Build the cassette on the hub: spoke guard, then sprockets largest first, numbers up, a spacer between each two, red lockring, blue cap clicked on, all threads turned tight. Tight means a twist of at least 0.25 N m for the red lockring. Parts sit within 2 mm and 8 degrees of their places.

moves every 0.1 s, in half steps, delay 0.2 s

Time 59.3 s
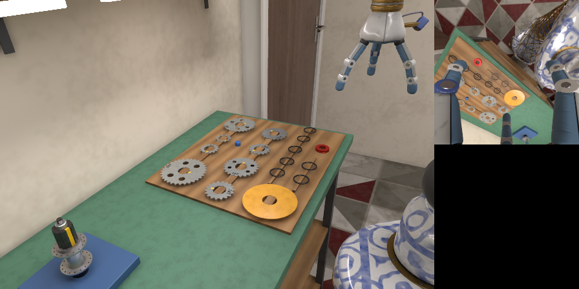C529 R584560426501600500468500405142t500418647i571541647m429541647e622501354

hold
B504500494
B513499479
B525498461
B534497447
B537497442
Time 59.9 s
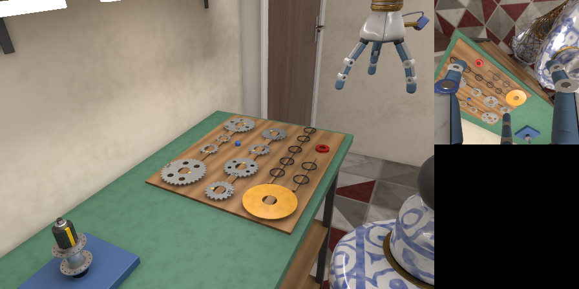C529 R584560429501600500462500407142t500418647i571541647m429541647e617501355

B534497446
B525498460
B514499478
hold
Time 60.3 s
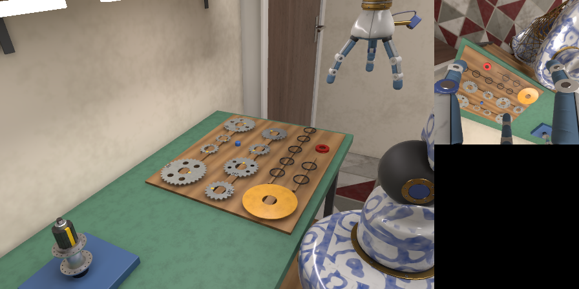C529 R584560438501600499449500414142t500418647i571541647m429541647e606501359

hold
hold
hold
hold
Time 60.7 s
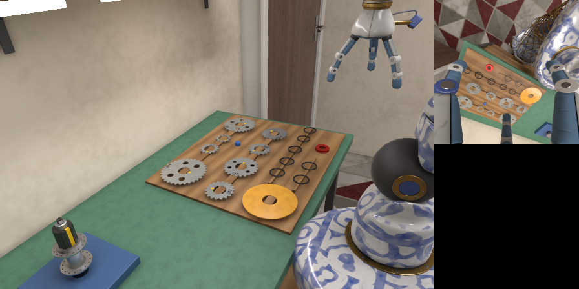C529 R584560438501600500448500414142t500418647i571541647m429541647e605501359

hold
R498500499
R495498497
R487496495499498497500
R477494491
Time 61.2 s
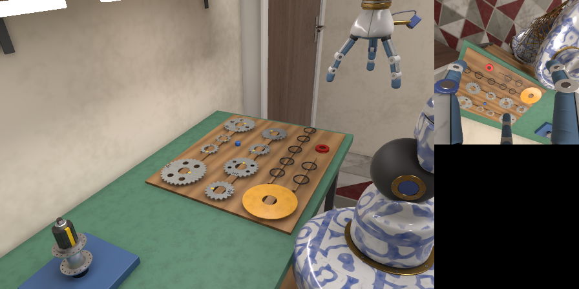C529 R584560438501600500448500414142t500418647i571541647m429541647e605501359

R467494485498496496500e487496495
R461494479499496495500e483494493
R454494475498496492500e482494492
R448494470498494492500e481494493
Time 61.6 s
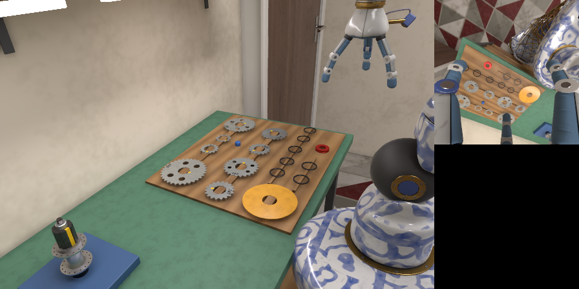C529 R579559436503600499450501413142t500418647i571541647m429541647e603500358

R443494462496494491500e477494491
R440496456495494488500e475494492
R439500450495492485500e472494493
R436504444495492485500e470494492
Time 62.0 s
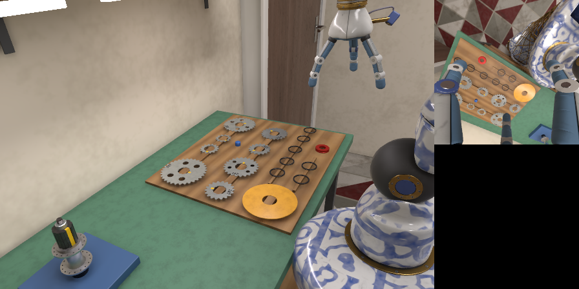C529 R568558429510599498453503412142t500418647i571541647m429541647e599499357

R435508437494492483500e468492491
R440512432494492478500e466492491
R443514427495490476500e465494493
R449518421495490474500e466496491
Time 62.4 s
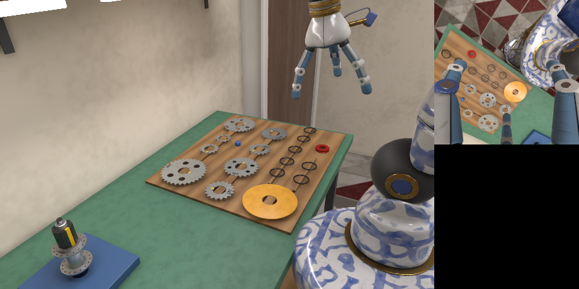C529 R556559416523597496459506409142t500418647i571541647m429541647e592497355

R456522416495492474500e465496493
R464526414497492470500e465496493
R474528410498490468500e465496493
R483528411499490467500e465498493
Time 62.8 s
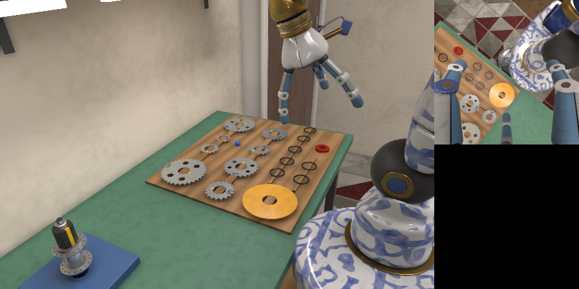C529 R547563399542591497467512406142t500418647i571541647m429541647e585497353

R495526414501490466500e465498496
R505522417502488464500e469500498
R513520419505488464500e469500501
R517518431507488465500e467498509
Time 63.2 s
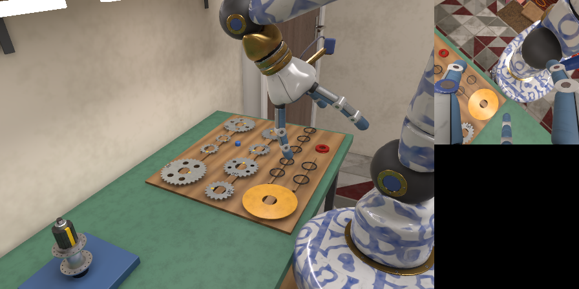C529 R545568381563578503479520404142t500418647i571541647m429541647e578496352

R519518451509486466500e462496526
R511518481510486471500e453496556
R497520512509486480500e449500595
R480522537506486494500e455506624
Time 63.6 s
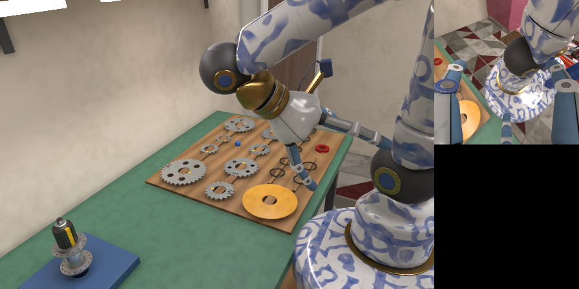C529 R549571369579559516496531405142t500418647i571541647m429541647e570496357

R472526548502488508500e468516637
R466528550498492520500e485526637
R463528548495496527500e503536634
R463524543496498535500e517544628
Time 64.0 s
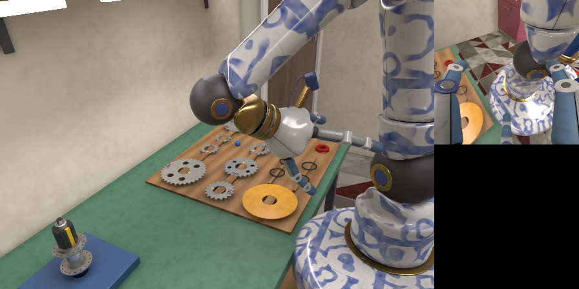C529 R545576377578557525505535406142t500418647i571541647m429541647e562499384

R463520539496504539500e530550619
R465514535494508543500e537554610
R464508534493512544500e546560599
R467500532493516544500e552562586
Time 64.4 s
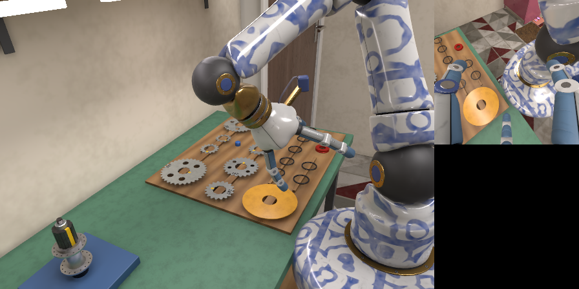C529 R537582385562575522496531405142t500418647i571541647m429541647e567509410

R470496531494520545500e554562574
R474490533494520543500e554560562
R476486532496522539500e553558552
R482484531495522536500e549554543
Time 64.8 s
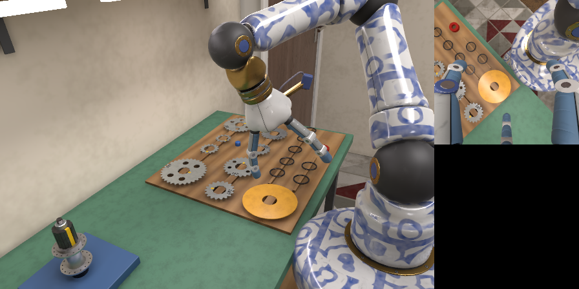C529 R529582391537592511476521405142t500418647i571541647m429541647e578522426

R486484529495520532500e545548534
R489484526495518527500e540544526
R493484524496518523500e536538519
R496486519498514520500e527530513
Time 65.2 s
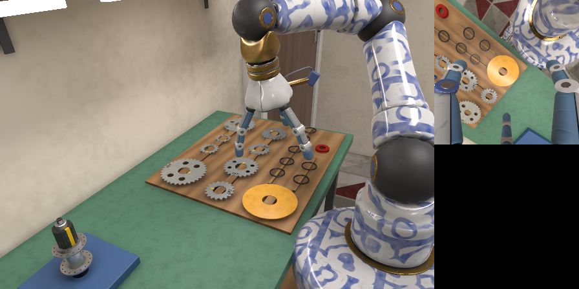C529 R524579397513599503457509410142t500418647i571541647m429541647e588532433

R496490514499510513500e520520509
R497494510499506509500e513512505
Re506506501
hold
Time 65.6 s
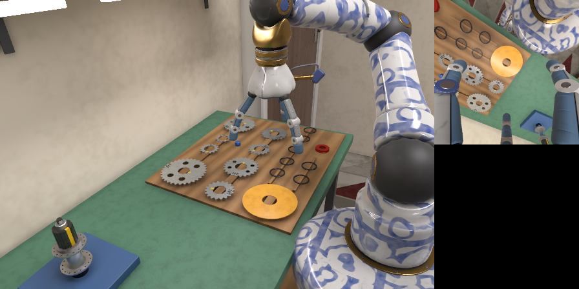C529 R523576401501600500449501414142t500418647i571541647m429541647e592537435

R500498500500500500500
R500498500
hold
R498516499t500503501i497498501m503498501e510492494
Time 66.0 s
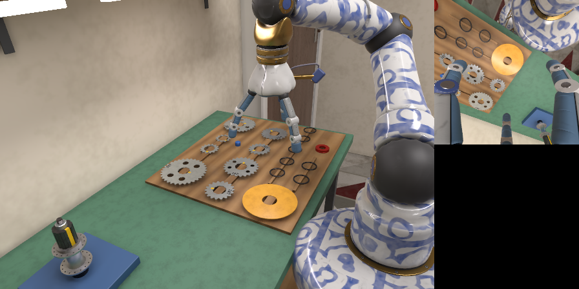C529 R523576401500600500448500415142t500418647i571541647m429541647e593537435

R498542499t500507502i491495503m509495503e524482484
R500576500t500502501i497498501m503498501e532478477
R500604500t500499499i502501499m498501499e521498492
R500620500e505522512
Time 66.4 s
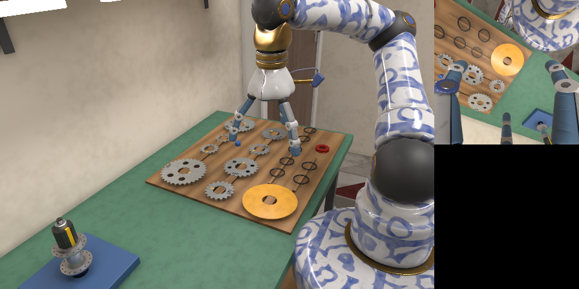C529 R523582401500600500448500415137t500422648i566538648m434538648e596534433

R499628502t500498499
R500612500
R499592497
R499558497
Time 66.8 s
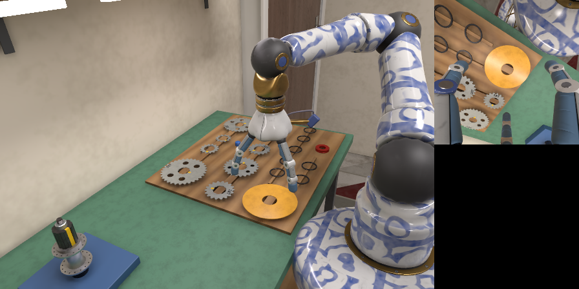C529 R523607401501600500448500415142t500420647i569540647m431540647e595539436

R500524500
hold
hold
hold
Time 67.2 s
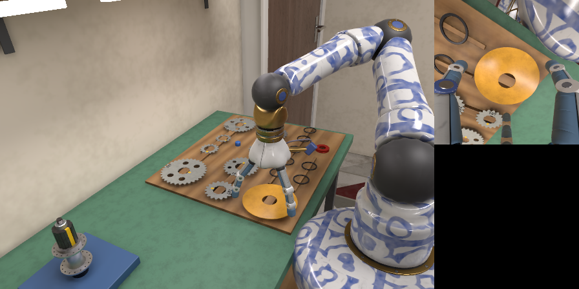C529 R522617401500600500448500415142t500419647i570540647m430540647e594541437

R500510500
R500520500497498501500
R498522499e497518510
R500520500
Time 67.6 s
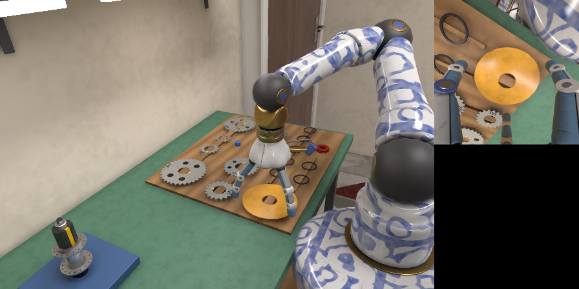C529 R523618400500600500448500415142t500419647i570540647m430540647e594542438

R500516500
R500512500
hold
hold
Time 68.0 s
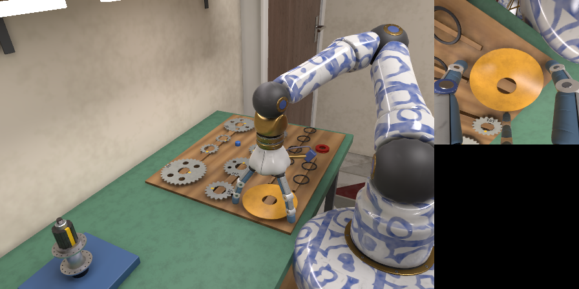C529 R522622400500600499449499414142t500419647i570540647m430540647e593544439

Rt500503500i498499500m502499500
Rt500509500i493496500m507496500
Rt500512500i490494500m510494500
Rt500511500i490494500m510494500
Rt500501501i497498501m502499501
Rt500505502i492496503m506497502
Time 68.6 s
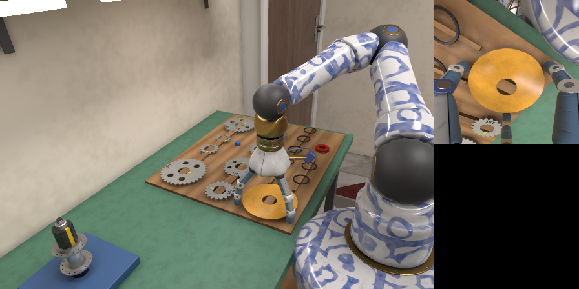C529 R522622400500600499449499414129t500427646i564536646m438536647e593544439

Rt500507502i489494503m509495502
hold
R500504500i489494501m510495501
Rt500507500i488494501m510495501
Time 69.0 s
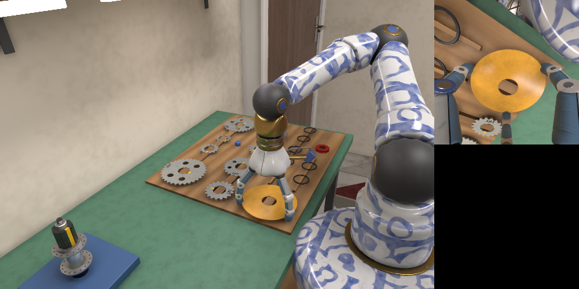C529 R522622400500600499449499414122t500431648i561535648m441534648e593544439

hold
Rt500506500i490495501m509496501
R500496500t500504500i492496501m507497501
R500486500t500503501i493496502m506497501
R497472498t500501501i496498501m503499501
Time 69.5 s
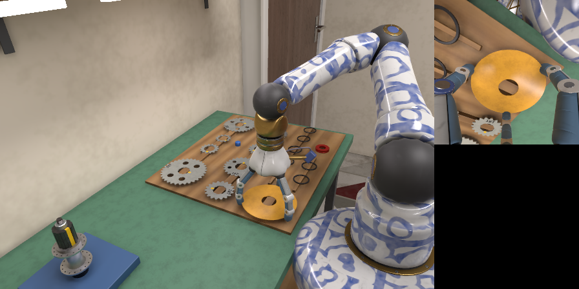C529 R522622400499600498449498414121t500432647i560535647m441534647e594544439

R490460494
R466456483
R440456472t500502500e427472499
R412456460e395470497
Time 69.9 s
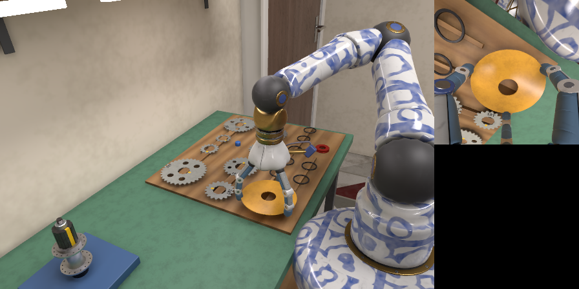C529 R521616399499600499449499414122t500430647i560535647m441534647e591540437

R398454452e381468486
R391452448e378468475
R391452448e385474467
R390452450e388480462
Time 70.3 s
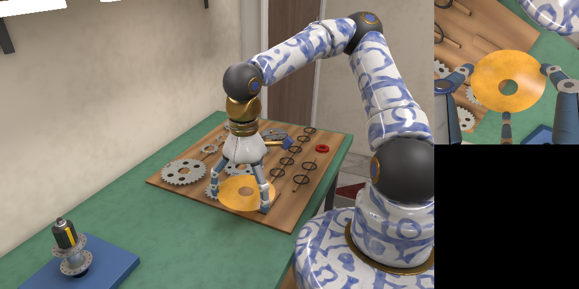C529 R503606391501600499449500414122t500431647i560535647m441534648e567533434

R391454448e394484456
R391452448e398488449
R390452447e399496443
R390452450e403502436
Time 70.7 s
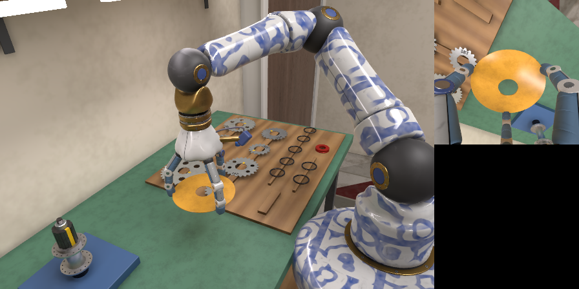C529 R480597380501600499449500414122t500431647i560535647m441534648e544530425

R390454450e404506430
R387458448e404514423
R384468448e404522414
R384480448e409532402
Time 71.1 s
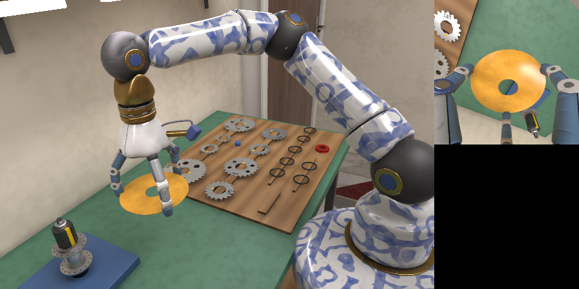C529 R458587369502600499449500414122t500431647i560535647m441534648e523531410

R386490449500502504500e411540390
R399500455
R417510463501500503500m504500500
R446524478
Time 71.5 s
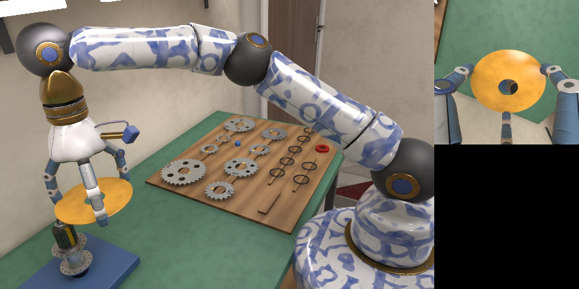C529 R434583357502600498448499414122t500431647i560535647m441534648e505539387

R471534490
R488526500
R496512502
R499504502
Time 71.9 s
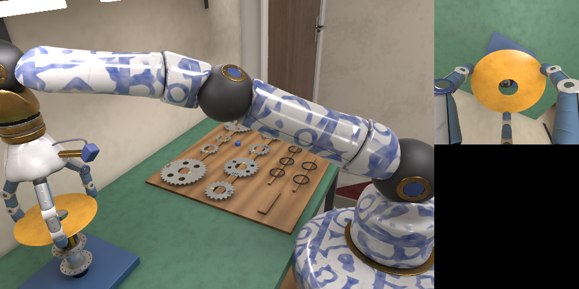C529 R425588352501600499448500414122t500431647i560535647m441534647e500545377

Ri496497501
hold
hold
hold
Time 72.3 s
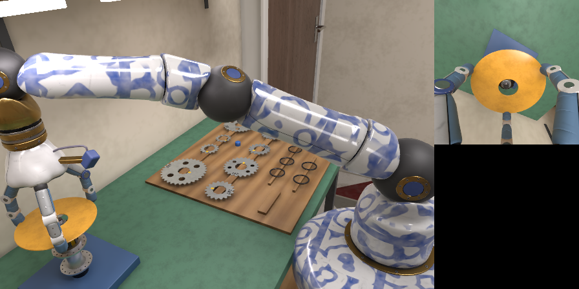C529 R425589353501600499448500414122t500431647i561535647m441534647e500545378

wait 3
R501498503
Rm503498501
hold
hold
R502506501
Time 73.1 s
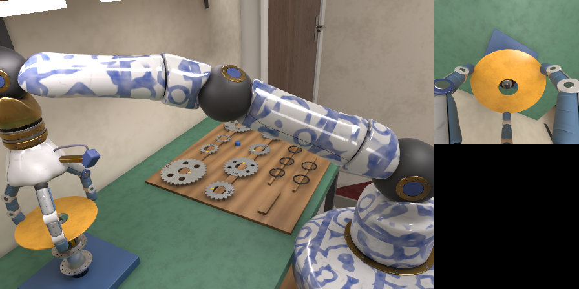C529 R425589353501600499448500414122t500431647i561534647m441534647e500545378

R502512504
R502516504
R502518501
R500512500
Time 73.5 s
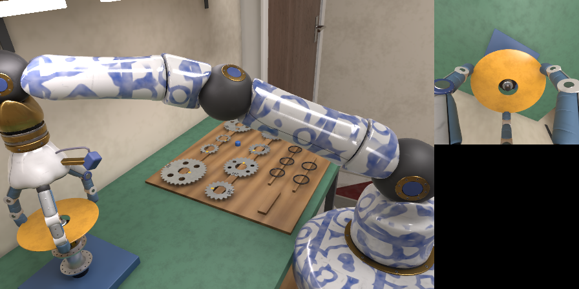C529 R425591353501600499448500414122t500430647i561534647m441534647e500545380

R500506500
hold
hold
R500500500
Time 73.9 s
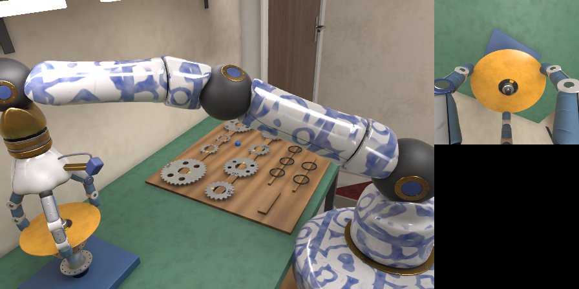C529 R425593353501600499448500414122t500430647i561534647m441534647e500545381

R500502500
hold
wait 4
R502510501
R502524501
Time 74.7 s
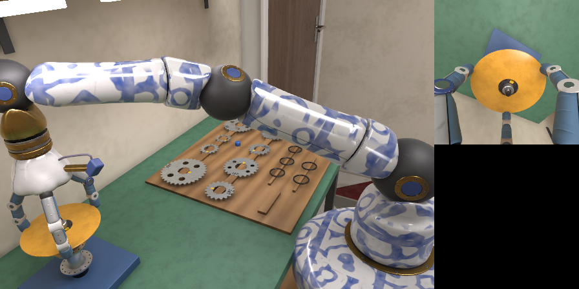C529 R425594353501600499448500414122t500430647i561534647m441534647e500546381

R500534500
R500536500
R500528500e498514515
R502520501
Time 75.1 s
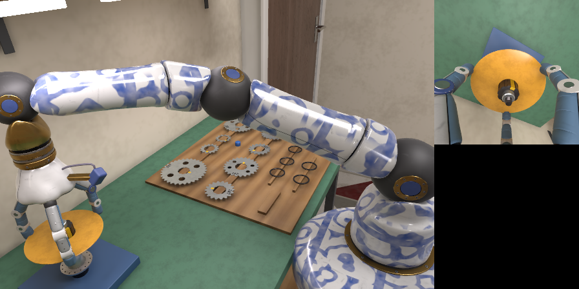C529 R425600353501600499448500414122t500430647i561534647m441534647e500547384

Ri496499500
hold
hold
Rt500501500i498499501m502500500
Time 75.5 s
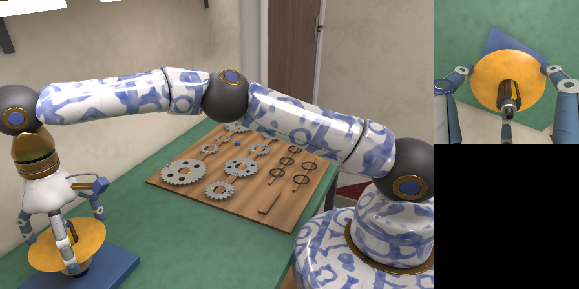C529 R425602353501600499448500414122t500431647i561535647m441534647e500549385

Rt500499500i500500501m501500500
R500500500i501500500m499501500
Rt500498500i501500500m498501500
Rt500497500i502501500m497501500
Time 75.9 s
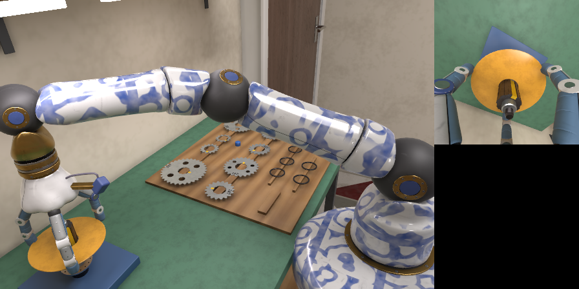C529 R425602353501600499448500414124t500430647i562536647m441534647e500549385

Rt500497500i503501500m497501500
Rt500494500i505503500m494503500
Rm495503500
hold
hold
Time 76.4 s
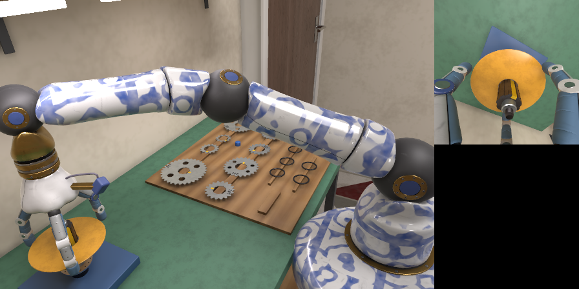C529 R425602353501600499448500414135t500424647i566538647m435537647e500549385

Rm499501500
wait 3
R500470500t500496500i503502500m497502500
R500440500
R503422502
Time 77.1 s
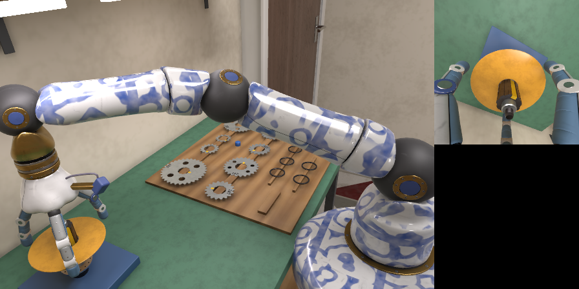C529 R425602353501600499448500414140t500422647i568539647m432539647e500548384

R508424510500498500500
R519446534500496500500
R532472560500492500500e527480560
R544492591500486500500e544482595
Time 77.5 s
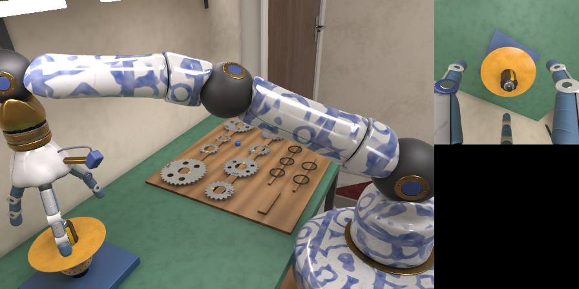C529 R426587355500600499449499414142t500418647i571541646m429541647e502542382

R555502611501482498500e559482609
R560514619501478498500e566488608
R558526618501476498500e570496599
R558538618501474498500e569506592
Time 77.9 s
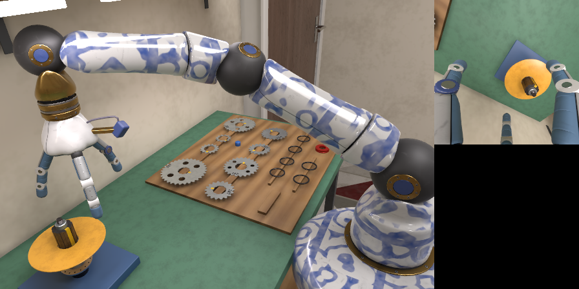C529 R435586375500600499458499409142t500418647i571541647m429541647e513538403

R559546616501472498500e569512584
R557548612501474498500e567518576
R557548612501476498500e566522569
R558548615501476498500e568526563
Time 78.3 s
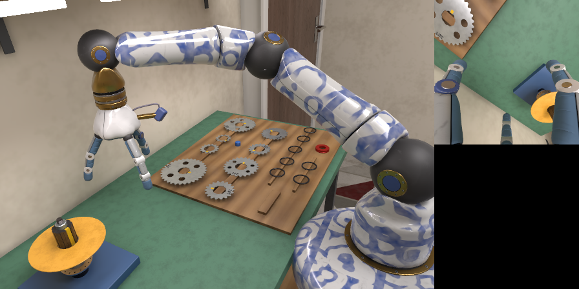C529 R447594399500600500477500403142t500418647i571541647m429541647e528540421

R555550611501478498500e564528554
R555556609501482498500e560530547
R551560602501486498500e556532542
R540562582e541534533
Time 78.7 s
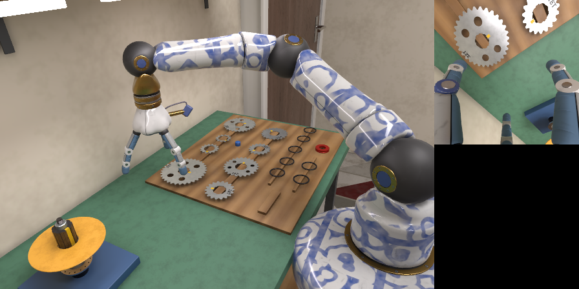C529 R458604422500600500493500400142t500418647i571541647m429541647e541546434

R528556556
R514536527
R506512510502500501500
R500500500
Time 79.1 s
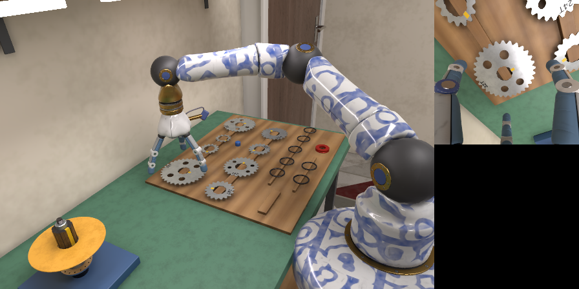C529 R466616437500600499498499400142t500418647i571541647m429541647e548552439

hold
hold
hold
R502510501498500499500
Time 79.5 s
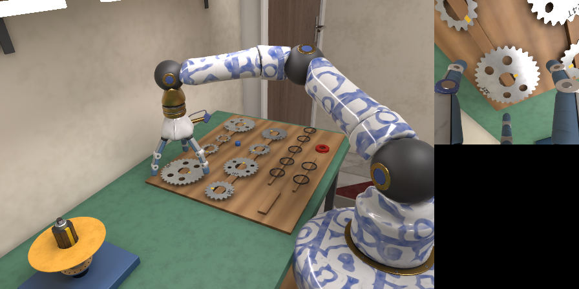C529 R466617438500600500498500400142t500418647i571541647m429541647e548552439

R503522499
R503528499498500499500
R503524499
R500518500
R500514500
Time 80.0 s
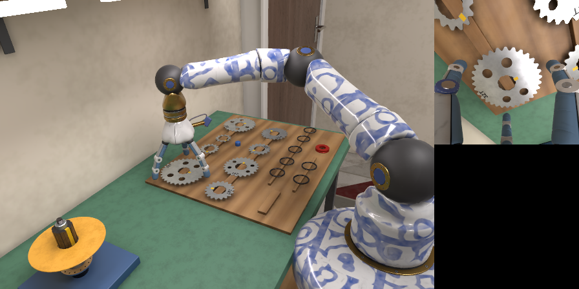C529 R466621438501600499498499400142t500418647i571541647m429541647e548554440

hold
hold
Rt500501500m501500500
hold
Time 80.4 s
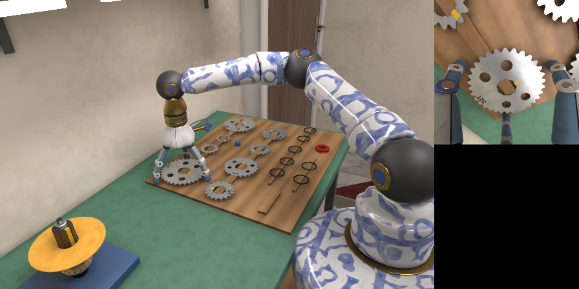C529 R466623438500600499498499400142t500418647i571541647m429541647e548554440

Rt500503500i497499500m503498500
R500504500t500508500i492496500m507496500
Rt500512500i489494500m510494500
Rt500509501i495497501m506497501
Ri493496503m507496503
Rt500509502i487492503m513493503
Rt500512502i483490503m517490503
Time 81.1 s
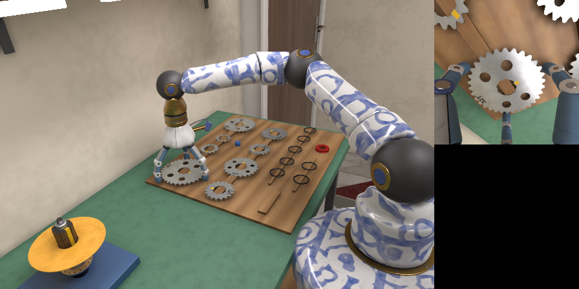C529 R466623438500600499498499400132t500426646i564537646m435538646e548554440

Rt500511502
Rt500511502i484491502
hold
Rm515492502
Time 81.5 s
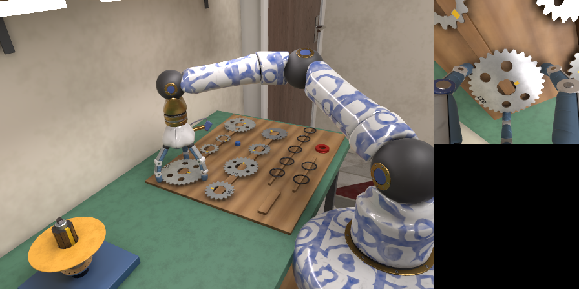C529 R466623437500600499498499400127t500429647i562536647m438536648e548554440

hold
R502500501
R500490500
R498470496
R493452484e493484491
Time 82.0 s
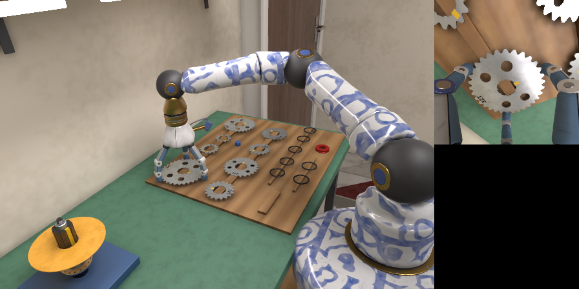C529 R466623438500600499498499400126t500429648i561535647m438535647e548554440

R481446461e480480486
R467448437e469476477
R455446411500498500500e452472467
R450446399500496500500e444474460
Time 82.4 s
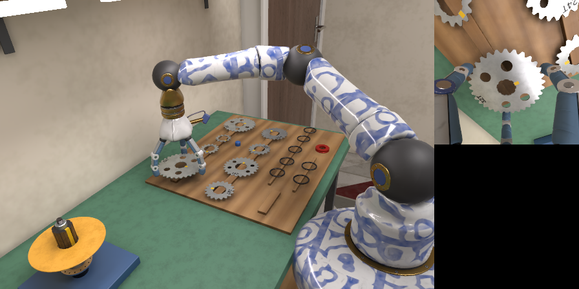C529 R464614432500600499498499400126t500429648i561535647m438535647e544549437

R446444394e440474453
R447444392499496502500e438474447
R447442392e437478442
R447442392e436480435
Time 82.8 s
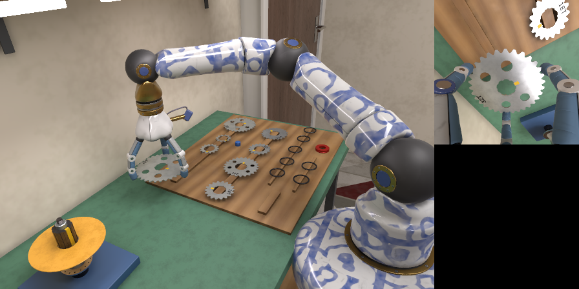C529 R453603412500600500500500400126t500429648i561535647m438535647e532544427

R446446394499498502500e435482429
R446446394501496503500e437482421
R445454391e435492413
R445464389499498502500e433502405
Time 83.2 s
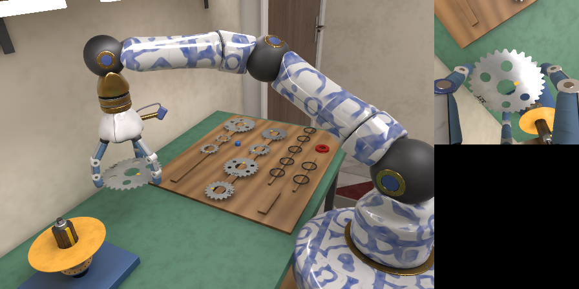C529 R443591389500600499502499400126t500429648i561535647m438535647e518540412

R444478386e434510399
R446492390
R453504405
R463514429
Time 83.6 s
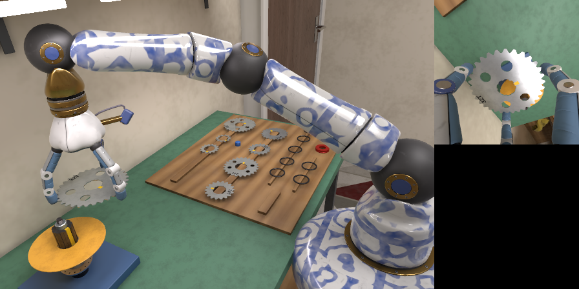C529 R432585366500600499503499400126t500429648i561535647m438535647e505542390

R478528462
R490536482t500510501i485490502
R497528498
hold
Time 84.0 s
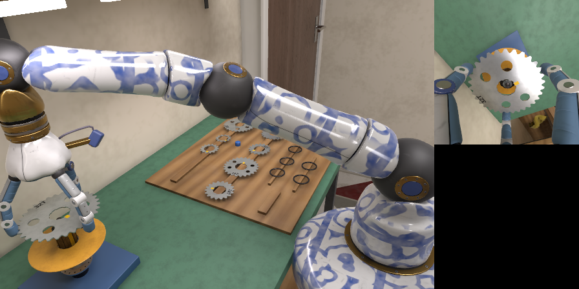C529 R425589353500600500503500400126t500429648i561535647m438535647e500545380

R500502500
hold
hold
Ri484492502
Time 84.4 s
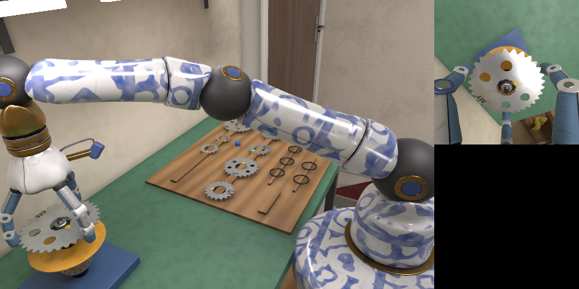C529 R425592353499600500503500400126t500429647i562534647m438535647e500546381

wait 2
R501500498500498500500
R503502499503498499500
R503502499
R500502500
R500502500
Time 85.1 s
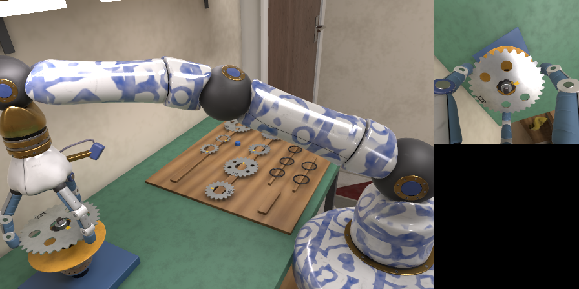C529 R425592353499600501504501400125t500429647i562534647m438535647e500546381

hold
hold
R500500500
hold
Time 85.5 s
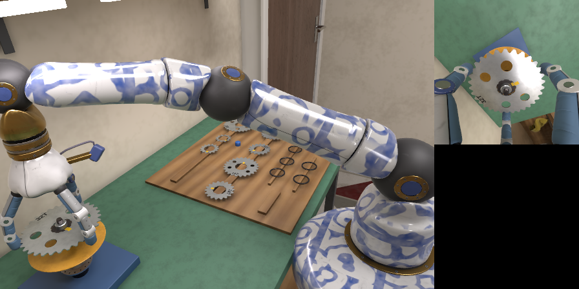C529 R425593353499600501504501400125t500429647i562534647m438535647e500546381

hold
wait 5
R502508501
R502516501
R500524500
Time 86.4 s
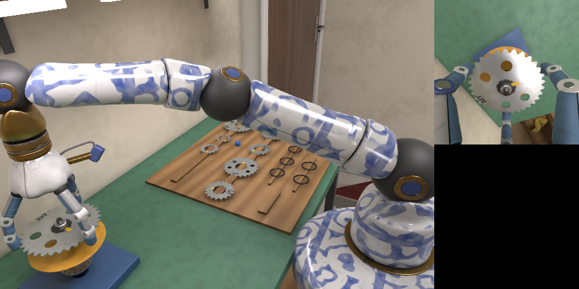C529 R425594353499600501504501400125t500429647i562534647m438535647e500546382

R500526500
R500520500
R502512501i483493502m514492502
R500504500
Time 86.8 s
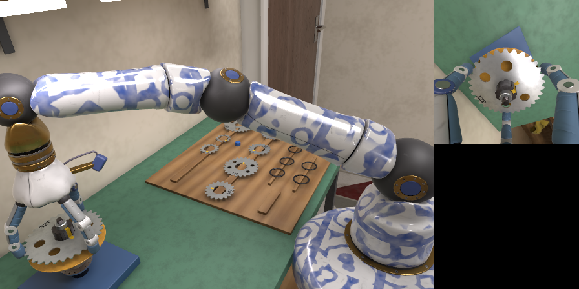C529 R425599353500600501504501400125t500429647i562534647m438535647e500548384

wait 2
R500500500t500507501i488494502m511494502
Rt500502501i496498501m504498501
Rt500499500i501500500m499500500
Rt500499500i501501500m499501500
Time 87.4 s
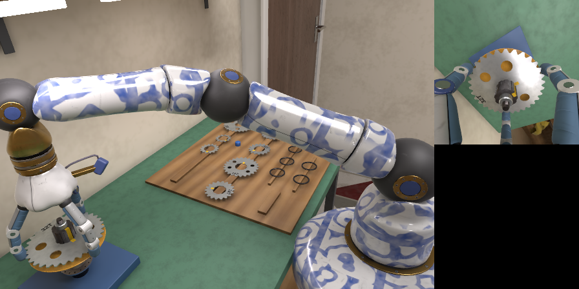C529 R425600353499600501504501400126t500428647i561535647m438534647e500548384

Rt500499500i501501500m498501500
Rt500498500i502501500m498501500
Rt500494500i505503500m495503500
Rm497503500
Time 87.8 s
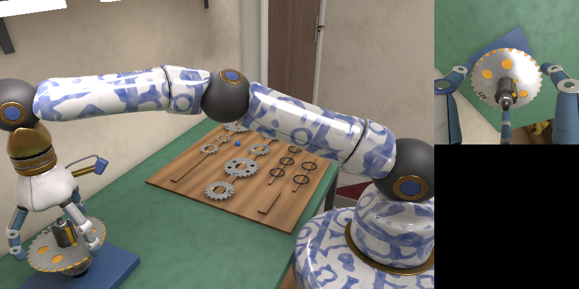C529 R425600353499600501504501400131t500427647i563537647m435536647e500548384

Ri503502500
hold
Rm500501500
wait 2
R502470501t500503500i498499500m502499500e500496493
R502442501t500508500i493496500m507496500
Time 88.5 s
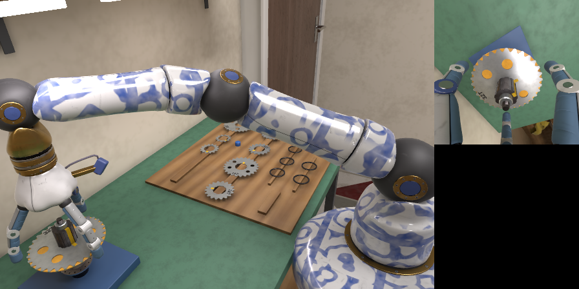C529 R425600353499600501504501400141t500421647i568539647m432539647e500548384

R508430502t500511500i490494500m509495500
R518436508t500510499i490494499m509495499
R544458524t500507499i491495499m509495499
R572482540t500505500i490494500m509495500e551466595
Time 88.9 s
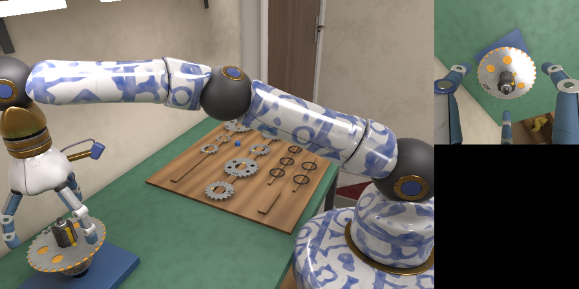C529 R426589353499600501504501400123t500431647i560535647m440535647e501544382

R596496554t500505500i489494500m510494500e572466619
R612504561t500506500i489494500m511494500e588466619
R618512564499502497500t500507500i489494500m510494500e596470609
R618518564t500508500i489494500m510494500e599478595
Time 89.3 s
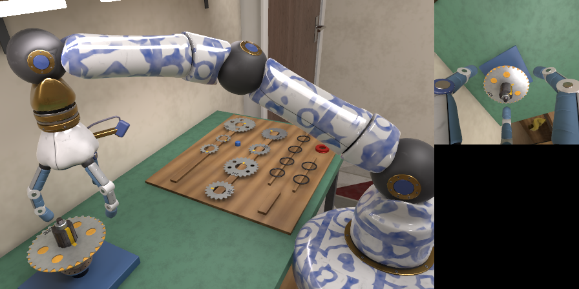C529 R441585362498600501504501400100t500438647i548528646m451529647e515536404

R618524564t500508500i490494500m510494500e603486586
R618530564500502496500t500509500i496497500m510494500e605496578
R618530564t500509500i496497500m504497500e607502570
R614530562498502496500t500511500i497498500m504498500e611506560
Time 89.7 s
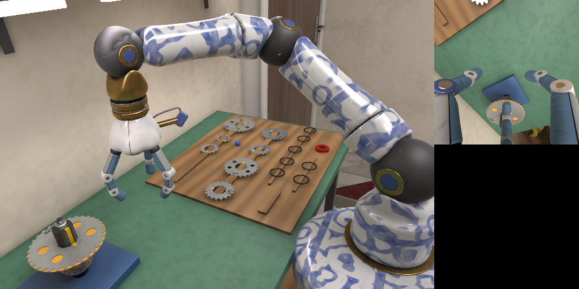C529 R465589375498600501503501400076t500448647i536521646m462522647e537532422

R616530563498502496500t500504500i499500500m501499500e616514554
R616530563t500503499i494497499m507496499e621520548
R618530564500502496500t500502500i499499500m501499500e626526539
R618530564500504496500t500505500e629532529
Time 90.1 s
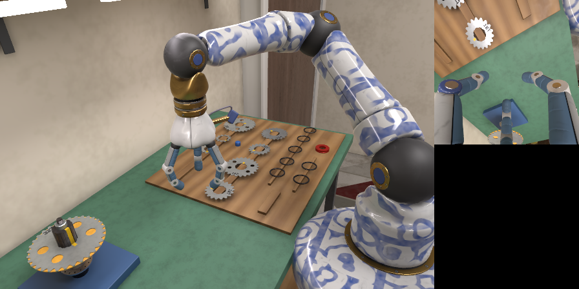C529 R489595389498600500501500400064t500457647i534519646m467519647e561535434

R618530564e634540521
R616530563499502497500i497498499m503499499e637548508
R616530563499502497500t500502500i500501500m500501500e639554496
R616532563e637560483
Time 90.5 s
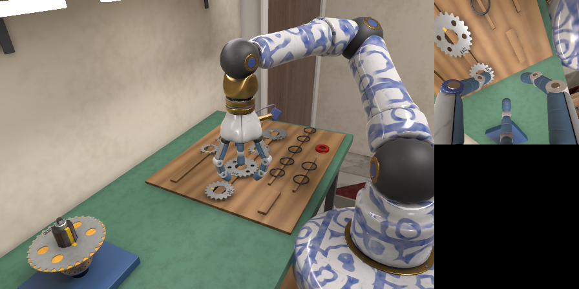C529 R512601402499600500499500400058t500461647i532518646m468518647e590543439

R614538562e633566471
R608548557500502496500
R583554544m499500500
R556552531
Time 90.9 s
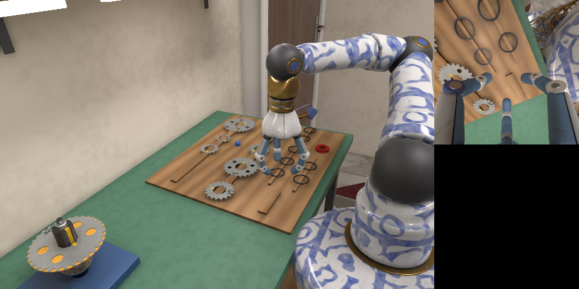C529 R535608415499600500498500400057t500463647i532519646m469519647e618556434

R528534516
R511514504
hold
hold
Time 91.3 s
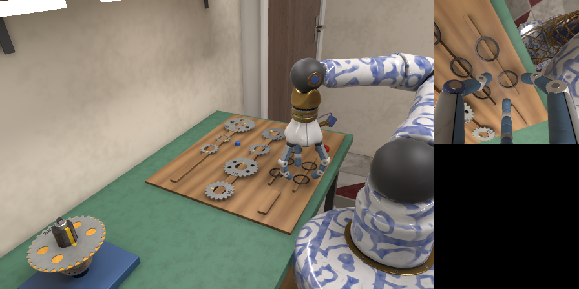C529 R545617421500600500498500400058t500463647i532519646m468518647e626563430

hold
R498508499
R497516498
R497520498
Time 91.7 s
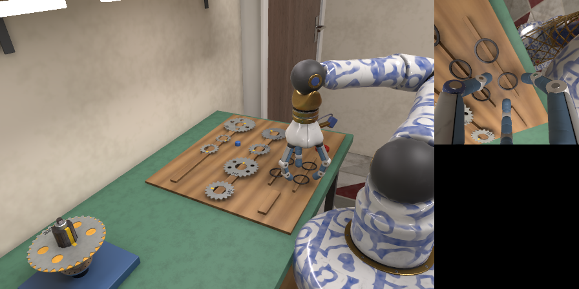C529 R545617421500600500498500400058t500463647i532519646m468519647e626563430

R498520499
R501514498
R500508500
R500502500
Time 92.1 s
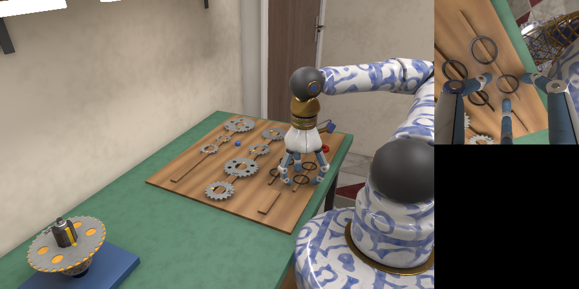C529 R545621420500600500498500400058t500463647i532519646m468519647e626564431

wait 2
R500500500
Rt500503500i498499500m502499500
Rt500508500i493496500m507496500
Rt500512500i490494500m510494500
Rt500512500i490494500m510494500
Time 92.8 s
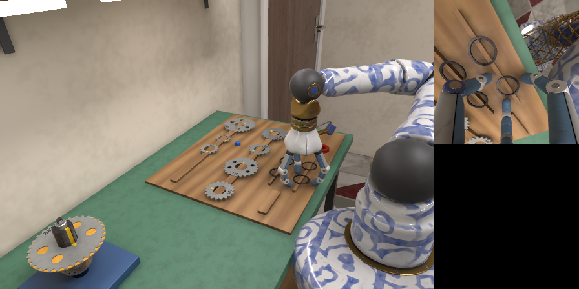C529 R545622420500600500498500400056t500464647i531518646m469518647e626565431

Rt500503499i497498499m503498499
Rt500505498i493496497m507496497
Rt500508496i488493494m513493494
Rt500510496i487492494m514492494
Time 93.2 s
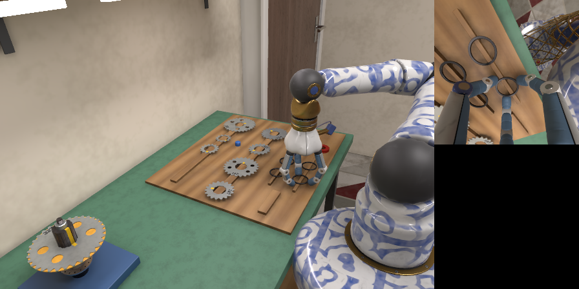C529 R545622420500600500498500400039t500473647i524514647m475514647e626565431

Ri488493495m513493495
hold
hold
R498476499e499496502
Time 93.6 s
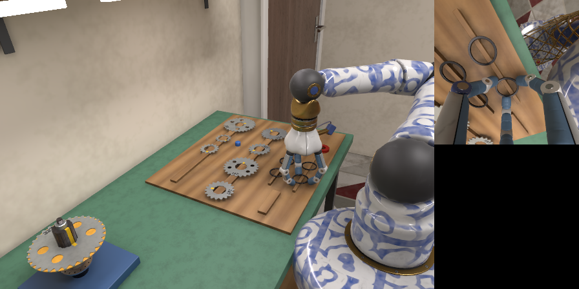C529 R545622420500600500498500400037t500475646i523513646m476513646e626565431

R491454495
R471452483
R446460470
R416464458
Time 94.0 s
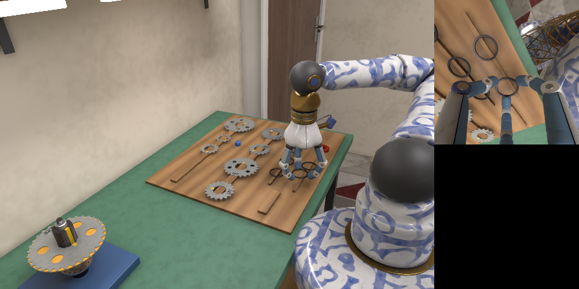C529 R543615419500600500498500400037t500475646i523513646m476513646e622560432

R395464445499500502500
R389468440e363446531
R388466439e361452520
R386466438e361452504
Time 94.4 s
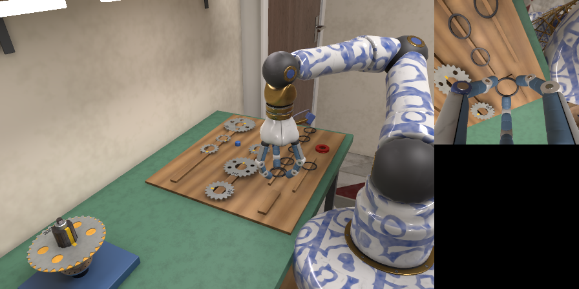C529 R523607408501600501498501400037t500475646i523513646m476513646e598548439

R384464437e362454491
R384464437e368462480
R383464438500498504500i487494496e372468469
R386466438e379474461
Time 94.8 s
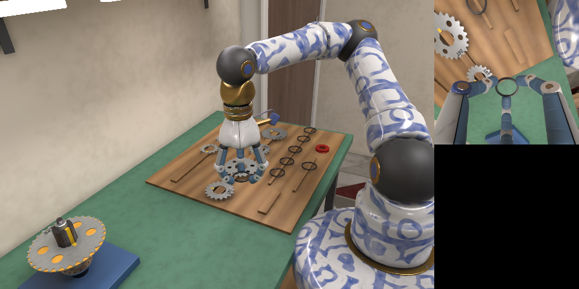C529 R500600395501600500498500400037t500475646i523513646m476513646e569538438

R388464439e384480453
R385464439e386486445
R385464439e390492438
R386466438e394498431
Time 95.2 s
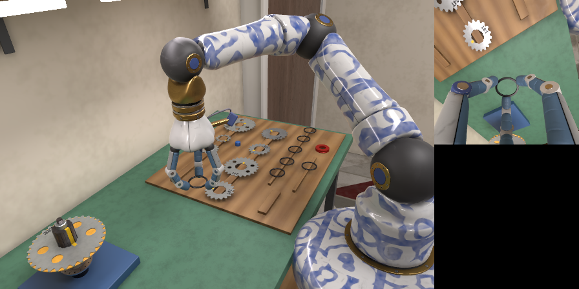C529 R477593382501600500499500400037t500475646i523514646m476513646e544534428

R388466439e398504424
R383470438e400512414
R385478439e405520405
R380486439e407528390
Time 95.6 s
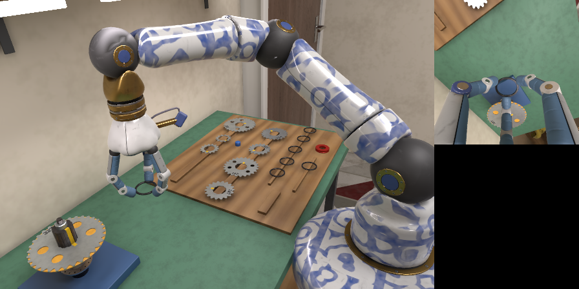C529 R454586369501600500499501400037t500475646i523514646m476513646e522534411

R384496441500502504500e412536381
R402506450
R426516461501500503500
R455530478i487494494m514494495
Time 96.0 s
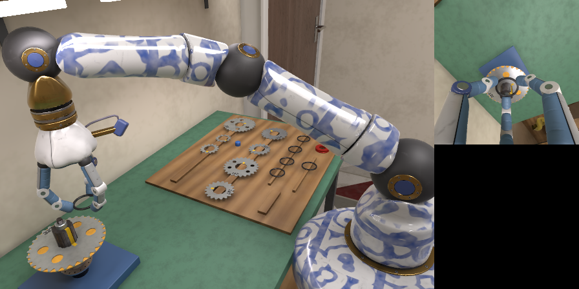C529 R431585356501600500498500400037t500475646i523514646m476513646e504542387

R477540491
R492530502
R498512503
R499504502
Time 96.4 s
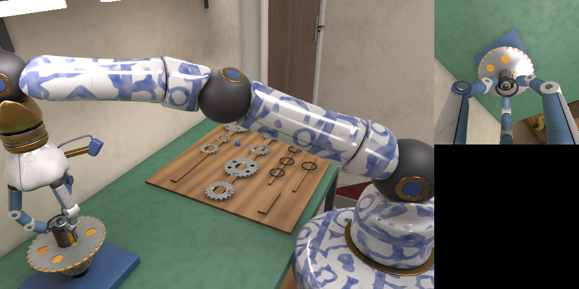C529 R425591353501600500498500400037t500475646i523514646m476513646e500546379

hold
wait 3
R502500501
R502502501499500502500
R502504501
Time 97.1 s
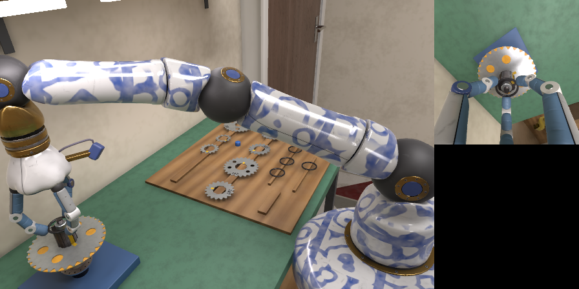C529 R425592353500600501498501400037t500475646i523514646m476513646e500546380

R500504500
R500504500
R500504500
hold
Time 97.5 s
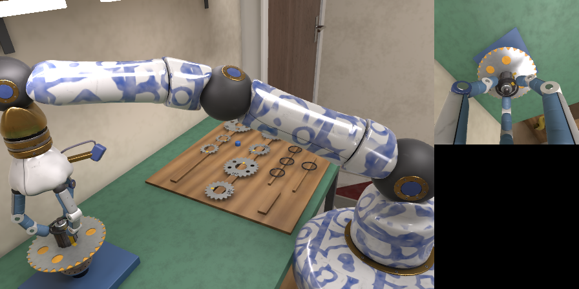C529 R425593353499600500498500400037t500475646i523514646m476513646e500546382

R500502500
hold
hold
hold
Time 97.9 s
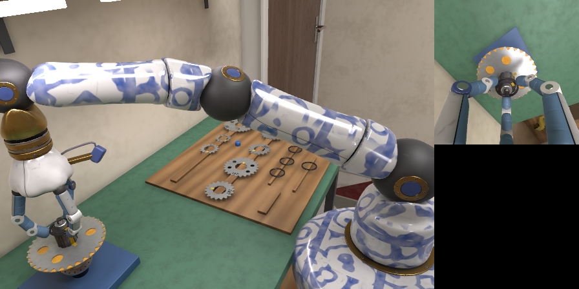C529 R425593353499600500498500400037t500475646i523514646m476513646e500546382

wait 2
R500508500
R500516500
R500524500
R500526500
R500520500
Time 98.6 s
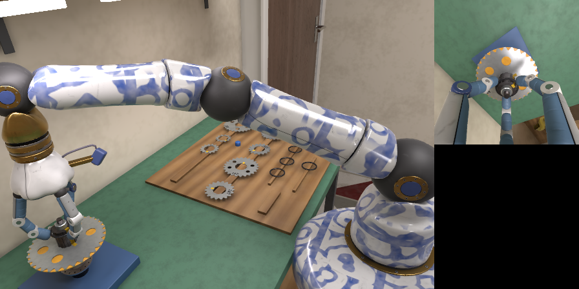C529 R425596353499600500498500400037t500475646i523514646m476513646e500547383

R500512500
R500506500t500508497i488493495m515495494
hold
hold
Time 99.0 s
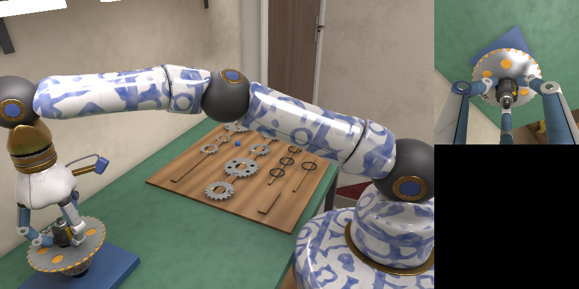C529 R425599353499600500498500400037t500475646i523514646m476513646e500548384

Rt500506498i491495496m511495496
Rt500502499i496499499m503498499
Rt500499500i500501500m499500500
Rt500499500i501501500m499501500
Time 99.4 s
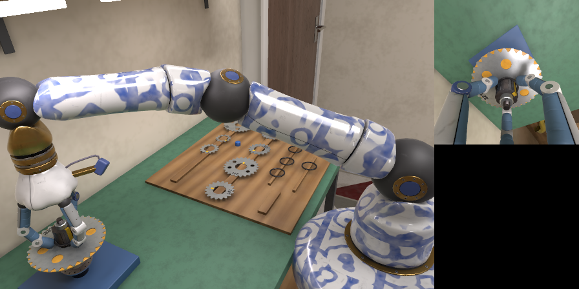C529 R425599353499600500498500400037t500475646i523513646m477514646e500548384

Rt500498500m499501500
Rt500498500i502501500m498501500
Rt500497500i503502500m497502500
Ri503502500m497502500
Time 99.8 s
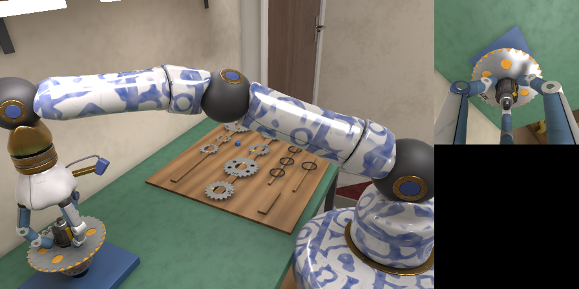C529 R425599353499600500498500400041t500472646i524514646m475515646e500548384

Ri503502500m497502500
hold
Ri502502501m499501500
hold
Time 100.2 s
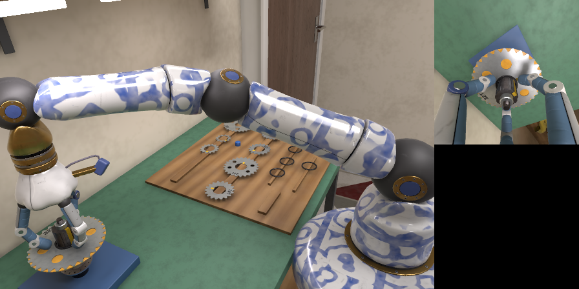C529 R425599353499600500498500400048t500470646i528516646m471517646e500548384

Rm501500500
hold
Rm501499500
R500496500t500496500i504502501m498501500
R500472500t500490501i510506501m493504501
R502446501t500485500i515508500m488507500
R506432506t500482500i515508500m484509500e500482479
R510436518t500481500i515508500m483509500
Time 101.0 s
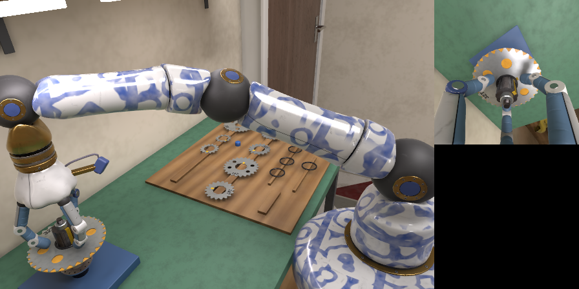C529 R425596353499600500498500400058t500463646i533520647m469519647e500546382

R525458545t500481500i515508500m483509500
R540480570501502498500t500482500i516509500m483509500
R554496597501508498500t500483500i515508500m485509500
R561502610498514499500e563482611
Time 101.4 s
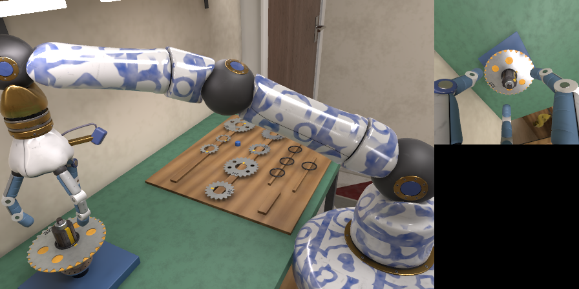C529 R428585359499600500498500400102t500440647i551530647m449529647e505541389

R566508617498518499500e571488609
R564514616499520497500e573492594
R565518615501524498500e577492582
R567520616501526498500e578496573
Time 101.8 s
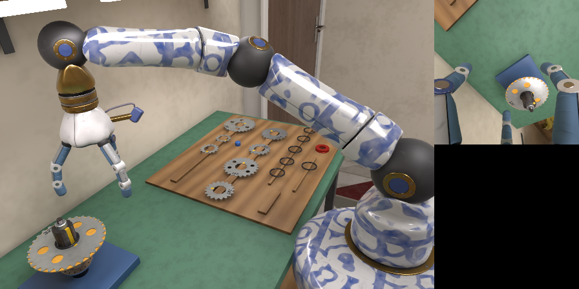C529 R440586381499600500488500401130t500426647i563536647m437537647e519538410

R565520615499526497500e576500563
R563520614499528497500e573502557
R564520616501530498500e575502551
R564522616500530500500e572502542
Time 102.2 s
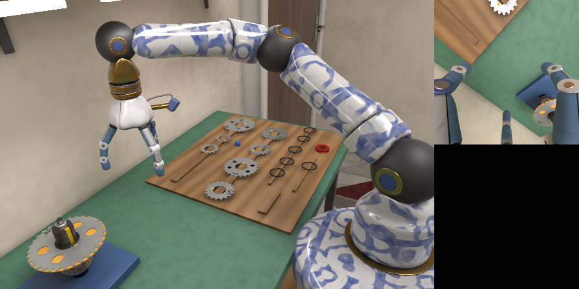C529 R453590405499600500470500405131t500426647i564536647m437537647e535537425

R563522614500530500500e569504536
R563520614501532498500e565508531
R563520614501532498500e558510527
R563520614501532498500e553512524
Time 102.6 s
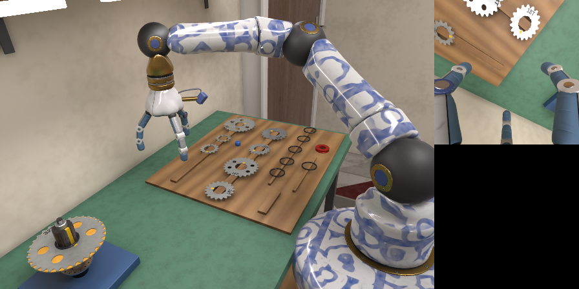C529 R466594430499600500450499413131t500426647i564536647m437537647e550538433

R565520615500530500500e550514522
R564520612500530500500e544516519
R565522615501528498500e537518517
R563520614501526498500e529520514
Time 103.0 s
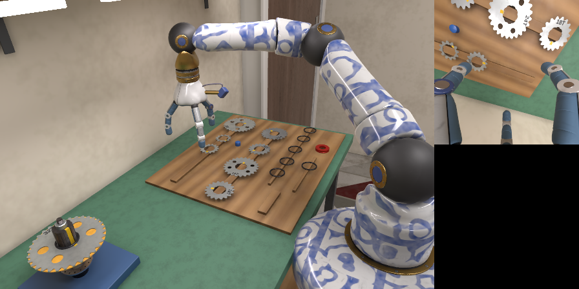C529 R479599453499600500432499427131t500426647i564536647m437537647e561542438

R563520614501526498500e520524514
R563520614502524501500e515526514
R563520614502522501500e504528514
R561522613503518499500e491534511
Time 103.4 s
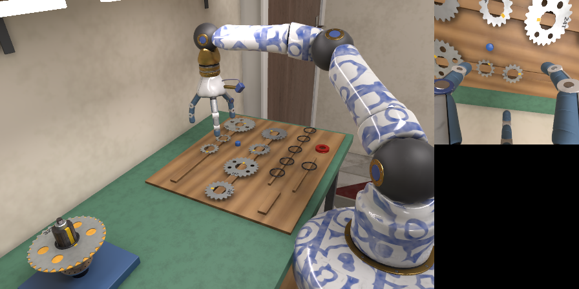C529 R492603477500600499419499441131t500426647i564536647m437537647e565547441

R559530609503512499500e479540513
R555538600503508499500e470546512
R544548579
R527550553
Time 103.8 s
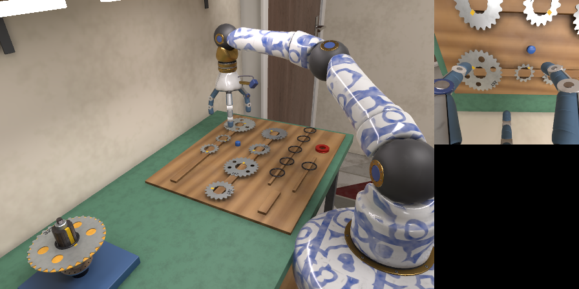C529 R504609500500600499413499451131t500426647i564536647m437537647e561555444

R512532528
R503512511
hold
hold
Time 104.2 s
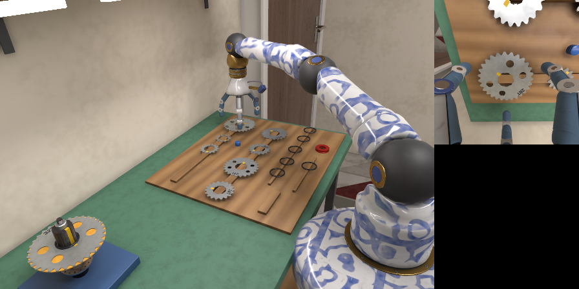C529 R510617510500600500412500452131t500426647i564536647m437537647e558561445

hold
R498512499
R498524499498500499500
R498530499
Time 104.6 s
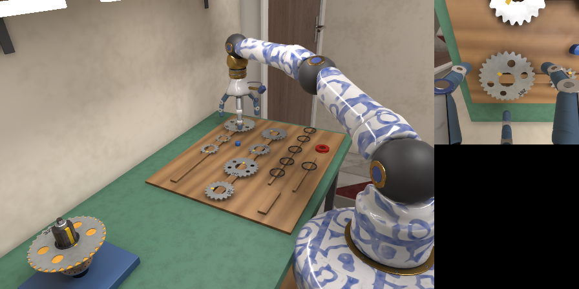C529 R510617510500600500412500452131t500426647i564536647m437537647e558561445

R498524499
R500518500
R500514500
hold
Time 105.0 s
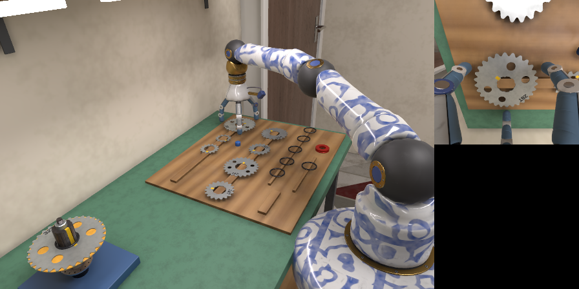C529 R509622510501600499412500452131t500426647i564536647m437537647e558563445

hold
hold
R500504500499500502500t500507500i496498500m504497500
R500506500497500501500t500513500i491495500m509495500
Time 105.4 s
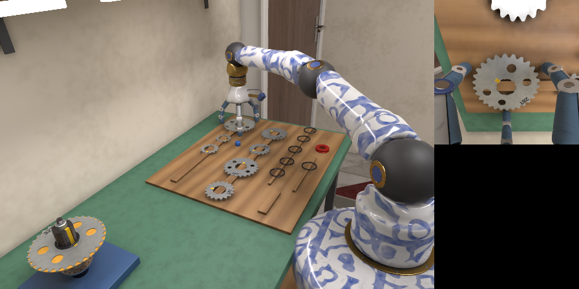C529 R509623510500600499412500452131t500426647i563536647m436537647e558563445

Ri490495500m499500500
Rt500507501i499500500m503498501
Rt500504502i496498502m510495503
Rt500510502i488493502m518490502
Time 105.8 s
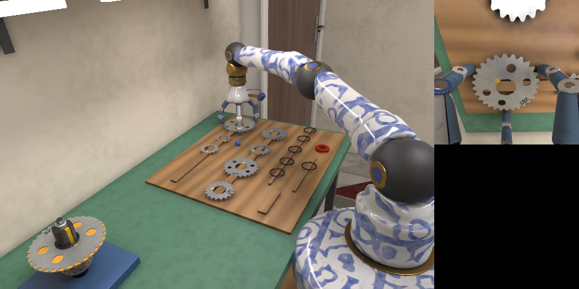C529 R509624510501600498412500452122t500432646i557533647m436537646e557564445

Rt500511502i486492502m520489503
Rm520489502
hold
Rt500510501
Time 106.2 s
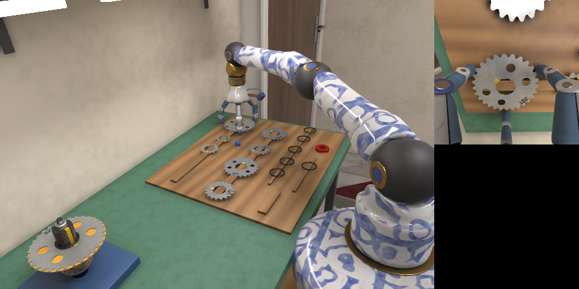C529 R509623510501600498412500452119t500434647i555531648m436536646e556564445

R502506501
R502500501
R500490500
R499474497
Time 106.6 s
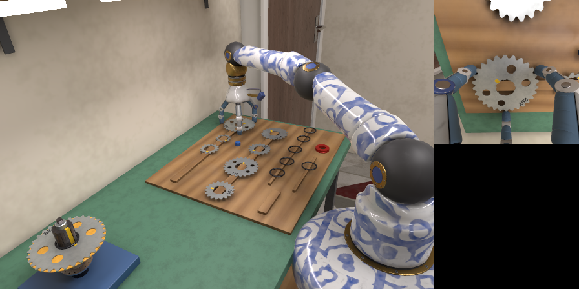C529 R509623510501600497412500452116t500436647i553530648m436535646e556564445

R493460489t500510500i488494499
R479460465501502503500m513491501
R465464438502504501500e547462500
R452470412500510500500i489494500
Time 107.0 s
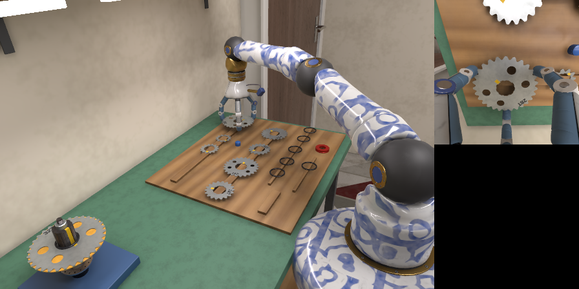C529 R507617507500600498412499452109t500437647i552529648m442533647e559559445

R442470397499514502500
R437472389497516501500
R437472386497518501500e499462486
R435472385497520501500e490468485
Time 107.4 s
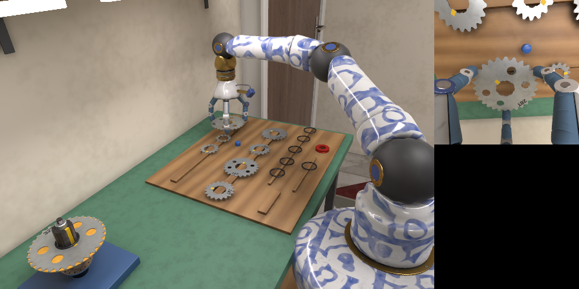C529 R497611487500600499408499460109t500437647i551529648m442533647e566550443

R437472386497522501500e482468483
R435470385497522501500e472466481
R436472388497522501500e465468480
R435472385497524501500t501510500i489493500m513490501e459470476
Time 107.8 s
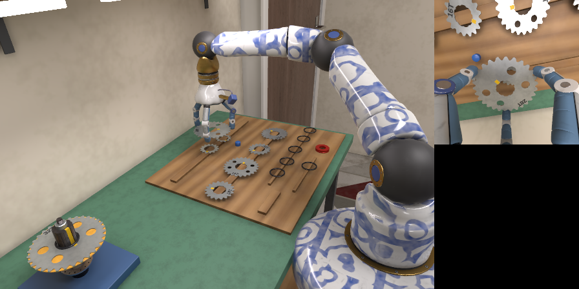C529 R484605463500600499403499475109t500437647i551529648m442533647e563543439

R437472386499524502500e453472473
R435470385499524502500e448472470
R435470385497524501500e444474465
R437472386497524501500e441476463
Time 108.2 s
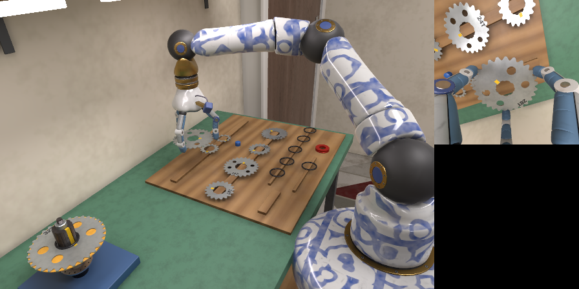C529 R471600440499600499400499492109t500437647i552528648m442532647e554536433

R437472389499524502500e440480460
R437470389499522502500e436482455
R437472386497522501500e433486449
R439472387499520502500e432490446
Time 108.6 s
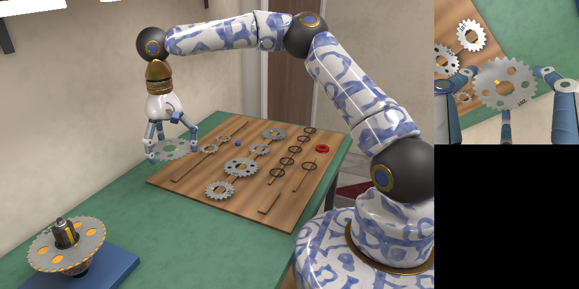C529 R459594416499600499400499509109t500437647i552528648m442532647e541532425

R439472387499518502500e431496443
R437472386499514502500t501511500i490493500m512490500e428500437
R437474389499512502500e429504431
R439476387499508502500e429510424
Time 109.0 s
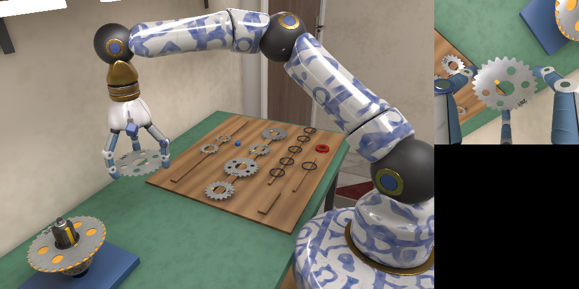C529 R446588393499600498403500522109t500437647i552528648m442532647e526531412

R437482386499504502500e427518415
R437488386t501511500m511491501e428526409
R439494390t501511500
R448504407t501511501
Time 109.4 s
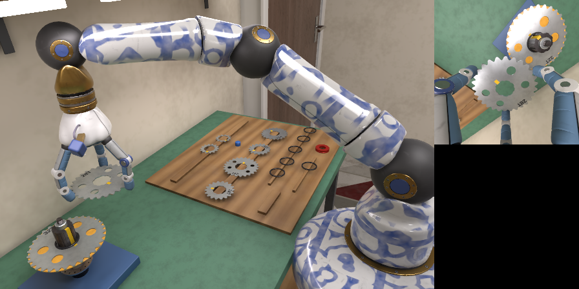C529 R433585369499600498404500526110t500437647i552528648m442532646e511535394

R461514428t501512501i489494500
R476528458t501512501
R489536484499500502500t501512500
R495528497t501511500i489493500
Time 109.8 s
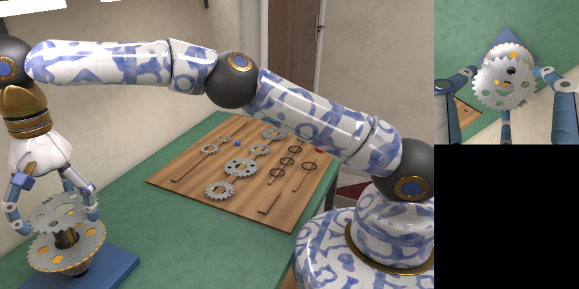C529 R425588353499600499403500526109t500437647i552528648m441532646e502541378

Rt501511500
R500502500t501511500
Rt501512501m511491502
Rt501512501
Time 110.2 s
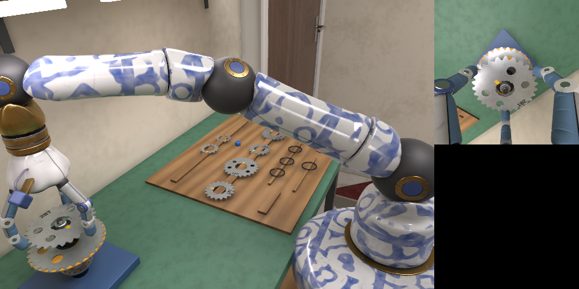C529 R424592352499600498403499526109t500437647i551528648m441532646e502542379

Rt501512500
Rt501511500
Rt501511500i490492500
Rt501511500
Rt501511501
Rt501511501
R502500497502494501500t501512501
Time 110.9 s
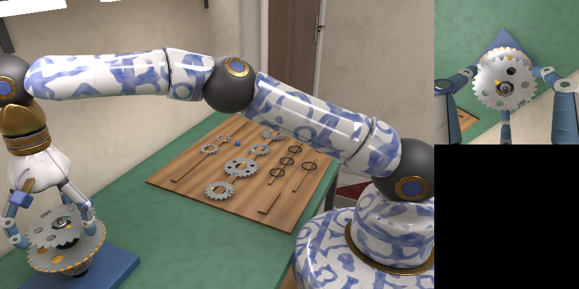C529 R425592353499600498403499526110t500437647i551528648m441532647e502542380

R501502494502488501500t501512500
R500502496t501512500
Rt501512500
R500502500t501511500
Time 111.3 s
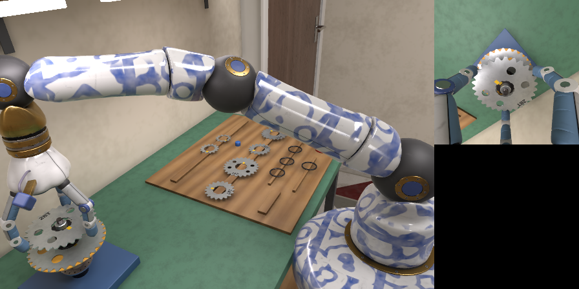C529 R425592352498600499402499521109t500437647i551528648m441532647e502542380

Rt501511500
Rt501512500
R502500501t501512501m511492501
Rt501512501
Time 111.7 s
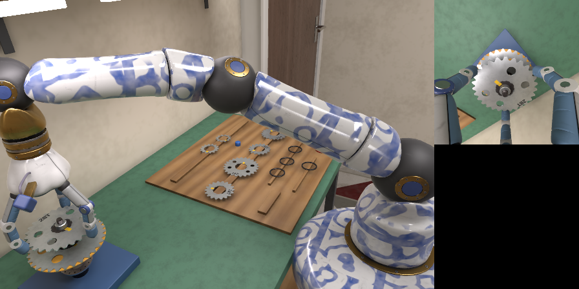C529 R425593352498600499402499521109t500437647i551528648m441532647e502542380

R500500500t501512501
Rt501512500
Rt501512500
Rt501512500
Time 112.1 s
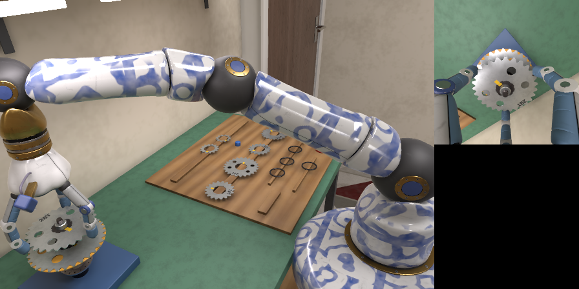C529 R425593352498600498402499521109t500437647i551528648m441532647e502542380

Rt501511500
Rt501511500m511491501
Rt501511500
Rt501511500
Rt501512500
R500500500t501512501
R500506500t501512501
R500514500t501511501
R502520501t501512500
R502524501t501512500
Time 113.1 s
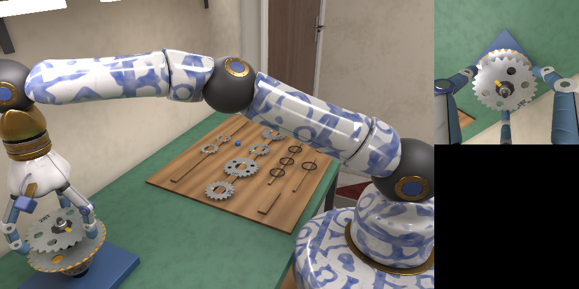C529 R425594352498600498402499521109t500437647i551527648m441532647e502542380

R500518500t501512500
R500512500t501511500
Rt501511500
Rt501512500
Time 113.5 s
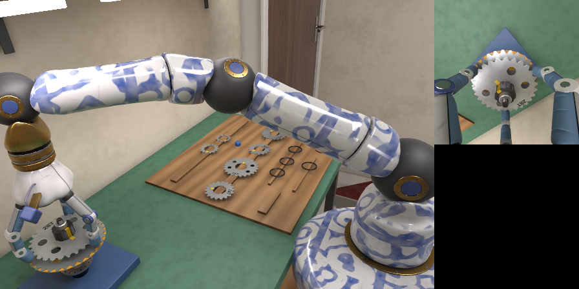C529 R425598352498600499402499521109t500437647i551527648m440532647e502543382

Rt501512500
Rt501512500
R500500500t501508501i492494501m508494501
Rt500503500i497498500m503498500
Rt500499500i501500500m499500500
Rt500499500i501501500m499501500
Rt500498500i502501500m498501500
Rt500498500i502501500m498501500
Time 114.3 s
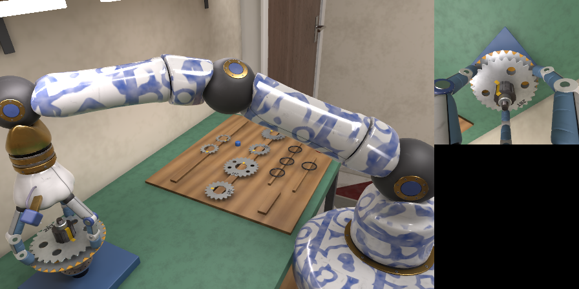C529 R425599352498600498402499521112t500436647i552528648m439533646e502543382

Rt500493500i508506500m496503501
Rt500494500i508506499m498503500
Rm501502500
Ri503503499m503500500
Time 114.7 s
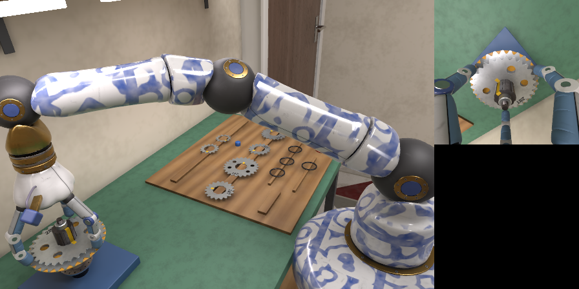C529 R425599352498600498402499521122t500431647i557531648m436535647e502543382

hold
hold
hold
R500470500t500504500i498499500m503499500e498500492
R502442501t500509500i493496500m507496500
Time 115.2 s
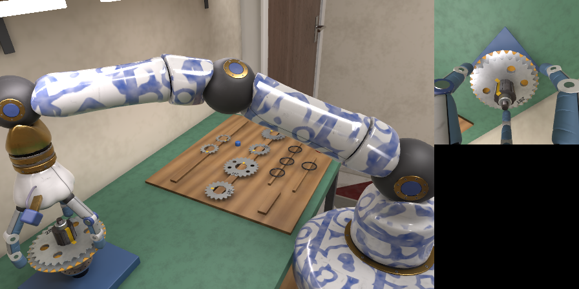C529 R425599352498600498402499521126t500429647i561535647m438536647e502543382

R509432505t500512500i490495500m510494500
R522440510i490495500m510494500
R547460530t500506500i490495500m510494500
R574480548t500504500i490494500m511494500
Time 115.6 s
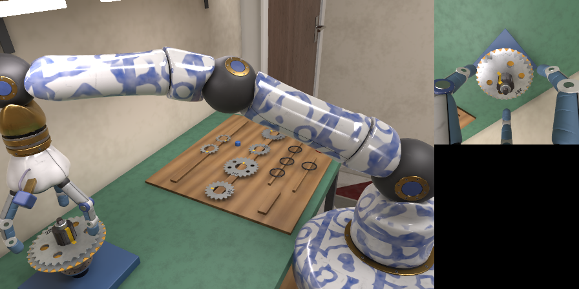C529 R426588352498600498402499521108t500439647i554531647m446531647e503539380

R596496561501504498500t500504500i490494500m511494500e584444602
R611506567501506498500t500506500i490494500m510494500e596448601
R615512572499508497500t500508500i490494500m510494500e607452591
R615518572499508497500t500509500i490494500m510494500e610458574
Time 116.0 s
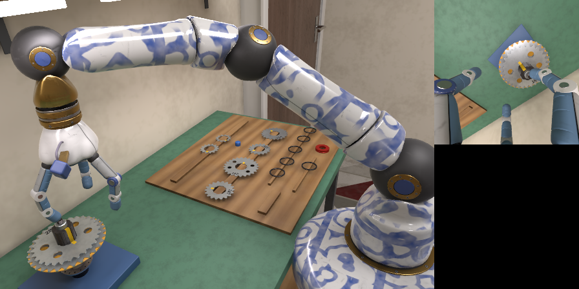C529 R441585362498600499403498523086t500444647i542525647m458524647e520528400

R614524571500510496500t500508500i495497500m504498500e610464562
R615526572500510496500t500511500i495497500m504498500e611470551
R615526572500510496500t500502500i498499500e615476542
R614528571499512495500t500504499i492495498m508496498e616484536
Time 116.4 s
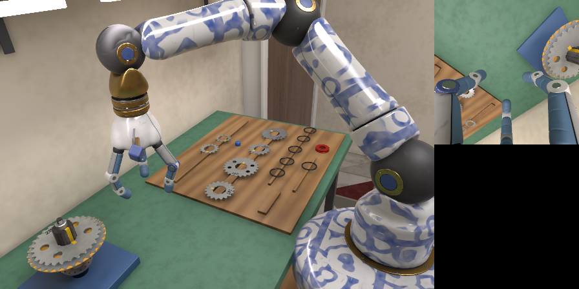C529 R465588378498600500404498529065t500454647i533519647m467519647e543519414

R614528571498512496500t500503500i499499500m501499500e617490529
R614528571499512497500t500505500e618498525
R617526573500512496500t500505500e621506520
R614526571500512496500t500502499i498499499m503499499e617514513
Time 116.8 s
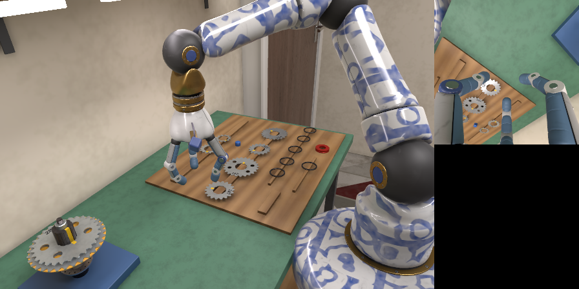C529 R488594393498600499407499536055t500460647i529516646m471517646e568517420

R614526571500512496500t500502500i501501500m500501500e620520508
R614526571499510497500e620526501
R615526572501510498500e620532494
R615526572501510498500m499500500e616536484
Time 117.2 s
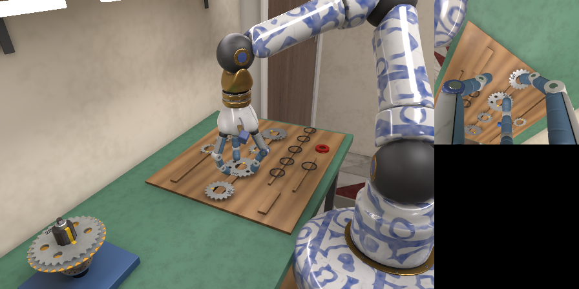C529 R511599408499600500410499544053t500464646i529517646m471517646e594521422

R614526571502510497500m499500500e612540475
R612528570500508496500
R612534570499506497500
R604542563501504498500
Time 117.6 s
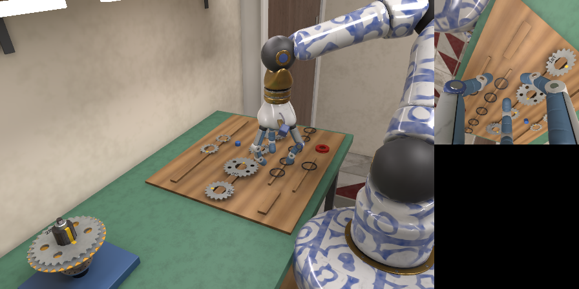C529 R534604423499600500413499550055t500464647i531518647m469518646e617529418

R582552550e560542477
R556552535e538534490
R528534519e515518497
Re503504499
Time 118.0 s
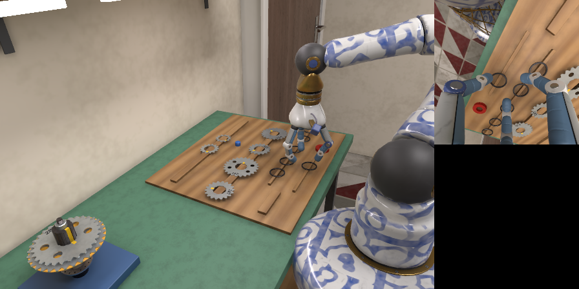C529 R552614434499600499414499551055t500464647i531518647m469518646e631538413

hold
R500500500
hold
hold
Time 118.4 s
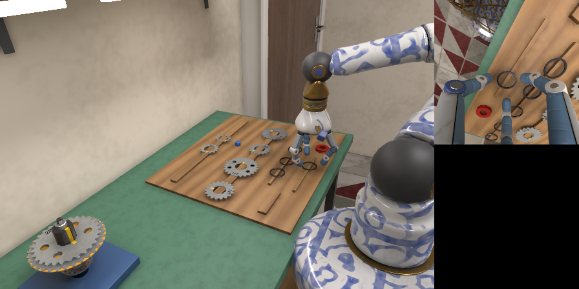C529 R555617436500600500414500551055t500464647i531518647m469518646e632539413

hold
R498510499
R498518499
R498522499
R498520499
R498514499
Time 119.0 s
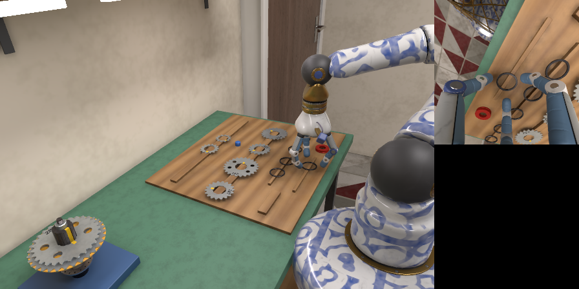C529 R554619436500600500414500551055t500464647i531518647m469518646e631540414

R500508500
hold
hold
hold
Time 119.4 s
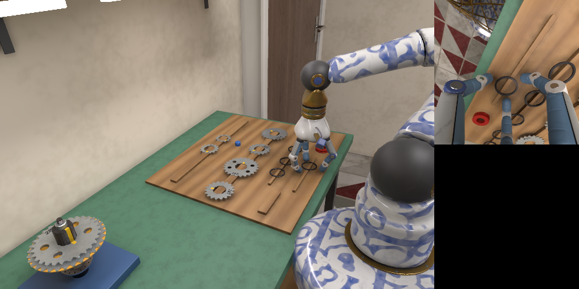C529 R554622436500600500414500551055t500464647i531518647m469518646e631540415

Rt500506500i495497500m504497500
Rt500511500i490494500m509494500
Rt500512500i489494500m510494500
Rt500502499i497498499m502499499
Rt500505498i493496497m506497498
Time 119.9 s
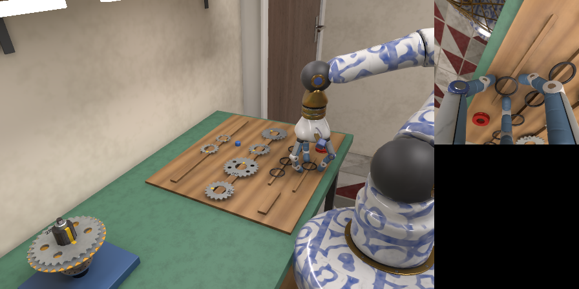C529 R554622436500600500414500551040t500473647i524514647m475514647e631540415

Rt500509496i488493494m512494495
Rt500511496i486492494m514492494
hold
Ri488493495
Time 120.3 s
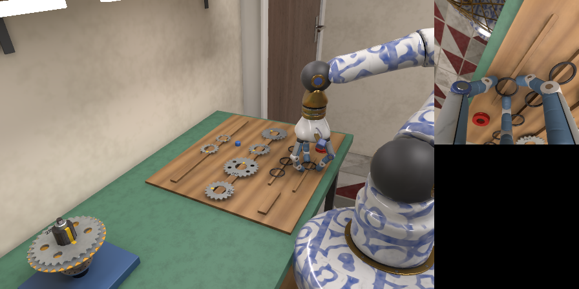C529 R554622436500600500414500551037t500474646i523513646m477514646e631540415

Rm512492495
hold
hold
R497476498
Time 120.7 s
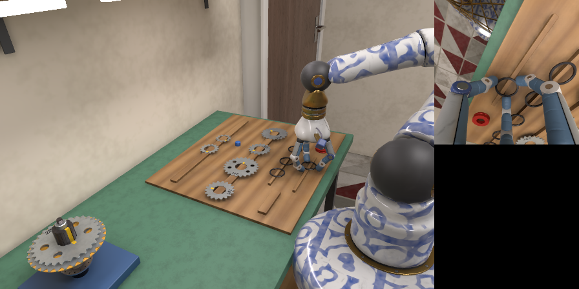C529 R554622436500600500414500551037t500474646i523513646m477513646e631540415

R490454494e495484493
R472452481e480478502
R447462469e459474518
R417468451e432464532
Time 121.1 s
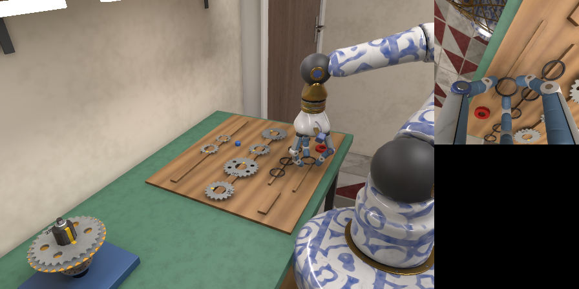C529 R552615434500600500414499551037t500474646i523514646m476513646e630537414

R399470439e412456539
R388470430e395452536
R386470429e388456529
R386468429e384458520
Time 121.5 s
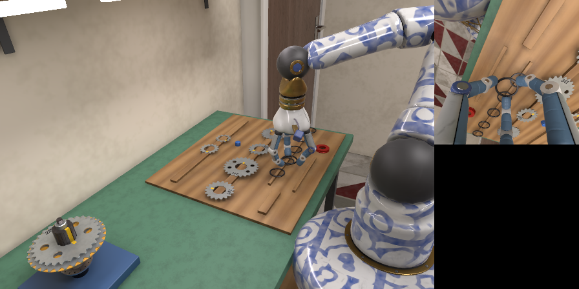C529 R533608422501600501414500552037t500474646i523514646m476513646e612528420

R388468430e383462510
R388468430e381466502
R388468430e381474493
R388468430i489492495e381478486
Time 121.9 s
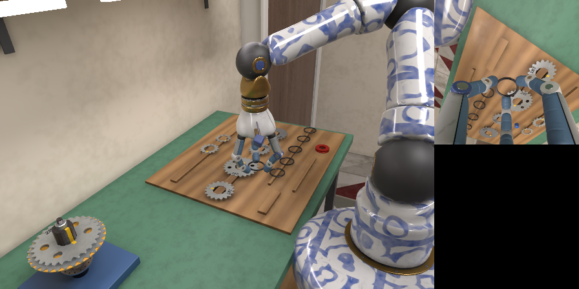C529 R510602407501600501414501552037t500474646i523514646m476513646e587519422

R386468429e382486480
R385468430501500503500e382494475
R387468431e384502472
R388466430e387508466
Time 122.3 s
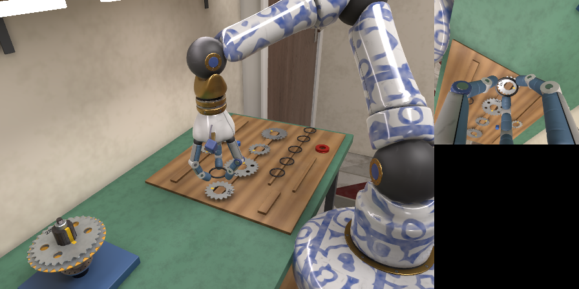C529 R487596392502600501414501552037t500474646i523513646m477513646e562516418

R386466429e388516462
R388468430e391524457
R389470433e391530448
R387474431e392538439
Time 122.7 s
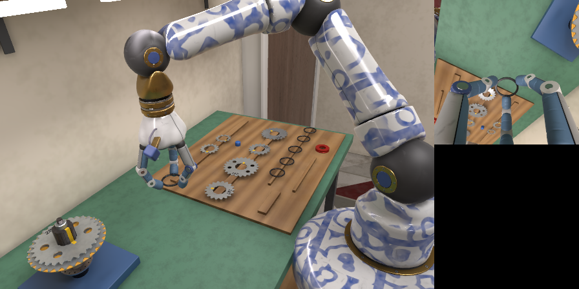C529 R465589377502600501414501552037t500474646i523513646m477513646e538519410

R385478430e392546427
R384486429498500503500e394556412
R389496433e399564399
R403506443
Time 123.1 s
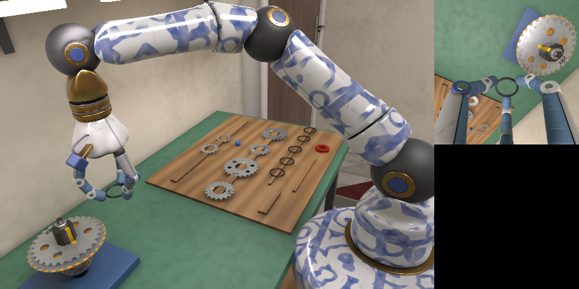C529 R441584362502600500414502551037t500474646i523513646m477513646e515529394

R426516456
R455530474
R477540489t500511496i488494496m511491495
R493530500
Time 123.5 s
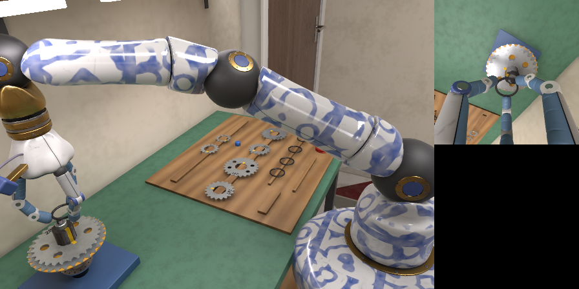C529 R426587352502600500414502551037t500474646i523512646m477513646e502541376

R498516503
hold
hold
hold
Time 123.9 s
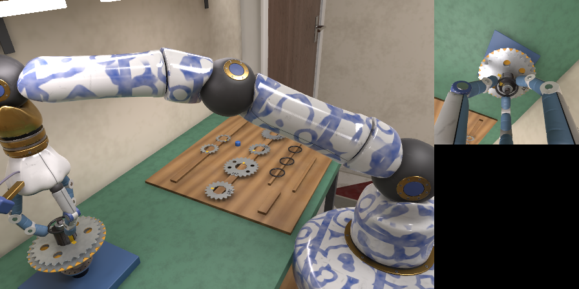C529 R425592352501600501414500551037t500474646i523514646m476512646e501542377

hold
Ri489491495m513493495
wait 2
R501502503
R500504504499500502500
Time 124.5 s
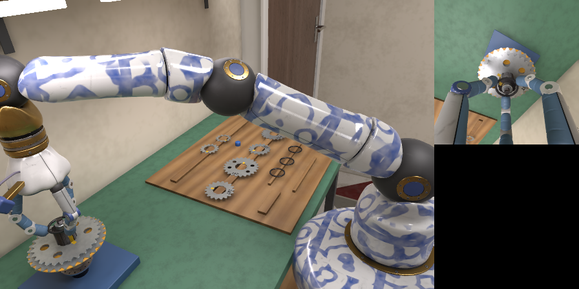C529 R425592352501600501414500551037t500474646i523514646m477512646e501542377

R500506504
R499506502
hold
R500504500
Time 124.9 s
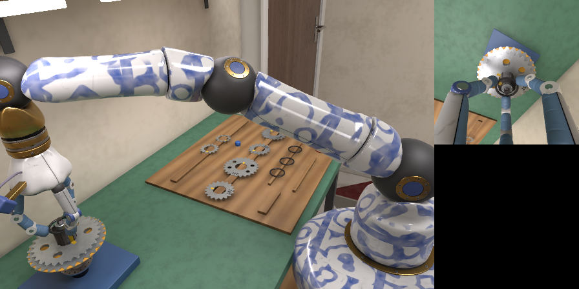C529 R425592353500600500414500551037t500474646i523513646m477512646e502542379

Ri489491495m512494495
R502502501
hold
R500500500
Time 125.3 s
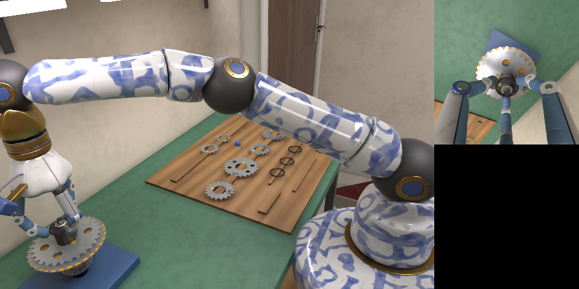C529 R425593353500600500414500551037t500474646i523513646m477513646e502542379

hold
Ri487494495m511491495
hold
hold
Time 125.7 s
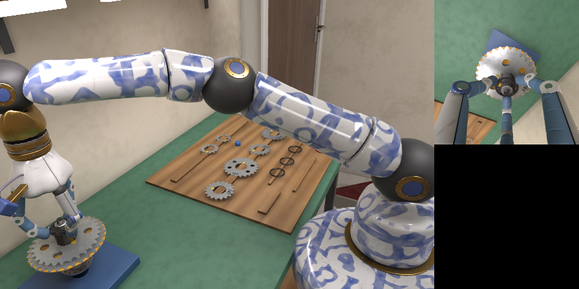C529 R425593353500600500414500551037t500474646i524512646m477514646e502542379

R500506500
R500512500
R502518501
R502518501
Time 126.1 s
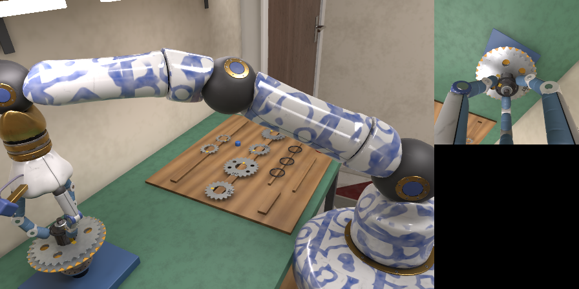C529 R425594353500600500414500551037t500474646i523514646m477512646e502542379

R500514500
R500510500
Ri489491495m512494495
hold
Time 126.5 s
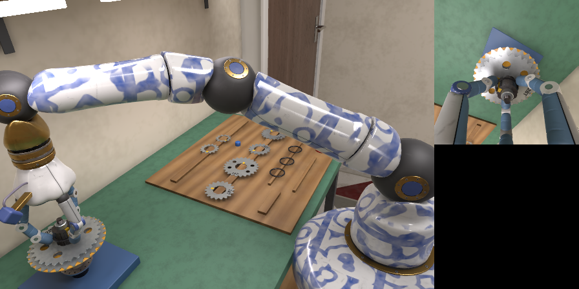C529 R425598353500600500414500551037t500474646i523514646m476512646e502542381

hold
hold
Rt500505498i494496498m506496498
Rt500499500i500501500m500499500
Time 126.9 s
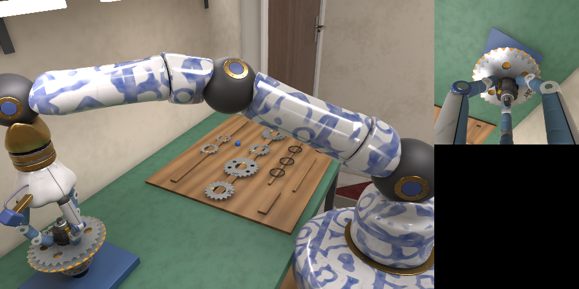C529 R425598353500600500414500551037t500474646i524512646m477513646e502542381

Rm499500500
Rt500499500i501501500m498500500
Rt500498500i501501500m498501500
Rt500497500i502502500m498501500
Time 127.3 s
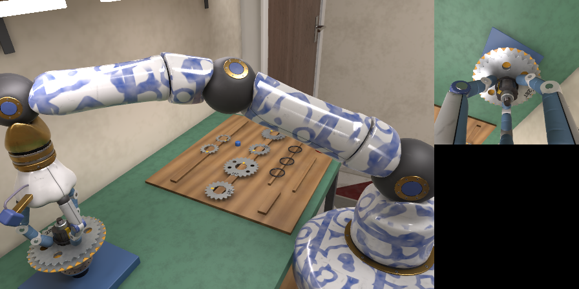C529 R425598353500600500414500551040t500472646i525514647m476514646e502542381

Rt500497500i503502500m498501500
Rm498501500
Rt500498500i502501500m498501500
hold
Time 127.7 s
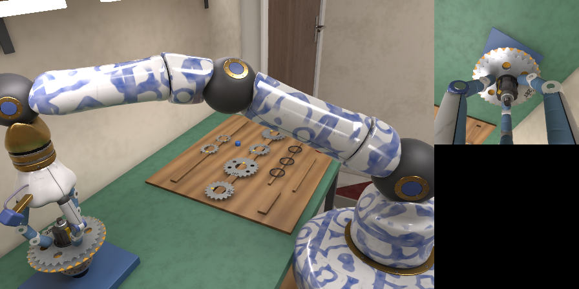C529 R425598353500600500414500551045t500469646i527515647m473515646e502542381

Rm499501500
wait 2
R500494500t500499500i501501500m499501500
R500472500t500493500i506503500m494504500
R502448501t500488500i510506500m490506500
R506438506t500484500i514508500m486508500
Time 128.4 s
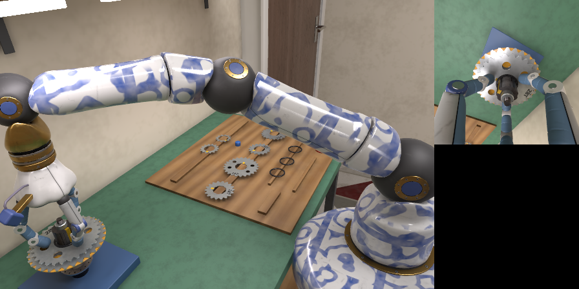C529 R425597353500600500414500551050t500467646i529516647m471516646e502542380

R515444514t500483500i516509500m484509500
R535464535500496500500t500482500i516510500m483510500e528470547
R556482558501490498500t500484500i515509500m485509500e551460583
R575496581501482498500e571454604
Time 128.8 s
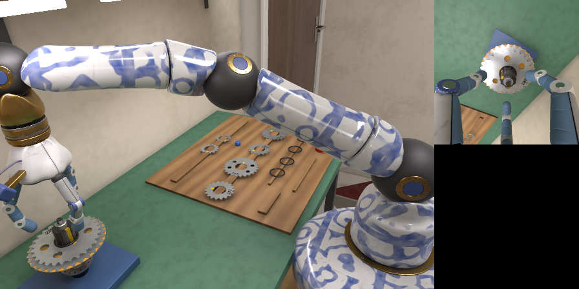C529 R427586355500600500414500551086t500448647i544525647m456525647e505537382

R584504586500476500500e583456604
R591514590498468499500t500498500e590464599
R591520593499464497500e592474589
R590528592500462496500e588486579
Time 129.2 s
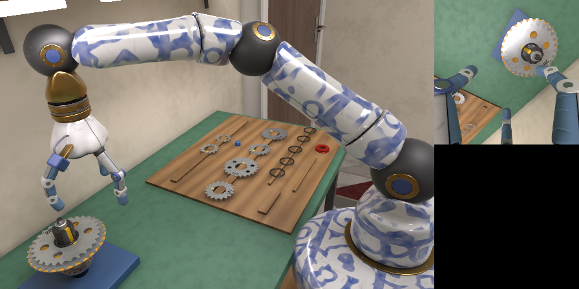C529 R442585371499600500408499539113t500435647i556532647m444533647e522528403

R588534591500460496500e588496575
R588536591499456497500e590502569
R588536591501456498500e592508565
R588536591501456498500e592516561
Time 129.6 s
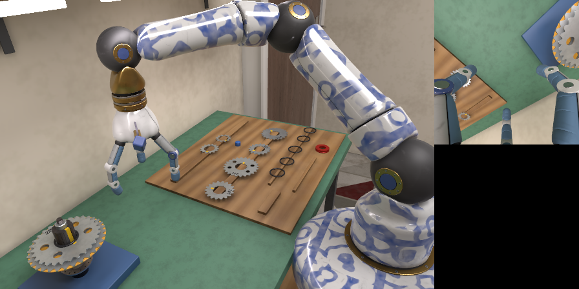C529 R460591390499600500401499512114t500435647i556533647m444533647e540526419

R588536591499458497500e591522554
R588534591499460497500e593526547
R588534591500462496500e591530542
R587534588502464497500e591532535
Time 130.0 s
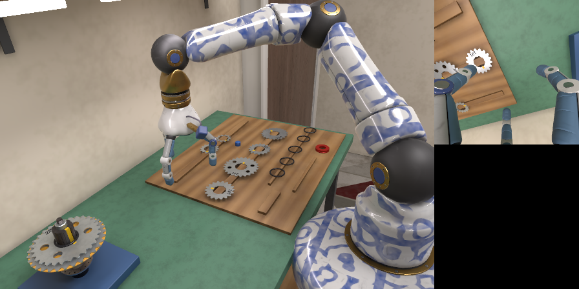C529 R478598409499600500402499481114t500435647i556533647m444533647e560530430

R586536587501468498500e590534528
R586544587501476498500e588538524
R578552581499482497500
R560556563
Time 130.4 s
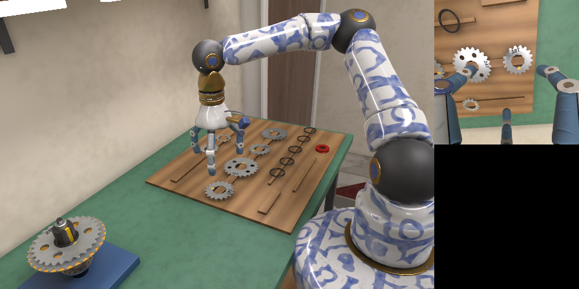C529 R496606428499600500410499457114t500435647i556533647m444533647e580537437

R540552542
R520532521503500499500
hold
hold
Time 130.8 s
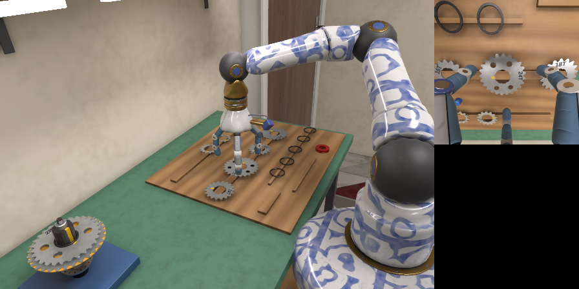C529 R507616439500600499412499452114t500435647i556533647m444533647e588542439

hold
hold
R501510498497500501500
R501522498
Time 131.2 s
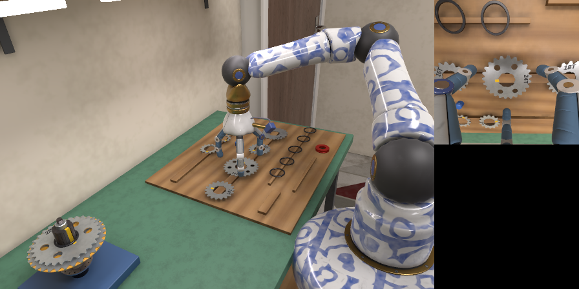C529 R507617440500600500413500452114t500435647i556533647m444533647e588542439

R500526500497500501500e499520509
R500522500e499518509
R500516500
R500512500
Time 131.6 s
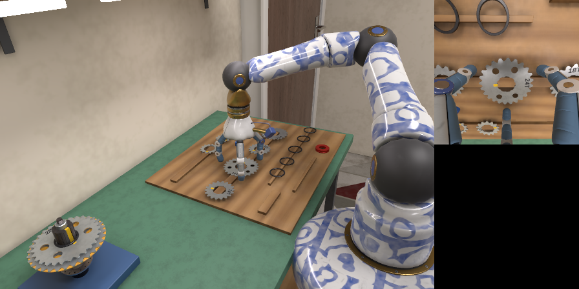C529 R507621439500600498413499452114t500435647i556533647m444533647e588545441

hold
R500504500
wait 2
Rt500507500i496498500m505497500
Rt500513500i491495500m510494500
Ri490494500m511494500
Rt500504500i499500500m501499500
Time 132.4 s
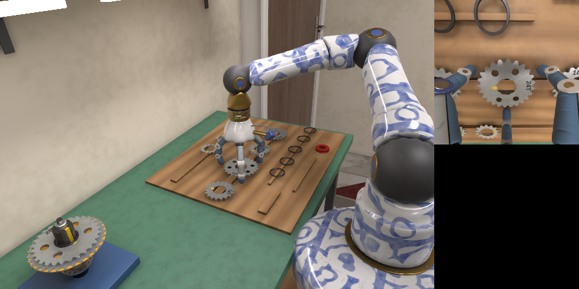C529 R507623439499600498413499451112t500436646i556532647m445532646e588546441

Rt500502501i494497501m506497501
Rt500506500i489494500m511494500
Rt500509500i485492500m515492500
hold
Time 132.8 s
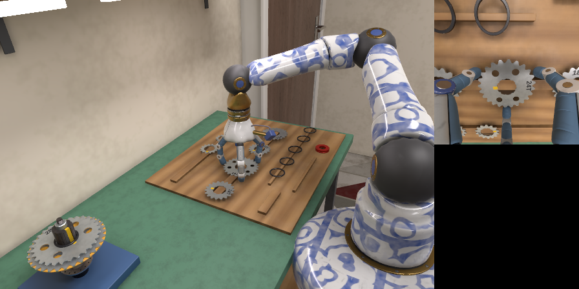C529 R507622439499600498413499451099t500443647i551529647m451528646e588546441

Rt500512499i484491499m516491499
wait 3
R502498501
R500488500
R496470495
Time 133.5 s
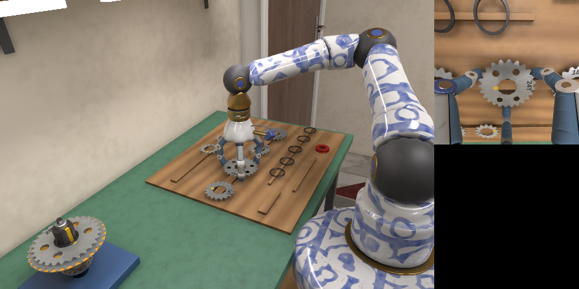C529 R507622439499600498413498451094t500446646i549528647m453527647e588546441

R491456488501504498500
R472454469501512498500e473474491
R450460450500522500500e451474492
R429462431500536500500e429464486
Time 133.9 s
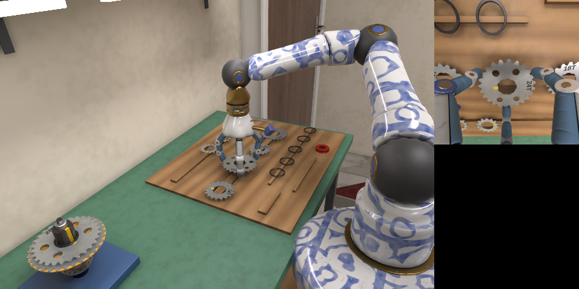C529 R506616438500600499411499454094t500446646i549528647m453527647e586541439

R420460418500548500500e416456476
R415458411499556502500e410454468
R415458411499560502500e411456462
R415456411501566503500e409456454
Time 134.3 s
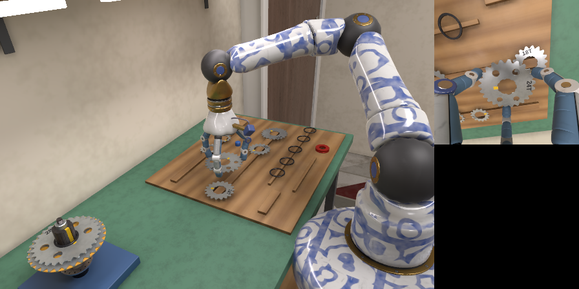C529 R492608423500600499402500480094t500446646i549528647m453527647e569533434

R414458413501568503500e411460446
R416458414499570502500e414466440
R415458411499570502500e414474438
R415456411501568503500e417480435
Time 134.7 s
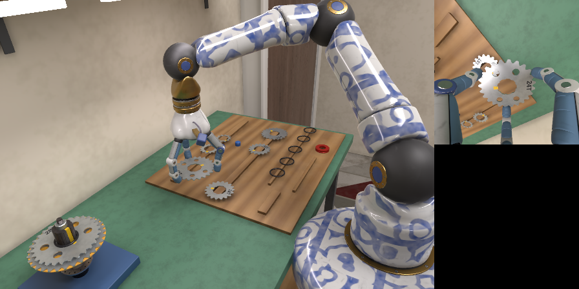C529 R474599405500600500404500527094t500446646i549528647m453527647e550525423

R416458414500564504500e420488435
R416458414500560504500e419498432
R414460413501556503500e417508428
R414466410501546503500e415520424
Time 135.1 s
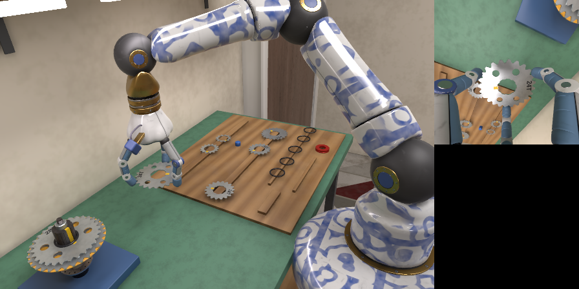C529 R457591386500600501427500569094t500446646i549528647m453527647e533522409

R414476410501536503500i484492499e413530419
R413486412501520503500e414544413
R415494415499508502500e417554405
R429506428e431556413
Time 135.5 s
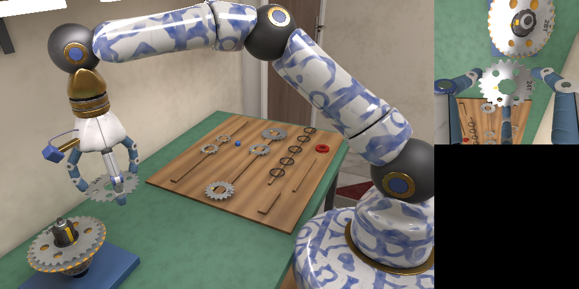C529 R439585367500600501452499587094t500446646i549528647m453527647e514529391

R445518444e450552427
R467530469
R484538488
R496528500
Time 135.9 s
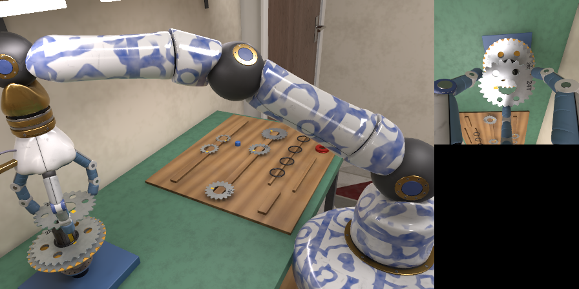C529 R426586353500600501453499588094t500446646i549528647m453527647e503539376

R499514502
hold
hold
hold
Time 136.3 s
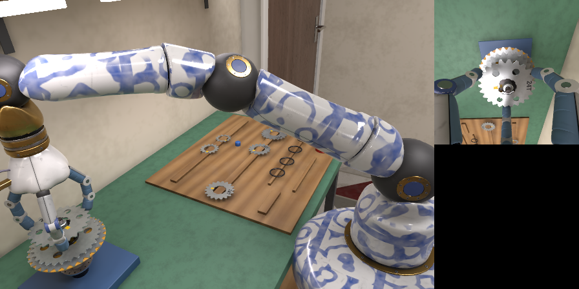C529 R425591352500600501453499588094t500446646i549528647m453527647e502540377

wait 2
R501502503499498502500
R500504504
R500504504
R500504500
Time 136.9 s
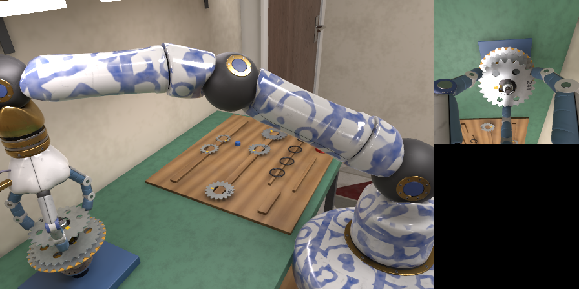C529 R425592353499600501452499588094t500446646i549528647m453527647e503539378

hold
R502502501
hold
R500500500
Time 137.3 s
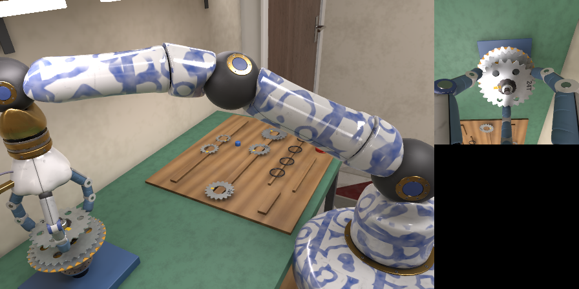C529 R425593353499600501452499588094t500446646i549528647m453527647e503539379

R500500500
hold
R500500500
hold
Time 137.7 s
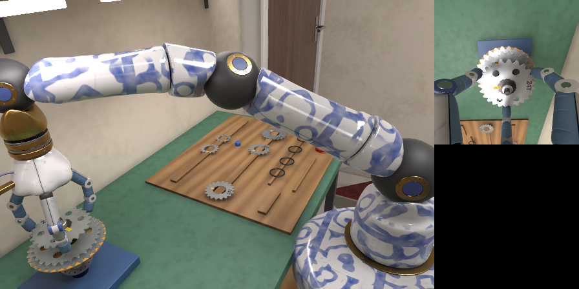C529 R425593353499600501452499588094t500446646i549528647m453527647e503539379

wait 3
R500506500
R500512500
R500518500
R500518500
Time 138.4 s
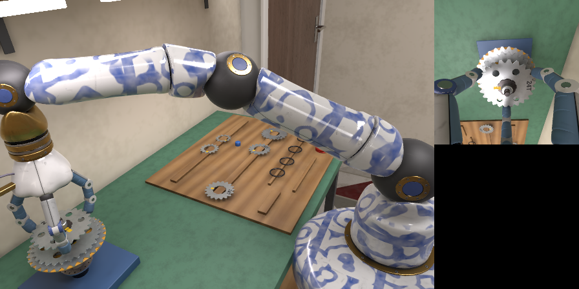C529 R425594353499600501452499588094t500446646i548528647m453527647e503540379

R500516500
R500510500
Ri484493499m517492498
hold
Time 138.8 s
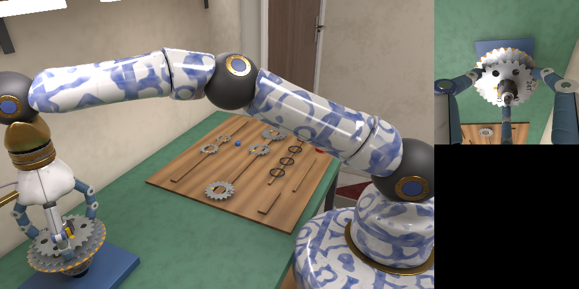C529 R425598353499600501452499588094t500446646i548528647m453527647e503540380

hold
R500500500t500505500i492496500m508496500
Rt500499500i500499500m500499500
Ri501500500m499500500
Rt500499500i502501500m499501500
Rt500498500i502501500m499501500
Rt500497500i502502500m498501500
Rt500493500i505503500m495503500
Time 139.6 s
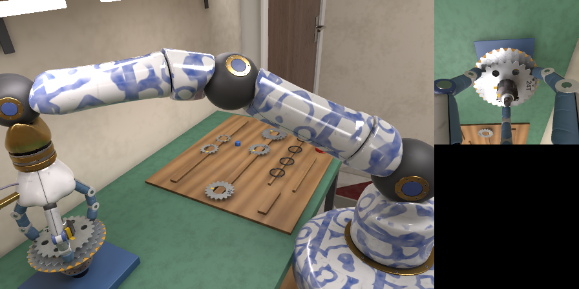C529 R425598353499600501452499588098t500444647i550529647m451528647e503540380

Ri504502500
hold
Rt500499500
hold
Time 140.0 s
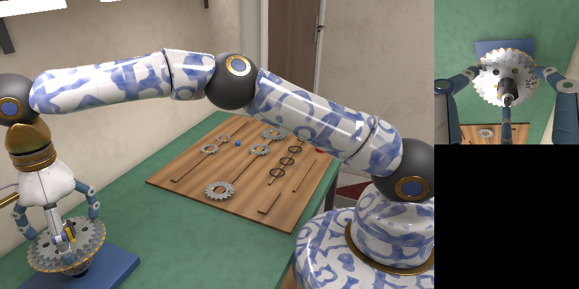C529 R425598353499600501452499588109t500437647i554531647m446531647e503540380

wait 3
R502470501t500507500i495497500m505498500
R503444502t500512500i491495500m510495500
R509434508t500512500i490494500m510494500
R521444519i490494500m510494500
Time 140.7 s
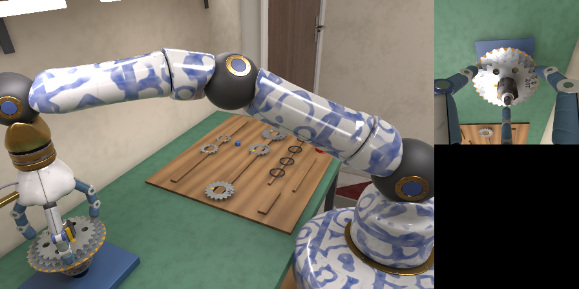C529 R425594353499600501452499588104t500441647i552530647m448530647e503539379

R545464542t500504500i490494500m510494500e541458557
R568486566500498500500t500503500i490494500m510494500e566446590
R587498581500496500500t500505500i490494500m510494500e587442597
R597504587501494498500t500509500i496498500m504498500e599444588
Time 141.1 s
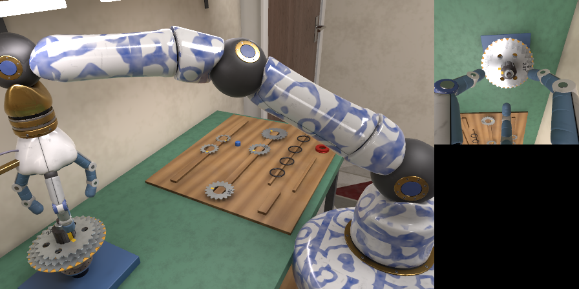C529 R431585359498600501452498588078t500451647i540523647m460523647e511530388

R601510592501492498500t500512500i495497500m505498500e602452579
R600514594499490497500t500502499i496498499m504498499e604460568
R600518594499490497500t500504499i490494498m510494498e601468557
R599520593500490496500t500503500i499499500m501499500e600474547
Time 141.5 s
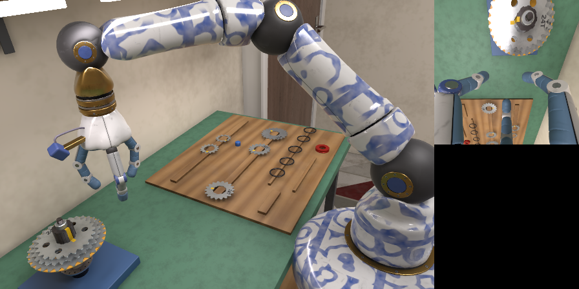C529 R451586378497600502448497585061t500461647i533519647m467519647e533520405

R600520594500488496500t500506499i497498499m503498499e600480543
R597520592499486497500t500500501i503502501m496502501e597488536
R599520593499486497500t500501501e597494532
R600520594499486497500t500500501e597500529
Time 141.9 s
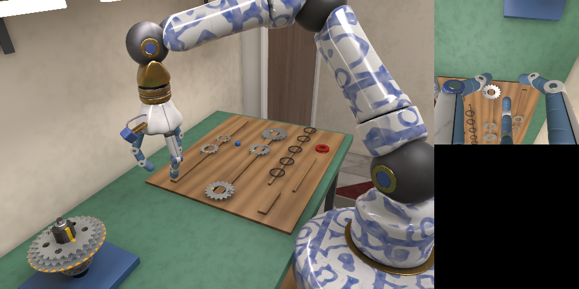C529 R471589397498600501441498581051t500465646i528516646m472516646e554515414

R599520593500486496500e596506526
R597520592500486496500e591512523
R597520592499486497500e590518520
R599520593499486497500e589522518
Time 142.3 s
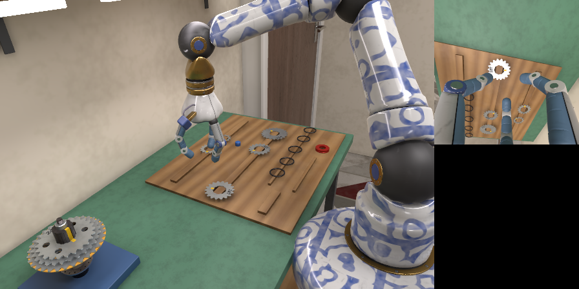C529 R491594416498600501433498574055t500464647i530517647m469518647e574516419

R600518594499486497500e587526514
R599518593499486497500e582530511
R597518592501486498500e577532508
R599520593502486497500e571534505
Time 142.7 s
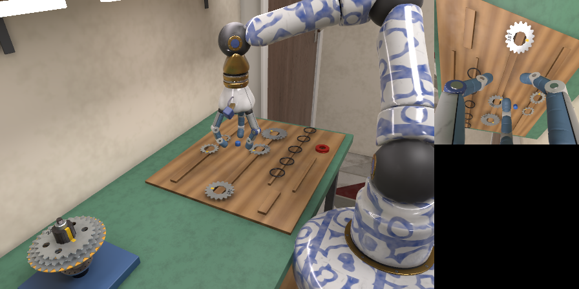C529 R511597435499600500426499567055t500464647i530517647m469518647e593521423

R600518594501486498500e568536503
R599518593501488498500e559536502
R597518592501490498500e552536503
R599520593501490498500e545536503
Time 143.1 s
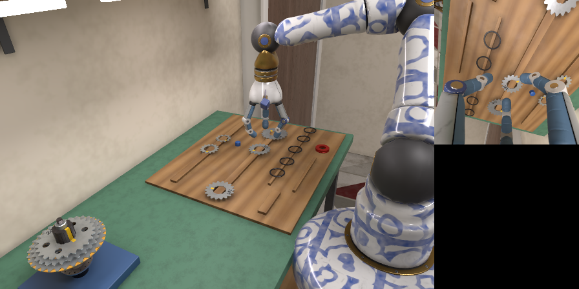C529 R530601454499600499419499559055t500464647i530518647m469518647e608529424

R599518593501490498500e539536504
R597520592502492497500e533538508
R595528591e526540511
R590540583501498498500e520542514
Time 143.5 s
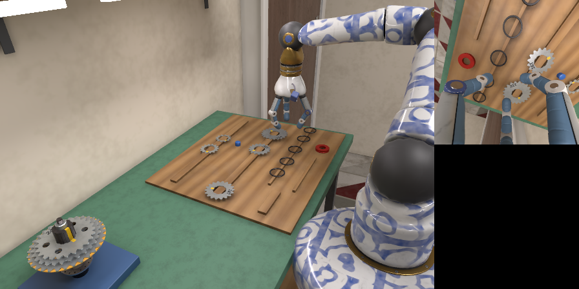C529 R550605474499600499415500553055t500464647i530518647m469518647e616537425

R569548564e515538514
R546550543e509532512
R523534525e505520507
hold
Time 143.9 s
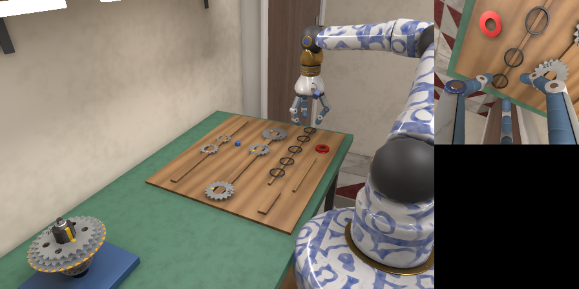C529 R566614489499600499414500552055t500464647i530518647m469518647e620545428

hold
R500500500
hold
hold
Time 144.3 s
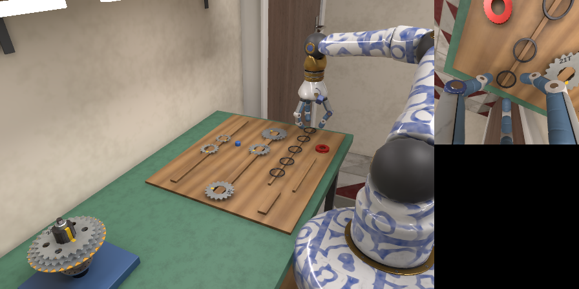C529 R568617491500600500415500552055t500464647i530518647m469518647e620546428

hold
R498510499
R499520497
R499524497
R501524498
R500518500
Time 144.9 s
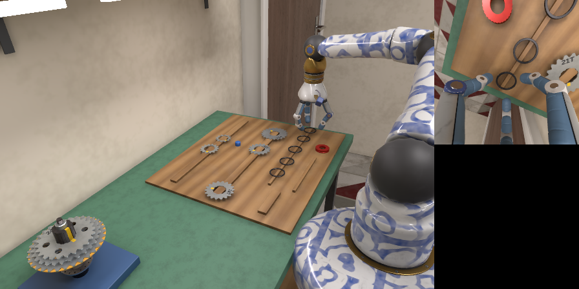C529 R568619491500600500415500552055t500464647i530518647m469518647e620547428

R500510500
hold
hold
Rt500503500i498499500m502499500
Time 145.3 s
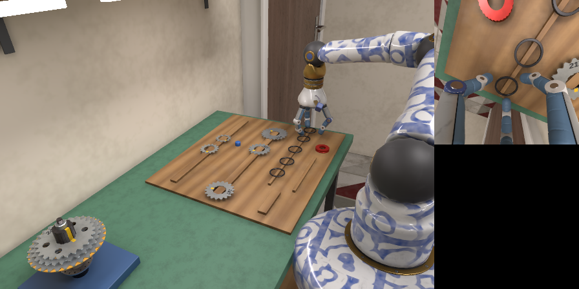C529 R568623491500600500415500552055t500464647i530518647m469518647e621548429

Rt500509500i493496500m507496500
Rt500513500i490494500m510494500
Rt500505500i496497500m505497500
Rt500505498i494496498m506497498
Rt500507497i490494496m510494496
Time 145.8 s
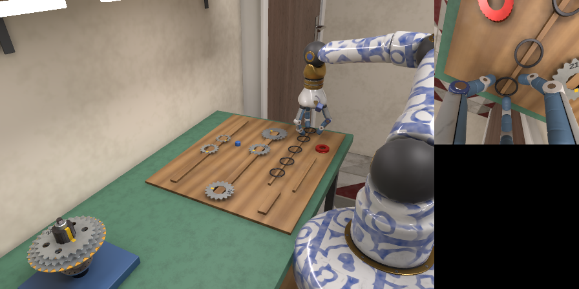C529 R568623491500600500415500552039t500474647i525514647m475514647e621548429

Rt500511495i486492494m514492494
hold
hold
R497476498
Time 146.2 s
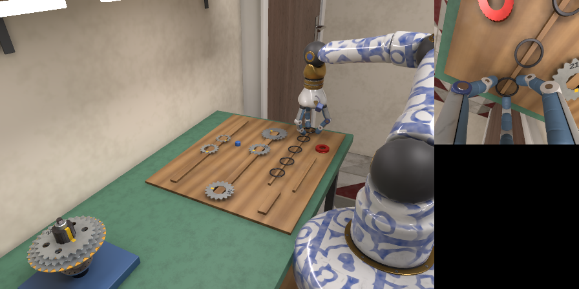C529 R568623491500600500415500552037t500474646i523513646m477514646e621548429

R491454492e497482494
R473454475e496478491
R454466457e492474490
R429474435e484466491
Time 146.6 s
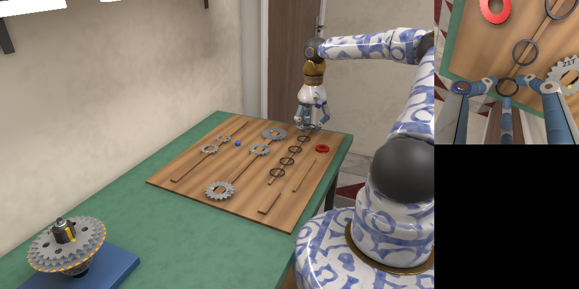C529 R567617489500600500415500552037t500475646i523513646m477514646e620545427

R411476418e477462491
R404476411t500509497m512491495e471464494
R401476407e463466499
R400476406e457466502
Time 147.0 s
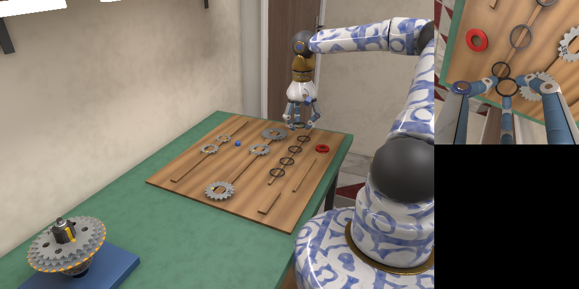C529 R552611475500600501415500552037t500475646i523513646m477514646e616537425

R402478410e451468504
R400478409499498502500e444470504
R401476407e437470505
R401476407e432472504
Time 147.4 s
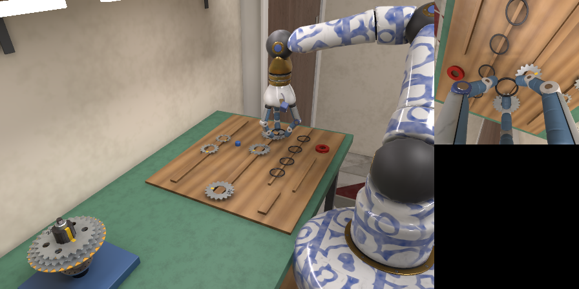C529 R532606456501600501415500552037t500474646i523513646m476513646e605530426

R400476406e424472504
R399476408e418474501
R400474409e413478498
R400476409e411480494
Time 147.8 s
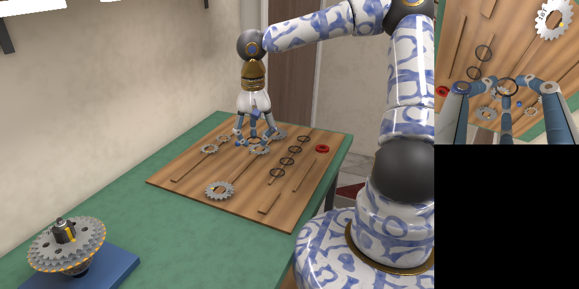C529 R512601436501600501414500552037t500474646i523513646m476513646e589523426

R400476406e407484489
R400474406e404488486
R400474409500500504500e403492480
R401474407e400496476
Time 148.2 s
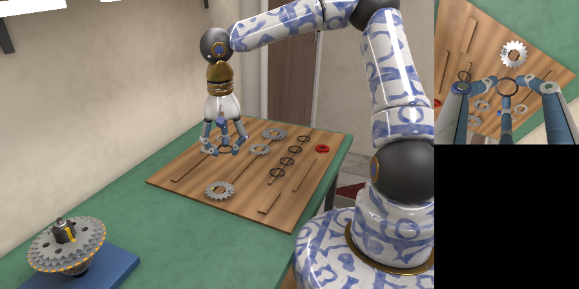C529 R492596417501600501414500552037t500474646i523513646m476513646e569520423

R400476406e396502472
R400476406e393508465
R400474409e395514457
R401474407e397518451
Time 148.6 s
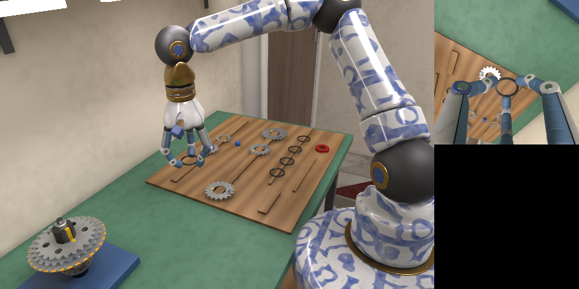C529 R472591398500600501414500552037t500474646i523513646m476513646e548520417

R401476407e396524444
R400478409e397530435
R400484409e397538423
R401490407i488494495m512491494e399546411
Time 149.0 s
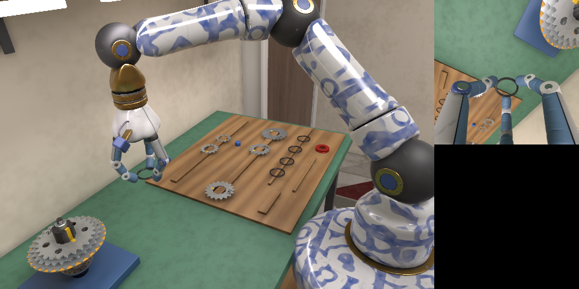C529 R452586379501600501414500552037t500474646i523513646m476513646e526525405

R400494409498500503500e405556398
R414504422e421556398
R433514440e441550410
R459528462e463536448
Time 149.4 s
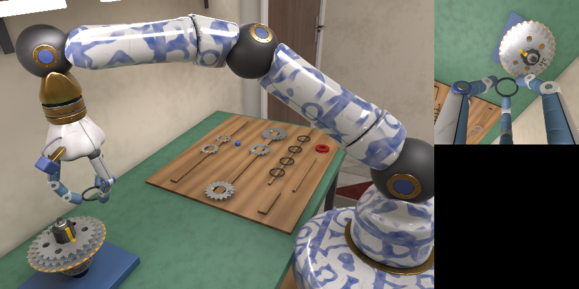C529 R433584360501600500414501552037t500474646i522514646m476512646e507536384

R480540483i489491495m513494495
R492530498
R497514501
hold
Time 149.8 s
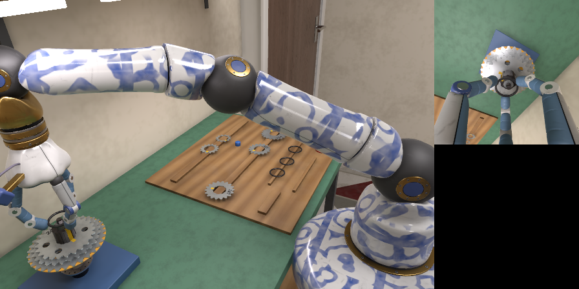C529 R425591353500600501414500552037t500474646i522514646m476512646e502541378

hold
hold
hold
hold
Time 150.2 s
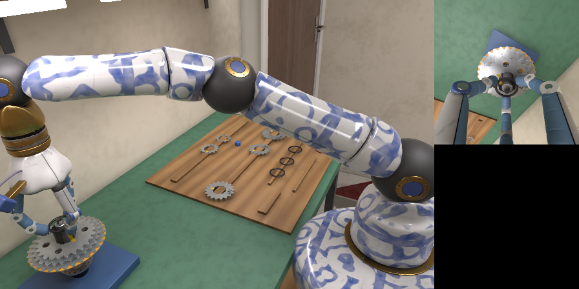C529 R425592353499600501414499551037t500474646i523513646m477513646e502541379

R499502502
R499504502498500499500
R499506502
R500506500
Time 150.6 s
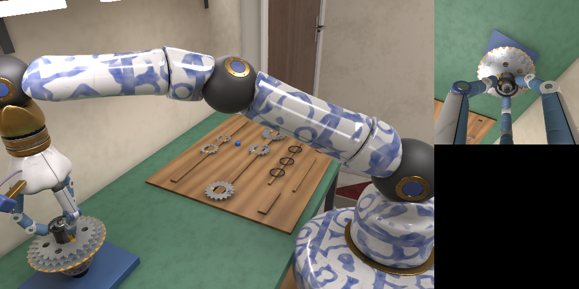C529 R425592353499600500414499551037t500474646i523512646m477513646e502542379

R500504500
R502504501
hold
R500502500
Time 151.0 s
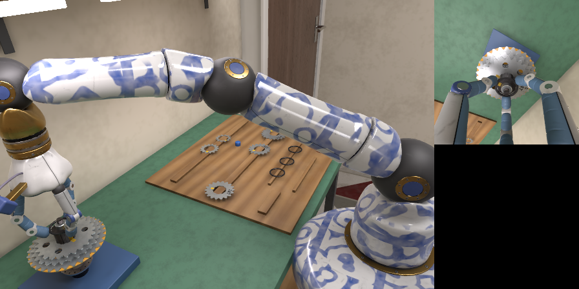C529 R425593353500600500414500551037t500474646i523512646m477513646e502542379

hold
hold
hold
hold
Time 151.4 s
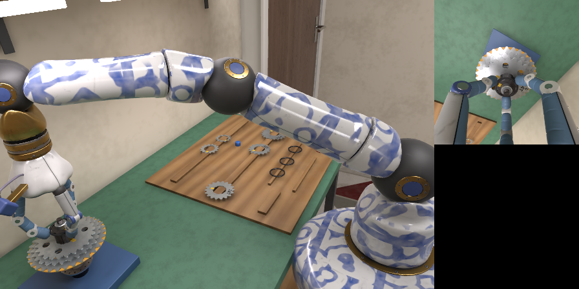C529 R425594353500600500414500551037t500474646i523512646m477513646e502542379

hold
R502506501
R502514501t500511496m511491495
R500516500
R500512500
R500506500
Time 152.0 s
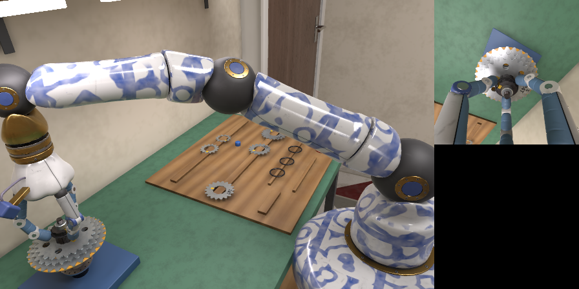C529 R425596353500600500414500551037t500474646i523512646m476512646e502542380

hold
hold
Rt500508497i491494496m509495496
Rt500503499i497498499m503498499
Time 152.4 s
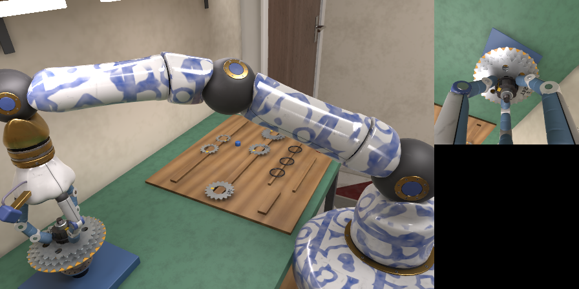C529 R425597353500600500414500551037t500474646i523513646m476511646e502543381

Rt500499500i501500500m500501500
Rt500499500i501500500m499501500
Rt500498500i502501500m499501500
Rt500498500i502501500m498501500
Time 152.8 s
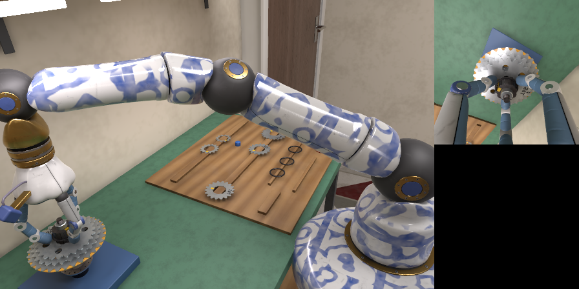C529 R425597353500600500414500551040t500472647i524514646m475513646e502543381

Rt500496500i503502500m497501500
hold
Ri502501500m498502500
Rt500499500
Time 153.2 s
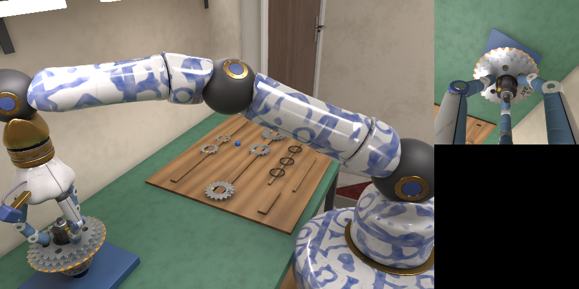C529 R425597353500600500414500551046t500468647i527516646m472514646e502543381

Ri501501500m500502500
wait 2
R500474500t500494500i505503500m495503500
R502448501t500489500i510505500m490506500
R511440509t500484500i514508500m486509500
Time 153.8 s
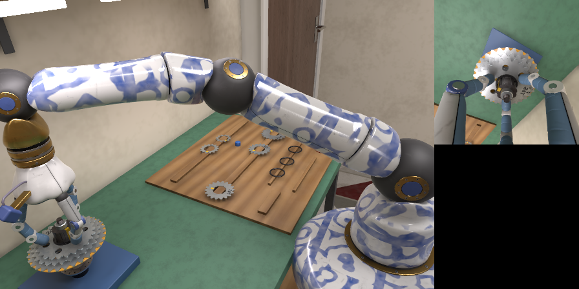C529 R425595353500600500414500551051t500466647i529517646m471516646e502542380

R522450522t500483500i516509500m484510500
R539470548t500483500i515509500m485509500
R558488571501498498500t500489500e557458589
R576500588501492498500e573456605
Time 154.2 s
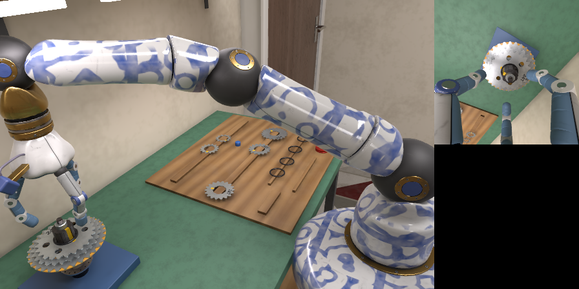C529 R429585358500600500414500551090t500446647i546526647m454527647e506536383

R582504594501486498500e583460600
R585510596501482498500e588466591
R586514599499480497500e589476582
R584518598499478497500e589482573
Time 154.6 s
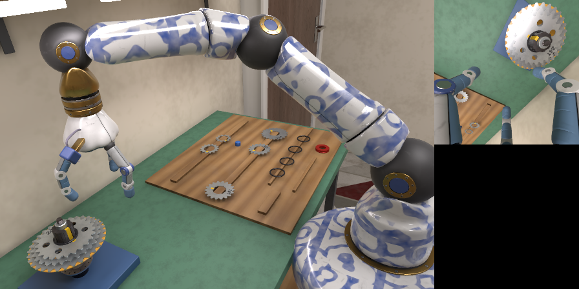C529 R445586377499600501410499544102t500441647i551530647m449529646e522527404

R584522598499476497500e589490566
R583522595499472497500e588496559
R584522598499470497500e590502555
R586520599499470497500e588508552
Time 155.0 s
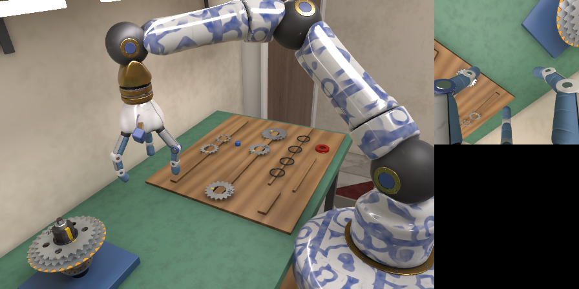C529 R462590397499600500404499528102t500441647i551530647m449529646e541524418

R585522601501470498500e588512547
R583522600501470498500e585518541
R584522598499468497500e584522538
R584520598499468497500e583526532
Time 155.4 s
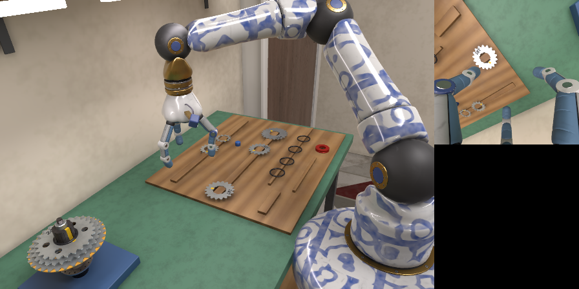C529 R479594417499600500400499506102t500441647i551530647m449529646e560527428

R583520595501470498500e579528528
R583522595502470497500e577530522
R582520597502472497500e573532517
R582520597501472498500e571534514
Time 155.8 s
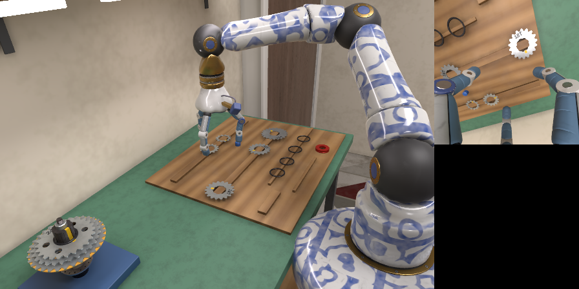C529 R496598438499600499401499484102t500441647i551530647m449529646e578533434

R584520598501474498500e566534511
R584520598501476498500e560532508
R584520598501476498500e554534506
R582520597501480498500e546532504
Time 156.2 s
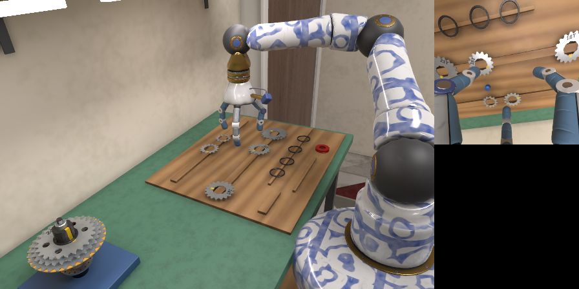C529 R513603458499600499406499465102t500441647i551530647m449529646e592540437

R581522596501482498500e540532503
R578530592503488499500e532532505
R575542586503494499500e526536506
R557548568e519534507
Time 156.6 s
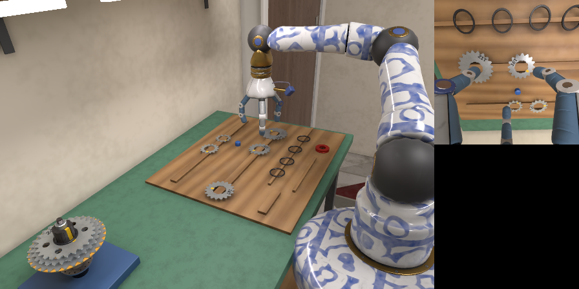C529 R529608478499600499412499453102t500441647i551530647m449529646e601547438

R538550546e511532509
R516532524e504516505
R505512507501500498500
hold
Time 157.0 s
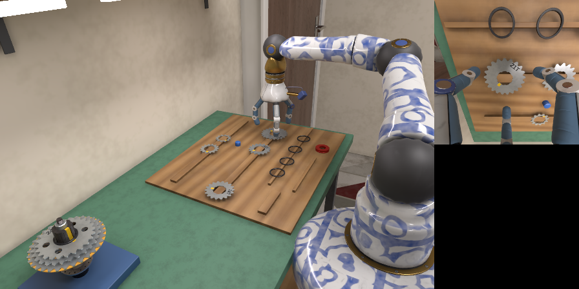C529 R538617489499600499412499452102t500441647i551530647m449529646e604553440

R500500500
hold
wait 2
R498510499
R499522497499500502500
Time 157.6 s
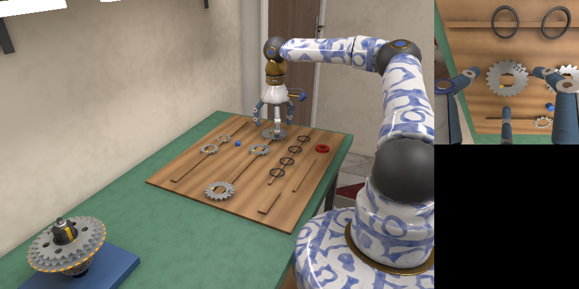C529 R538617489500600500412500452102t500441647i551530647m449529646e603553440

R499528497
R498524499
R498518499
R500512500
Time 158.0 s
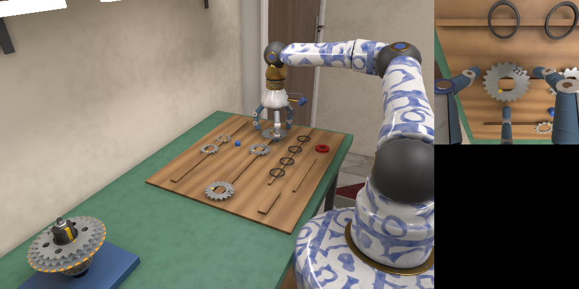C529 R538622488499600499412499452102t500441647i551530647m449529646e604555440

hold
hold
R500504500497500501500t500504500i497498501m503498501
R500506500t500510499i492495500m508495500
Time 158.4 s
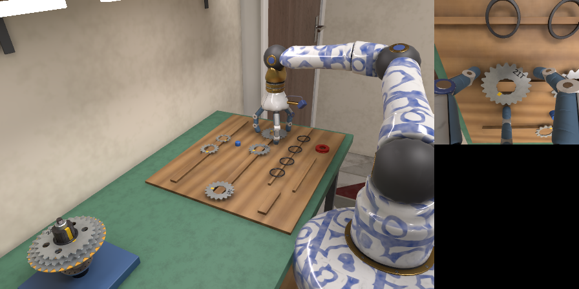C529 R538623488499600499412499452102t500441647i551530646m449530646e604556440

Rt500503500i499499500m502499500
Rt500506500i495497500m507495500
Rt500509500i490493500m513492500
Rt500512499i486491499m517490499
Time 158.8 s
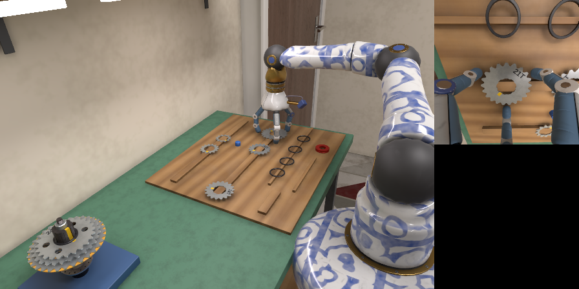C529 R538623488499600498412498452095t500445646i547528646m451529646e604556440

Rt500512499i486491499m516491499
Rt500514499i485491498m515492498
Ri484491498m516492498
hold
R500504500m515491498
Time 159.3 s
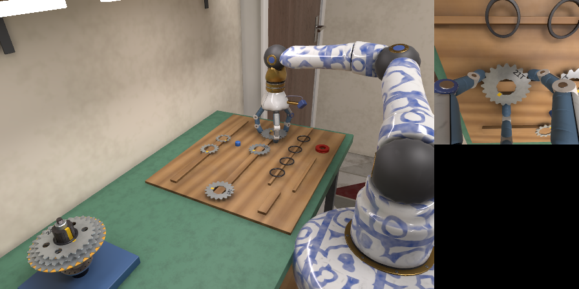C529 R538623488499600498412498452082t500451646i543525646m457525646e604556440

R500498500
R499490497
R496474495e498494499
R491460488e498486496
R473460470500506500500e494478494
R454466448500516500500e487472495
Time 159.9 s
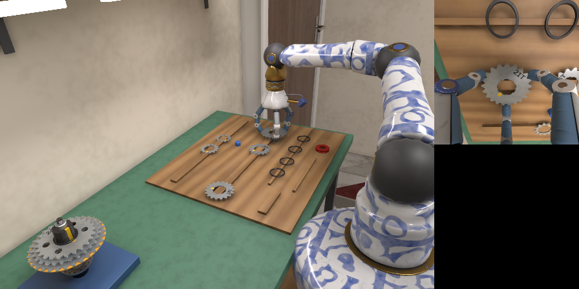C529 R537619488499600498412498452082t500451647i542525647m457524646e604554440

R435472425500530500500e478464494
R423472411500540500500e469460493
R417472405500550500500e459458495
R415474404498558499500e451456492
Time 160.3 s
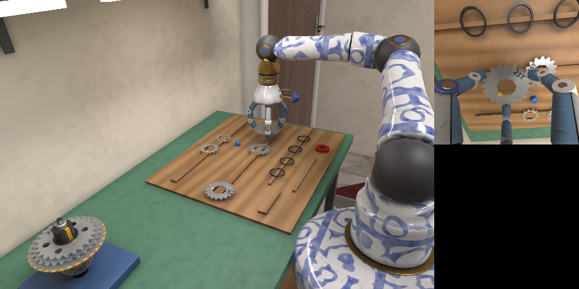C529 R527613475499600499406499466082t500451647i542525647m457524646e600547438

R417474405497562501500m516492498e446452489
R417474405499566502500e439450485
R416472402499572502500e435448480
R416472402499574502500e429450475
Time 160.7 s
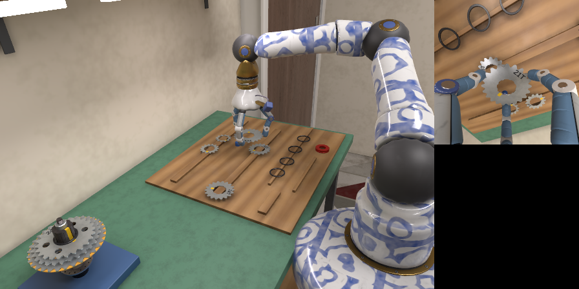C529 R510607456500600499400500507082t500451647i542525647m457524646e588537436

R415472404499574502500e425450470
R415472404499576502500e419452464
R413472403501578503500e418454459
R417472405501578503500e419460452
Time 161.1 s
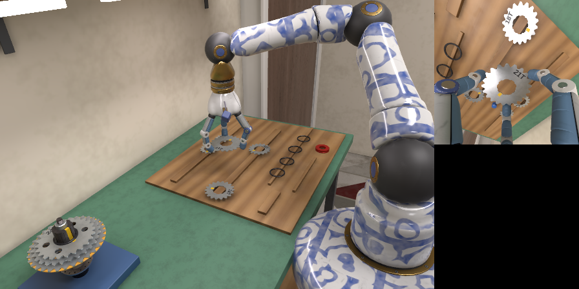C529 R493602435500600500417500556082t500451647i543525647m458525646e572526429

R416470402499576502500e416466449
R416470402499572502500e417474447
R416470402501570503500e417480447
R417472405500566504500e420488446
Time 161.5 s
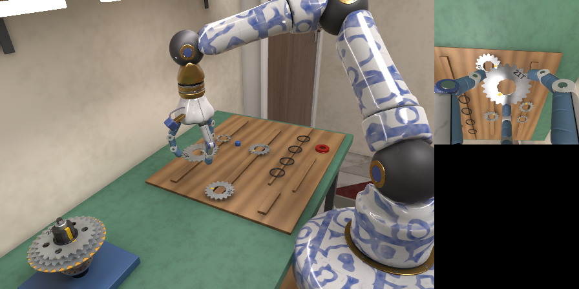C529 R477596415501600501459500591082t500452647i543525647m458525646e554519419

R417472405500562504500e420496444
R416472402501556503500e418506443
R416470402501550503500i483492497e416512441
R418472403501542503500e416520441
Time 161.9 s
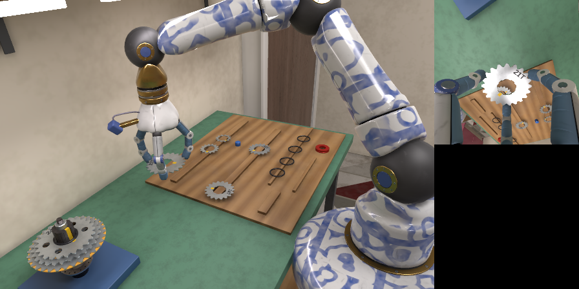C529 R460590395501600501505499600082t500452647i543525647m458525646e537518407

R418476403501528503500e414530438
R416484402501512503500e413542431
R415490404e412552421
R419496409499500502500e417560412
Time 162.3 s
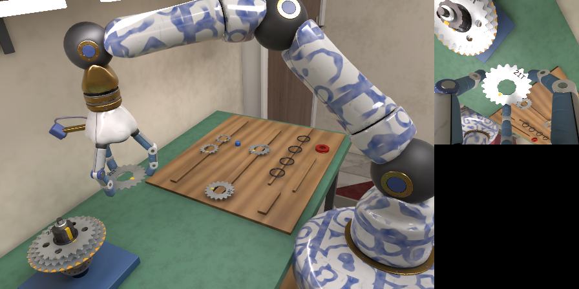C529 R443585374501600502530498595082t500452647i542525647m457525646e519525393

R431506420e430560415
R446516438
R467528465
R485538486
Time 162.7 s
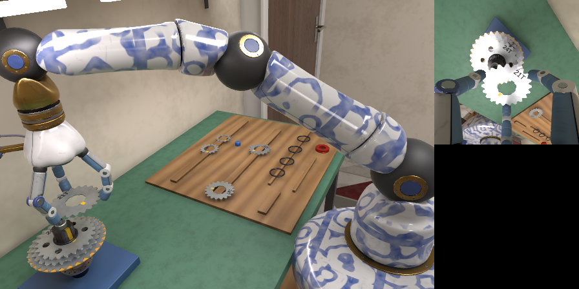C529 R428585356501600502531498595082t500452647i542525647m457525646e504537376

R496528500i484491498m517493498
R497512501
hold
hold
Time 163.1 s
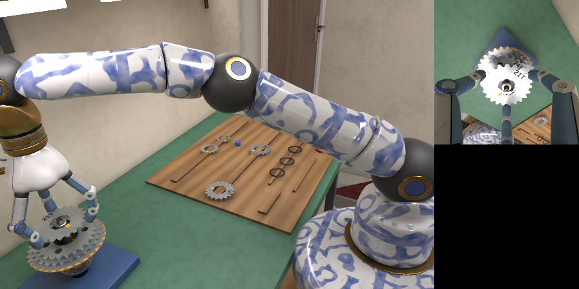C529 R425591353501600502531498595082t500452647i542525647m458525646e502539375

hold
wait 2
R502500501
R503502499499500502500
R503504499
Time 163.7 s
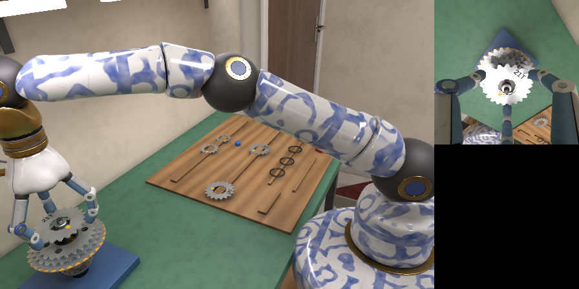C529 R425592353500600502530498595082t500452647i543525647m458526646e502539375

R502504501
R500504500
hold
Rm516491497
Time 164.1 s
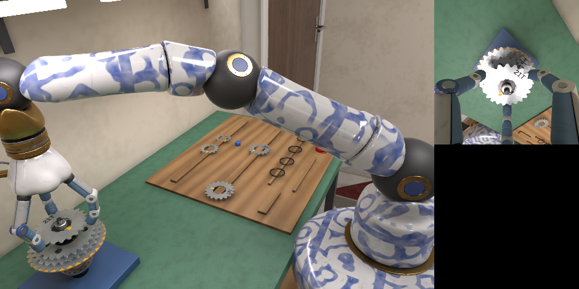C529 R425593353499600502530499595082t500452647i543525647m458526646e503539376

R500500500
R500502500
hold
hold
hold
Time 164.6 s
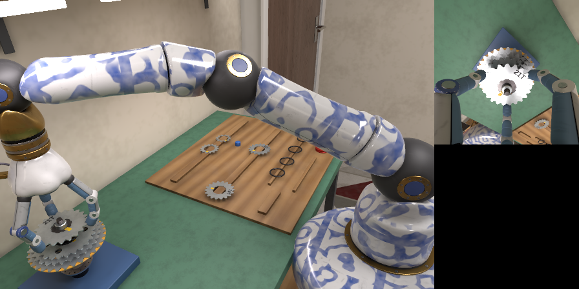C529 R425593353499600502530499595082t500452647i543525647m458525646e503539376

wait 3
R500504500
R500510500
R500514500
R500514500
R500510500
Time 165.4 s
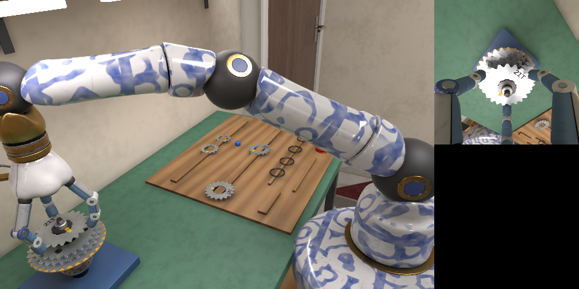C529 R425595353499600502530499595082t500452647i543525647m458525646e503539377

R500508500
hold
hold
Ri483492497
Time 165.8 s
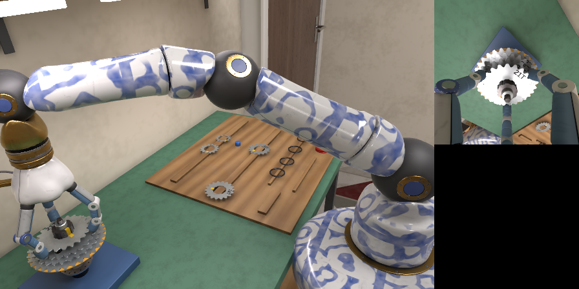C529 R425597353499600502530499595082t500452647i543525647m458525646e503539377

hold
Rt500508499i487494498m512494499
Rt500503500i496498500m504498500
Rt500499500i501500500m500501500
Rt500499500i501500500m499501500
Rt500498500i502500500m499501500
Rt500498500i502501500m498501500
Rt500494500i505503500m495502500
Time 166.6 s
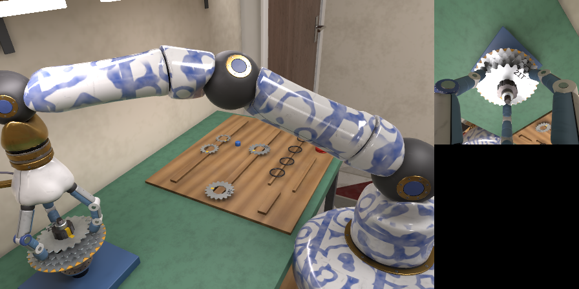C529 R425597353499600502530499595086t500450647i544526647m456527647e503539377

Rt500493500
Rt500495500i503502500
hold
Ri501500500
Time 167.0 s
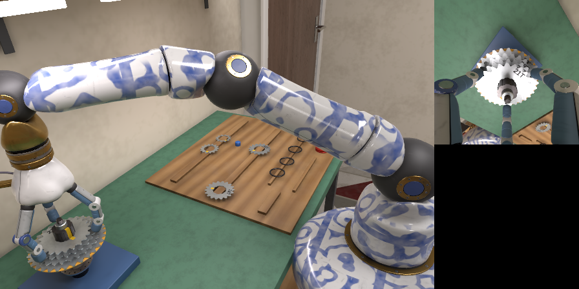C529 R425597353499600502530499595096t500444647i548529647m452528647e503539377

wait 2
R502474501t500506500i496497500m505497500
R503450502t500512500i491494500m509494500
R509440505i490494500m510494500
R521450512t500509500i490494500m510494500
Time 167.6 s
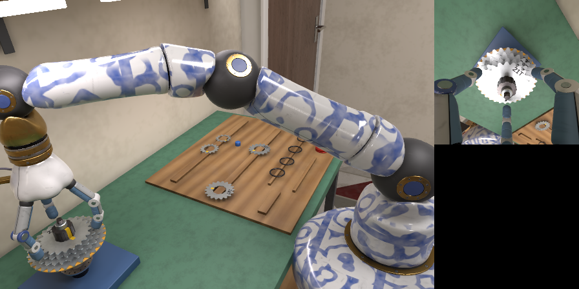C529 R425592353499600502530499595088t500449647i546526647m455526647e503538376

R544468532t500510500i490494500m510494500e539458548
R568486549t500502500i497499500m503498500e564442577
R590498564501496498500t500507498i492496498m507496498e584432586
R601504569501494498500t500504500i496498500m503498500e598432578
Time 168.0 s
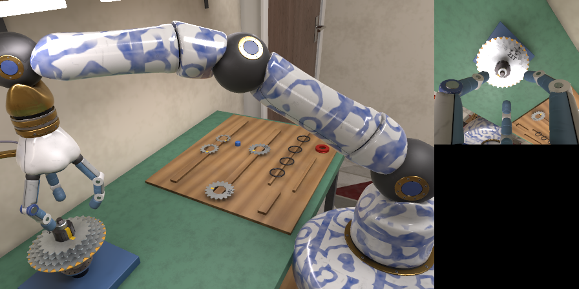C529 R433585359499600502530499595064t500460647i535520647m466520647e511529384

R606512572499492497500t500503499i496498499m503498499e604440568
R604520572499492497500t500506499i492495498m508495498e600450554
R604526572499490497500t500501500i499499500m501500500e601456545
R602528571499490497500t500504499i495497499m505497499e598464534
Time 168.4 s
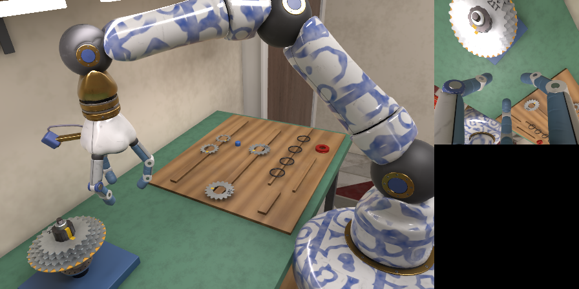C529 R454587374499600502526498597054t500464646i530517646m470517645e532516399

R602530571498490496500t500498501i503502501m497502501e596470526
R600530570498488496500i503502501m497501501e593474520
R600530570499488497500e591480514
R602532571499488497500e591486511
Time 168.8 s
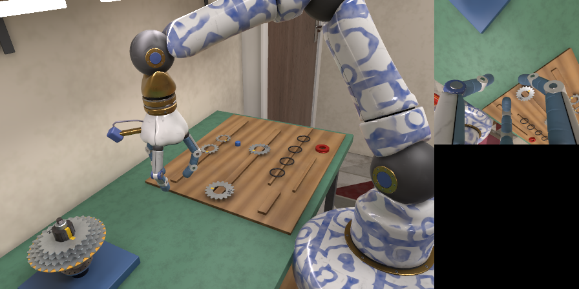C529 R474593389499600501518499598052t500465646i529517646m471517646e553509404

R601532573499490497500e589492510
R601530573499490497500e586496511
R602530571500490496500e586502511
R602530571499490497500e586510511
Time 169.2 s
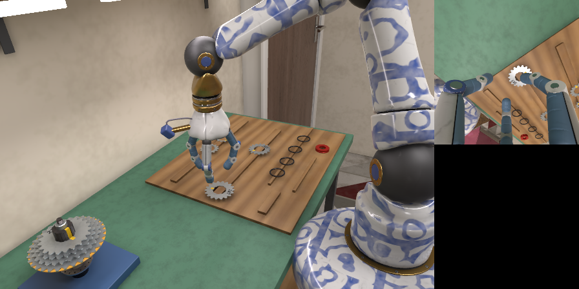C529 R495599404499600500510500599055t500464646i531518646m469517646e572507407

R602530571499492497500e586516511
R602530571499492497500e584518510
R598538569e576522510
R590548564501496498500e564524510
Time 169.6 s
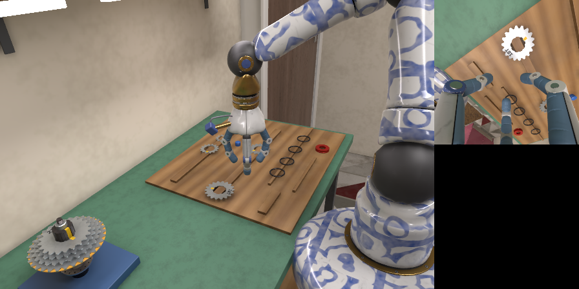C529 R516605419499600500504500600055t500464646i531518646m469517646e590510409

R568552549e542522511
R546550532e521518512
R523530516
R508512507
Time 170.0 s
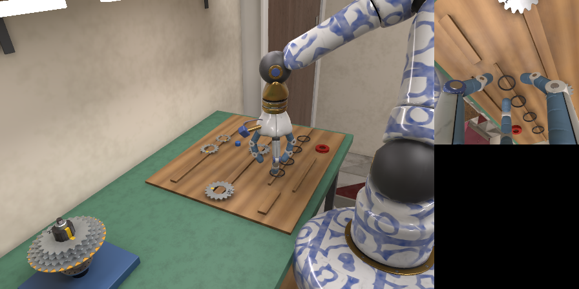C529 R530615429499600500502500600055t500464646i531518646m469517646e601514412

hold
hold
hold
hold
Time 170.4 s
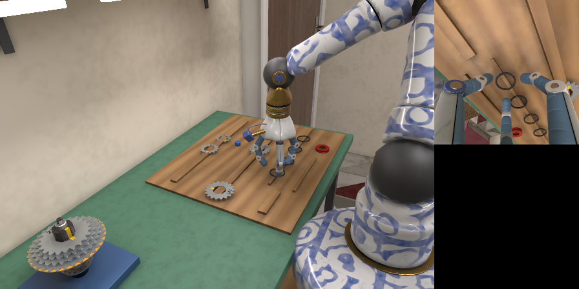C529 R531617430500600500502500600055t500464646i531518646m469517646e601515412

R501508498
R504516498
R503520499
R501520498
R501516498
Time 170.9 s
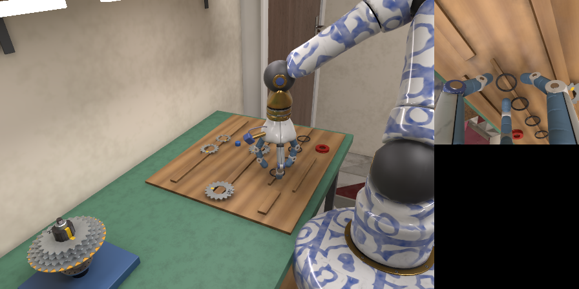C529 R532619430500600500502500600055t500464646i531518646m469517646e600515413

R500508500
hold
hold
R500500500
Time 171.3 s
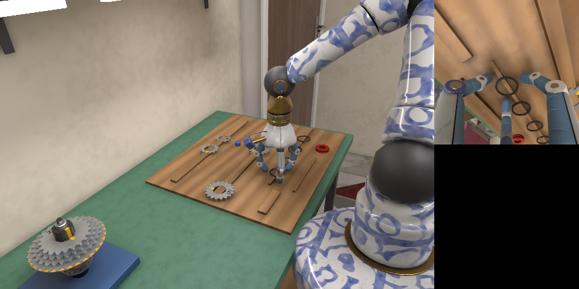C529 R532622430500600500502500600055t500464646i531518646m469517646e599515414

hold
Rt500502500i498499500m502499500
Rt500508500i493496500m507497500
Rt500511500i490494500m510495500
Rt500508500i493496500m507496500
Rt500503499i495497499m505497499
Rt500506497i491495496m509495496
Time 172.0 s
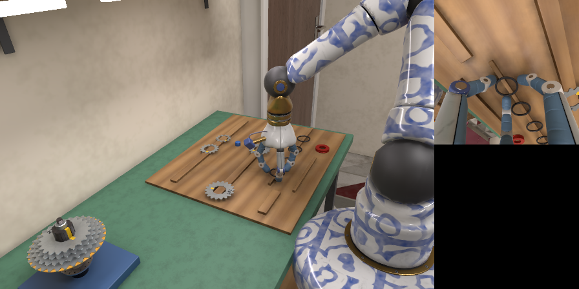C529 R532622430500600500502500600039t500473647i524514647m476514647e599515414

Rt500510496i486492494m514492494
Ri487493494m513493494
Rt500509497
hold
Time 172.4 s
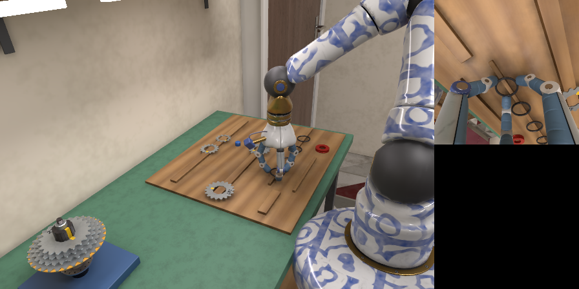C529 R532622430500600500502500600037t500474646i523513646m477513646e599515414

hold
R498478499
R494456494
R476452481500498500500e496488486
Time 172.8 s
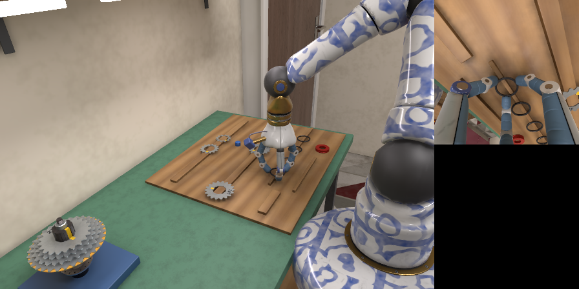C529 R532620430500600500502500600037t500474646i523513646m477513646e600515413

R454460468500494500500e477490500
R426464452500488500500e452490507
R409464437500484500500e432488509
R400464430500480500500e422490510
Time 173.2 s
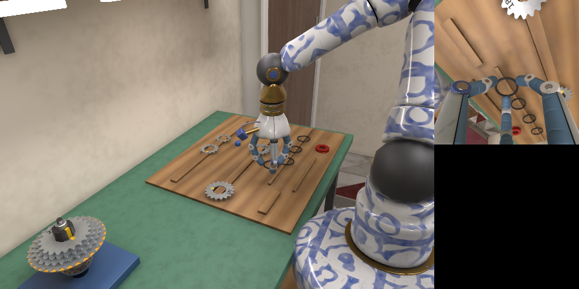C529 R523611423500600501498499600037t500474646i523513646m477513646e595512411

R398464429499476502500e418494510
R398466429499474502500e416500509
R398464429499472502500e413504507
R396464428499470502500e409508505
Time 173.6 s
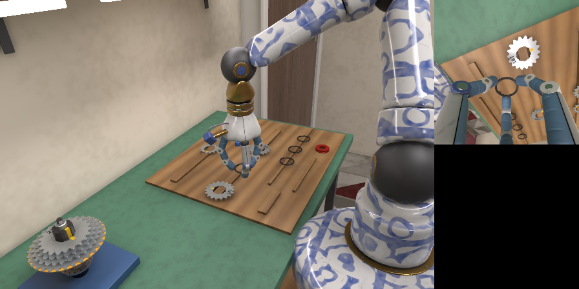C529 R502604409500600501482499598037t500474646i523513646m477513646e578510413

R398464429499470502500e407512501
R398464429499472502500e404516497
R400464430501472503500e405520493
R398462429501472503500e400524485
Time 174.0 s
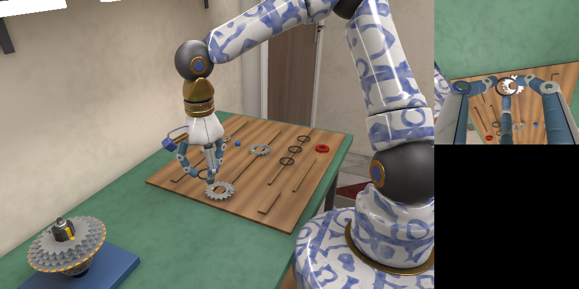C529 R481597394500600501462499592037t500474646i523513646m477513646e558513412

R398464429501474503500e399530478
R398464429499476502500e398534468
R398466429501480503500e398536456
R398470429501484503500e398540445
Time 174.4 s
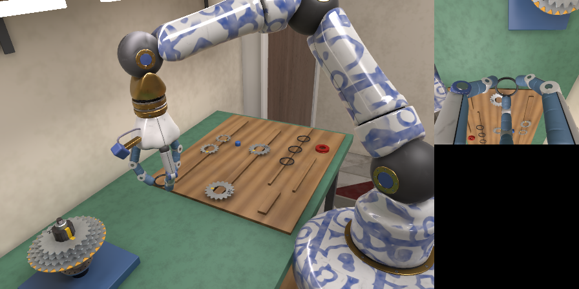C529 R461589378500600501445499583037t500474646i523513646m477513646e536519408

R395478427501488503500e397546430
R395488429501492503500e400554418
R399494431
R413504442501500503500
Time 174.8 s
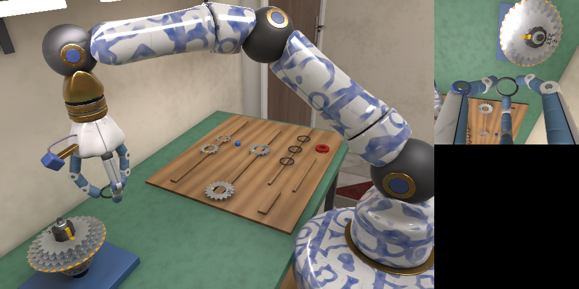C529 R439585363500600501437499578037t500474646i523513646m477513646e515529393

R435514457
R460528477
R482538492
R495528501
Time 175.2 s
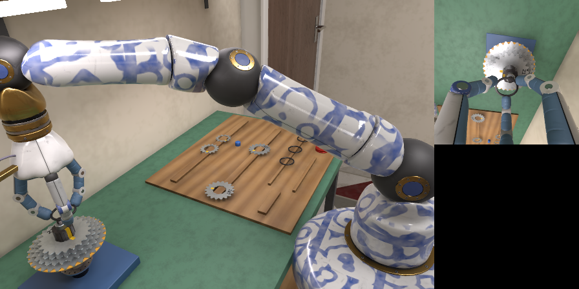C529 R426588353500600502437499578037t500474646i523513646m477513646e502540376

R499512502
hold
hold
hold
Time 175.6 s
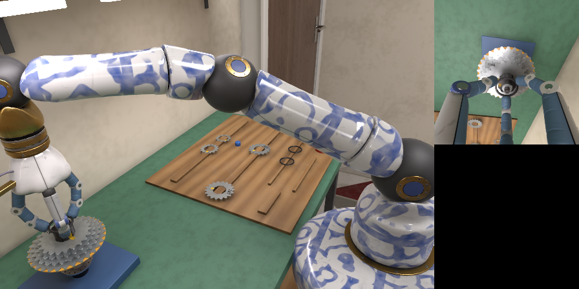C529 R425592353499600502437498578037t500474646i523513646m477513646e502540378

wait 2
R499502502m513495495
R499504502497500501500
R499506502
R500506500
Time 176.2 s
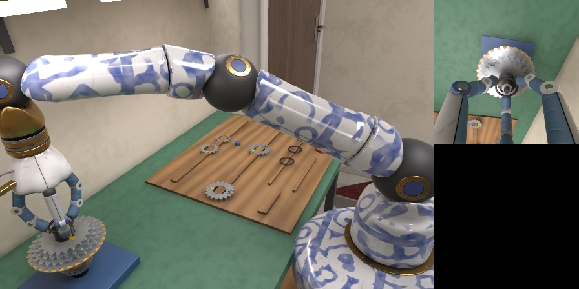C529 R425592353499600501437498578037t500474646i523513646m477513646e502540378

R500506500
hold
R502502501
R500502500
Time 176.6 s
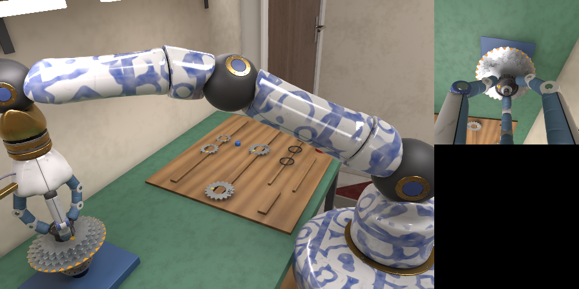C529 R425593353499600501437499578037t500474646i523513646m477514646e502540379

hold
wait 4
R502506501
R502510501
R500512500i487495495m512493495
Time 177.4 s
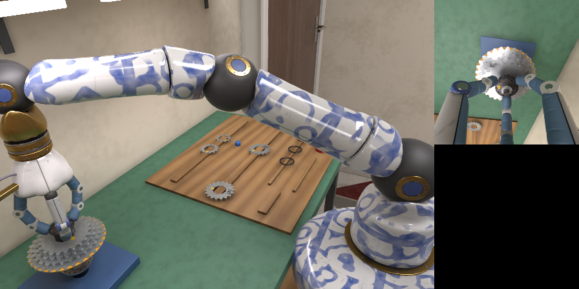C529 R425594353499600501437499578037t500474646i523513646m477514646e502541379

R500510500
hold
hold
hold
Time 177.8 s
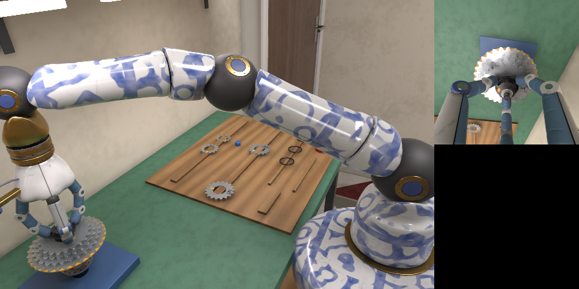C529 R425596353499600501437499578037t500474646i523513646m477513646e503541380

Rt500506498i490495497m510496497
Rt500502499i497498499m503498499
Rt500499500i501500500m499500500
Rt500499500i501501500m499500500
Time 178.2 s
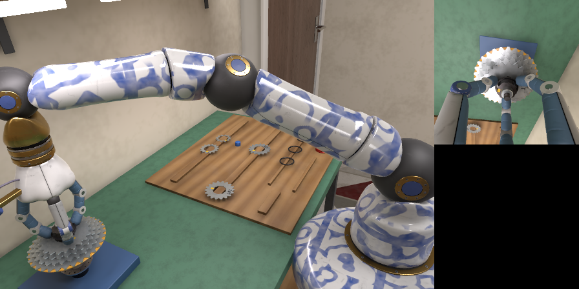C529 R425596353499600501437499578037t500474646i523514646m476513646e503541380

Rt500498500i501501500m499501500
Rt500498500i502501500m498501500
Rt500496500i502502500m497502500
Rm497502500
Rt500497500m497502500
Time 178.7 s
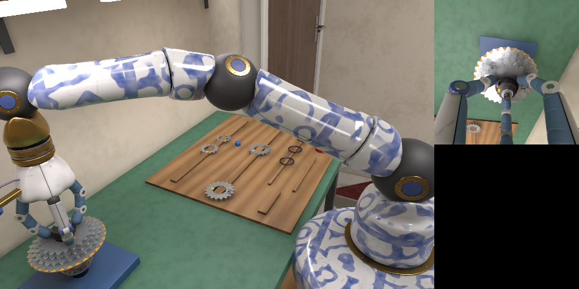C529 R425596353499600501437499578043t500471646i526515647m474514646e503541380

Rt500498500
hold
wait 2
R500476500t500493501i506503500m494504500
R502452501t500485501i511506500m487508500
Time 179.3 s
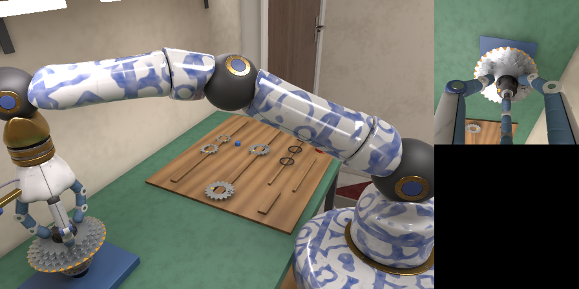C529 R425596353499600501437499578048t500468646i527516647m472516646e503541380

R510444506t500482500i516508500m485509500
R522454518t500485500i515508500m487508500e513480517
R542472539501506498500
R565488559500514500500
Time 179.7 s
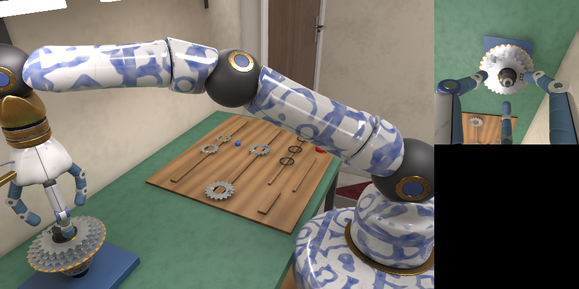C529 R427586354499600501437499578081t500450646i541524647m458524646e504537380

R585500573500520500500
R592510580498526499500e590446588
R591522581499530497500e592456577
R590532580499532497500e591462563
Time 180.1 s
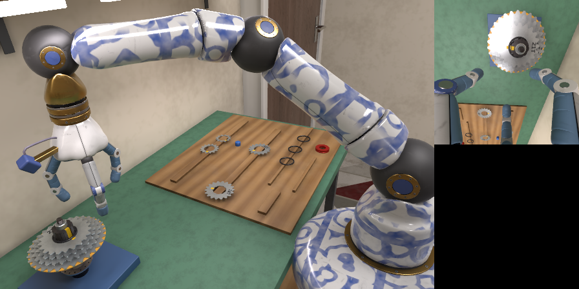C529 R442586368498600501448498585090t500447647i546526647m454527646e520526398

R591540579499536497500e591464551
R589546578498536496500e588470540
R587548577497536498500e584474531
R587548577499534497500e581478524
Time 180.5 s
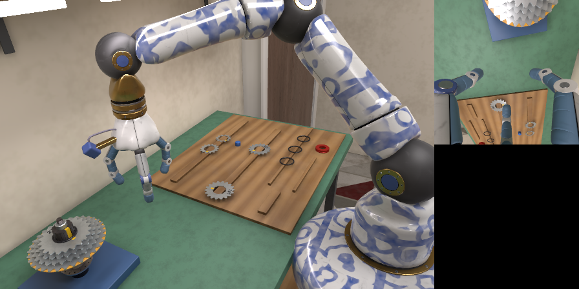C529 R461593385499600501470499595090t500447647i546526647m454527646e539518409

R589548578499532497500e578482520
R585550576499530497500e573486515
R582556574499524497500e565492515
R576562568501518498500e553498517
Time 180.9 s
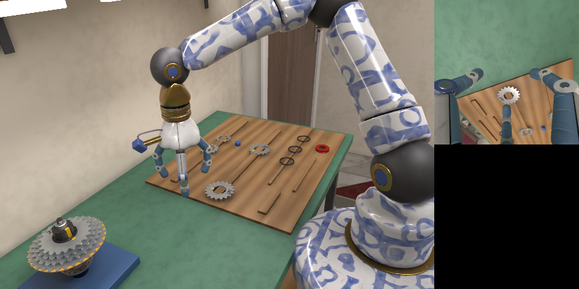C529 R478603401499600500493500600090t500447647i546526647m454527646e555514413

R559560553500510500500e536506519
R542552536e520510517
R520530517e507508511
R506510506501500498500
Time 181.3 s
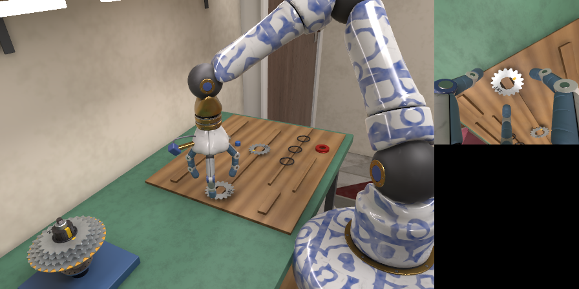C529 R491616412499600500502500600090t500447647i546526647m454527646e564515417

hold
hold
hold
R503510499
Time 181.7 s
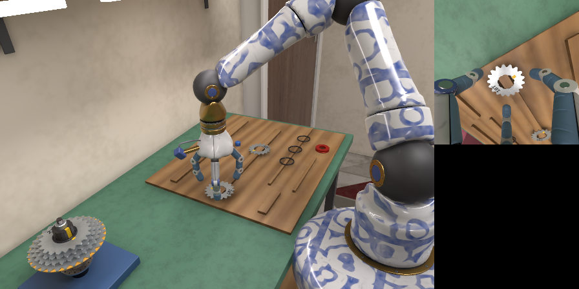C529 R492617413500600500502500600090t500447647i546526647m454527646e564515418

R505520499
R504524500501500503500
R502522501
R502518501500500500500
R500512500
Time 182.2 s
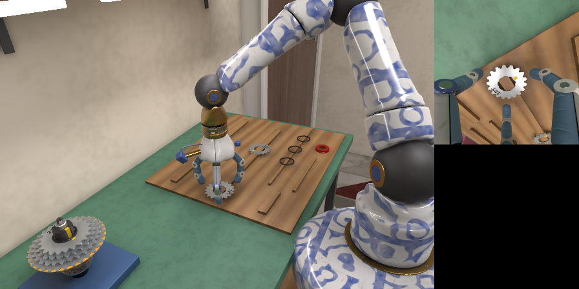C529 R493621413499600500502500600090t500447647i546526647m454527646e563516418

hold
Rm500500501
hold
hold
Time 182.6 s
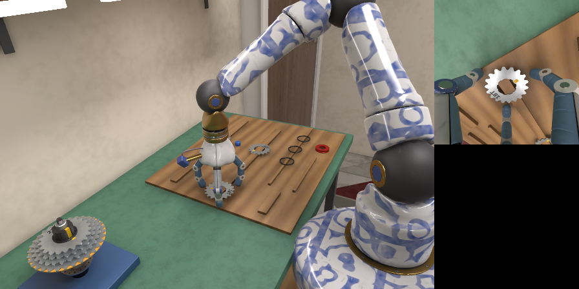C529 R493622413500600500502500600090t500447646i546527647m454527646e562517419

Rt500506500i495497500m505497500
Rt500512500i490494500m510494500
hold
Rt500502500i498499500m502498500
Rt500507499i493496499m508495499
Rt500511498i487493497m514492498
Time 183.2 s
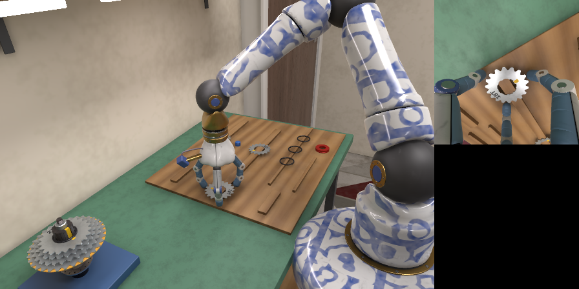C529 R493622413500600500502500600075t500454647i539522647m460523646e562517419

Rt500513498i485492497m516491497
Rt500513498i486492497m515491497
hold
hold
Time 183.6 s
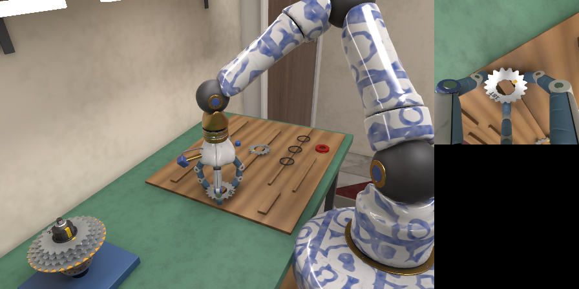C529 R493622413500600500502500600069t500456646i535520646m462522646e562517419

R500498500
R500488500
R497472498502498501500
R491458492500490500500e511492493
R475452476500468500500e499502502
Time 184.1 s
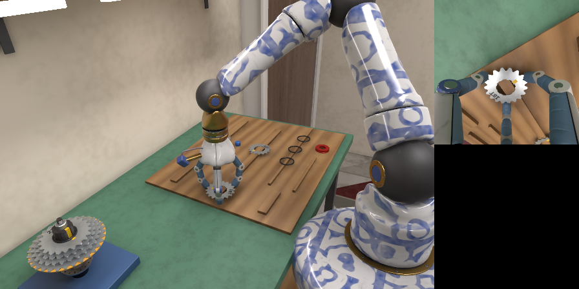C529 R493621413500600500502500600069t500457646i535520646m463521646e563515418

R456452460500444500500
R443456450500424500500
R440460448499414497500e454528519
R443462450501410498500e450534522
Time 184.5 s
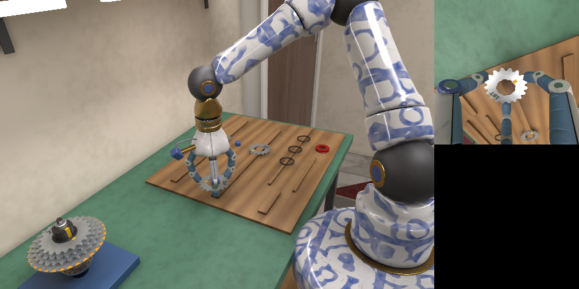C529 R486611407499600500473499596069t500457646i535520646m463521646e560517418

R446466454500408500500e450534517
R449466456500406500500e449534512
R451468457500406500500e448532506
R453468458500408500500e447532504
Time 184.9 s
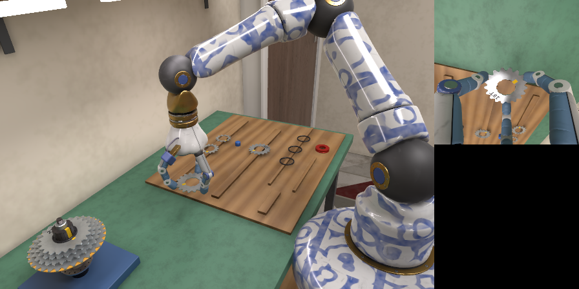C529 R475604397500600500420500560069t500457646i535520646m463521646e550524422

R453470458500408500500e445532498
R453470458500406500500e444530493
R453470458500408500500e443528487
R453468458502408501500e441526482
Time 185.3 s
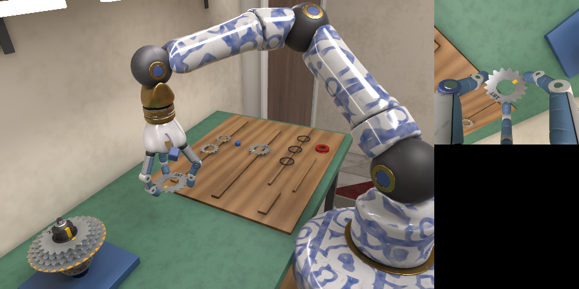C529 R465597388500600499400500497069t500457646i535520646m463521646e538530421

R451468457502406501500e441526475
R448468454500408500500e439526466
R444468449500408500500e436524455
R434470443501406503500e428524441
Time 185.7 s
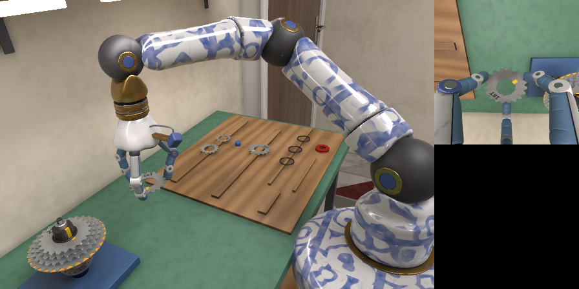C529 R455591379500600499424500436069t500457646i535520646m463521646e526536416

R426476436501412503500e425524426
R416484425501434503500e420524402
R412494421501460503500e423524383
R420504430501482503500e438526385
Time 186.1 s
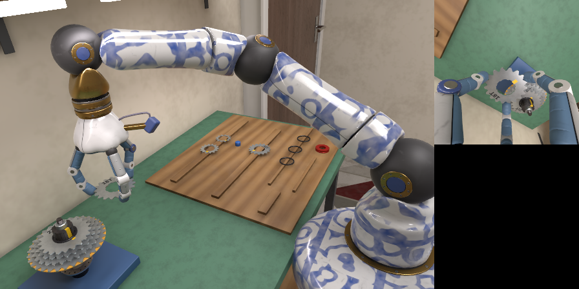C529 R441585367501600498477498403069t500457646i535520646m463521646e510541400

R440514448
R465526473
R482536487
R492528498
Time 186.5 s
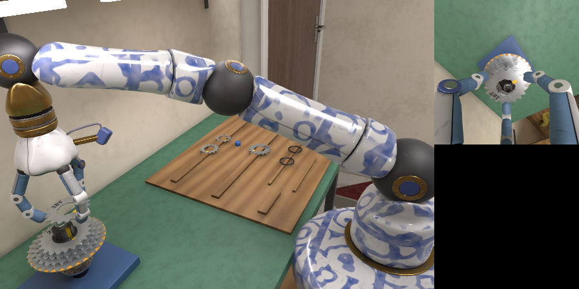C529 R427587353501600498490499401069t500457646i535521646m463521646e500546381

R498510499
hold
hold
R499500502
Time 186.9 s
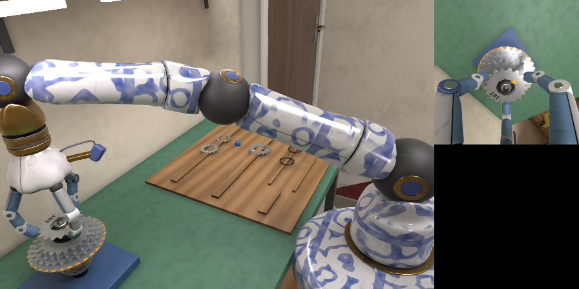C529 R425592352500600499489499401069t500457646i535521646m463521646e500548382

hold
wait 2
R500500500500502500500
R499502497
R499504497498502499500
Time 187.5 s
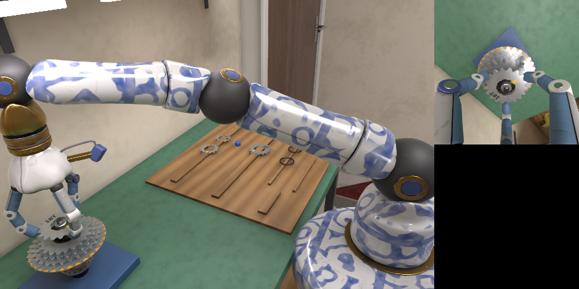C529 R425592353500600499489499401069t500457646i535521646m463521646e500548382

R500506500
hold
R502502501
hold
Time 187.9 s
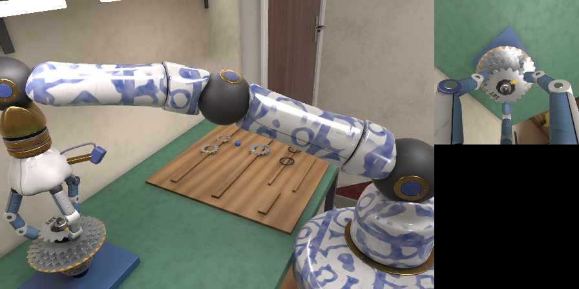C529 R425593353500600498488498401069t500457646i535520646m463521646e499548382

R500500500
R500500500
R500502500
hold
hold
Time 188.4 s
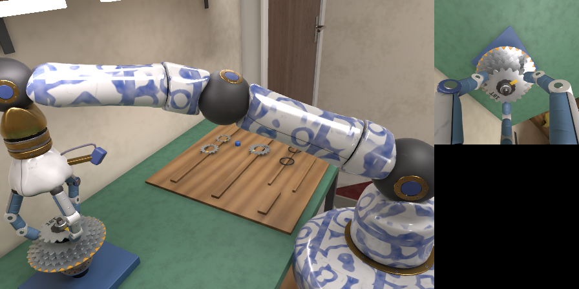C529 R425593352500600498488498401069t500457646i535521646m463521646e499548382

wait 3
R500504500
R502510501
R502512501
R500508500
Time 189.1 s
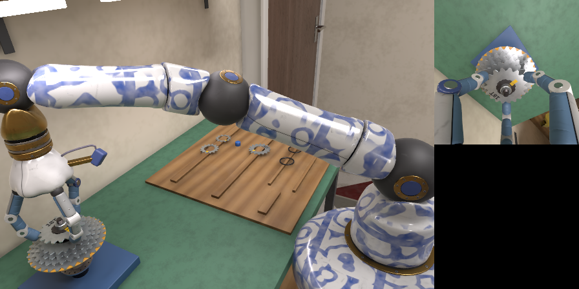C529 R425594352500600498488498401069t500457646i535521646m463521646e499549383

hold
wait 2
R500500500t500506499i493496499m507496499
Rt500499500i500500501m501500500
Ri501500500m499500500
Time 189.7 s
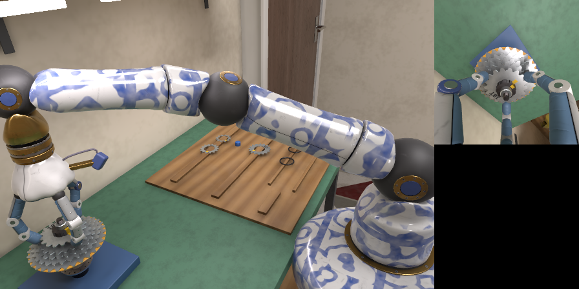C529 R425596352500600498488498401069t500457646i536521646m463522646e499549383

Rt500498500i501501500m499501500
Rt500498500i501501499m498501500
Rt500498500i502501500m498501500
Rt500495500i506504500m495503500
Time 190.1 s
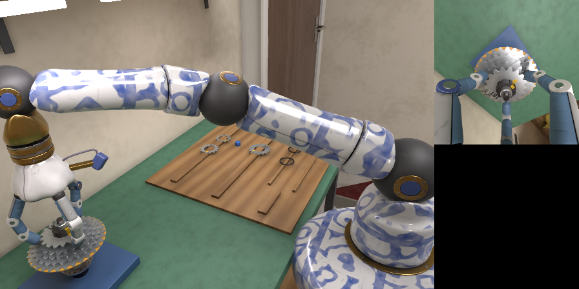C529 R425596352500600498488498401073t500454646i537522647m461523646e499549383

hold
hold
hold
Ri501500500
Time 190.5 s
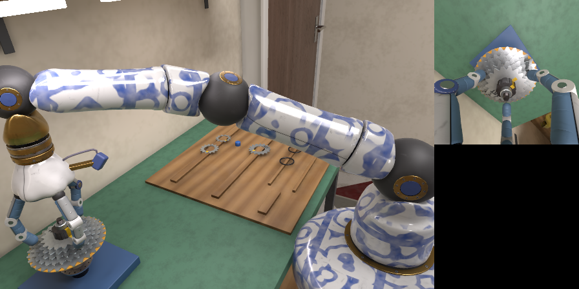C529 R425596352500600498488498401084t500450646i543525647m457525646e499549383

Ri501500500
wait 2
R503474499t500506500i495497500m505497500
R503448502t500512500i490494500m510494500
R515444511t500512500i490494500m510494500
R529456526t500503500i497498500m503498500e518478532
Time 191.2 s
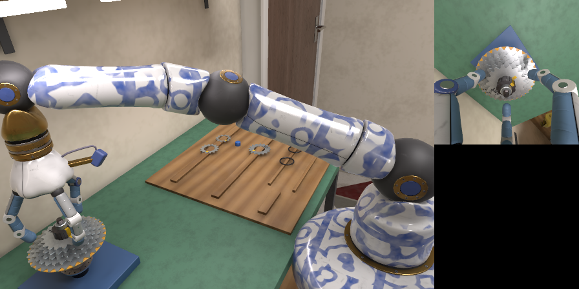C529 R425591353500600498488498401075t500455646i540523647m460523646e500547381

R554474550t500504500i494497499m505497500e540470582
R576490568502502501500t500502500i498499500m501499500e565458610
R593502582501508498500t500504500i496498500m504498500
R599508588499514497500i497498500m503498500
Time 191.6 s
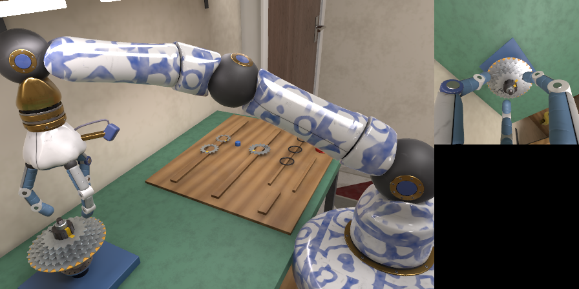C529 R435585362499600499487499401060t500462646i533519646m467519646e508540396

R601512589499516497500t500507499i491495498m509495498e596476601
R601516589499518497500t500501500i499499500m501500500e598484590
R599520588499522497500m499500500e602488579
R599520588499524497500m497502501e605490566
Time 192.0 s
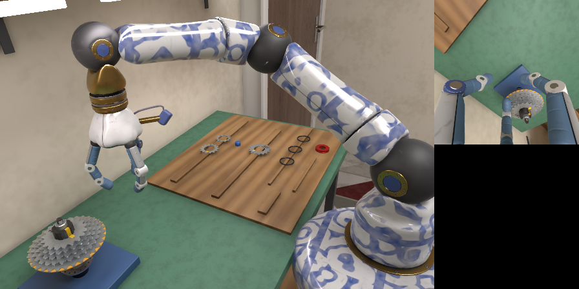C529 R455587380499600499477499403048t500467646i527516646m472516645e528534417

R599520588500524496500e608494557
R599522588500526496500i501501500e609498548
R597522587499526497500e611502540
R599522588499528497500e614504532
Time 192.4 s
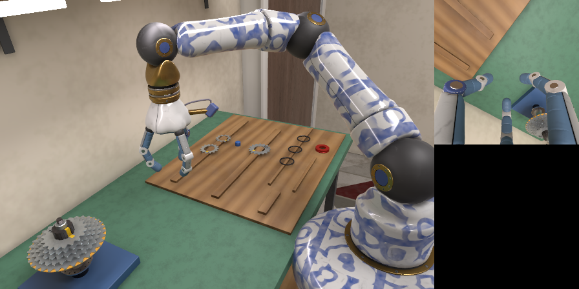C529 R475591398499600499460499408054t500465646i530517646m469518646e551533430

R599520588499528497500e614508523
R597520587499528497500e612510515
R599520588501528498500e610512506
R599522588501528498500e607514500
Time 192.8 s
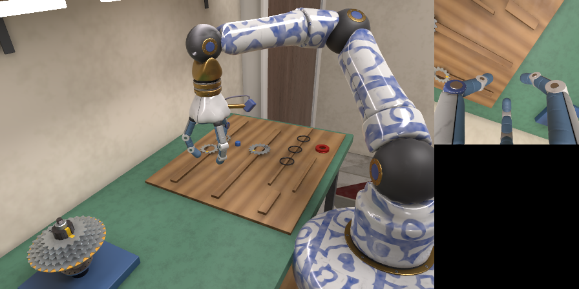C529 R495595417499600499443499418055t500465646i531518646m469518646e575534435

R599522588501528498500e602518492
R597520587501528498500e595520488
R599520588501526498500e591522484
R597518587501524498500e581520480
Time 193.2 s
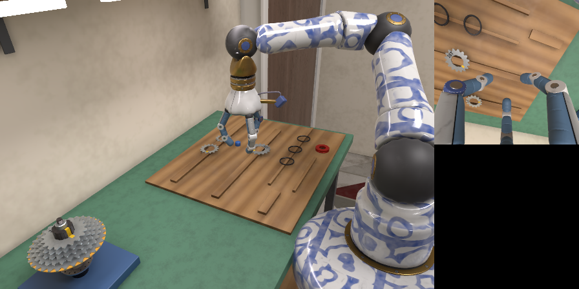C529 R515600435499600499428499431055t500465646i531518646m469518646e597538435

R597520587501524498500e573522478
R597520587501522498500e566522478
R599520588501518498500e559524479
R599522588501516498500e552524479
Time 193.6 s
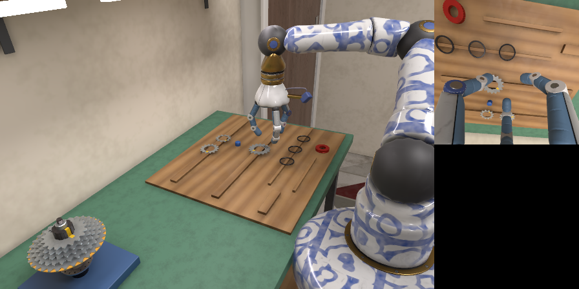C529 R534604453499600499417499444055t500465646i531518646m469518646e613543431

R595530583501512498500e544530484
R587538577502508497500e536532491
R569548561e524534498
R546550543
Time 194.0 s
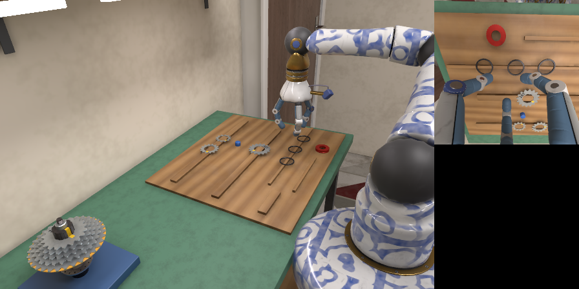C529 R554610471499600499413499451055t500465646i531518646m469518646e623549428

R522534522
hold
hold
hold
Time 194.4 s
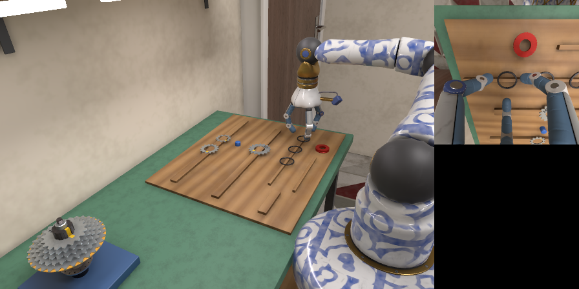C529 R560617476500600499413500452055t500465646i531518646m469518646e625554428

hold
R500510500
R498520499
R498524499
R498522499
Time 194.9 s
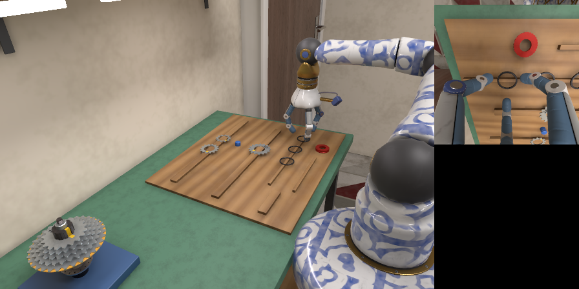C529 R560618476500600500413500452055t500465646i531518646m469518646e625554428

R500516500
R500510500
hold
hold
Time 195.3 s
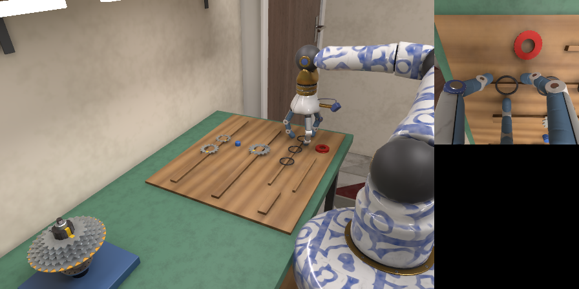C529 R559622476501600500413500452055t500465646i531518646m469518646e626555428

hold
Rt500505500i496497500m504497500
Rt500511500i491495500m509494500
Rt500511500i490494500m510494500
Rt500501500i498499500m502499500
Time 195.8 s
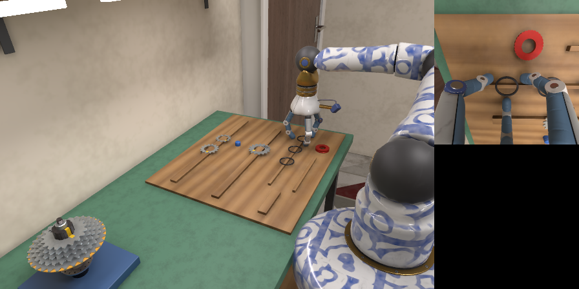C529 R559622476500600500413500452047t500469646i527516646m472516646e626556428

Rt500504499i494496498m506497498
Rt500508497i489494495m511494495
Rt500511496i486492494m514492494
hold
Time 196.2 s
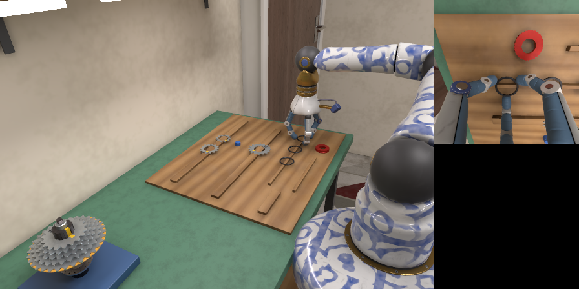C529 R559622476500600500413500452038t500474646i524513646m476514646e626556428

hold
hold
R497476498
R492456493e498484496
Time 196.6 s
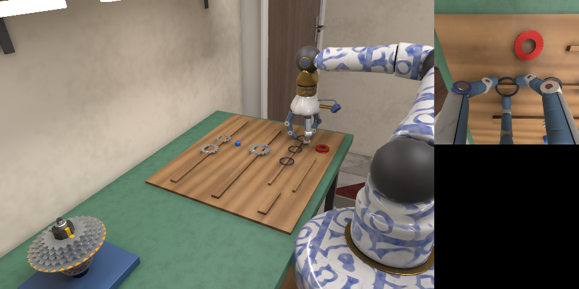C529 R559622476500600500413500452037t500475646i523513646m477513646e626556428

R475452476
R453464458
R426472436e472474509
R409474421e461474514
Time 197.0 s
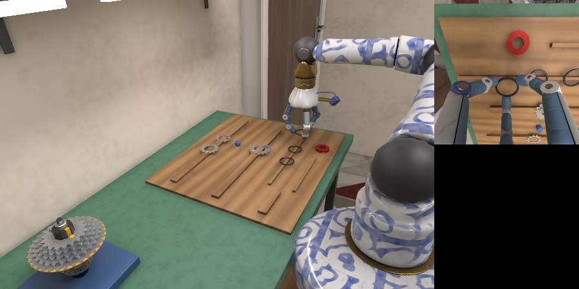C529 R555614472501600500412501452037t500475646i523513646m477513646e624551428

R402474415499500502500e453470517
R400474414e442466519
R399474411e432468521
R399474411i486494495m513494495e426468519
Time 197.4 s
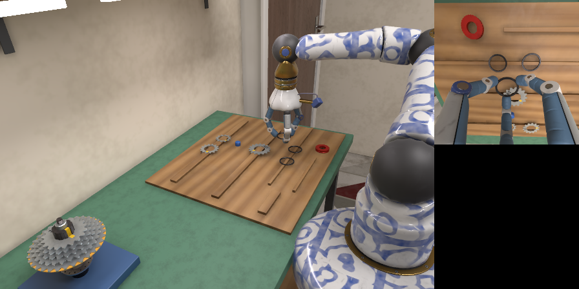C529 R536608454501600501412501452037t500475646i523513646m477513646e614544431

R401474412e418468517
R400474414e411468513
R398474413e403470511
R398474413e398472503
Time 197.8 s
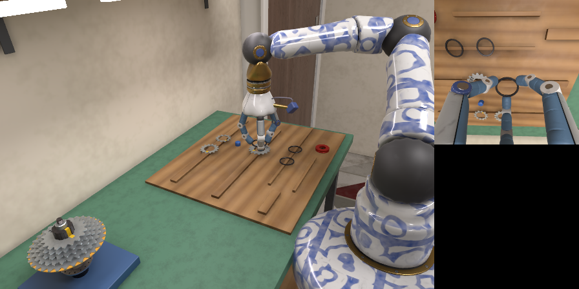C529 R516603436501600501412501452037t500475646i523514646m477513646e597537434

R399474411e395472497
R399474411e392476490
R398472413e392478483
R399474411e390482475
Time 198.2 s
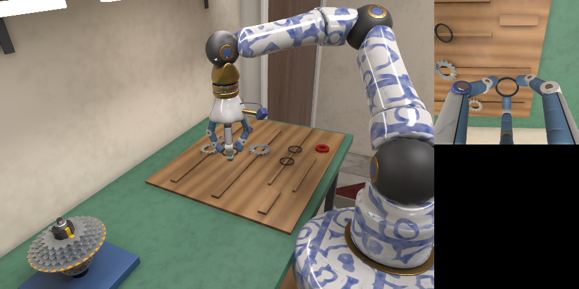C529 R495598417501600501412501452037t500475646i523514646m477513646e575531433

R399474411e391488469
R401474412e391494461
R400472414e393498453
R400472414e394502447
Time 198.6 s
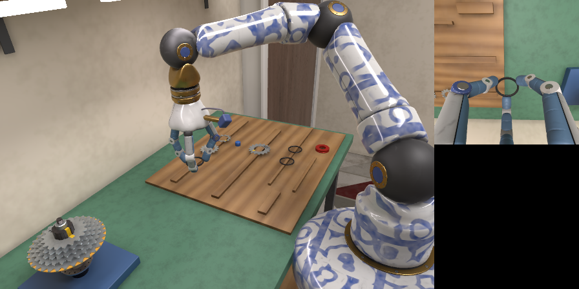C529 R475593399502600500412502452037t500475646i523514646m477513646e551528426

R401472412e396508439
R399474411e397514430
R398478413e400520421
R400482414500500504500e404526411
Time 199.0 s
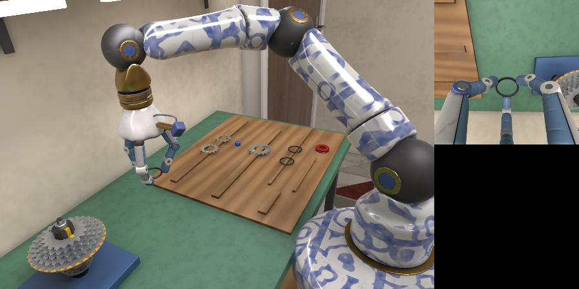C529 R455587380502600500412502452037t500475646i523514646m477513646e528530413

R398490413e405536398
R402496415e409544386
R414504426
R432514442501500503500
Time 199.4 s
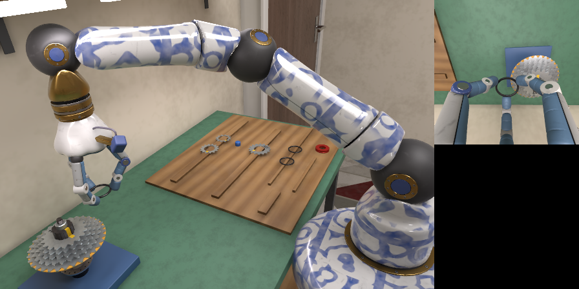C529 R435584362502600500412501452037t500475646i523514646m477513646e508537392

R459528467
R480540486
R492530498
R497514501
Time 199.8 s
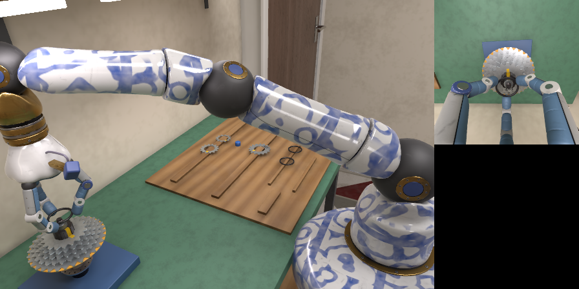C529 R425590353501600500412501452037t500475646i523514646m477513646e501544378

hold
hold
Rt500508497i486494494m514495495
hold
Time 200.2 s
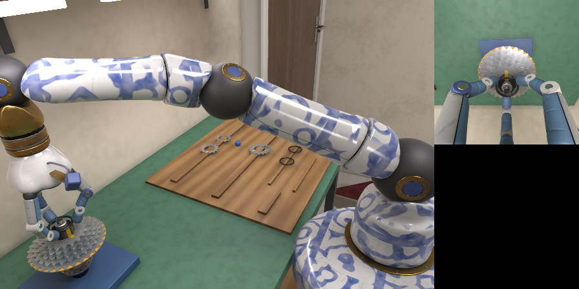C529 R425592353501600500412501452037t500475646i523514646m477513646e501544379

hold
R500502500
R500504500497500501500
R502504501
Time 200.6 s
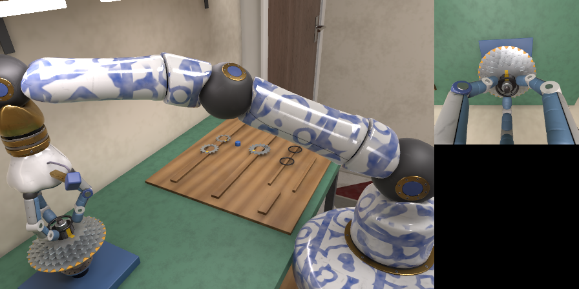C529 R425592353500600500412501452037t500475646i523514646m477514646e501544379

R502504501
R500504500
hold
R500502500
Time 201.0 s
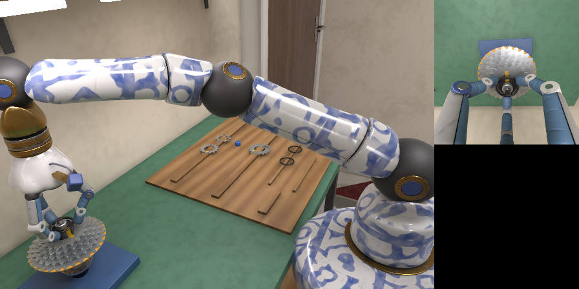C529 R425593353500600499412500452037t500475646i523514646m477514646e501544381

R501502498
hold
hold
hold
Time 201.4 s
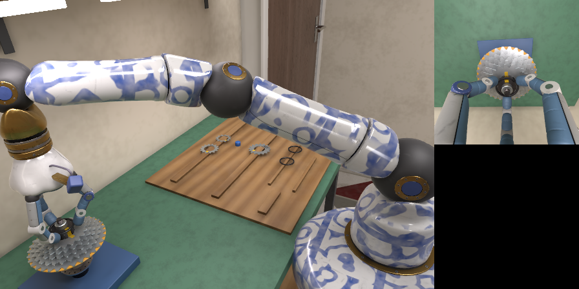C529 R425593353500600499412500452037t500475646i523514646m477514646e501544381

hold
Ri485495494m513493495
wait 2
R500502500
R502506501
R502506501
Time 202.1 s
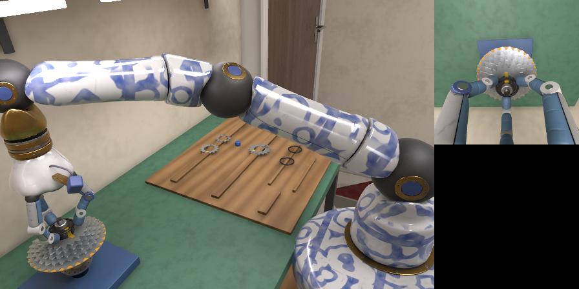C529 R425593353500600499412500452037t500475646i522514646m476513646e501544381

R499504502
hold
hold
Ri487493494m515495494
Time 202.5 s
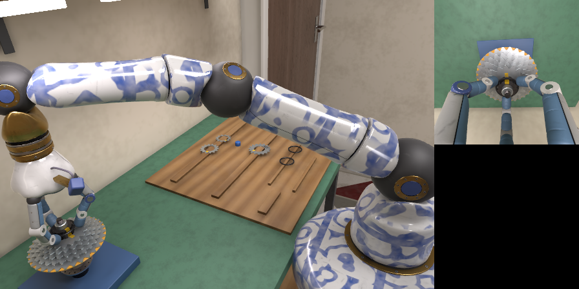C529 R425595353500600499412500452037t500475646i522514646m476513646e501545381

hold
Rt500506498i490495496m511496496
Rt500502499i496499499m503498499
Rt500499500i500501500m499499500
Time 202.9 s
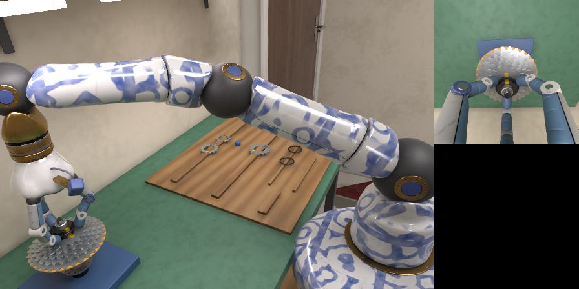C529 R425595353500600499412500452037t500475646i523514646m477514646e501545381

Rt500499500i500501500m498500500
Rt500498500i501501500m498501500
Rt500498500i501502500m498501500
Rt500496500i503502500m497502500
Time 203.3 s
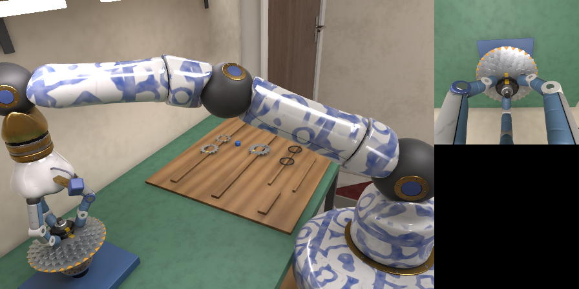C529 R425595353500600499412500452041t500473646i525515646m475514646e501545381

Rt500497500i502502500m498501500
Rt500497500i502501500
Rm499501500
Rt500498500i501500500
Ri501499500
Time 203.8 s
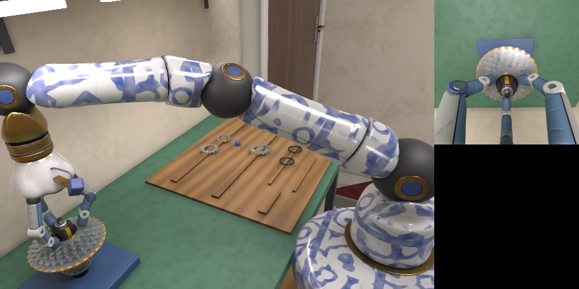C529 R425595353500600499412500452049t500468646i527517646m472516646e501545381

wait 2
R503474499t500494500i506503500m495503500
R505450503t500488500i511506500m490506500
R519446516t500485500i514508500m487508500
R533464535
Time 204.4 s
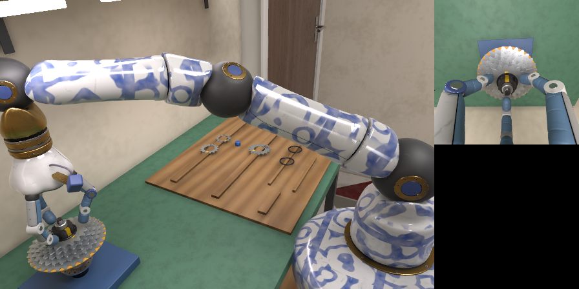C529 R425589353500600499412500452059t500462646i532519646m468519646e501543380

R553480564e547466586
R574494583501500498500e567466611
R588504598e585466617
R592510600m499500500e592468605
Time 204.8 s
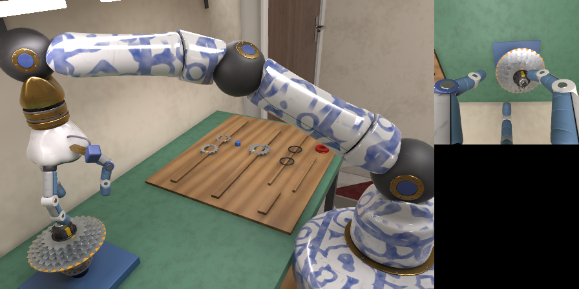C529 R435585365500600500412500452081t500451646i542524646m458524646e511536395

R591518598e594476592
R590524599e596484582
R590526599e598492574
R590528599501500498500e599496565
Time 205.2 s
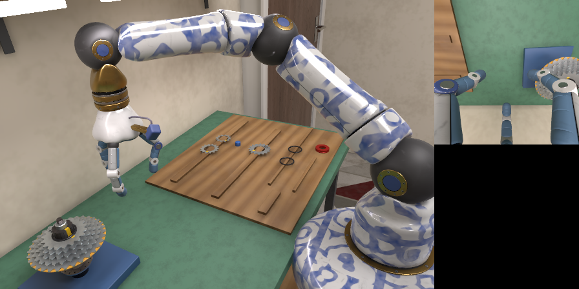C529 R454588386499600500412499452082t500451646i542525646m458524646e531530415

R592528600e599500556
R590528599e599506549
R589528601e598510543
R589528601e597512536
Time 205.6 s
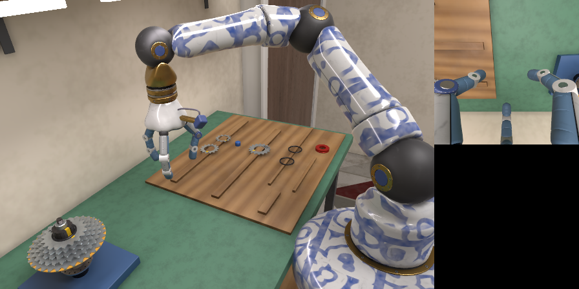C529 R472594406499600500412499452082t500451646i542525646m458524646e552530428

R592528600e597516529
R590526599e594520522
R590526599502500497500e588522517
R590526599e585524513
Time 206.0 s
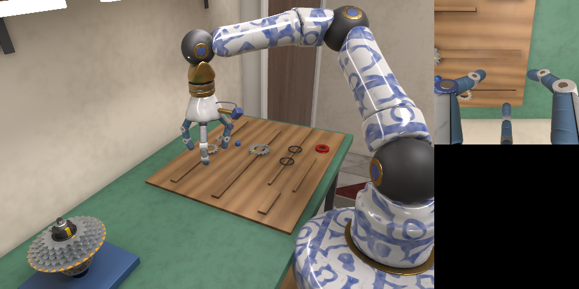C529 R490599427499600499412499452082t500451646i542525646m458524646e572533435

R589528597e581524508
R589530597e577526503
R588536596e568530503
R580544589e558536504
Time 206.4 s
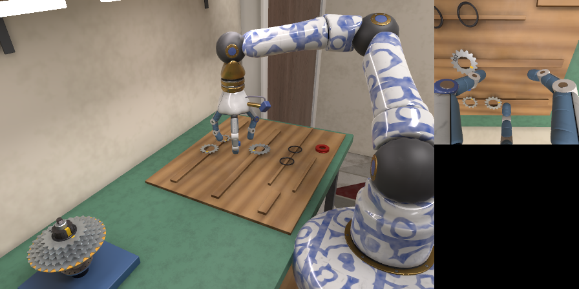C529 R509605448499600500413499451082t500451646i543525646m458524646e590539437

R562550571
R543552549
R521534524
hold
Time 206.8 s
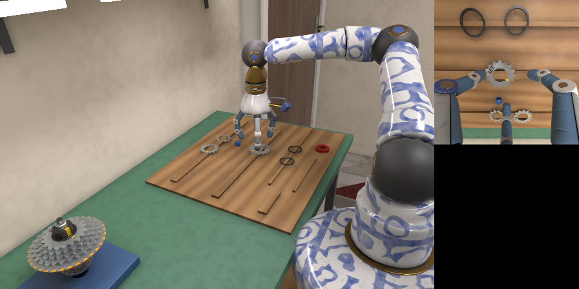C529 R522615463500600500413499451082t500451646i543525646m458524646e600545438

hold
hold
hold
R501510498497500501500
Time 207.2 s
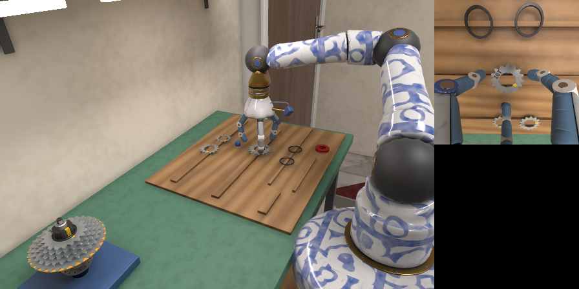C529 R523617464500600500413500452082t500451646i543525646m458524646e600546438

R501522498495500501500
R501526498
R498522499
R498516499
R500512500
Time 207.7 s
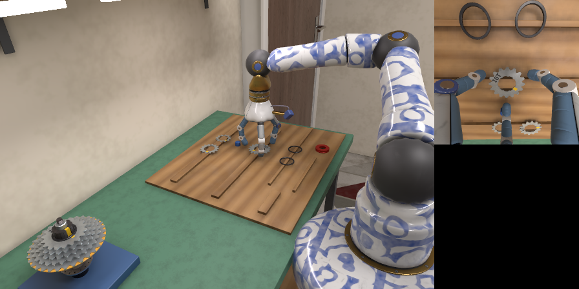C529 R523621463499600498413498452082t500451646i543525646m458524646e600548439

R500506500
hold
hold
Rt500506500i495497500m505497500
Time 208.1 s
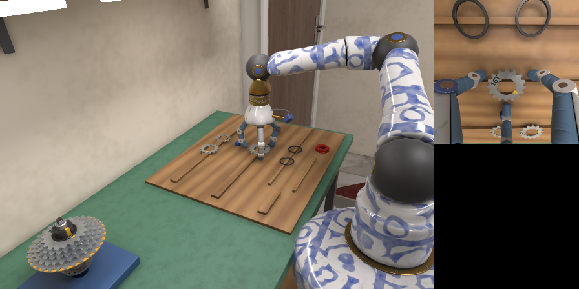C529 R523623463499600498413498452082t500451646i543524646m458524646e600549439

Rt500511500i490494500m510494500
Rt500512500
Rt500502500i497499500m503498500
Rt500506499i492496499m508495499
Rt500511498i487492497m513493497
Rt500512498i485492497m515492497
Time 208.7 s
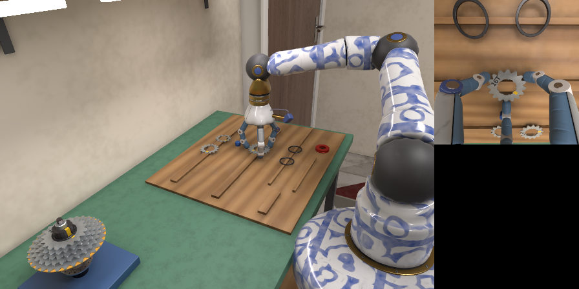C529 R523623463499600498413498452066t500459646i536520646m464520646e600549439

Rt500512498i486492497m515492497
hold
hold
R501498498e503508502
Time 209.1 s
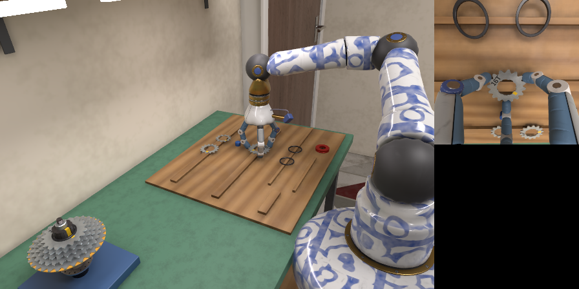C529 R523623463499600498413498452061t500462646i533519646m466519646e600549439

R501488498
R498474496
R492462490
R474460473500492500500
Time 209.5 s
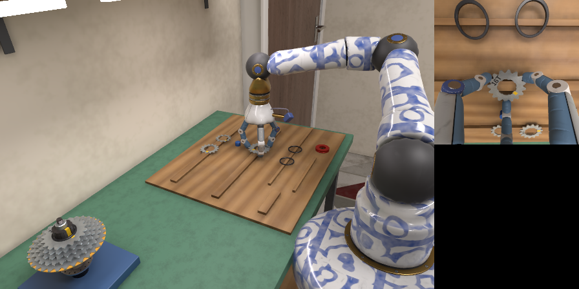C529 R523620463499600498413498452061t500462646i534520646m466519646e601548439

R457464454500480500500
R436466432500464500500e457488507
R421468417500450500500e443492511
R415468408500440500500e431494511
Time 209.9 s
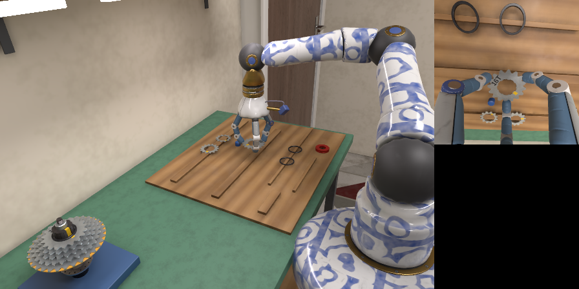C529 R515612454499600498420499440061t500462646i534520646m466519646e595544439

R414468406500432500500e423494508
R416468407500424500500e417498507
R416468409500420500500e412500504
R416468409500418500500e405502500
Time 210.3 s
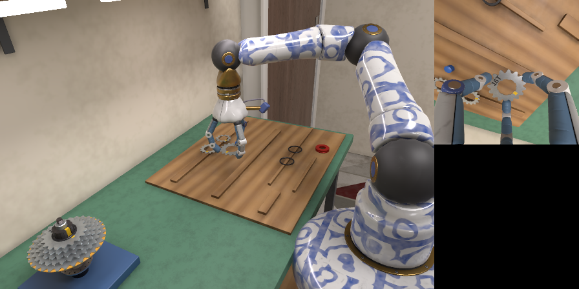C529 R497606435500600499457499410061t500462646i534520647m466519646e579543440

R415468408499416502500e400504492
R415466408499414502500e398504484
R416466409500414500500e394504475
R416468407500414500500e392506467
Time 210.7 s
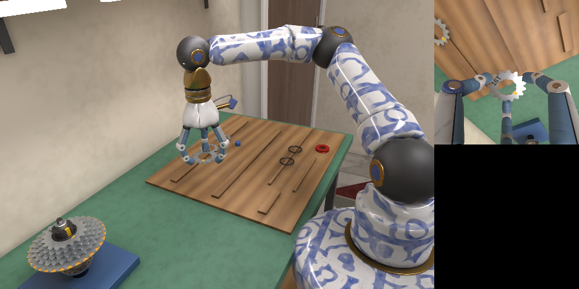C529 R480599416501600499516499401061t500462646i534520647m466519646e558543438

R416468407500418500500e393506458
R414468406500422500500e400486441
R414466406499426502500e405478428
R417466408499434502500e412482421
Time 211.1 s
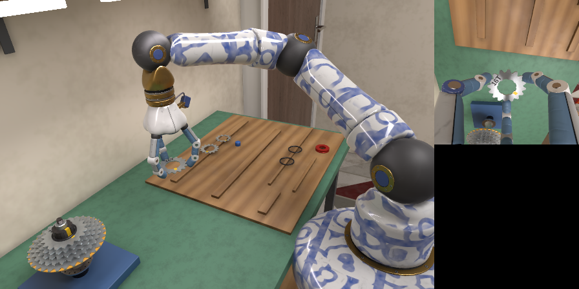C529 R463592396502600500569498428061t500462646i534520647m466519646e535543429

R416468407499442502500e415484411
R413474407501458503500
R415480408501472503500
R415488408e426502380
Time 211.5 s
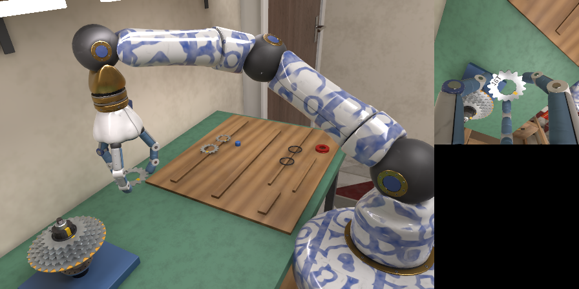C529 R445586376502600500593498462061t500462646i534520647m466519646e517540410

R415494408e433512370
R429502424
R445514444
R465528468
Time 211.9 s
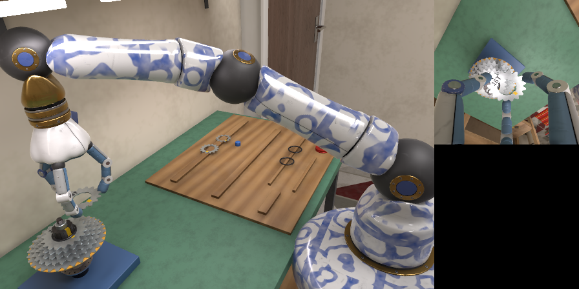C529 R429585357503600500595498468061t500462646i534520647m466519646e502543384

R484538488501502503500
R495528501
R498512503
hold
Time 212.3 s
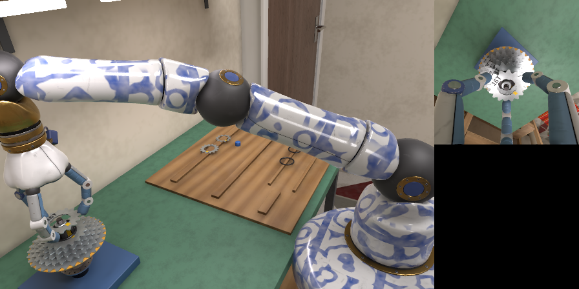C529 R425591353502600501595498468061t500462646i534520647m466519646e499547378

hold
hold
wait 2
R501502498
R501504498499498502500
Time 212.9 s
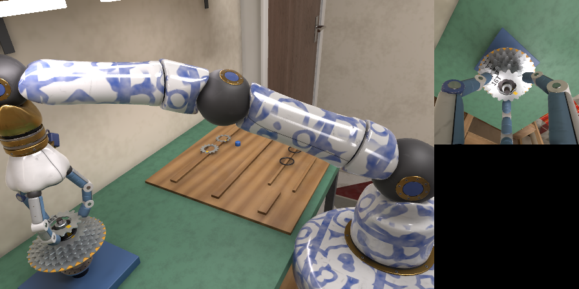C529 R425592353501600501595499467061t500462646i534520647m466519646e499547378

R500504500
R500504500
hold
R500502500
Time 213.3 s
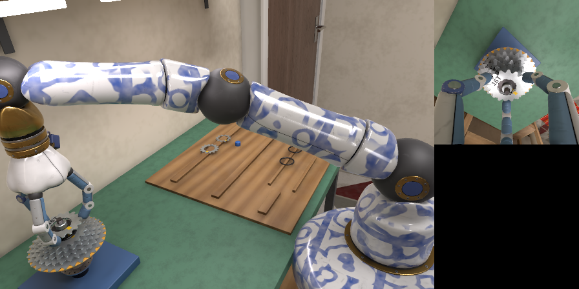C529 R425592353501600500595499468061t500462646i534520647m466519646e500547380

hold
R502502501
hold
hold
hold
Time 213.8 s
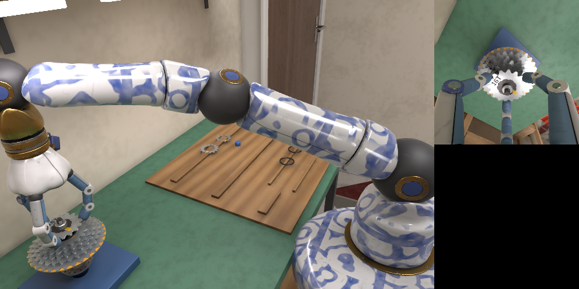C529 R425593353501600500595499468061t500462646i534520647m466519646e500547380

R500500500
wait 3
R500504500
R500508500
hold
hold
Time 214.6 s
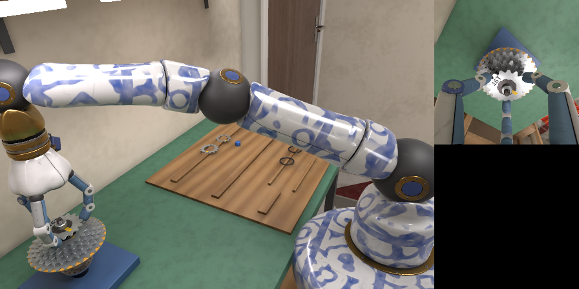C529 R425594353501600500595499468061t500462646i533520647m466519646e500547381

hold
Rt500505499i493495498m507495498
Rt500501500i499500500m501500500
Rt500499500i501501500m499501500
Rt500499500i501501500m499501500
Rt500498500i502501500m498501500
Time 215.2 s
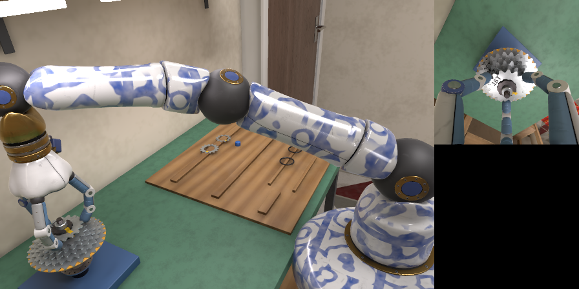C529 R425594353501600500595499468063t500461647i534520647m465520646e500547381

Rt500497500i502501500m498501500
Rt500493500i505503500m495503500
Rt500494500
hold
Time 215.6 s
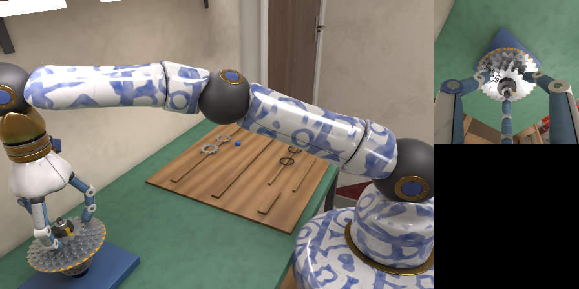C529 R425594353501600500595499468068t500458647i536521647m463521647e500547381

hold
Ri501500500
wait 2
R502474501t500506500i495497500m505497500
R505450503t500511500i490494500m510494500
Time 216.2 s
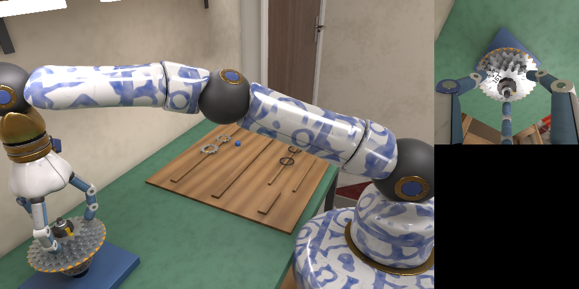C529 R425594353501600500595499468077t500453647i540523647m460523646e500547381

R521448512t500503500i496497500m504497500
R538464529501502498500t500501500i499499500m501499500e526476550
R566482553501510498500t500504500i497498500m503498500
R590494569500520500500t500505499i495497499m505497499
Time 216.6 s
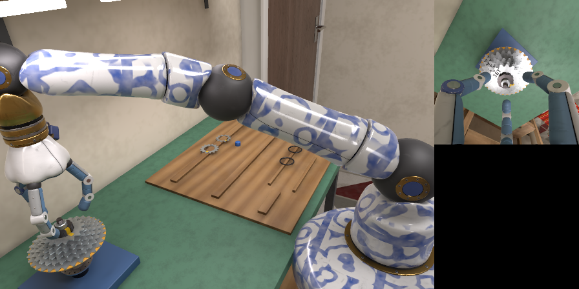C529 R427586354501600500595500468063t500460647i534519647m466520647e502543383

R604504580498534499500t500509498i489494497m511494497
R607512582499548497500t500501500i499500500m501500500e600464610
R607518582499562497500t500504500i496498500m504498500e605470594
R607524582499570497500t500498501i503502501m497502501
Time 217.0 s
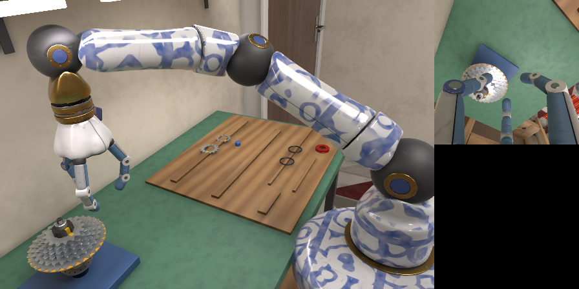C529 R445585369500600500587500451049t500466645i528516645m472516645e520534408

R607526582499574497500m498501501
R607528582499580497500
R606528581498584499500e621468534
R606528581498586499500e621472522
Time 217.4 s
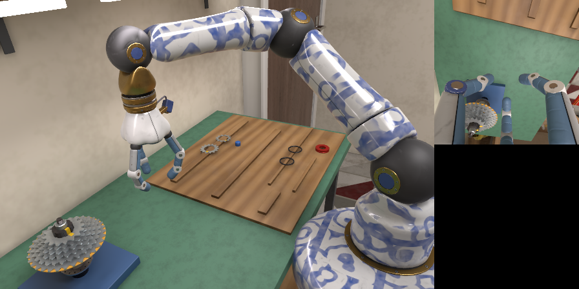C529 R467590386500600501554501416053t500465646i529517646m470517646e544526422

R606528581498586499500e619472507
R606528581501586498500e616472492
R607528582501586498500e612476482
R606526581499582497500
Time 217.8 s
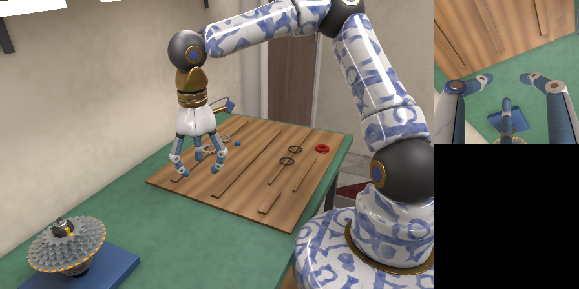C529 R489596403499600500495500400054t500465646i530517646m470518647e570520424

R606526581498578499500
R606528581500574500500
R606528581501568498500
R606528581501560498500e576500470
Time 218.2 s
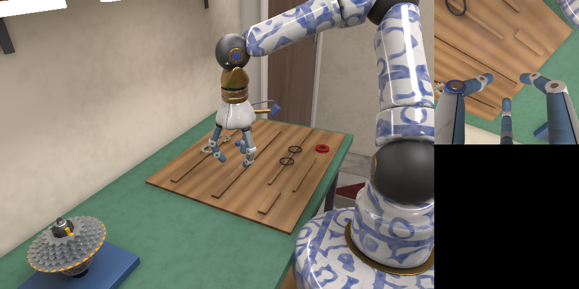C529 R510601420499600500441499419054t500465646i530517646m470518647e592517418

R602534579501546498500e569510480
R595544572501530498500
R573552557501516498500
R551552539
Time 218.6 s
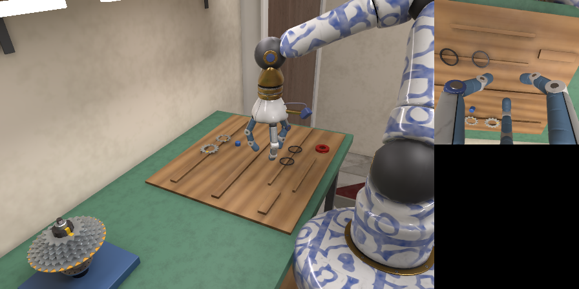C529 R531608437499600500415499448054t500465646i530517646m470518647e607519414

R526534520
R508512507
hold
hold
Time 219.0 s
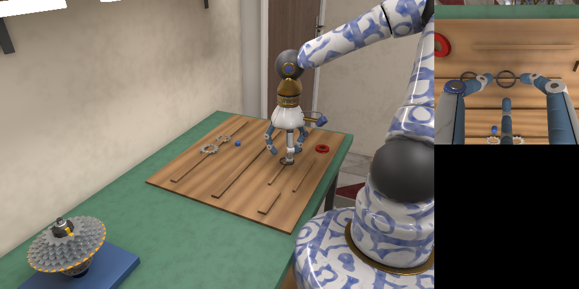C529 R540617444500600500412499452054t500465646i530517646m470518647e610522415

hold
R501508498
R501518498
R501522498
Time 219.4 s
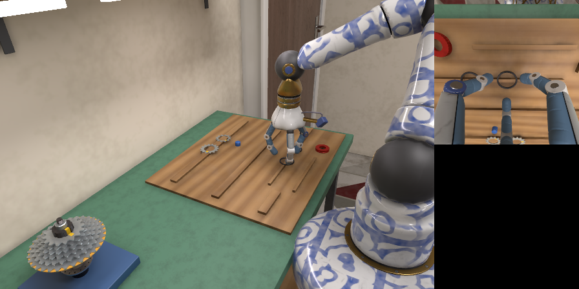C529 R540617444500600500412500452054t500465646i530517646m470518647e610521415

R499520497
R500514500
R500508500
hold
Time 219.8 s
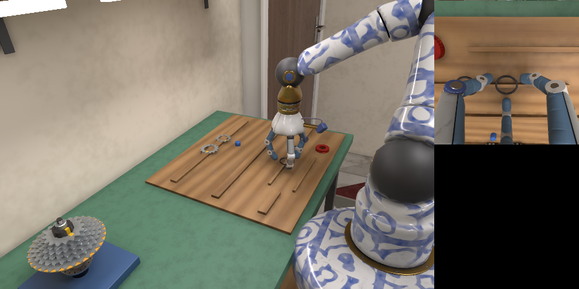C529 R540621443500600500412500452054t500465646i530517646m470518647e609522417

hold
R500500500
hold
Rt500502500i499499500m503499500
Rt500508500i494496500m507496500
Rt500511500i491495500m511494500
Rt500510500i491495500m506496500
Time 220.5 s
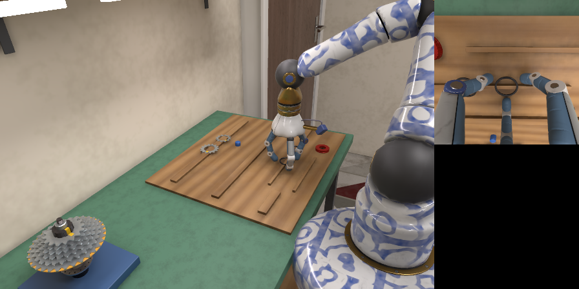C529 R540622443500600500412500452050t500467646i529517646m472517647e609523417

Rt500503499i496498499m505497498
Rt500505497i492495496m509495495
Rt500509496i487492494m514492493
hold
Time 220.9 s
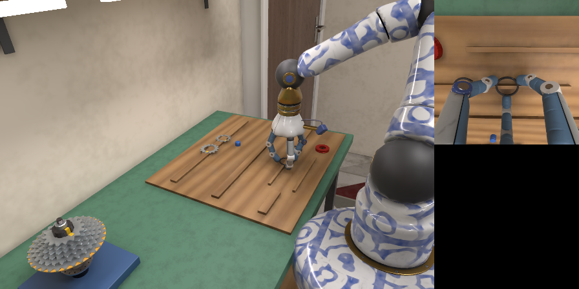C529 R540622443500600500412500452038t500473646i524514646m477513646e609523417

Ri487494495m512493495
hold
hold
R498478499e506498494
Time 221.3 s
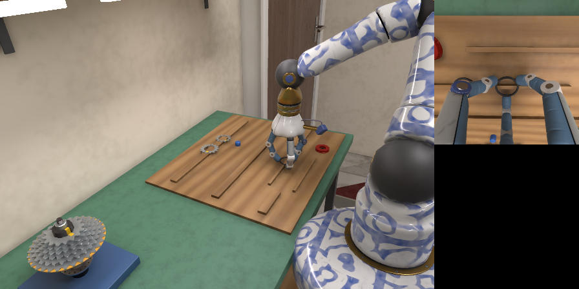C529 R540622443500600500412500452037t500474646i524513646m478513646e609523417

R492456493
R476452481
R455462466
R428468449
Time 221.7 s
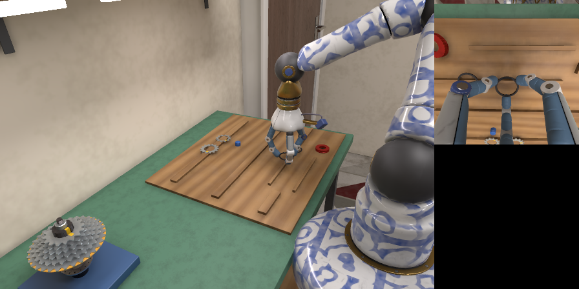C529 R538615442500600500412500452037t500474646i524513646m477513646e609520415

R409468433
R398468424e423478508
R398468421
R399468422
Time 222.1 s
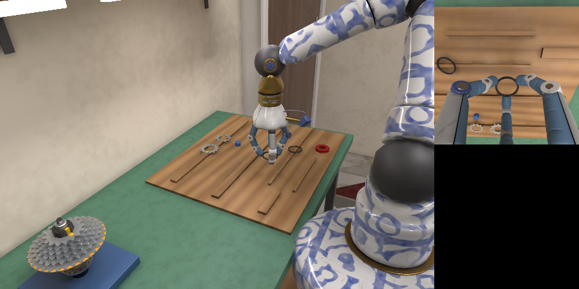C529 R522608429501600501412501452037t500474646i524513646m477513646e596515415

R399468422497500501500
R398468424m512494496e410492498
R397468423e409498497
R398468424e408502495
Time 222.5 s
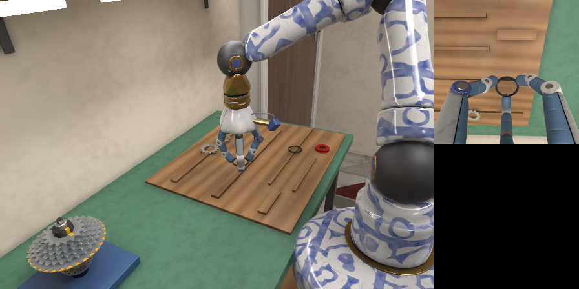C529 R501602413501600500412501452037t500474646i524513646m477513646e577511414

R399468422e406506491
R400468425e405510488
R399468422e403516483
R401468423499500502500e402520477
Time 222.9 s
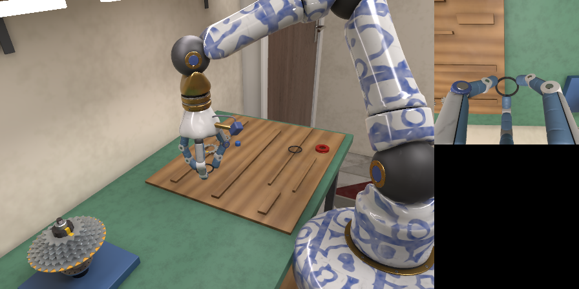C529 R480595396502600500412502452037t500474646i524513646m477513646e557512412

R399466422e401526472
R398466424499500502500
R400470425
R398474424499500502500
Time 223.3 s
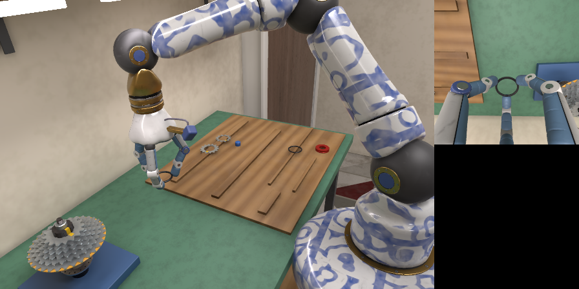C529 R460589380503600499412502452037t500474646i524513646m477513646e536518406

R397480423
R397488423
R399496427
R415506439
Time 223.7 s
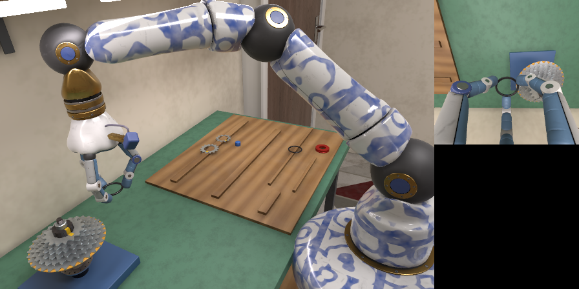C529 R439585364503600499412503452037t500474646i524513646m477513646e514528391

R435516453
R462530473501500503500
R482538492
R493528500
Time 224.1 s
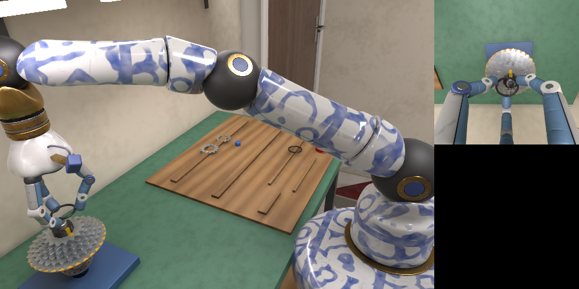C529 R426588353503600499412503452037t500474646i524513646m477513646e502540374

R497510501
hold
R501500503499500502500
hold
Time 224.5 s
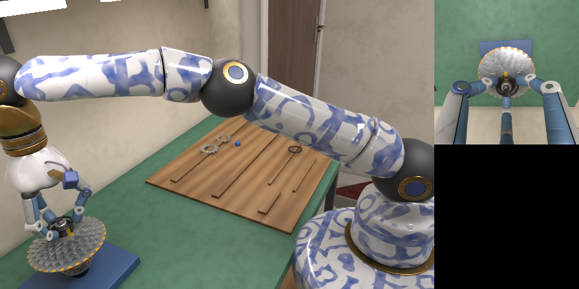C529 R425592353503600500412502452037t500474646i524513646m477513646e501541375

hold
hold
Re500504507
R502502501501500503500
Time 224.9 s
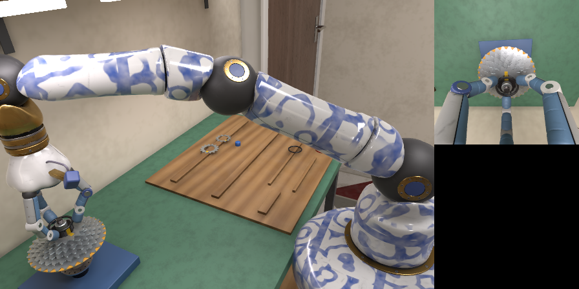C529 R425592353502600499412501452037t500474646i524513646m477513646e502541375

R502506501
R500506500
hold
R499504502
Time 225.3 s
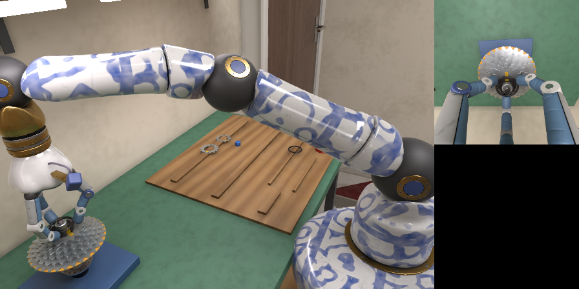C529 R425593353501600499412500452037t500474646i524513646m477513646e502540377

Ri486494494m513495495
R500502500
hold
hold
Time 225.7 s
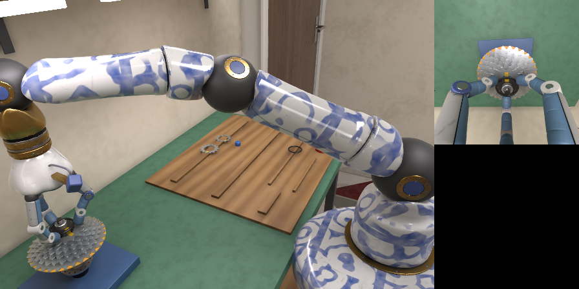C529 R425593353501600499412500452037t500474646i524513646m478514646e502541378

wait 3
Rt500504499i493497498m506497498
Rt500499500i499500500m501500500
Ri501500500m499500500
Rt500499500i501501500m499501500
Rt500498500i502501500m498501500
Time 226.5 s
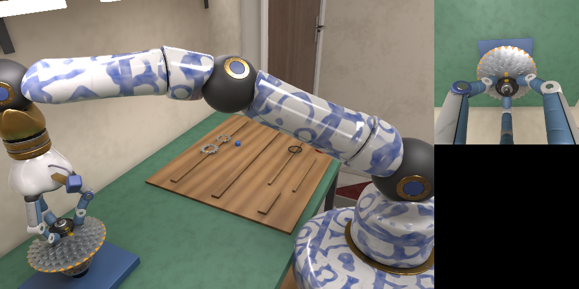C529 R425593353501600499412500452039t500473646i524514646m477514647e502541378

Rt500497500i502501500m498502500
Rt500497500i502501500m498502500
Rt500497500m497502500
Ri501501500
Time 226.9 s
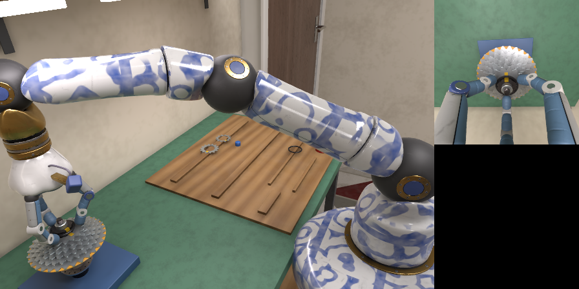C529 R425593353501600499412500452044t500470646i527515646m475515647e502541378

Rt500498500i501501500m498500500
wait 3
R502476501t500494500i505503500m495503500
R506454506t500489500i510506500m490506500
R515454522t500489500i510506500m490506500
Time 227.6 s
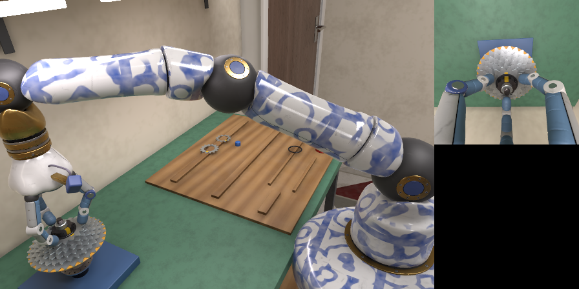C529 R425593353501600499412500452049t500467646i528516646m472516647e502540377

R523468544
R537484575501506498500
R552496598501512498500e557460589
R560506612500520500500e568460593
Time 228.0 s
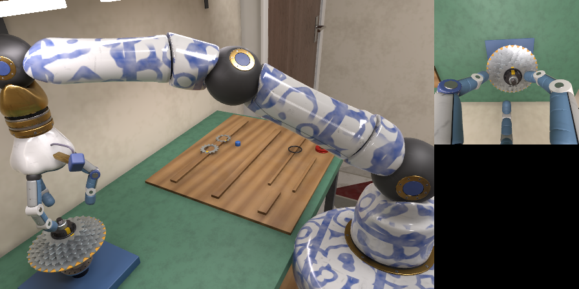C529 R428585360501600499412500452072t500456646i538522646m462522647e507534384

R560512614500526500500e571464584
R561518613501532498500e570472571
R560524612501536498500
R559530613500540500500
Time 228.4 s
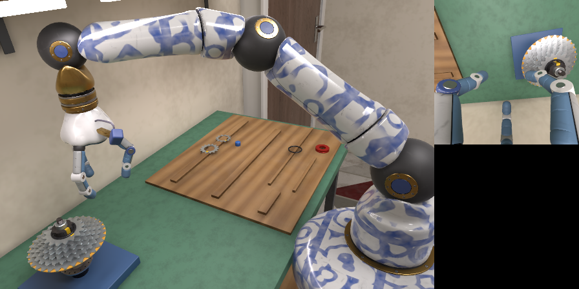C529 R440586383500600500406500466073t500455646i539522646m461522647e522527401

R559530613500540500500
R559530613499542497500e558492543
R560530612499542497500e553498540
R560532612500542500500e550500537
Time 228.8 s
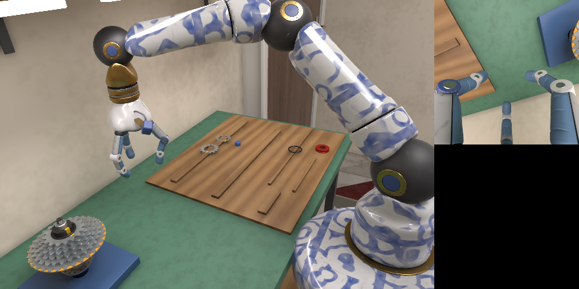C529 R452592406500600500400500494073t500455646i539522646m461522647e535523412

R559530613502542501500
R558530611500540500500
R557530612501536498500
R559530613501534498500e534516534
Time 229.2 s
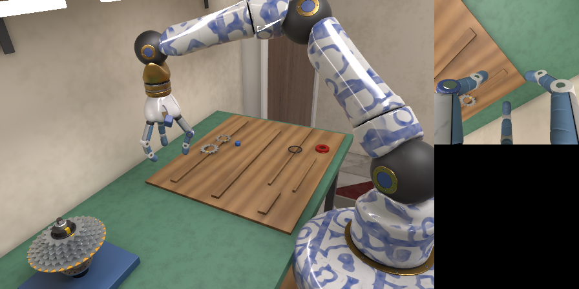C529 R464599430500600500403500525073t500455646i539522646m461522647e545523419

R560532612502530501500e533520535
R557540608502524501500e530526536
R552548600502518501500
R541552580
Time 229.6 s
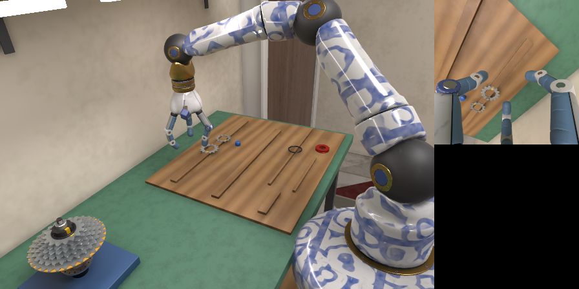C529 R476606453500600499411500546073t500455646i539522646m461522647e551527426

R529550554
R513532526
hold
R500500500
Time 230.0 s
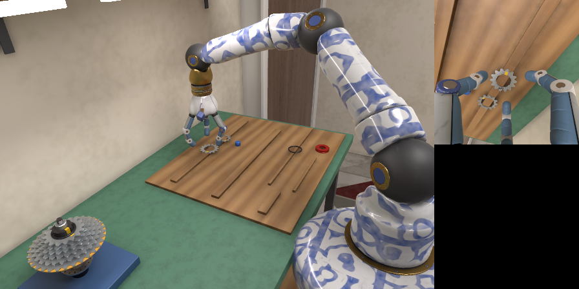C529 R483616468500600499414500551073t500455646i539522646m461522647e553533431

hold
hold
R503510499
R504522500499500502500
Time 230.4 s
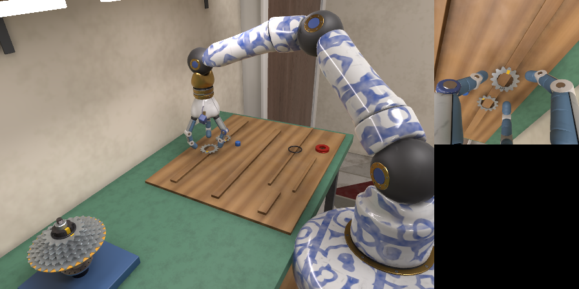C529 R483617468500600500414500551073t500455646i539522646m461522647e553533431

R504528500
R503526499
R500520500
R500512500
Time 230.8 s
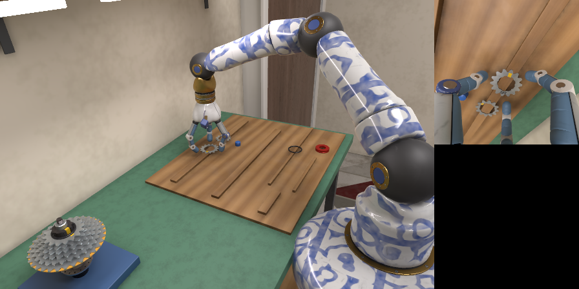C529 R484622468499600500414499551073t500455646i539522646m461522647e554534432

R500506500
hold
Rm499500500
hold
Rt500502500i498499500m502499500
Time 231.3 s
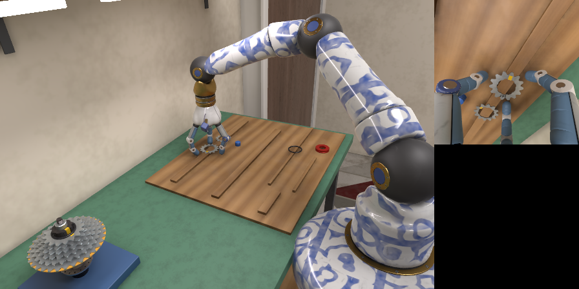C529 R484623468499600500414499551073t500455646i539522646m461522646e554535432

Rt500508500i493496500m507496500
Rt500512500i490494500m510494500
Ri490494500m510494500
Rt500504499i496497499m505497499
Rt500508498i491495497m510494497
Rt500512497i487493495m514492495
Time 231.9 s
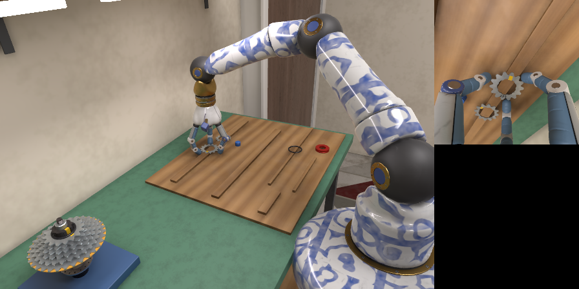C529 R484623468499600500414500551056t500463646i530517646m468519647e554535432

Ri488493496m513492496
Rm512493497
hold
hold
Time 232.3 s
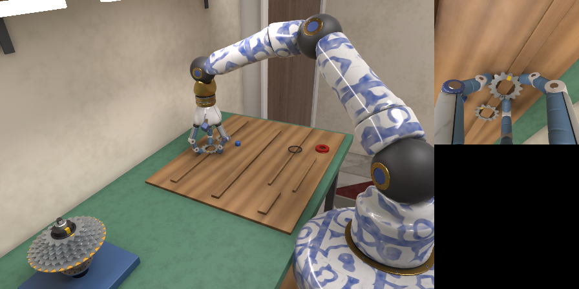C529 R484623468500600499414500551053t500464646i529516645m470517646e553535432

R499498502
R497488501
R498472496
R495458488e505484491
R484458468500494500500e501482487
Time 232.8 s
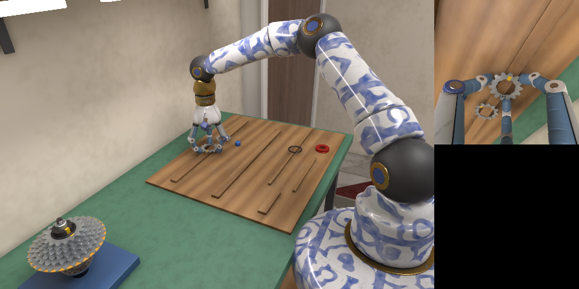C529 R484621468499600500414499551053t500465646i529516645m470517646e554534432

R470462445500484500500e491478481
R456464416500474500500e483472474
R448462400500464500500e478472471
R443462392501456498500e472478472
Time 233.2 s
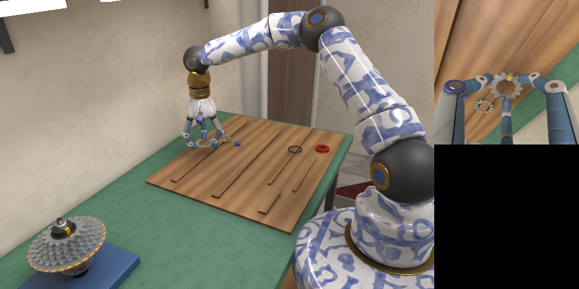C529 R478612458499600500410499543053t500465646i529516645m470517646e553529428

R443462392501452498500e470484473
R444464393498448499500e467490474
R444464393498446499500e462494473
R444464393500444500500e459498476
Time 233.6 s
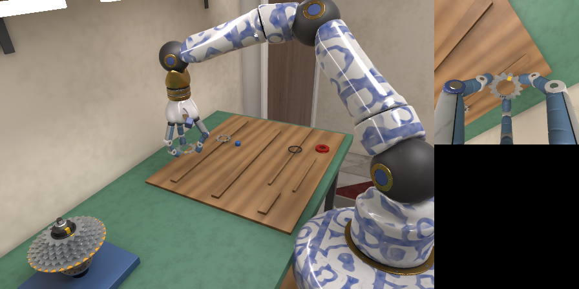C529 R467605435499600500400499509053t500465646i529516645m470517646e547525422

R443462392500442500500
R444462393500442500500
R444462393500444500500
R444464393500446500500
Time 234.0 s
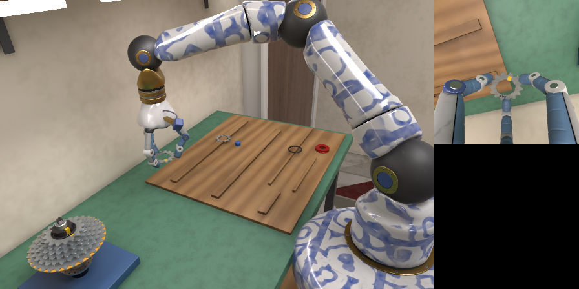C529 R456597413499600500405500469053t500465646i529516645m470517646e537525415

R443462392498448499500e435518460
R444464393498454499500e434522454
R443466392500460500500e431522443
R443472392502468501500e433522433
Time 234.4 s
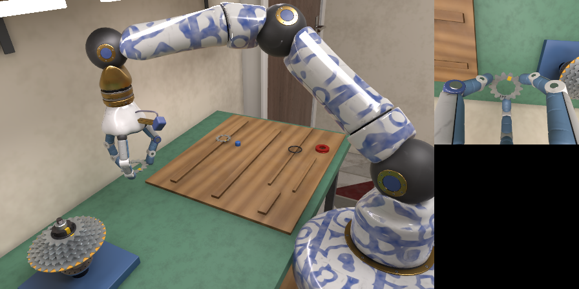C529 R444589390500600500423500436053t500465646i529516645m470517646e524528406

R442478389500476500500e432528423
R444488390499488502500e431534416
R445496396
R454508413
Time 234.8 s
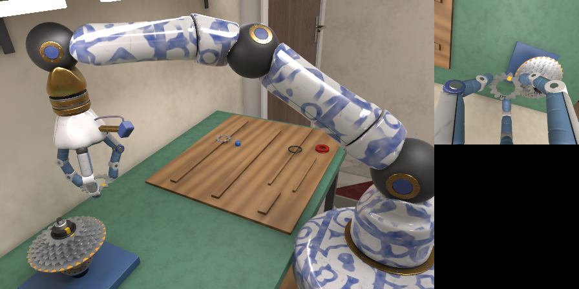C529 R433584367501600500436500424053t500465646i529516645m470517646e510533390

R464516435
R479530465
R490536485
R497528498
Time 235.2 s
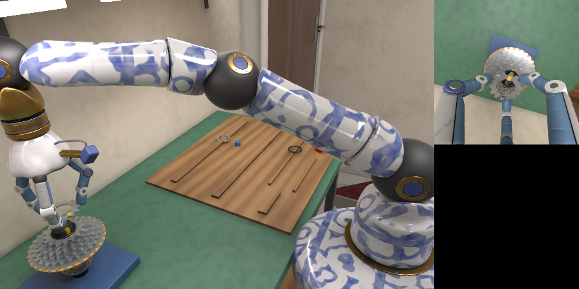C529 R425588353500600500435500424053t500465646i529516645m470517646e502540376

hold
R500502500
hold
hold
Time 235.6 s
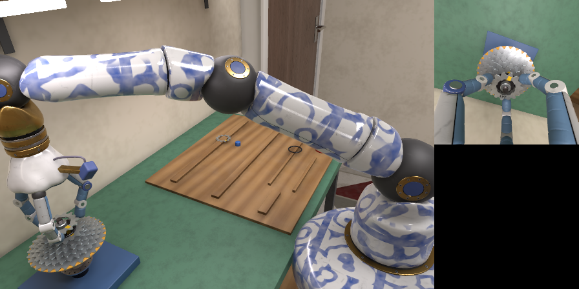C529 R425592352500600500435500424053t500465646i529516645m470517646e502541377

Ri489493497m512492496
hold
hold
R502500501
R502504501
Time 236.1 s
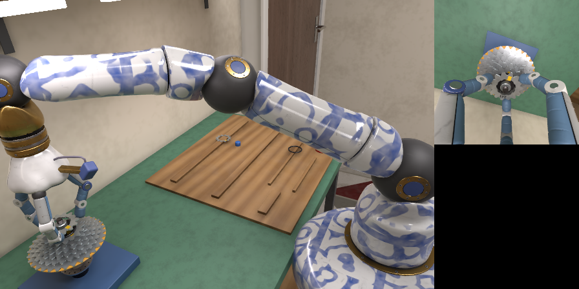C529 R425592352500600500435500424053t500465646i529516646m470517646e502541378

R502504501
R500504500
R500504500
hold
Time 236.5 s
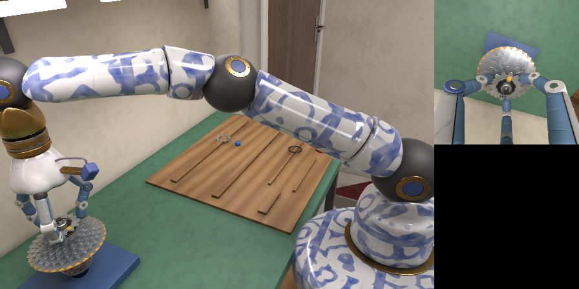C529 R425592353500600500435500424053t500465646i529516646m470517646e502541378

hold
R500500500
hold
hold
R500500500
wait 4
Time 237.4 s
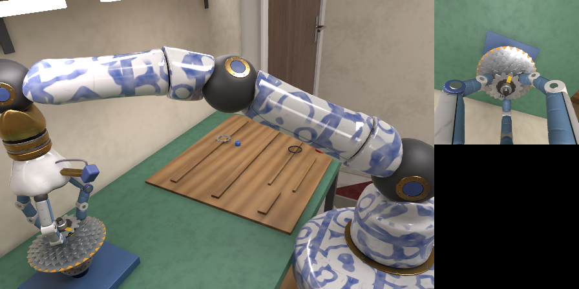C529 R425593353500600500435500424053t500465646i529516646m470517646e502541378

hold
R500500500
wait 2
Rt500505499i494497499m506496498
Rt500500499i499500500m501500500
Rt500499500i501500500m499500500
Rt500499500i501501500m499501500
Rt500498500i502501500m498501500
Rt500497500i502501500m498501500
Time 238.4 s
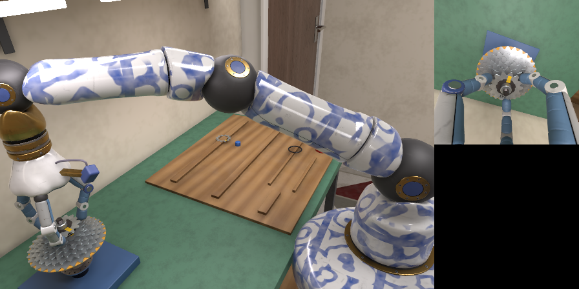C529 R425593353500600500435500424056t500463646i530517646m469518646e502541378

Rt500495500i505503500m495502500
Ri505503500m496502500
hold
hold
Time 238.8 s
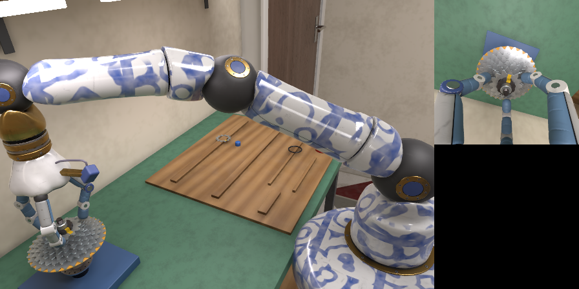C529 R425593353500600500435500424063t500459646i534519646m465520646e502541378

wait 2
Rt500498501i502502501m498502501
Rt500488503i511506503m489506503
Rt500474503i522513503m478513503
Rt500468501i529517500m471517500
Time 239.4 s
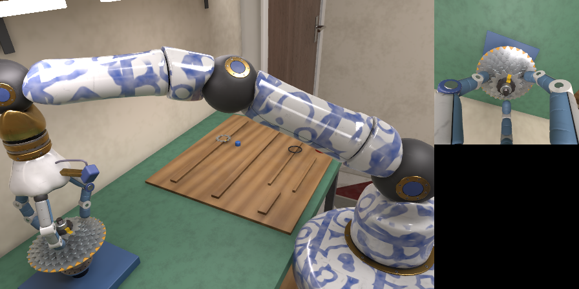C529 R425593353500600500435500424075t500454647i539523647m461523648e502541378

Rt500472497i525515497m475514497
Ri515509497m485509497
Rt500493498
hold
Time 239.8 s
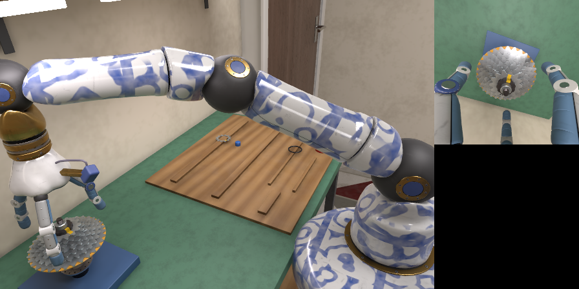C529 R425593353500600500435500424142t500420647i569540647m431540647e502541378

hold
R502478501t500504500i499499500m501499500
R505456503t500512500i494496500m506496500
R520454514t500512500i490494500m510494500
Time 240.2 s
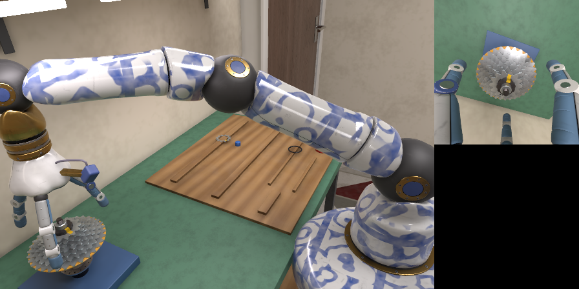C529 R425592353500600500435500424142t500418647i571541647m429541647e502541378

R536466530t500510500i491495500m509495500
R560482552t500507499i491495499m509495499e556450582
R581494568t500506500i491495500m509495500e577444598
R595502579500498500500t500504500i491495500m509495500e593444599
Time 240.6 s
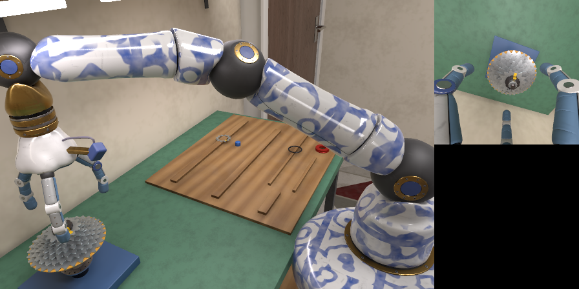C529 R432585358499600500435500424121t500432647i560534647m440534647e509533386

R599508581t500505500i490494500m510494500e598450585
R599514581499496497500t500506500i490494500m510494500e599458572
R598518583t500507500i490494500m509494500e596466561
R598522583499496497500t500508500i490494500m510494500e599472553
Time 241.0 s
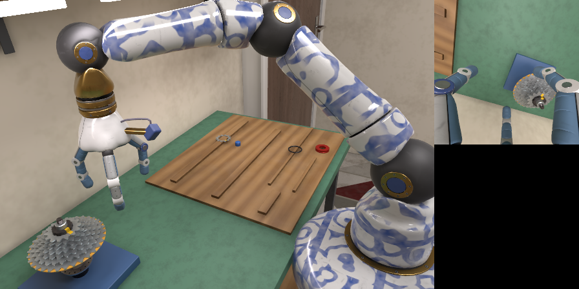C529 R451586375498600500437499423098t500439647i548528647m452528647e529522404

R598524583499496497500t500508500i490494496m510494496e599476544
R599524581500494496500t500508500i490494492m510494492e598482539
R597522580t500508500i490494488m511494488e596488533
R596522582499496497500t500510497i490494489m510494489e597494529
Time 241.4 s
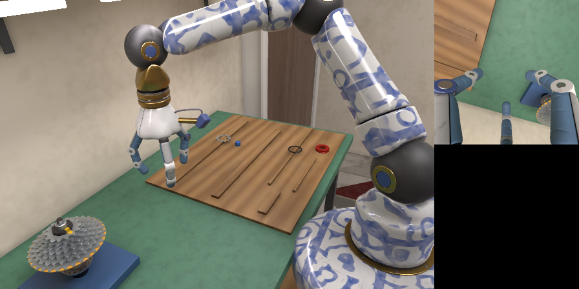C529 R471591392498600500439499421073t500449647i535520643m464520643e550516414

R596522582499494497500t500512492i496498494m504498494e597500524
R598524583499494497500t500512489i497498497m503498497e596506522
R598524583499494497500t500512489i498499499m502499499e596510519
R596522582t500508496i499500499m501500499e591516514
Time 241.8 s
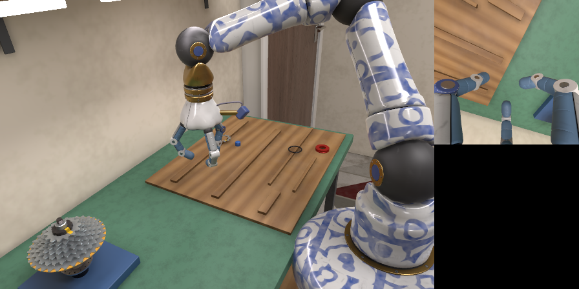C529 R491595409499600500442499419050t500463640i527515633m473515633e571516419

R596522582502496497500t500502501i495497497m505497497e591520511
R597522580502494497500t500497501i499500500m501500500
R597522580t500500497
R596522582501496498500t500503496
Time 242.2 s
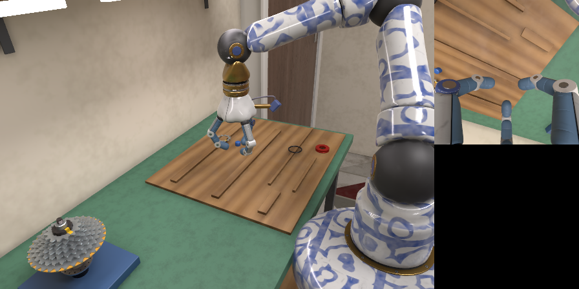C529 R510600426499600500445499417042t500468636i524514631m476514631e591520422

R594522581501496498500t500502498i497498499m503498499
R594522581501496498500i501500500m499500500
R596522582t500501500i501500500m499500500e569536494
R593532578501498498500e559540498
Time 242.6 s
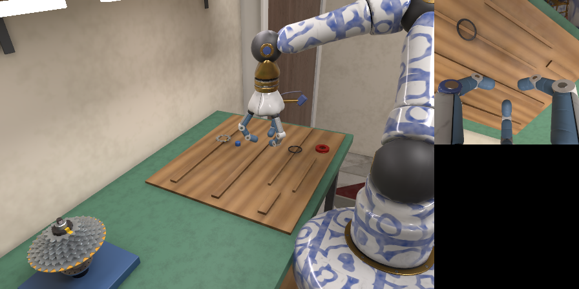C529 R530605443499600500447499415040t500470633i523514632m477513632e607526421

R586542571e548538501
R565548555e533532503
R543548537e519528507
R521532519501500498500
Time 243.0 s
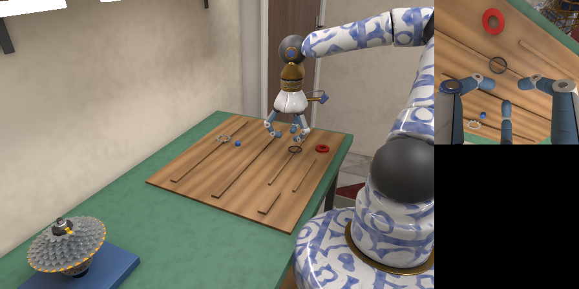C529 R547613458499600499448499414042t500471633i525514632m475514632e619534421

hold
hold
R499500502
hold
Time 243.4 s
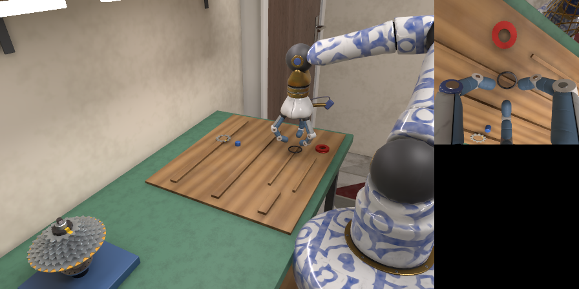C529 R549617460500600500448500414042t500471633i525514632m475514632e620536422

R500500500
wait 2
R500512500
R499524497
R499530497
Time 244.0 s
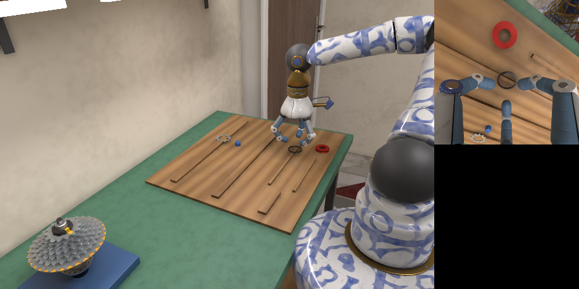C529 R549617460500600500448500414042t500471633i525514632m475514632e620536422

R499528497
R500520500
R500512500
hold
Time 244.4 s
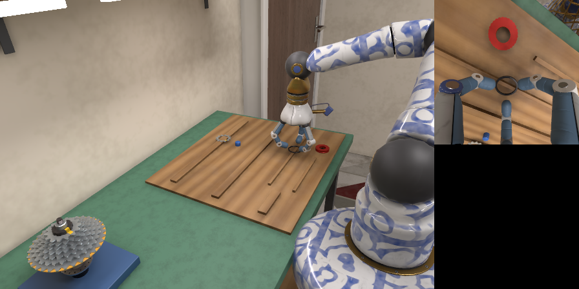C529 R549623460500600500448500414042t500471633i525514632m475514632e619538424

hold
hold
Rt500506500i495498500m505498500
Rt500512500i491495500m510495500
Rt500502499i498499499m502499499
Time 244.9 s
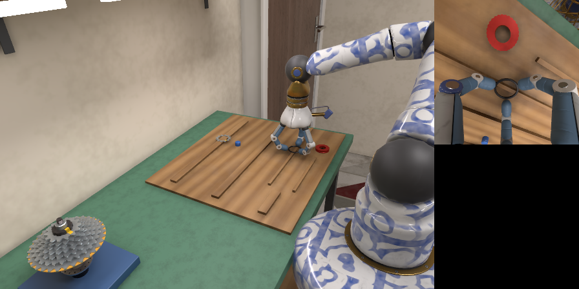C529 R549624460500600500448500414042t500471633i525514632m475514632e619538424

Rt500502497i496497497m504498497
Rm504497496
Rt500503498
Ri495497498
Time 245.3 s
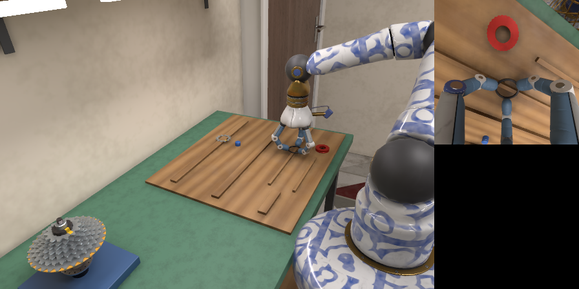C529 R549624460500600500448500414036t500474632i523513632m478513632e619538424

Rt500504498i494497497m505497497
Rt500505498i493496497m506497497
R498488499i492496496m507496496
R497466498
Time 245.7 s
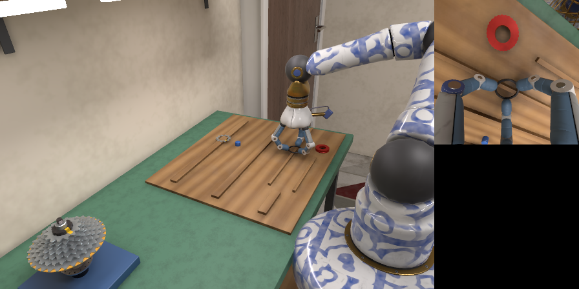C529 R549624460500600500448500414036t500474632i523513632m478513632e619538424

R485454486t500506497i491495495m508496496
R466458471t500505497i493496496m507497496e483480497
R441466451t500505498i494496497m506497497e469478505
R418472434e452472511
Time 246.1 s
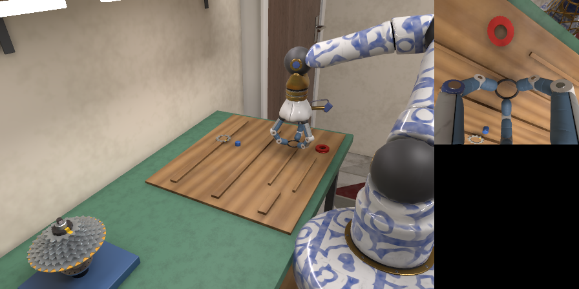C529 R546616457500600500448500414036t500474632i523513632m478513632e618534422

R404472423i492495496m507496497e436468514
R400472418t500506497i491495495m508496496e429470514
R400472418e423472513
R400472418e418472510
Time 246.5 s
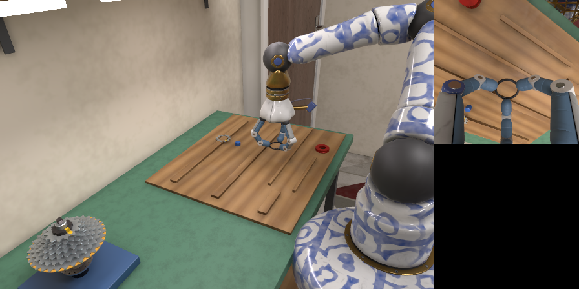C529 R528610442501600500448501414035t500474633i523513632m478513632e605528424

R398470417e413474507
R400472418e410478503
R401472419498500503500e409480497
R400470418e405482493
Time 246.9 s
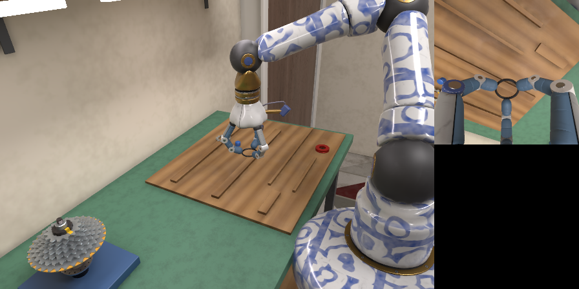C529 R508604424501600500448501414035t500474632i523513632m478513632e587522425

R400470418e402488489
R400472418e400494485
R401472419e400498481
R401470416e400500474
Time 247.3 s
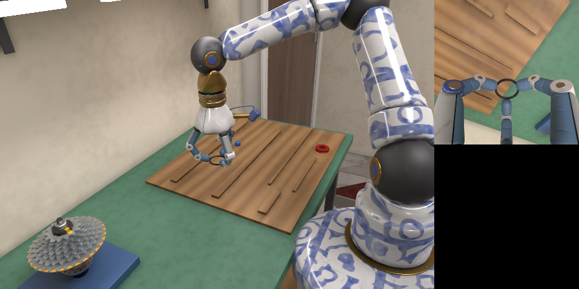C529 R488598407501600500448500415035t500474632i523513632m478513632e566519422

R401470416e400506469
R401470416498500503500
R401470419
R401470419
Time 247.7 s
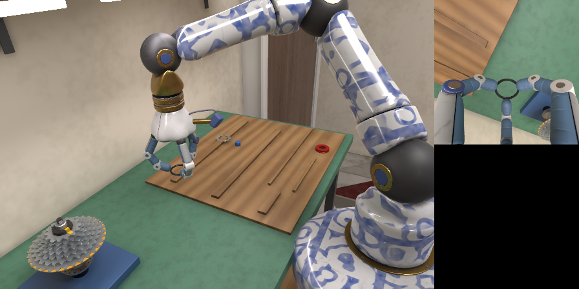C529 R467593389501600500448500415035t500474632i523513632m478513632e544520415

R401474419e399532443
R401478419e399540436
R399486420
R399492420
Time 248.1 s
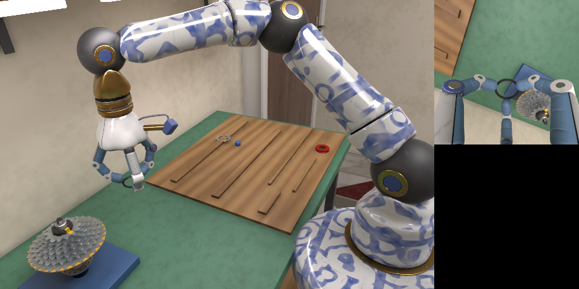C529 R447587372501600499448500414035t500474632i523513632m478513632e523527403

R407500425498500503500
R423508438
R445520459
R470536480
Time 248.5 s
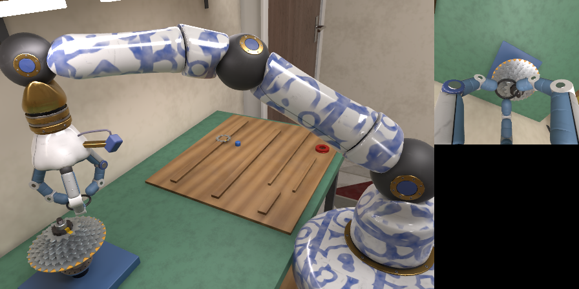C529 R429587356501600498448499414035t500474632i523513632m478513632e505537383

R489536496
R496520502
R499506502
hold
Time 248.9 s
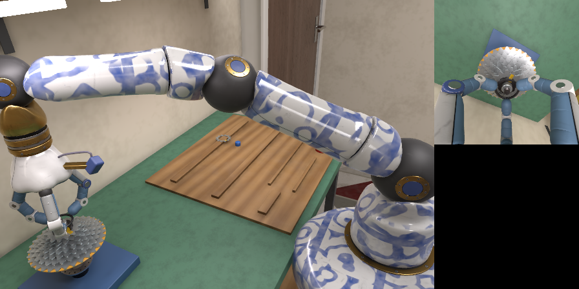C529 R425593353500600499448499414035t500474632i523513632m478513632e502541379

hold
R500500500
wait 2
R500500500501500498500
R500502500
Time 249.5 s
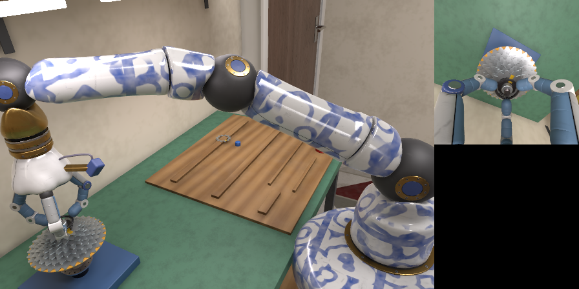C529 R425593353500600499448499414035t500474632i523513632m478513632e502541380

R500506500
R500506500
R500506500
hold
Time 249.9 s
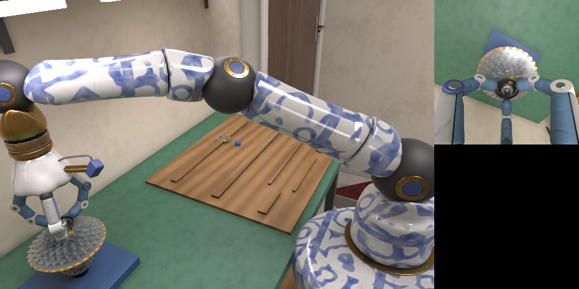C529 R425594353500600499448500414035t500474632i523513632m478513632e502542379

R500502500
R500502500i492494495
hold
hold
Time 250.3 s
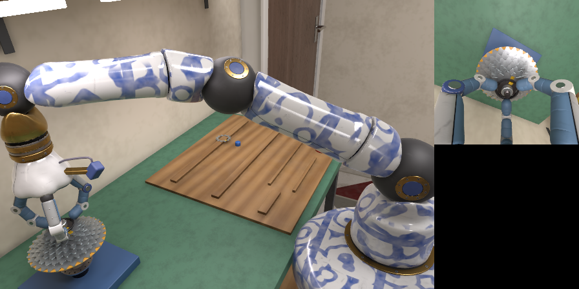C529 R425595353500600499448500414035t500474632i523513632m478513632e502542379

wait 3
R500502500
R500506500
hold
hold
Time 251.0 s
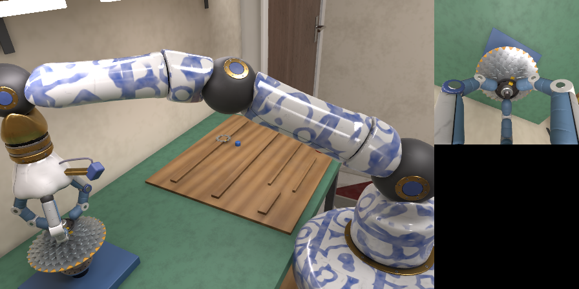C529 R425595353500600499448499414035t500474632i523513632m478513632e502542380

hold
Rt500503498i495497497m504498498
Rt500500499i499500500m501500500
Rt500499500i501500500m499501500
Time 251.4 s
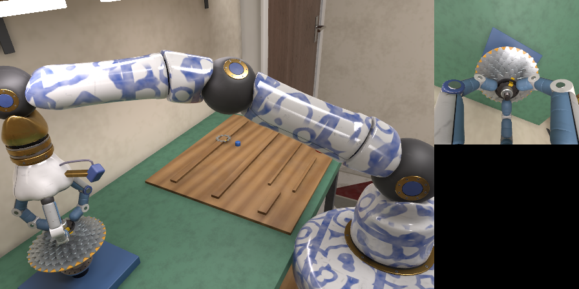C529 R425596353500600499448500414035t500474632i523513632m478513632e502542380

Rt500498500i502501500m498501500
Rt500497500i503502500m497501500
Rt500497500m497501500
Ri501501500
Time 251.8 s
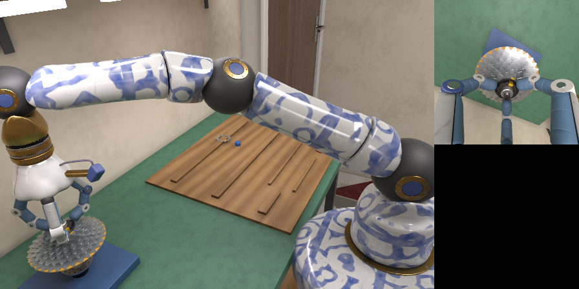C529 R425596353500600499448500414039t500472632i524514632m476514632e502542380

Rm499501500
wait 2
R500496500t500497501i503502501m497502501
R500488500
R502468501t500497501
R503452502
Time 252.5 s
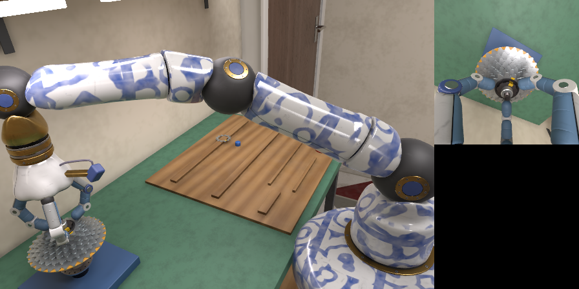C529 R425595353500600499448500414045t500469633i527515633m473515633e502542379

R511450513t500499501
R518460532e512484523
R533476563
R546492587503500499500
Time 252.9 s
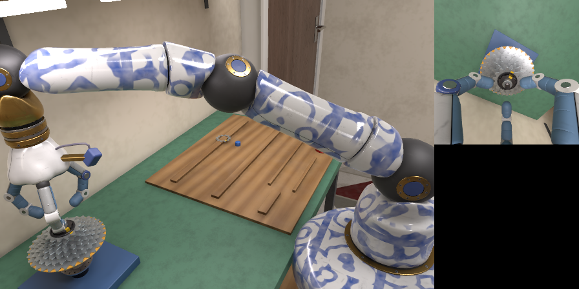C529 R426586355500600499448500414049t500467634i528516633m472516633e504539380

R558502603
R562506608
R561512610e568478586
R560518612
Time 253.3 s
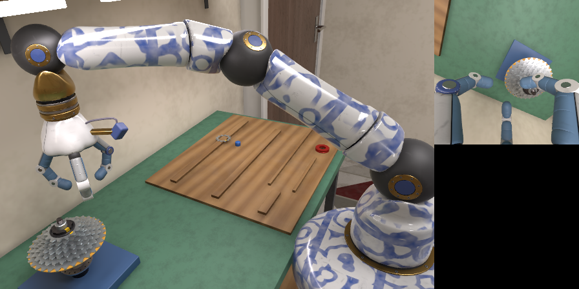C529 R436585373500600500448500414049t500467634i528516633m472516633e516531398

R558522611
R559524609
R561526610e564498556
R559524609e562504553
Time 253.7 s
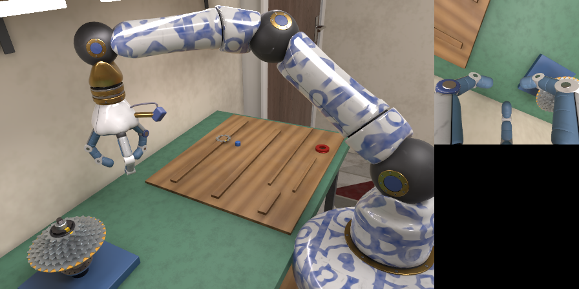C529 R448589396500600500448500414049t500467634i528516633m472516633e530528413

R559524609e560508547
R561524610e559508542
R560526607e554510539
R559526609e553514536
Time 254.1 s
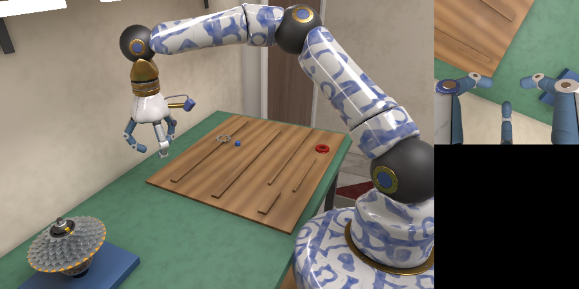C529 R460594419500600499448499414049t500467634i528516633m472516633e543529423

R559526609e548516533
R561524610e547520530
R559524609e541522529
R561524610503500499500e537526528
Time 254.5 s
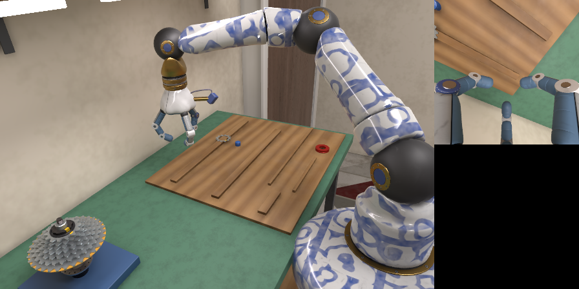C529 R472600442500600499448499414049t500467634i528516633m472516633e554532431

R559524609
R559526609
R557536605
R553544596
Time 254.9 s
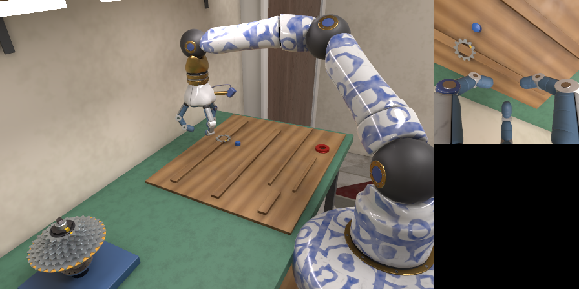C529 R484605465500600499448499414049t500467634i528516633m472516633e561538436

R540550574e512542523
R528548551
R514532524
R505512507
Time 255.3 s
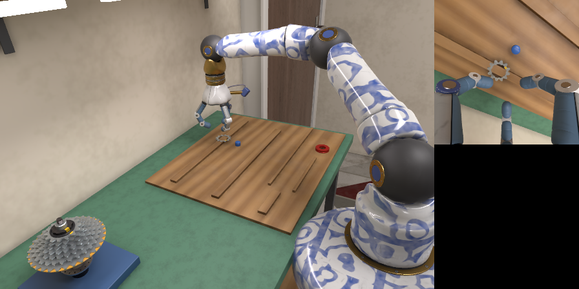C529 R493614483500600499449499414049t500467634i528516633m472516633e563546441

hold
hold
hold
hold
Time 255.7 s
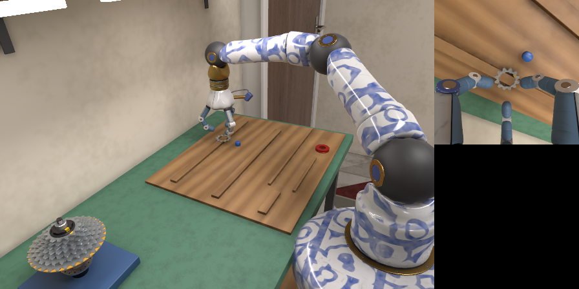C529 R494617485500600500448500414049t500467634i528516633m472516633e564547441

hold
hold
R498498499
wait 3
R503514499
R504528498
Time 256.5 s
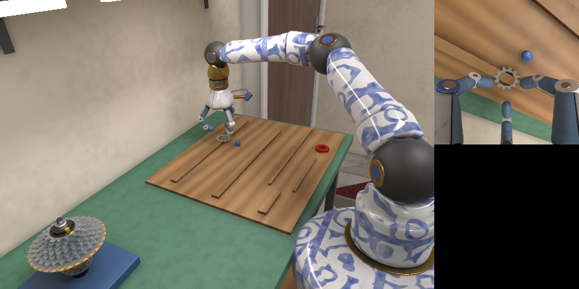C529 R494617485500600500448500414049t500467634i528516633m472516633e563547441

R503534499
R503532499
R503524499
R500514500
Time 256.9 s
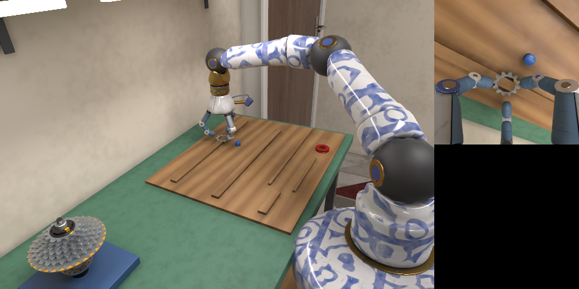C529 R495623485500600500448500414049t500467634i528516633m472516633e564549442

hold
hold
R500502500t500503499i498499499m502498499
Rt500505499i496497499m504497499
hold
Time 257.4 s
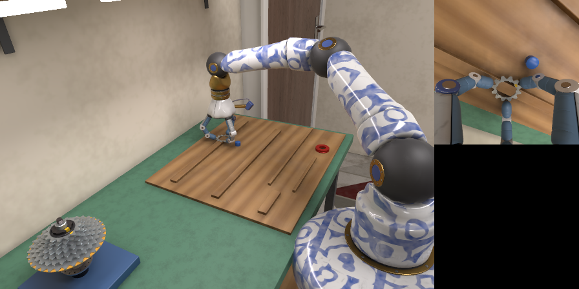C529 R495625485500600500448500414049t500467633i528516633m472516633e564549442

Rt500498501i498499500m501500500
Rt500501499i497499498m504498498
Rt500502499i495498498m505498498
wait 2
R499478497t500503499m505497498
R495456493t500504499i494497498m506497498
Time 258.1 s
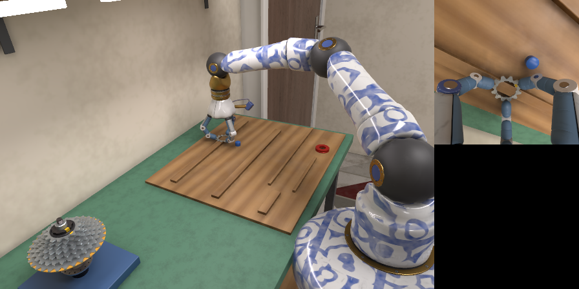C529 R495625485500600500448500414045t500469633i526515632m474515632e564549442

R484450472500498500500i493497497m507496497
R470460448500496500500t500505498m508496496e495476488
R455466418500492500500t500506497i492496496e490472485
R446466399500488500500i491495496m509495495e483468481
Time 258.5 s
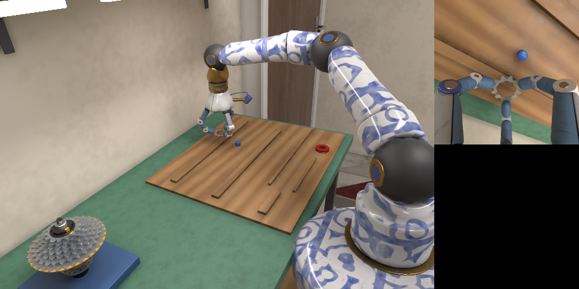C529 R492616479500600500450500414045t500469633i526515633m473515633e564544440

R437466389498484499500t500507497e474466478
R439468390498482499500e468472479
R437468386497480501500
R440468388499478502500
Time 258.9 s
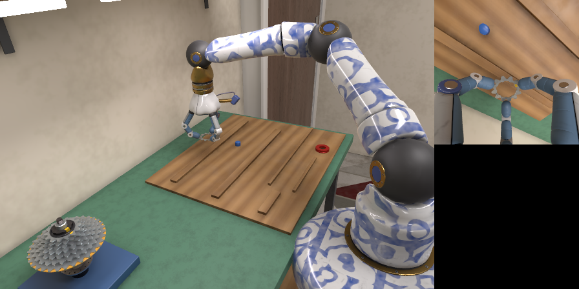C529 R480609457500600501459501409045t500469633i526515633m473515633e559538436

R439466390499478502500
R439468387498476499500e449488472
R439468387498476499500e444494472
R437468386499476502500e442494468
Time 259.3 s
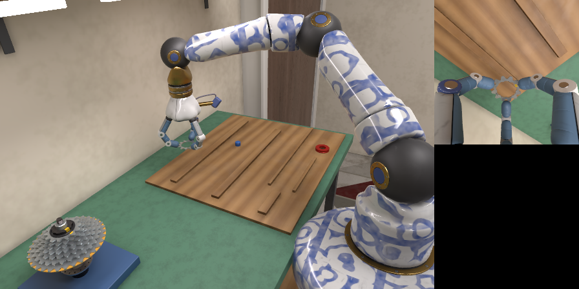C529 R468603434500600501474501404045t500469633i526515633m473515633e550533430

R439466390499478502500e438492464
R439466387499480502500e434496459
R440468388500480500500
R439468390499480502500
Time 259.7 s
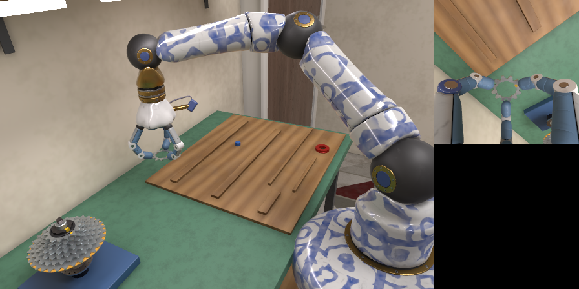C529 R455596410499600500490500401045t500469633i526515633m473515633e537532422

R439468390499482502500
R439468387499484502500e427510434
R439472387499488502500e426516429
R437478386e426520417
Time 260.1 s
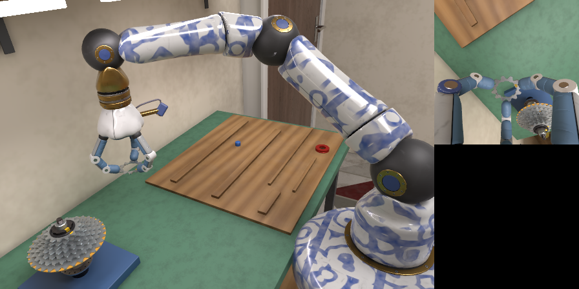C529 R443589387499600500503500400045t500469633i526515633m473515633e522532409

R438488385499496502500e426524408
R440496388
R448504407
R459514427
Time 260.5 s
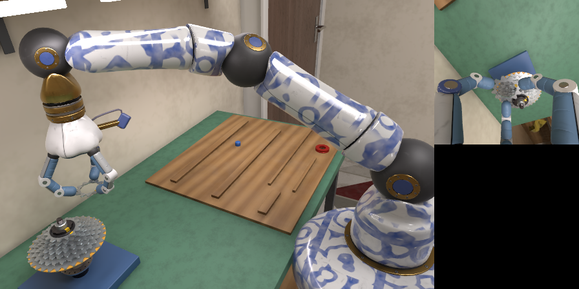C529 R431586363500600500507500400045t500469633i526515633m473515633e507537390

R476528458
R490536482
R495526497
R498512499
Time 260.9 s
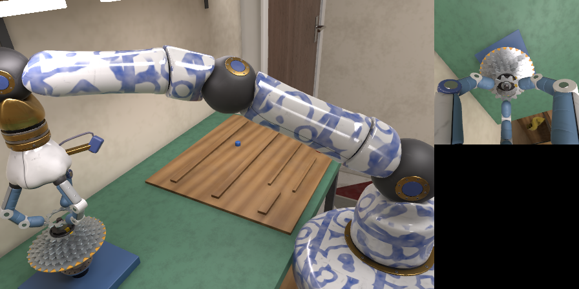C529 R425591353499600500507500400045t500469633i526515633m473515633e502542380

Ri492495496m509494495
hold
hold
hold
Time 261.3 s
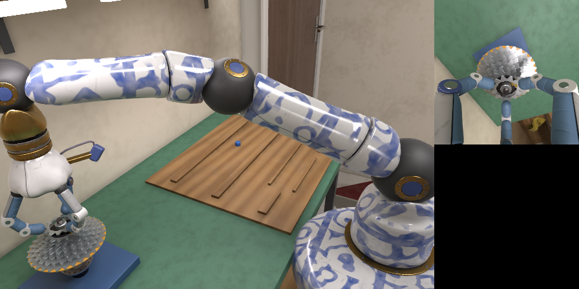C529 R425593353499600500507500400045t500469633i526515633m473515633e502542380

hold
R502502501
R502504501499502497500
R500506500
R498506499
R500506500
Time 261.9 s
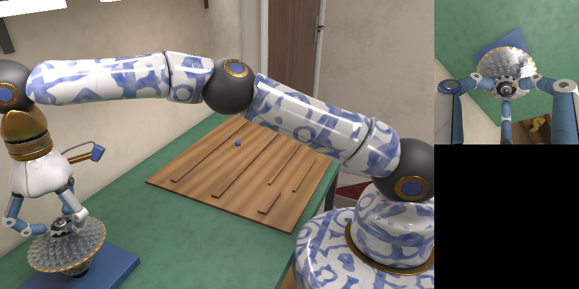C529 R425594353500600500506500400045t500469633i526515633m473515633e501543380

R502504501
R500504500
R500504500
hold
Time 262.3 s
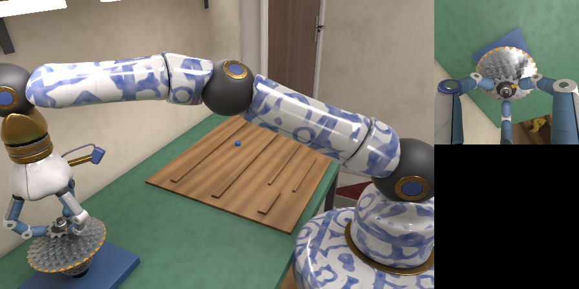C529 R425595353500600500506500400045t500469633i526515633m473515633e501543380

hold
R500500500
hold
hold
hold
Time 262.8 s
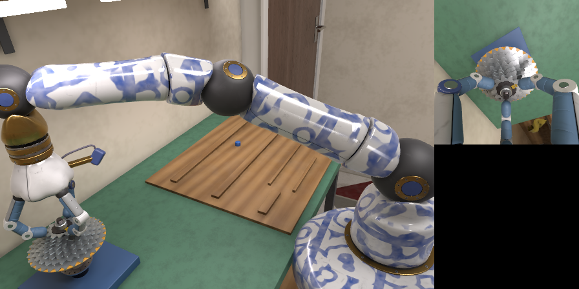C529 R425595353500600500506500400045t500469633i526515633m473514633e501543381

Rt500506497i494496497m506495497
Rt500502499i498499499m502498499
Rt500499501i501500500m499500500
Rt500498502i501501500m499501500
Rt500499501i502501500
Rm499501500
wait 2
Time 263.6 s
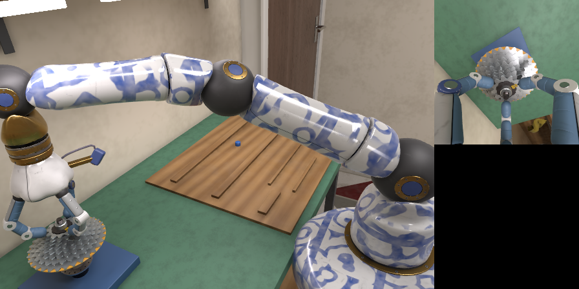C529 R425595353500600500506500400048t500468634i528516633m472515633e501543381

R500496500t500501499i499500500
R500488500t500500501
R502468501t500501500i501500501
R505452503t500500499
R518452513
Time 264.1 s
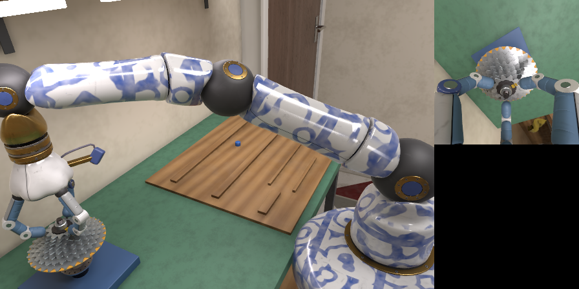C529 R425594353500600500506500400047t500468634i527516633m472515633e501543379

R536462526t500499499i500501500m500501501e528470544
R563480546
R586494562
R601502573501502498500
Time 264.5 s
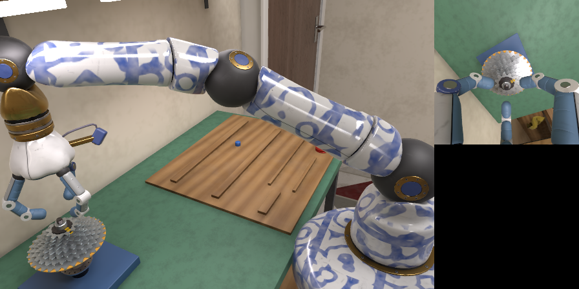C529 R430585356499600500506500400048t500468633i528516633m472516633e507536388

R604508575501504498500e598456594
R604514575499506497500e599464584
R606518576499506497500e604470572
R607520574499508497500e606474560
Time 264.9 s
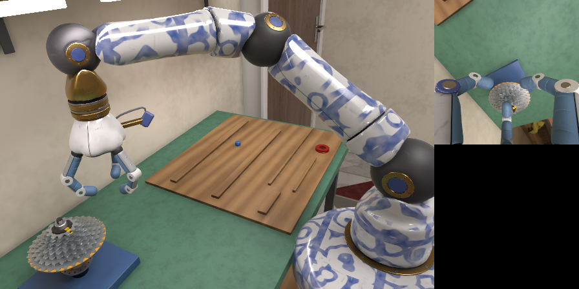C529 R450586371499600501504501400049t500468633i528516633m472516634e528526408

R606522576499508497500e609480552
R606522576499508497500e609484543
R606522576499510497500e610490537
R606522576500510496500e612498531
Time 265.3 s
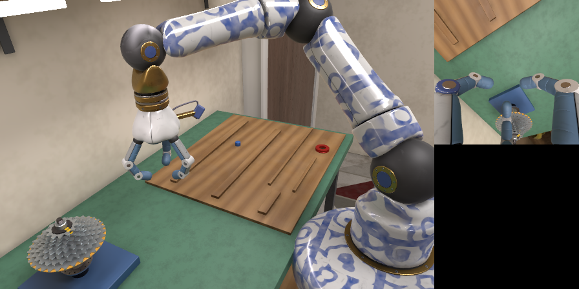C529 R471590387498600500498500400049t500468633i528516633m472516634e551521420

R605522578500510496500
R606522576499510497500
R606522576499510497500
R606522576499510497500
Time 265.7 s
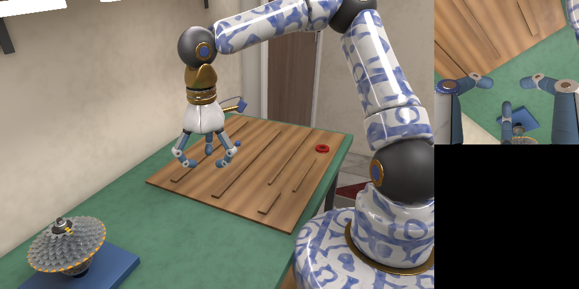C529 R493594403499600501491501400049t500468633i528516633m472516634e575521425

R608522577499510497500e612528503
R606522576499510497500e610532498
R606522576501510498500e604534489
R606522576501510498500
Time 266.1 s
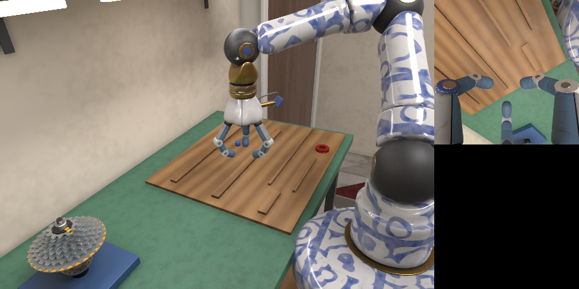C529 R514599419499600500484500401049t500468633i528516633m472516634e598526426

R606520576501510498500
R606520576499508497500
R604520575501508498500
R606522576501508498500
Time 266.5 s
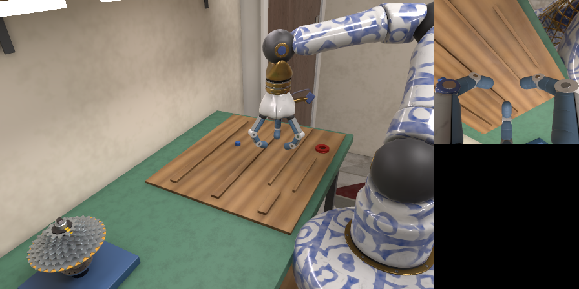C529 R536603435499600500478500403049t500468633i528516633m472516634e618534421

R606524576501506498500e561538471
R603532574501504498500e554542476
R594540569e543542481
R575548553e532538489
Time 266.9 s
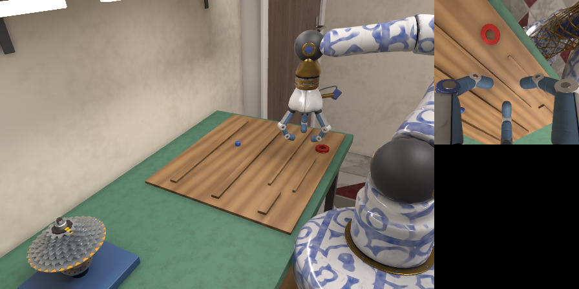C529 R557608451499600499473499404049t500468633i528516633m472516634e632542415

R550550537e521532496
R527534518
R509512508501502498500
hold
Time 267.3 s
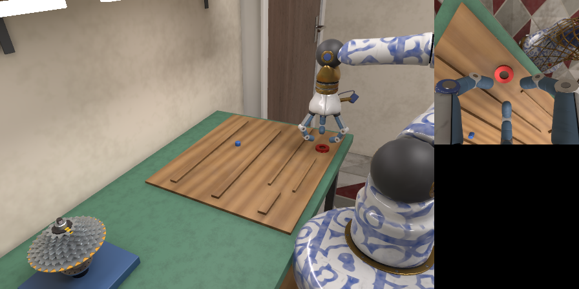C529 R570617460499600499473499404049t500468633i528516633m472516634e637548413

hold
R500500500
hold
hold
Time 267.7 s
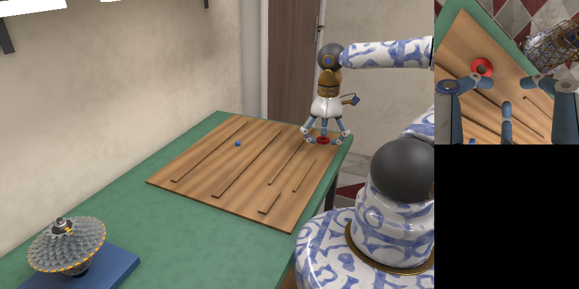C529 R571618461500600500472499404049t500468633i528516633m472516634e637548414

R506500517
R512500539
R518500564
R524500577e483518529
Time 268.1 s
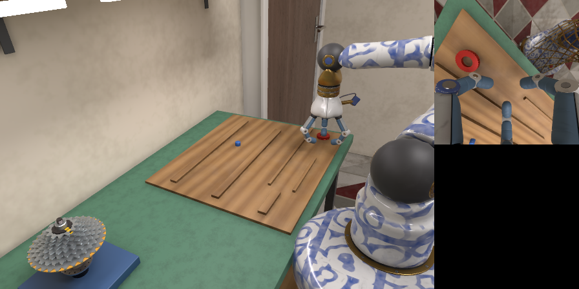C529 R571618463500600500472500404049t500468633i528516633m472516634e636549415

R524500574e484518528
R518502557e487514522
R510500531e493506512
R505500512
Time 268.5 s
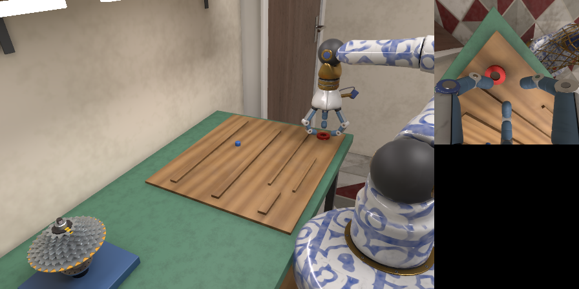C529 R576618478500600499472499404049t500468633i528516633m472516634e633552420

hold
hold
hold
R499510502
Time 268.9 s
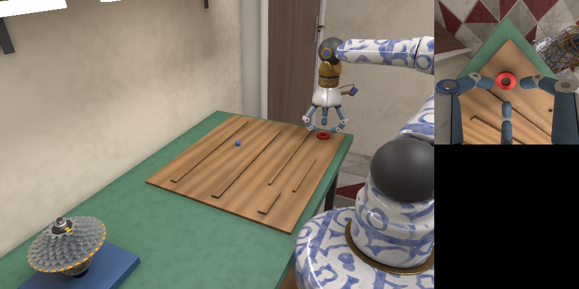C529 R576618481500600500472500404049t500468633i528516633m472516634e632552421

R499522502
R499526502
R500524500
R500518500
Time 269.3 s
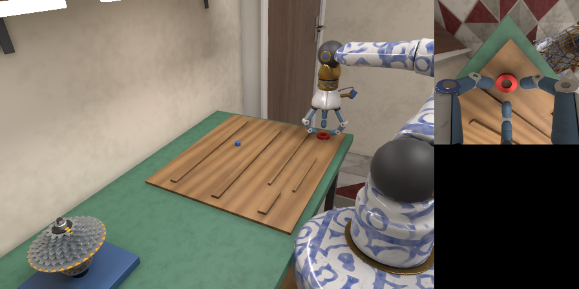C529 R576622481500600499472499404049t500468633i528516633m472516634e632554422

R502510501
R500504500
hold
R500500500
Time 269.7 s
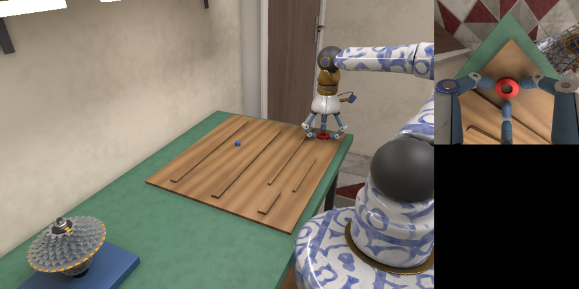C529 R576625481500600500472500404049t500468633i528516633m472516634e633555422

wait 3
Rt500505499i495497499m504497499
Rt500511499i491494499m509494499
Ri490494499m509494499
Rt500507500i495497500m505497500
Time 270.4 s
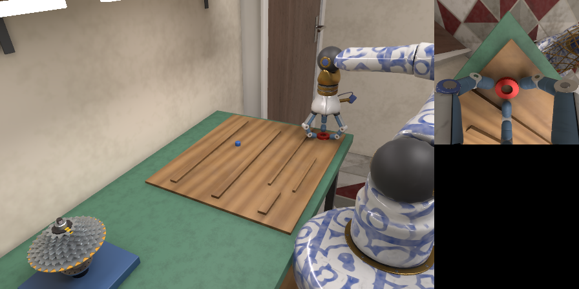C529 R576625481500600500472500404040t500472633i524514633m475514633e633555422

Rt500501499i499499499m501500499
Rt500504497i495497496m505497496
Rt500507496i491494494m509495494
Rt500509495i488493492m511494493
Ri488493493m511494494
hold
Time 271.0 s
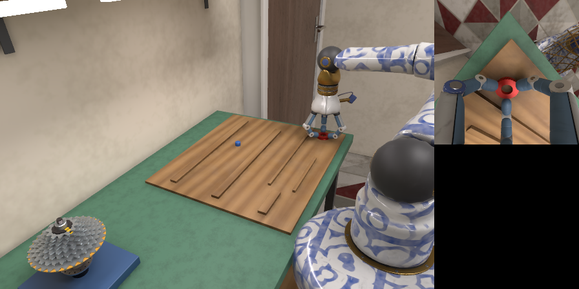C529 R576625481500600500472500404033t500476633i522513633m479512632e633555422

hold
R497476498
R492456493e497482494
R474452478500496500500e494478494
R452464460500492500500e491482499
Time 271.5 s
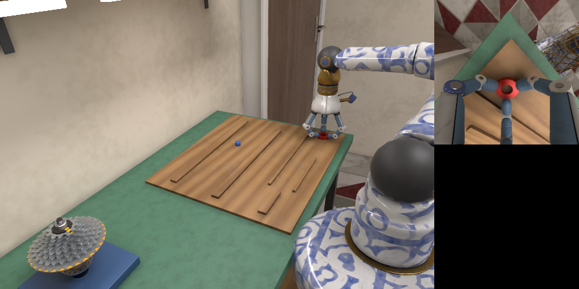C529 R576622481500600500472500404033t500476633i522513633m478512632e632553421

R428472441500482500500
R411476427500474500500
R400478418498464499500e468478518
R397478419498458499500e462484526
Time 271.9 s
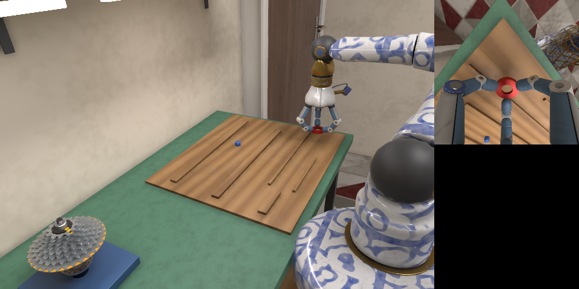C529 R565614471500600501481500402033t500476633i522513633m478512632e629548421

R397478419497454501500e454488531
R396476416499452502500e446486533
R396474416499448502500e438486535
R396476416497446501500e427488538
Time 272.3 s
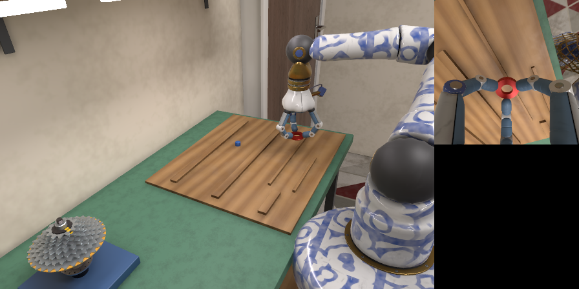C529 R544609454501600501510501401033t500476633i522513633m479512632e620544427

R396476416497444501500e417490539
R395476415497440501500e407490536
R396476416497440501500e400490532
R397476419499442502500e393494528
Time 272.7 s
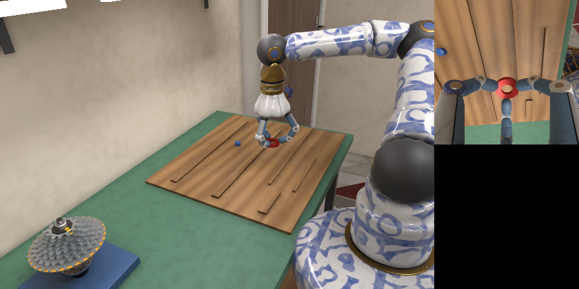C529 R524604436501600501547500412033t500476633i522513633m479512632e602541434

R396474416499442502500
R396476416499442502500i489492493m511495495
R396476416499442502500
R396476416497444501500e377500493
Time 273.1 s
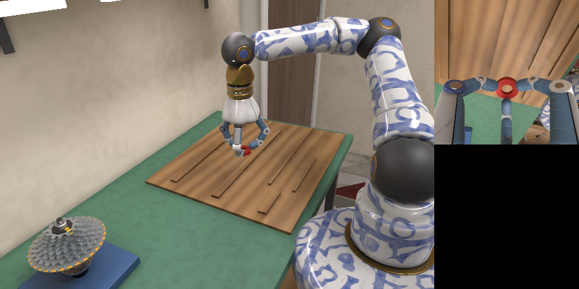C529 R503599419501600501579500439033t500476633i522513633m478512632e579538438

R396476416497448501500e375504484
R398476417499450502500e379504473
R400474418501454503500e382502461
R398474417499458502500e383504450
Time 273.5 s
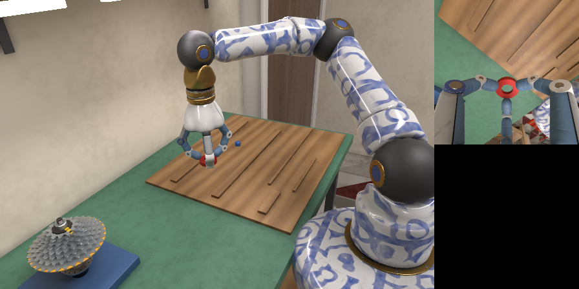C529 R482594401501600500596499474033t500476633i522513633m479512633e552538434

R398474417499464502500e388504439
R398476417499468502500e394506428
R400478418500480504500e399506420
R398480417500490504500e403508408
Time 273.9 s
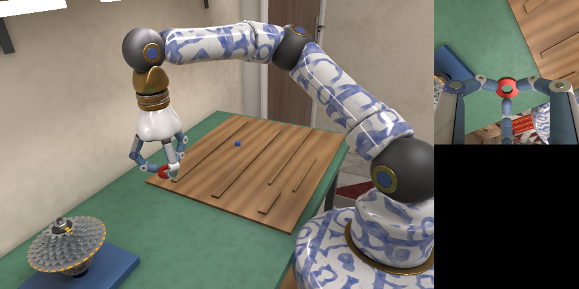C529 R462589384501600500600499502033t500476633i522512633m479512633e528539421

R396486416e406512396
R398492417e413518384
R401496423
R414502433501502503500
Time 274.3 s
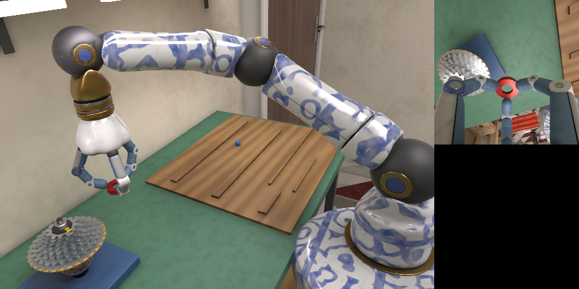C529 R441586366501600500599499510033t500476633i522512633m479512633e509542399

R440516453
R466528475
R483522493
R494512499i488492492m510494494
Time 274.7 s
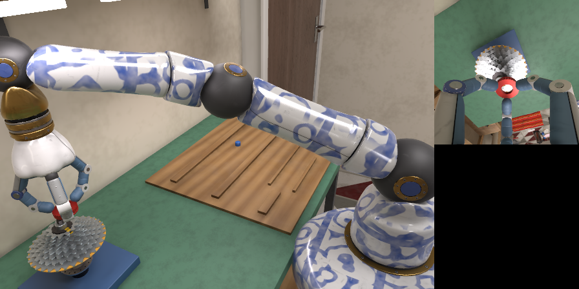C529 R426588353501600500600499509033t500476633i522512633m479512633e500547379

hold
hold
hold
hold
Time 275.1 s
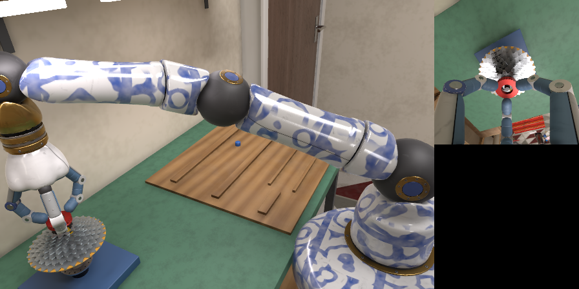C529 R425590352500600500600500509033t500476633i522512633m479512633e499547379

hold
hold
hold
R501500503
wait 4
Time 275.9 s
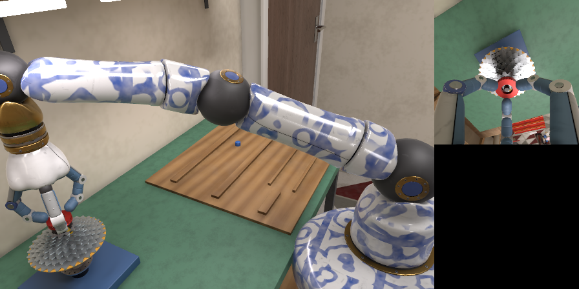C529 R425590353500600500600500509033t500476633i522512633m479512633e499547380

R501500498
R501502498m509493495
R500506500
R500508500
R500508500
hold
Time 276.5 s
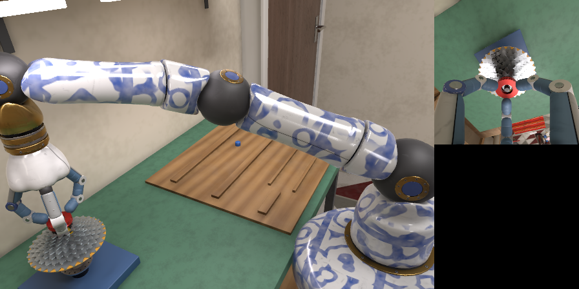C529 R425591353500600500600500509033t500476633i522513633m479512633e499548380

R500504500
hold
hold
R500502500500514500500
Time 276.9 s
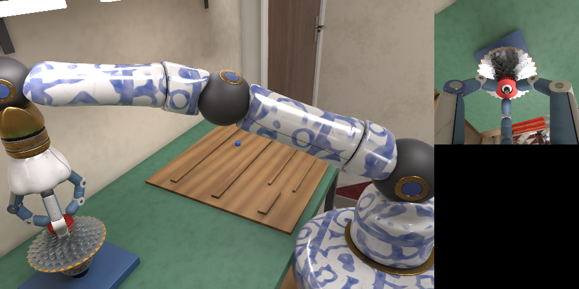C529 R425592353500600500600500509033t500476633i522513633m478512633e499548381

R500502500500532500500
R500502500500554500500
R500502500500572500500e499502502
R500502500500592500500
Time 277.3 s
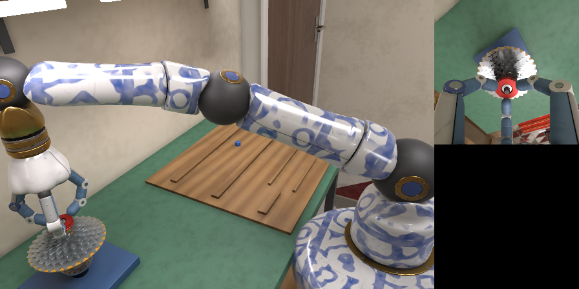C529 R425592353500600500599500488033t500476633i522513633m479512633e500547381

R500502500500606500500
R500502500500614500500
R500502500498616499500e501496498
R500502500498616499500
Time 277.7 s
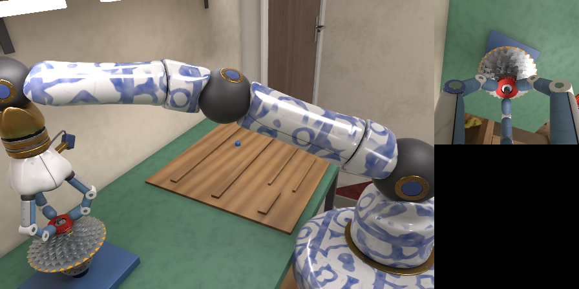C529 R425592353500600500567500426033t500476633i522512633m479512633e500546380

R501502498498614499500
R501500498500612500500e504496498
R501500498500614500500
R501500498498614499500
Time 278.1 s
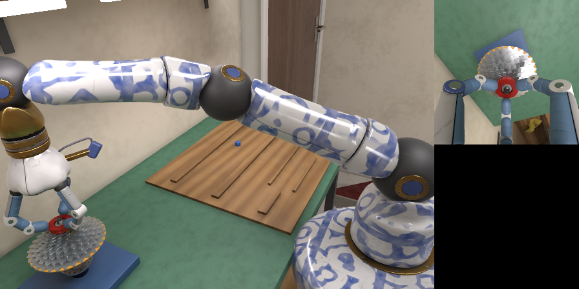C529 R425592353500600500491500400033t500475633i522512633m479511633e500545380

R501500498497614501500
R501500498497614501500e502496504
R501500498498614499500
R501500498498614499500i490491493m510495495
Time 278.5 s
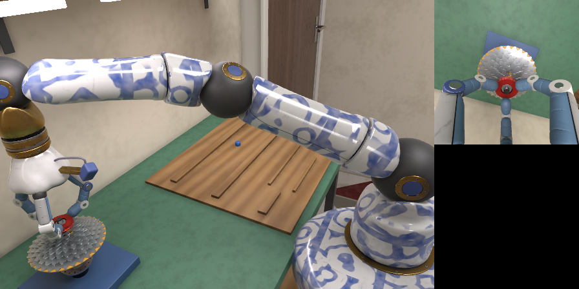C529 R425592353500600500421500439033t500475633i521513633m478511633e501544380

R501500498500614500500
R501500498499614502500
R500500496497614501500e502496501
R500500496497614501500
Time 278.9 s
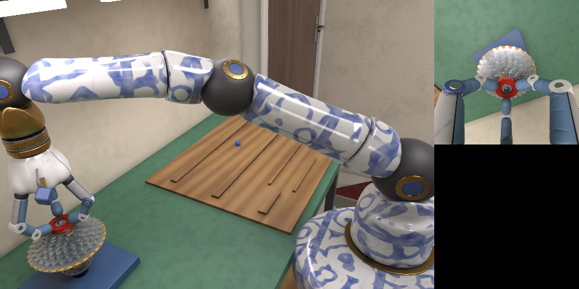C529 R425592353500600501401500517033t500475633i522512633m479512633e502542378

R499502497498614499500
R499500497500614500500t500510494
R499500497499614502500
R499500497499614502500e503494499
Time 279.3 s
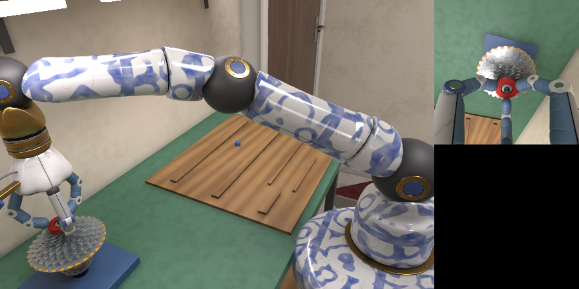C529 R425592353500600500445500583033t500476633i522512633m479512633e502541377

R498500496497614501500
R498500496497614501500
R499500497499614502500
R498500499500614500500
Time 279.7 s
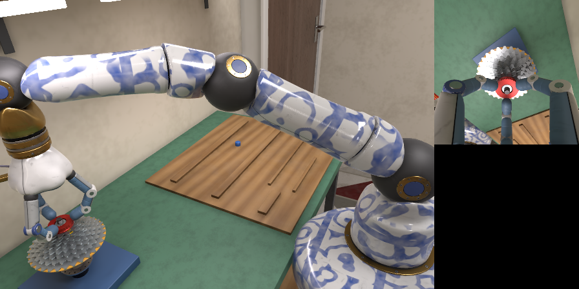C529 R425592353500600500523500597033t500476633i522512633m479512633e503539377

R498500499498608499500e500498493
R498500499497570501500
R498500499499528502500
hold
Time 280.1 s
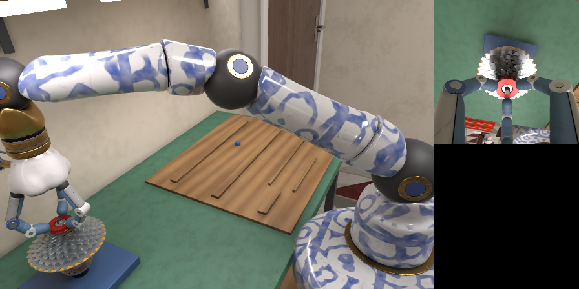C529 R425593353500600500580500560033t500476633i523512633m480513633e503538375

hold
R500500500500500500500
hold
Ri488492493m507493496
hold
Rt500508495i489494494m506494496
R500500500500496500500t500504498i496497498m503497499
R497500501500492500500t500499500i501500500m500501500
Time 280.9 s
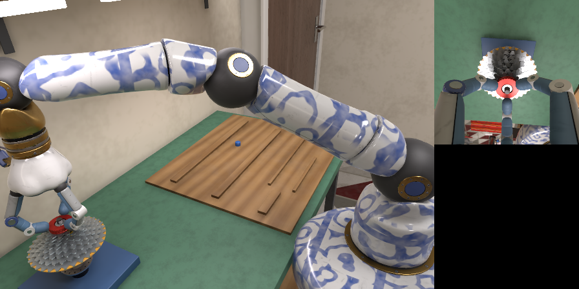C529 R425592353500600500582500558033t500476633i523512633m480513633e503538375

R497500501500486500500m499501500
R499502502500480500500t500497500i503501500m499502500
R500502500500462500500t500497500m498502500
R500500500500444500500t500495500i504503500m496503500
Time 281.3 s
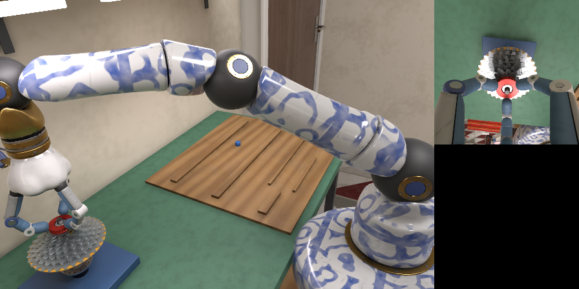C529 R425592353500600500577500563035t500475633i523512633m478513633e503538375

R500498500500422500500i502502500m496502500
R499500502502404501500
R499500502502392501500m499500500e498508511
R500500500500392500500
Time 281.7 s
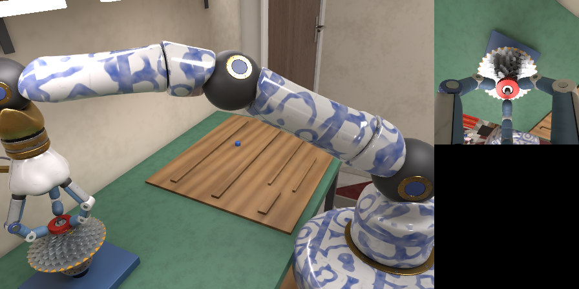C529 R425593353500600500541500591043t500470633i526515633m475516633e503539376

R502498501500390500500
R502500501500390500500
R500500500500390500500e496510507
R500500500500392500500
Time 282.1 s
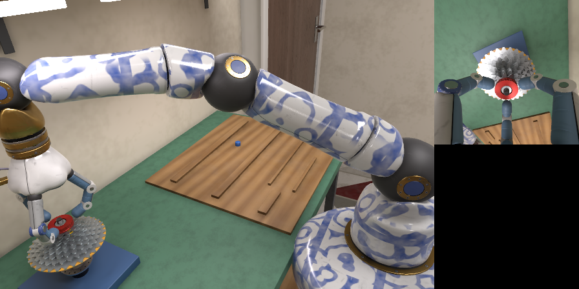C529 R425593353500600500465500594044t500470633i526515633m474515633e502540377

R500500500502392501500
R500500500502390501500e495510504
R500500500503392499500
R500500500501392498500
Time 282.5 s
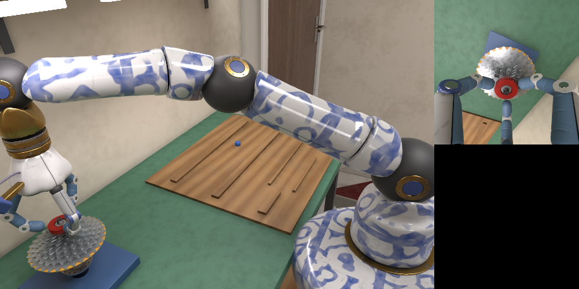C529 R425593353499600500409500541044t500470633i526515633m474515633e502542379

R502498501500390500500
R500500500500392500500e496510507
R500500500502392501500
R500500500503392499500
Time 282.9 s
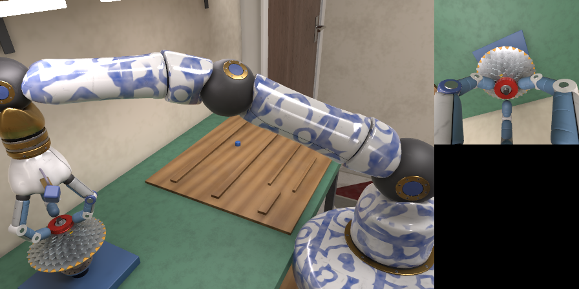C529 R425593353500600500406500465044t500470633i526515633m474515633e501543380

R502498501502390501500
R500500500500390500500e496512502
R500500500500390500500
R501500498503390499500
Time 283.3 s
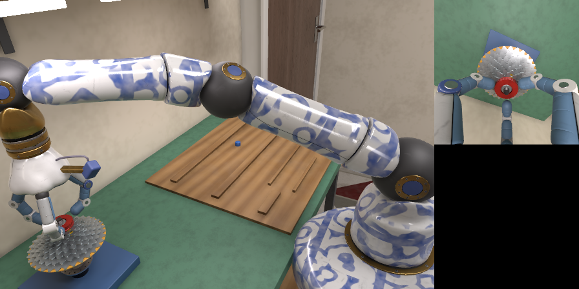C529 R425593353500600500458500409044t500470633i526515633m474515633e501545381

R502498501502392501500
R500500500500392500500e495510504
R500500500500392500500
R500500500502392501500
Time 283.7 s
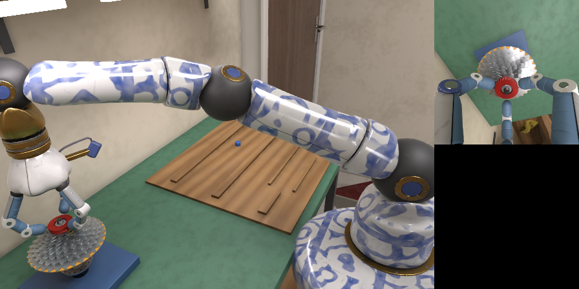C529 R425593353500600500535500406044t500470633i526515633m474515633e500546381

R502500501502392501500
R500500500502390501500e496510502
R500500500502390501500
R500498500502394501500
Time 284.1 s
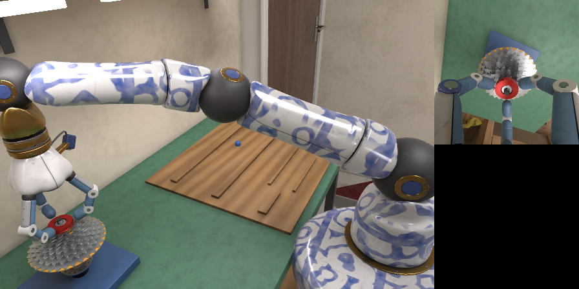C529 R425593353500600500591500458044t500470633i526515633m474515633e499547381

R500498500500426500500
R500500500500468500500
hold
hold
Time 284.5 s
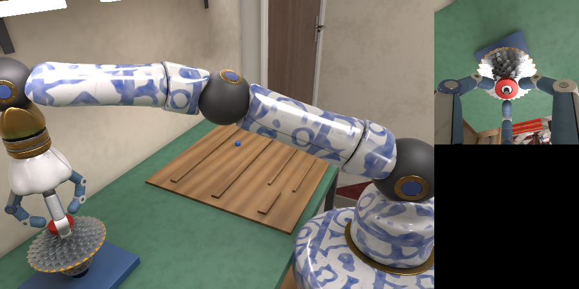C529 R425593353500600500598500519044t500470633i526515633m474515633e499548381

hold
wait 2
R501500498
hold
hold
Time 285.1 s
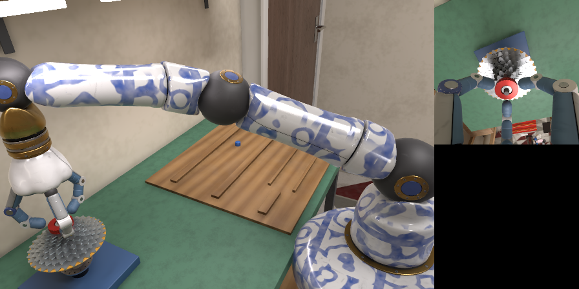C529 R425593353500600500598500520044t500470633i526515633m474515633e499548382

hold
R500498500500504500500t500502500i495498500m504497500
R500498500500508500500t500508500i490495500m509494500
R500500500500516500500t500506500i493496500m505497500
R500500500500524500500t500505500i499499499m505497499
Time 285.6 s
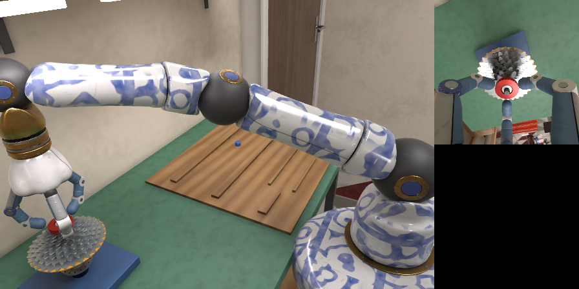C529 R425593353500600500599500517038t500472633i523513633m477513633e499548381

R499502497500542500500t500499499i497499498m502499498
R499502497500560500500t500502498i492497496m506495496e498502499
R500500500498582499500
R498500499498600499500i493497497m506496497
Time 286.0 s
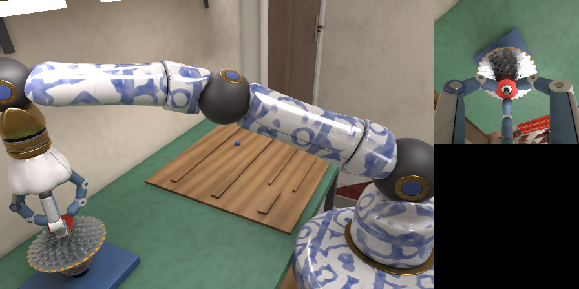C529 R425593353500600500599500488034t500475632i523512633m480513633e499548381

R498500499500608500500
R498500499500610500500i493497497e504498498
R500500500499610502500t500504498i491497496m507495496
R500500500497610501500m507495495
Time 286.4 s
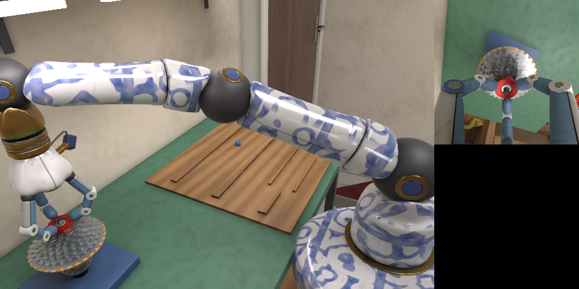C529 R425593352500600501566500425033t500475632i523511633m480513633e500546380

R500500500498610499500i490496496m508494495
R500500500498608499500t500506497i490496495m509494494e499498497
R500500500500610500500i489495495m510494494
R500500500499610502500t500507496i489495494m511494493
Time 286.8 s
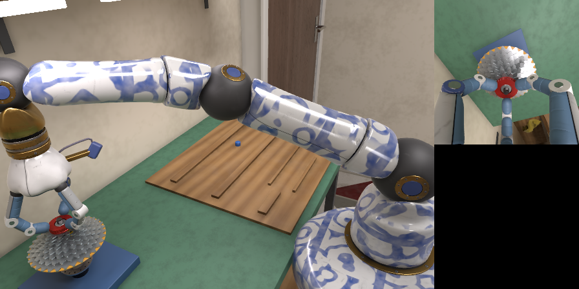C529 R425593352500600500493500400033t500474632i522511633m480512633e500545380

R500500500499610502500i488494493m512493492
R500500500497608501500e500498500
R500500500498608499500
R501500498498608499500
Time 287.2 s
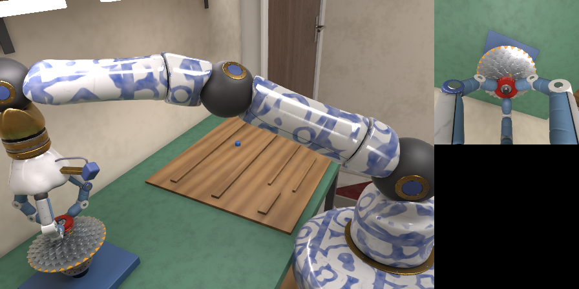C529 R425593353500600500424500435033t500474632i522511633m479512633e501544380

R501500498500610500500
R503500499500610500500
R501500498499610502500e503494502
R501500498499610502500
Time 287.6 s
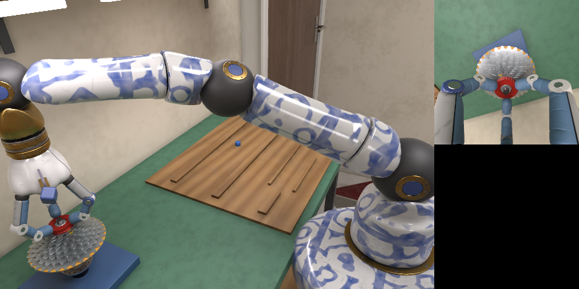C529 R425593353500600500400500507033t500475632i522511633m479512633e501542378

R502500497497610501500
R502500497498608499500
R502500497498608499500
R500500496500610500500e503496495
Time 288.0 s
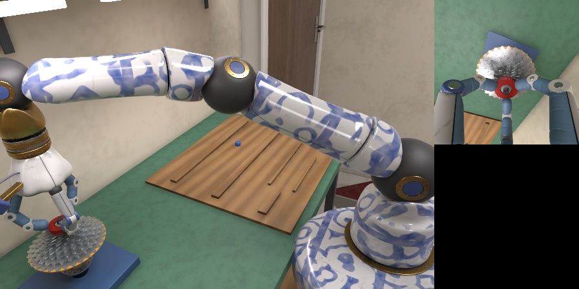C529 R425593353500600500435500576033t500475632i522511633m480513633e502541378

R500500496499610502500
R500500496497608501500
R500500496497608501500
R500500496500608500500
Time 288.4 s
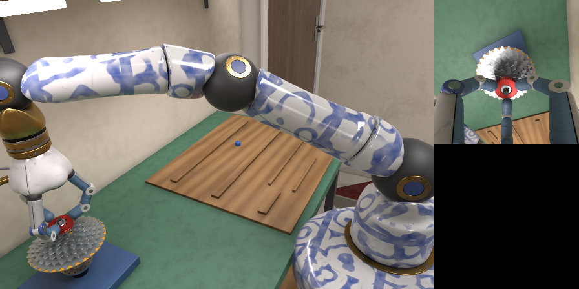C529 R425593353500600500508500600033t500475632i522511633m480513633e503539377

R500500496500610500500e501496494
R499500495498602499500
R498500496497566501500
hold
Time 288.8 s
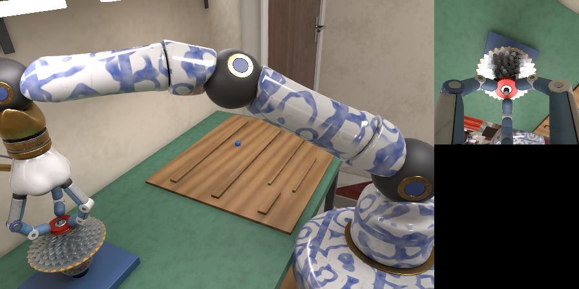C529 R425593353500600500575500567033t500475632i522511633m480513633e503538375

R499500497
hold
hold
R500500500500500500500
hold
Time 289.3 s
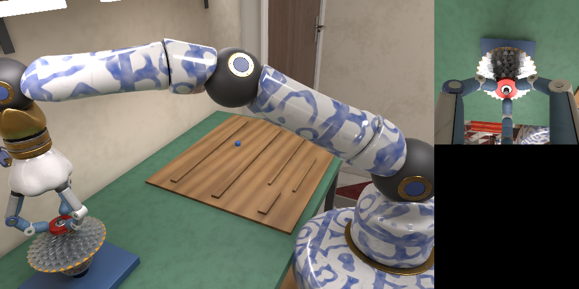C529 R425593353500600500582500557033t500475632i522511633m480513633e503537375

hold
hold
R500500500500500500500
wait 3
Ri488494494
R499500497500496500500t500503499i494497498m506496497
R498500496500490500500t500499500i500500501m500500501
R498500496500484500500i501500500m499501500
R499500497500476500500t500498500i502500500m498501500
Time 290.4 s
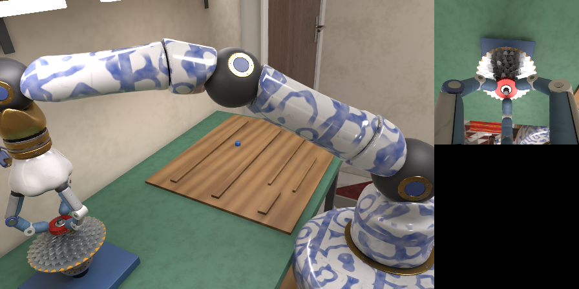C529 R425593353500600500580500560033t500475632i522512633m480513633e503538375

R499502497500458500500t500497500i503500499m497502499
R500500500500438500500t500496500i503501500m497502500
R500500500500418500500i503502500m496502500
R502500501500402500500i502502500
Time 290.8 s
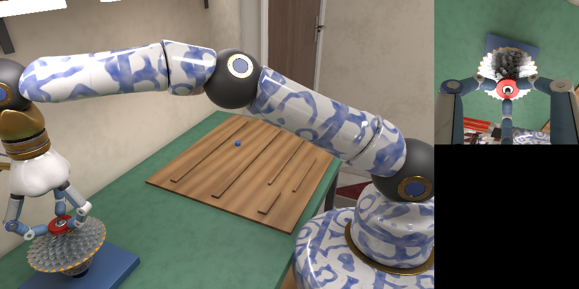C529 R425593352500600500560500580039t500472632i525512633m477514633e503538375

R502500501500392500500e496510511
R500500500500390500500m499500499
R499500502502390501500
R500500500502392501500i499501500
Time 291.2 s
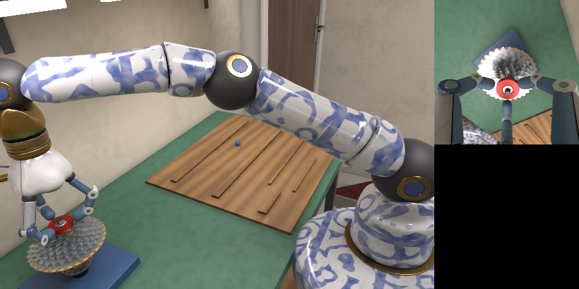C529 R425593352500600500489500599044t500470632i527514633m474516633e503540377

R502498501502392501500e495508509
R500500500501392498500
R500500500501390498500
R500500500500392500500
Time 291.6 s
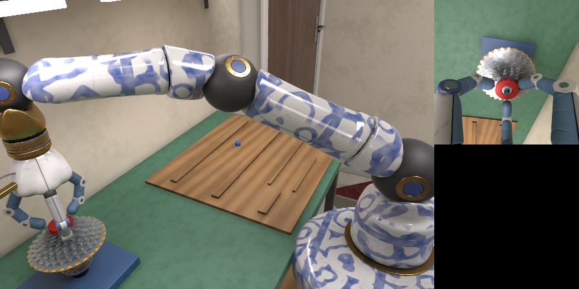C529 R425593353500600500422500563044t500470632i526515633m474515632e502541378

R502500501502392501500
R500500500502390501500e495512509
R500500500501392498500
R499500502501392498500
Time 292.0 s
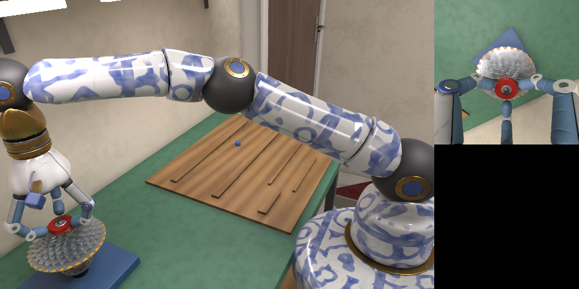C529 R425593352500600500401500490044t500470632i526515633m474515632e501543379

R500500500502390501500
R500498500502390501500
R502498501500392500500e497510505
R501500498500392500500
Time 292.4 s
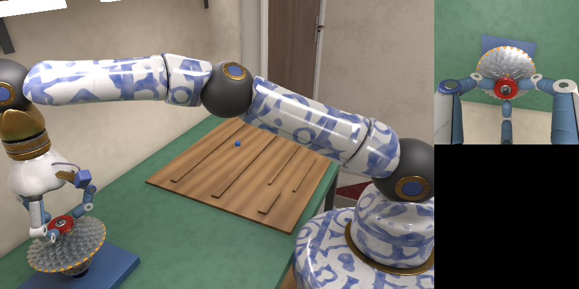C529 R425593353500600500437500423044t500470632i526515633m474515632e501544380

R500500500502392501500
R500500500503392499500
R500500500503392499500e496510502
R500500500500392500500
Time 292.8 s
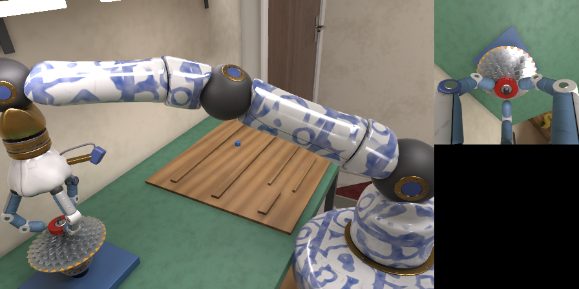C529 R425593353500600500510500401044t500470632i526515633m474515632e500545380

R502500501500390500500
R500500500502390501500
R500500500502392501500
R500500500500392500500e496510502
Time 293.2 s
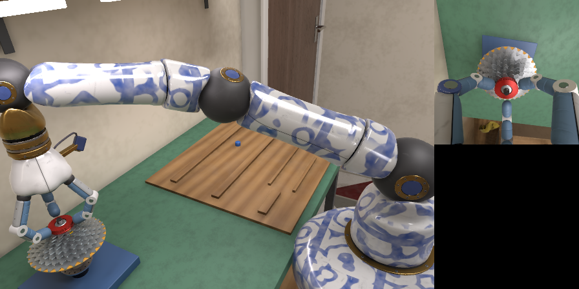C529 R425593353500600500578500437044t500470632i526515633m474515632e500547381

R500500500500392500500
R500498500502398501500
R500498500502432501500
hold
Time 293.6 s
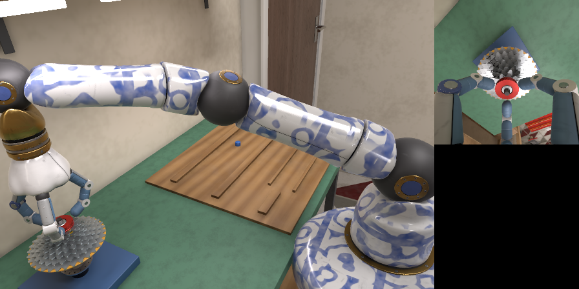C529 R425593353500600500600500508044t500470632i526515633m474515632e499548381

R500500500
hold
Ri497498499m502498500
R500500500500504500500t500506500i493495499m507496500
R500500500500508500500t500510501i491495500m509494501
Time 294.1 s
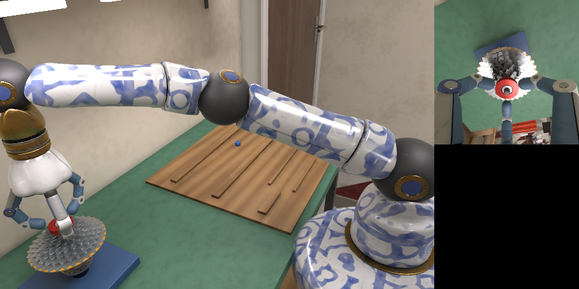C529 R425593352500600500598500519043t500470632i525515633m474515632e499548381

R500500500500516500500t500505500i496498500m504498500
R500500500500524500500t500500501i500501500m500500499
R500502500500542500500t500501497i495498496m505497496e499506502
R500502500498560499500t500502498i494497497
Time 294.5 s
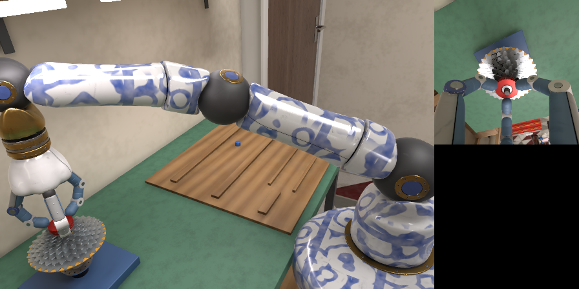C529 R425593353500600500600500509033t500475633i522512633m479512633e499548381

R501500498498582499500t500503498i493497497m506496498
R501500498500598500500i492497496m506496497
R500500500500608500500t500504498i491497496m507496497
R500500500500610500500t500505497i490497495m507495496e503498499
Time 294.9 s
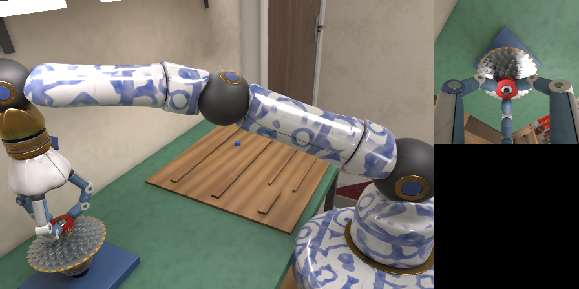C529 R425593353500600500589500455033t500474632i522511633m480512632e500547381

R500500500500608500500t500506497i489496495m508495496
R500500500497610501500m509495495
R500500500497608501500t500507497i488496494m510494495
R500500500500610500500t500508496i487495493m510494494e502496497
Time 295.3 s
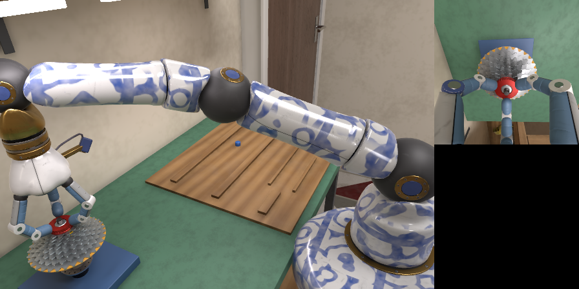C529 R425593353500600500532500405033t500474632i522511633m480512633e500546381

R501500498500608500500
R501500498498608499500i486495492m511493493
R501500498498610499500
R501500498498610499500e500498496
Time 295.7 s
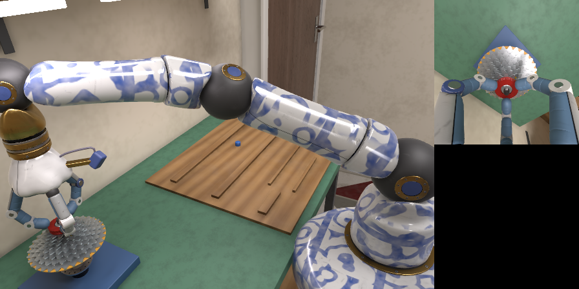C529 R425593353500600500455500411033t500475632i522512633m479512633e501544380

R501500498499608502500
R500500500499608502500
R501500498498610499500
R499500497498610499500e500500496
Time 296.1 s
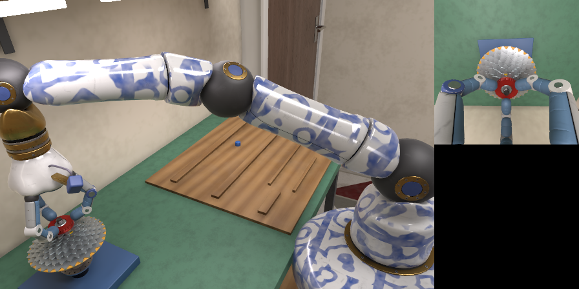C529 R425593353500600501405500469033t500475632i521512633m479512633e501543379

R499500497497608501500
R501500498499608502500
R501500498499610502500
R499500497497610501500
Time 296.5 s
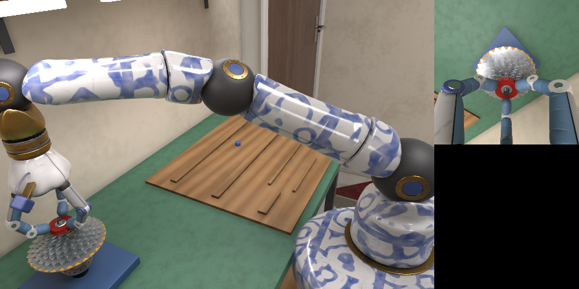C529 R425593353500600500411500545033t500475632i521512633m479512633e502542379

R499500497497610501500
R499500497498608499500e503498495
R501500498500610500500
R501500498499608502500
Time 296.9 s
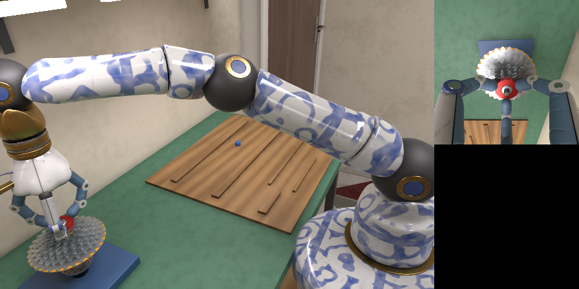C529 R425593353500600500469500595033t500475632i521512633m479512633e502540377

R501500498499610502500
R501500498497610501500e501494498
R499500497498610499500
R501500498498602499500
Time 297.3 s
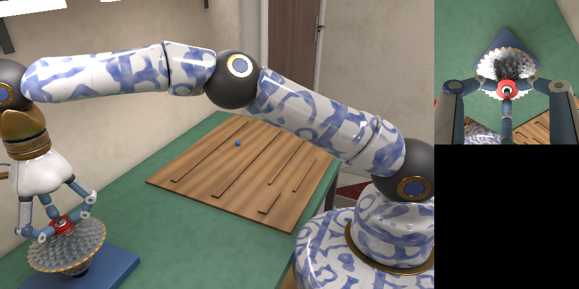C529 R425593353500600500545500589033t500475632i522512633m479513632e503538376

R501500498500566500500
hold
hold
hold
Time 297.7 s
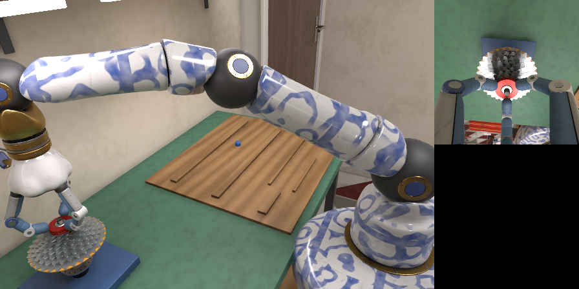C529 R425593353500600500582500558033t500475632i522512633m480512632e503538375

R501500498500496500500t500504498i492497496m506496497
R501500498500490500500t500501500i499500500m501500500
R501500498500484500500t500499500i501500500m499501500
R501500498500474500500t500498500i502501500m498501500
R500500500500458500500t500497500i503501500m497502500
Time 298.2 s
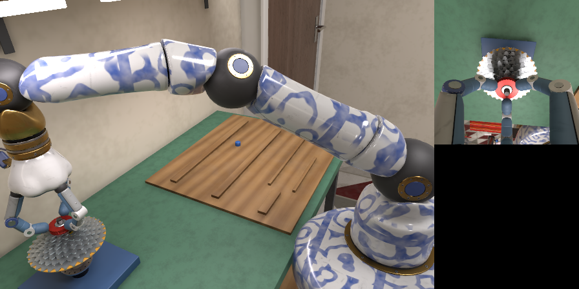C529 R425593353500600500579500561033t500475633i522512633m479512633e503538375

R500500500500440500500t500496500i503501500m497502500
R500500500502418501500t500496500i503502500m496502500e496508511
R500500500502400501500t500498500
R499500502500392500500
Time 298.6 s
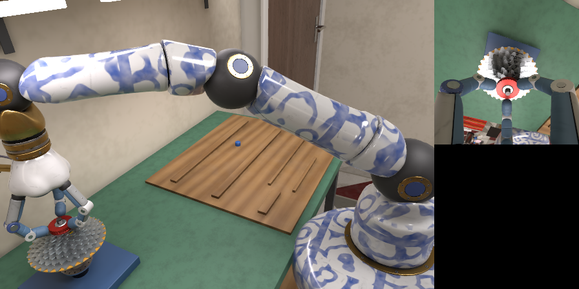C529 R425593352500600500554500584040t500471633i525514633m477514633e503538376

R500498500500392500500
R500500500500392500500
R502500501502390501500e494510510
R501500503502390501500
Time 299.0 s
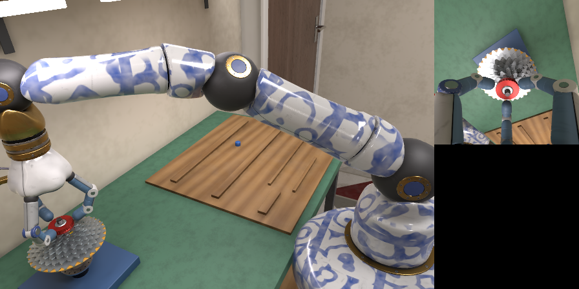C529 R425593352500600500481500598044t500470633i526515633m474515633e502540377

R501500503501394498500i499500499
R500498500501392498500
R499500497500390500500
R500500500502390501500e498510508
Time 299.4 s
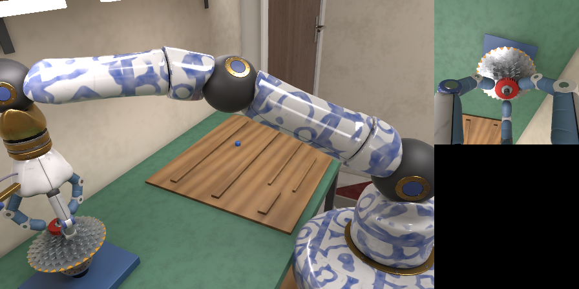C529 R425593353500600500418500557044t500470633i526515633m474515633e502542378

R500500500502392501500
R500500500501392498500
R502500501501392498500
R500500500500392500500
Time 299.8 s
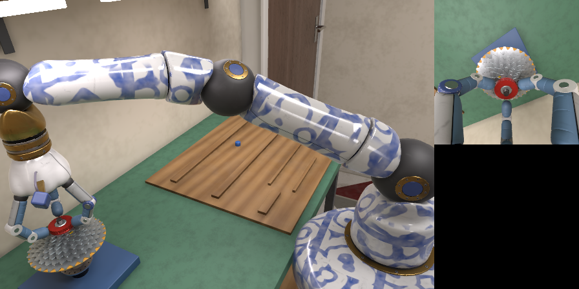C529 R425593352500600500402500481044t500470633i526515632m474515633e501543379

R500500500502392501500e498508508
R500500500502392501500
R500500500500392500500
R500500500500392500500
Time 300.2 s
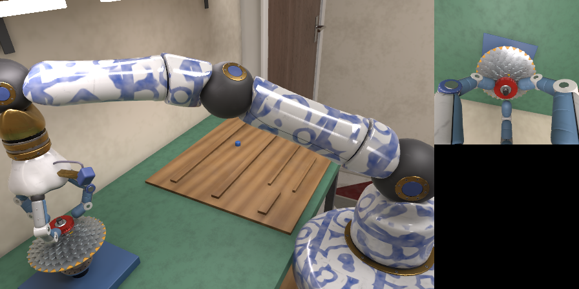C529 R425593352500600500443500418044t500470633i526515632m474515633e501545380

R502500501502392501500e495508504
R502498501502392501500
R500498500503390499500
R500498500502390501500
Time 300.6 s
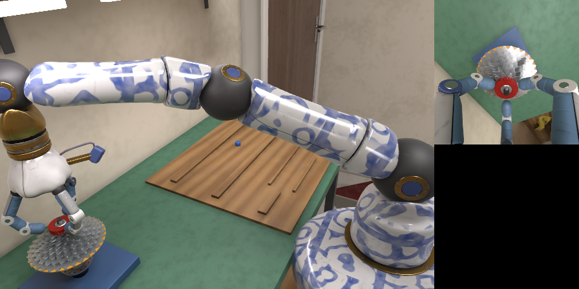C529 R425593353500600500517500402044t500470633i526515632m474515633e500546381

R501500498500392500500e497510505
R502500501500392500500
R500502500502400501500
R500500500502434501500
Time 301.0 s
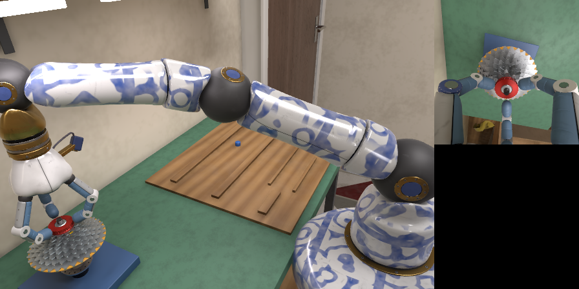C529 R425593353500600499582500443044t500470633i526515632m474515633e500548381

hold
hold
hold
R500498500500504500500t500507500i496497500m505497500
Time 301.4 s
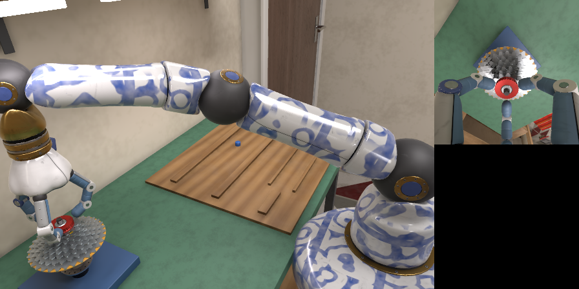C529 R425593352500600500598500478044t500470633i526515632m474515633e500548381

R500498500500508500500t500512500i491494500m510494500
R500500500500516500500t500512500i490494500m510494500
R502500501500524500500t500500499i499500499m501499499
R500502500500542500500t500505494i491495493m507496493
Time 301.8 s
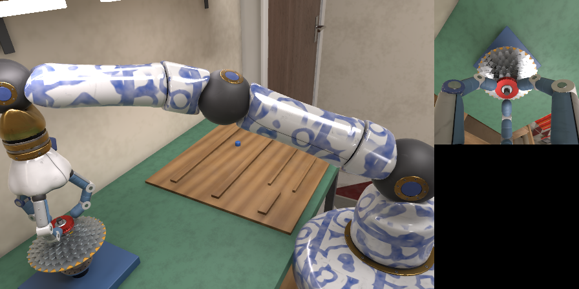C529 R425593353500600500597500474033t500475634i522513633m480512633e500547381

R500504500498560499500t500511491i484491488m514492488e499504502
R501500498498582499500t500512492i483491488m515491488
R501500498500600500500t500513492i482491488m516490488
R501500498500608500500t500512493i483492489m515491489
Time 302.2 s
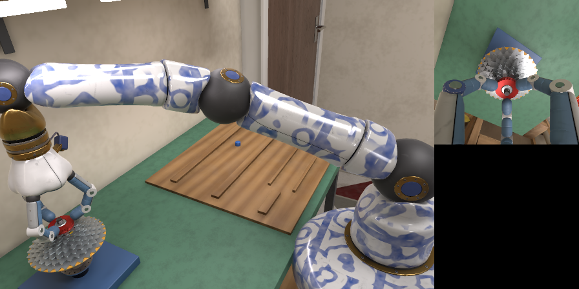C529 R425593353500600500582500443033t500475632i523512632m479512632e500547381

R501500498497608501500t500511494i484493490m513492491e501496503
R501500498497610501500t500512493m514491490
R501500498498608499500t500513493i482491488m516490489
R501500498498610499500t500514492i481491487m516489488
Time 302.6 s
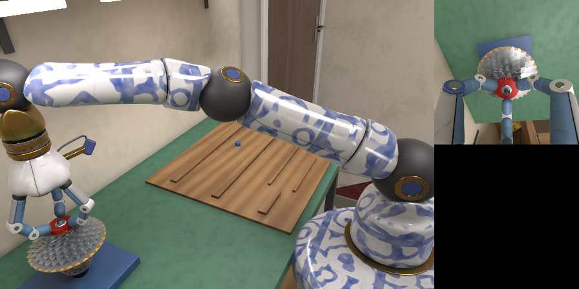C529 R425593353500600500520500402033t500475632i523512632m480512632e500546381

R501500498500608500500e503496499
R501500498499608502500i480491487
R501500498497608501500
R501500498497610501500
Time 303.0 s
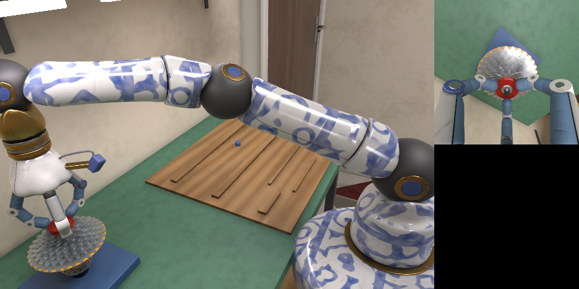C529 R425593353500600501446501416033t500475632i523512632m480512632e501544380

R499500497498610499500e501498494
R499500497500612500500
R499500497499612502500
R499500497499610502500
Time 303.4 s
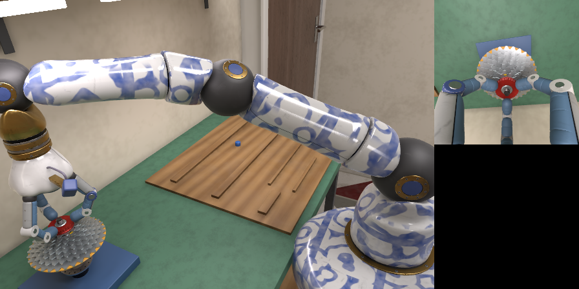C529 R425593353500600500402500478033t500475632i523511632m480513632e501543379

R501500498497608501500t500513492i479495487m516486487e500496500
R499500497498610499500
R499500497498606499500i478496486m515484487
R499500497499582502500
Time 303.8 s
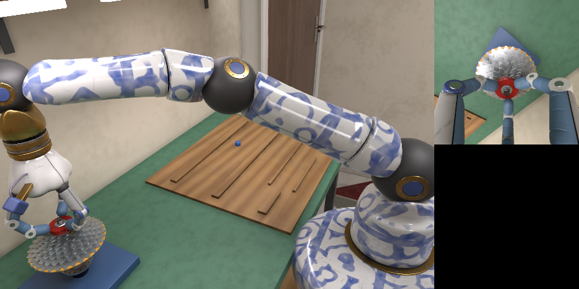C529 R425593353500600500415500553033t500476632i524509632m481515632e502542378

R499500497499556502500i478497486m514483487
R499500497499542502500
R500500500500486500500i477498486m514482487
hold
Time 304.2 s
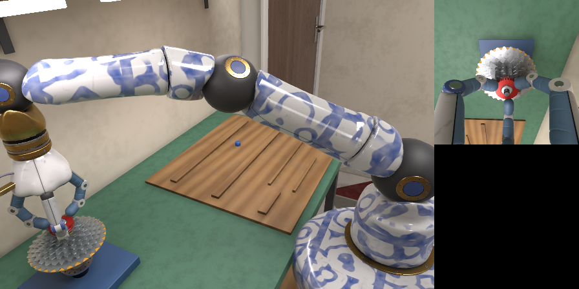C529 R425593353500600500453500588033t500476632i524509632m480516632e502540377

hold
hold
hold
R502498501t500507496i489497493m510491494
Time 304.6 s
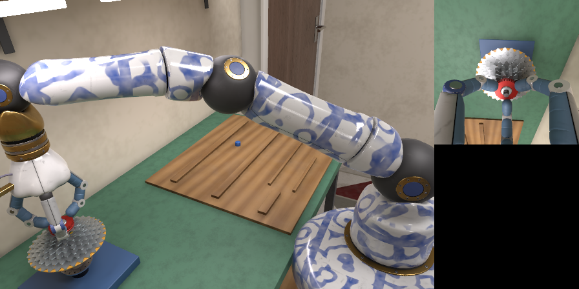C529 R425593352500600500445500583033t500476632i521512632m478514632e502541377

Rt500501500i499500500m501499500
R503496502t500499500i501500500m499500500
R503494502t500498500i502501500m498501500
R502494501t500497500m497501500
R500490500t500496500i502502499m497502500
R501474503t500496500i503502500
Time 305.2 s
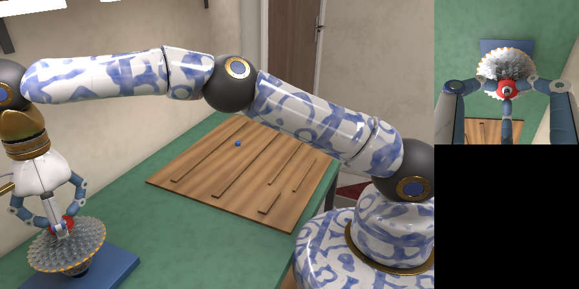C529 R425593353500600500445500584036t500475632i522512632m477514632e502540377

R507458509i503502500m499500500
R521460528
R535474551
R555488581e555456588
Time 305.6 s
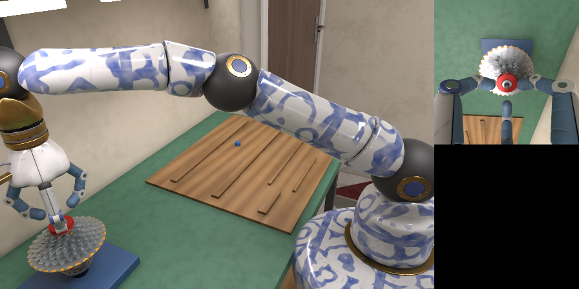C529 R426587354500600500445500584042t500471632i525514632m475515632e504537378

R568498598e570454602
R575506609e581456596
R577512610501498498500e583462584
R576520607e582472574
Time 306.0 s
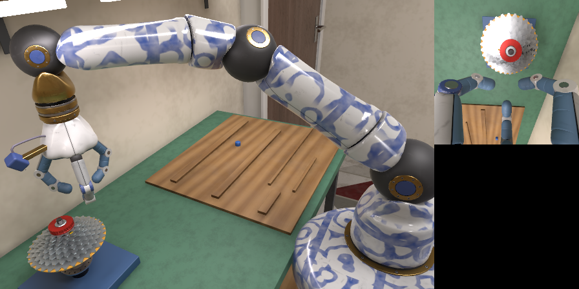C529 R437585371499600500445500583043t500471632i526515632m474515632e518527397

R575526609e582480566
R575528609e579484558
R573528608499498497500e576490552
R573526608e575494546
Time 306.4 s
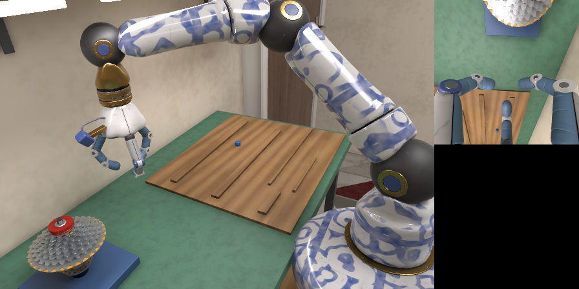C529 R452589394499600500444499583043t500471632i526515632m474515632e535522411

R574528606e573498541
R574528606501498498500e571502537
R575528609e568506535
R573526608e564510533
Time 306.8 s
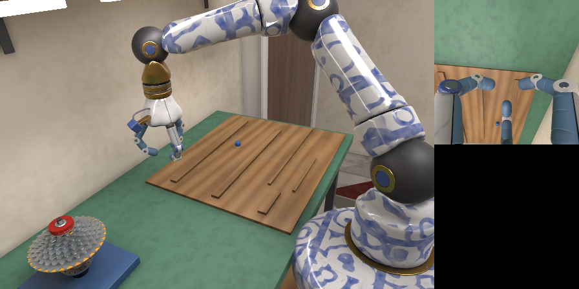C529 R467595416500600500443500582043t500471632i526515632m474515632e551522420

R574526606501498498500e561512531
R574526606e557516529
R573528608500498500500e554520527
R572528607e549524524
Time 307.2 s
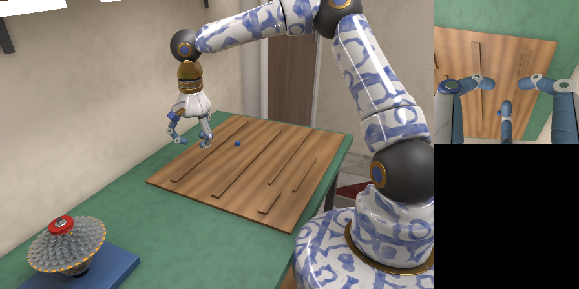C529 R482601439500600500442500581043t500471632i526515632m474515632e564524427

R574528606e545528526
R574536604501500498500e539532528
R567544595e532536528
R552552574
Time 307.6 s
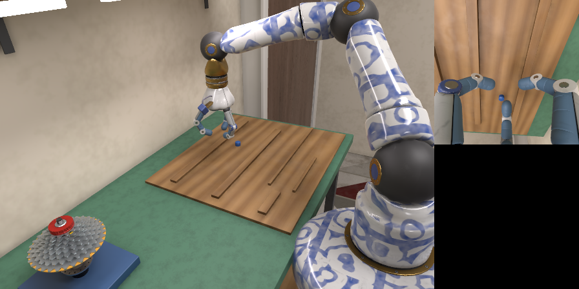C529 R497607461499600499441500581043t500471632i526515632m474515632e574530433

R535552551
R517534526
hold
hold
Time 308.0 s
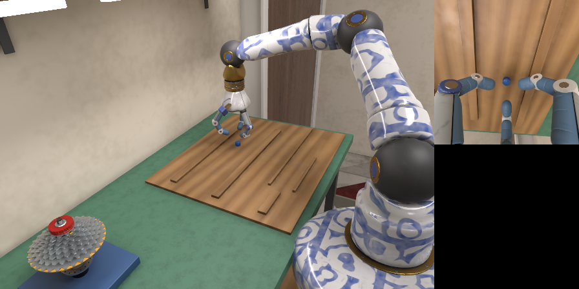C529 R507617475500600499441501581043t500471632i526515632m474515632e577536437

hold
hold
R498512499t500504500i498499500m502499500
R498522499t500506500i496498500m504497500
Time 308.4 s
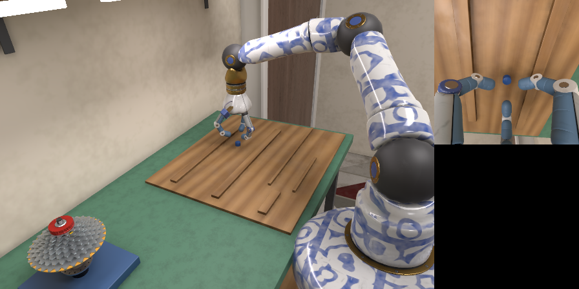C529 R507618476500600500441500581043t500471632i526515632m474515632e577536437

R498528499
R498526499i496498500m504498500
R500520500t500500499i498499499m502499499
R500512500t500499500i499499500m501499500
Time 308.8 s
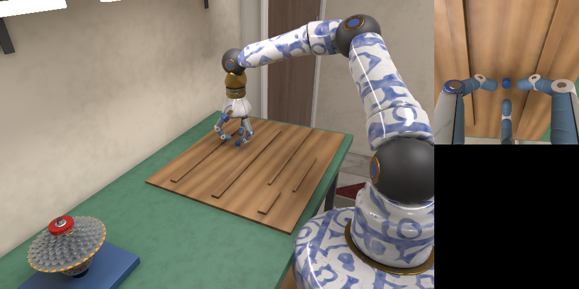C529 R507622475500600500441500581034t500476632i523513632m478513632e576538438

Ri498499499m502499499
Rt500503499i495497498m505497498
Rt500501500i499500500m501500500
Rt500503499i497498499m504498499
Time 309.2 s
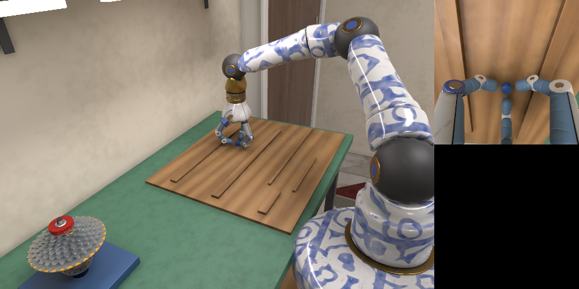C529 R507624475500600500441500581031t500476632i520512632m480512632e576539438

Rt500501501i500500502m500500502
Rt500504501i497499501m503498501
Ri497499501m503498501
Rt500504500i496498500m504498500
Rt500504500i496498500m504498500
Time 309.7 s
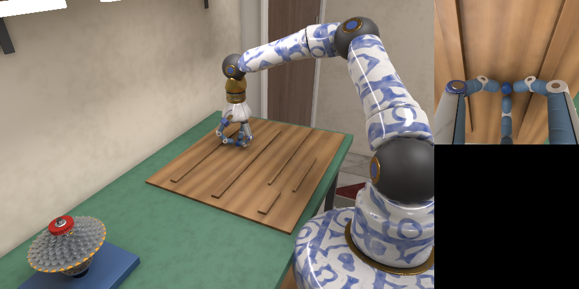C529 R507624475500600500441500581022t500480632i517510632m484509632e576539438

Rt500504500i496498500m504498500
Rt500504500i496498500m504498500
Rt500504500i496497500m504497500
Rt500499500i500499500m500499500
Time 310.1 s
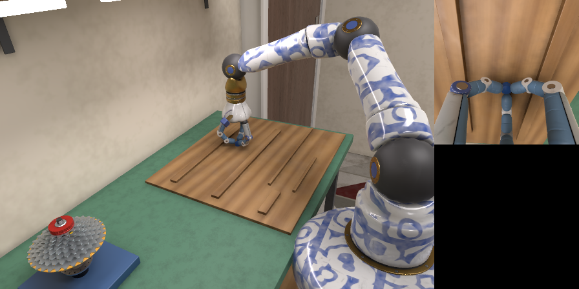C529 R507624475500600500441500581013t500485632i512508632m488507633e576539438

Rt500502498i497498497m504498497
Ri496497496m505497496
Rt500504498i495497497
Ri494497497m505497497
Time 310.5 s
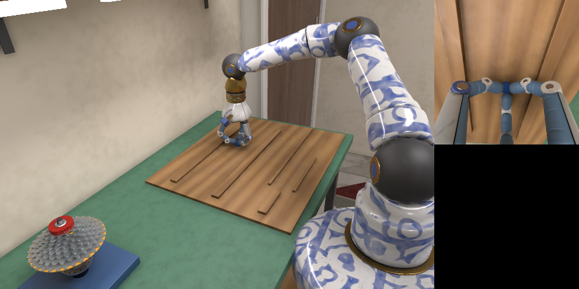C529 R507624475500600500441500581012t500485632i512507632m489507632e576539438

Rt500505497i493496496m506497496
Rm507496495
R500496500t500506497i492495495m508496495
R499478497e504496498
R494456490t500507496i490495494m509495494
R482452471
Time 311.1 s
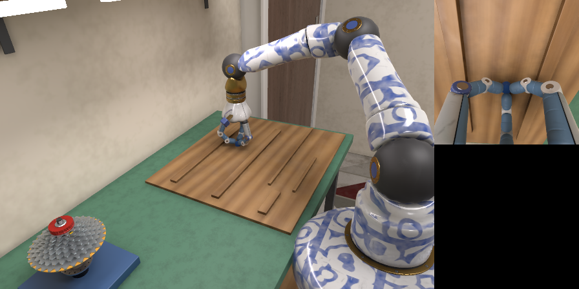C529 R507624475500600500441500581012t500485633i512507633m489507633e577538438

R463456448
R445464424e473470479
R432464402i490494492e464470479
R427464395e457470475
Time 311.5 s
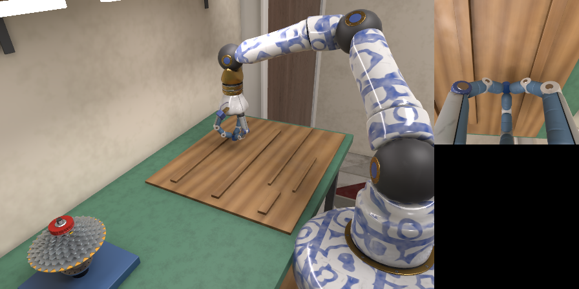C529 R502614468500600500441500581012t500485633i512507633m489507633e574532434

R427464395e452472474
R426464394e448476474
R425464391e444480472
R427464392e441484470
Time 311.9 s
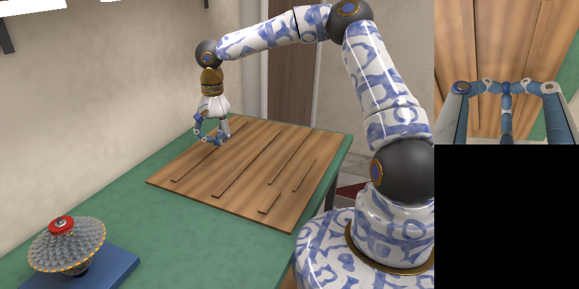C529 R487607446500600500441500581012t500485633i512507633m489507633e564526428

R427464395e439486469
R426462394e436488467
R426464394e432494465
R427464392e430498461
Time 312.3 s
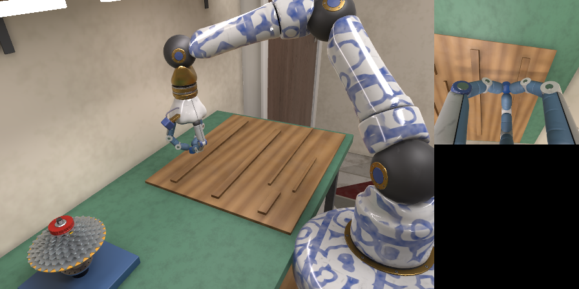C529 R472599424500600500441500581012t500485633i512507633m489507633e551523422

R426462394499498502500e429502456
R426462394e426506452
R427464395499500502500e425512447
R427466392e422516440
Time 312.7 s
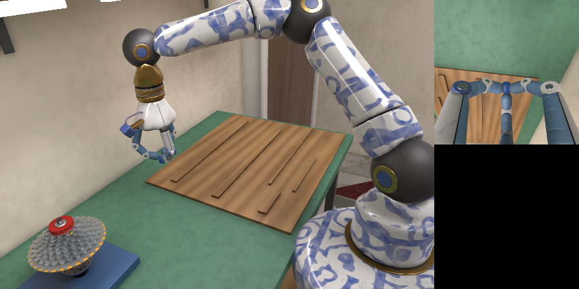C529 R457592401500600500441500581012t500485633i512507633m489507633e536523412

R427468392e418522434
R427474392499500502500e419528425
R425482391e417538412
R426492394e420546402
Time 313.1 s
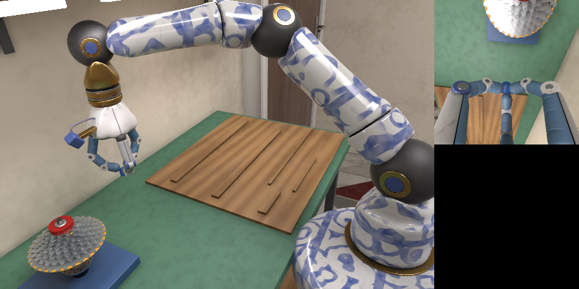C529 R442585379501600500441500581012t500485633i512507633m489507633e518528398

R431498404e428552397
R449510428
R467518453
R484514479
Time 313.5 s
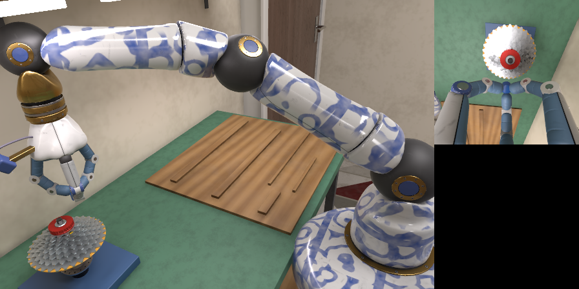C529 R428583357501600500441501581012t500485633i512507633m489507633e503538377

R494508494
hold
R499500502499500502500
hold
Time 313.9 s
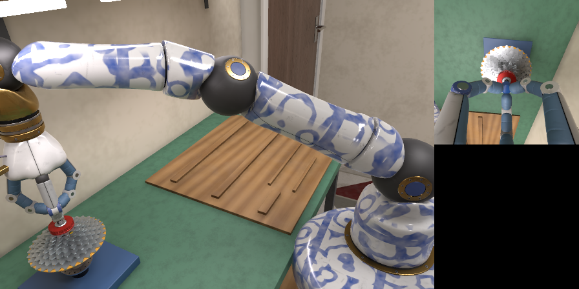C529 R425586353500600500441500581012t500485633i512507633m489507633e502540374

hold
hold
R502500501
R502502501
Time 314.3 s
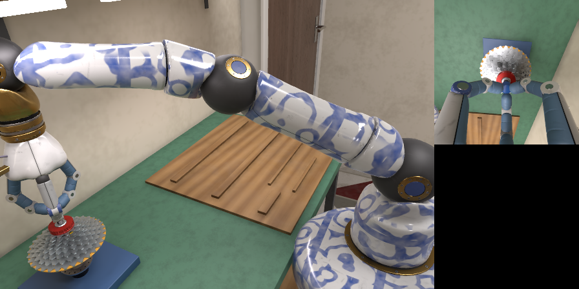C529 R425586353500600500441500581012t500485633i512507633m489507633e502540375

R500506500
R500510500
R500512500
R500510500
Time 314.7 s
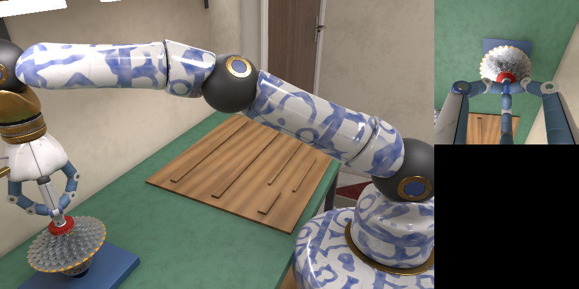C529 R425587353500600500441500581012t500485633i512507633m489507633e502540376

R501506498
hold
hold
R500504500
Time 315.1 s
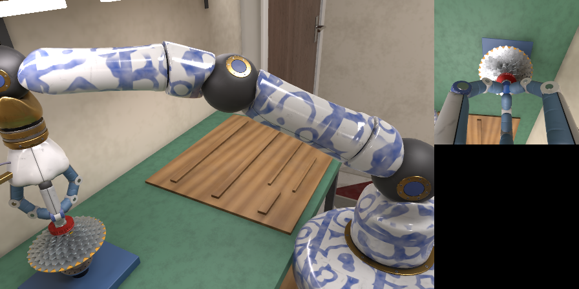C529 R425589353500600500441500581012t500485633i512507633m489507633e502540376

R500510500
R500512500
R500512500
R498514499
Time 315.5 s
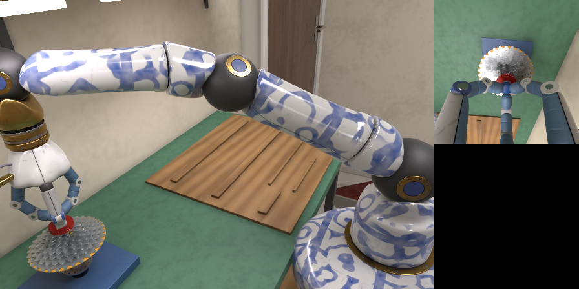C529 R425590353499600500441500581012t500485633i512507633m489507633e502540377

R498514499
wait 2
R498508499
R498502499
R498498499
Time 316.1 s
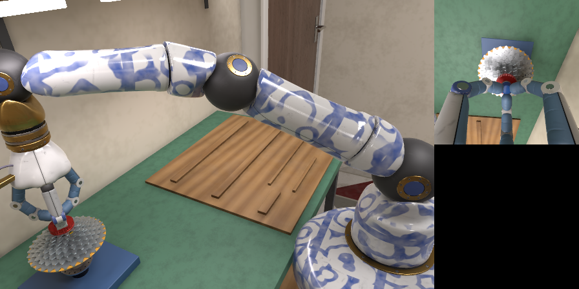C529 R425590353499600500441500581012t500485632i512508632m489507632e502540377

R498496499
R498494499
hold
hold
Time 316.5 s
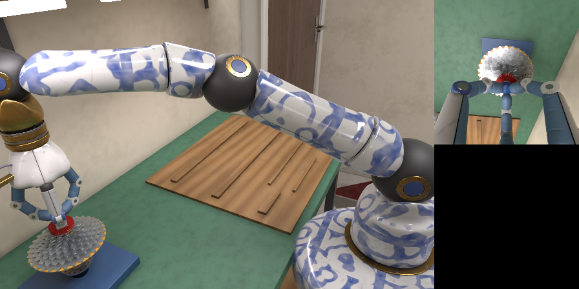C529 R425590353500600500441500581012t500485633i512507633m488507633e502540377

R501498498500500500500t500505497i492495494m508496495
Rt500502499i497498498m503499498
Rt500499500i501500500m499500500
R500496500t500498500i501501500m499501500
R500494500t500497500i502501500m498501500
R500490500t500497500i503502500m497501500
R504478498t500493500i507504500m493504500
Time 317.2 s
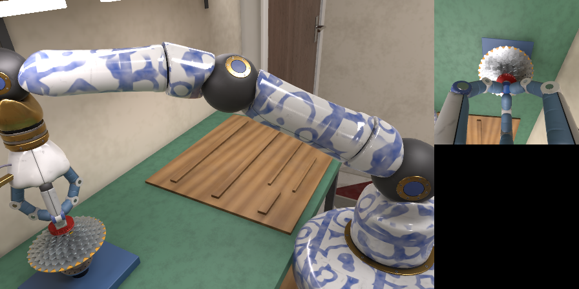C529 R425589353500600500441500581014t500484633i512508633m488507633e502540376

R512466491t500488500i511506500m489507500
R537466476t500487501i512506500m488507500
R566476458
R593484443t500496500e559432546
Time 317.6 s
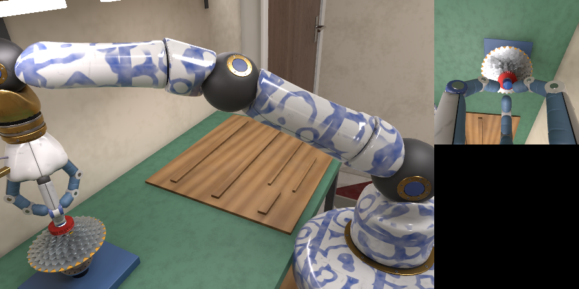C529 R426584352500600500441500581032t500475633i520512633m480512633e504536376

R605490436e561436538
R593492443t500500499e552450521
R573494455e539462509
R540498475499500497500e520482502
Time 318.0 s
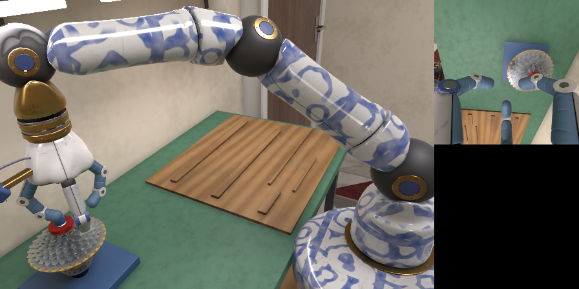C529 R445581340499600500441499581046t500468633i527515633m473515633e517523384

hold
R503500499
hold
hold
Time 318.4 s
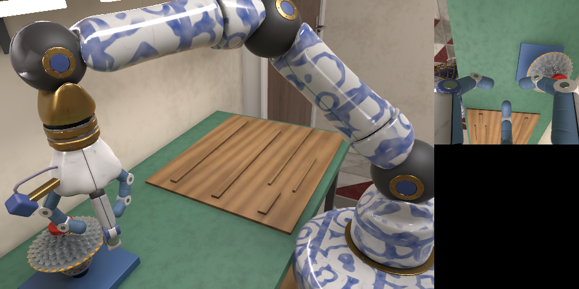C529 R452581336500600500441500581046t500469633i527515633m473515633e519520384

hold
hold
hold
hold
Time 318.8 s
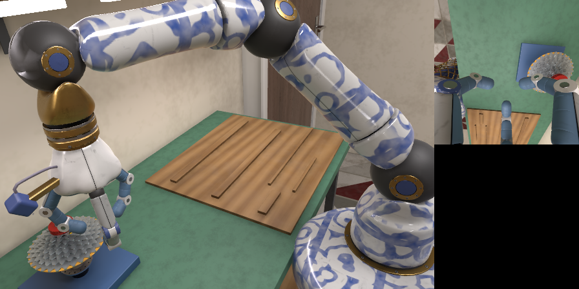C529 R453581336500600500441500581046t500469633i527515633m473515633e519520384

hold
hold
hold
hold
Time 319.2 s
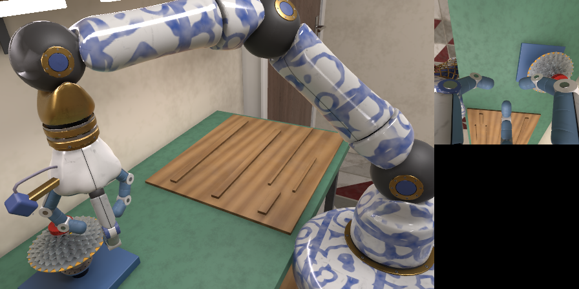C529 R453581336500600500441500581046t500469633i527515633m473515633e519520384

done
